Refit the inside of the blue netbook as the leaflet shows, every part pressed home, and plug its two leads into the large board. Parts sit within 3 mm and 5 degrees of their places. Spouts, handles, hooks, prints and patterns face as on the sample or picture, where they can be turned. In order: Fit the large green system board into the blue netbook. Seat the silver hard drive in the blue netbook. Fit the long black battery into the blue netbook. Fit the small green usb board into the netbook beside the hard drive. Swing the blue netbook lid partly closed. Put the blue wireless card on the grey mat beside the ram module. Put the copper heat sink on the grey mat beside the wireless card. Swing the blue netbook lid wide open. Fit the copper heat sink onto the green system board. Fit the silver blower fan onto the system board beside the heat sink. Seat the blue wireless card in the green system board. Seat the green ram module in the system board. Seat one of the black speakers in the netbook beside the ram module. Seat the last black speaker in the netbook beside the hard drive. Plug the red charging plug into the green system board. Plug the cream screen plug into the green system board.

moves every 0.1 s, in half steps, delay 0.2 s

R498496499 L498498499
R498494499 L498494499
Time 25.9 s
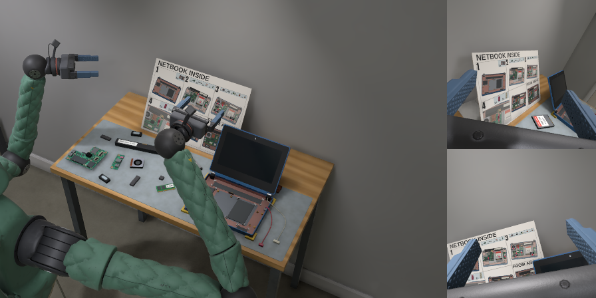C544 R493759575545507589589506455110e519839448 L393779652598507518519488402110e295891634

R496486499e501492502 L496486499e501492498
R495474497e501482502 L496474499e501480498
R497462497e499472502 L495462497e501470496
R497454497e501462502 L497454497e503460497
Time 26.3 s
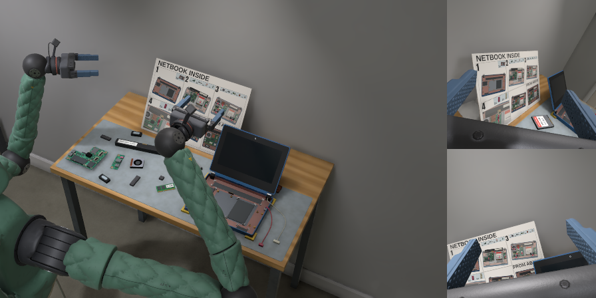C544 R493758575545507589589506455110e519838448 L393777652598507518519488402110e295890634

R498444499e499446498 L498444499e504452501
R496440499e500438494 L498442499e505448503
R496444499e501446496 L496444499e504452501
R495452497e501460502 L496454499e501460498
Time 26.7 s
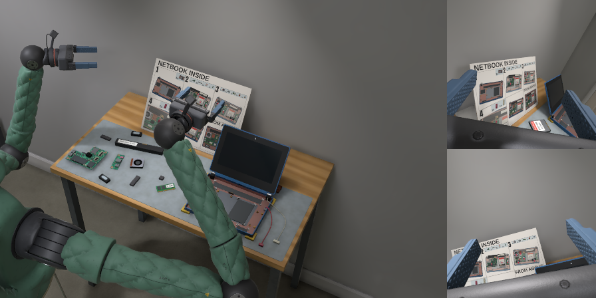C544 R493748575545507589589506455110e519829447 L393768652598507518519488402110e295881634

R498454499e501464502 L498456499e501462498
R498452499e500458500 L498452499e503458497
R498450499e501458502 L498450499e503458497
R495452497e501462502 L497454497e501460498
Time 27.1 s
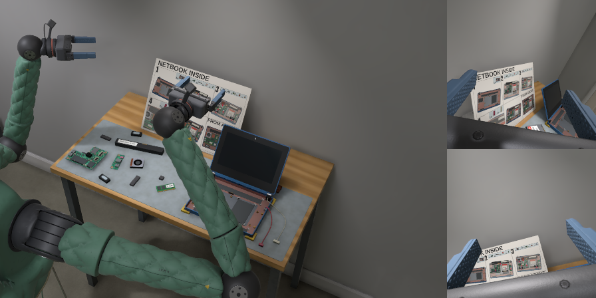C544 R493738575545507589589506455110e519818447 L393758652598507518519488402110e295871634

R497452497e500460500 L496454499e501460498
R498452499e500460500 L496452499e503460497
R498450499e500456500 L496450499e504456499
R496452499e500458500 L497452497e504458499
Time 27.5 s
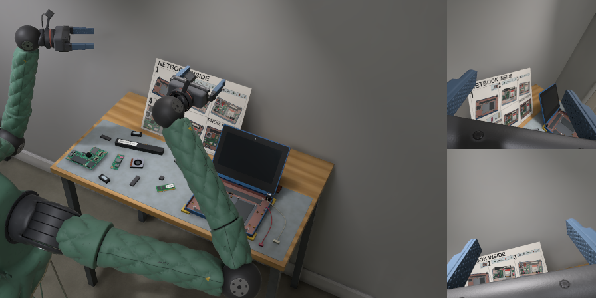C544 R493727575545507589589506455110e519806447 L393747652598507518519488402110e295860634

R495454497e501462502 L498456499e501462498
R495456497e501464502 L498458499e501462496
R496452499e501460502 L496454499e503460497
R496454499e501460502 L495452497e503460497
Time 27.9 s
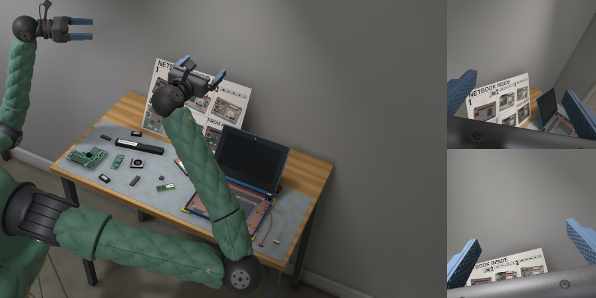C544 R493719574545507589589506455110e520799447 L393739652598507518519488402110e295853635

R497456497e499468504 L495456497e503462495
R497466497e499482511 L498464499e500470492
R498478499e500492508 L498478499e500482494
R498488499e499496504
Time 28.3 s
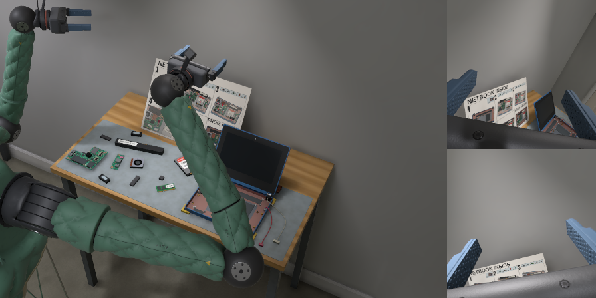C544 R493711574545507589589506455110e519790447 L393731652598507518519488402110e295844634

R496494499 L496496499
hold
hold
hold
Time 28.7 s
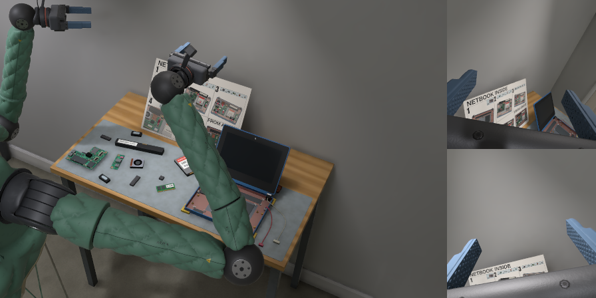C544 R493709575545507589589506455110e519789448 L393729652598507518519488402110e294841633

B499499500
B497495500
B494489500
B490482500
B486476501
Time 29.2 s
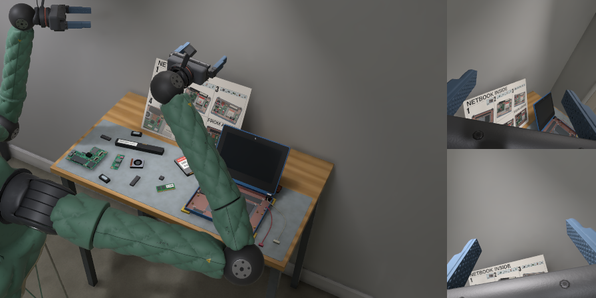C544 R493709574545507589589505455110e520789447 L393729651598507518519488402110e295841633

B482470501
B480466500
B477460500
B475456501
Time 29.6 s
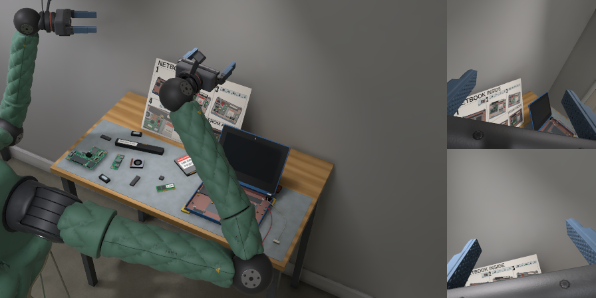C544 R501709566544507589589506455110e527791440 L401729643598507518519488402110e302841625

B473453501
B471450500
B470449500
B469447500
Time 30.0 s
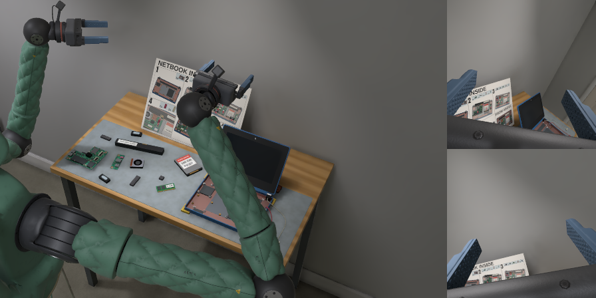C544 R514709551544507589589506455110e540790424 L413729627598507518519488403110e315841609

B468447501
B468446501
B469447500
B470447500
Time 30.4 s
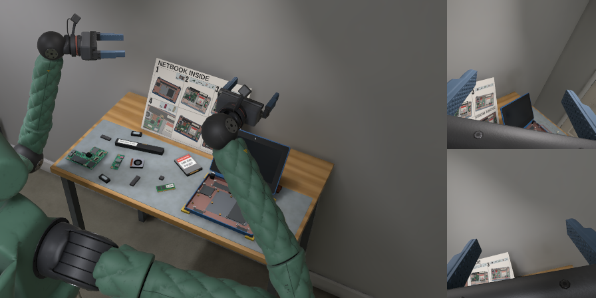C544 R530709531544507589589506455110e556789404 L429729608598507518519488403110e330841589

B471450501
B473454501
B476459500
B478462500
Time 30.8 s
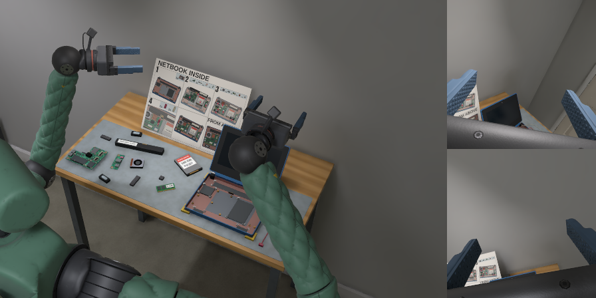C544 R546709512544507590589506456110e572789386 L445729588598507519519488403110e346841570

B481467500
B484472500
B487478500
B490484500
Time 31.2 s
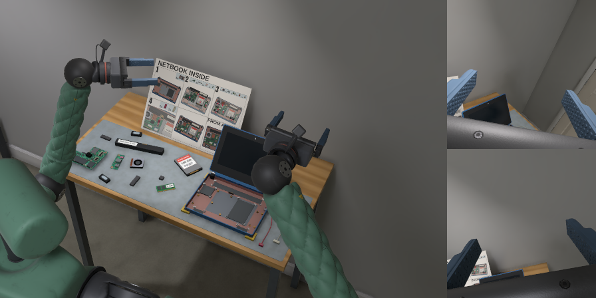C544 R558709496544507590589506456110e586787368 L458729573598507519519488403110e359841553

B494490500
hold
hold
hold
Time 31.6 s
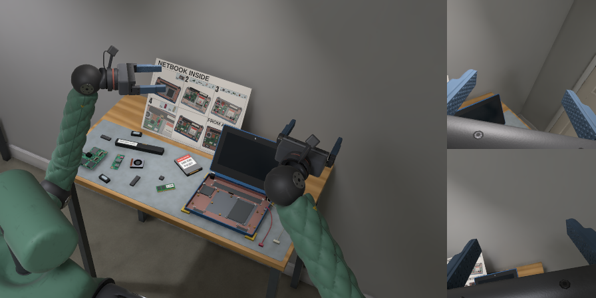C544 R563709491544507590589506456110e590787364 L462729568598507519519488403110e363841549

hold
L502496491
L504498493501500502500e497496503
L505502495501498504500e486490508
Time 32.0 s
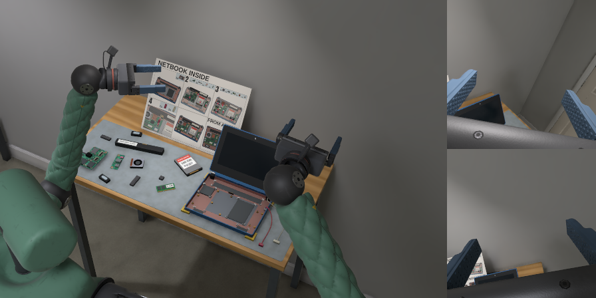C544 R562709492544507590589505456110e590788365 L462729568598507519519488403110e363841549

L505506497502498506500e478490510
L507508494502498506500e476484512
L511512495502498508500e471480516
L513516495503496510500e465476517
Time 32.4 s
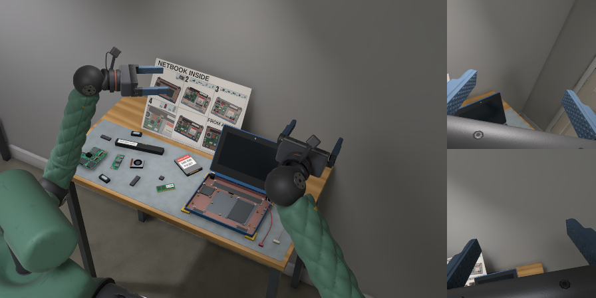C544 R563709491544507590589506456110e590789365 L464730567598510519520489403110e360839550

L515522496501496512500e461472518
L514526496501496512500e453468518
L513534501500494515500e445466520
L509540504500492515500e443462519
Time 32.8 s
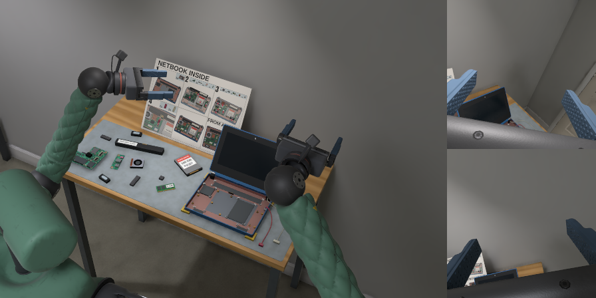C544 R563709491544507590589506456110e590789365 L467734566596516522524492403110e353834554

L506546509500492515500e439460518
L502552514500492515500e434456515
L497558519500490516500e429452514
L490566525500488516500e424450511
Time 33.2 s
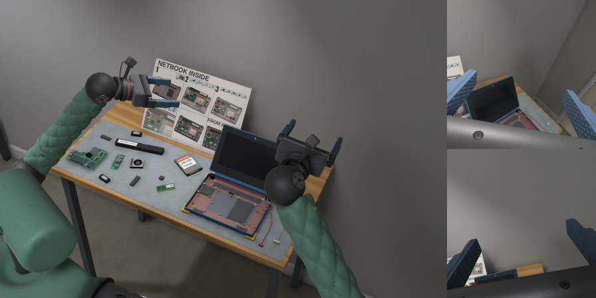C544 R563709491544507590589506456110e590789365 L470743568593526527529495405110e340826558

L483572529498486517500e424448509
L472576536496486517500e423444506
L463578541496484517500e418446501
L454580545496484517500e418444496
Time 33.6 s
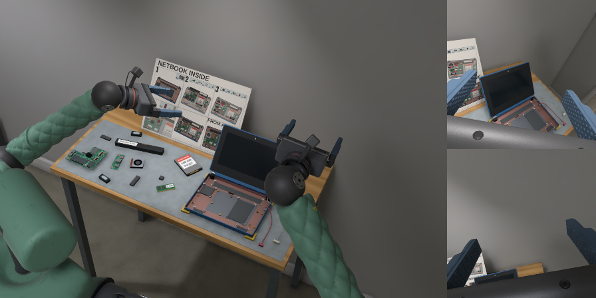C544 R563709491544507590589506456110e590789365 L469757573586537535538498408110e323815561

L443586550496482517500e419444492
L433584553496480516500e420446488
L423586555493478514500e415446483
L415584555493480512500e420452477
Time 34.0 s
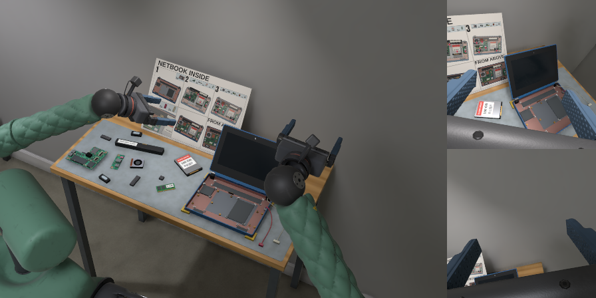C544 R563709491544507590589506456110e590789365 L461774583576548543549501413110e305803560

L407584555493480512500e421458473
L398582553493478512500e424458470
L397576548492478510500e428456469
L394572544492478508500e431462466
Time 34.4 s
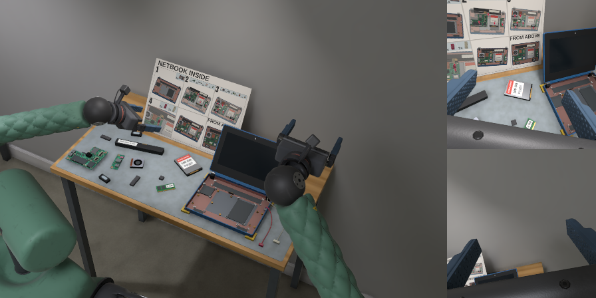C544 R563709491544507590589506456110e590790365 L444793595564556552561502421110e286793555

L391570541492478508500e433468464
L392564536491478506500e443472465
L394562530493480506500e445474465
L395556525493480504500e449478464
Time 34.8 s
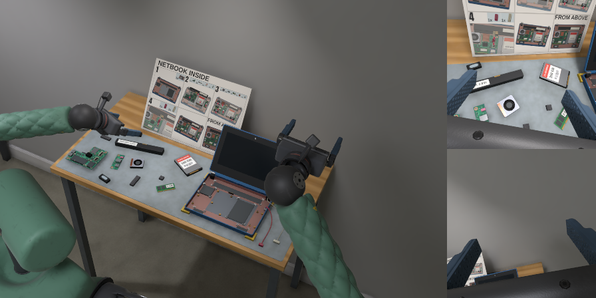C544 R563709491544507590589506456110e590790365 L422809605552563558573503432110e270784547

L398554520493480504500e454484465
L407546516493482504500e461484469
L416544511495484503500e466486472
L424536509494486502500e468486473
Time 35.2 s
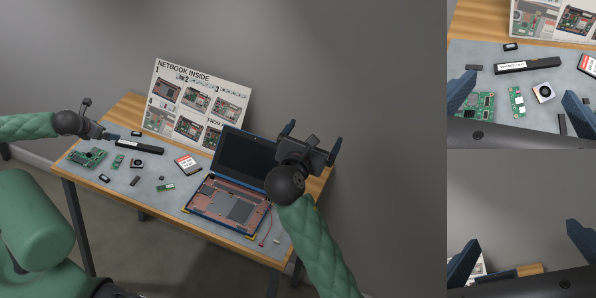C544 R563709491544507590589506456110e590790365 L400822610541568561582502443110e258779538

L433532505496488501500e473490476
L443526502496490501500e480498480
Re501492496 L455520501496492501500e486498485
L467516500498494501500e494498493
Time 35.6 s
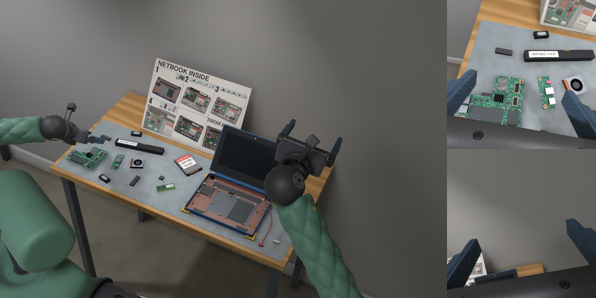C544 R562709491544507590589506456110e590790365 L385830613534571562588501452110e250776531

L479508499498496501500e498498499
hold
hold
hold
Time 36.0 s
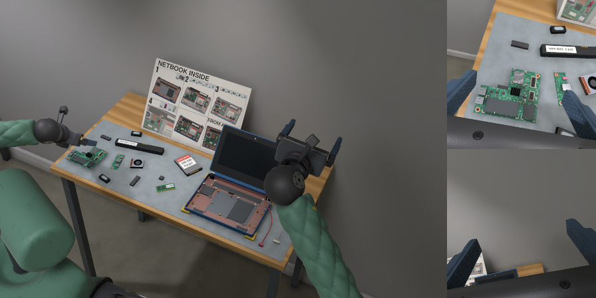C544 R562709491544507590589506456110e590790365 L377834613531572562590500456110e246775528

L498498499
hold
hold
hold
L499496496
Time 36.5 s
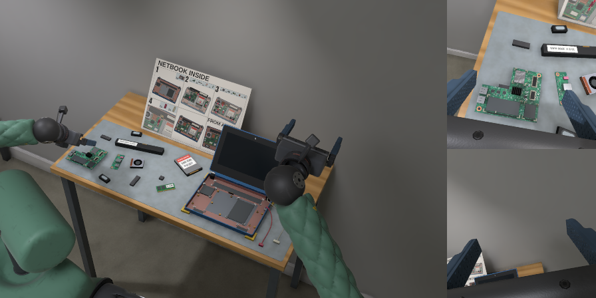C544 R562709491544507590589506456110e590790365 L377834613530572562590500456110e246775528

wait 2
L498498499500500500460
L501508502500500500460
L504522507502500499460
L507540513
L508554516500500500460
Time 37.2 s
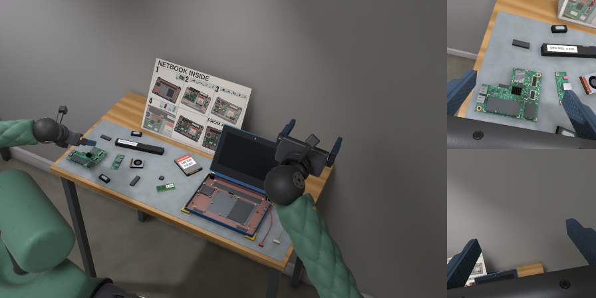C544 R562709491544507590589506456110e590790365 L377835613530572562590500456110e246775528

L511566518499500498462
L511570520e529526525
L505562511e524518521
L501550504
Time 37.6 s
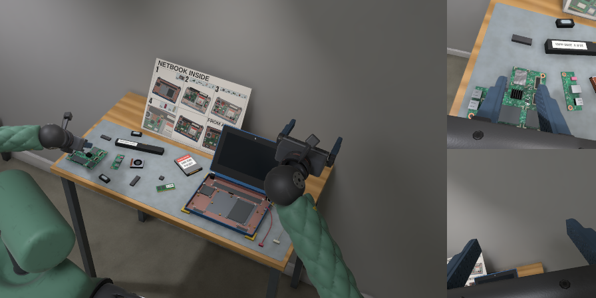C544 R563709491544507590589506456110e590790365 L379846617531572562590500456032e250780531

L499536498
L498522499
L498510499
hold
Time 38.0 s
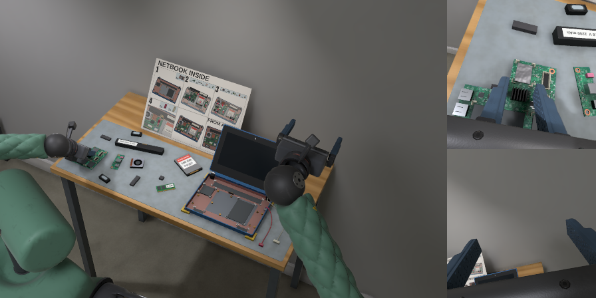C544 R562709491544507590589506456110e590790365 L381857618531572562590500456032e253783533

hold
hold
L498496499500500500468
hold
hold
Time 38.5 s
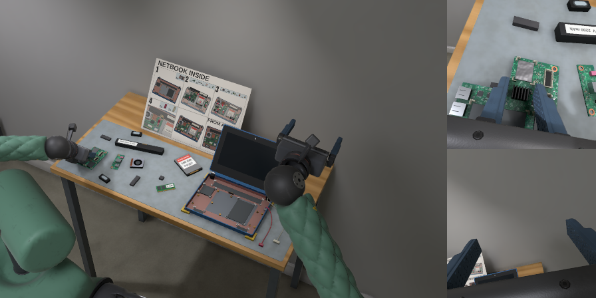C544 R563709491544507590589506456110e590790365 L381859618531572562590500456032e253784533

hold
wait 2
L499488498
L499470498
L513452493
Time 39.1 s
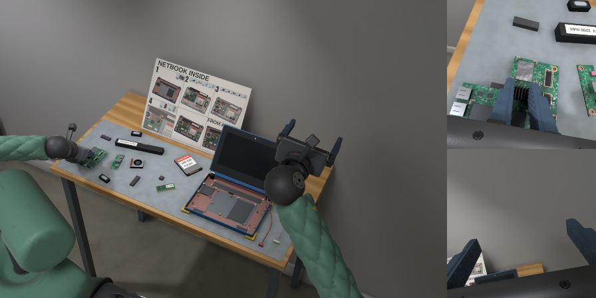C544 R563709491544507590589506456110e590790365 L380859618531572562590500456019e253784533

L535442483
L565448471e541488537
L587464461e558498549
L600476455e570506556
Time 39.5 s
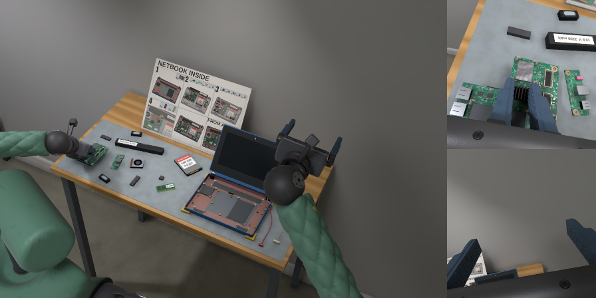C544 R562709491544507590589506456110e590790365 L384851617531572562590500456019e254782534

L601488453e577512557
L600490455e585514556
L599494453e591516555
L601496453e595514554
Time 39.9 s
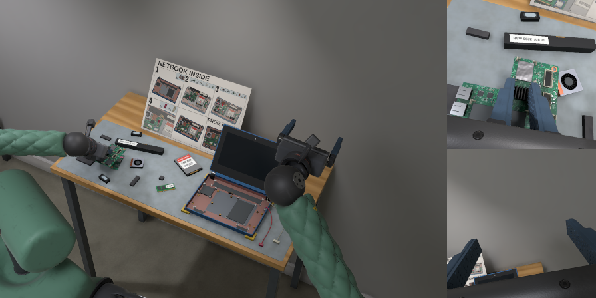C544 R563709492544507590589506456110e590790365 L404846608531572562590500456019e266782544

L601496453e598514551
L600496455e599516547
L599498453e604516543
L600496455e605516539
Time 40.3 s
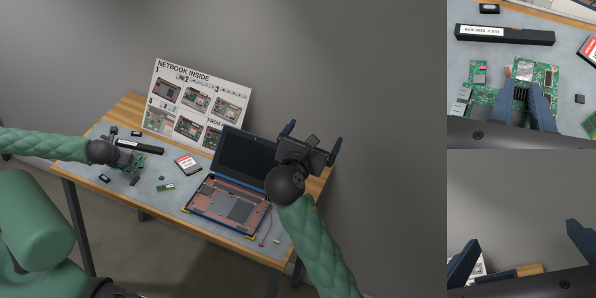C544 R563709491544507590589506456110e590790365 L428845598531572562590500456019e289785557

L602496455e610518535
L600496455e611516531
L598498454e614514526
L598496454e611516521
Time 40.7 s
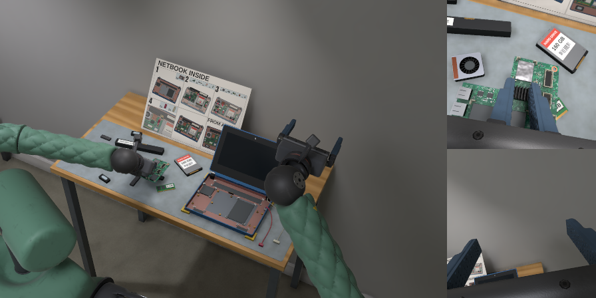C544 R563709491544507590589506456110e590790365 L447845590531572562590500456019e305788563

L601496453e620514516
L601496453502502499500e618516511
L598500456e617518505
L599502453e618516500
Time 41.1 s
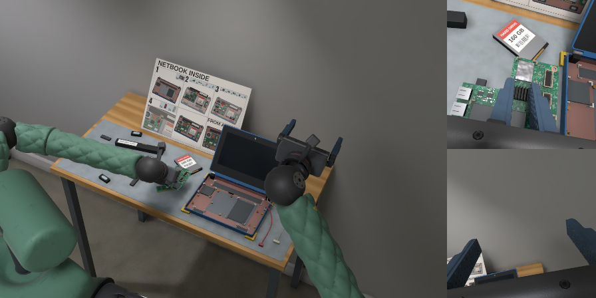C544 R563709491544507590589506456110e590789365 L469845581531572562590500456019e328790567

L598504454e618518494
L592510457e611522490
L581516462e598522487
L559520472e573522487
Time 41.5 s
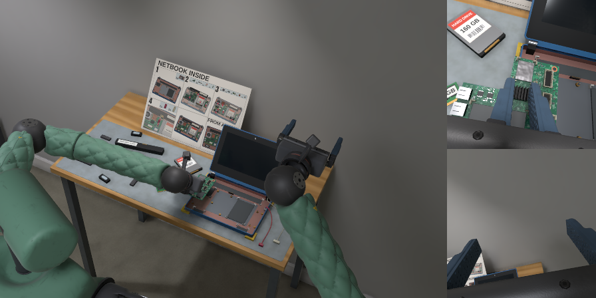C544 R563709491544507590589506456110e590789365 L490846571531571563590500456019e351792568

L533520483e547518490
L513518493
hold
hold
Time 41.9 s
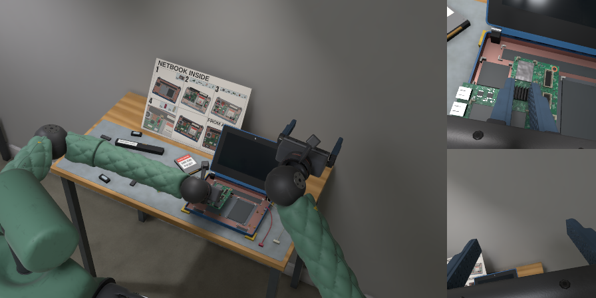C544 R563709491544507590589506456110e590788365 L503851566531571563590500456019e365796566

hold
hold
L498508501500498500500
L499516502
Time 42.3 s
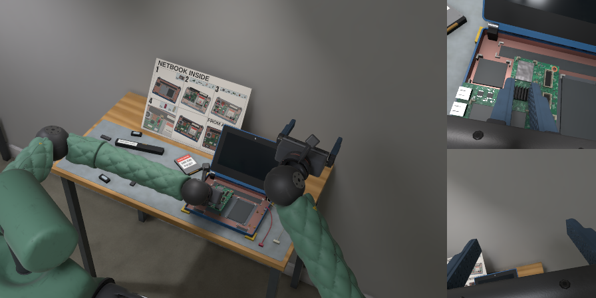C544 R563709491544507590589506456110e590788364 L504852565531571563589500455019e366797565

L499520502
L496516501
L496512499
L498510499500500500500
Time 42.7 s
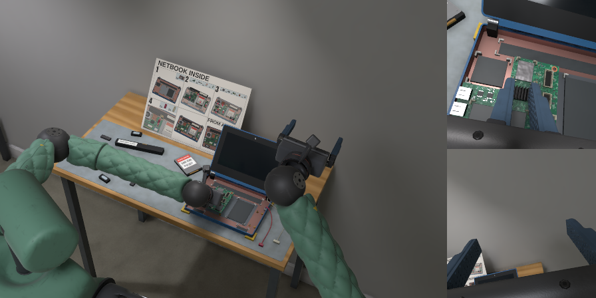C544 R563709491544507590589506456110e590788364 L504856566531571563590500456019e366799565

L498508499
L498506499
L498508499
L498510499
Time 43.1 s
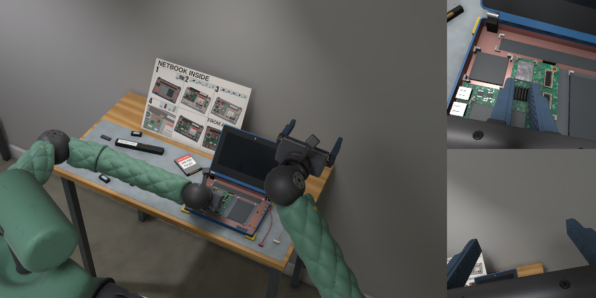C544 R563709491544507590589506456110e590788365 L504858566530572563590500456019e366800565

L498514499
L498516499
hold
L498518499
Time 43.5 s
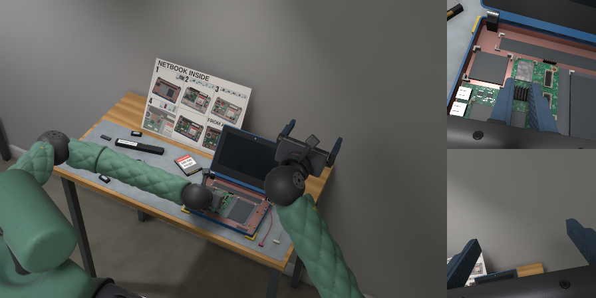C544 R562709491544507590589506456110e590788365 L504859566531571563590500456019e366801564

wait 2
L498510499
L498502499500500500500
hold
L498500499
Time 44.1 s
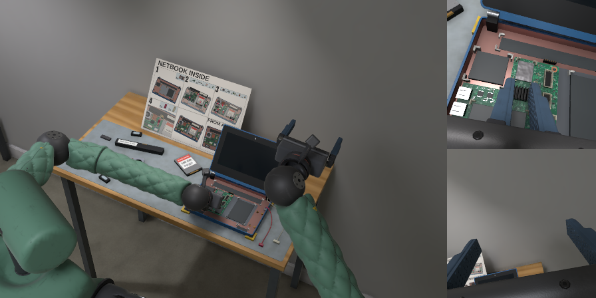C544 R563709491544507590589506456110e590788365 L504859566531571563590500456019e366801564

hold
hold
L498496499
hold
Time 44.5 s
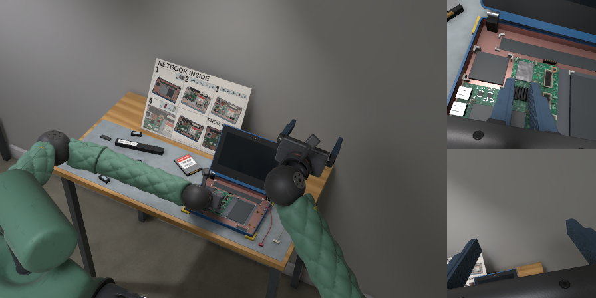C544 R563709491544507590589506456110e590788365 L504859566531571564590500456019e366801564

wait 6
L498496499500500500510
L498496499500500500506
hold
hold
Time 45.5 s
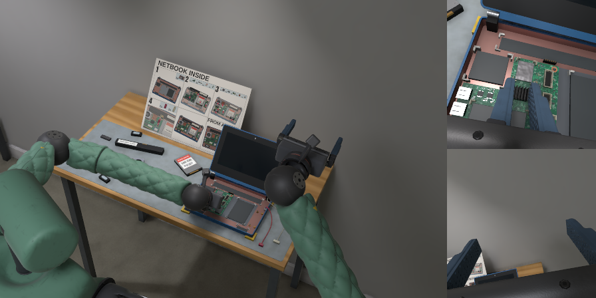C544 R563709491544507590589506456110e590788365 L504859566531571563590500456019e366801564

hold
L498486499
L498470499
L488452509500508500500
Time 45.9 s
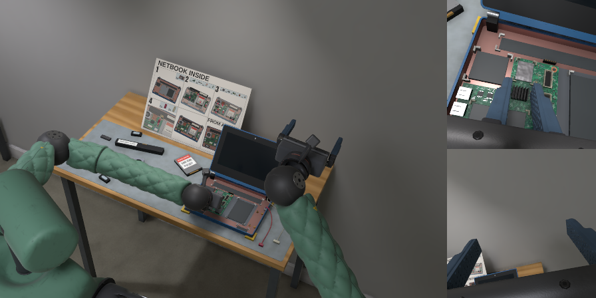C544 R563709491544507590589506456110e590788365 L504858566531571563590500456025e366801564

L470442526500518500500
L447446549501524498500e420458517
L428462564501528498500
L418478573502530499500
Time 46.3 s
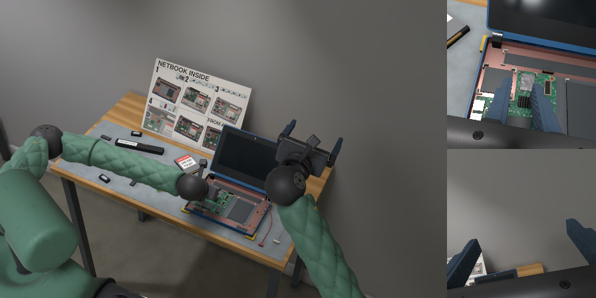C544 R563709491544507590590506456110e590788365 L500849570536571561586500449025e361796566

L416488576502530499500e386480501
L420494574501530498500e389478496
L420496574501530498500e392478491
L423498570501528498500e410482488
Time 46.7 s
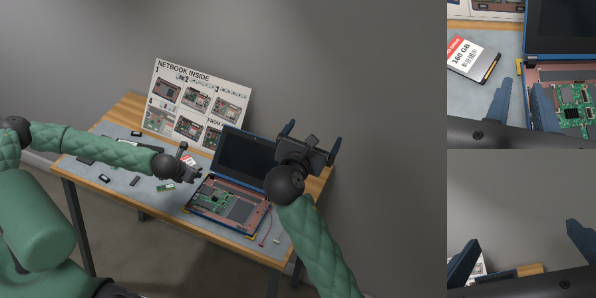C544 R562709491544507590590506456110e590788365 L484845585548570553574500432025e336789568

L433500559501524498500e427482488
L448502545499518498500e454486491
L463500532500512500500e474490494
L478500518500508500500e491494498
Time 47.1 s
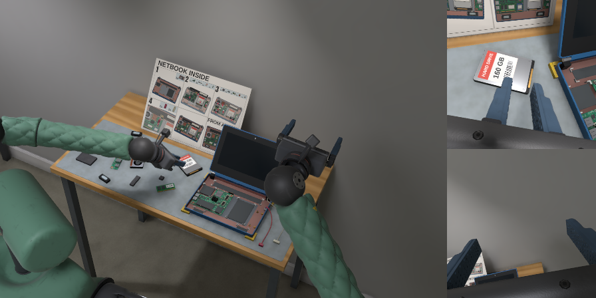C544 R563709491544507590589506456110e590789365 L470846599559568543560500420025e315785566

Le500500500
hold
hold
hold
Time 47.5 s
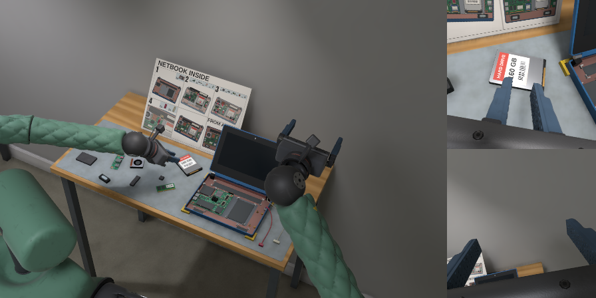C544 R563709491544507590589506456110e590790365 L466846602561569540556500417025e309783565

hold
hold
L496498499
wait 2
L499498498500500500540
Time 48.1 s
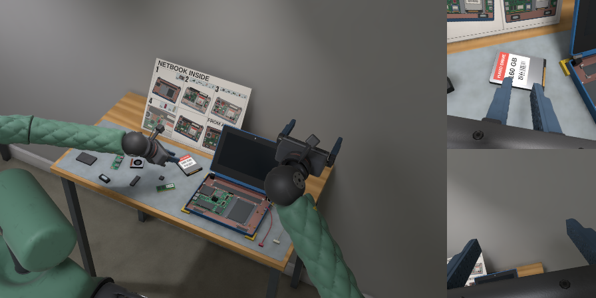C544 R563709491544507590589506456110e590790365 L466846602561569540556500417025e309783564

L505500503500500500540
L513504509500500500540
L521508515502498499540
L530514519502498499540e544512509
L538520525500498500528e554512511
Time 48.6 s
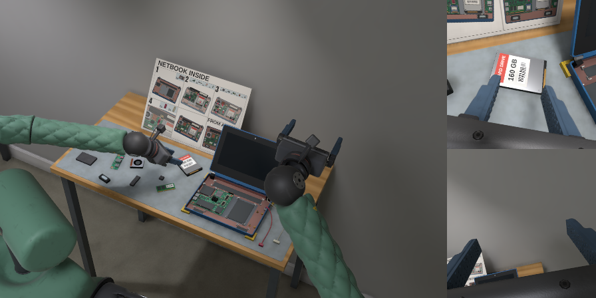C544 R563709491544507590589506456110e590790365 L468847604560569541556500417075e312784565

L541522529e556512510
L533532522e551522507
L522536515501500498500e540526504
L510536508
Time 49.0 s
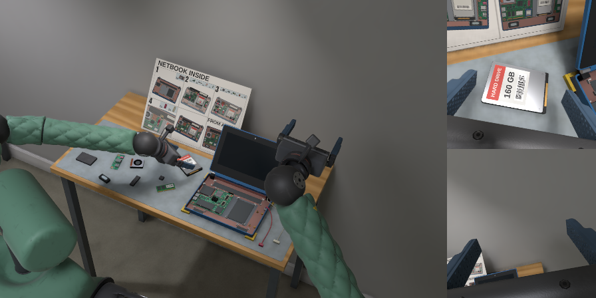C544 R563709491544507590589506456110e590789365 L476852609560569541557500418110e322786567

L501528502
L498520499
L498510499
hold
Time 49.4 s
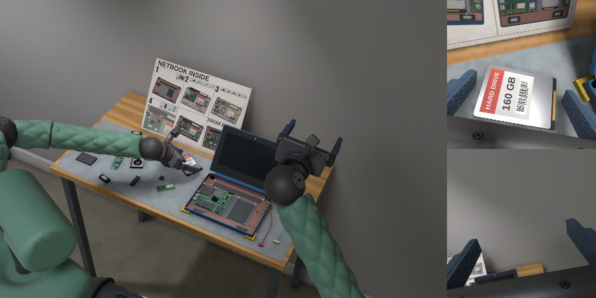C544 R563709491544507590589506456110e590789365 L478859611560568541557500418110e324790567

L498500499
hold
hold
L498496499500498500460
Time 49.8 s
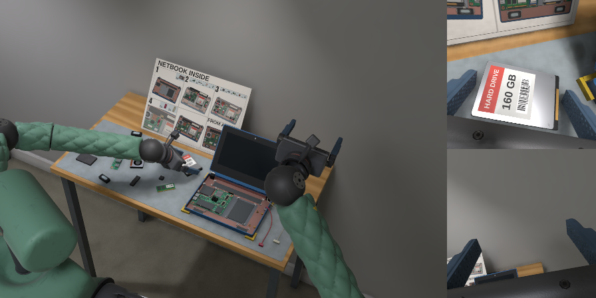C544 R563709491544507590589506456110e590789365 L478861611561568542557500418110e324791567

L497496497500498500460
L497496497500500500460
L498498499500502500490
L498494499500500500490
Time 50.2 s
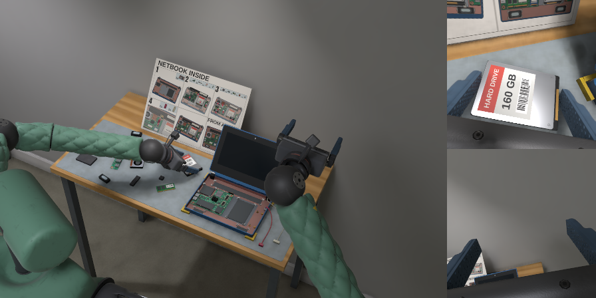C544 R563709491544507590589506456110e590789365 L478861611560568542557500418099e324792566

L498478499500500500490
L499458496500502500500
L496434486500514500500e500448506
L496424468500524500500e489432505
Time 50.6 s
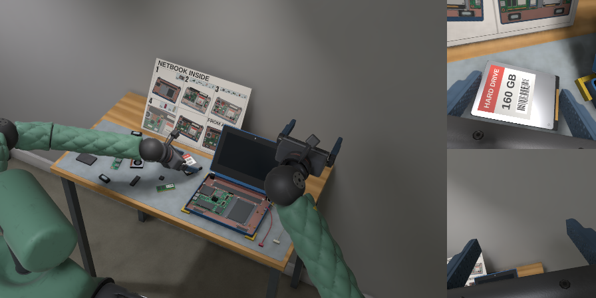C544 R563709491544507590589506456110e590789365 L478859611560568542557500418099e324791567

L494434437500532500500e484440502
L499462407500536500500e490458501
L521482397500538500500e511474503
L548492399500538500500e541480508
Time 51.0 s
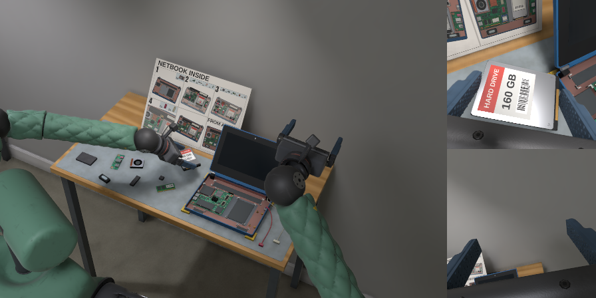C544 R563709491544507590589506456110e590789365 L478846601566568530541500409099e320779567

L569498408500538500500e573482512
L579498415500538500500e584482511
L583498423500538500500e589490510
L584494426499538498500e595508506
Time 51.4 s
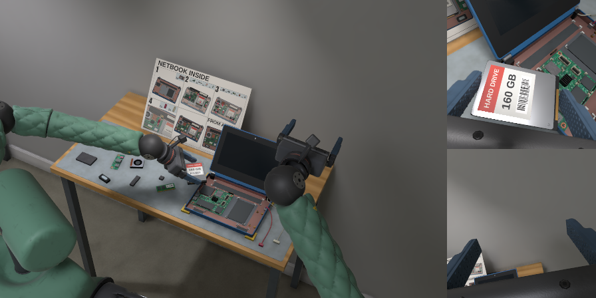C544 R563709491544507590589506456110e590790365 L489845582572568511515500401099e325774568

L585498430499538498500e592530503
L586498434499536498500
L588504432500536500500
L584506435500536500500
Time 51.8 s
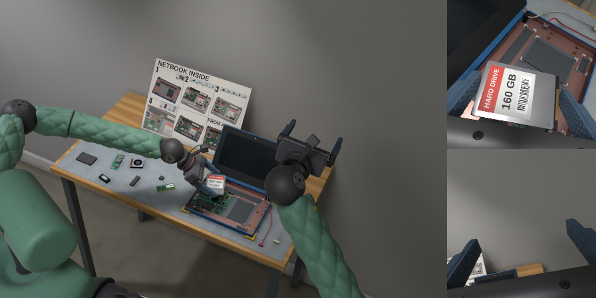C544 R563709491544507590589506456110e590789365 L507845567573568491488500401099e342773569

L574514444501532498500
L558522454501528498500
L537524468499520498500
L518522483500514500500
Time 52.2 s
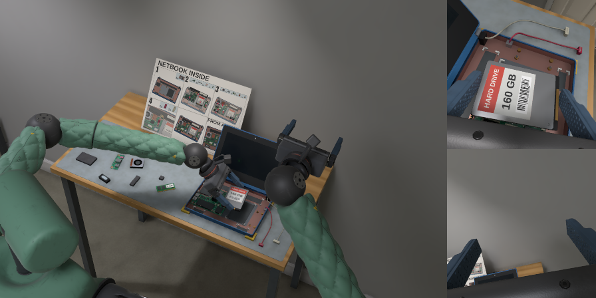C544 R563709491544507590589506456110e590788364 L525848555568568474464500407099e360786568

hold
L497500497
L496498499
L498498499
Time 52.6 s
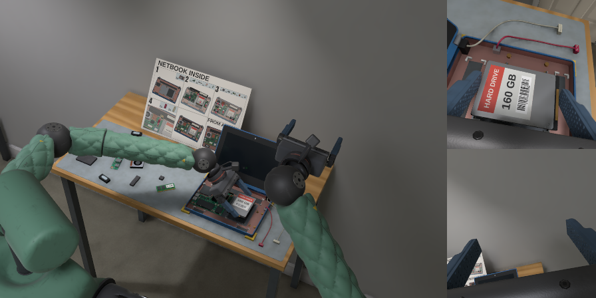C544 R563709491544507590589506456110e590788364 L529853552566568468456500410099e367794566

hold
L498504501499500498500
L496514501
L496520501
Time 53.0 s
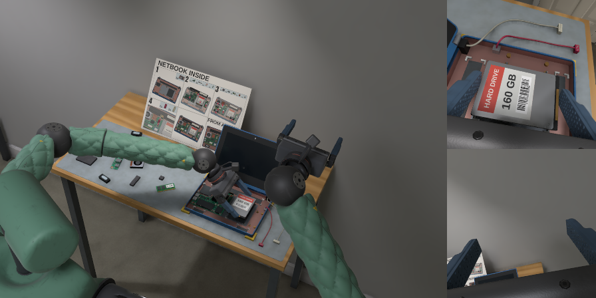C544 R563709491544507590589506456110e590788364 L529853551566568468456500410099e367794566

L498516501
L498514499
L497510497
L498508499
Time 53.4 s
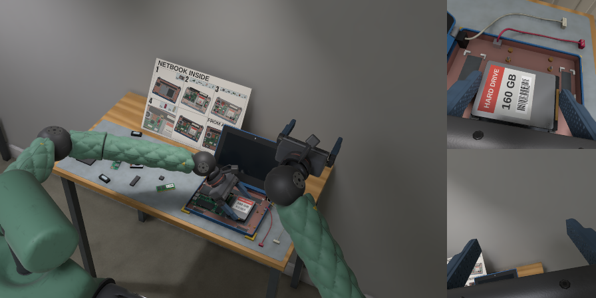C544 R563709491544507590589506456110e590788364 L529857552566568468456500410099e367797565

L498508499
L498516499
L498526499
L498534499
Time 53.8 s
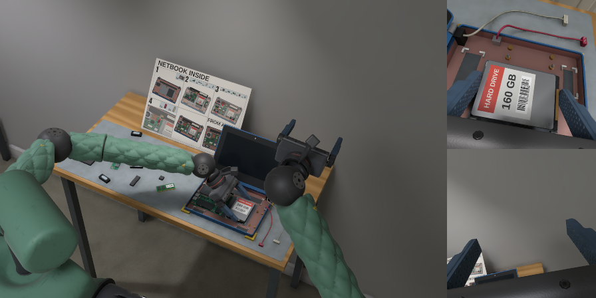C544 R562709491544507590589506456110e590788364 L529859552567567468456501410099e367798565

L498538499
L498538499
hold
hold
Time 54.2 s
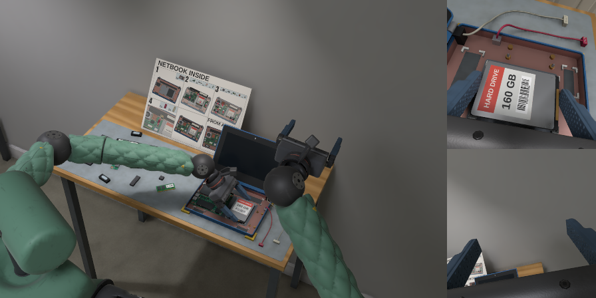C544 R562709491544507590589506456110e590788365 L529859552568565467456500410099e367801564

L498542499
L498544499
L498544499
hold
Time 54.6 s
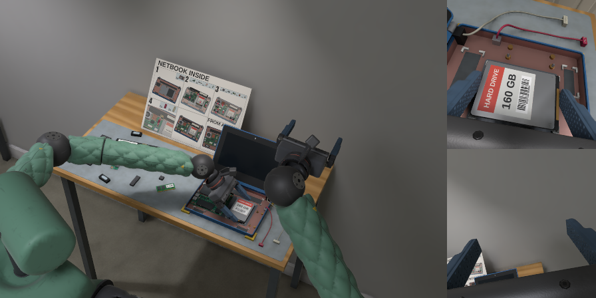C544 R562709491544507590589506456110e590788364 L529860552568565467456500410099e367802564

L498542499
hold
L498538499e519502495
L498520499501500504500e512498497
L498500499500500500500
L498496499
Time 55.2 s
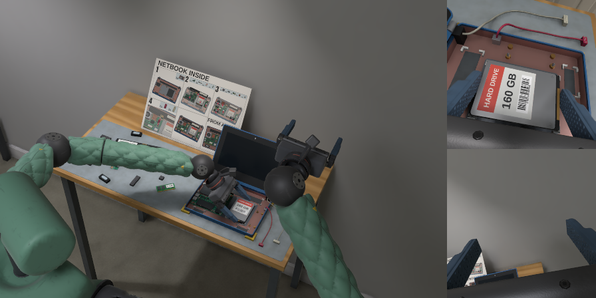C544 R563709491544507590589506456110e590788365 L529860552568565467456500410099e367802564

hold
hold
hold
hold
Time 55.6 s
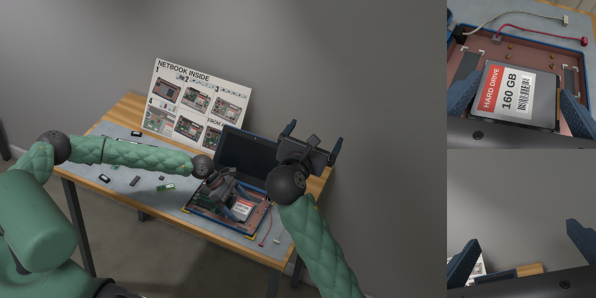C544 R563709492544507590589506456110e590788364 L529860552568565467456500410099e366801565

L498496499500500500510
L498496499500500500504
hold
hold
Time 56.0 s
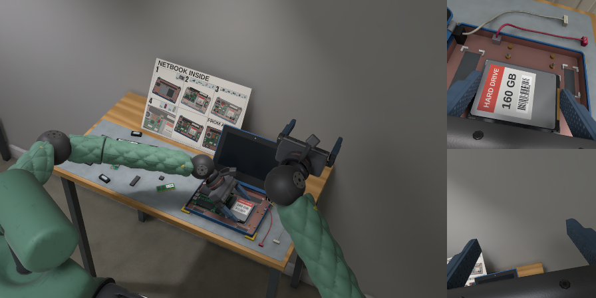C544 R563709491544507590589506456110e590788365 L529860552568565467456500410099e366801565

hold
hold
L498496499
L498486499
L498476499
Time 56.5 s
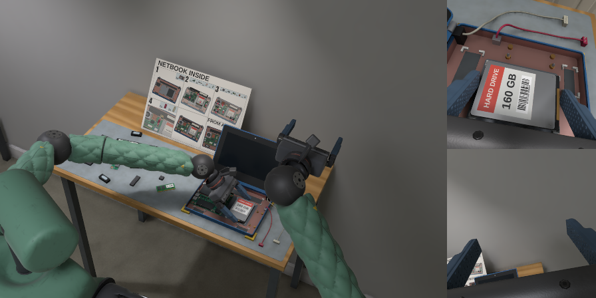C544 R563709491544507590589506456110e590788365 L529860552568565466456500410103e366801565

L496474499
L495482497500502500500
L496488499
hold
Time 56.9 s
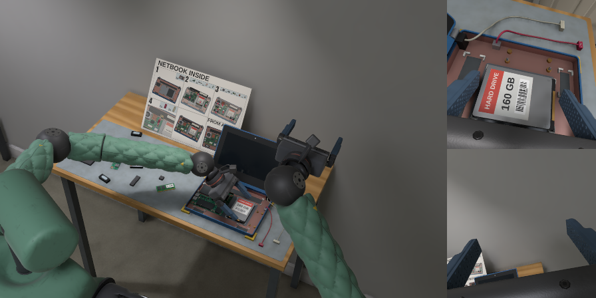C544 R563709491544507590589506456110e590788365 L528856552568565466456500410103e366799565

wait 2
L498496499500500500460
L498496499500500500460
L498496499500500500460
L498498499500500500460
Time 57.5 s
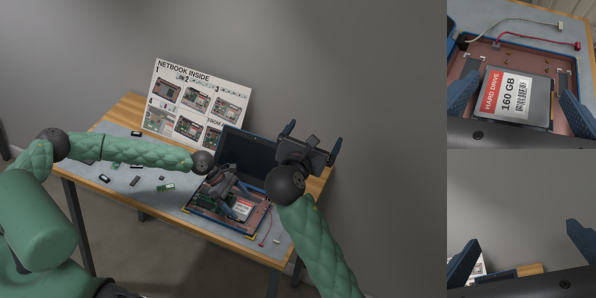C544 R563709491544507590589506456110e590788365 L528856552568565466455500411103e366799565

L498498499499500498465
hold
hold
L497500497
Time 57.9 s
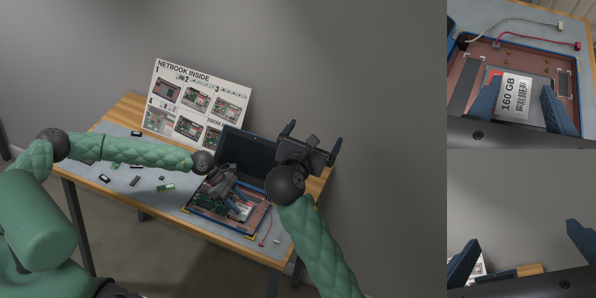C544 R563709491544507590589506456110e590788365 L528856552568564466455500411044e365799565

L497504497
L498508499
L498510499
L498518499
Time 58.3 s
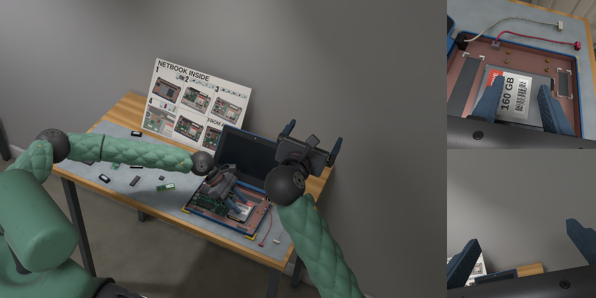C544 R563709491544507590589506456110e590788365 L528856552568564465455500411044e365800565

L498524499
L497534497
L497542497
L498544499
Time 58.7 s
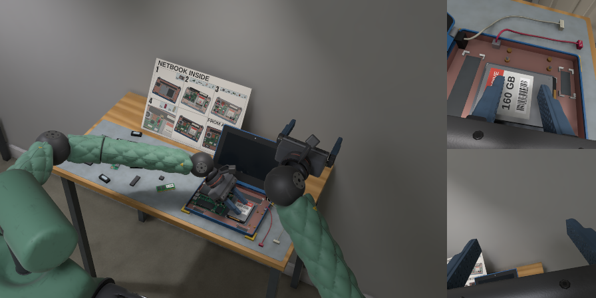C544 R562709491544507590589506456110e590788365 L528857552569563465455500411044e365802564

hold
hold
hold
L497520495
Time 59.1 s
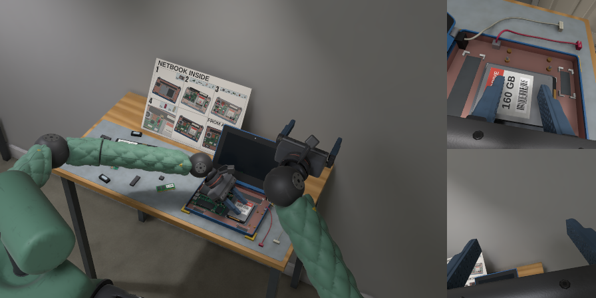C544 R562709491544507590589506456110e590789365 L528857552570562465455500411044e365804564

L497498495504500509500
L499478496504498507500
L497460497503494505500
L488450501503484505500
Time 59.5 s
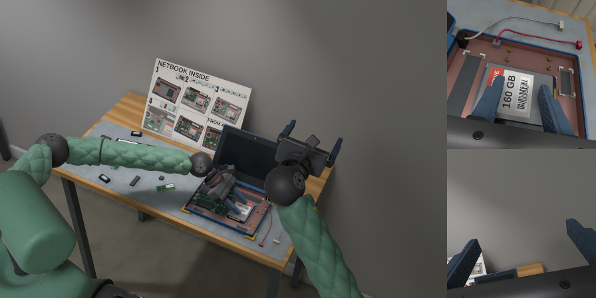C544 R563710492544507590589506456110e590789365 L528857552569563465455500411044e365803564

L478456510503474505500e495420514
L470466520503466505500
L466476527502464508500
L463482532500462508500
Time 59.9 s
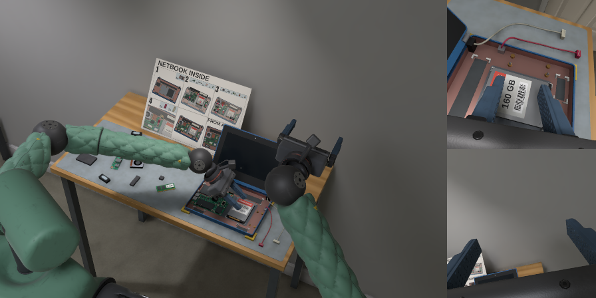C544 R563709491544507590589506456110e590788365 L527850553570566474465500406044e363789567

L463486532500460508500
L461490533500460508500
L461490533500460508500
L459494531500460508500
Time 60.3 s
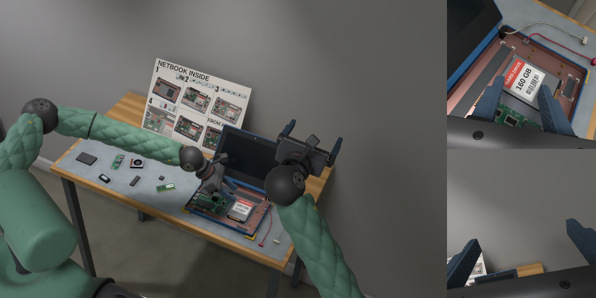C544 R563709491544507590589506456110e590788365 L520847560571570493491500400044e360769569

L459494531498462509500
L459496533498462509500
L459496533498460509500
L459496533498460509500e500500500
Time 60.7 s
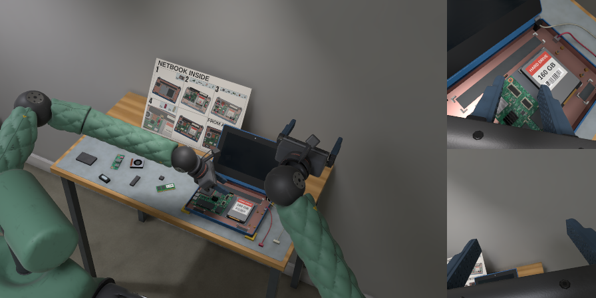C544 R563709491544507590589506456110e590788365 L512845567566574513519500402044e356764569

L461496531496462507500e500498500
L459496531496462507500e502498499
L459498531496460507500
L457498534496460507500
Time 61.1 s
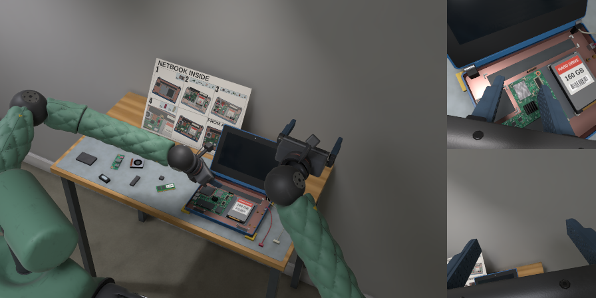C544 R563709491544507590589506456110e590789365 L504845574556578528545500411044e353763569

L459498533495462505500
L457498534495462505500
L459498531495462505500e508500500
L457496532493460506500e510494499
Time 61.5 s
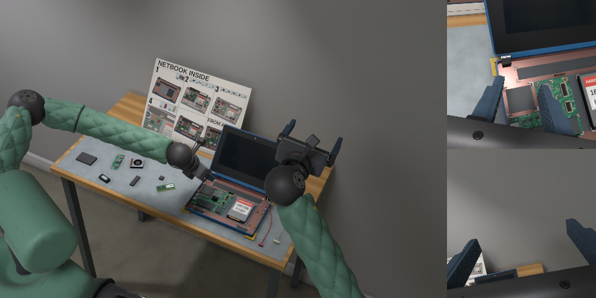C544 R563709491544507590589506456110e590788364 L496845581542582539569499427044e351763569

L459496531493462506500
L457498532493462506500
L457498532493462504500
L457498532492460502500
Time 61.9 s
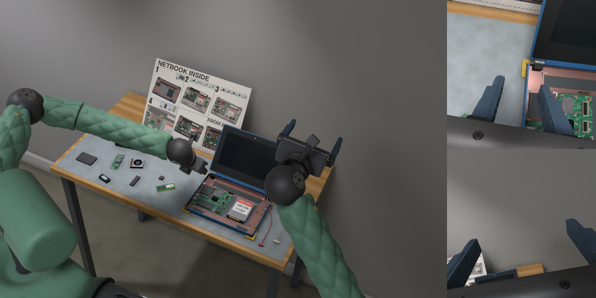C544 R563709491544507590589506456110e590789365 L487845588527585545586499449044e351762569

L457498532492460502500
L457498532492462502500e508504500
L456498530492462502500
L459496531494462502500
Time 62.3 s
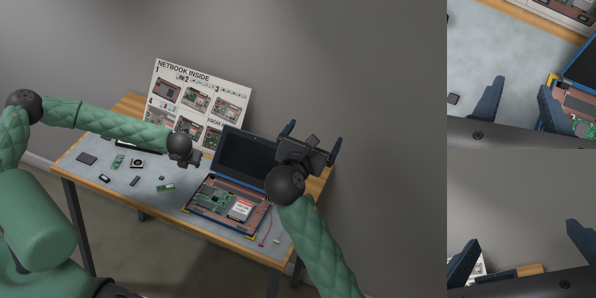C544 R563709491544507590589506456110e590789365 L479845595513588546597499475044e349763569

L458496530494462502500
L456496530492462500500
L454498531491460498500
L456498530491460498500
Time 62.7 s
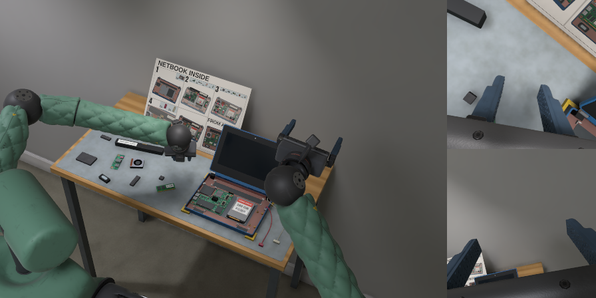C544 R563709491544507590589506456110e590789365 L471845602499590543600500502044e348763569

L456498530493462498500
L456498530493462498500
L458498528493462498500
L458496530493462498500e500510500
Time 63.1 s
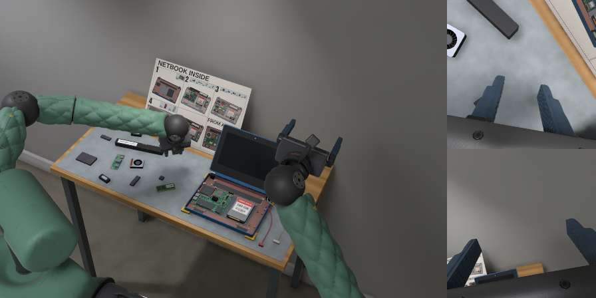C544 R563709491544507590589506456110e590789365 L462845608489593536595499530044e345765569

L456496530493462496500e498510501
L456496530493462496500
L458498528495462495500
L456498528495460495500
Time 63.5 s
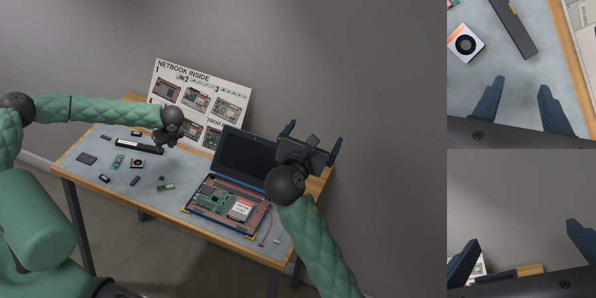C544 R563709491544507590589506456110e590789365 L453845615483595527583500555044e342766569

L456498528495460495500
L456498528494460493500
L460498527496464493500
L475498515497478497500
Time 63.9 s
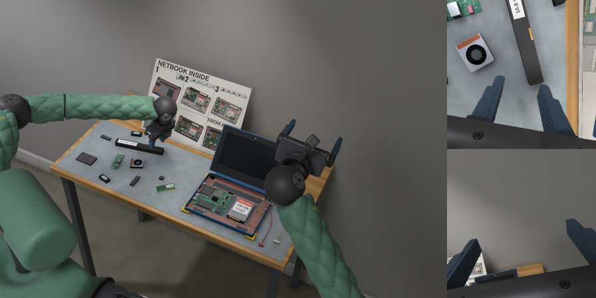C544 R563709491544507590589506456110e590789365 L445846621480596517565500576044e338769569

L491496504
hold
hold
L482498509499484496500
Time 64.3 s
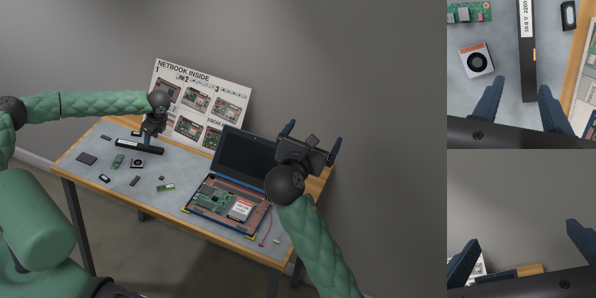C544 R562709491544507590589506456110e590789365 L440846625480597511551500586044e335770569

L464498522498470492500
L458498528498466492500
L466498521498472494500
L478498512499478496500
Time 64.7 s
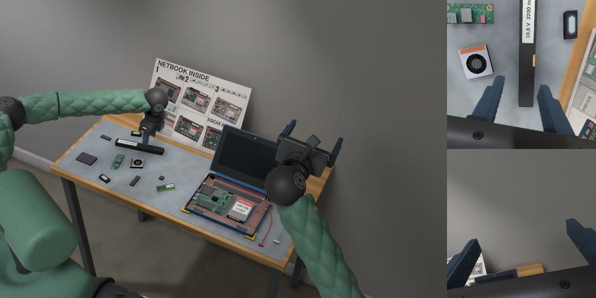C544 R563709491544507590589506456110e590789365 L435846628482598508538500592044e331771569

L486498508499486498500
L491496504499492498500
hold
L496498499500500500500
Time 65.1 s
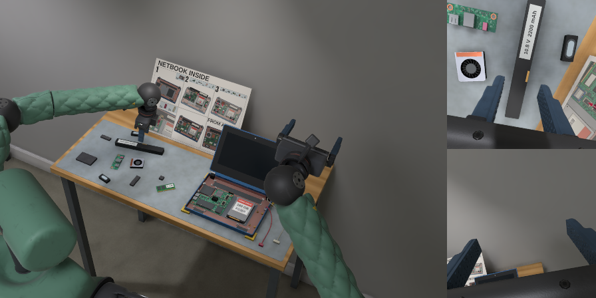C544 R563709491544507590589506456110e590790365 L432846630483598505526500597044e330772569

L498498499
L498498499500500500494
L490506501
L482516501
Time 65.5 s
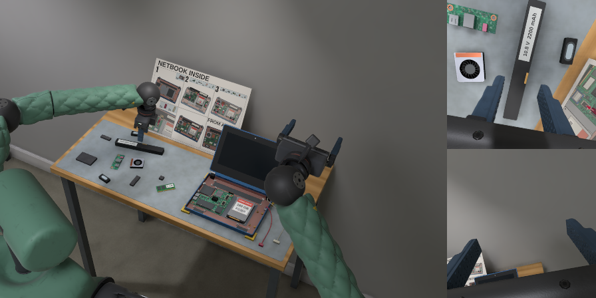C544 R563709491544507590589506456110e590790365 L431846631483599504524500597044e329772569

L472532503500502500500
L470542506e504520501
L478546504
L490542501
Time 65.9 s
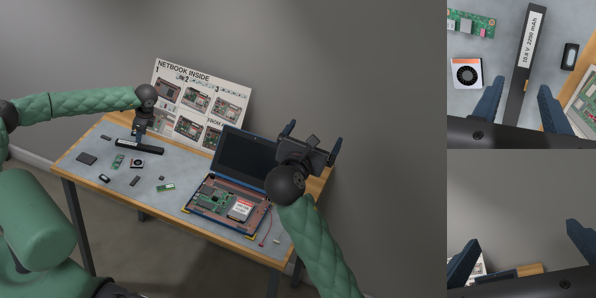C544 R563709491544507590589506456110e590790365 L427851631483599504525500597043e326775568

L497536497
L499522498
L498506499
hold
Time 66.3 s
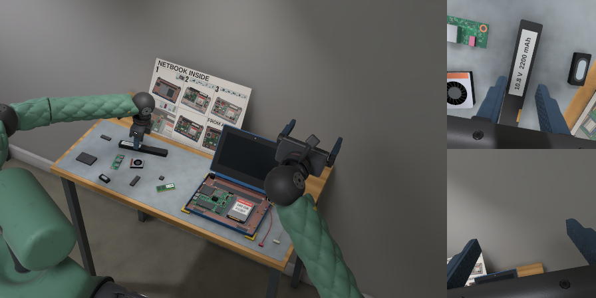C544 R563709491544507590589506456110e590790366 L426859632483598504525500597038e327778568

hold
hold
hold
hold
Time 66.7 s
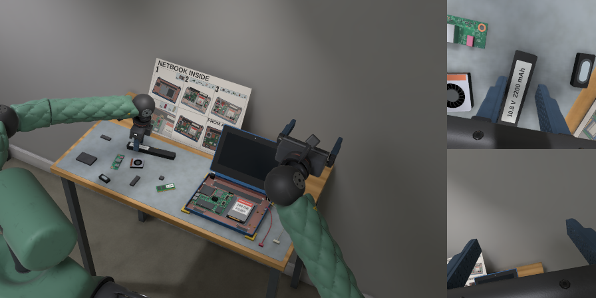C544 R563709491544507590589506456110e590790366 L426860632483599504525500597038e326778568

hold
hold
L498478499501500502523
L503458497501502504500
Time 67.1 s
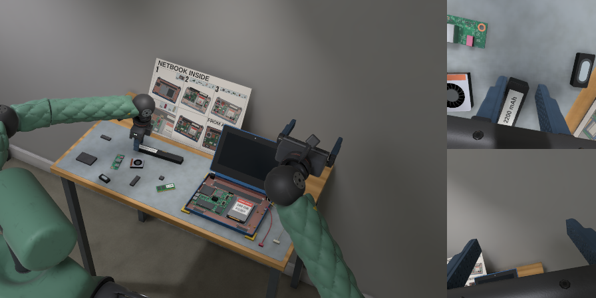C544 R563709491544507590589506456110e590790366 L426860632483599504525500597038e327778568

L524440490503504510500
L546440478505506519500
L572448467508508525500
L585464461509510529500
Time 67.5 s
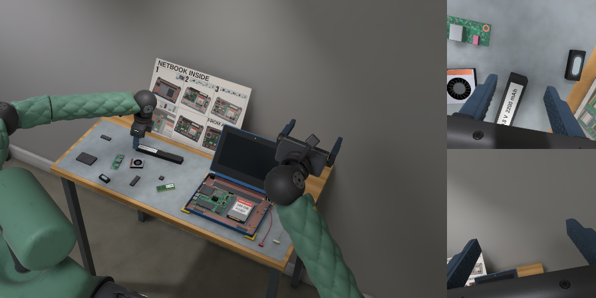C544 R562709491544507590589506456110e590790366 L428854631480598505526500596061e329775569

L583480462508508525500
L576484466507508521500
L548490477506506515500
L532494481503504512500
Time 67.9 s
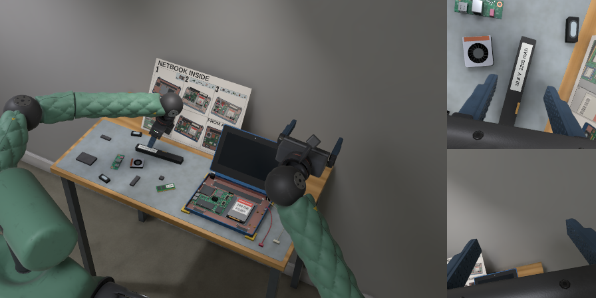C544 R563709491544507590589506456110e590790366 L446846623462591513533500595061e353768569

L512496491
hold
hold
L488506503502502499477
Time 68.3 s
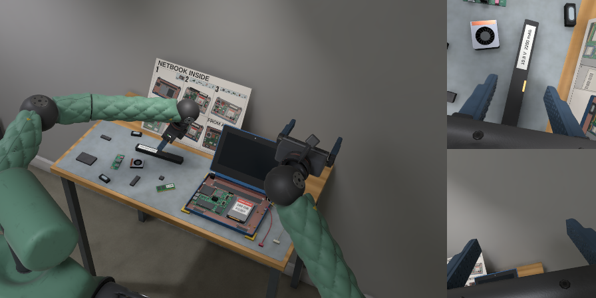C544 R563709491544507590589506456110e590789365 L453845620456588516535500594061e360768568

L479516506
L466532511
L462542512499502498500e490526503
L471548508e502526501
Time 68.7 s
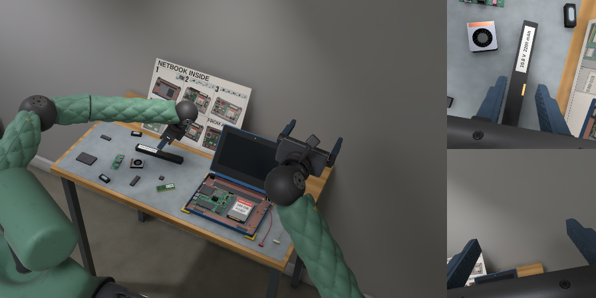C544 R563709491544507590589506456110e590789365 L449848622456588517536500593038e357769569

L486546504
L498534499
L499522498
L498508499
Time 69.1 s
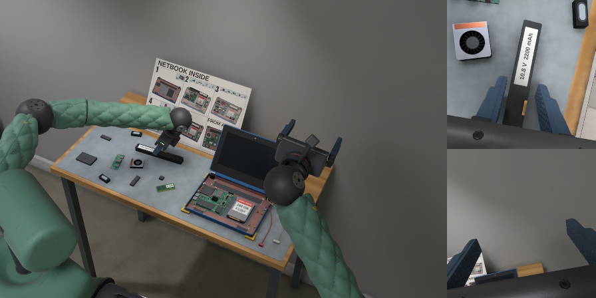C544 R563709491544507590589506456110e590789365 L446858623457588517537500593038e356772569

hold
hold
hold
L498498499500500500462
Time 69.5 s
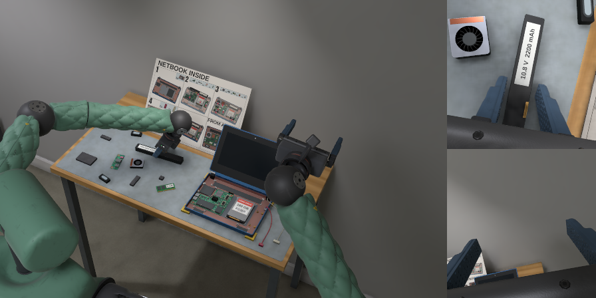C544 R563709491544507590589506456110e590789365 L446860623457588517536500593038e356774569

hold
hold
hold
hold
hold
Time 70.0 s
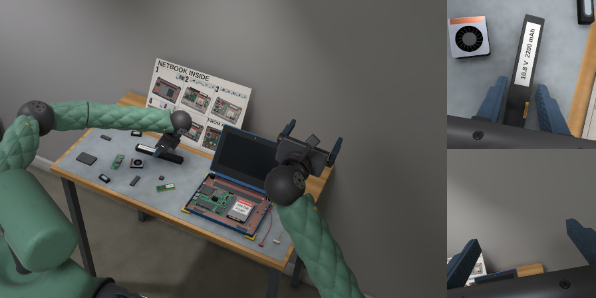C544 R563709491544507590589506456110e590789365 L446860623456588517536500593038e356774569

hold
hold
L498492499500502500500
L498470499500508500500
L498444499500516500500
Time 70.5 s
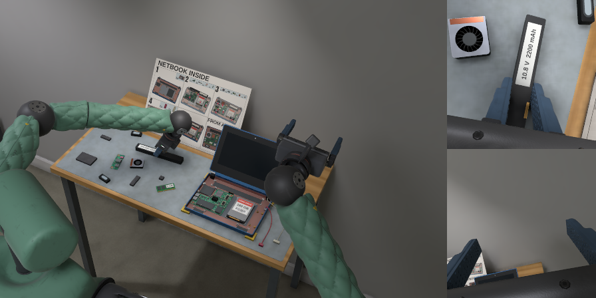C544 R563709491544507590589506456110e590789365 L446860623456588517536500593025e356774569

L499432498500526500500
L500434494500534500500
L503440489500540500500
L503442489500540500500
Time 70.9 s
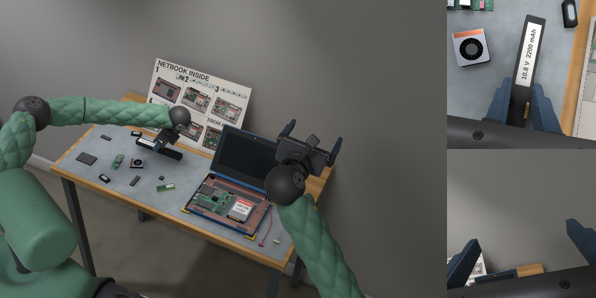C544 R563709491544507590589506456110e590789365 L446851623458588522546500589025e353768569

L506446482500540500500
L508448475500540500500
L510454468500540500500
L511458462500540500500
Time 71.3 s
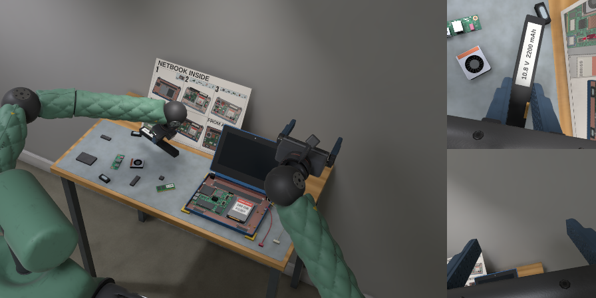C544 R563709491544507590589506456110e590789365 L447840621466588533570500572025e346760569

L513468455499540498500
L515474453499540498500e491482498
L516482450500538500500
L517488448500538500500
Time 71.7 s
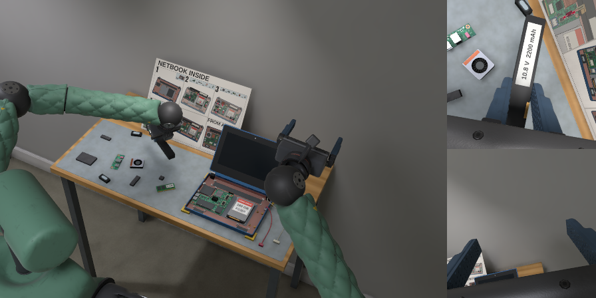C544 R563709491544507590589506456110e590789365 L450832613477588542588500548025e340755568

L519494445500540500500
L519496447500540500500
L524496450500540500500
L529496453498540501500
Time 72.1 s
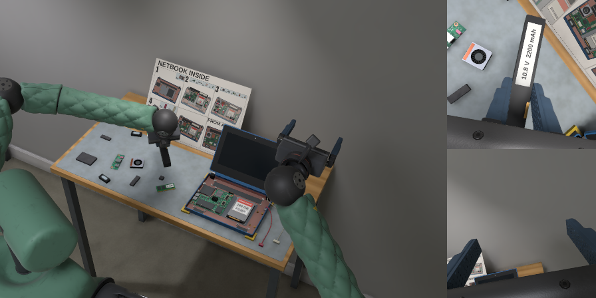C544 R563709491544507590589506456110e590789365 L454830603490588546598500522025e336751568

L536498456498540501500
L541498458500540500500e517502502
L542498462499540498500e519502501
L545496466499540498500e523506502
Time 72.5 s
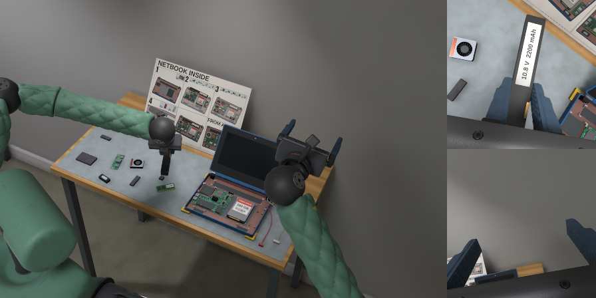C544 R563709491544507590589506456110e590789365 L461830593503588547600500492025e335751568

L546496469500540500500e523508502
L549496473500540500500e530510503
L550496477500540500500e530512503
L552496478499540498500e530512503
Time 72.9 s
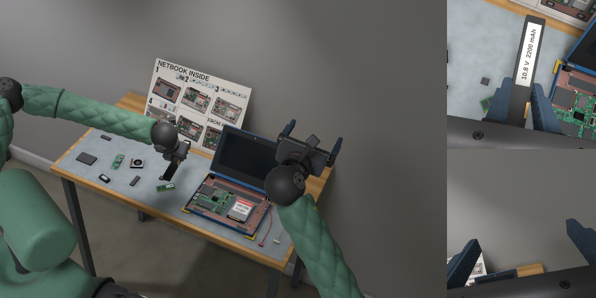C544 R563709491544507590589506456110e590789365 L471830586517588544593500464025e338751568

L553496482499540498500
L554496484500540500500
L554496486502540499500
L554496486501540498500
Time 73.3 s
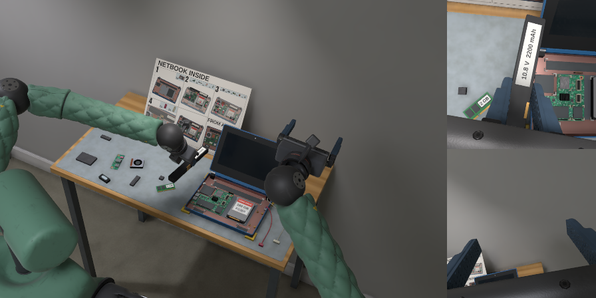C544 R563709491544507590589506456110e590789365 L482830582529588537579500439025e343752568

L555496488499540498500
L553496490500538500500e546518501
L553498488500540500500e549518500
L553500488500540500500e549526500
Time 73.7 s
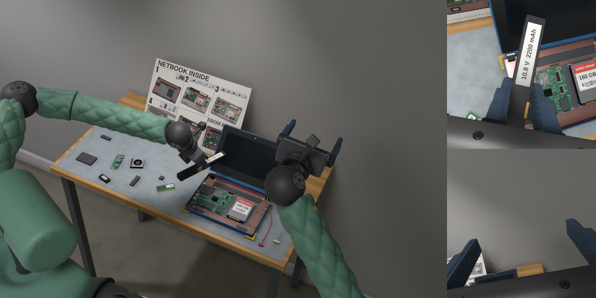C544 R563709491544507590589506456110e590789365 L494830579538588527558500419025e349755568

L553504490499540498500e549536500
L551506491499540498500e547536498
L549512489501540498500
L549514489502540499500
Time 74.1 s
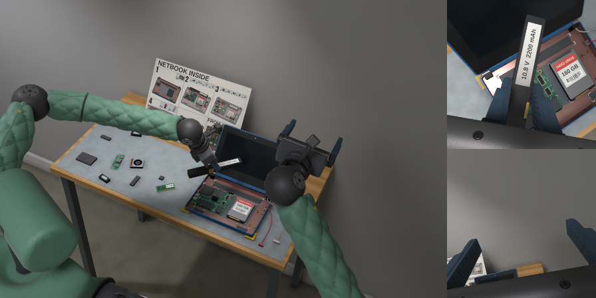C544 R563709491544507590589506456110e590789365 L506831577544589515533500405025e357758568

L547520490500540500500
L543526491500540500500
L537534490499540498500
L531538492502538499500
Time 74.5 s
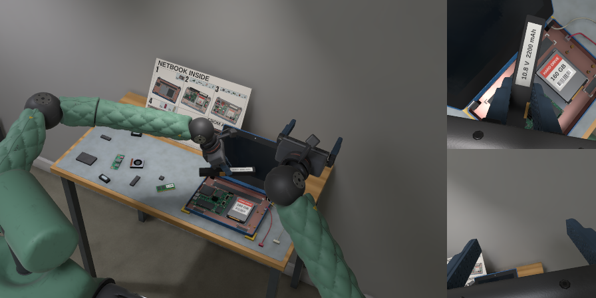C544 R563709491544507590589506456110e590788364 L518836575547589500500500400025e368768567

L523542492502540499500
L516546492502540499500
L505542497499534498500
L501534498499528498500
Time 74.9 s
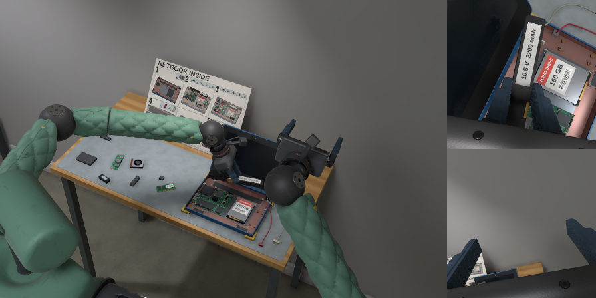C544 R563709491544507590589506456110e590788364 L524843574545589488475500403025e374777566

L498520499500516500500
hold
hold
hold
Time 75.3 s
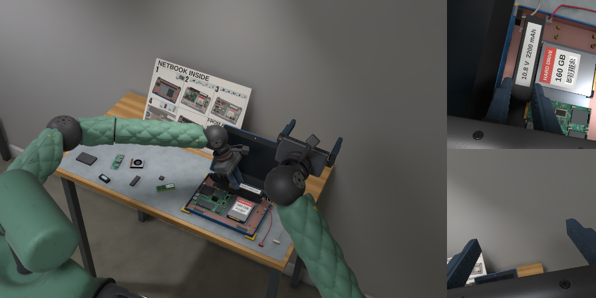C544 R563709491544507590589506456110e590788364 L525851574542588479456500410025e377785565

hold
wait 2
L496494501
hold
L498494499
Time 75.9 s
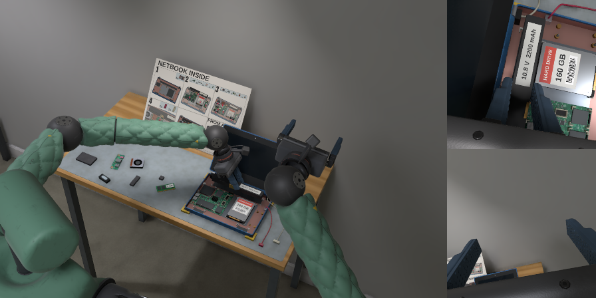C544 R563709491544507590589506456110e590788364 L525851574542588479456500410025e377785565

hold
L498498499
L498508501500502500500
L500518500
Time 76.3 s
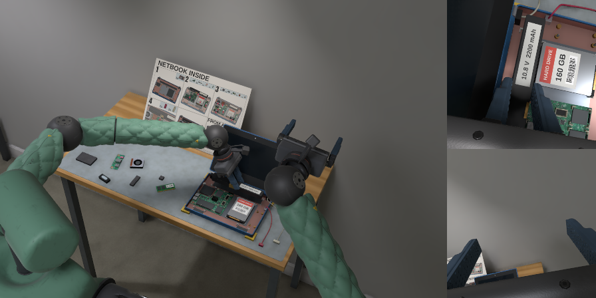C544 R563709491544507590589506456110e590788364 L525851574542588479456500410025e377785565

L500522500
L499518498
L498514499
L498510499
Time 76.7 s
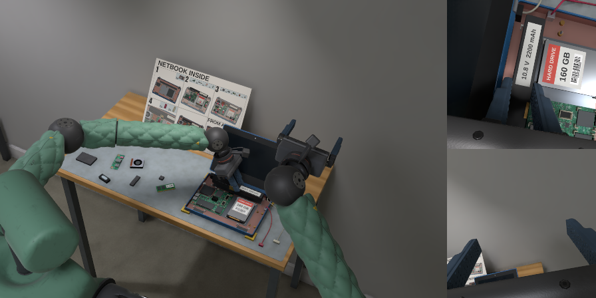C544 R563709491544507590589506456110e590788364 L526855574542588479455500411025e378787564

L498508499
L498508499
L498512499
L498518499
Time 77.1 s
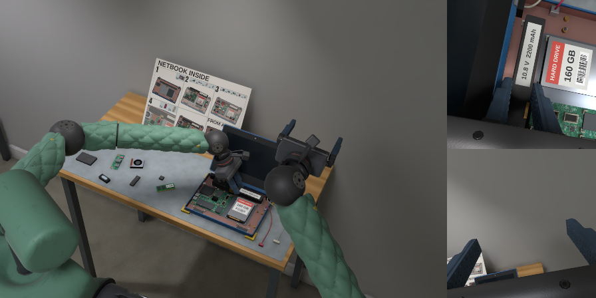C544 R563709491544507590589506456110e590788364 L526858574542588479455500411025e379789564

L498524499
L498530499
hold
hold
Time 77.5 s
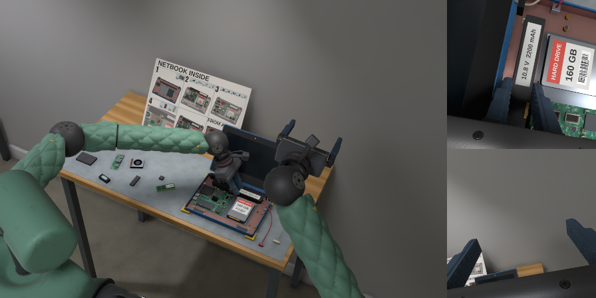C544 R562709491544507590589506456110e590788364 L526859574542588479455500411025e379790564

L499514498
L499498498500502500500
L499496498
hold
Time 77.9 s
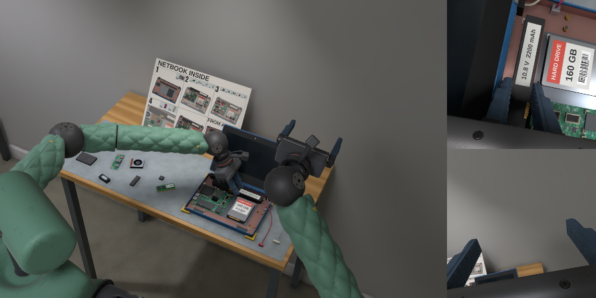C544 R563709491544507590589506456110e590788364 L526859574543588479455500411025e379791564

hold
hold
L497494497500500500500
hold
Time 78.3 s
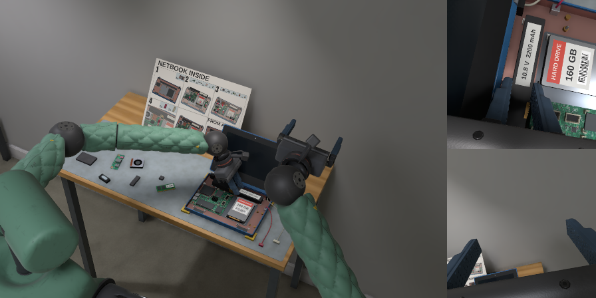C544 R563709491544507590589506456110e590788364 L526859574542588478455500411025e378790564

hold
hold
hold
hold
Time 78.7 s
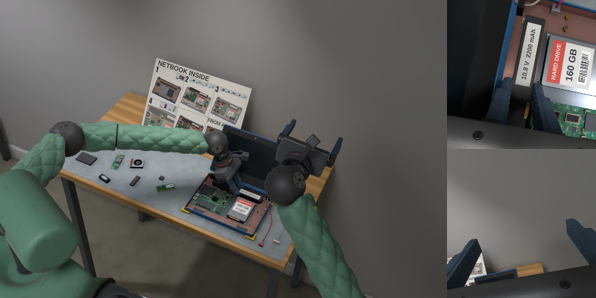C544 R563709491544507590589506456110e590788364 L526859574542588479455500411025e378790564

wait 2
L496494499500500500510
L496496499500500500504
hold
L498484501
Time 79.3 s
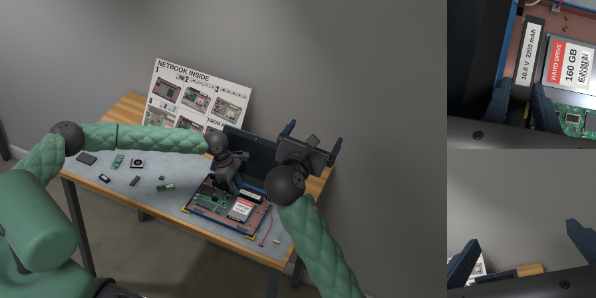C544 R563709491544507590589506456110e590788364 L526859574542588478455500411034e378790564

L498468501
L483452505499500498500
L455446512499498496500
L427450521498496494500
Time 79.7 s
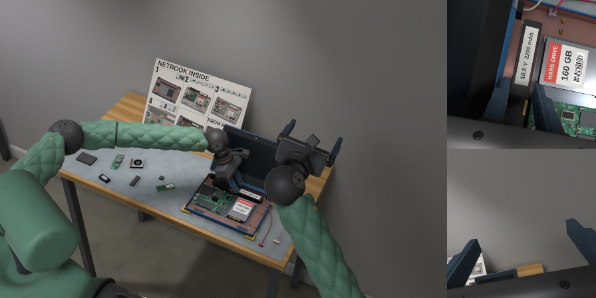C544 R563709491544507590589506456110e590788364 L525855574542588478455500411029e378788564

L406466529498494494500
L396480531497494495500
L393486534497494495500
L395492532497494495500e406510504
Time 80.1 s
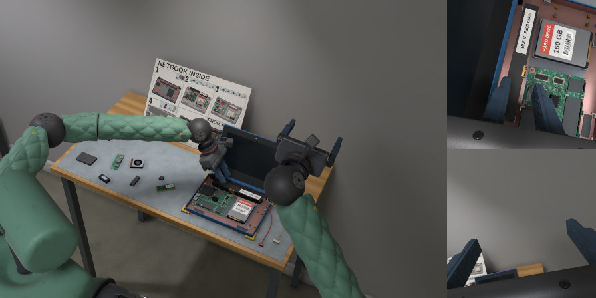C544 R562709491544507590590506456110e590788364 L510847579546586479458501409029e363785568

L395496532497494495500e407512499
L395496532497494495500e406510496
L395496532498494492500
L393498532498494494500
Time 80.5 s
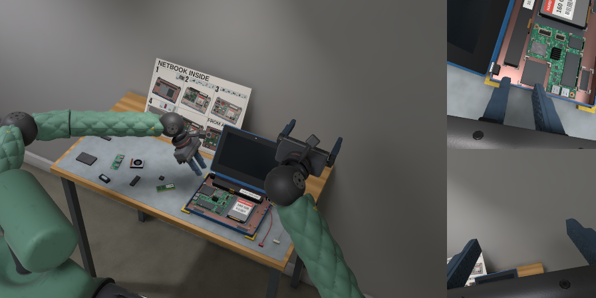C544 R563709491544507590590506456110e590789365 L488846586551584480462500407029e340786569

L393498532497494495500
L395498532497494495500
L395498532498494494500
L393496534498494494500e415508475
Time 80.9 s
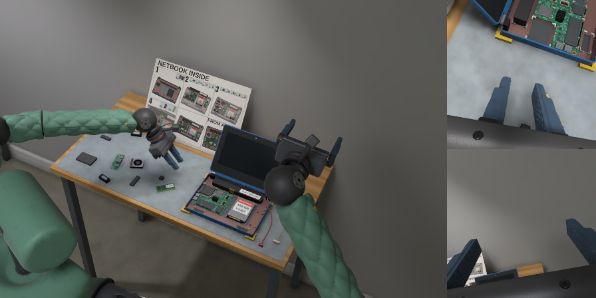C544 R562709491544507590590506456110e590789365 L467845593555581481467500406029e318788566

L396496531497494495500e425510474
L395496532497494495500e426512472
L393498532498494494500e425514468
L395498532498494492500e432510468
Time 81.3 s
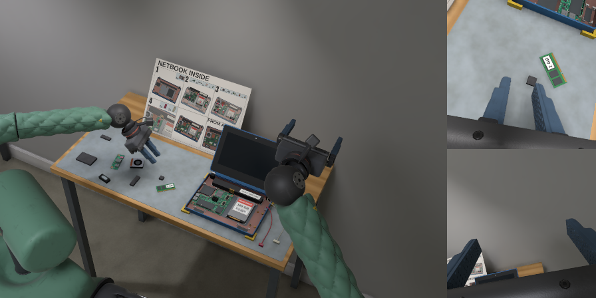C544 R563709491544507590590506456110e590790365 L445845600559578482471500404029e299789561

L396498531498494492500e433510466
L395500532498494494500e438506467
L396500531498494494500
L402502530498496494500
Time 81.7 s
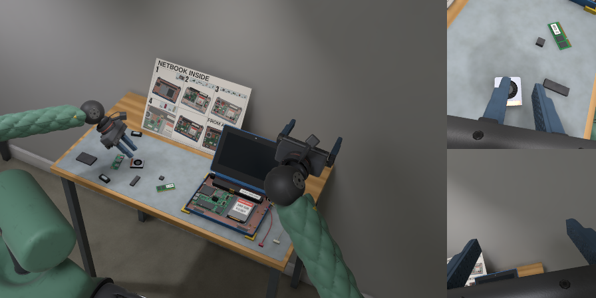C544 R562709491544507590590506456110e590790365 L423845607564575484475500403029e281790552

L415504524499496496500
L435506519499496496500
L452508515
L473504509499498498500
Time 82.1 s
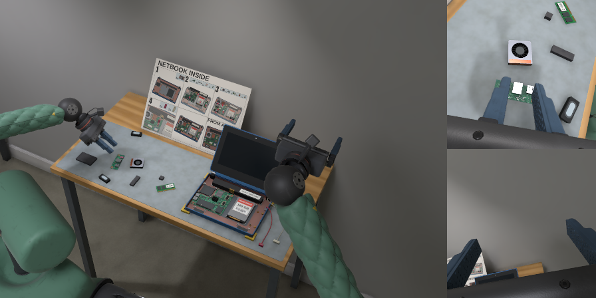C544 R562709491544507590589506456110e590790365 L403847613567572486479500402029e266792543

L488500503
hold
hold
hold
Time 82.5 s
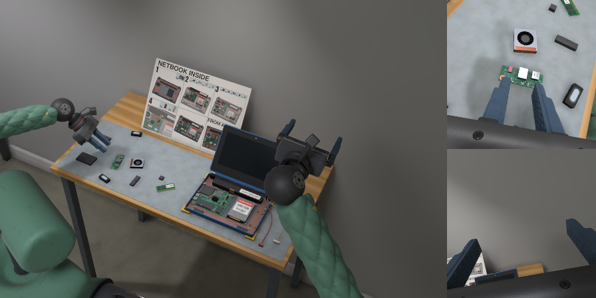C544 R563709491544507590589506456110e590790365 L399847615568572486480500402029e265792542

hold
hold
L499498498
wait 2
L501498498
L507500494
L516504492500502500500
L526508489
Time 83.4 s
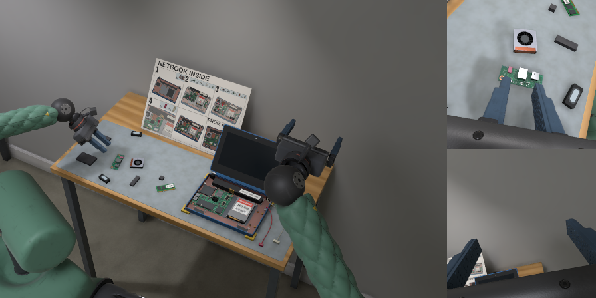C544 R563709491544507590589506456110e590790365 L400848614568572486480500402029e265792542

L536512488500502500500e532506521
L540522486500504500500
L536530488
L521538493
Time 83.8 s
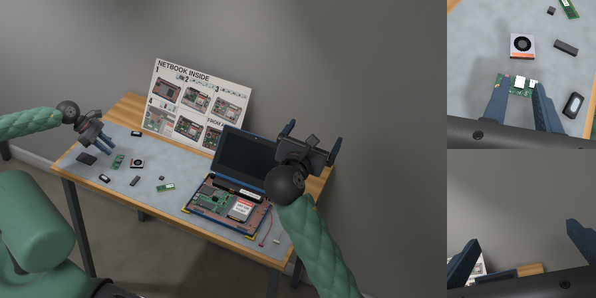C544 R563709491544507590589506456110e590790365 L406850612568572485479500402029e270793545

L505532497
L497524497
L496516499
L498506499
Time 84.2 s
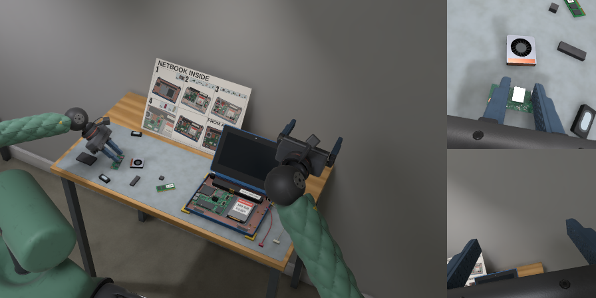C544 R563709492544507590589506456110e590790365 L411857611568572484477500403029e272796546

hold
hold
hold
hold
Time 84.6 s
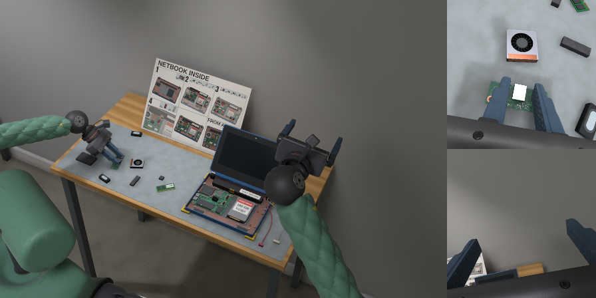C544 R563709491544507590589506456110e590790365 L410859611568572484478500403029e272797546

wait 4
L496498499500500500471
hold
hold
hold
L499486498
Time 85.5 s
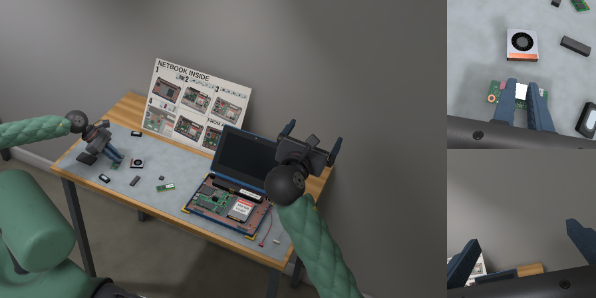C544 R563709491544507590589506456110e590790365 L410859611568572484478500403014e272797546

L499468498
L513450493502502499500
L534440479502504499500
L561446465500504500500e538482527
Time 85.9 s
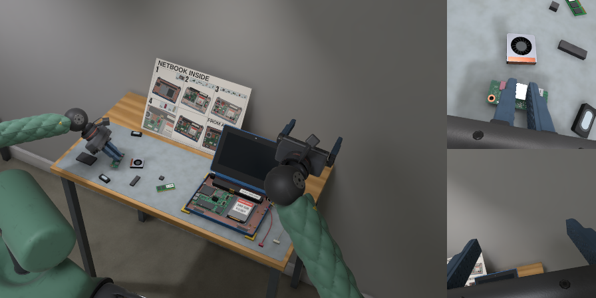C544 R563709491544507590589506456110e590790365 L410856611568572484478500403014e272796546

L582460456500504500500e552486534
L597474446500506500500
L599486445499506498500
L599490445499504498500
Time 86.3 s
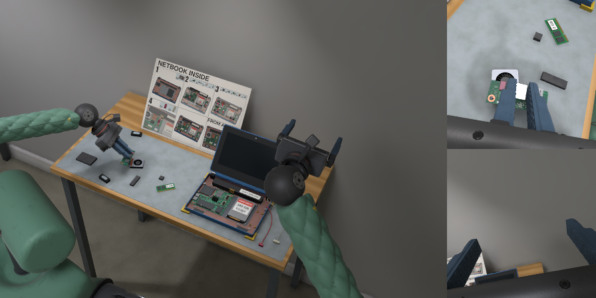C544 R563709491544507590589506456110e590790365 L424846604567572483474500403014e277792550

L599494445500504500500e577504536
L599494445500504500500e581502535
L599498443500506500500e587506533
L599498443500506500500e589506531
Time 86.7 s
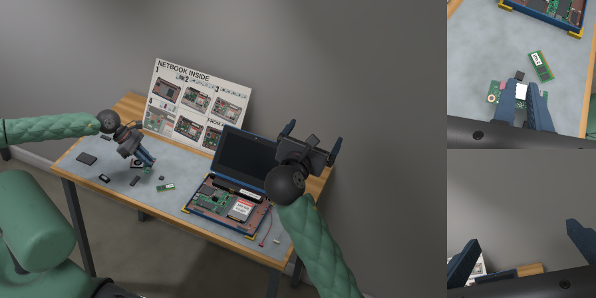C544 R563709491544507590589506456110e590790365 L446845593566572480471500404014e290792556

L597496446e590504528
L596496448499504498500e593506525
L597496446499506498500
L599498445
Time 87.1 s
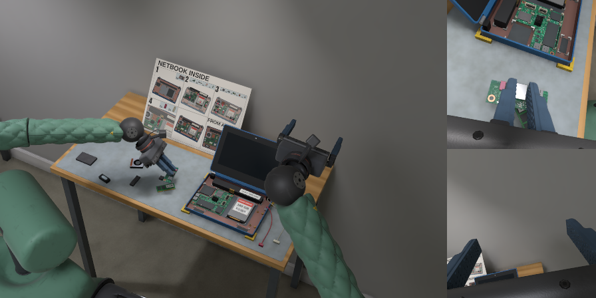C544 R563709491544507590589506456110e590789365 L467845582565572478468500405014e306792563

L599496445502504499500
L597496446502504499500
L599496443500506500500
L597496446500506500500e607502505
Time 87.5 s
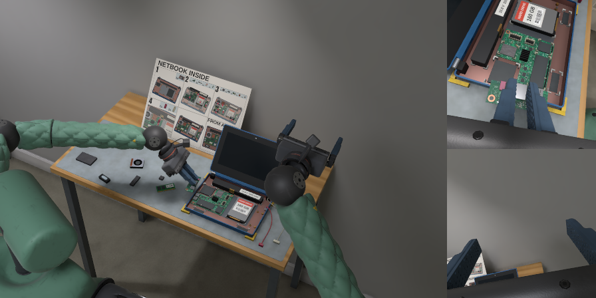C544 R563709491544507590589506456110e590789365 L488845570565572475464500407014e325793567

L600496447
L599494445501504498500
L597498446500504500500
L599500445500506500500
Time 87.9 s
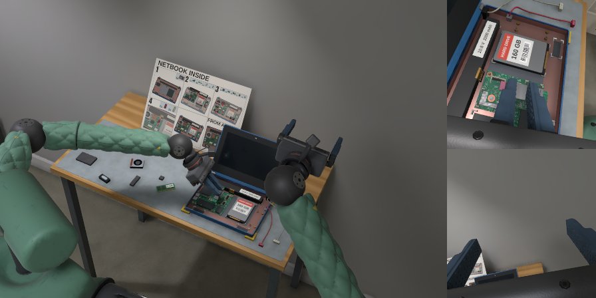C544 R563709491544507590589506456110e590789365 L509845559564572473461500408014e346792568

L597502446
L588508448499504498500e604512479
L579512455501504498500e595514477
L558514468
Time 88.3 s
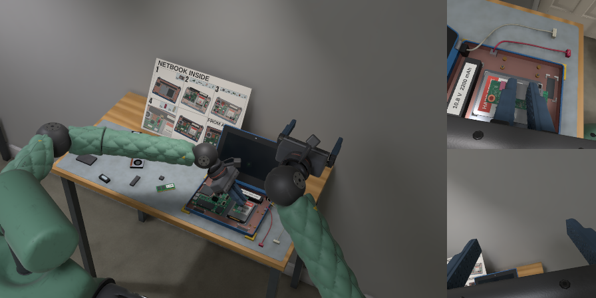C544 R563709491544507590589506456110e590788365 L531846548563572470458500409014e367794566

L536516478500502500500
L515512488
L503506497
hold
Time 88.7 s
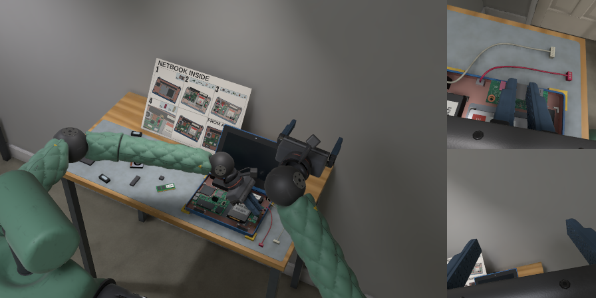C544 R563709491544507590589506456110e590787364 L542850542562572469455500411014e381795562

L498496499
hold
hold
L498506501
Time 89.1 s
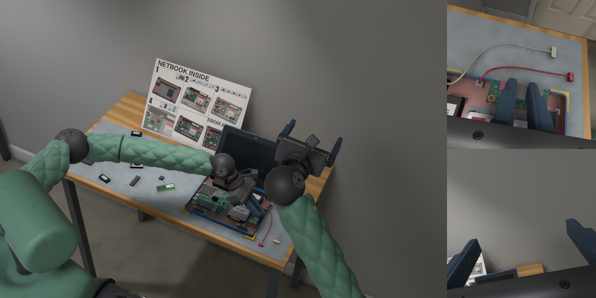C544 R563709491544507590589506456110e590787364 L542851542562572469455500411014e382796562

L499514502
L499518502
L498516501501498498500
L498512499
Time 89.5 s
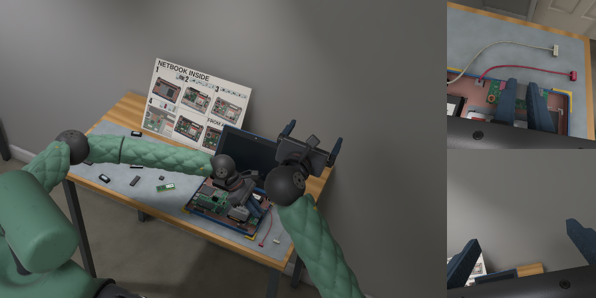C544 R563709491544507590589506456110e590787364 L542854543562572469455500411014e382798562

L498510499500500500500
L498508499
L498508499
L498512499
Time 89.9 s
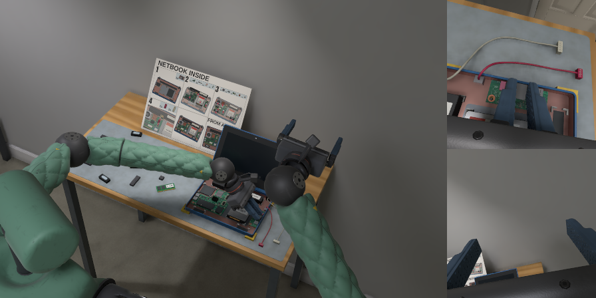C544 R563709491544507590589506456110e590787364 L543857543562572469456500410014e382799561

L498514499
L498514499
hold
hold
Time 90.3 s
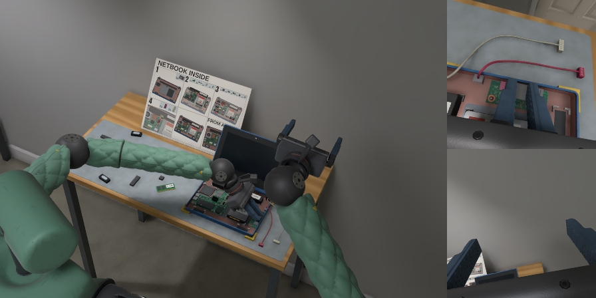C544 R562709491544507590589506456110e590788364 L542857543563571469456500410014e382801561

hold
L498506499
L498500499500500500500
hold
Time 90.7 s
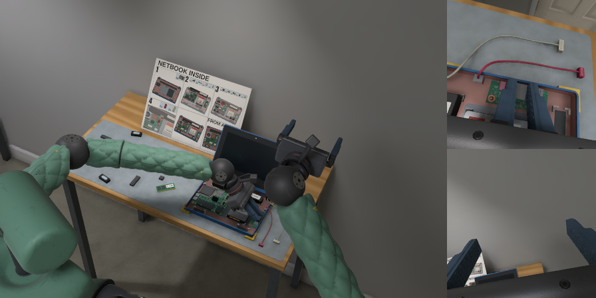C544 R563709491544507590589506456110e590788364 L542857543563571469456500410014e382801561

hold
hold
hold
L498496499
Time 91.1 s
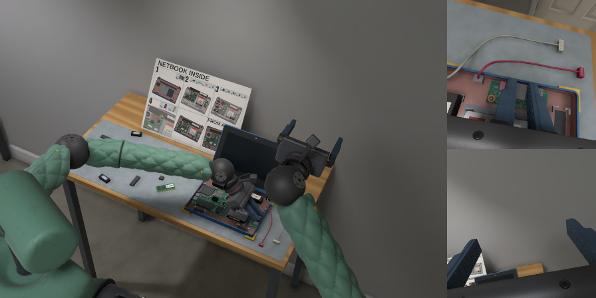C544 R563709491544507590589506456110e590788364 L543857543563571469456500410014e382801561

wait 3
L498496499500500500510
L498496499500500500505
hold
hold
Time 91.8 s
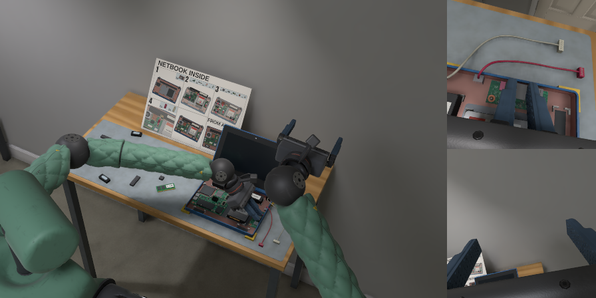C544 R563709491544507590589506456110e590787364 L543857543563571469455500410019e382801561

hold
L498482499
L496464499
L475448508499494496500
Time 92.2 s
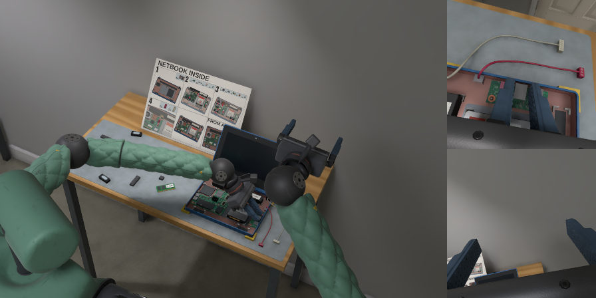C544 R563709491544507590589506456110e590787364 L543857543563571469456500410019e382801561

L448446522498488492500
L419454538497484490500
L404470544496484491500
L397484548496482491500
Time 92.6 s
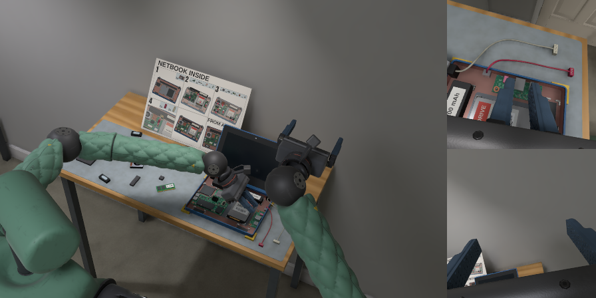C544 R563709491544507590590506456110e590787364 L533847547568568473462501407019e369795565

L394490546497482490500e391504510
L396496546497482490500e394502505
L396498546497484490500
L395502548497482490500
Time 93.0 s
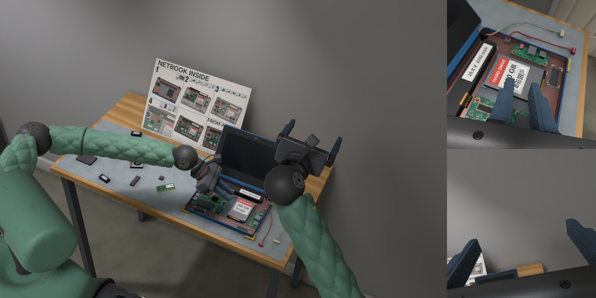C544 R562709491544507590590506456110e590788364 L515845556575563480473501404019e351795567

L393504549497482490500
L403508542497484490500
L416510536498486492500e421516483
L443512525498490494500e451510488
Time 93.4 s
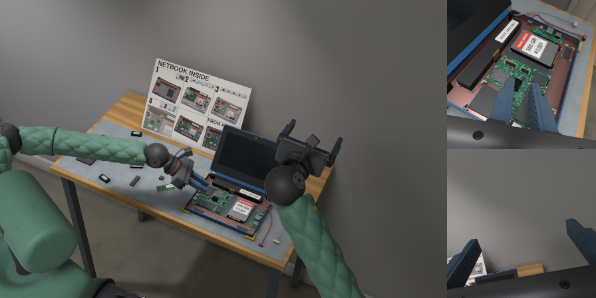C544 R563709491544507590590506456110e590788364 L493846566581558489486501401019e326796566

L461512516501494496500
L481510505499496498500
hold
hold
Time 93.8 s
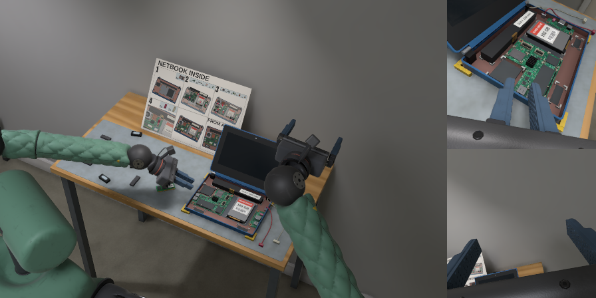C544 R563709491544507590589506456110e590789365 L482849571584554494492500400019e312798563

hold
hold
R498494499502500499500
R503492503504500501500
R509488510507498504500
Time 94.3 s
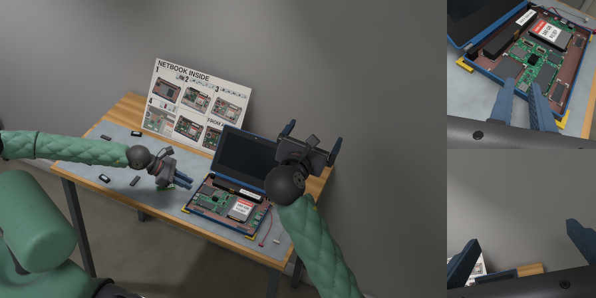C544 R563709491544507590589506456110e590789365 L482849571584554494493500400019e311798563

R514482515512498505500
R517478518516498506500
R522474521520496507500
R528472528523496510500
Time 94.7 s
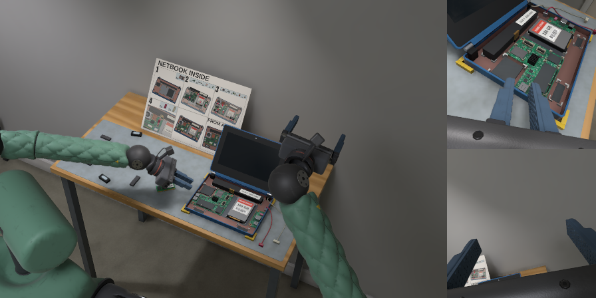C544 R565707494543504590590510457110e590790366 L482849571584554494493500400019e311798563

R533470531525494510500e501518518
R536466534527494509500e501516520
R539466537530492511500e501520529
R544466540532490510500e500522533
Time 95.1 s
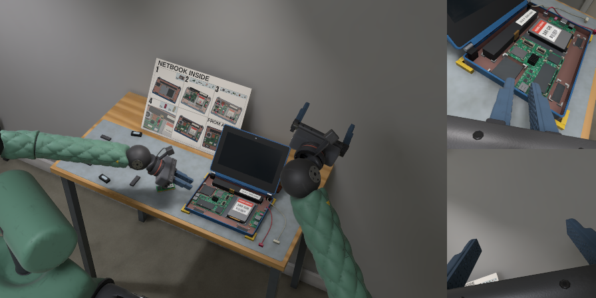C544 R571702500540492591590523462110e590793369 L482849571584554494493500400019e311798563

R545468544534488510500e500524533
R543470547534488510500e500524541 L498496499
R540474550533486508500e500530548
R536482553533482506500e499532550
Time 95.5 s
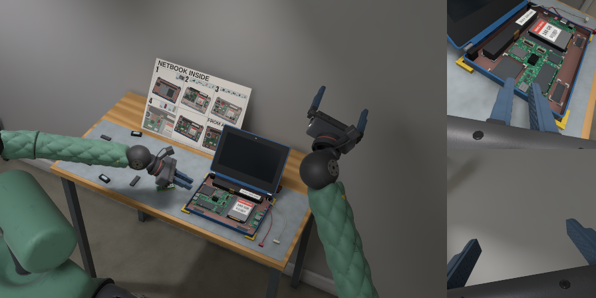C544 R581696509535475590590537475110e590796374 L482849571584554494493500400019e311798563

R533488555532480504500e498532554
R527494563530478503500e498532556
R520504569527476499500e496528565
R511516576522472496500e495528567
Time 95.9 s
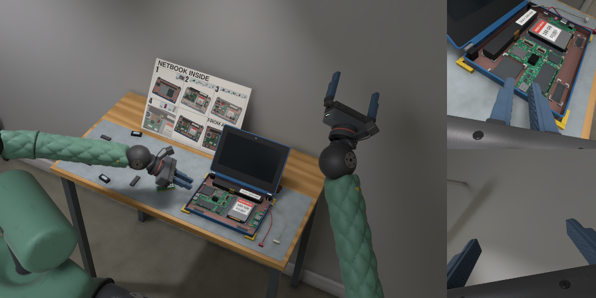C544 R590692520526456586589545496110e590801382 L482849571584554494493500400019e311798563

R504534586517470494500e494526572
R496548594510468491500e494520572
R490568606505468488500e492516574
R485590618500468485500e492510579
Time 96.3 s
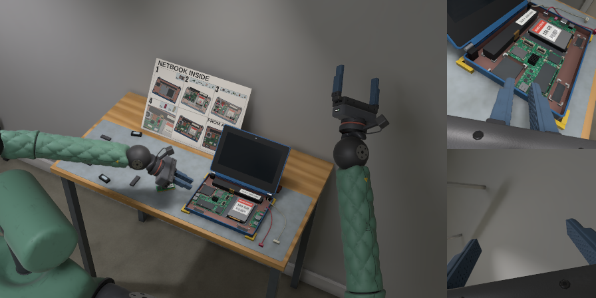C544 R593696537509443581588542520110e590806393 L482849571584554494493500400019e311798563

R476614628493468481500e491506583
R467628628488470478500e491498583
R462640624486470477500
R456642609483468475500
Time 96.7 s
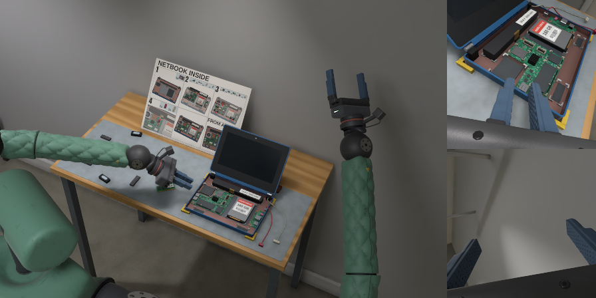C544 R591714561484443580585534540110e588808407 L482849571584554494493500400019e311798563

R451648597481466474500e485486586
R453642580481468474500e484482583
R452644568481468474500e482480583
R454640553478466473500e481474579
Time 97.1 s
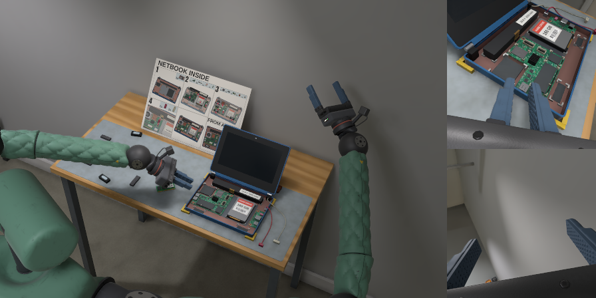C544 R583745586457457579579525556110e586806422 L482849571584554494493500400019e311798563

R459636540476466473500e479474580
R467626525475468474500e478474576
R474618513475470475500e476478576
R484606502475472475500e476476574
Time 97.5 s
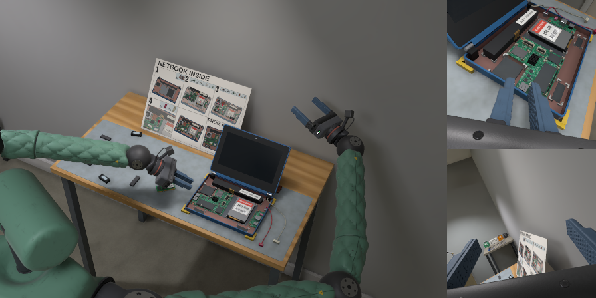C544 R574775598432478570567520571110e584801435 L482849571584554494493500400019e311798563

R492596492474472478500e475472571
R498582486474474478500e474470567
R503568481476478479500e475476564
R509558477478480481500e474478560
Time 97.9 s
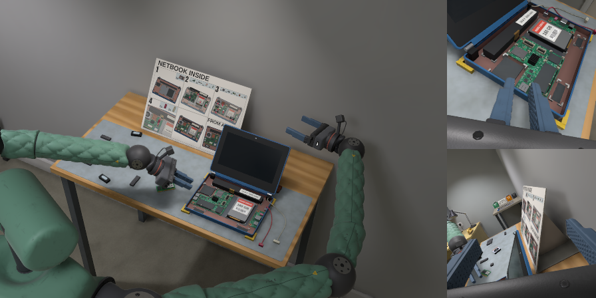C544 R571799599417502556555524580110e581795445 L482849571584554494493500400019e311798563

R512546476479482483500e472484561
R514536476481484484500e473484555
R512526476484486488500e474484550
R511520479485488489500
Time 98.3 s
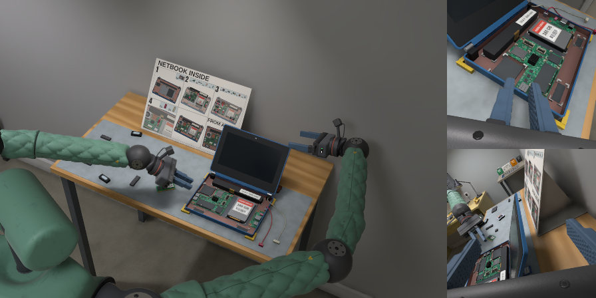C544 R573813595411521541546531583110e579790452 L482849571584554494493500400019e311798563

R510512483487492491500
R509508485492494492500
R507502488495496495500
R500500492
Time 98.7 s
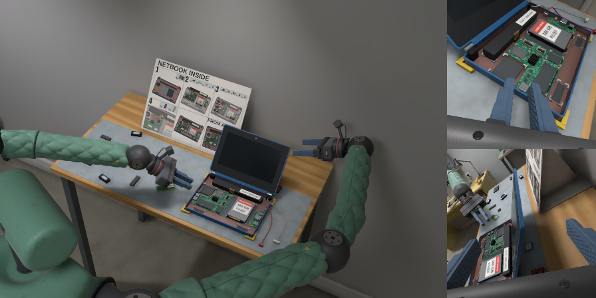C544 R576818591410532531542536583110e577786456 L482849571584554494493500400019e311798563

hold
R497496497499500498500
hold
R496496499
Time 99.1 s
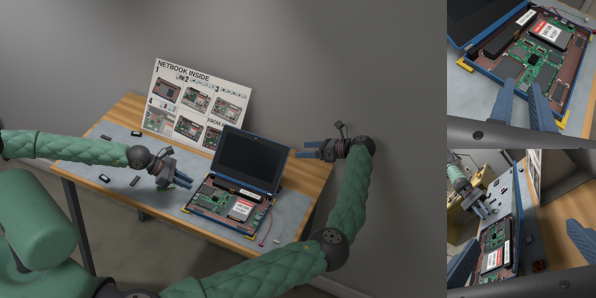C544 R578819590410534528541538583110e577785457 L482849571584554494493500400019e311798563

R494498500500500500460 L501498498500500500481
R492498500500500500460 L512502497
R488498501500500500460 L519510495
R482500503500500500460 L519524495
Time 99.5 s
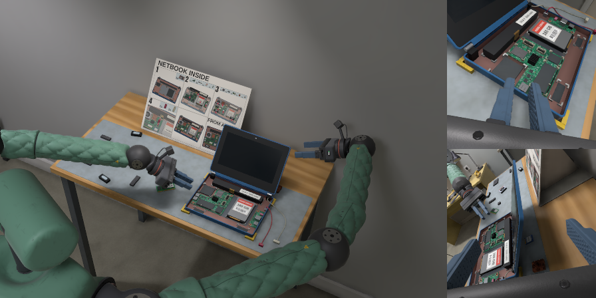C544 R578819590411535528541538583110e577785457 L482849571584554494493500400010e311798563

R478502504500500500469 L515530496
R472504505 L507526496
R467506507 L499516498
R461508508e482506527 L496510499
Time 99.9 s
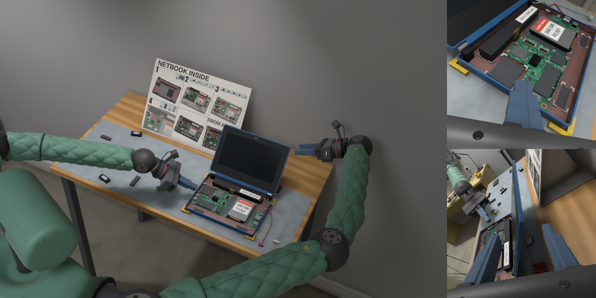C544 R575820591411535528541538583051e577786457 L486854571584555494493500400000e316801563

R461508508e482506527 L498506499
R465506507e482512527 L497508497
R469508508 L497510497
R475506508
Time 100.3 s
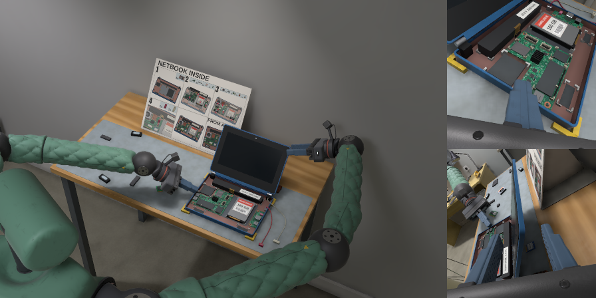C544 R568822593411535528541538583051e577786457 L486856571584554494493500400000e316802563

R477504506
R482502503
R488500501
R494498500
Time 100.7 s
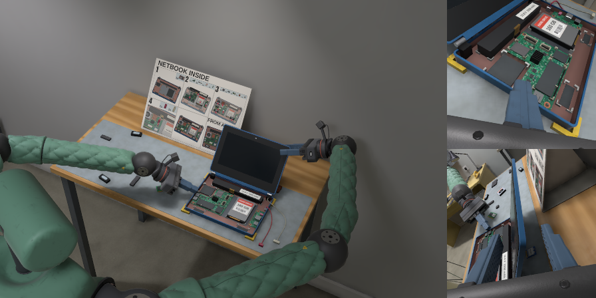C544 R562824595410535528541538583051e576787457 L487856571584553494493500400000e316803563

R493494498
R493488489505500497500
R489482482511500495500
R486476471514500492500
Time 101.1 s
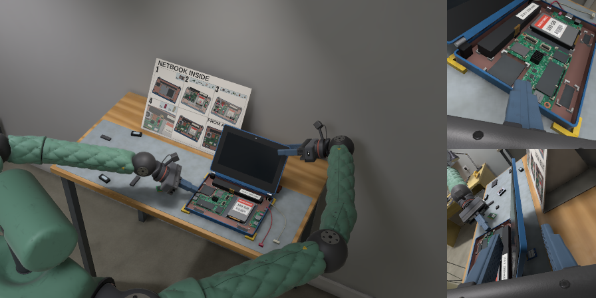C544 R562825595411535528541538583051e576787457 L487856571584553494493500400000e316803563

R480470464520500491500
R475466453526500487500
R471468444529500486500
R466470432533500483500e529498422
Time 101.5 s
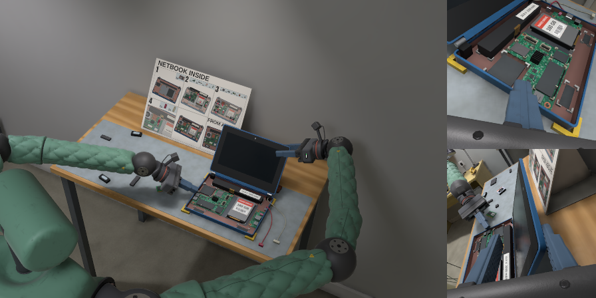C544 R559821590412536532543527586051e581786448 L487856571585553494493500400000e316803563

R465476429535500483500e526500419
R464484427535500483500e523504420
R462494427535500483500e519508421
R463500429533500485500e514512426
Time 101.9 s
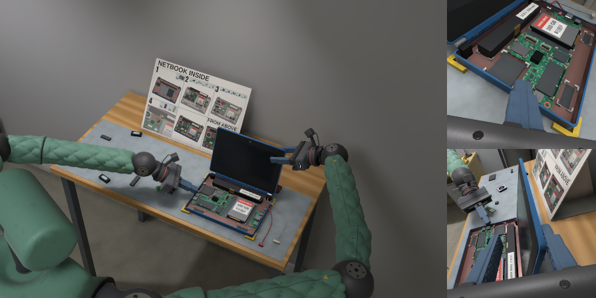C544 R553815577417538541544502590051e588784428 L486856571584553494493500400000e316803563

R463508429533498485500e510514427
R465516429535498483500e508514426
R466524432535500483500e505514431
R466530434533500483500
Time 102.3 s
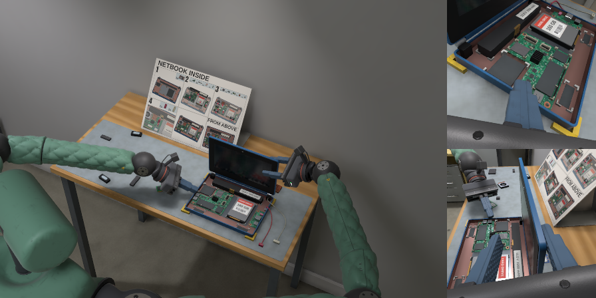C544 R546816563421536550543474587051e592785409 L486856571584553494493500400000e316803563

R467536438533500483500
R471542444535500485500
R474548447533500485500
R476548455529498484500
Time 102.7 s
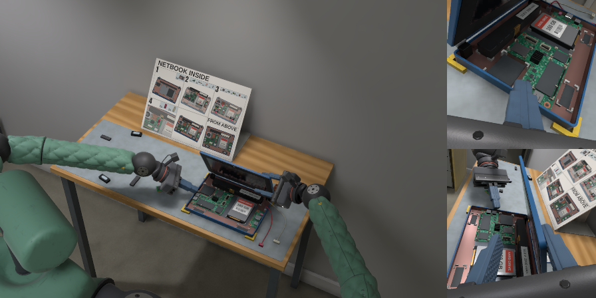C544 R538823548426532559537446575051e593788389 L486856571584553494493500400000e316803563

R481542466526498487500
R485538473522500490500
R489530480516500492500
R491518488511500493500
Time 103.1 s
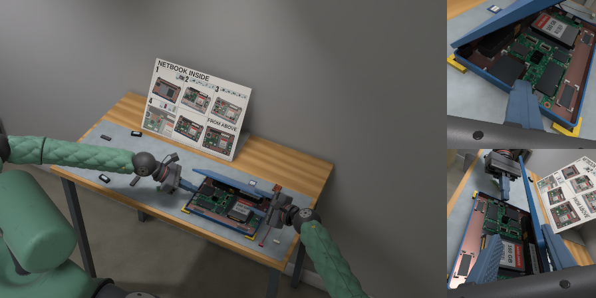C544 R534832540428527565531429564051e592790382 L486856571584553494493500400000e316803563

R494510493507500496500
R497504497
hold
R498496499
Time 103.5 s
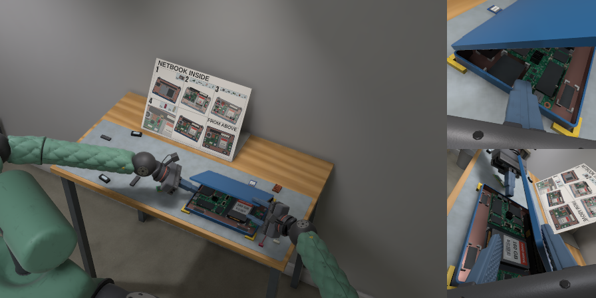C544 R533837537430524567528422556051e591793379 L487856571584553494493500400000e316803563

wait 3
R496494499
hold
R496494499
hold
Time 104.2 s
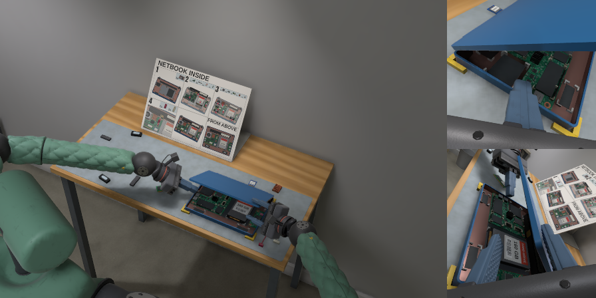C544 R533837537430523567528422556051e591793379 L487856571584553494493500400000e316803563

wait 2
L499504496
L497496497
L494480500
L485464506
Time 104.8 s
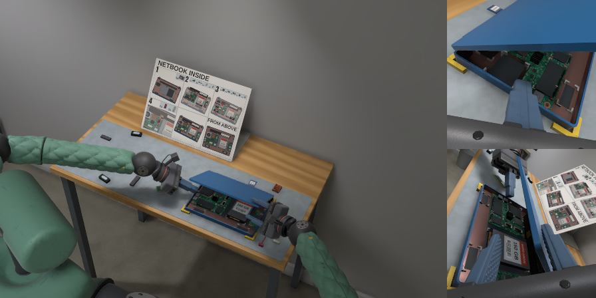C544 R533837537430523567528422556051e591793379 L487856571584554494493500400000e316803563

L460458521e475480498
L441468536501498502500e461484494
L459482556502488506500e486474502
L493490568501476512500e524468512
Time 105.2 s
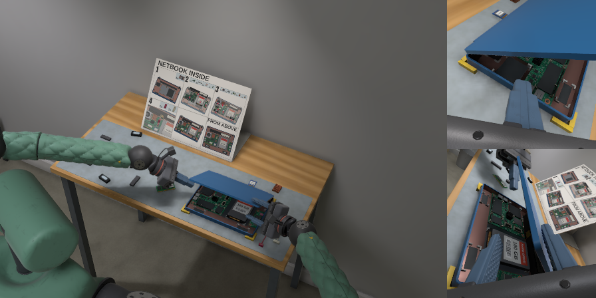C544 R533837537430523567528422556051e591792378 L481851574584555494493500400000e312800563

L520494569500468516500
L532496566499466519500
L537498565496464517500
L538496560496466517500
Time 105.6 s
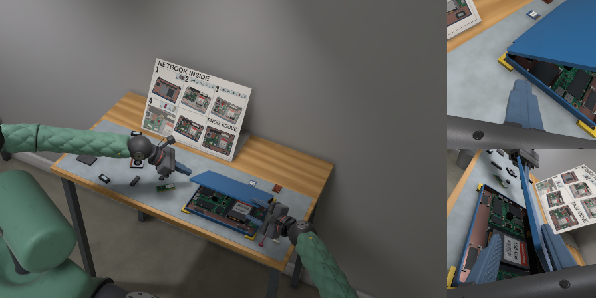C544 R533837537430523567528422556051e591793378 L481849588578562508510500401000e313793564

L543496555496464517500e593486515
L549496547496464517500
L560498534494464518500
L565498520492466517500
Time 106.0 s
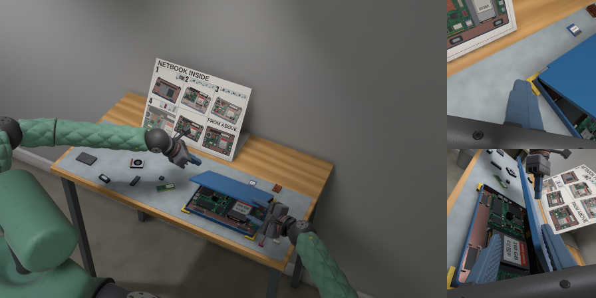C544 R533837537430523567528422556051e591792378 L490849601566572524534500406000e327790567

L568498501491466515500
L565498487491466515500
L564496475491466515500e619490490
L560496468489466513500e620492485
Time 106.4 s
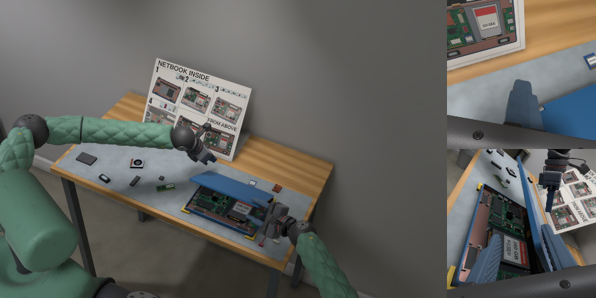C544 R533837537430523567528422556051e591792378 L504850604550580533556500417000e349788569

L556498461489466513500e615496480
L553500457487464512500e616500476
L552498455487464512500
L552498455486466510500
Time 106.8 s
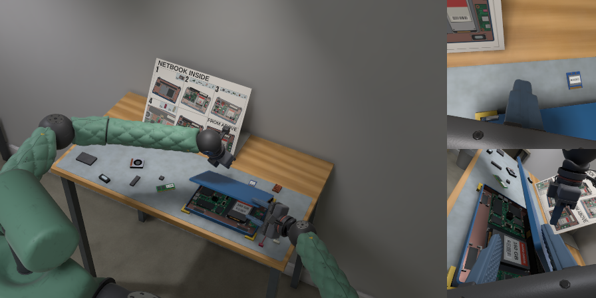C544 R533837537430523567528422556051e591792378 L517850597532587537575500434000e371785566

L554498453484466510500
L551498456484466508500
L545498459485470506500
L537502466489474505500
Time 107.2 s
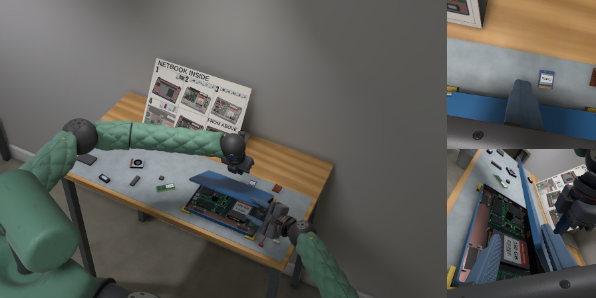C544 R533837537430523567528422556051e591792378 L528850588517593533589500455000e390784561

L526500475493482504500
L516500483494488502500
L506498492
hold
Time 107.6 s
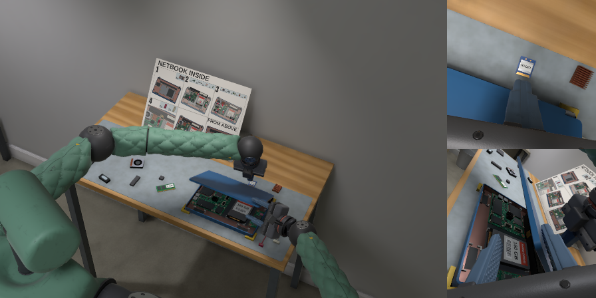C544 R533837537430523567528422556051e591792379 L536851582508596528595500470000e404785555

L497496497500500500500
hold
L498496501500500500538
L501500510500504500500
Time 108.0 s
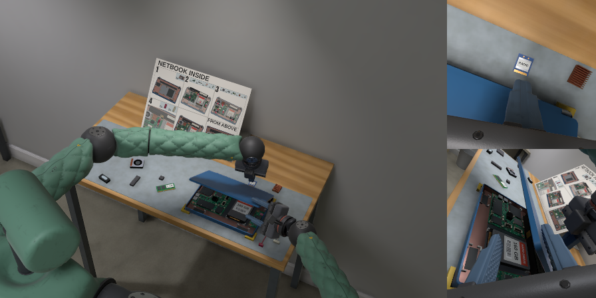C544 R533837537430523567528422556051e591792379 L537851581508596527596500472000e406786554

L503508520500510500500
L508518529500516500500
L509528535500518500500
L504536524500514500500
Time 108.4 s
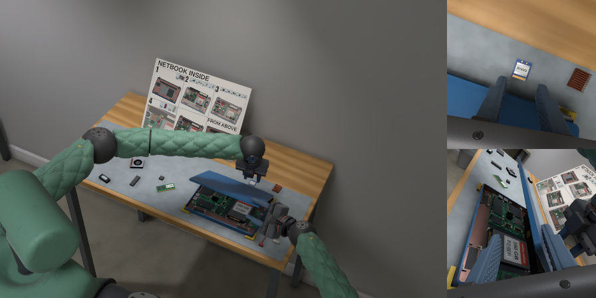C544 R533837537430523567528422556051e591792378 L538853584509596526595500468038e407786553

L500540508499510498500
L498532499
L496518499
L496506499502500499500
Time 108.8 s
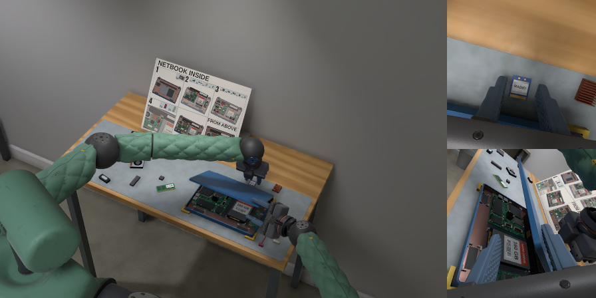C544 R533837537430523567528422556051e591792379 L539861589511596524591500459038e408791552

hold
hold
L498498499500500500462
hold
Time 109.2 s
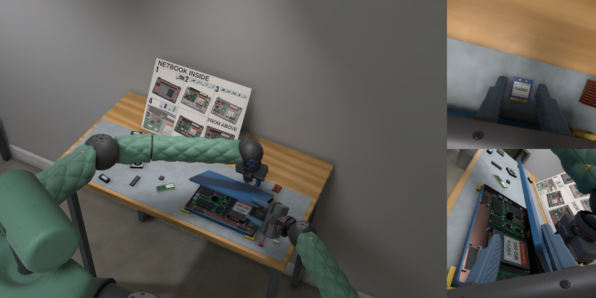C544 R533837537430523567528422556051e591792378 L539863589511596525591500459038e408792552

hold
hold
L498494499
L498478499
L496458499
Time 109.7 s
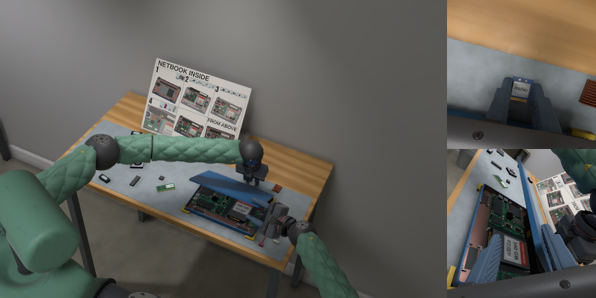C544 R533837537430523567528422556051e591792379 L539863589511596525591500459024e408792552

L485432500
L469418502
L444418506
L418432511500502500500
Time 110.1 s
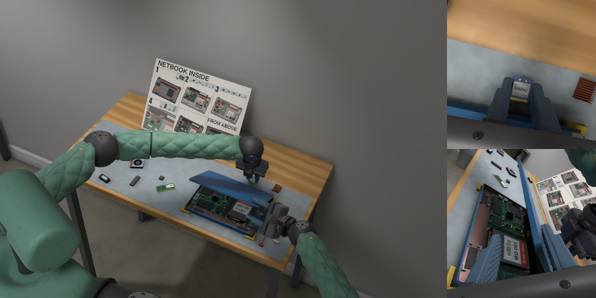C544 R533837537430523567528422556051e591792379 L538856589511596525591500459024e406788553

L400454514
L392470514
L388484515
L388494515498502501500
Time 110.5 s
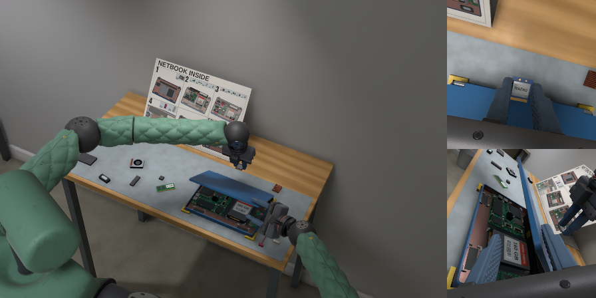C544 R533837537430523567528422556051e591792379 L523842591512596526591500458024e390781561

L388502515
L390510512
L390524512
L396536513500502500500
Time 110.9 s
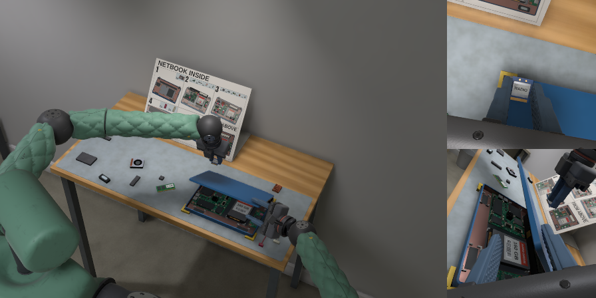C544 R533837537430523567528422556051e591792378 L501840594512596525590500457024e367780567

L420548510
L446554506
L471550501
L486536502
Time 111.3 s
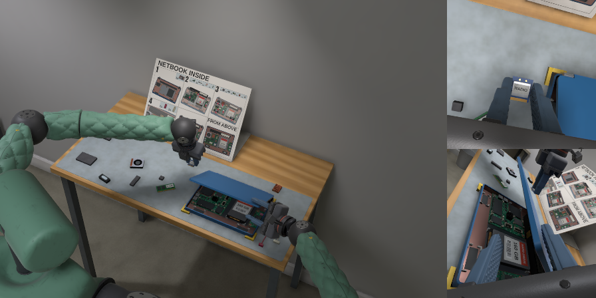C544 R533837537430524567528422556051e591792378 L479849597513596525590500456024e346786569

L496518499
hold
hold
hold
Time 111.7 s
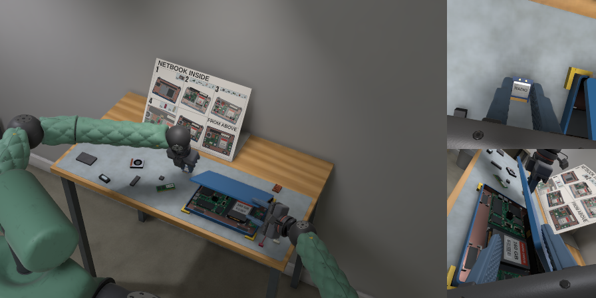C544 R533837537430523567528422556051e591792378 L477856597512596525590500456024e344789569

L498506499500502500500
L498516499e518508499
L498522499
L498518499500500500500
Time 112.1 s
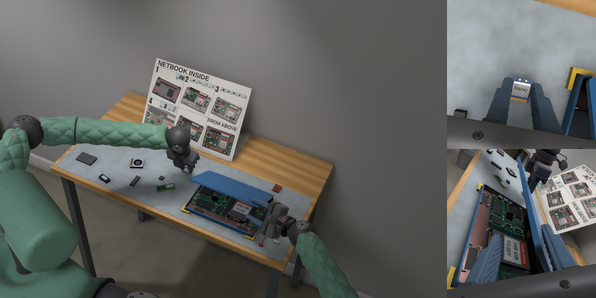C544 R533837537430523567528422556051e591792378 L476858597512596525590500456024e344789568

L498516499
L498510499
L498506499
hold
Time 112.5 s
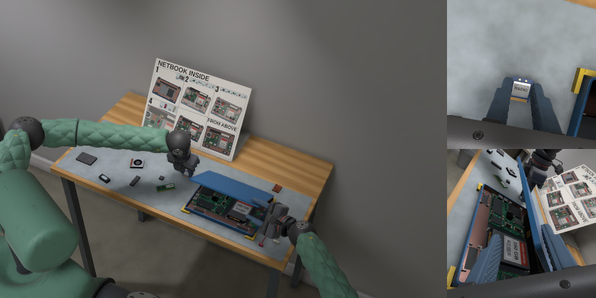C544 R533837537430523567528422556051e591792378 L477862597512596525590500456024e345790568

L498498499
hold
hold
L498498499500500500512
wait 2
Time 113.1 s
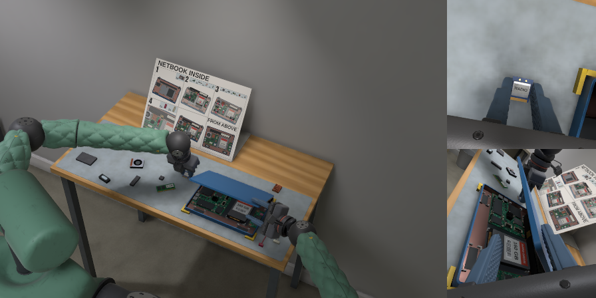C544 R533837537430523567528422556051e591792378 L477863597512596525590500456024e345791568

hold
L498486499
L499468498
L505444497502502499500
L517422494503502497500
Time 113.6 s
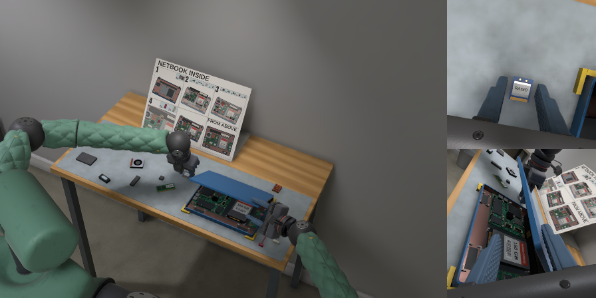C544 R533837537430523567528422556051e591792378 L476862597512596525590500456036e345791568

L542418487505502497500
L571424479507502496500
L592444472509502496500
L602466471509502496500e601488490
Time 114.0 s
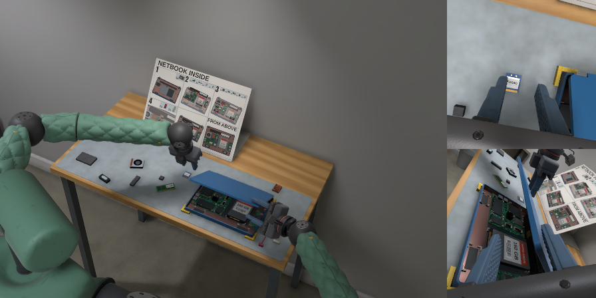C544 R533837537430523567528422556051e591792378 L481849596514595527589500454036e347785569

L608476470509502496500e612492485
L606486470509502496500e608502480
L607492468509504496500e613508475
L607496468509504494500e614508470
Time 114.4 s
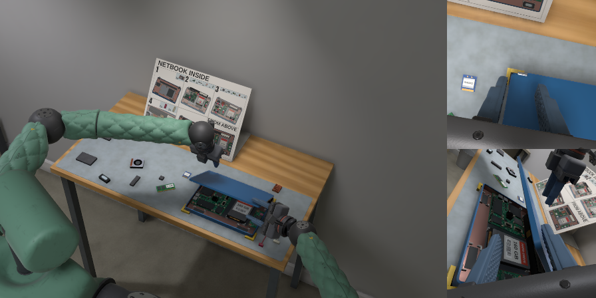C544 R533837537430523567528422556051e591792378 L502840591517593532588500453036e366780568

L607500468507502494500
L607504468507502494500
L609508467509502496500
L605514468509502496500
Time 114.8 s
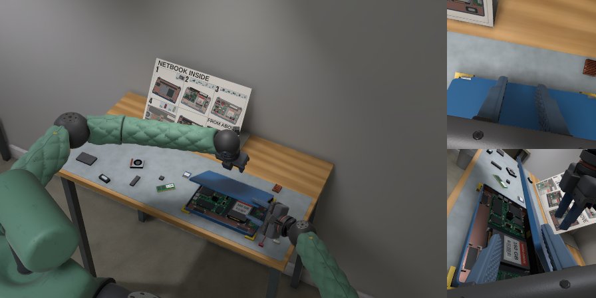C544 R533837537430523567528422556051e591792379 L525840585520591537587500451036e387780562

L596520473509502494500
L585526476509502494500
L561526482507502496500
L538522488503502497500
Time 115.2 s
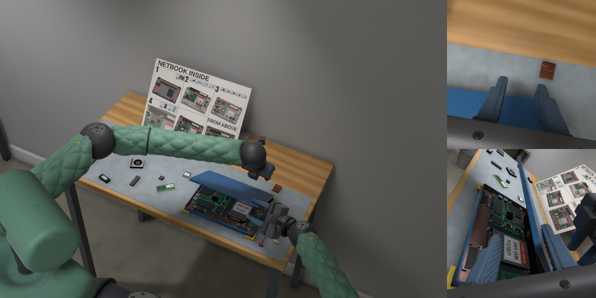C544 R533837537430523567528422556051e591792379 L548844578523588541587500450036e408783553

L521516493
L505506497501500498500
hold
L498494499
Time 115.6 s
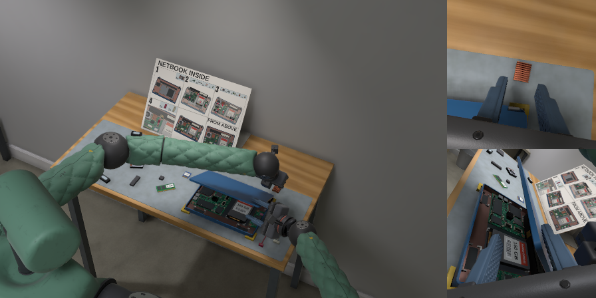C544 R533837537430523567528422556051e591792379 L558849576525586544586500449036e417786547

hold
L501498504
L505504513
L512512524500502500500
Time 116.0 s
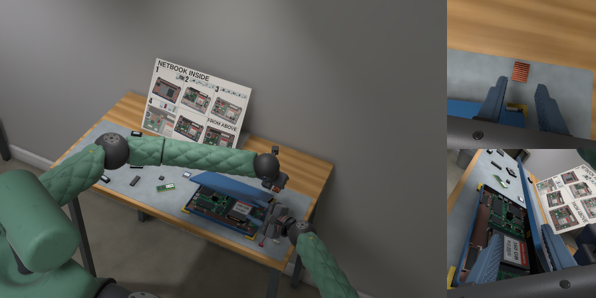C544 R533837537430523567528422556051e591792379 L558849575526586544586500449036e417786547

L517522533
L514532531
L506540517
L499536504502500499500
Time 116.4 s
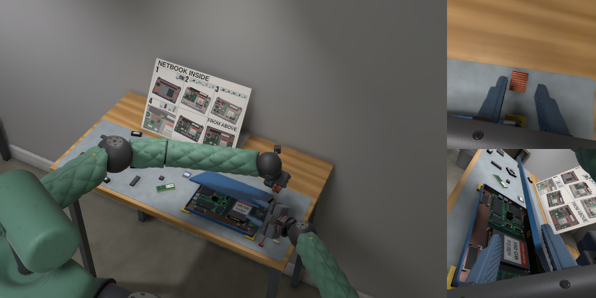C544 R533837537430523567528422556051e591792379 L561852580526586544586500449036e421788545

L496524499
L495512497
L498504499
hold
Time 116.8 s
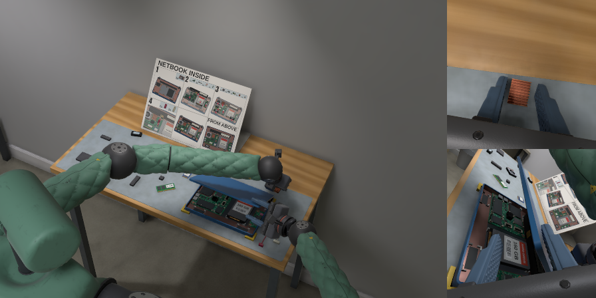C544 R533837537430523567528422556051e591792379 L562861583526586544586500449036e423793543

hold
hold
hold
hold
L495494497
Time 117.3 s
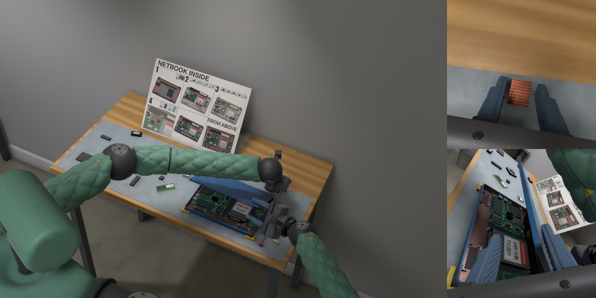C544 R533837537430523567528422556051e591792379 L563861583526586544586500449036e423793542

hold
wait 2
L498496499500500500464
hold
hold
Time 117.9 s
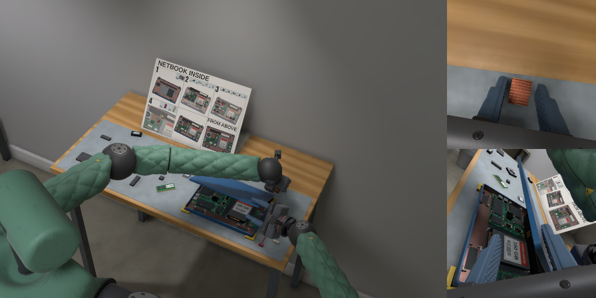C544 R533837537430523567528422556051e591792379 L562861583526586544586500449036e423793543

hold
L497486497
L495468497
L485448504
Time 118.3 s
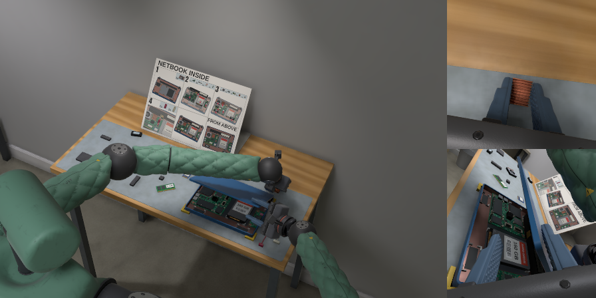C544 R533837537430523567528422556051e591792379 L562861583526586544586501449024e423793542

L466436513
L440438524499498498500
L418452534
L403468542500498500500
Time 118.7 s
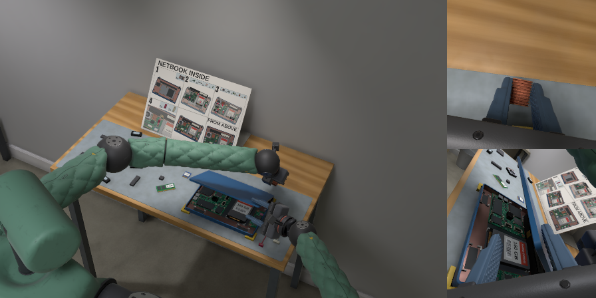C544 R533837537430523567528422556051e591792379 L558851584526586545586500449024e419788546

L398480543
L397490541498498501500
L398494543498496501500
L397496541e423500528
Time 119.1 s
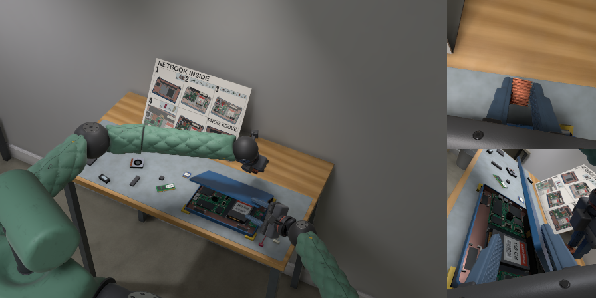C544 R533837537430523567528422556051e591792379 L539845593526585545587500450024e401784557

L397496541e420500525
L395496540500498500500e419498523
L394496536e418504519
L393496532500498500500e415506516
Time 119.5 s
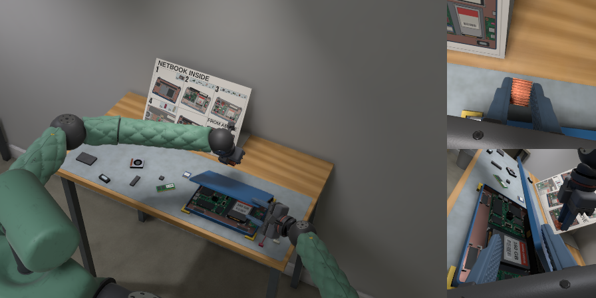C544 R533837537430523567528422556051e591792378 L518845602525586545587500451024e380783564

L391496526500496500500e412504512
L389498519
L392496507
L392498497500498500500
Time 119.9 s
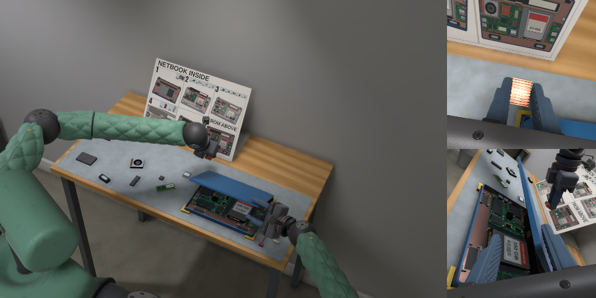C544 R533837537430523567528422556051e591792378 L495845608524585546588500453024e359782568

L393502485
L399514479500498500500e420506496
L418528480499498502500
L445536487
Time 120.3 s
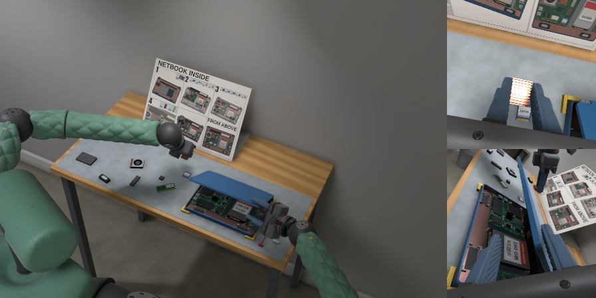C544 R533837537430523567528422556051e591792378 L471847606524585546589500454024e332782569

L473534492500498500500
L491524496
L496510499
hold
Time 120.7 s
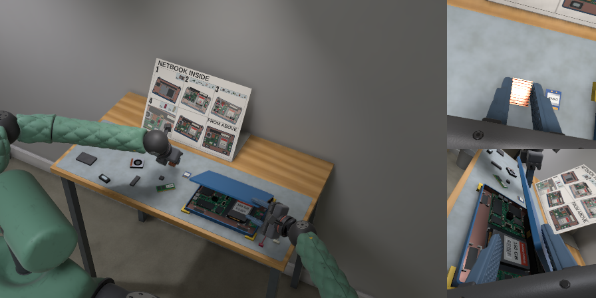C544 R533837537430523567528422556051e591793378 L464854605523586546589500455024e326785568

hold
hold
L497508497
L497520495
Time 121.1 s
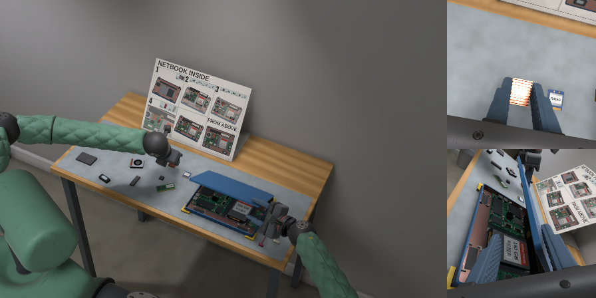C544 R533837537430523567528422556051e591792378 L463854605523586546590500455024e326785568

L497524495
L497520497
L498516499
L498512499
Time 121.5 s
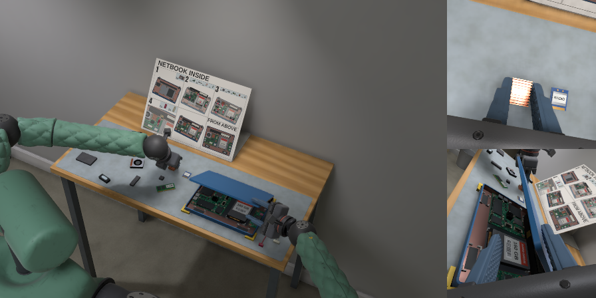C544 R533837537430523567528422556051e591793378 L463858604523586546590500455024e326787567

L498506499
hold
hold
hold
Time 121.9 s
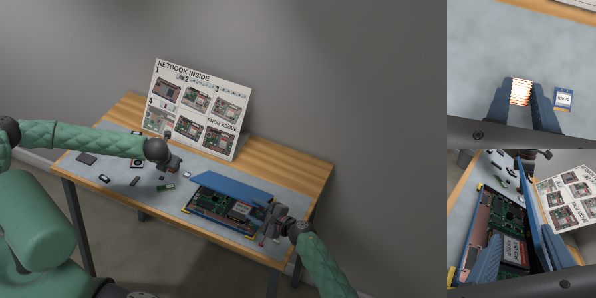C544 R533837537430523567528422556051e591792378 L463861604523586546590500456024e326789567

hold
L498498499
hold
hold
L499498498500500500512
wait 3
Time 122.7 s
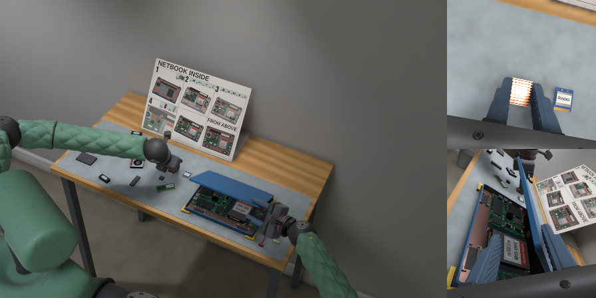C544 R533837537430523567528422556051e591792378 L463861604523586546590500455031e327789567

L498494499
L498478499
L497456497e505480503
L496432485503506497500e497468503
L495426466505510497500e488470501
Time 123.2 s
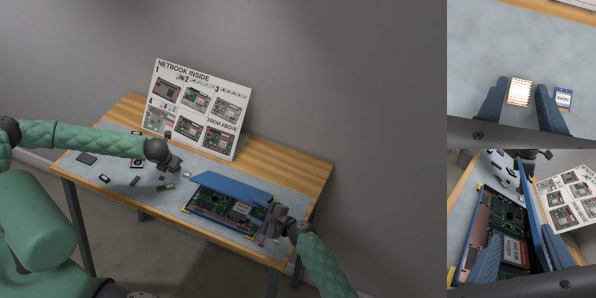C544 R533837537430523567528422556051e591792378 L464860604523586546590500455036e327789567

L494442436507512496500e487484499
L499464407509514496500e489496499
L515484393511516493500e506508500
L532492392509516494500e528514503
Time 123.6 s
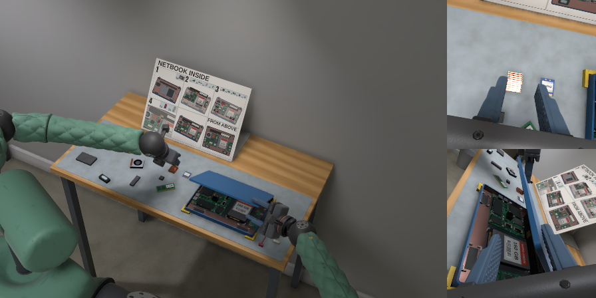C544 R533837537430523567528422556051e591792378 L463847598527583548587500450036e322782567

L548498399509516494500e549516506
Re502500514 L557500402509516494500
L564500403509516494500
L567496408508516492500
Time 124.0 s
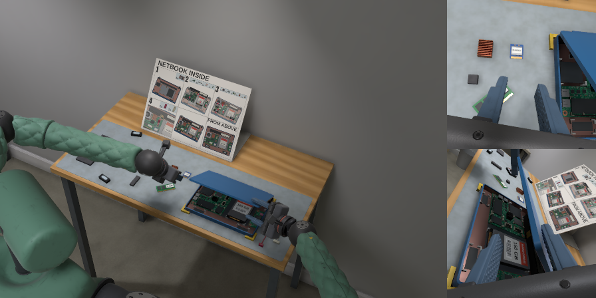C544 R533837537430523567528422556051e591793378 L469845576536579550581500441036e325783568

L567500408508516492500e577530501
L568502410508514492500e581524500
L561508418506514492500e576524497
L552512431506512492500e563526496
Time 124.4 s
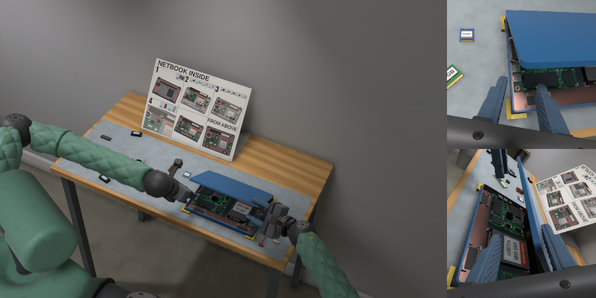C544 R533837537430523567528422556051e592791379 L483846556546573550573500432036e339788569

L535512452505508495500e548528494
L521512468503506497500e533524493
L507506486e517516495
Le510508497
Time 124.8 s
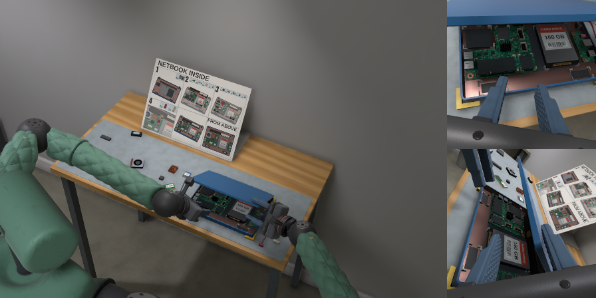C544 R533837537430523567528422556051e592792379 L495848542553569549568500426036e352792568

L498498499
hold
hold
hold
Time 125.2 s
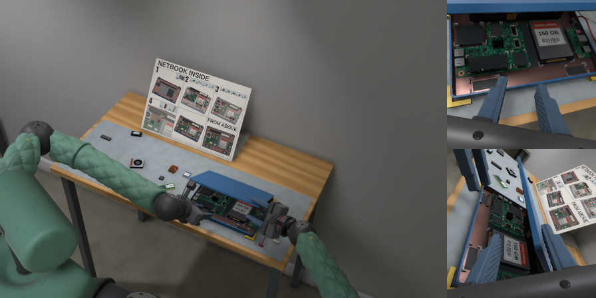C544 R533837537430523567528422556051e592791379 L496849540554568549567500425036e353794567

L500498500500500500464
L503500503
L506502507
L509504510499500498500
L511508512
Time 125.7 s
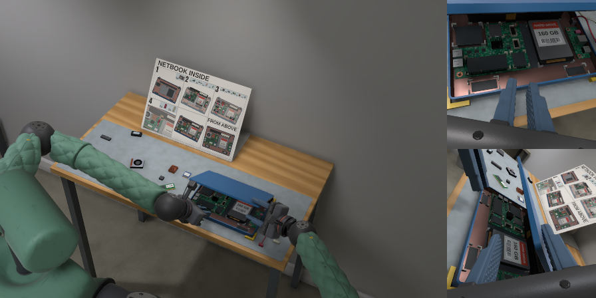C544 R533837537430523567528422556051e592791379 L497850541554568549567500425003e354794567

L512512513
L506514509e514510496
L501518502e510510497
L498516499
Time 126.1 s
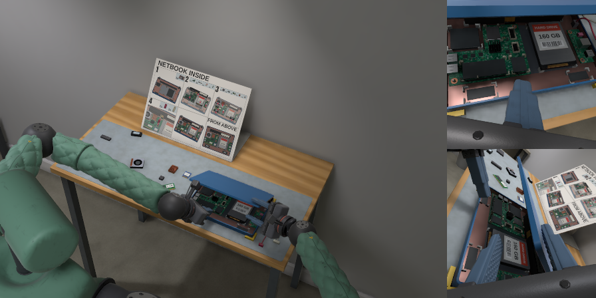C544 R533837537430523567528422556051e592791379 L499852544555568549567500425000e355796567

L498514499
L498506499
L497504497
hold
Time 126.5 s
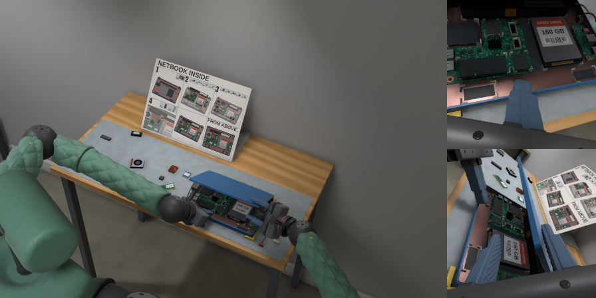C544 R533837537430523567528422556051e592791379 L500856544555568549567500425000e355797567

L498498499
L498500501
L498504499
R501488502496500501500 L498508499
R502480508493500504500 L498510499
R506470515487500507500
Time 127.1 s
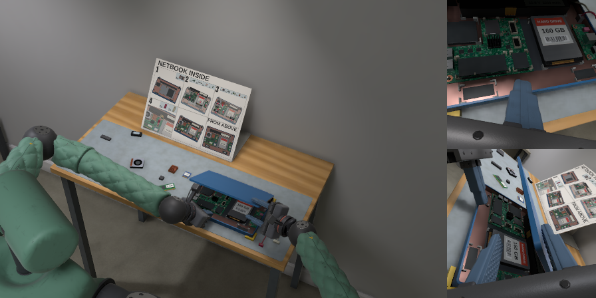C544 R533837537430523567528422556051e592791379 L500857544555568549567500425000e355798567

R507464521482500509500
R512454530476500510500
R516448537472500513500
R520448544471500514500
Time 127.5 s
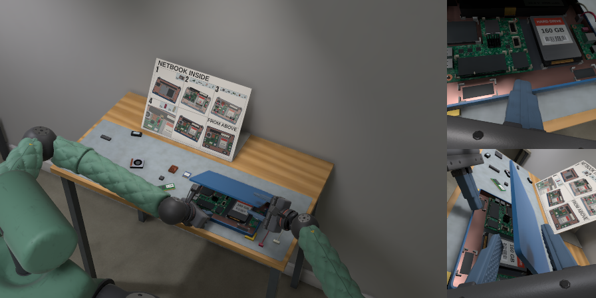C544 R534832539429526565531429563051e592790382 L500857543555567549567500425000e355799566

R523448550469500514500
R527452555467500515500
R527460557467500517500
R528466561467500517500
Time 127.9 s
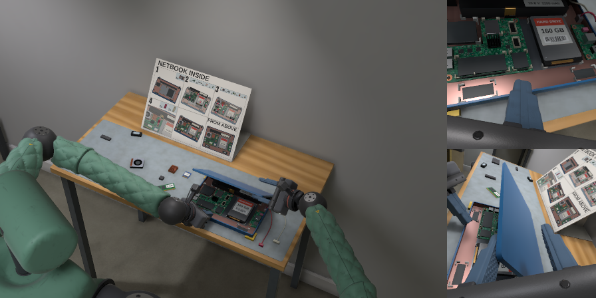C544 R538822548425532559537447576051e593787391 L500857543555567549567500425000e355799566

R529472563467500517500e493494591
R529478565469502514500e490492596
R529486565469502514500e486494597
R527494565469500514500
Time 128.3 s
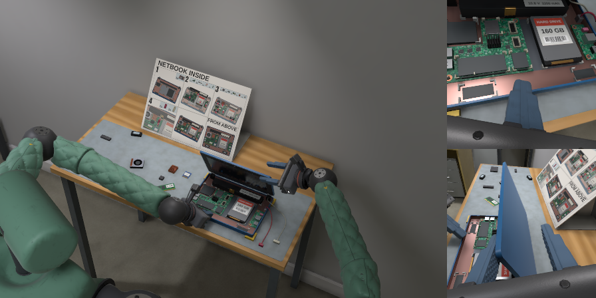C544 R546815562421536549542475587051e592785411 L500857544555567549567500425000e355799566

R528500567467500515500
R529506565469500514500
R529512565469502516500
R528520561469502516500
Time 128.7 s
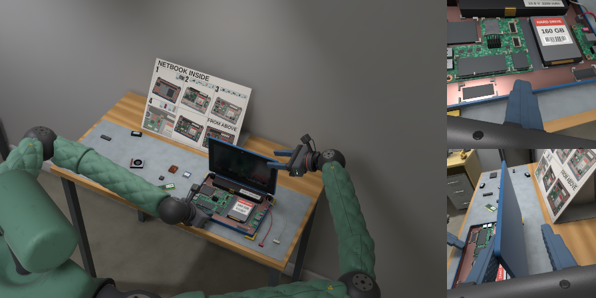C544 R551815575417538541544498590051e589784425 L500857544555567549567500425000e355799566

R525528557469500514500
R522530552471500514500e449512614
R518530545474500511500
R513526534480502509500
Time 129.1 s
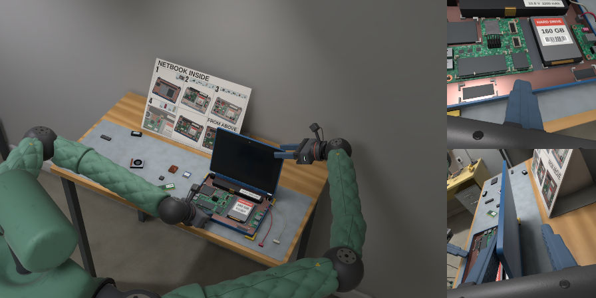C544 R558819588413536533542524587051e582786445 L500857544555567549567500425000e355799566

R508522525483502506500
R506516515489502505500
R503510510493500504500
R499504504
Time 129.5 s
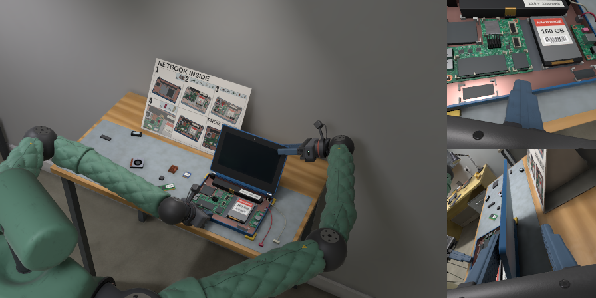C544 R562825596410534527540541582051e575787459 L500857544555567549567500425000e356799566

hold
hold
R506488490503500497500 L498504499
R514478482507500496500 L498496501
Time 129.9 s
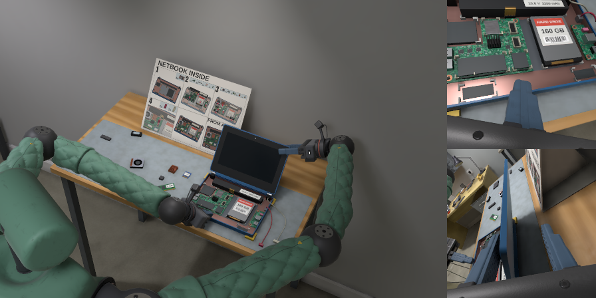C544 R563827597409533526539544581051e573788463 L500857544555567549567500425000e356799566

R528466472509500496500 L498480501
R535462468509500496500 L494460502e503478503
R543462468507500496500 L478448520500494500500e484466508
R541470477 L460450544498488501500e467470507
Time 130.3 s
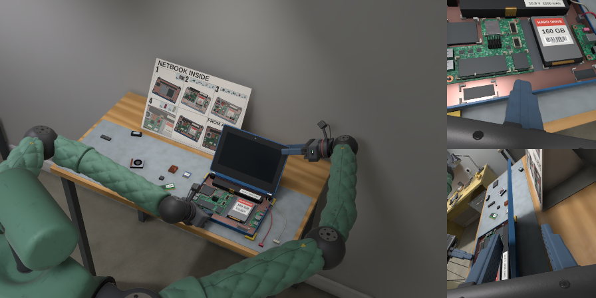C544 R566824595410534527540540582051e576787459 L500856544555568549567500425000e355798567

R534478487 L441464567499484502500e448480505
R522486490 L432478580499482502500e441486503
R517494477499504498500 L428488587499480502500e436488502
R515494461501508496500 L429492585498482501500e440488499
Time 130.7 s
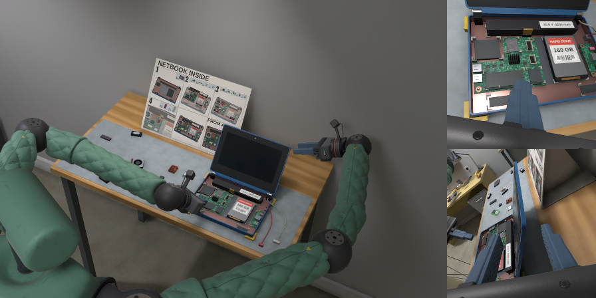C544 R575818590410534528541537584051e578784456 L493846552551569552572500430000e348791568

R523492438502512493500 L429498583498482501500
R529490420504514493500 L427498585499482502500
R532488409504516491500e536490402 L427502585499482502500e445500494
R535492404504518491500e532488394 L427504585498482501500e447498493
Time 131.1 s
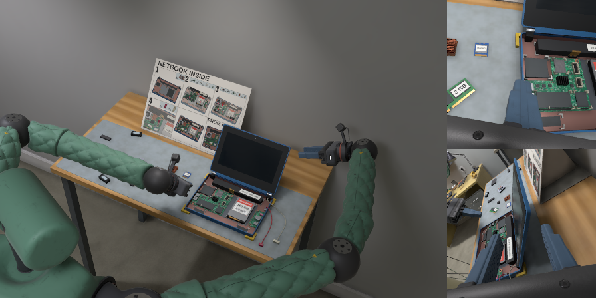C544 R580817581414537534547535581051e585783438 L477845572542570557581499442000e330788568

R536490402503518489500 L433508575498484501500e457502493
R536492400503518489500 L444512564498486501500e474506494
R534488402504518491500 L462512545498490501500
R536492400504518491500 L475512529500492500500
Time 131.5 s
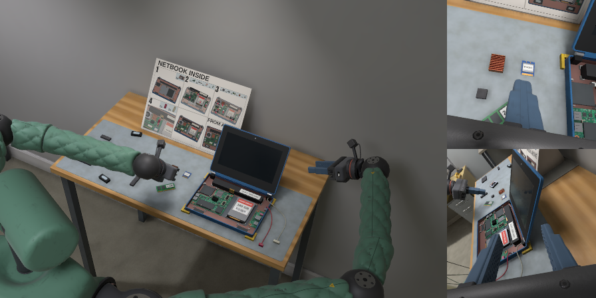C544 R587816563421542545558529576051e591780418 L464846587535571561587499451000e320787567

R538490399504518491500 L487506514
R538490399505518488500
R534488402505518488500
R536488400503518489500
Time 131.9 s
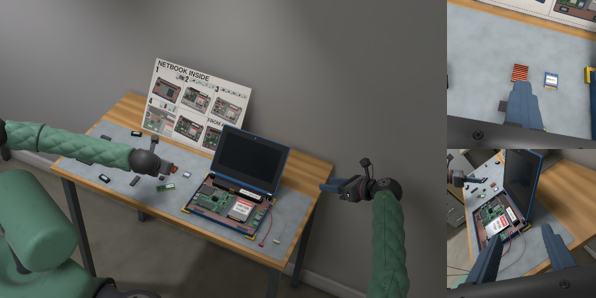C544 R595815543431545556570523568051e594777391 L458849595531572562590499456000e316788566

R536490400504518491500
R537490397504518491500
R534490400504518491500
R536490400504518491500
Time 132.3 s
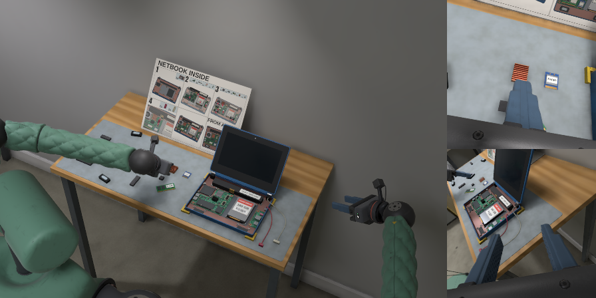C544 R603813522443548566580515558051e591775366 L458849594531572562590499456000e316788566

R538490399503520489500
R536490402503518489500
R530490409504516491500e471494427
R525492423504514493500e475502443
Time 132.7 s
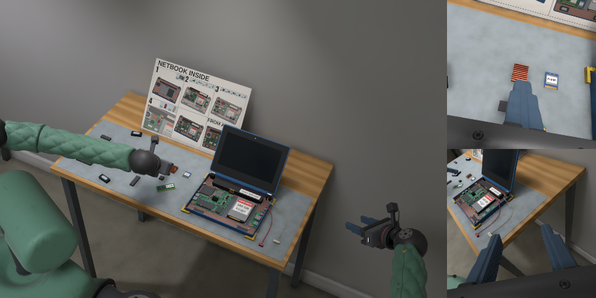C544 R611812501456550574588507547051e585772344 L458849594531572562590499456000e316788566

R520494443502510493500
R511496464501506496500
R504496483
hold
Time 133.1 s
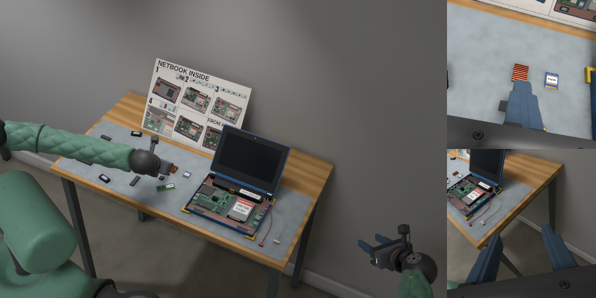C544 R617811485467551580593500538051e577770328 L458849594531572562590499456000e316788566

R498494499
hold
hold
hold
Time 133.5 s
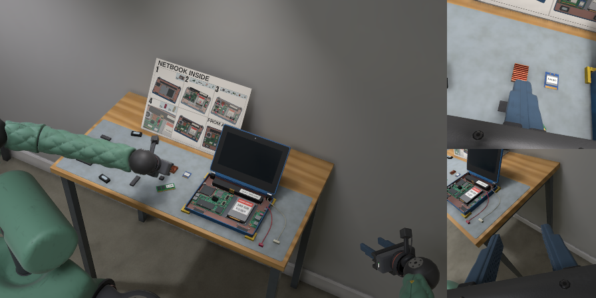C544 R618811483468551580593500537051e577770327 L459849594531572562590499456000e317788566

R498496499 L503500512500500500538
L508506525
L516516539501500502500
L520524546
L515534535e534516504
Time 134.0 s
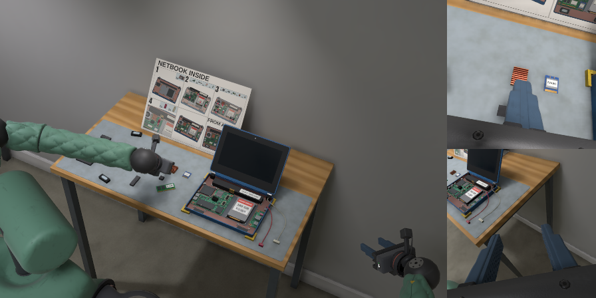C544 R618811483468551580593500537051e577770327 L460850597531572562590500456000e318789566

L505542519
L499536504
L498524499
L498508499
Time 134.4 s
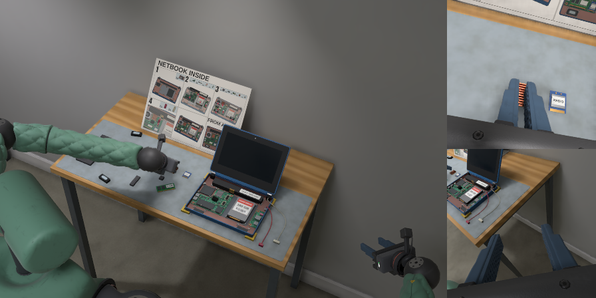C544 R618811483468551580593500537051e577770327 L463857604530572562590501456020e322791566

hold
hold
L499498498500500500462
hold
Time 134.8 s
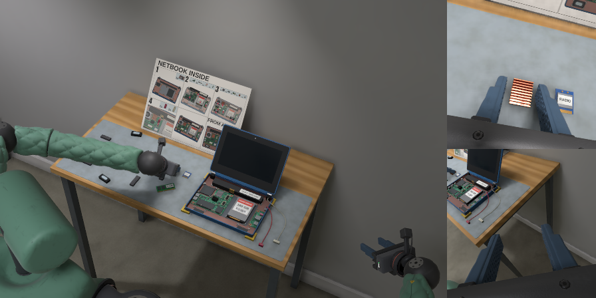C544 R618811483468551580593500537051e577770327 L463861604530572562590500456038e322794566

L498496499
hold
L498494499
L498480499
L499462498
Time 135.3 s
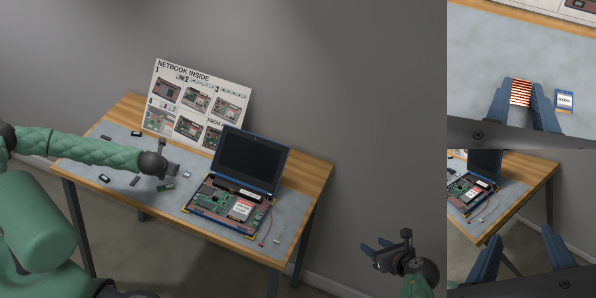C544 R618811483468551580593500537051e577770327 L463861604530572562590501456024e322794566

L512442489e520474507
L527436476e534468510
L552442462e559474512
L568460451e579488510
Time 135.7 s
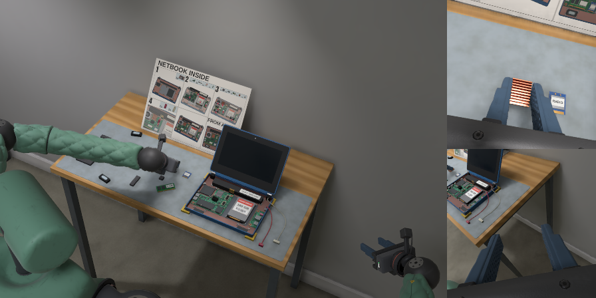C544 R618811483468551580593500537051e577770327 L464855604530572562590500456024e323791567

L576476443
L579484440
L578492441e593512501
L578496441e598510497
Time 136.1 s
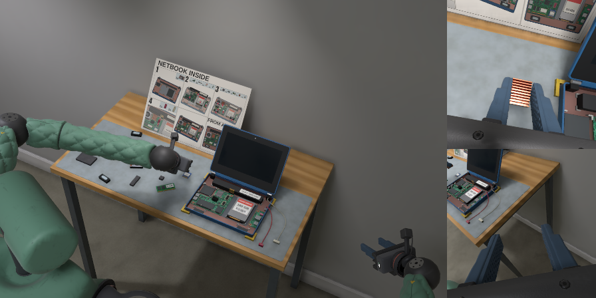C544 R618811483468551580593500537051e577770327 L477846594530572562590501456024e336787568

L579502440e602510494
L578506443
L569512449
L555516459
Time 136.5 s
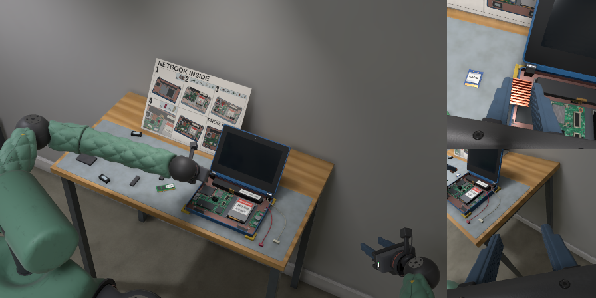C544 R618811483468551580593500537051e577770327 L494846582530572562590501456024e354788568

L536520470
L516518483
L503510495
L499502498
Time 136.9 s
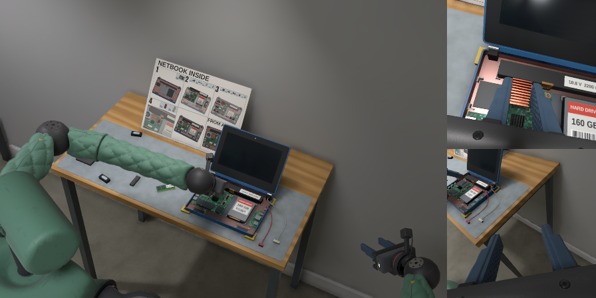C544 R618811483468551580593500537051e577770327 L507850573530572562590501456024e367792566

hold
hold
L498506499
L498514501
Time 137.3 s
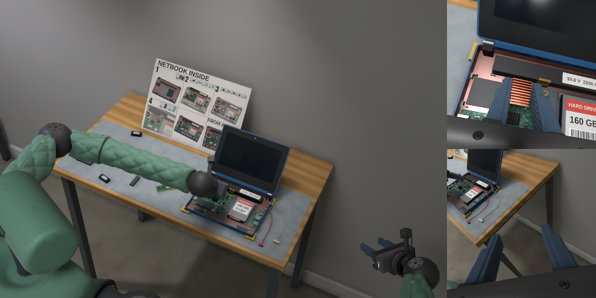C544 R618811483468551580593500537051e577770327 L508851573530572562590500456024e369794566

L498518501e513512495
L499516498e511510495
L498512499e509512496
L498512499e514510496
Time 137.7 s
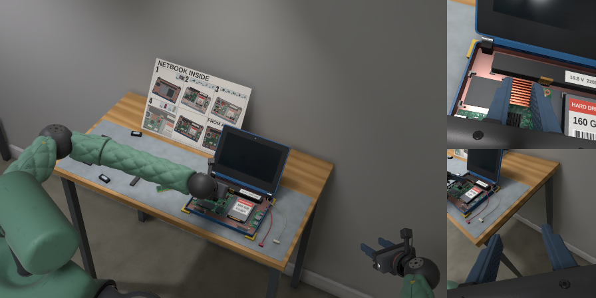C544 R618811483468551580593500537051e577770327 L508854573530572562590501456024e369795565

L498508499
L499508498
L498512499
L498520499
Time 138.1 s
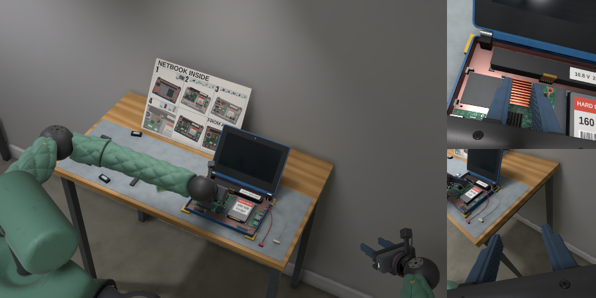C544 R618811483468551580593500537051e577770327 L508858573530572562590501456024e369796565

L498528499
L498534499496500501500
hold
L498532499
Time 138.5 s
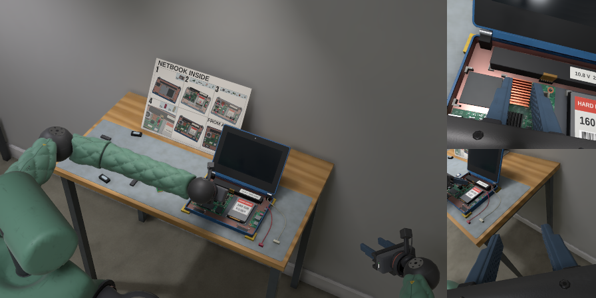C544 R618811483468551580593500537051e577770327 L508858573531570564590500456024e369797565

hold
hold
L498512499496502501500
L498498499498502501500
L498496499
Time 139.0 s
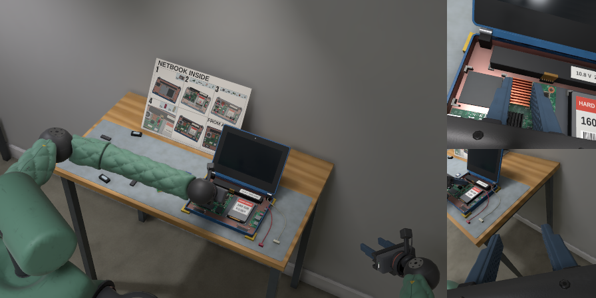C544 R618811483468551580593500537051e577770328 L508858573531570564590500456024e369798565

L498496499500500500500
hold
hold
hold
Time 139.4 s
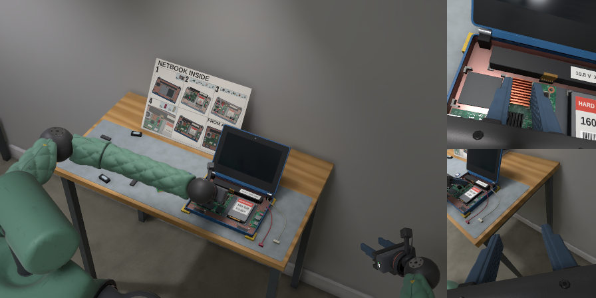C544 R618811484468551580593500537051e577770327 L508858573531570564590500456024e369798565

hold
L498496499500500500510
L498496499500500500507
hold
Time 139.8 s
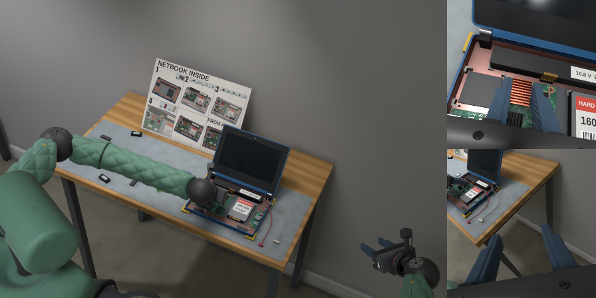C544 R618811483468551580593500537051e577770327 L508858573531570564590500456024e369798565

hold
L498488499
L498470499
L485454504500508500500e489470507
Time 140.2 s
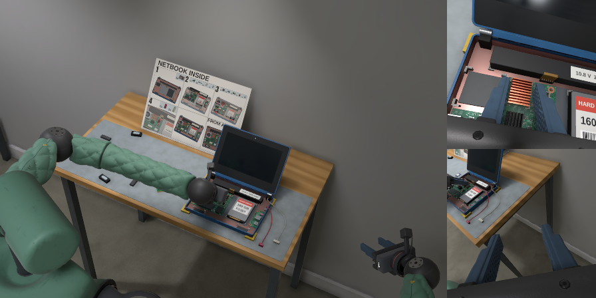C544 R618811483468551580593500537051e577770327 L508858573531570564590500456031e369797565

L464446512501518498500
L438450524501524498500
L421464531501528498500
L410476536502532499500e380476508
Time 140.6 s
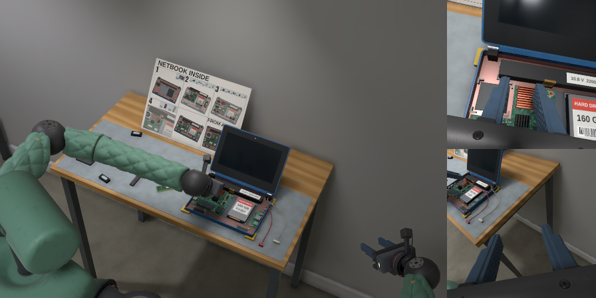C544 R618811483468551580593500537051e577770327 L504850575537570561586500449031e363792567

L408486536502532499500e381478502
L406490537501532498500e381476496
L406494537501532498500e380476490
L404496537501532498500e384474485
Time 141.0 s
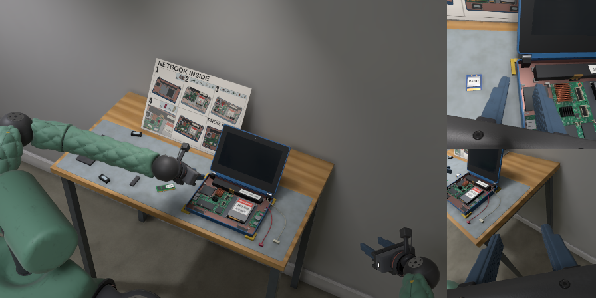C544 R618811483468551580593500537051e577770327 L486845582550569553573500431031e338786569

L404498535499532498500
L404496537499532498500
L404498537501532498500e407458475
L408498534501532498500
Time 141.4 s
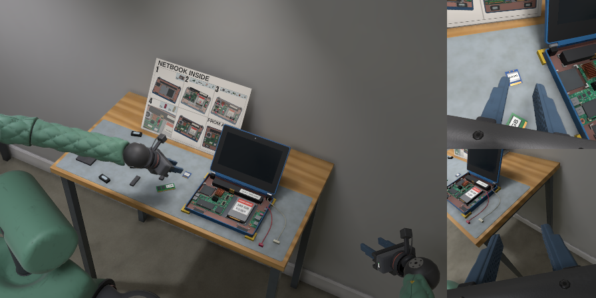C544 R618811483468551580593500537051e577770327 L466845590562568540555500416031e312781565

L408498534500532500500
L413498533500530500500e453432479
L425498530501526498500e469438483
L434498525501522498500e464476482
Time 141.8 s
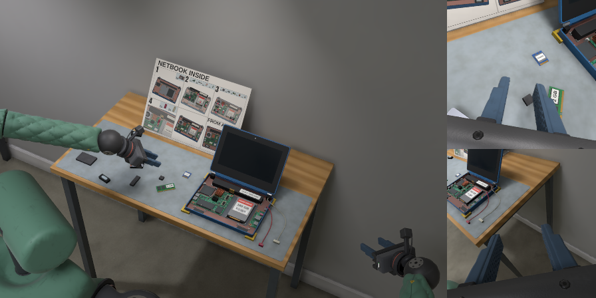C544 R618811483468551580593500537051e577770327 L447845598570567525534500406031e292771559

L434500525500520500500e453538479
L428502525500524500500e444576475
L422504526499526498500e445578471
Re507504513 L424504526499526496500e458572474
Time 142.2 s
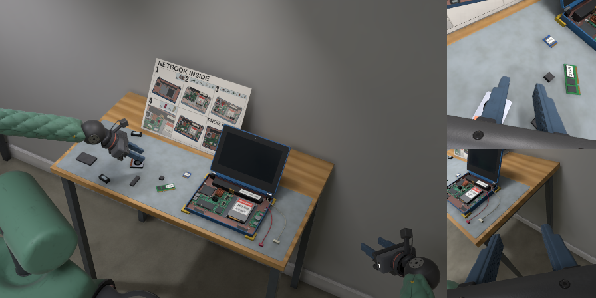C544 R618811483468551580593500537051e577770327 L433845604574566515519500402031e282766554

L433506521499524498500e472556480
L451508517501518498500
L466512511501512498500
L483504505500506500500
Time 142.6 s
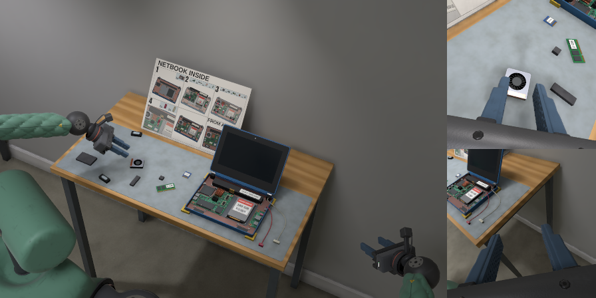C544 R618811483468551580593500537051e577770327 L418847609576565501502500400031e271779548

hold
hold
hold
L508500498502500499527
L518504497
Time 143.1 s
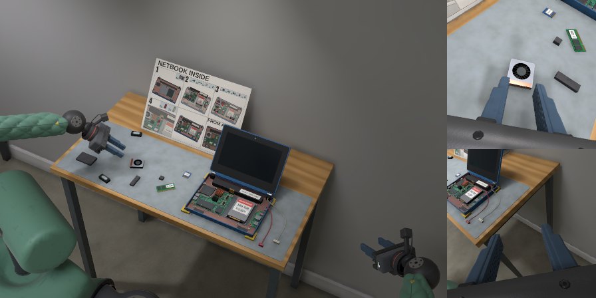C544 R618811483468551580593500537051e577771327 L415848610576565498498500400031e269782546

L530508496
L538512496
L542522495
L538532496
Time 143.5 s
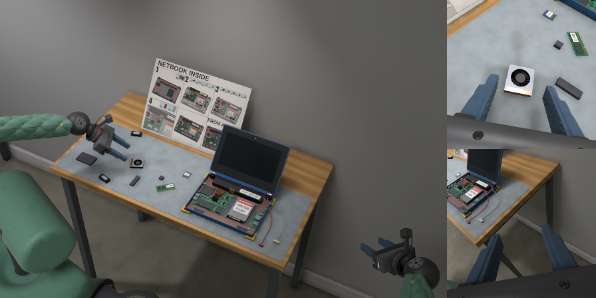C544 R618811483468551580593500537051e577771327 L420850610576565498498500400058e271783548

L522536498
L508534498e523522510
L496524499e514512507
L495516497
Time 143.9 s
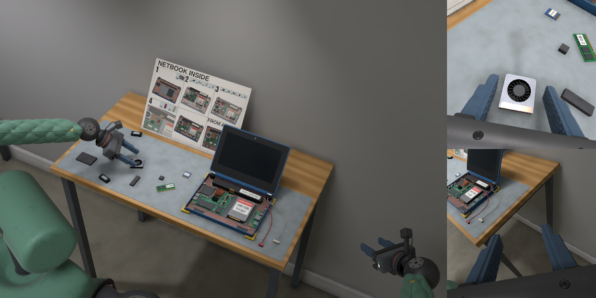C544 R618811483468551580593500537051e577771327 L427857610576565498498500400058e278786551

L498506499
hold
hold
hold
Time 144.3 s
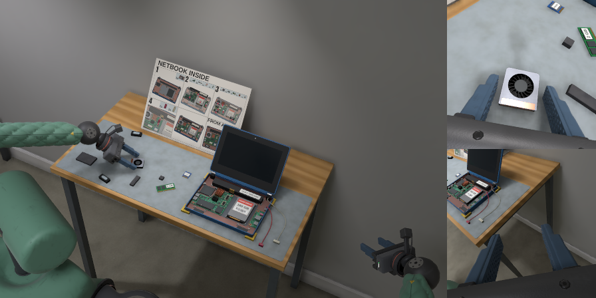C544 R618811483468551580593500537051e577771327 L427860610576564499498500400058e279787552

L498498499499500498460
L498498499499500498460
L498498499500500500460
L498496499500500500460
L498496499500500500490
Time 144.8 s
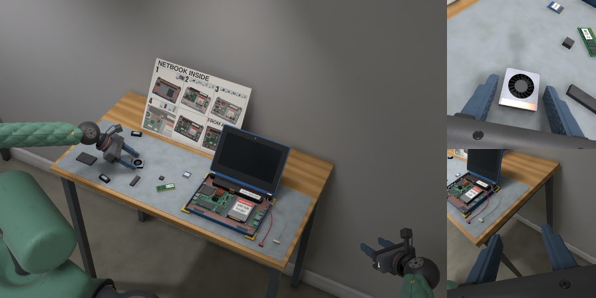C544 R618811483468551580593500537051e577771327 L427860609577564498498500400056e279788552

L498496499500500500490
L498494499502500499490
L498478499
L501458498500502500500
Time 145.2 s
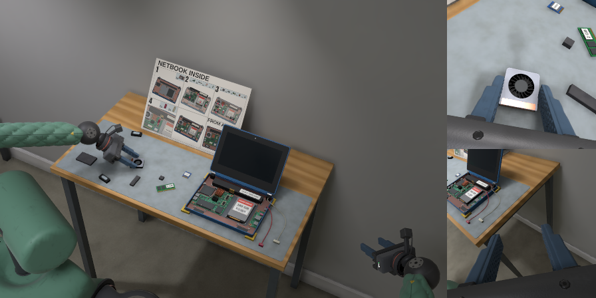C544 R618811483468551580593500537051e577771327 L427860610577564498498500400045e279788552

L521442486500506500500
L547438473500512500500
L574448460500516500500e560488532
L589466454500518500500e574490537
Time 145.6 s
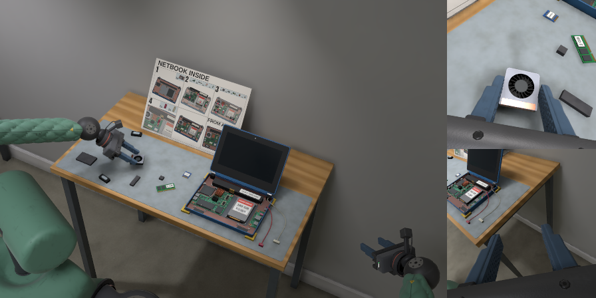C544 R618811483468551580593500537051e577771327 L429853609577564497496501400045e279785552

L598480450500518500500
L602488449500518500500
L600492449499516498500
L602494447499516498500e599512532
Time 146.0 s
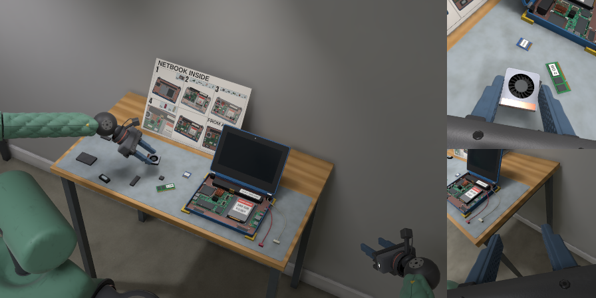C544 R618811483468551580593500537051e577771327 L450846599575565487482500402045e295782560

L600496447500516500500
L600496447500518500500
L600502447500518500500
L598506450502516499500e608520517
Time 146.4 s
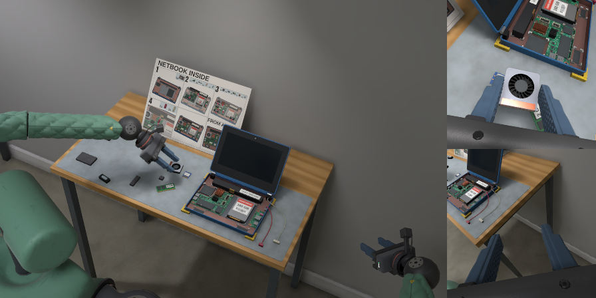C544 R618811483468551580593500537051e577771327 L471845588573565478470500404045e314784566

L585512455502514499500e598520512
L572516461499514498500e591524507
L545518476499510498500e565530502
L523518486500506500500
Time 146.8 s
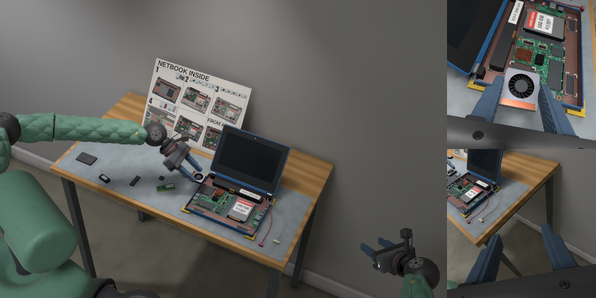C544 R618811483468551580593500537051e577771327 L491848578570565469459500409045e333787568

L507512494
hold
hold
hold
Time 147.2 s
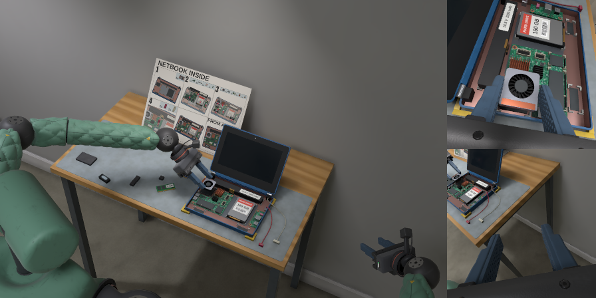C544 R618811483468551580593500537051e577771327 L496851576568564466456500410045e337790568

L496506501
L497516503
L497520503
L498518501
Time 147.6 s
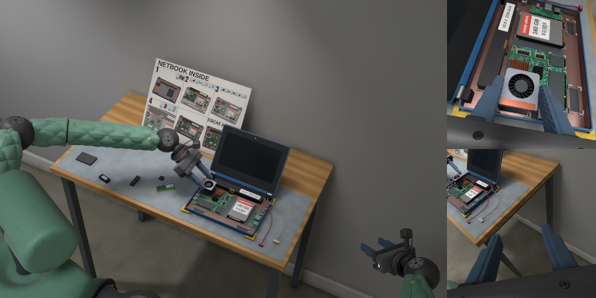C544 R618811483468551580593500537051e577771327 L497852576568565466456500410045e337790568

L496514499
L496510499
L498506499
L498508499
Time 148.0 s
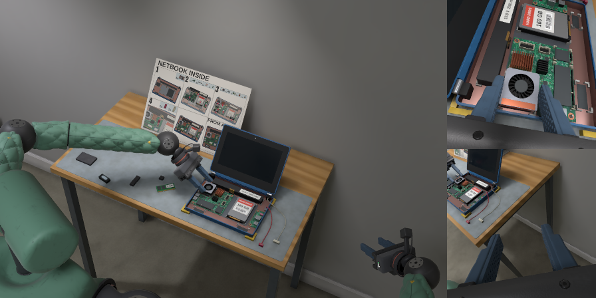C544 R618811483468551580593500537051e577771327 L496857576568565466456500410045e337793568

L498512499
L498514499
L498520499
L498524499
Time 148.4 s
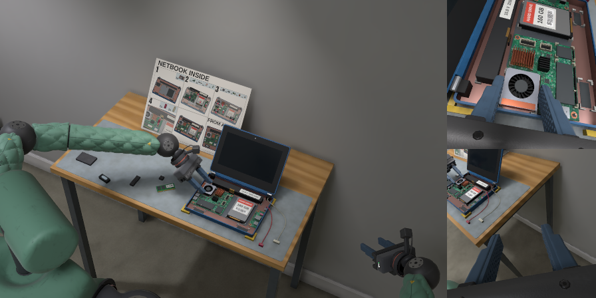C544 R618811483468551580593500537051e577771327 L496858576569564466456500410045e337795567

hold
hold
L498510499502500501500
L498498499
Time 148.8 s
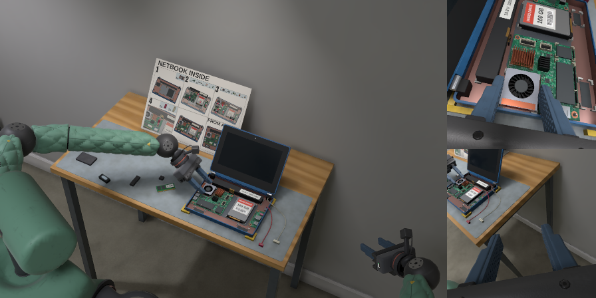C544 R618811483468551580593500537051e577771327 L496858576570563466456500410045e337796567

L498496499502500499500
hold
hold
hold
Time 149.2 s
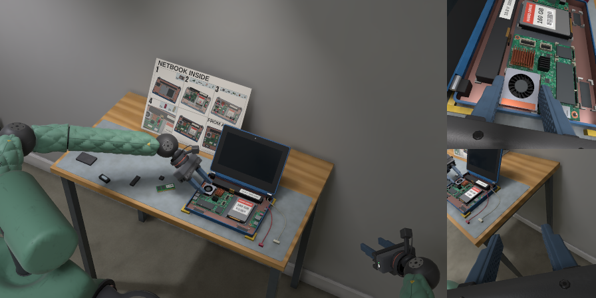C544 R618811484468551580593500537051e577771327 L496858576570563466456500410045e337796567

L498496499500500500510
L498496499500500500506
hold
hold
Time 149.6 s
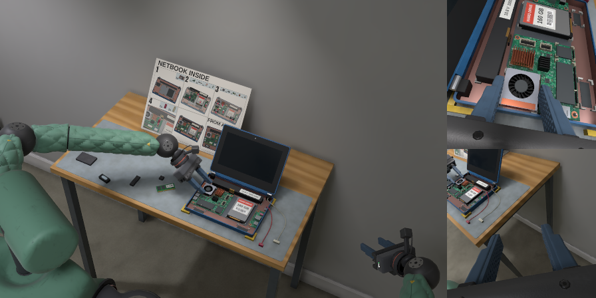C544 R618811483468551580593500537051e577771327 L496858576569563466456500410055e337796567

L498494499
L498478499
L498464499502498499500
L498462501502488501500
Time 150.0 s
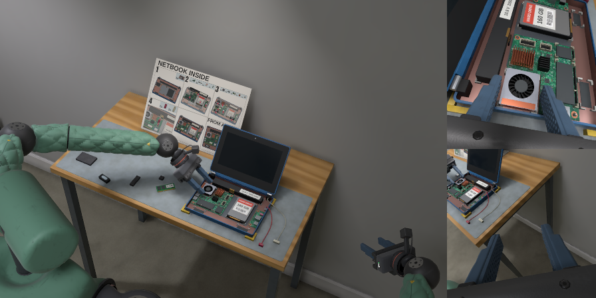C544 R618811483468551580593500537051e577771327 L496858576569563466456500410051e337796567

L498468501502476506500
L494474502502468508500e506418509
L491474504504464507500
L487476505502464508500
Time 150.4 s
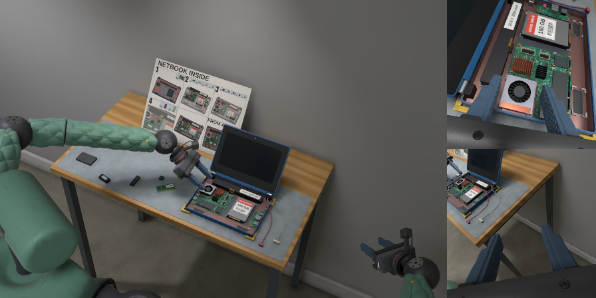C544 R618811483468551580593500537051e577771327 L496852576571565472463500407051e335788568

L485478506502464508500
L482484509500464508500e551362491
L480484511500464508500e567350480
L478488510500466508500e564376477
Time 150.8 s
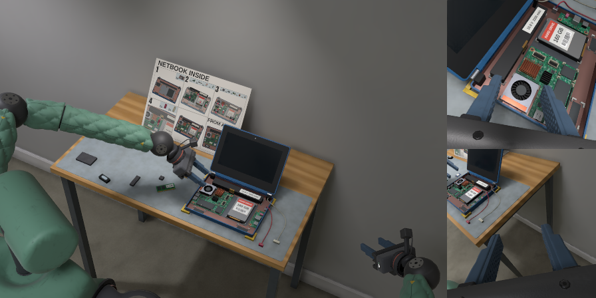C544 R618811483468551580593500537051e577771327 L494847578572569492488501401051e337763569

L477492508500470506500e542436485
L477496508498470507500e508494498
L476498510498466507500e491528506
L474498513498464507500e492534508
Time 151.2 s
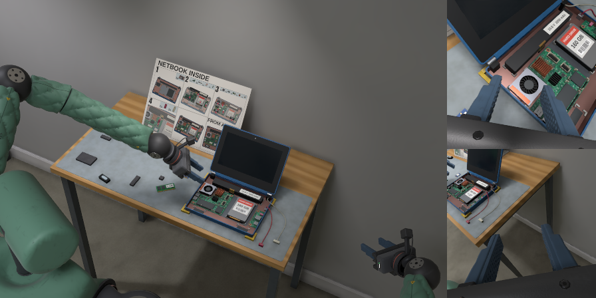C544 R618811483468551580593500537051e577771327 L490845580568573510514501401051e344738565

L474498513498464507500e496528507
L476498510498464507500e503522505
L476500510498462507500e507518504
L476500510496462507500
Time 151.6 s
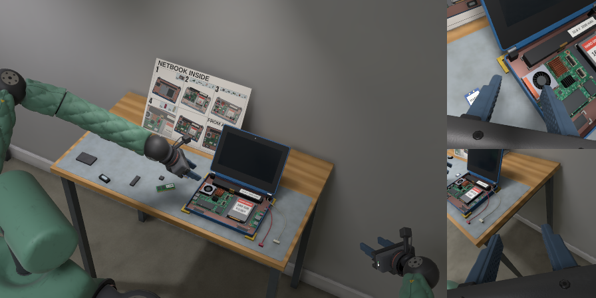C544 R618811484468551580593500537051e577771327 L486845583561576523536500407051e341742566

L474502513496464507500
L474504513495464505500
L474504513495464505500e525508502
L474506511495462505500e527502501
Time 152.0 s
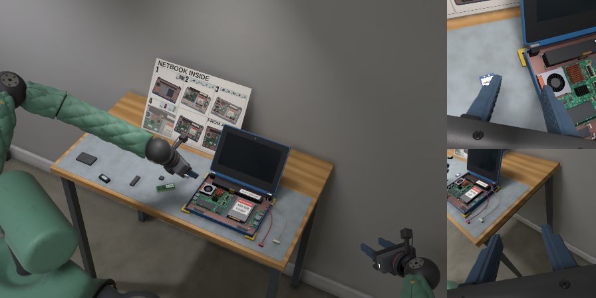C544 R618811483468551580593500537051e577771327 L481846585549580536559500419051e341745567

L476506510495462505500e533506502
L477510508493464506500e530512503
L479510507493470504500e530514503
L481508507495476503500e525510502
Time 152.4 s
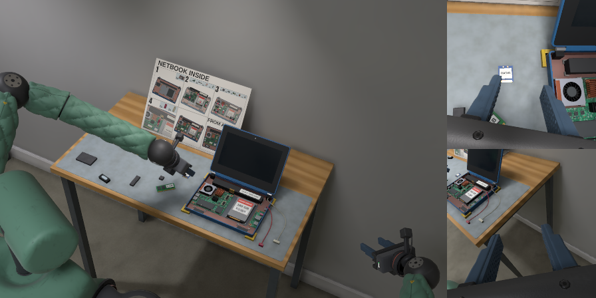C544 R618811483468551580593500537051e577771327 L476848588535583544578500438051e343745567

L487504505497482503500
L490502503498488501500
L494500500500494500500
hold
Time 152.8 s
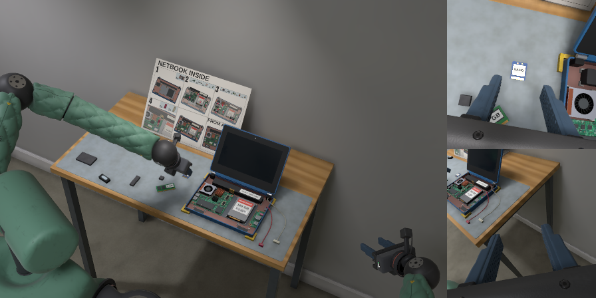C544 R618811483468551580593500537051e577771327 L473850590524585546588500453051e346746567

hold
hold
L504502509500500500487
L510508522
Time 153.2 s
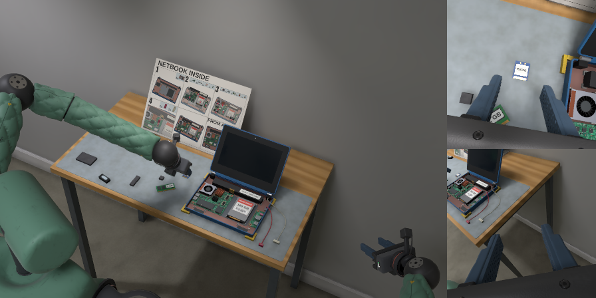C544 R618811483468551580593500537051e577771327 L473850590523585546590500456051e346746567

L515518535
L518526539e534530504
L511536526e534532504
L503538512e528532503
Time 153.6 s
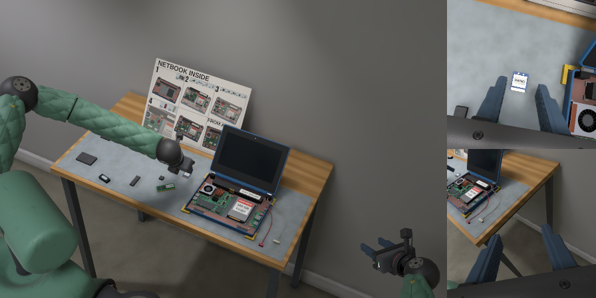C544 R618811483468551580593500537051e577771327 L476854595523586546590500456038e348749567

L498534501
L497522497500500500500
L498508499
hold
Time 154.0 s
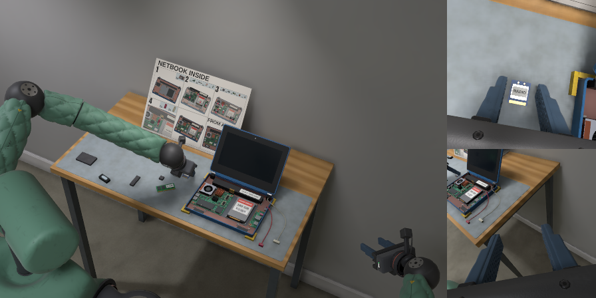C544 R618811483468551580593500537051e577771327 L477861598523586546590500456038e352754568

hold
L498498499500500500462
hold
hold
hold
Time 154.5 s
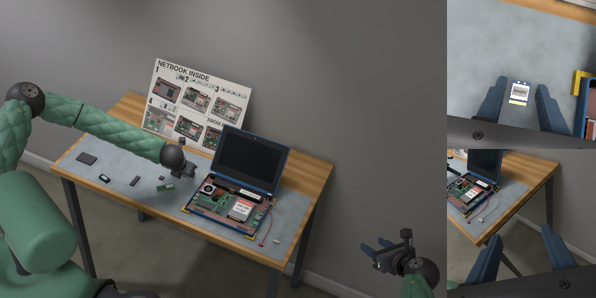C544 R618811483468551580593500537051e577771327 L477862598523586546590500456036e352755568

L496488499
L496472499
L502450493
L511434480e515466494
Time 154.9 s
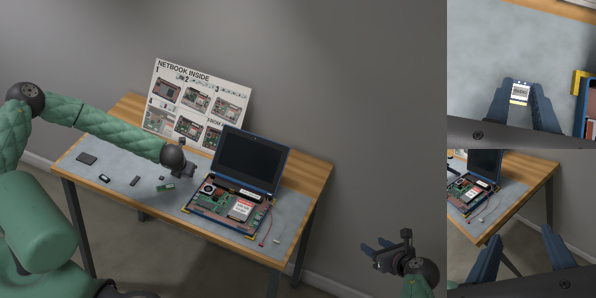C544 R618811483468551580593500537051e577771327 L477862598523586546590500456024e352755568

L527434460e531462492
L540448440e549474491
L551466425e562488492
L556478419e572498492
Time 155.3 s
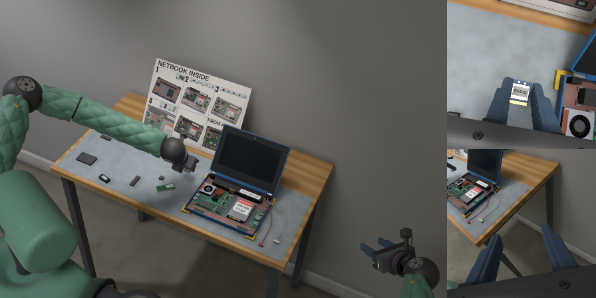C544 R618811483468551580593500537051e577771327 L481849593523586546590500456024e355746566

L559486416e578502490
L557496417e579506488
L556500415e583512487
L555504417e583514485
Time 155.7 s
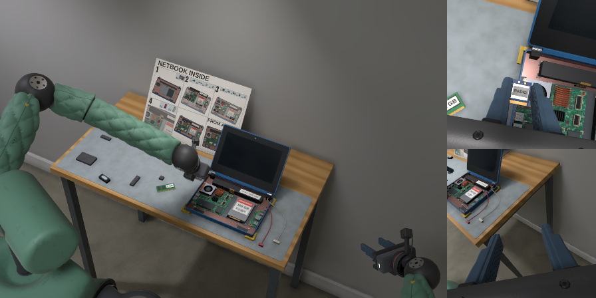C544 R618811483468551580593500537051e577771327 L491846578523586546590500456024e364744565

L551510425e580516483
L543518435
L531522453
L517524471
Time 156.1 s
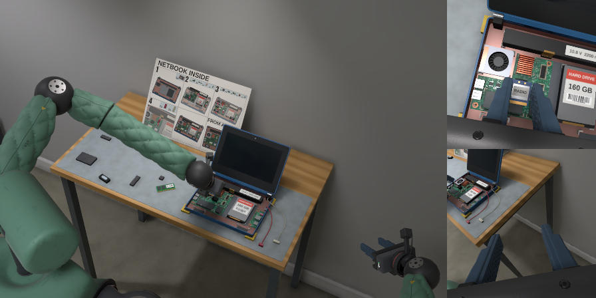C544 R618811483468551580593500537051e577771327 L503847561522586546590500456024e379745562

L505518488
L498506494
hold
hold
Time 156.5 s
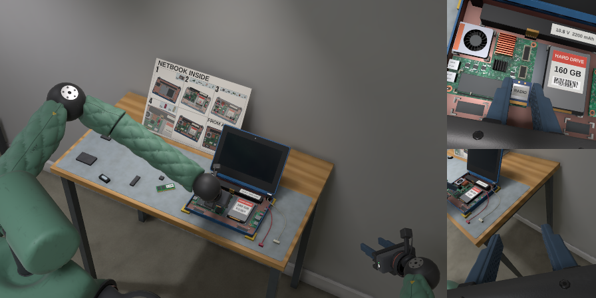C544 R618811483468551580593500537051e577771327 L508852555523586546590500456024e386749561

hold
L498508501
L498516501
L498520499
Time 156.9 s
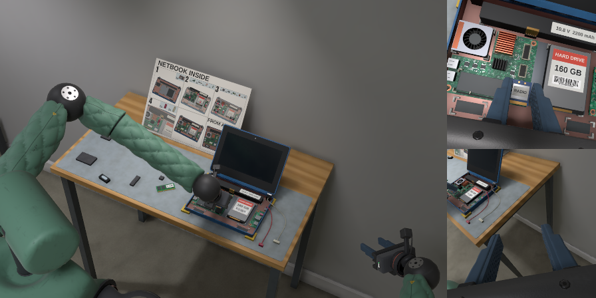C544 R618811483468551580593500537051e577771327 L508852554523586546590500456024e386749561

L498518499
L496514499
L496510499
L498506499
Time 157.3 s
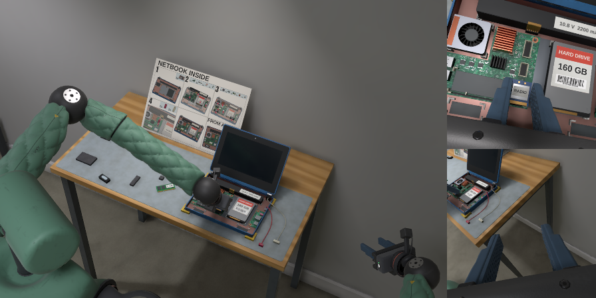C544 R618811483468551580593500537051e577771327 L508857554523586546590500456024e387752561

L498504499
L498502499
Le514506496
L498500499500498500500
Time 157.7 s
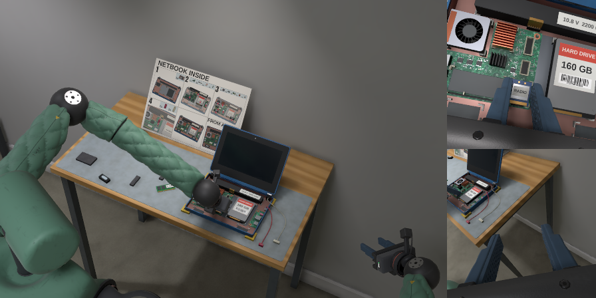C544 R618811483468551580593500537051e577771327 L508859554523586546590500456024e387754561

hold
hold
L498496499
hold
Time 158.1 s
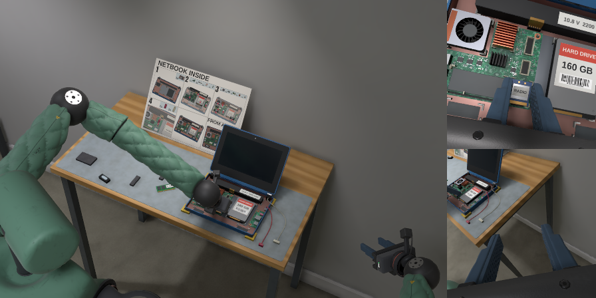C544 R618811483468551580593500537051e577770327 L508859554522586547590500456024e388753561

hold
hold
L498498499500500500510
L498498499500500500507
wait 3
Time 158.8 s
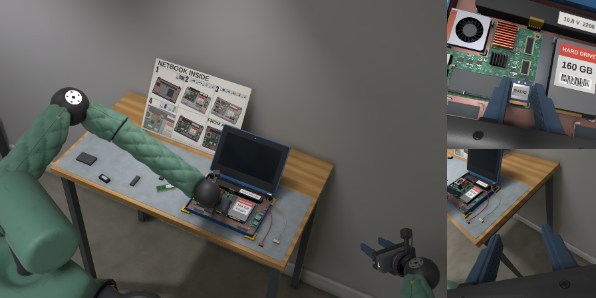C544 R618811483468551580593500537051e577770327 L508859554522586546590500456031e388753561

L498490501
L496484501
L496482501
L498486501
L498490501
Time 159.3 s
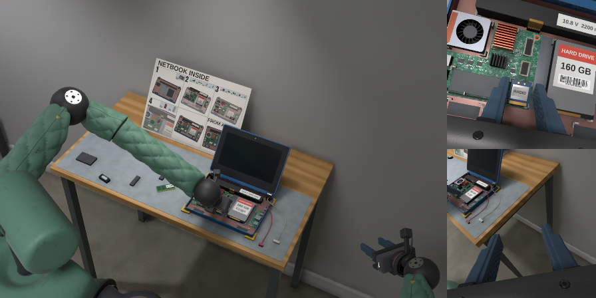C544 R618811483468551580593500537051e577770327 L508858555522586546590500456031e387753561

hold
L498496499
hold
L498496499499500498469
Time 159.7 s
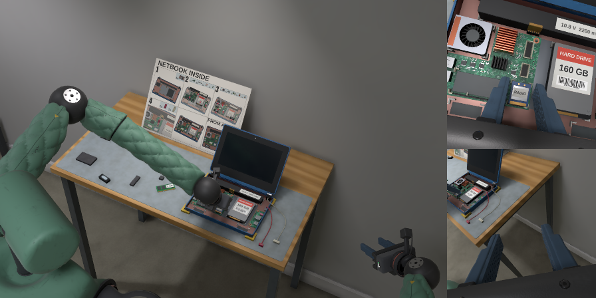C544 R618811483468551580593500537051e577770327 L508856555522586546590500456031e387752561

L498496499
hold
hold
hold
L498500499
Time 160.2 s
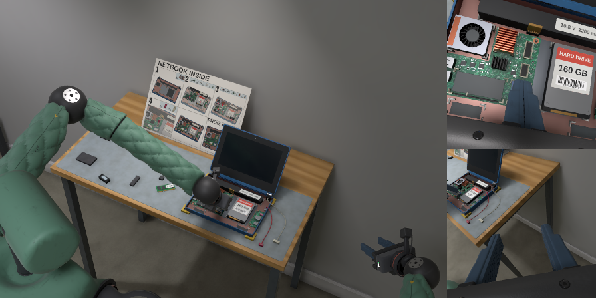C544 R618811483468551580593500537051e577770327 L508856555523586546590500456000e386752561

L497504497502502499500
L497508497
L498510499
L498516499
L498524499
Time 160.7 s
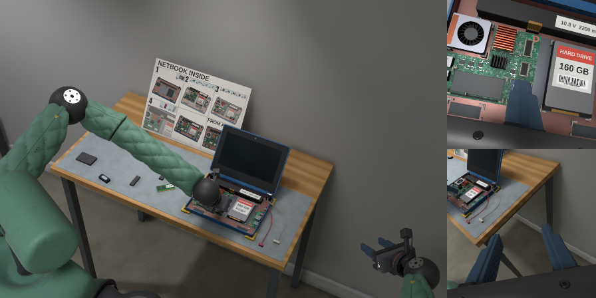C544 R618811483468551580593500537051e577770327 L508857554523585546590500455000e387753561

L498534499e520528497
L498542499e520530497
L498544499
hold
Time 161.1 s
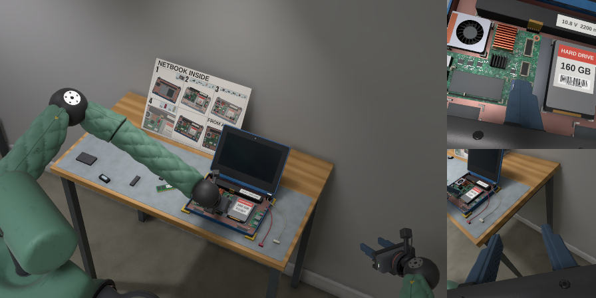C544 R618810483468551580593500537051e577770327 L508858555524585548590500456000e387754561

hold
hold
L498522499
L498498499
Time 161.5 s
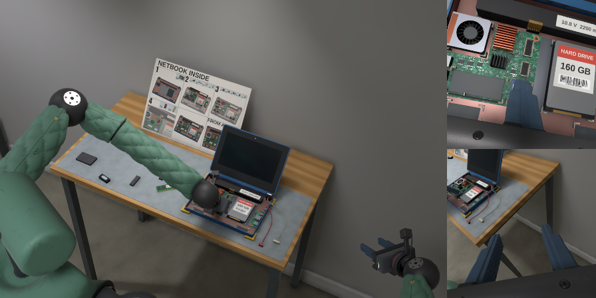C544 R618811483468551580593500537051e577770328 L508858555524584549590500456000e388754561

L498478499
L492458500496504501500e490478501
L469440506498514501500e462460506
L444438515499526498500e429456512
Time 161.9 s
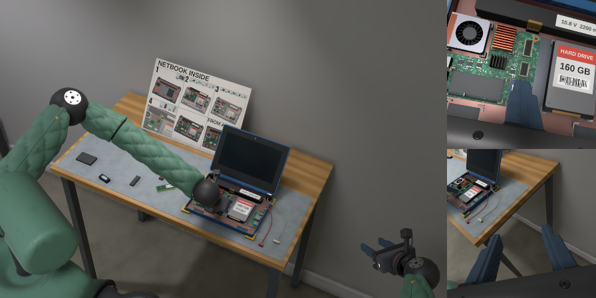C544 R619812484468551580593501537051e577771327 L509858555523585547590500455000e387753561

L420456527499534498500
L406474537500538500500
L401488540500538500500e382488516
L399494541500538500500e383488510
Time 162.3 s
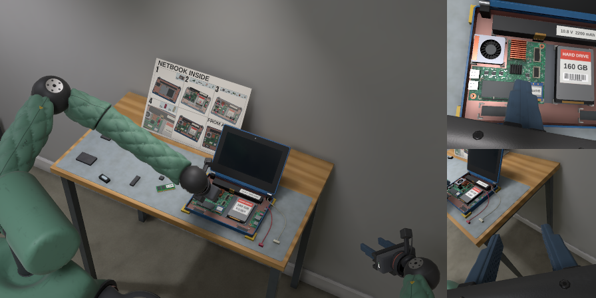C544 R618811483468551580593500537051e576771327 L499847558531585542581500442000e371744564

L400496538500538500500e387490503
L398500537500540500500e384490497
L398502537500540500500e397492492
L400506538500538500500
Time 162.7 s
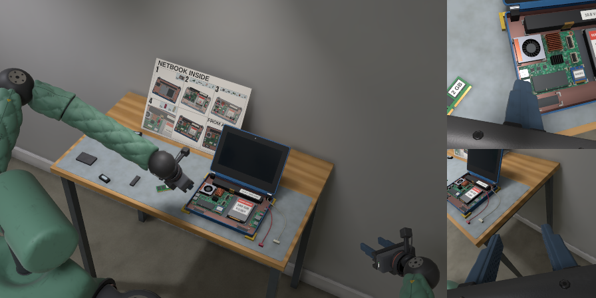C544 R618811483468551580593500537051e577770327 L479846567541585532562500422000e344740566

L410512534500534500500e405524492
L425516528500528500500e418538494
L447518518501522502500
L464514513501516502500
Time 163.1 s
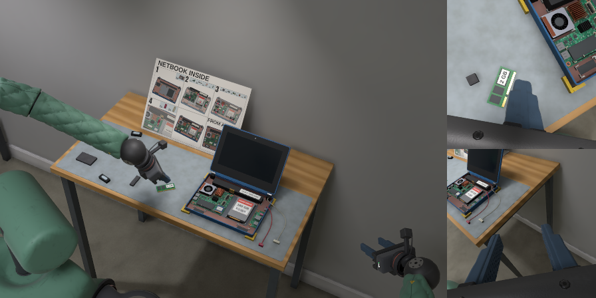C544 R618811483468551580593500537051e577771327 L459847574548585520539500408000e320740563

L485506504
L494500500
hold
hold
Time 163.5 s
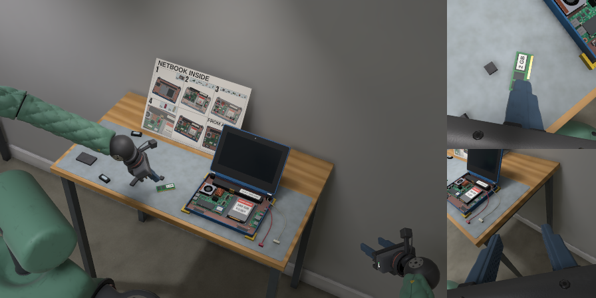C544 R618811483468551580593500537051e577771327 L451850578550586515528500404000e311744562

hold
hold
L498498499
L498500499
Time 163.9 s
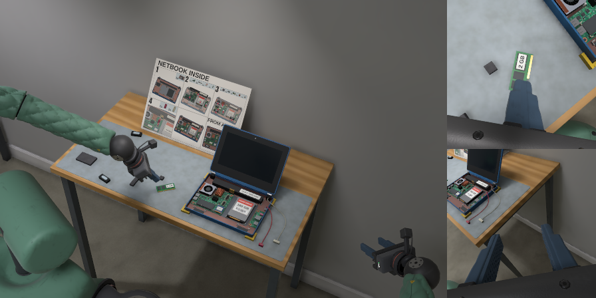C544 R618811483468551580593500537051e577771327 L450850578550586515528500404000e311744562

hold
hold
hold
L509502502499500498540
L520508505499500498540
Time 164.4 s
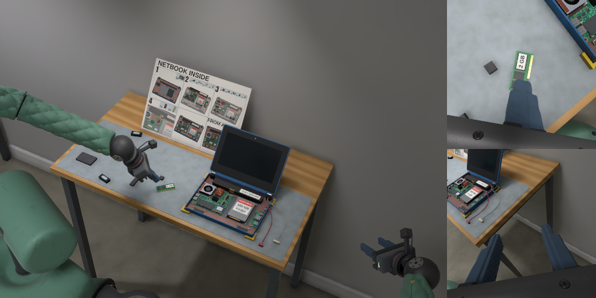C544 R618811483468551580593500537051e577771327 L451851578550586515528500404000e311744562

L535518507500500500540
L540528510500500500540
L529538507e554524515
L511540503
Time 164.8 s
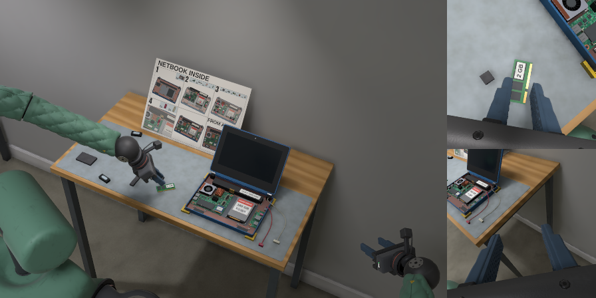C544 R618811483468551580593500537051e577771327 L457854579550585514528500404042e318747565

L500532500500500500500
L498522499
hold
L497502497
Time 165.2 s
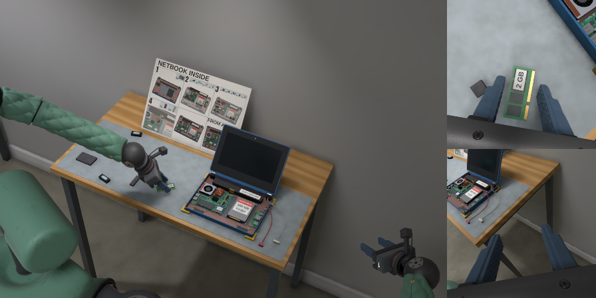C544 R618811483468551580593500537051e577770327 L459861580550586514528500404042e321750566

hold
hold
L498498499500500500460
L498498499500500500460
L498498499500500500460
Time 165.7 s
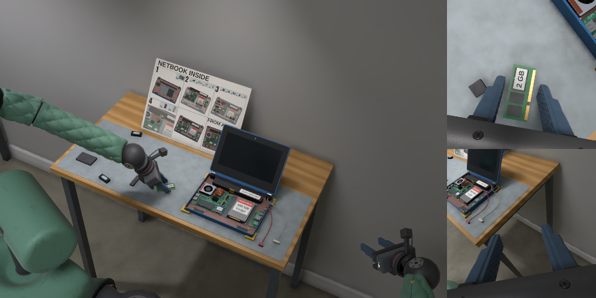C544 R618811483468551580593500537051e577770327 L459862580550586514528500404042e322751566

L498498499500500500490
L498496499500500500490
L498480499500500500490
L499462498
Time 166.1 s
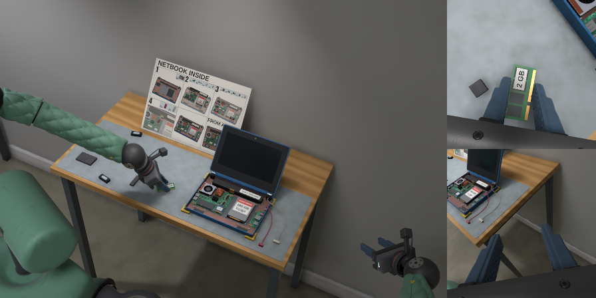C544 R618811483468551580593500537051e577770327 L459862580550586514528500404028e322751566

L506444492500512500500e509468496
L517438485500524500500e515466496
L537440476499530498500e529478501
L555452467499534498500
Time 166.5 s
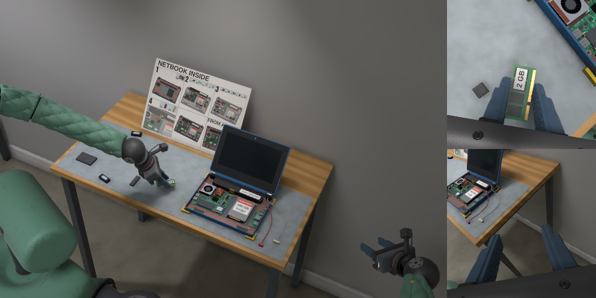C544 R618811483468551580593500537051e577771327 L460854579550586512523500403028e321747565

L566470460500536500500
L569482457500536500500
L571490455499536498500
L569496455499534498500e569544513
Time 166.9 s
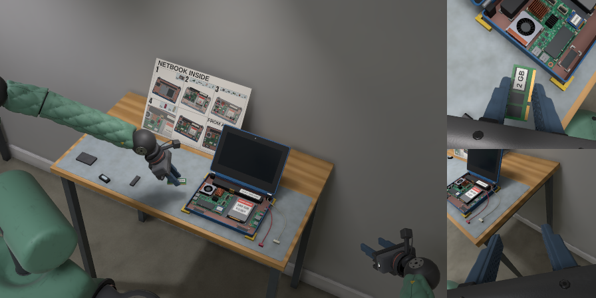C544 R618811483468551580593500537051e577770327 L472846572551586499498500400028e327745566

L571502455499534498500
L569506455502534499500
L558516460502532499500
L546520469499526498500
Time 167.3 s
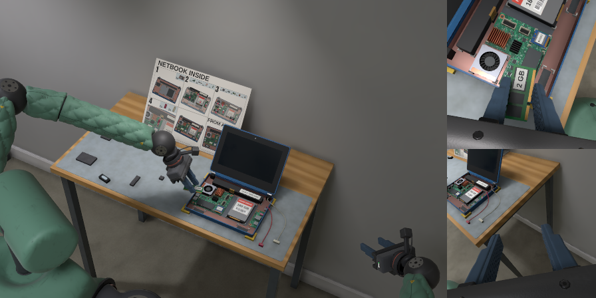C544 R618811483468551580593500537051e577770327 L487846563550585486474499404028e339752568

L527524483499518498500
L510522491499512498500
L503510495500508500500
hold
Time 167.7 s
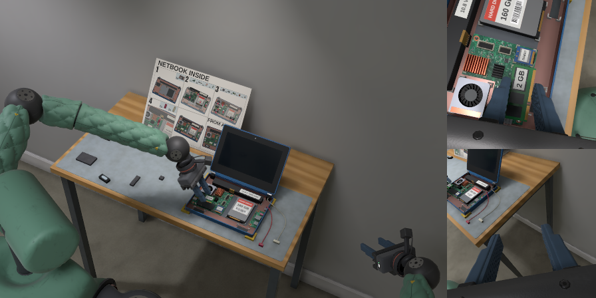C544 R618811483468551580593500537051e577770327 L496851558547585478457500410028e349762569

L498496499
hold
L496500501
L499508502502498499500
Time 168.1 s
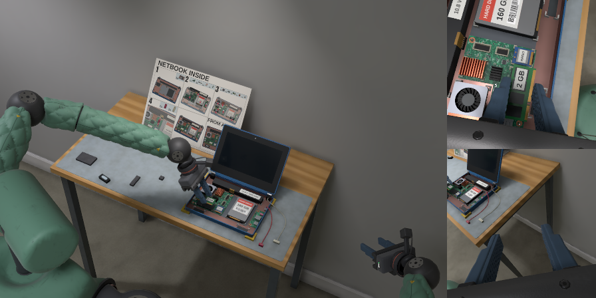C544 R618811483468551580593500537051e577770327 L496852558546585476455500411028e350764569

L499516502
L499520502502498499500
L498518501
L498514499e518512499
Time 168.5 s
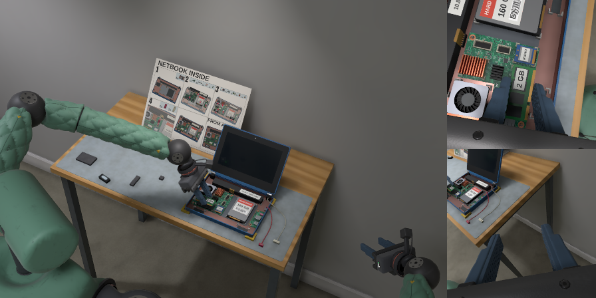C544 R618811483468551580593500537051e577770327 L496855558547586477456500410028e351765569

L498510499
L498508499
L498508499
L498512499
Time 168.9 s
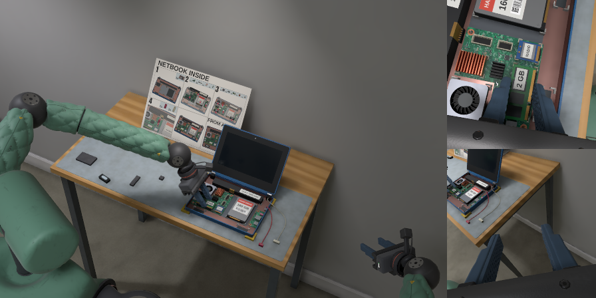C544 R618811483468551580593500537051e577771327 L497858558547586478456501410028e352766569

L498518499
L498524499
L498528499
L498530499
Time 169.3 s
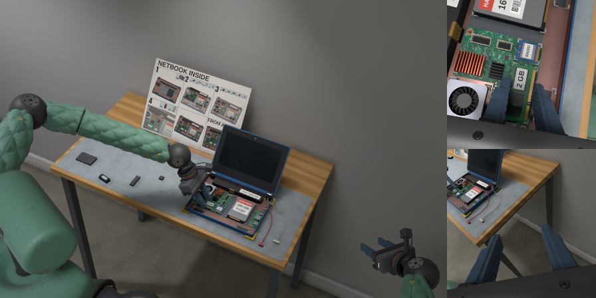C544 R618811483468551580593500537051e577771327 L497859558547585478456501410028e352767569

hold
hold
hold
L498514499501500502500
L498500499502500499500
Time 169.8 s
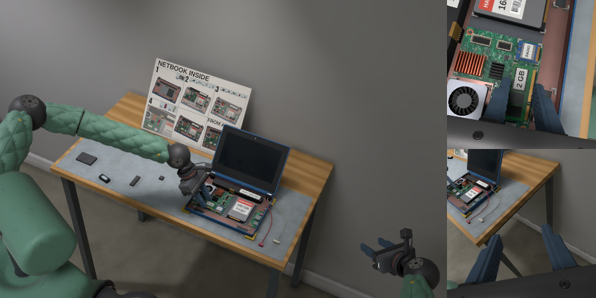C544 R618811483468551580593500537051e577771328 L497859558548585477456501410028e351768569

L498498499
L498496499
hold
hold
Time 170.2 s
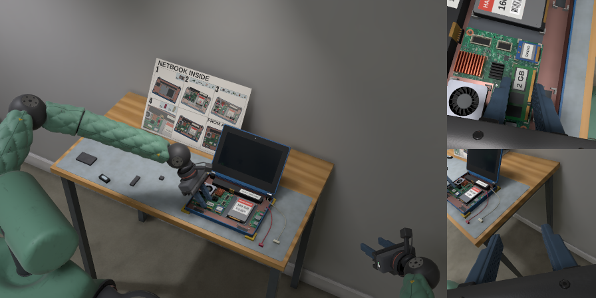C544 R618811484468551580593500537051e577771327 L497859558548585477456501410028e351768569

L498498499500500500510
L498498499500500500507
hold
hold
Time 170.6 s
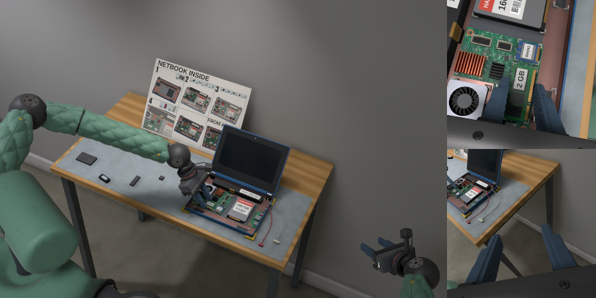C544 R618811483468551580593500537051e577771327 L497859558548585478456501410038e351767569

L498496499
L498490499
L498484499
L501484498
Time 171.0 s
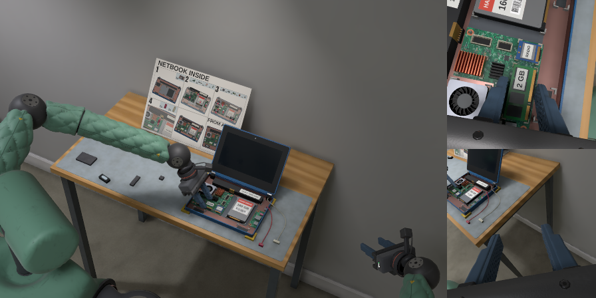C544 R618811483468551580593500537051e577771327 L497859558548585478456501410035e351767569

L506486498498500501500
L506492498
hold
hold
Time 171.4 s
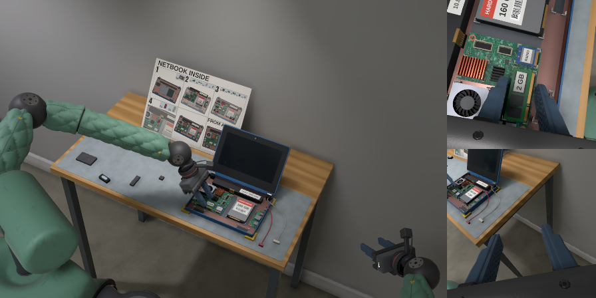C544 R618811483468551580593500537051e577771327 L498856558547585477456500410035e351766569

hold
L497496497499500498465
hold
hold
hold
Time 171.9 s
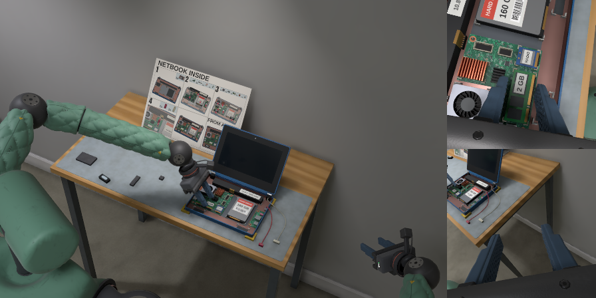C544 R618811483468551580593500537051e577771327 L498856558548585477456500410035e352767569

hold
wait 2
L498500499
L497506497500502500500
L497508497
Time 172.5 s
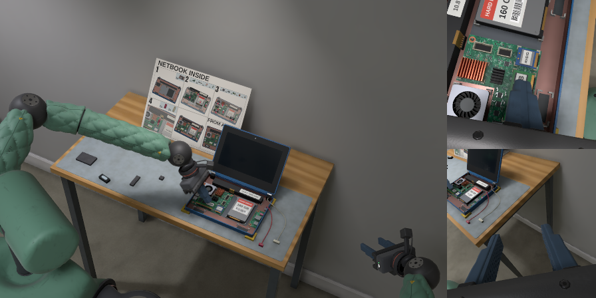C544 R618811483468551580593500537051e577771327 L498856558548585477456500410000e351767569

L498510499
L498514501
L498524499
L498532499
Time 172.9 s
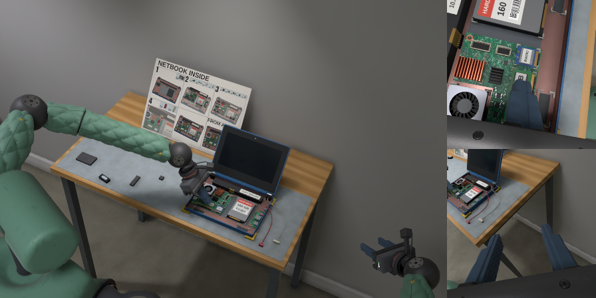C544 R618811483468551580593500537051e577771327 L498858558548585476455500411000e352768569

L498540499e520522499
L498542499
hold
hold
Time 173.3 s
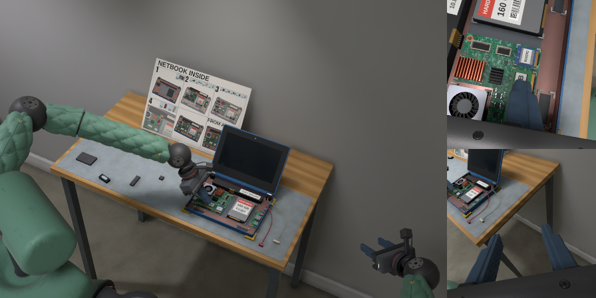C544 R618811483468551580593500537051e577770327 L498858558549584476455501411000e352769569

hold
L498518501
L498498499
L498478499
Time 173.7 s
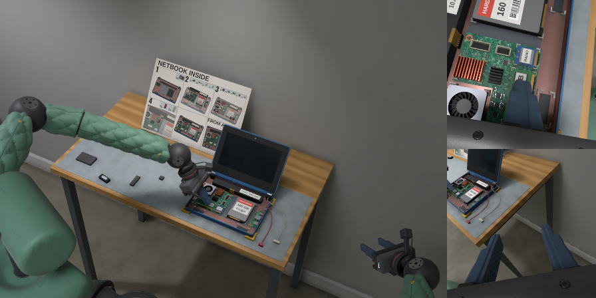C544 R618811483468551580593500537051e577770328 L498858558549584476455500411000e352770569

L496460501502496501500
L484446510502486499500
L469448525501476498500
L457460542499468496500
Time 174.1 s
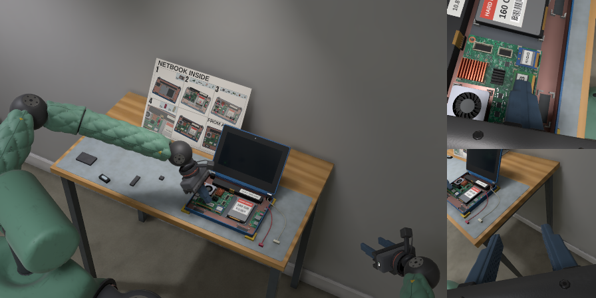C544 R618811484468551580593501537051e577771327 L498854559548585477457500410000e350764569

L450472552499464496500e460460496
L447484559499462496500e464462495
L446488562499462496500e463460493
L445492560499462496500e469468494
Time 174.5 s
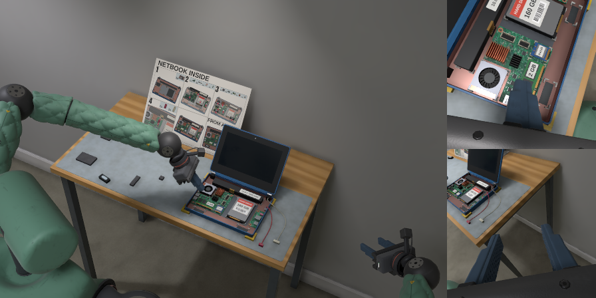C544 R618811483468551580593500537051e577770327 L490847566554583487476500403000e342756569

L443492558501462496500e471470493
L443494558501462496500e475468492
L443496560501462496500
L445498558501462496500
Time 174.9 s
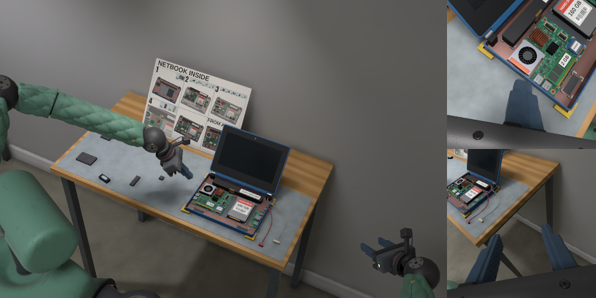C544 R618811483468551580593500537051e577770327 L479845579558582502503500400000e332747567

L443498560501462496500
L441500561501462496500
L443498560501462496500e471516499
L443498558503462497500e469524500
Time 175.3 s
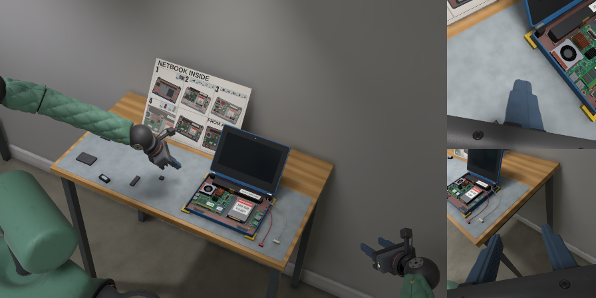C544 R618811483468551580593500537051e577771327 L468845592558580518530500405000e325742565

L442496556503462497500e469528500
L440498557503462497500e471530499
L445496558503462495500e477526500
L443498560503460497500e482528501
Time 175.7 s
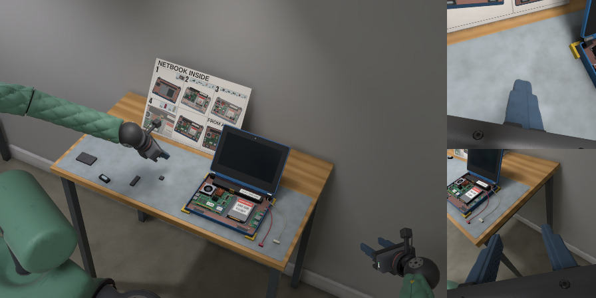C544 R618811483468551580593500537051e577770327 L456845604552578534555500416000e315746564

L443498558503462497500e488526501
L441498559503462497500e490522501
L442498556503464497500
L442500556503462497500
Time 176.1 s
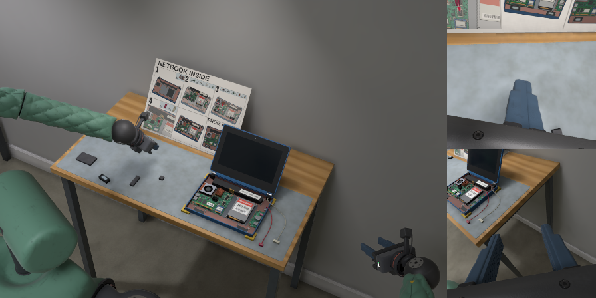C544 R618811483468551580593500537051e577771327 L445845617543576549576500434000e309751563

L441502559504462499500e503518503
L443500558504462499500e512512505
L444502556504462499500e512514505
L449506549504466499500e514520507
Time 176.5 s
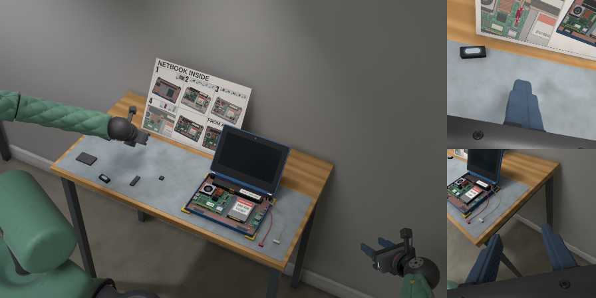C544 R618811483468551580593500537051e577771327 L433846629529574560590499457000e305755563

L455508543504470499500e519518508
L468506529504480499500
L480506518502486499500
L489504507
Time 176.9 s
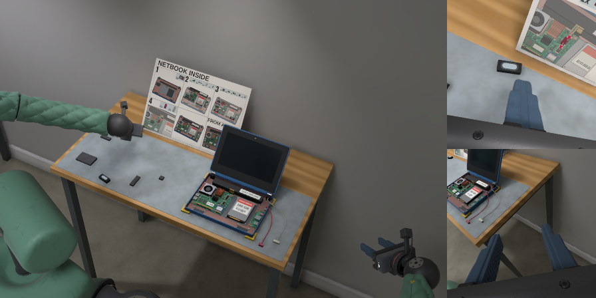C544 R618811483468551580593500537051e577771327 L423847640514573567598499480000e305757563

hold
L496498499
hold
L498498501500500500540
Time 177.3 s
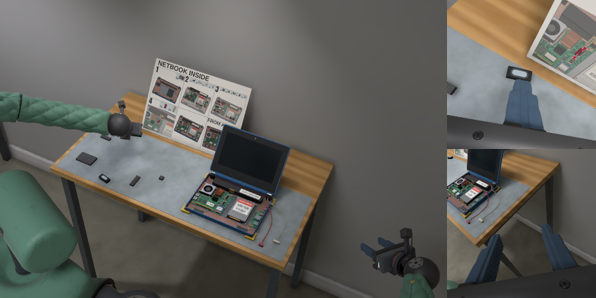C544 R618811483468551580593500537051e577771327 L421849643510572569599499486000e306758563

L500500508500500500540
L501504518502500499540
L500508531502500501540
L502514539501502502523
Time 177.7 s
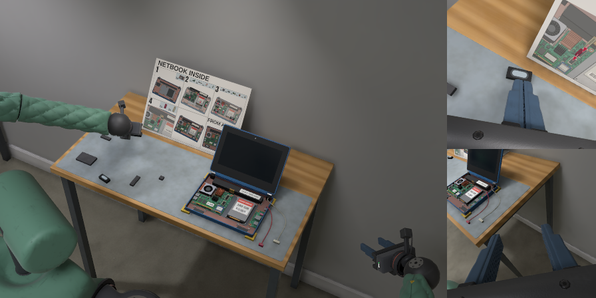C544 R618811483468551580593500537051e577771327 L421849643510572569599499486011e306759563

L502524539e536520511
L500532533e536524511
L499536519e534522510
L498532507e522524507
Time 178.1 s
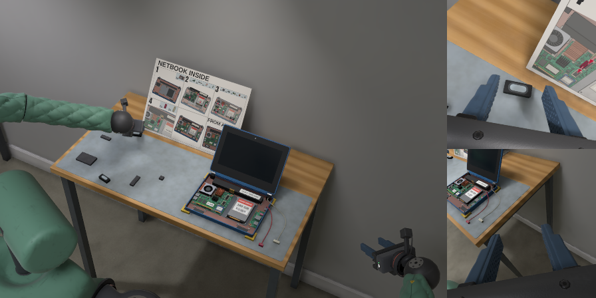C544 R618811483468551580593500537051e577771327 L421852651510572569599500486056e310761565

L496522501
L498510499
L497506497
hold
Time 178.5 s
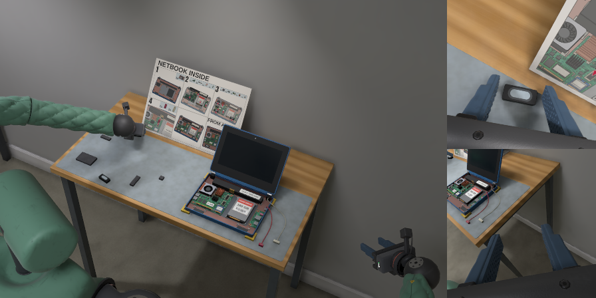C544 R618811483468551580593500537051e577770327 L422859654510572569599500486056e313765566

hold
hold
L498496499500500500460
L498496499500500500460
L498496499500500500460
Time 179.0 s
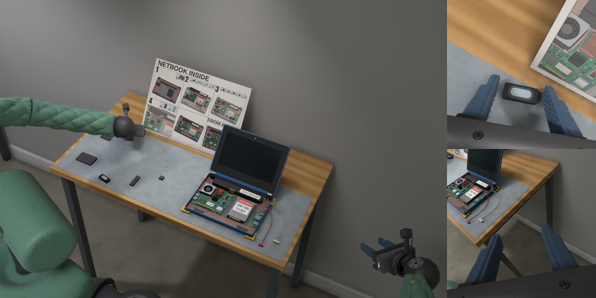C544 R618811483468551580593500537051e577770327 L422860654510572569599500486056e313766566

L498498499500500500490
L498488499500500500490
L498470499500500500490
L505450488500502500500
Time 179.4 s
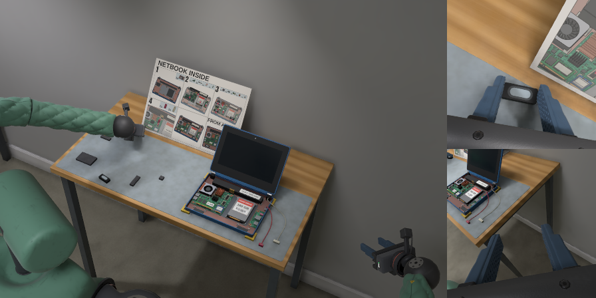C544 R618811483468551580593500537051e577770327 L422860654510572569599500486042e313765566

L519438468500504500500e506468498
L535440445502506499500e510468499
L548456423500508500500e521476503
L557472411500508500500e528486505
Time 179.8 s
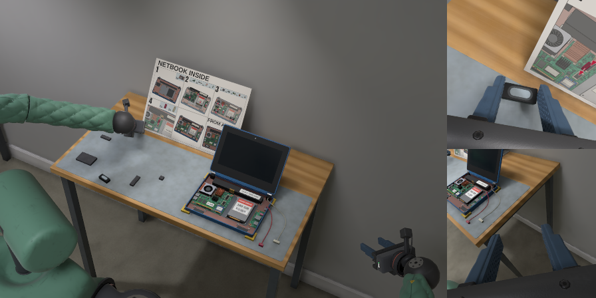C544 R618811483468551580593500537051e577770327 L423852651511572569599500484042e311761565

L561484408500508500500e535494507
L559492408500508500500e539496508
L559496408500508500500e544500509
L560496406500508500500e550500510
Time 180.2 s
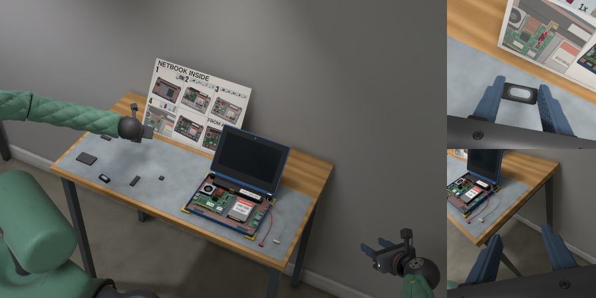C544 R618811483468551580593500537051e577771327 L435845634514571569598501479042e314756565

L561496408500508500500e556502510
L561498408499508498500e558504510
L560500406498508499500e560508509
L560498406498508501500e562506509
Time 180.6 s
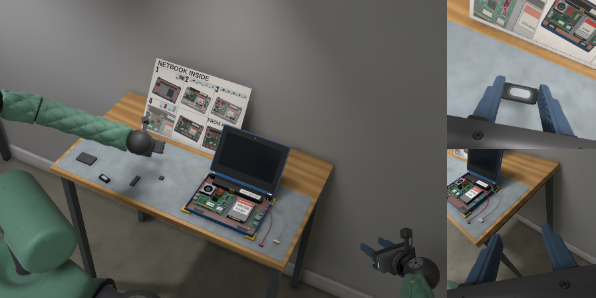C544 R618811483468551580593500537051e577771327 L448845615518571568596501473042e322755567

L559498408500508500500e566504508
L560498406500508500500e572506506
L562498405500508500500e576508505
L562498405500508500500e582512504
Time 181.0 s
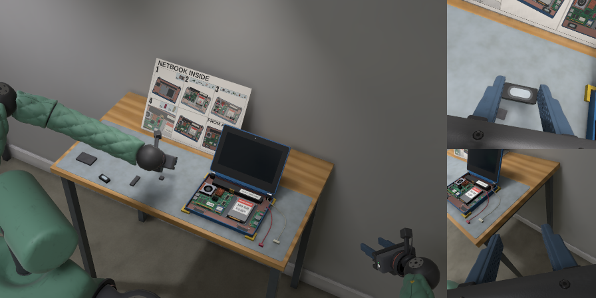C544 R618811483468551580593500537051e577771327 L461845595522572566595501468042e332755568

L560500406500508500500e581510502
L558506406500508500500e582512499
L558506406500508500500e590514495
L554510416499508498500e580520496
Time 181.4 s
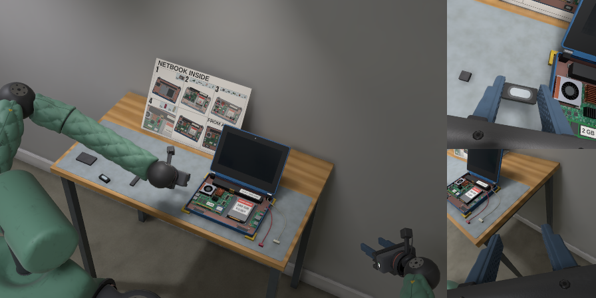C544 R618811483468551580593500537051e577770327 L474846576526572565593501462042e347756569

L548516423499506498500e575528495
L533522446500504500500e559528495
L520524464500504500500e546526494
L509516485
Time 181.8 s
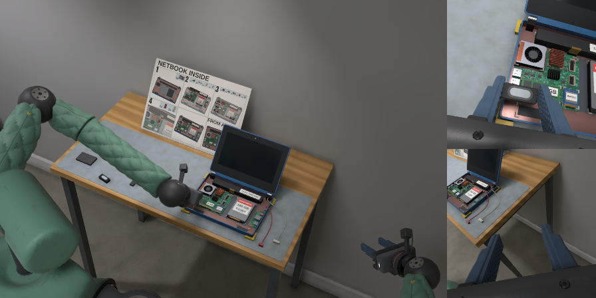C544 R618811483468551580593500537051e577770327 L487849556530572563590500457042e365760567

L500506494
hold
hold
hold
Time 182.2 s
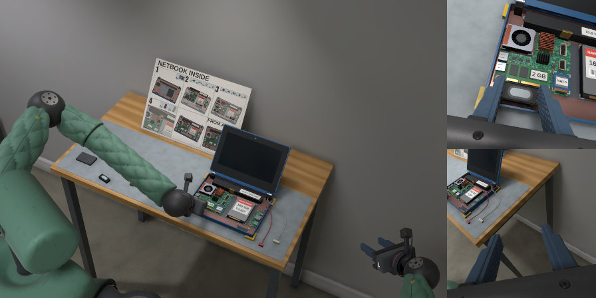C544 R618811483468551580593500537051e577770327 L489853554530572563590500456042e367762567

L500506500
L502516499
L499520498
L498518499
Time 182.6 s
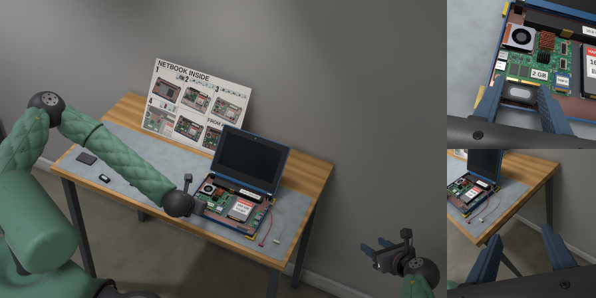C544 R618811483468551580593500537051e577770327 L490854554530572563590500456042e367764567

L498514499
L498510499
L498508499
L498506499
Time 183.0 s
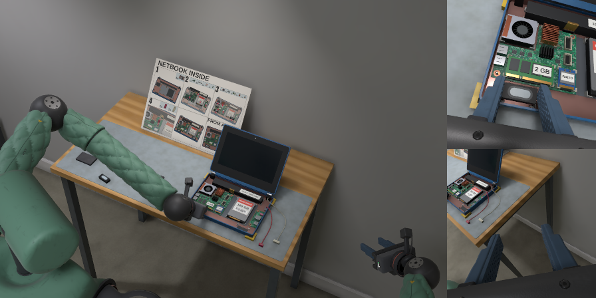C544 R618811483468551580593500537051e577770327 L490858553530572563590500456042e368766567

Le514504496
Re507502513 L498500501500502500500
hold
hold
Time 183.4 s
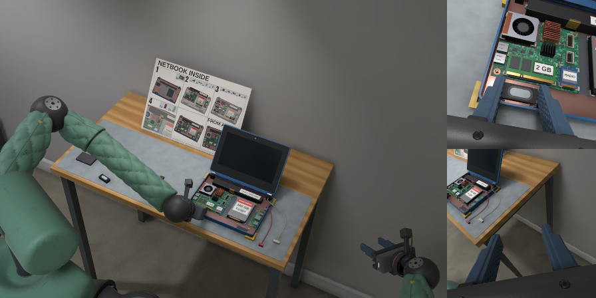C544 R618811483468551580593500537051e577771327 L490859553531571563590500456042e368767567

hold
L498498499
hold
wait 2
L498498499500500500510
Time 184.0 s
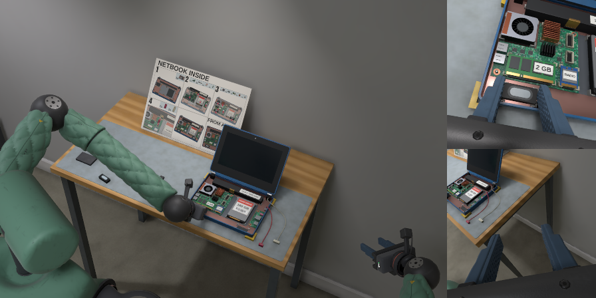C544 R618811483468551580593500537051e577770327 L490859554531572563589500455042e369766567

L498498499500500500507
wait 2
L498494499
L498488499
L498482499
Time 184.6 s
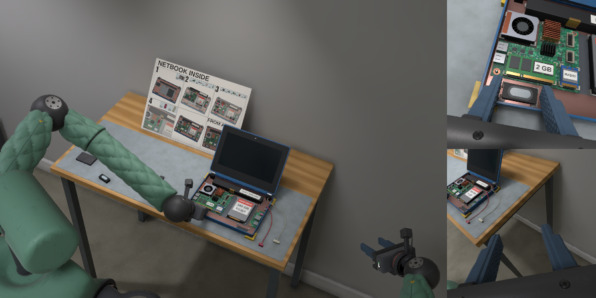C544 R618811483468551580593500537051e577770327 L490859554531572562589501455049e369766567

L498482499
L498484499
hold
L498494501
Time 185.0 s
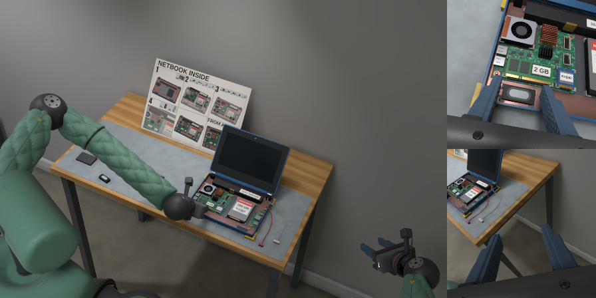C544 R618811483468551580593500537051e577770327 L490857553531572563589501455049e368765567

hold
hold
L498496499500500500477
hold
hold
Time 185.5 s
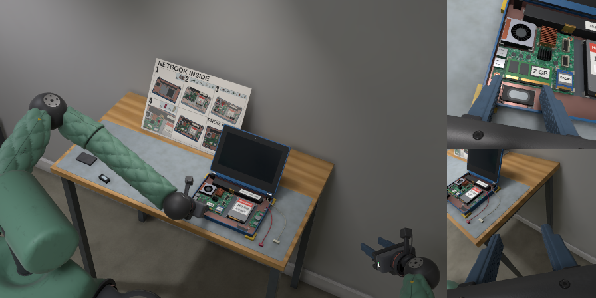C544 R618811483468551580593500537051e577770327 L490856554531572562589501455049e368764567

hold
hold
L496502499499500498500
L496506499499498498500
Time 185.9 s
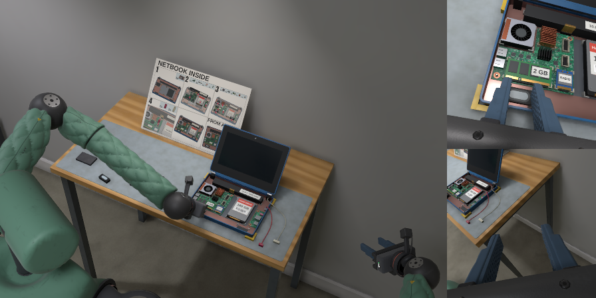C544 R618811483468551580593500537051e577770327 L490856554531572562589501455026e368764567

L496508499
L498510499
L498516499e512512499
L498520499e514514498
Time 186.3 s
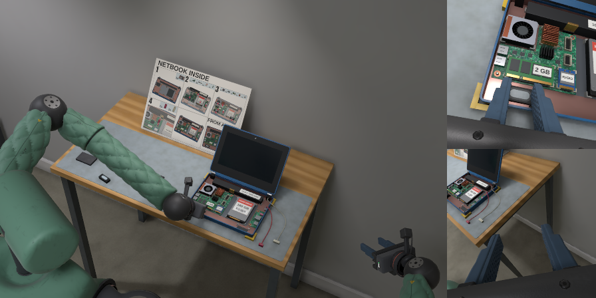C544 R618811483468551580593500537051e577770327 L490858554531572563590500456026e368765567

L498530499e516522498
L498540499e516530498
L498542499
hold
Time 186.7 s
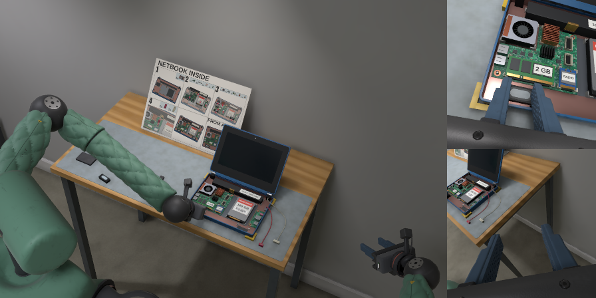C544 R618811483468551580593500537051e577770327 L490858553532570564590500456026e369766567

hold
hold
L494520502
L494498502
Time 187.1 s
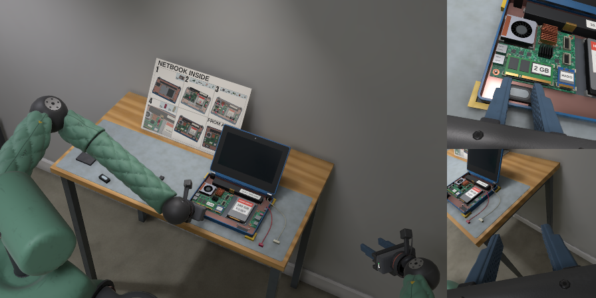C544 R618811483468551580593500537051e577770328 L490858553532569565590500456026e369766567

L497478503e501484498
Re503502503 L492458500e496470499
L468442502498502501500e469462502
Re504490514 L440440509500504500500e436460508
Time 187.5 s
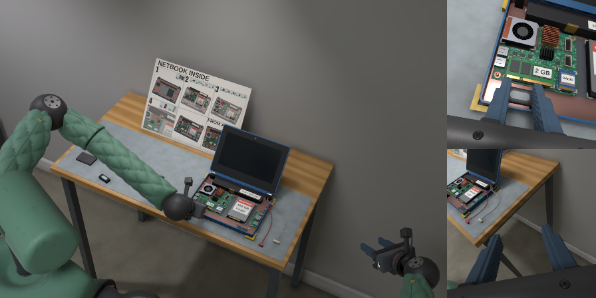C544 R618812484468551580593501537051e577771328 L490857554531571563590500456026e368765567

L412458521500506500500e411472507
L400470528500506500500e394476507
L392490530498506501500e389488502
L395492532500506500500e387486496
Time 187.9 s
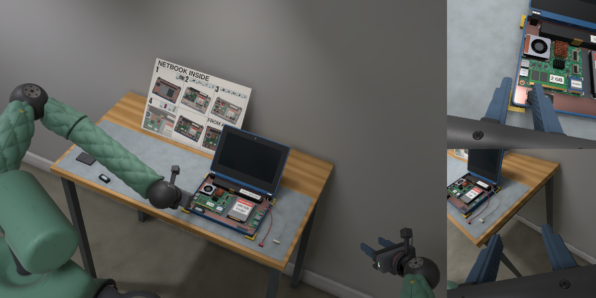C544 R618811483468551580593500537051e577771327 L473846558533572561588500453026e348756568

L392498530500506500500e386492490
L392496528500506500500e382494485
L390494529500506500500e383494479
L392502528500506500500e381500473
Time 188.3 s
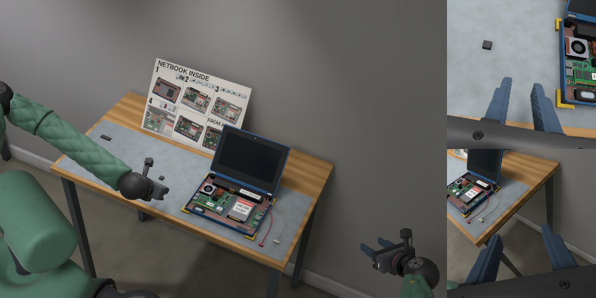C544 R618811483468551580593500537051e577771327 L454845564536572560586500449026e329753567

L392500530500506500500e384500466
L390500531500506500500e380500459
L392498528500506500500e385500454
L394500528500504500500
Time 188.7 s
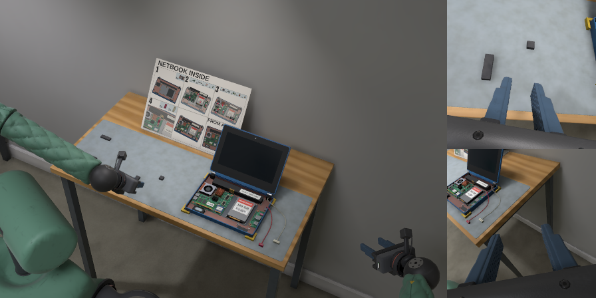C544 R618811483468551580593500537051e577771327 L432845570538572558584500445026e302752561

L394502528500504500500e377540439
L392504528500506500500e369568427
L404508527500506500500e389564430
L415508524500504500500e414548438
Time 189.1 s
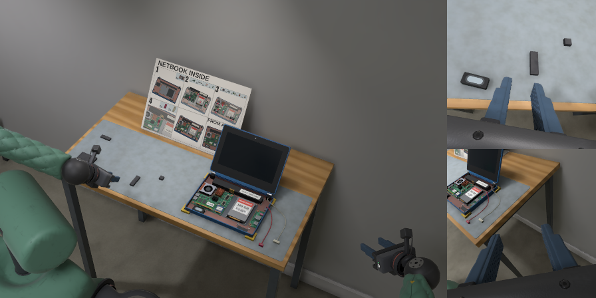C544 R618811483468551580593500537051e577771327 L410846576540572557582500442026e274756549

L441510518e446530458
L463510510500502500500e469520475
L483506505e492510492
hold
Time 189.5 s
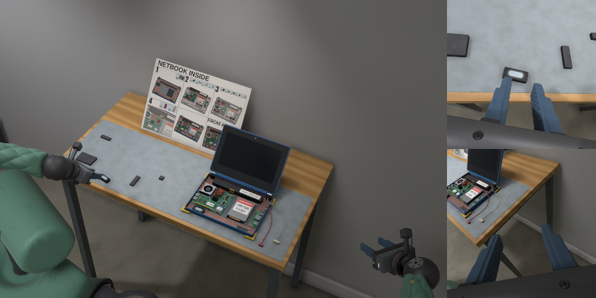C544 R618811483468551580593500537051e577770327 L394848581542572555580500440026e253767534

hold
hold
L502500506500500500530
L510504514
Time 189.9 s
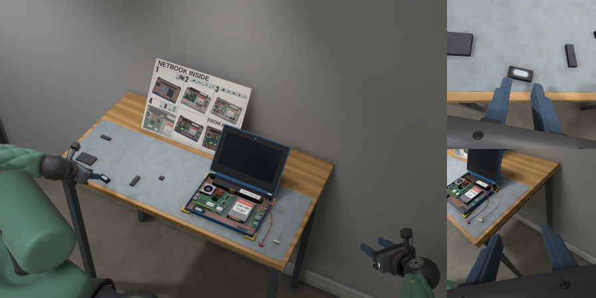C544 R618811483468551580593500537051e577771328 L393849581542572555580500440026e252767533

L516508523
L522514529e540500533
L525524531e540502535
L520532530e542512533
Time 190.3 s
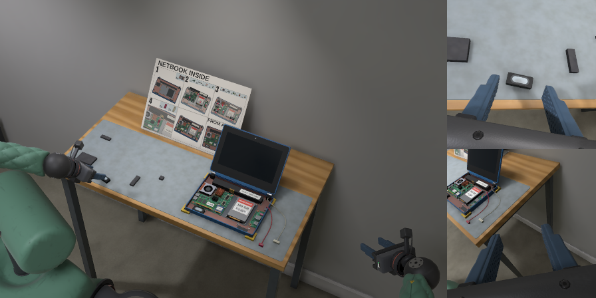C544 R618811483468551580593500537051e577771328 L397851585542572555580500440056e256767537

L511536518e531514525
L502532506
L498524499502500499500
L497518497
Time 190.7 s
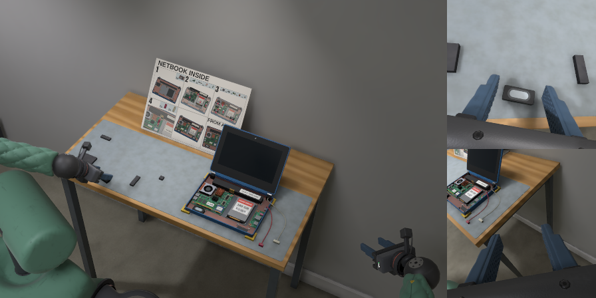C544 R618811483468551580593500537051e577771327 L400857590542572555580500440056e261769541

hold
hold
hold
hold
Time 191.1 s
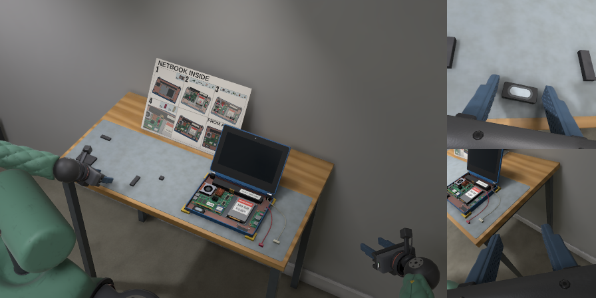C544 R618811483468551580593500537051e577770327 L400860590542572556580500440056e262771542

L496498499500500500460
L496498499500500500460
L498498499500500500460
L498498499500500500460
L498498499500500500490
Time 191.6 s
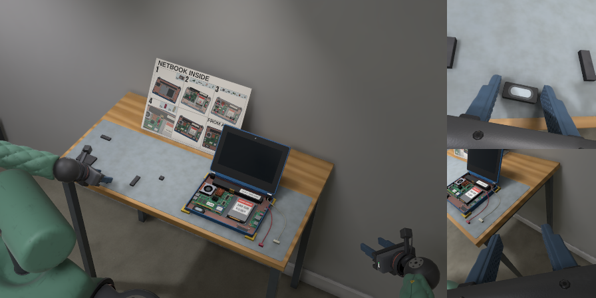C544 R618811483468551580593500537051e577770327 L400860590542572556580500440043e262771542

L498498499500500500490
L498496499500500500490
L498480499
L501460498
L520444491500498500500e518472514
L543438481e538470527
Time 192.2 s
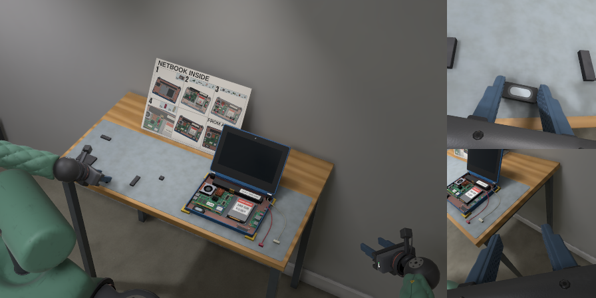C544 R618811483468551580593500537051e577770327 L400859590542572555580500440042e261771541

L570448467500496500500e563476545
L587464461e587490556
L595478459500496500500e599494561
L594488457499496498500e608500559
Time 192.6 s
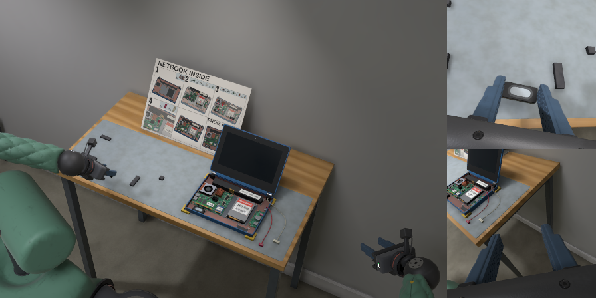C544 R618811483468551580593500537051e577771327 L408848586541572556581500441042e267766545

L596492454501496498500e616502557
L596494454502496499500e621506553
L596496454500496500500e620510547
L598496454500496500500e623514542
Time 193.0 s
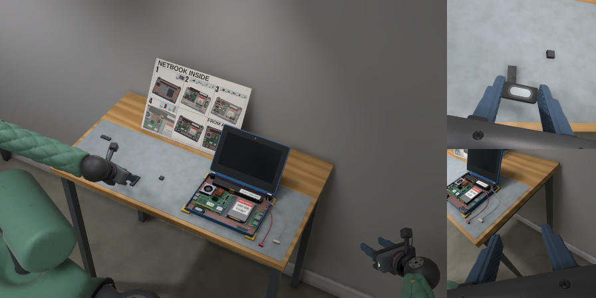C544 R618811483468551580593500537051e577770327 L429845577539572557582500443042e288765557

L598498456500496500500e623516536
Re504498514 L598496456499496498500e628512531
L594496455499496498500e628508523
L594494457502496499500e626510517
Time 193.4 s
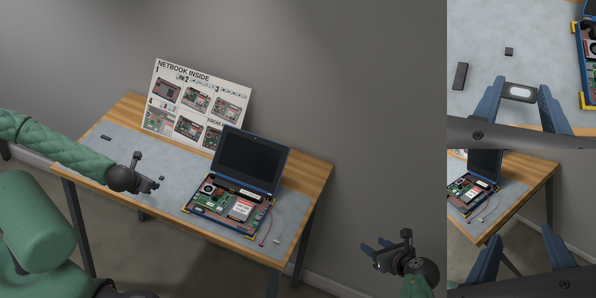C544 R618811483468551580593500537051e577771327 L450845568537572559584500446042e312767566

Re507506511 L594502455e629520510
L596498456500496500500e628520506
Re507492513 L598490456499496498500e628508498
L595500453499496498500e625518494
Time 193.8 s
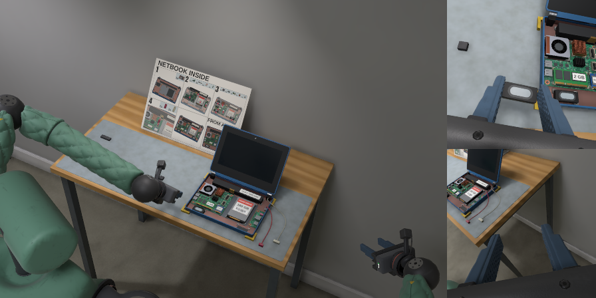C544 R618812483468551580593500537051e577771327 L470846559536572560585501448042e337769569

L594500455502496499500e621520489
L596492456e620512483
L598500456500496500500e621516479
Re507502513 L598498456499496498500e621522471
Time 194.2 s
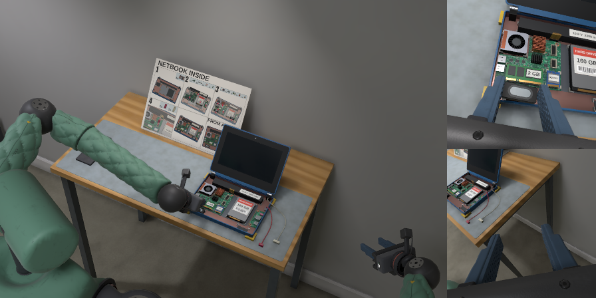C544 R618811483468551580593500537051e577770327 L491845550534572561587500451042e362771568

L594502457499496498500e615524466
Re507496513 L590504458e610520463
L581516460500498500500
L568520466500498500500
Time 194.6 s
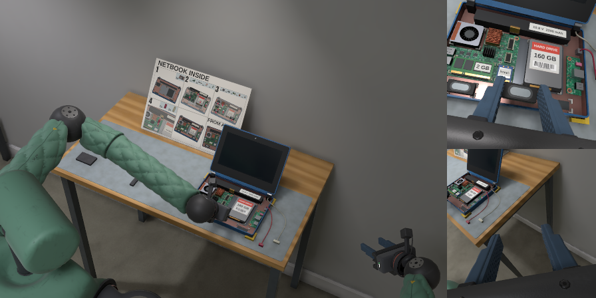C544 R618811483468551580593500537051e577769327 L512846541532572562589500454042e385774563

L544516478501498498500
L522520488501498498500
L507512496
L499502498500500500500
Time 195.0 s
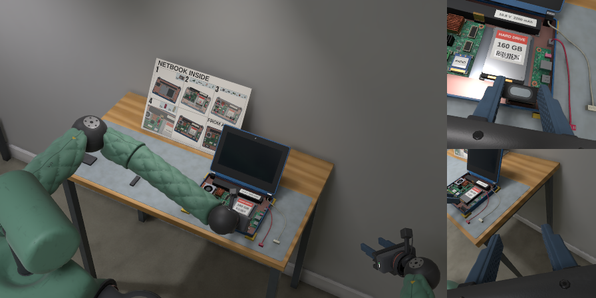C544 R618811483468551580593500537051e577770327 L527850534531572562589500455042e400778557

hold
hold
L500506500
L501516502498500501500
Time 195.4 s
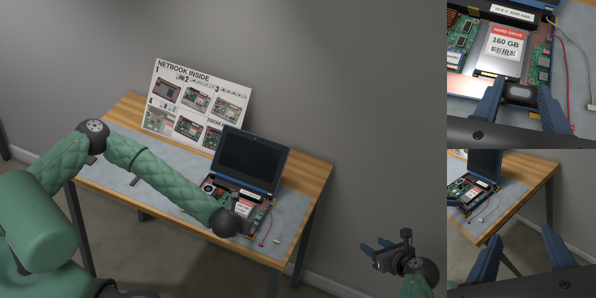C544 R618811483468551580593500537051e577770327 L528852534531571563590500456042e402780556

L498522501
L498520499
L498516499
L498510499
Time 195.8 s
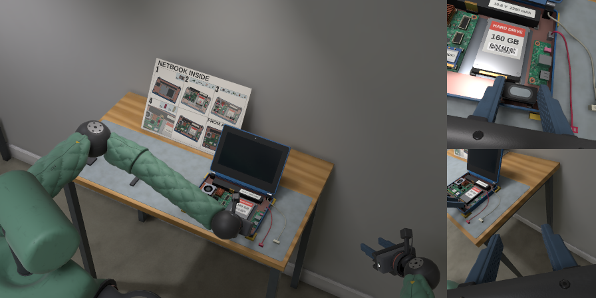C544 R618811483468551580593500537051e577770327 L528855534531572562590500456042e402782556

L498506499
L498504499
L498502499
hold
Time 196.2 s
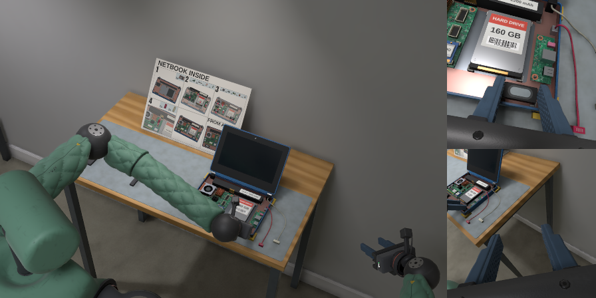C544 R618811483468551580593500537051e577770327 L528858534531572562590500456042e402784556

hold
hold
L498500499500500500510
L498498499500500500507
hold
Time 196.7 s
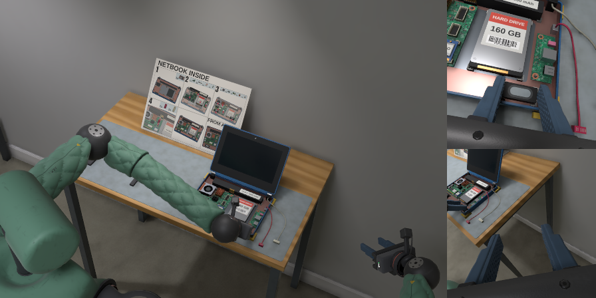C544 R618811483468551580593500537051e577770327 L528859534531572562590500456042e402784556

hold
L496492499
L498484499e513492495
L498480501
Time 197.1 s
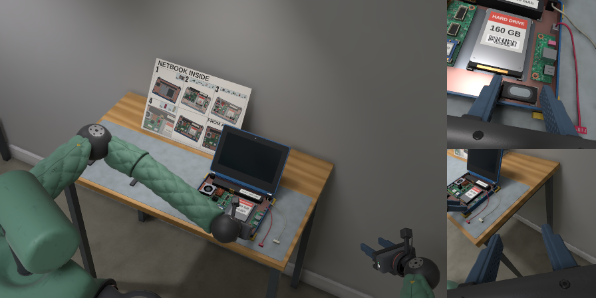C544 R618811483468551580593500537051e577770327 L528859534531572562590500456049e402785556

L498482501
L498490501
L498494499
hold
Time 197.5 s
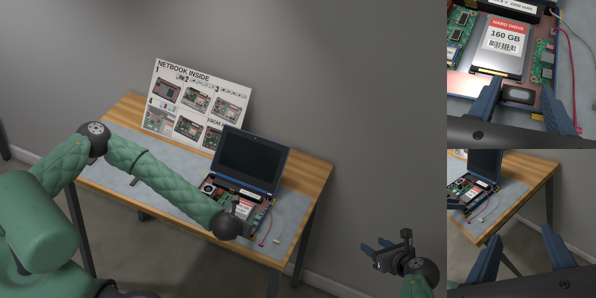C544 R618811483468551580593500537051e577770327 L528856535531572562590500456049e402782556

hold
hold
L498496499500500500477
hold
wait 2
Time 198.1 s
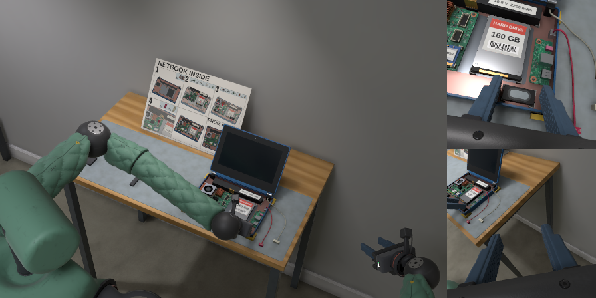C544 R618811483468551580593500537051e577770327 L528856535531572562590500456049e402782556

L498500499
L498504499502500499500
L498508499
L498508499
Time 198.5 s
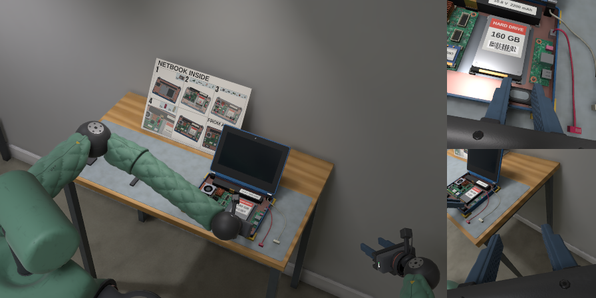C544 R618811483468551580593500537051e577770327 L528856535531572562590500456026e402782556

L498512499
L498516499
L498524499
L498532499
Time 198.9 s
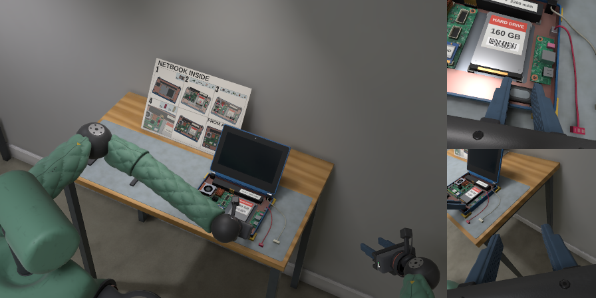C544 R618811483468551580593500537051e577770327 L528858534531571563590500456026e403783556

L498536499
hold
hold
L496536507
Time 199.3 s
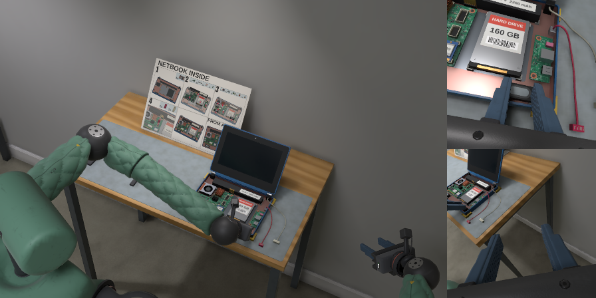C544 R618811483468551580593500537051e577770328 L528858533532569564590500455026e404784555

hold
L495526505
L495506503
L497488503
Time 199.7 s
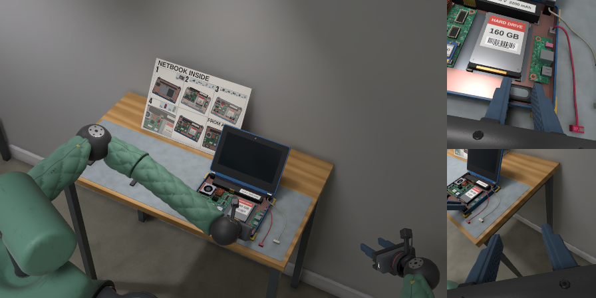C544 R618811483468551580593500537051e577770328 L528858534532569565590500455026e404784555

L497468503e506482498
L499446490e512468497
L507430465
L518440435
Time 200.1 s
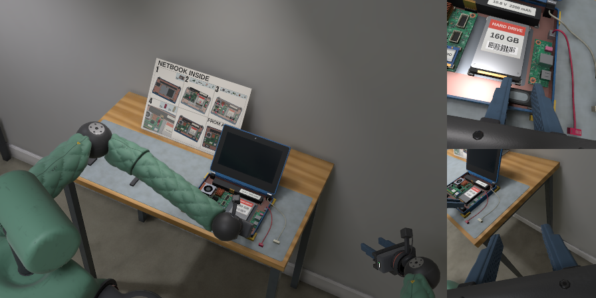C544 R619811484468551580593501537051e577771327 L529855535531571563590500456026e403782556

L532464415
L536492408
L534506415
L524512434500498500500
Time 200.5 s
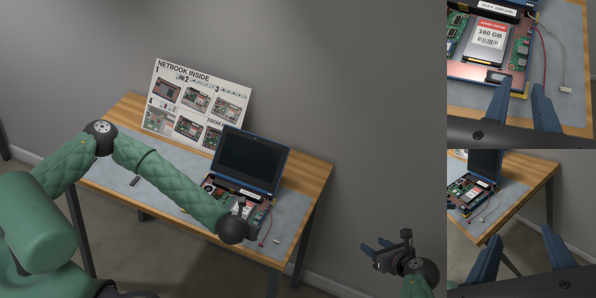C544 R618811483468551580593500537051e577771327 L534845521531572563589500455026e410777553

L513512455e544512470
L506508476e528506480
L501504489e517508487
L499500496e512512491
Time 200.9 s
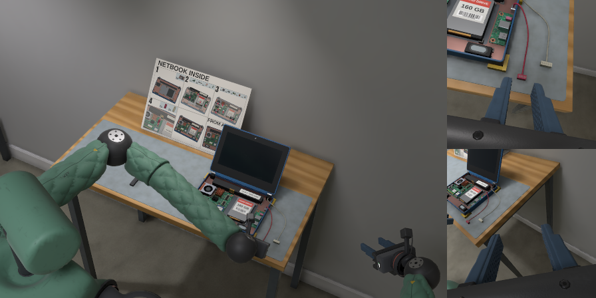C544 R618811483468551580593500537051e577771327 L539848509530572563590501456026e420780546

hold
hold
L500500508
L505502517
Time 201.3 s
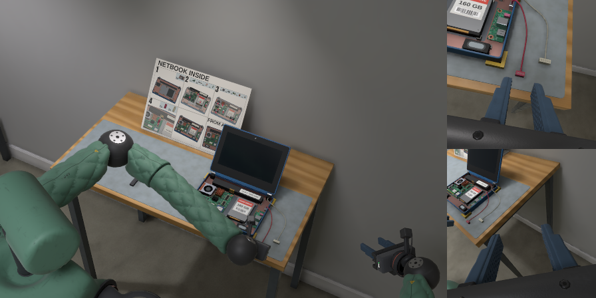C544 R618811483468551580593500537051e577771327 L539849508530572563590500456026e422780545

L511508528
L515514533
L515524535498502501500
L513532534
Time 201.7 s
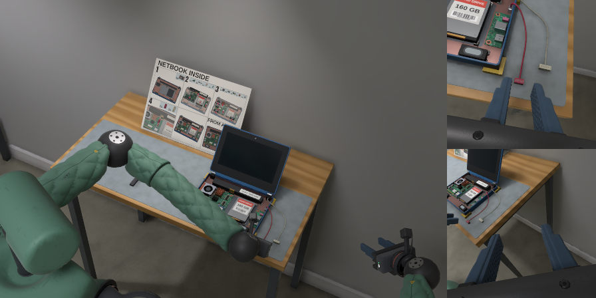C544 R618811483468551580593500537051e577771327 L541850512530572563590500456026e421781545

L507536521
L502532508
L498522499
L497514497
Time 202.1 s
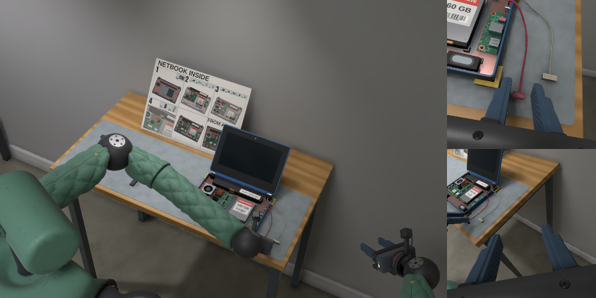C544 R618811483468551580593500537051e577771327 L544857518530572562590500456026e420785545

hold
L498500499
hold
hold
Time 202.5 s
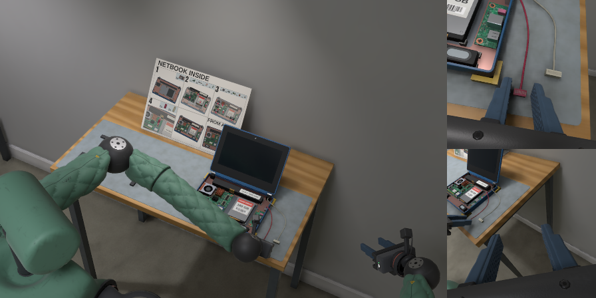C544 R618811483468551580593500537051e577771327 L544861518530572562590500456026e421787545

L498498499500500500474
hold
L498496499
hold
L498486499
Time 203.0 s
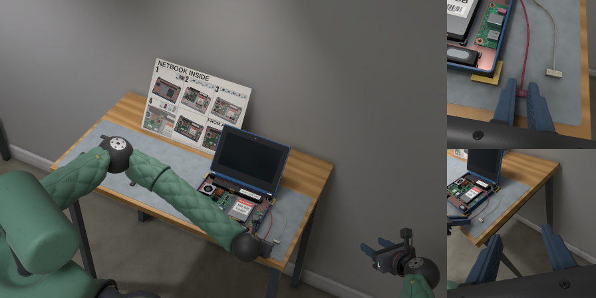C544 R618811483468551580593500537051e577771327 L544861518530572562590500456014e421787545

L498470499
L497456503499508498500e497474505
L493452506499520498500
L487456514500532500500
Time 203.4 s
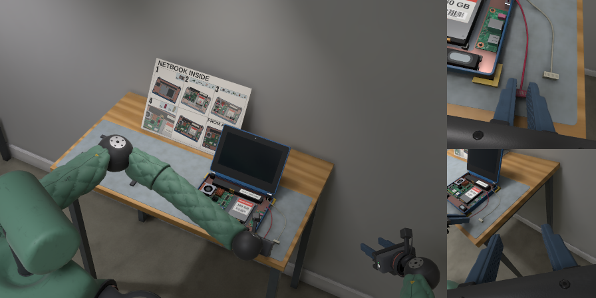C544 R618811483468551580593500537051e577771327 L544857518531572562589500455014e421786545

L479464524500538500500
L474468534500540500500
L470474537500540500500
L471482539500538500500
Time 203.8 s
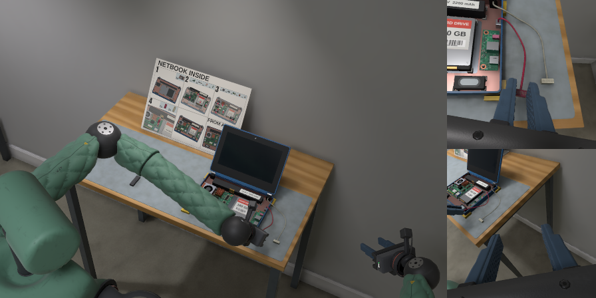C544 R618811483468551580593500537051e577770327 L541849522544572553577500436014e411778551

L471486541499538498500e432480532
L469490539499540498500
L467492540500540500500
L465492540500542500500
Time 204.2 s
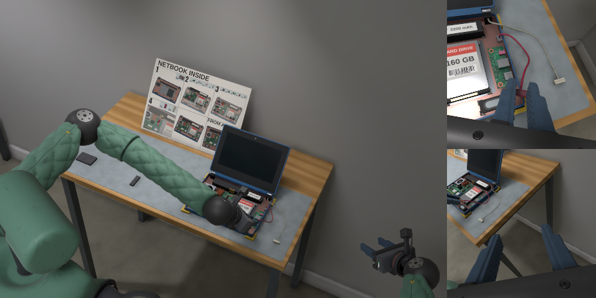C544 R618811483468551580593500537051e577771327 L536846530558572539556500417014e395772560

L467494540498540501500e442474517
Re510494514 L467498540498538501500e455462510
L467498540500540500500e464450505
L466502538500540500500
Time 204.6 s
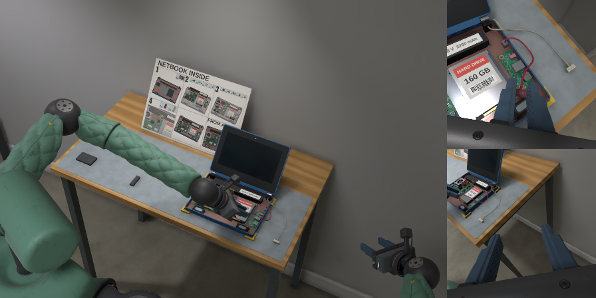C544 R618811483468551580593500537051e577770327 L529845539566572520530500404014e379768565

L469494539500540500500
L468498537500538500500
L472500534500532500500
L475500531500528500500
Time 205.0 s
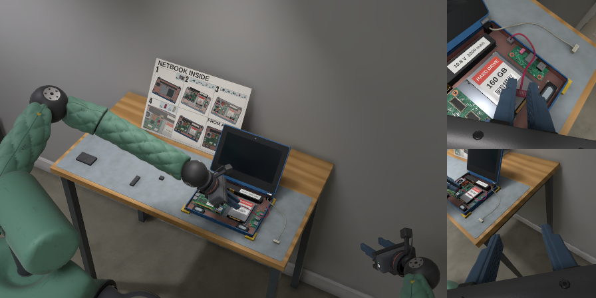C544 R618811483468551580593500537051e577770327 L522846548569572498498500400014e370752565

L474504527500530500500
L471508530500534500500
Re510502514 L471512530500536500500e456644514
L472516526500534500500e472632505
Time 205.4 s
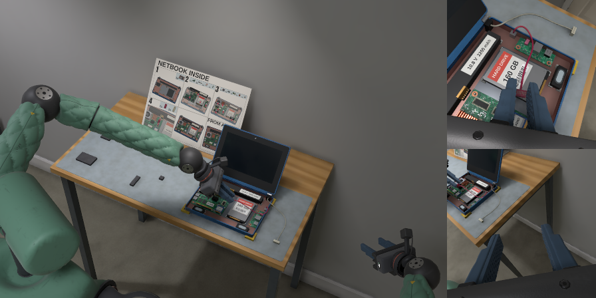C544 R618811483468551580593500537051e577770327 L518847554567572486480500402014e364756567

L479516516499528498500
L489514507499518498500
L495508503502510499500
hold
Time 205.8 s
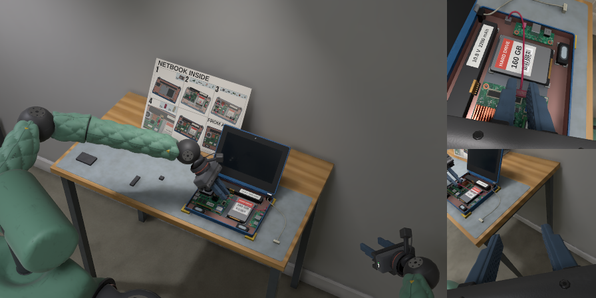C544 R618811483468551580593500537051e577771327 L513851560563572470458499409014e355782569

hold
L496496499500500500500
hold
L498502499
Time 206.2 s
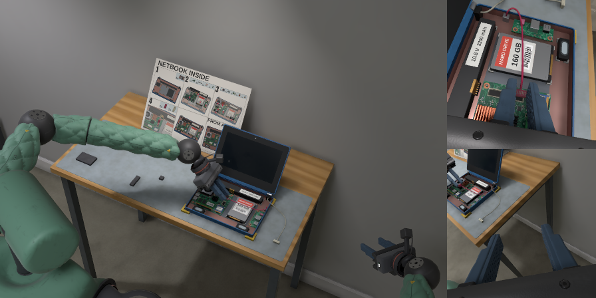C544 R618811483468551580593500537051e577771327 L513851560562572470456500410014e355783569

L498512499
L496518499
L496518499
L496514499
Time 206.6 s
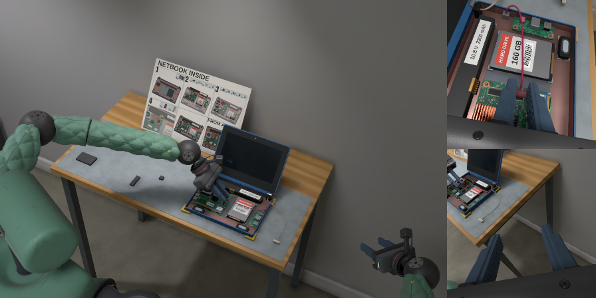C544 R618811483468551580593500537051e577771327 L513853560562572469456500410014e355784569

L498512499
L498508499
L498506499
L498502499
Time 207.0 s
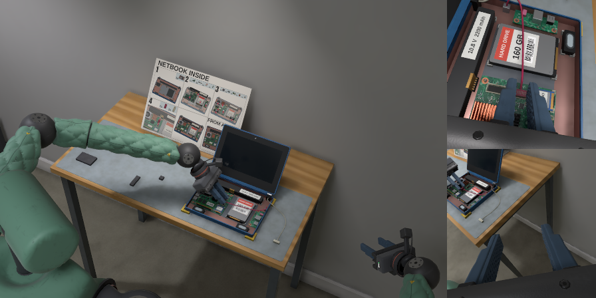C544 R618811483468551580593500537051e577771327 L513857560562572469456500410014e355786568

hold
hold
L498498499500500500510
L498498499500500500505
hold
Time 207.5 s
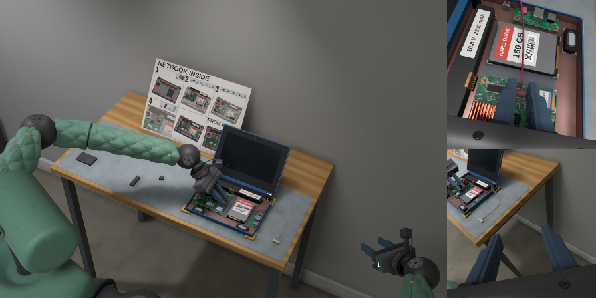C544 R618811483468551580593500537051e577771327 L513858560562572469456500410014e355787568

hold
hold
hold
L498494499
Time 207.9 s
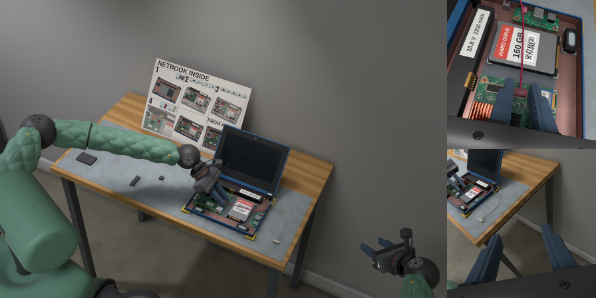C544 R618811483468551580593500537051e577771327 L513858560562572469456500410019e355787568

L498486499
L498480499
L498480499
L498488499
hold
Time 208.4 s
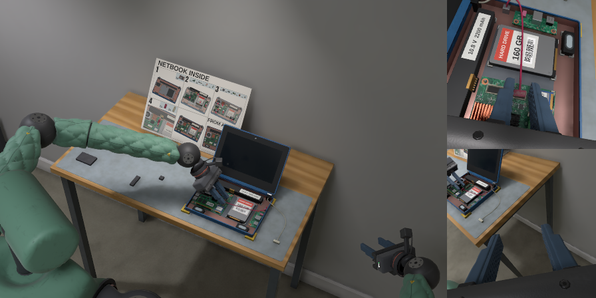C544 R618811483468551580593500537051e577771327 L513856560562572469456500410019e355786568

hold
L498496499500500500481
hold
hold
hold
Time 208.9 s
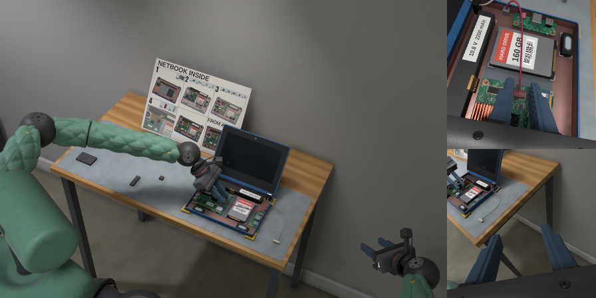C544 R618811483468551580593500537051e577771327 L513855560562572469456500410018e355785568

L498498499
L499502498
L499506498
L499508498
L498510499
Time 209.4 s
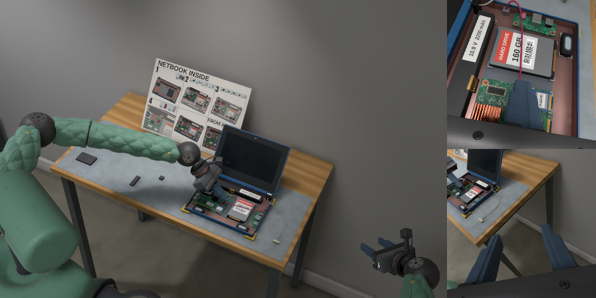C544 R618811483468551580593500537051e577771327 L513855560562572469456500410000e355785568

L498514499
L498522499
L498528499
L498534499
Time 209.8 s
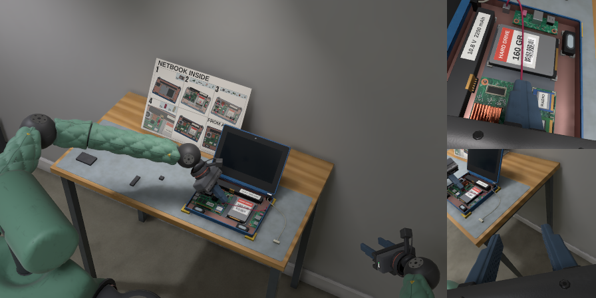C544 R618811483468551580593500537051e577771327 L513857559562572469456500410000e355787568

L498536499
L498536499501500504500
hold
hold
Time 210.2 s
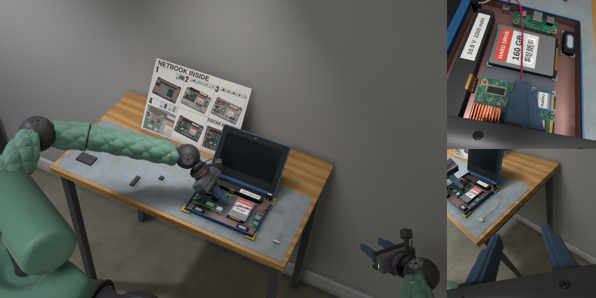C544 R618811483468551580593500537051e577771327 L513857559564571469456500410000e355789568

L498516499
L498498499
L498478499e517472502
L499460496503496503500
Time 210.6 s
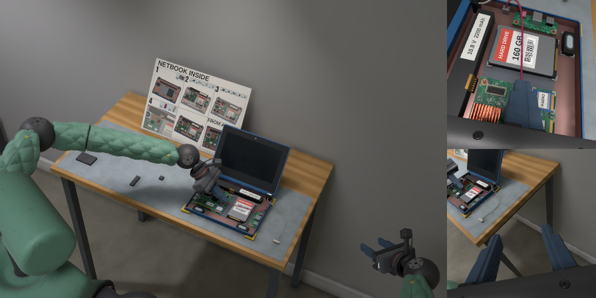C544 R618811483468551580593500537051e577771328 L513857559564571469456500410000e355789568

L507450486503486503500
L512456476503474503500
L524464467503466503500
L532476463503462505500
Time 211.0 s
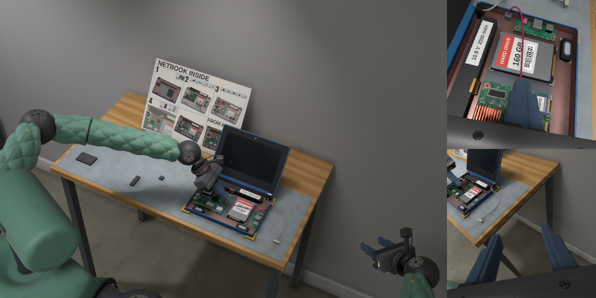C544 R618811484468551580593500537051e576770327 L514850558563573474462500407000e357775569

L535484460502462506500
L532490463500464506500e585416476
L529492459499464504500e566472483
L531492459500460506500e562504486
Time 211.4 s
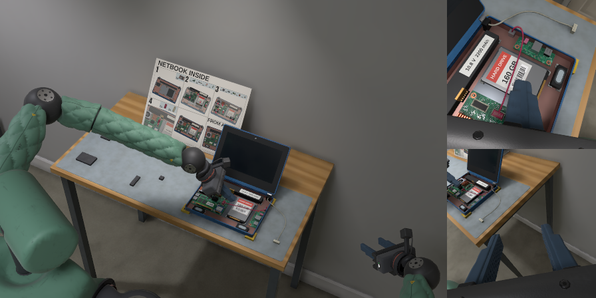C544 R618811483468551580593500537051e577770327 L520846552565575490484501401000e367756567

L532494457499458504500e570516484
L536494457499458504500e574520483
L535496454499460504500e577522480
L536498456500460506500e584516474
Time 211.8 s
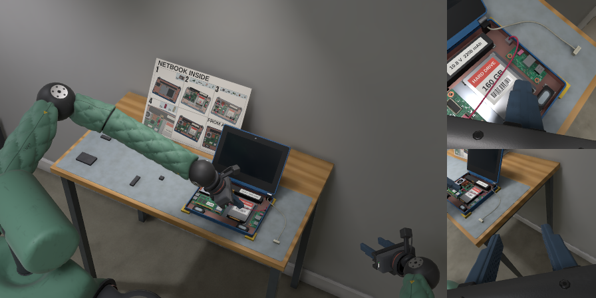C544 R618811483468551580593500537051e577771327 L527845544563578507512500401000e379751563

L534498456499460504500
L534498456497460505500
L532498457497460505500
L533498458497460505500e590510458
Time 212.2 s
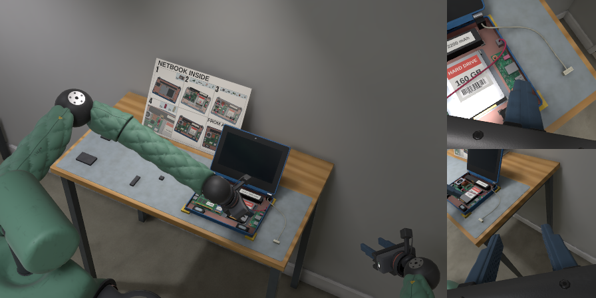C544 R618811483468551580593500537051e577771327 L535845535555580524539500408000e393754559

L532500457497460505500
L534500456497460505500
L532502457497460503500
L533502458497462503500
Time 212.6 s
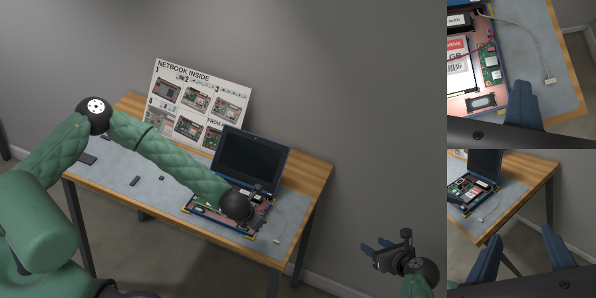C544 R618811483468551580593500537051e577771327 L543846526543583536564500423000e409755552

L527506462497464503500
L524508465497468503500
L518506473498476501500
L512504482498484501500
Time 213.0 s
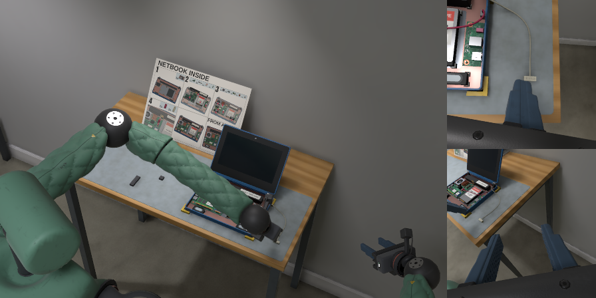C544 R618811483468551580593500537051e577771327 L550847517530585544583500444000e424759543

L504502491500492500500
L499500496500496500500
hold
hold
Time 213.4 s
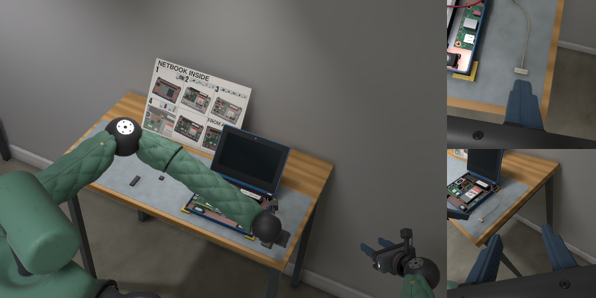C544 R618811483468551580593500537051e577771327 L553849513523586546590500456000e431761538

L503502510500500500534
L507508521
L513518534
L516528539
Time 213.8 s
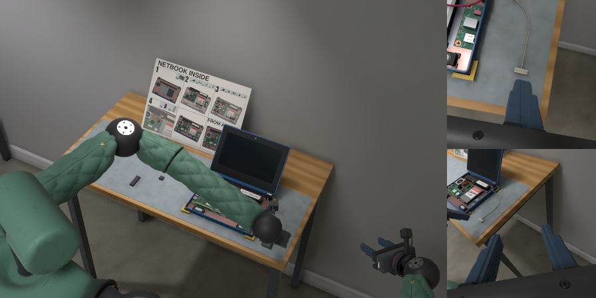C544 R618811483468551580593500537051e577771327 L554849514523586546590500456000e431762538

L511536528e515532488
L503540512
L498532501
L498522499
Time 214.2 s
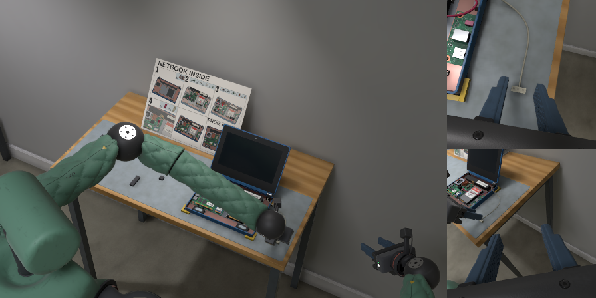C544 R618811483468551580593500537051e577771327 L557856521522586546590500456034e432766537

L498508501
hold
hold
hold
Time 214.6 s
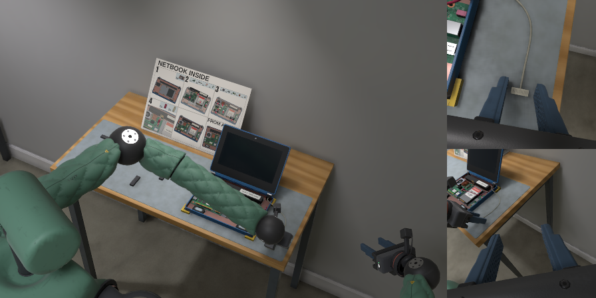C544 R618811483468551580593500537051e577770327 L557861521523586546590500456034e432769537

hold
hold
L496494499
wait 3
L498496499500500500466
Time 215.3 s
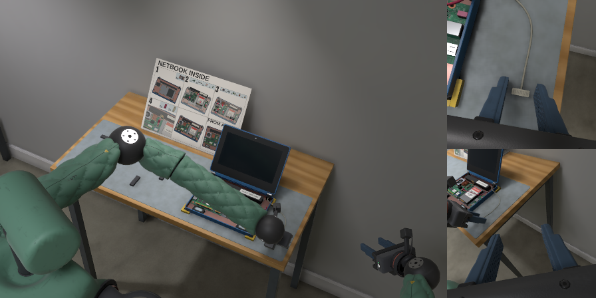C544 R618811483468551580593500537051e577770327 L557861522523586546590500456034e432769537

hold
hold
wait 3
L498486499
L498468499500502500500
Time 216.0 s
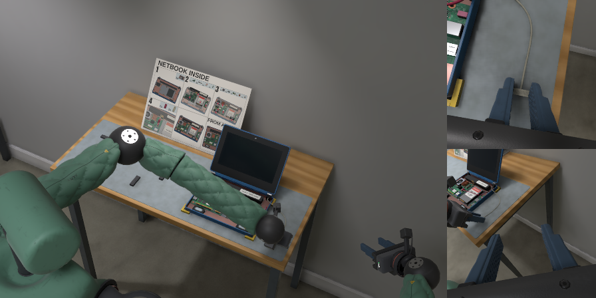C544 R618811483468551580593500537051e577770327 L557861522523586546590500456020e432769537

L494454502500510500500
L490452509500522500500
L482454519499532498500
L473460530499536498500
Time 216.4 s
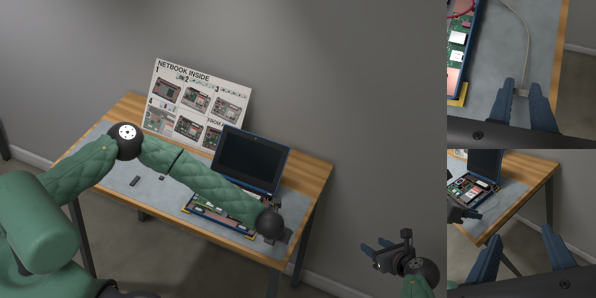C544 R618811483468551580593500537051e577770327 L557855522525586545588500452020e431766538

L464470536500538500500
L463478539500540500500e442492538
L461482541500542500500e441492536
L461486541500540500500
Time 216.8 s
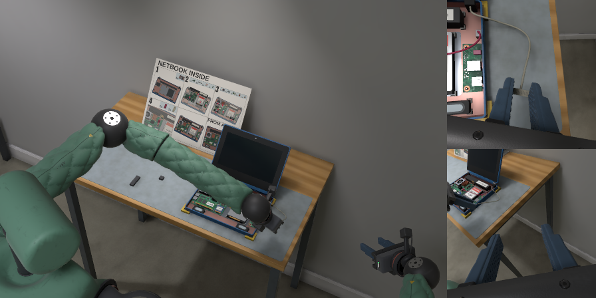C544 R618811483468551580593500537051e577770327 L551848528536586537572500431020e419761546

L459490542500540500500
L459492542498540501500
L458494544498540501500
L459496542500538500500
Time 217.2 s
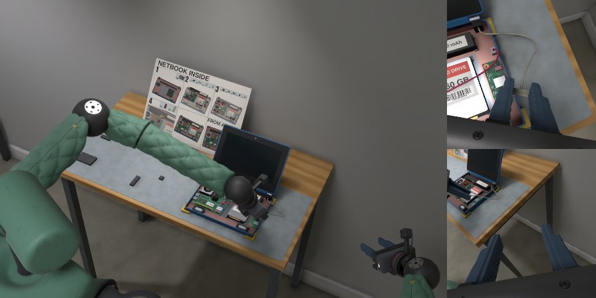C544 R618811483468551580593500537051e577770327 L542846538546586524545500411020e400758557

L459496542499538498500
L457498542499540498500e447518520
Re506500517 L457498542500540500500e457526517
L459498542500540500500e455532516
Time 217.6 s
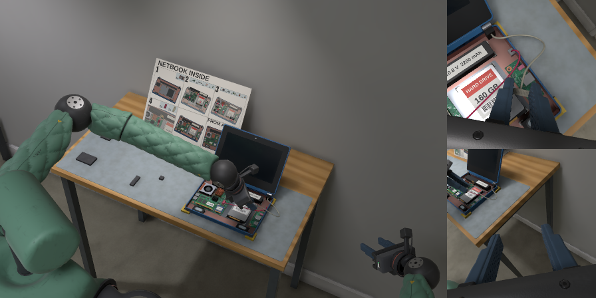C544 R618811483468551580593500537051e577771327 L534846548551586509519499402020e386760562

L457500542500540500500e458544515
L457504542500540500500
L457502542500540500500
L457506542500540500500
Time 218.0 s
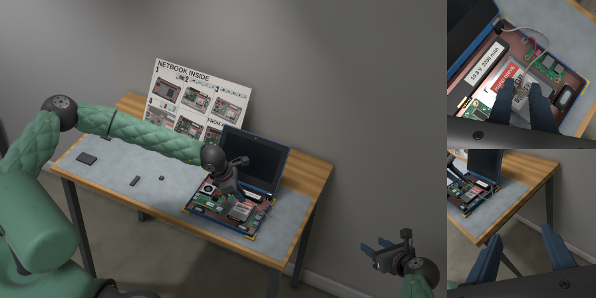C544 R618811483468551580593500537051e577770327 L527846556551586497494500400020e377764565

L460510537500538500500
L466514529502534499500
L474516521502526499500
L485516512500518500500
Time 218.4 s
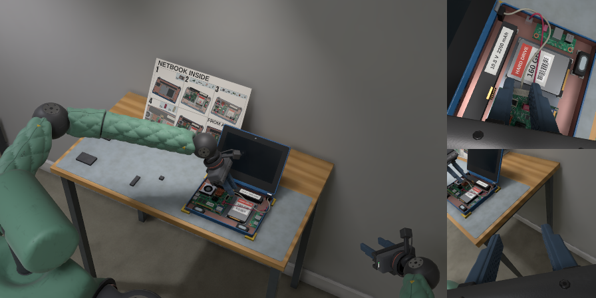C544 R618811483468551580593500537051e577770327 L519848564548586482467499406020e368774567

L493510504500512500500
hold
hold
hold
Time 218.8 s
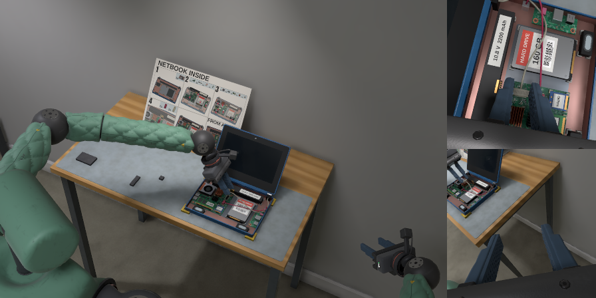C544 R618811483468551580593500537051e577770327 L516851567546586477456500410020e366780567

L497506497
L495516497
L497522497
L498518499
L498514499
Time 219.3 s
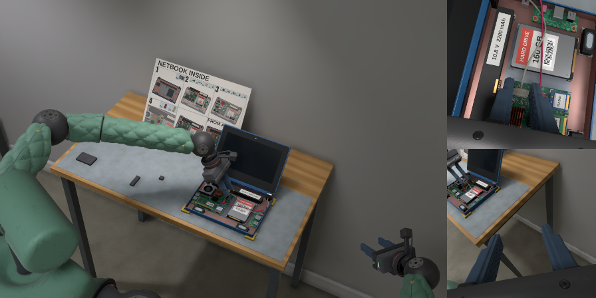C544 R618811483468551580593500537051e577770327 L516854567546586477456500410020e366782567

L498508499
L498506499501500498500
L498504499
hold
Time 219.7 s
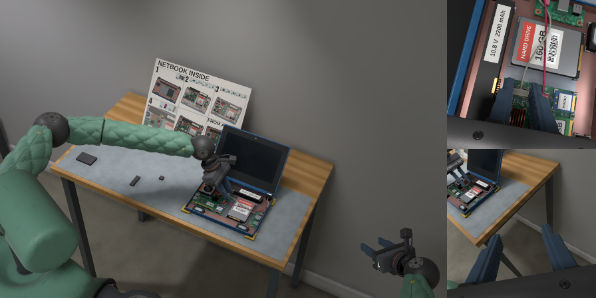C544 R618811483468551580593500537051e577770327 L516857566546586477456500410020e367784567

L498500499
hold
hold
L498496499
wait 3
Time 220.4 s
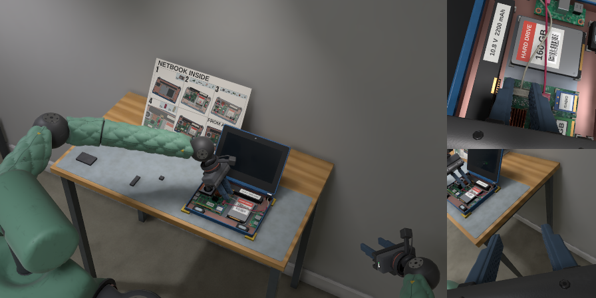C544 R618811483468551580593500537051e577770327 L516858566547585477456501410020e366784567

L498498499500500500510
L498498499500500500505
hold
hold
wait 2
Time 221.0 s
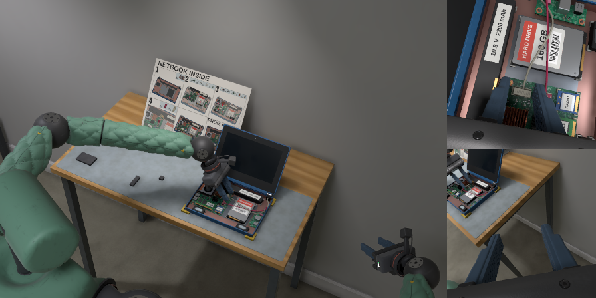C544 R618811483468551580593500537051e577770327 L516858567547585477456500410025e366784567

L498492499
L498488499
L498484499
L499484498
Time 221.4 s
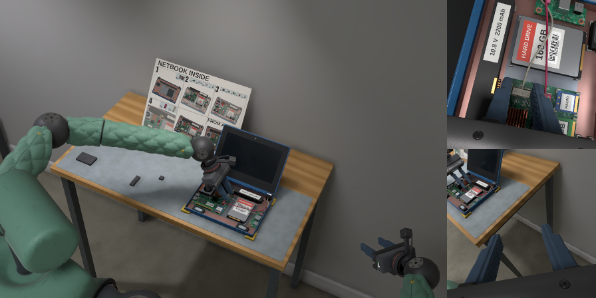C544 R618811483468551580593500537051e577770327 L516858566547585477456500410025e366784567

L499486498
hold
L498494499
hold
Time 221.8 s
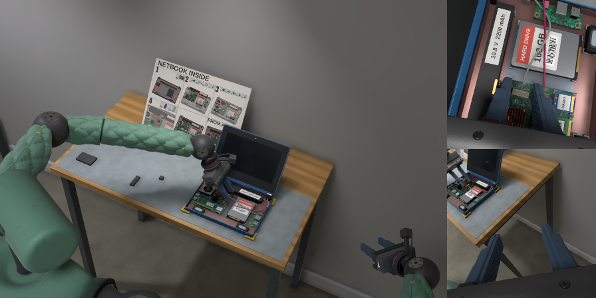C544 R618811483468551580593500537051e577770327 L516855566547585477456500410025e366783567

hold
L498498499500500500475
hold
hold
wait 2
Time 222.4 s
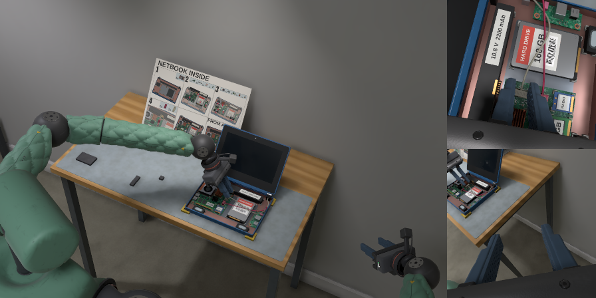C544 R618811483468551580593500537051e577770327 L517855566547586477456500410006e366783567

L498502499
L498506499500498500500
L498510499
L498512499500500500500
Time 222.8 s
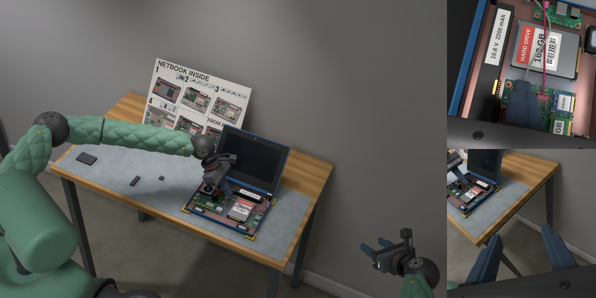C544 R618811483468551580593500537051e577770327 L517856566547586477456500410000e366783567

L498518499
L498526499
L498534499
L498540499
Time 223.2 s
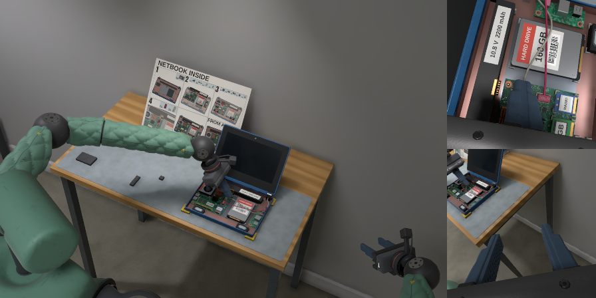C544 R618811483468551580593500537051e577770327 L517857566547585477456501410000e367784567

hold
hold
hold
hold
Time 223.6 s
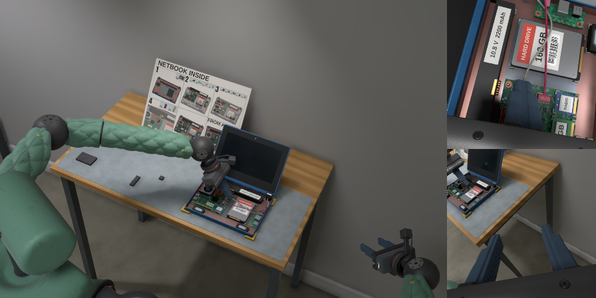C544 R618811483468551580593500537051e577770327 L517857566548585477456501410000e367786567

L498520499
L498500499
L497486497
L497472497
L495452495
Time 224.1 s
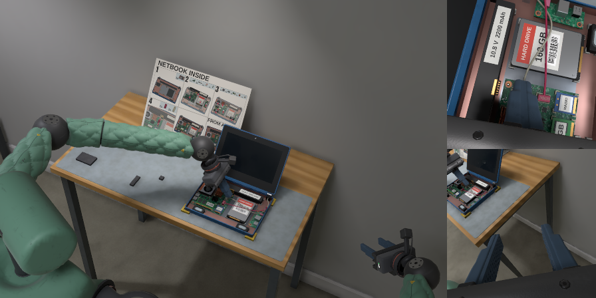C544 R618811483468551580593500537051e577771328 L517857566547585477456500410000e367785567

L495444495
L497460497
hold
hold
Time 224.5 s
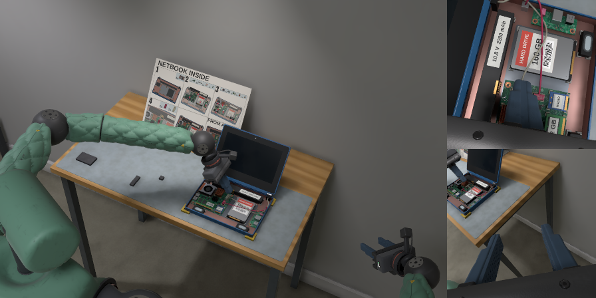C544 R618811483468551580593500537051e576770327 L517850566547586477456500410000e366780568

hold
hold
hold
L490482492499496498540
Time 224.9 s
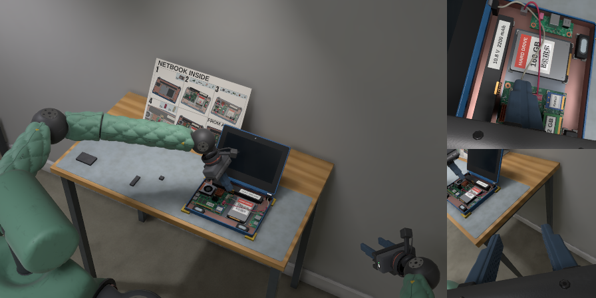C544 R618811483468551580593500537051e577770327 L517849566546586477456500410000e366780567

L482470488497490495540e488484503
L472454480496482491540e470478506
L465442476495478489540e452472506
L459432471496476486540e446466506
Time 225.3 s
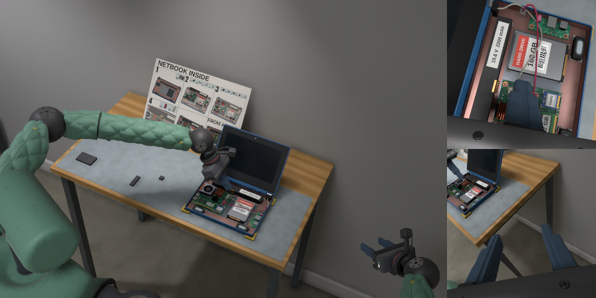C544 R618811483468551580593500537051e577771327 L515846565548585478459500409004e363777568

L459430469496474486540
L458426467496472485540
L458428467496472485526
L461436471498476486500
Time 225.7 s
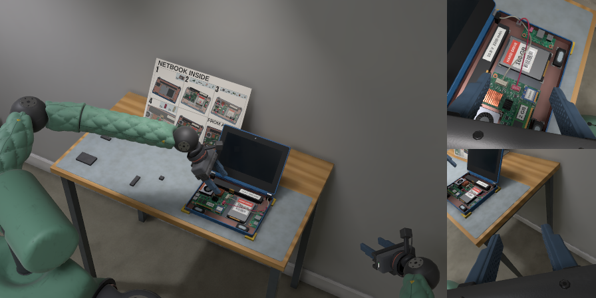C544 R618811483468551580593500537051e577770327 L508833560559579485475500403084e350768569

L469444475499480488500
L477458481497484490500
L482472486498490494500e491486498
L490484492
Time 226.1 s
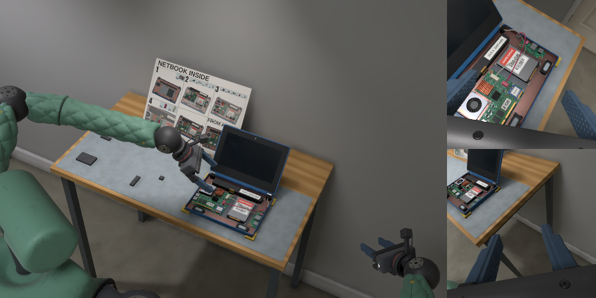C544 R618811483468551580593500537051e577770327 L501820554569572496493501400110e338759569

hold
L498498499500500500500
L498498499
hold
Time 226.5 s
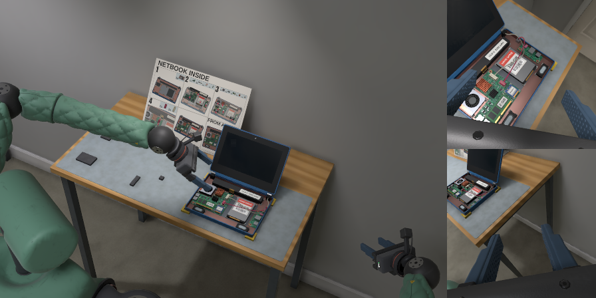C544 R618811483468551580593500537051e577770327 L499816552571571498498500400110e335756568

hold
hold
hold
hold
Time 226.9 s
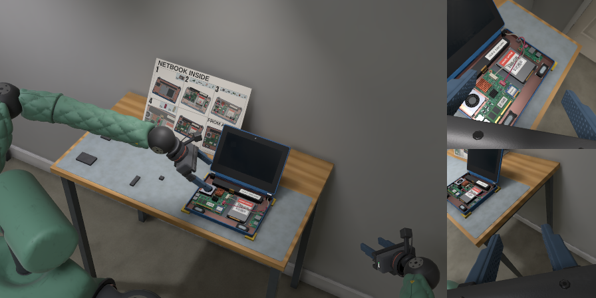C544 R618811483468551580593500537051e577770327 L499816552571571499498500400110e335757568

hold
hold
hold
hold
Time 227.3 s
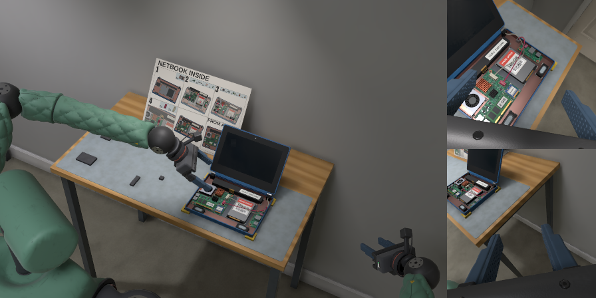C544 R618811483468551580593500537051e577770327 L498816552571571499498500400110e335757568

done
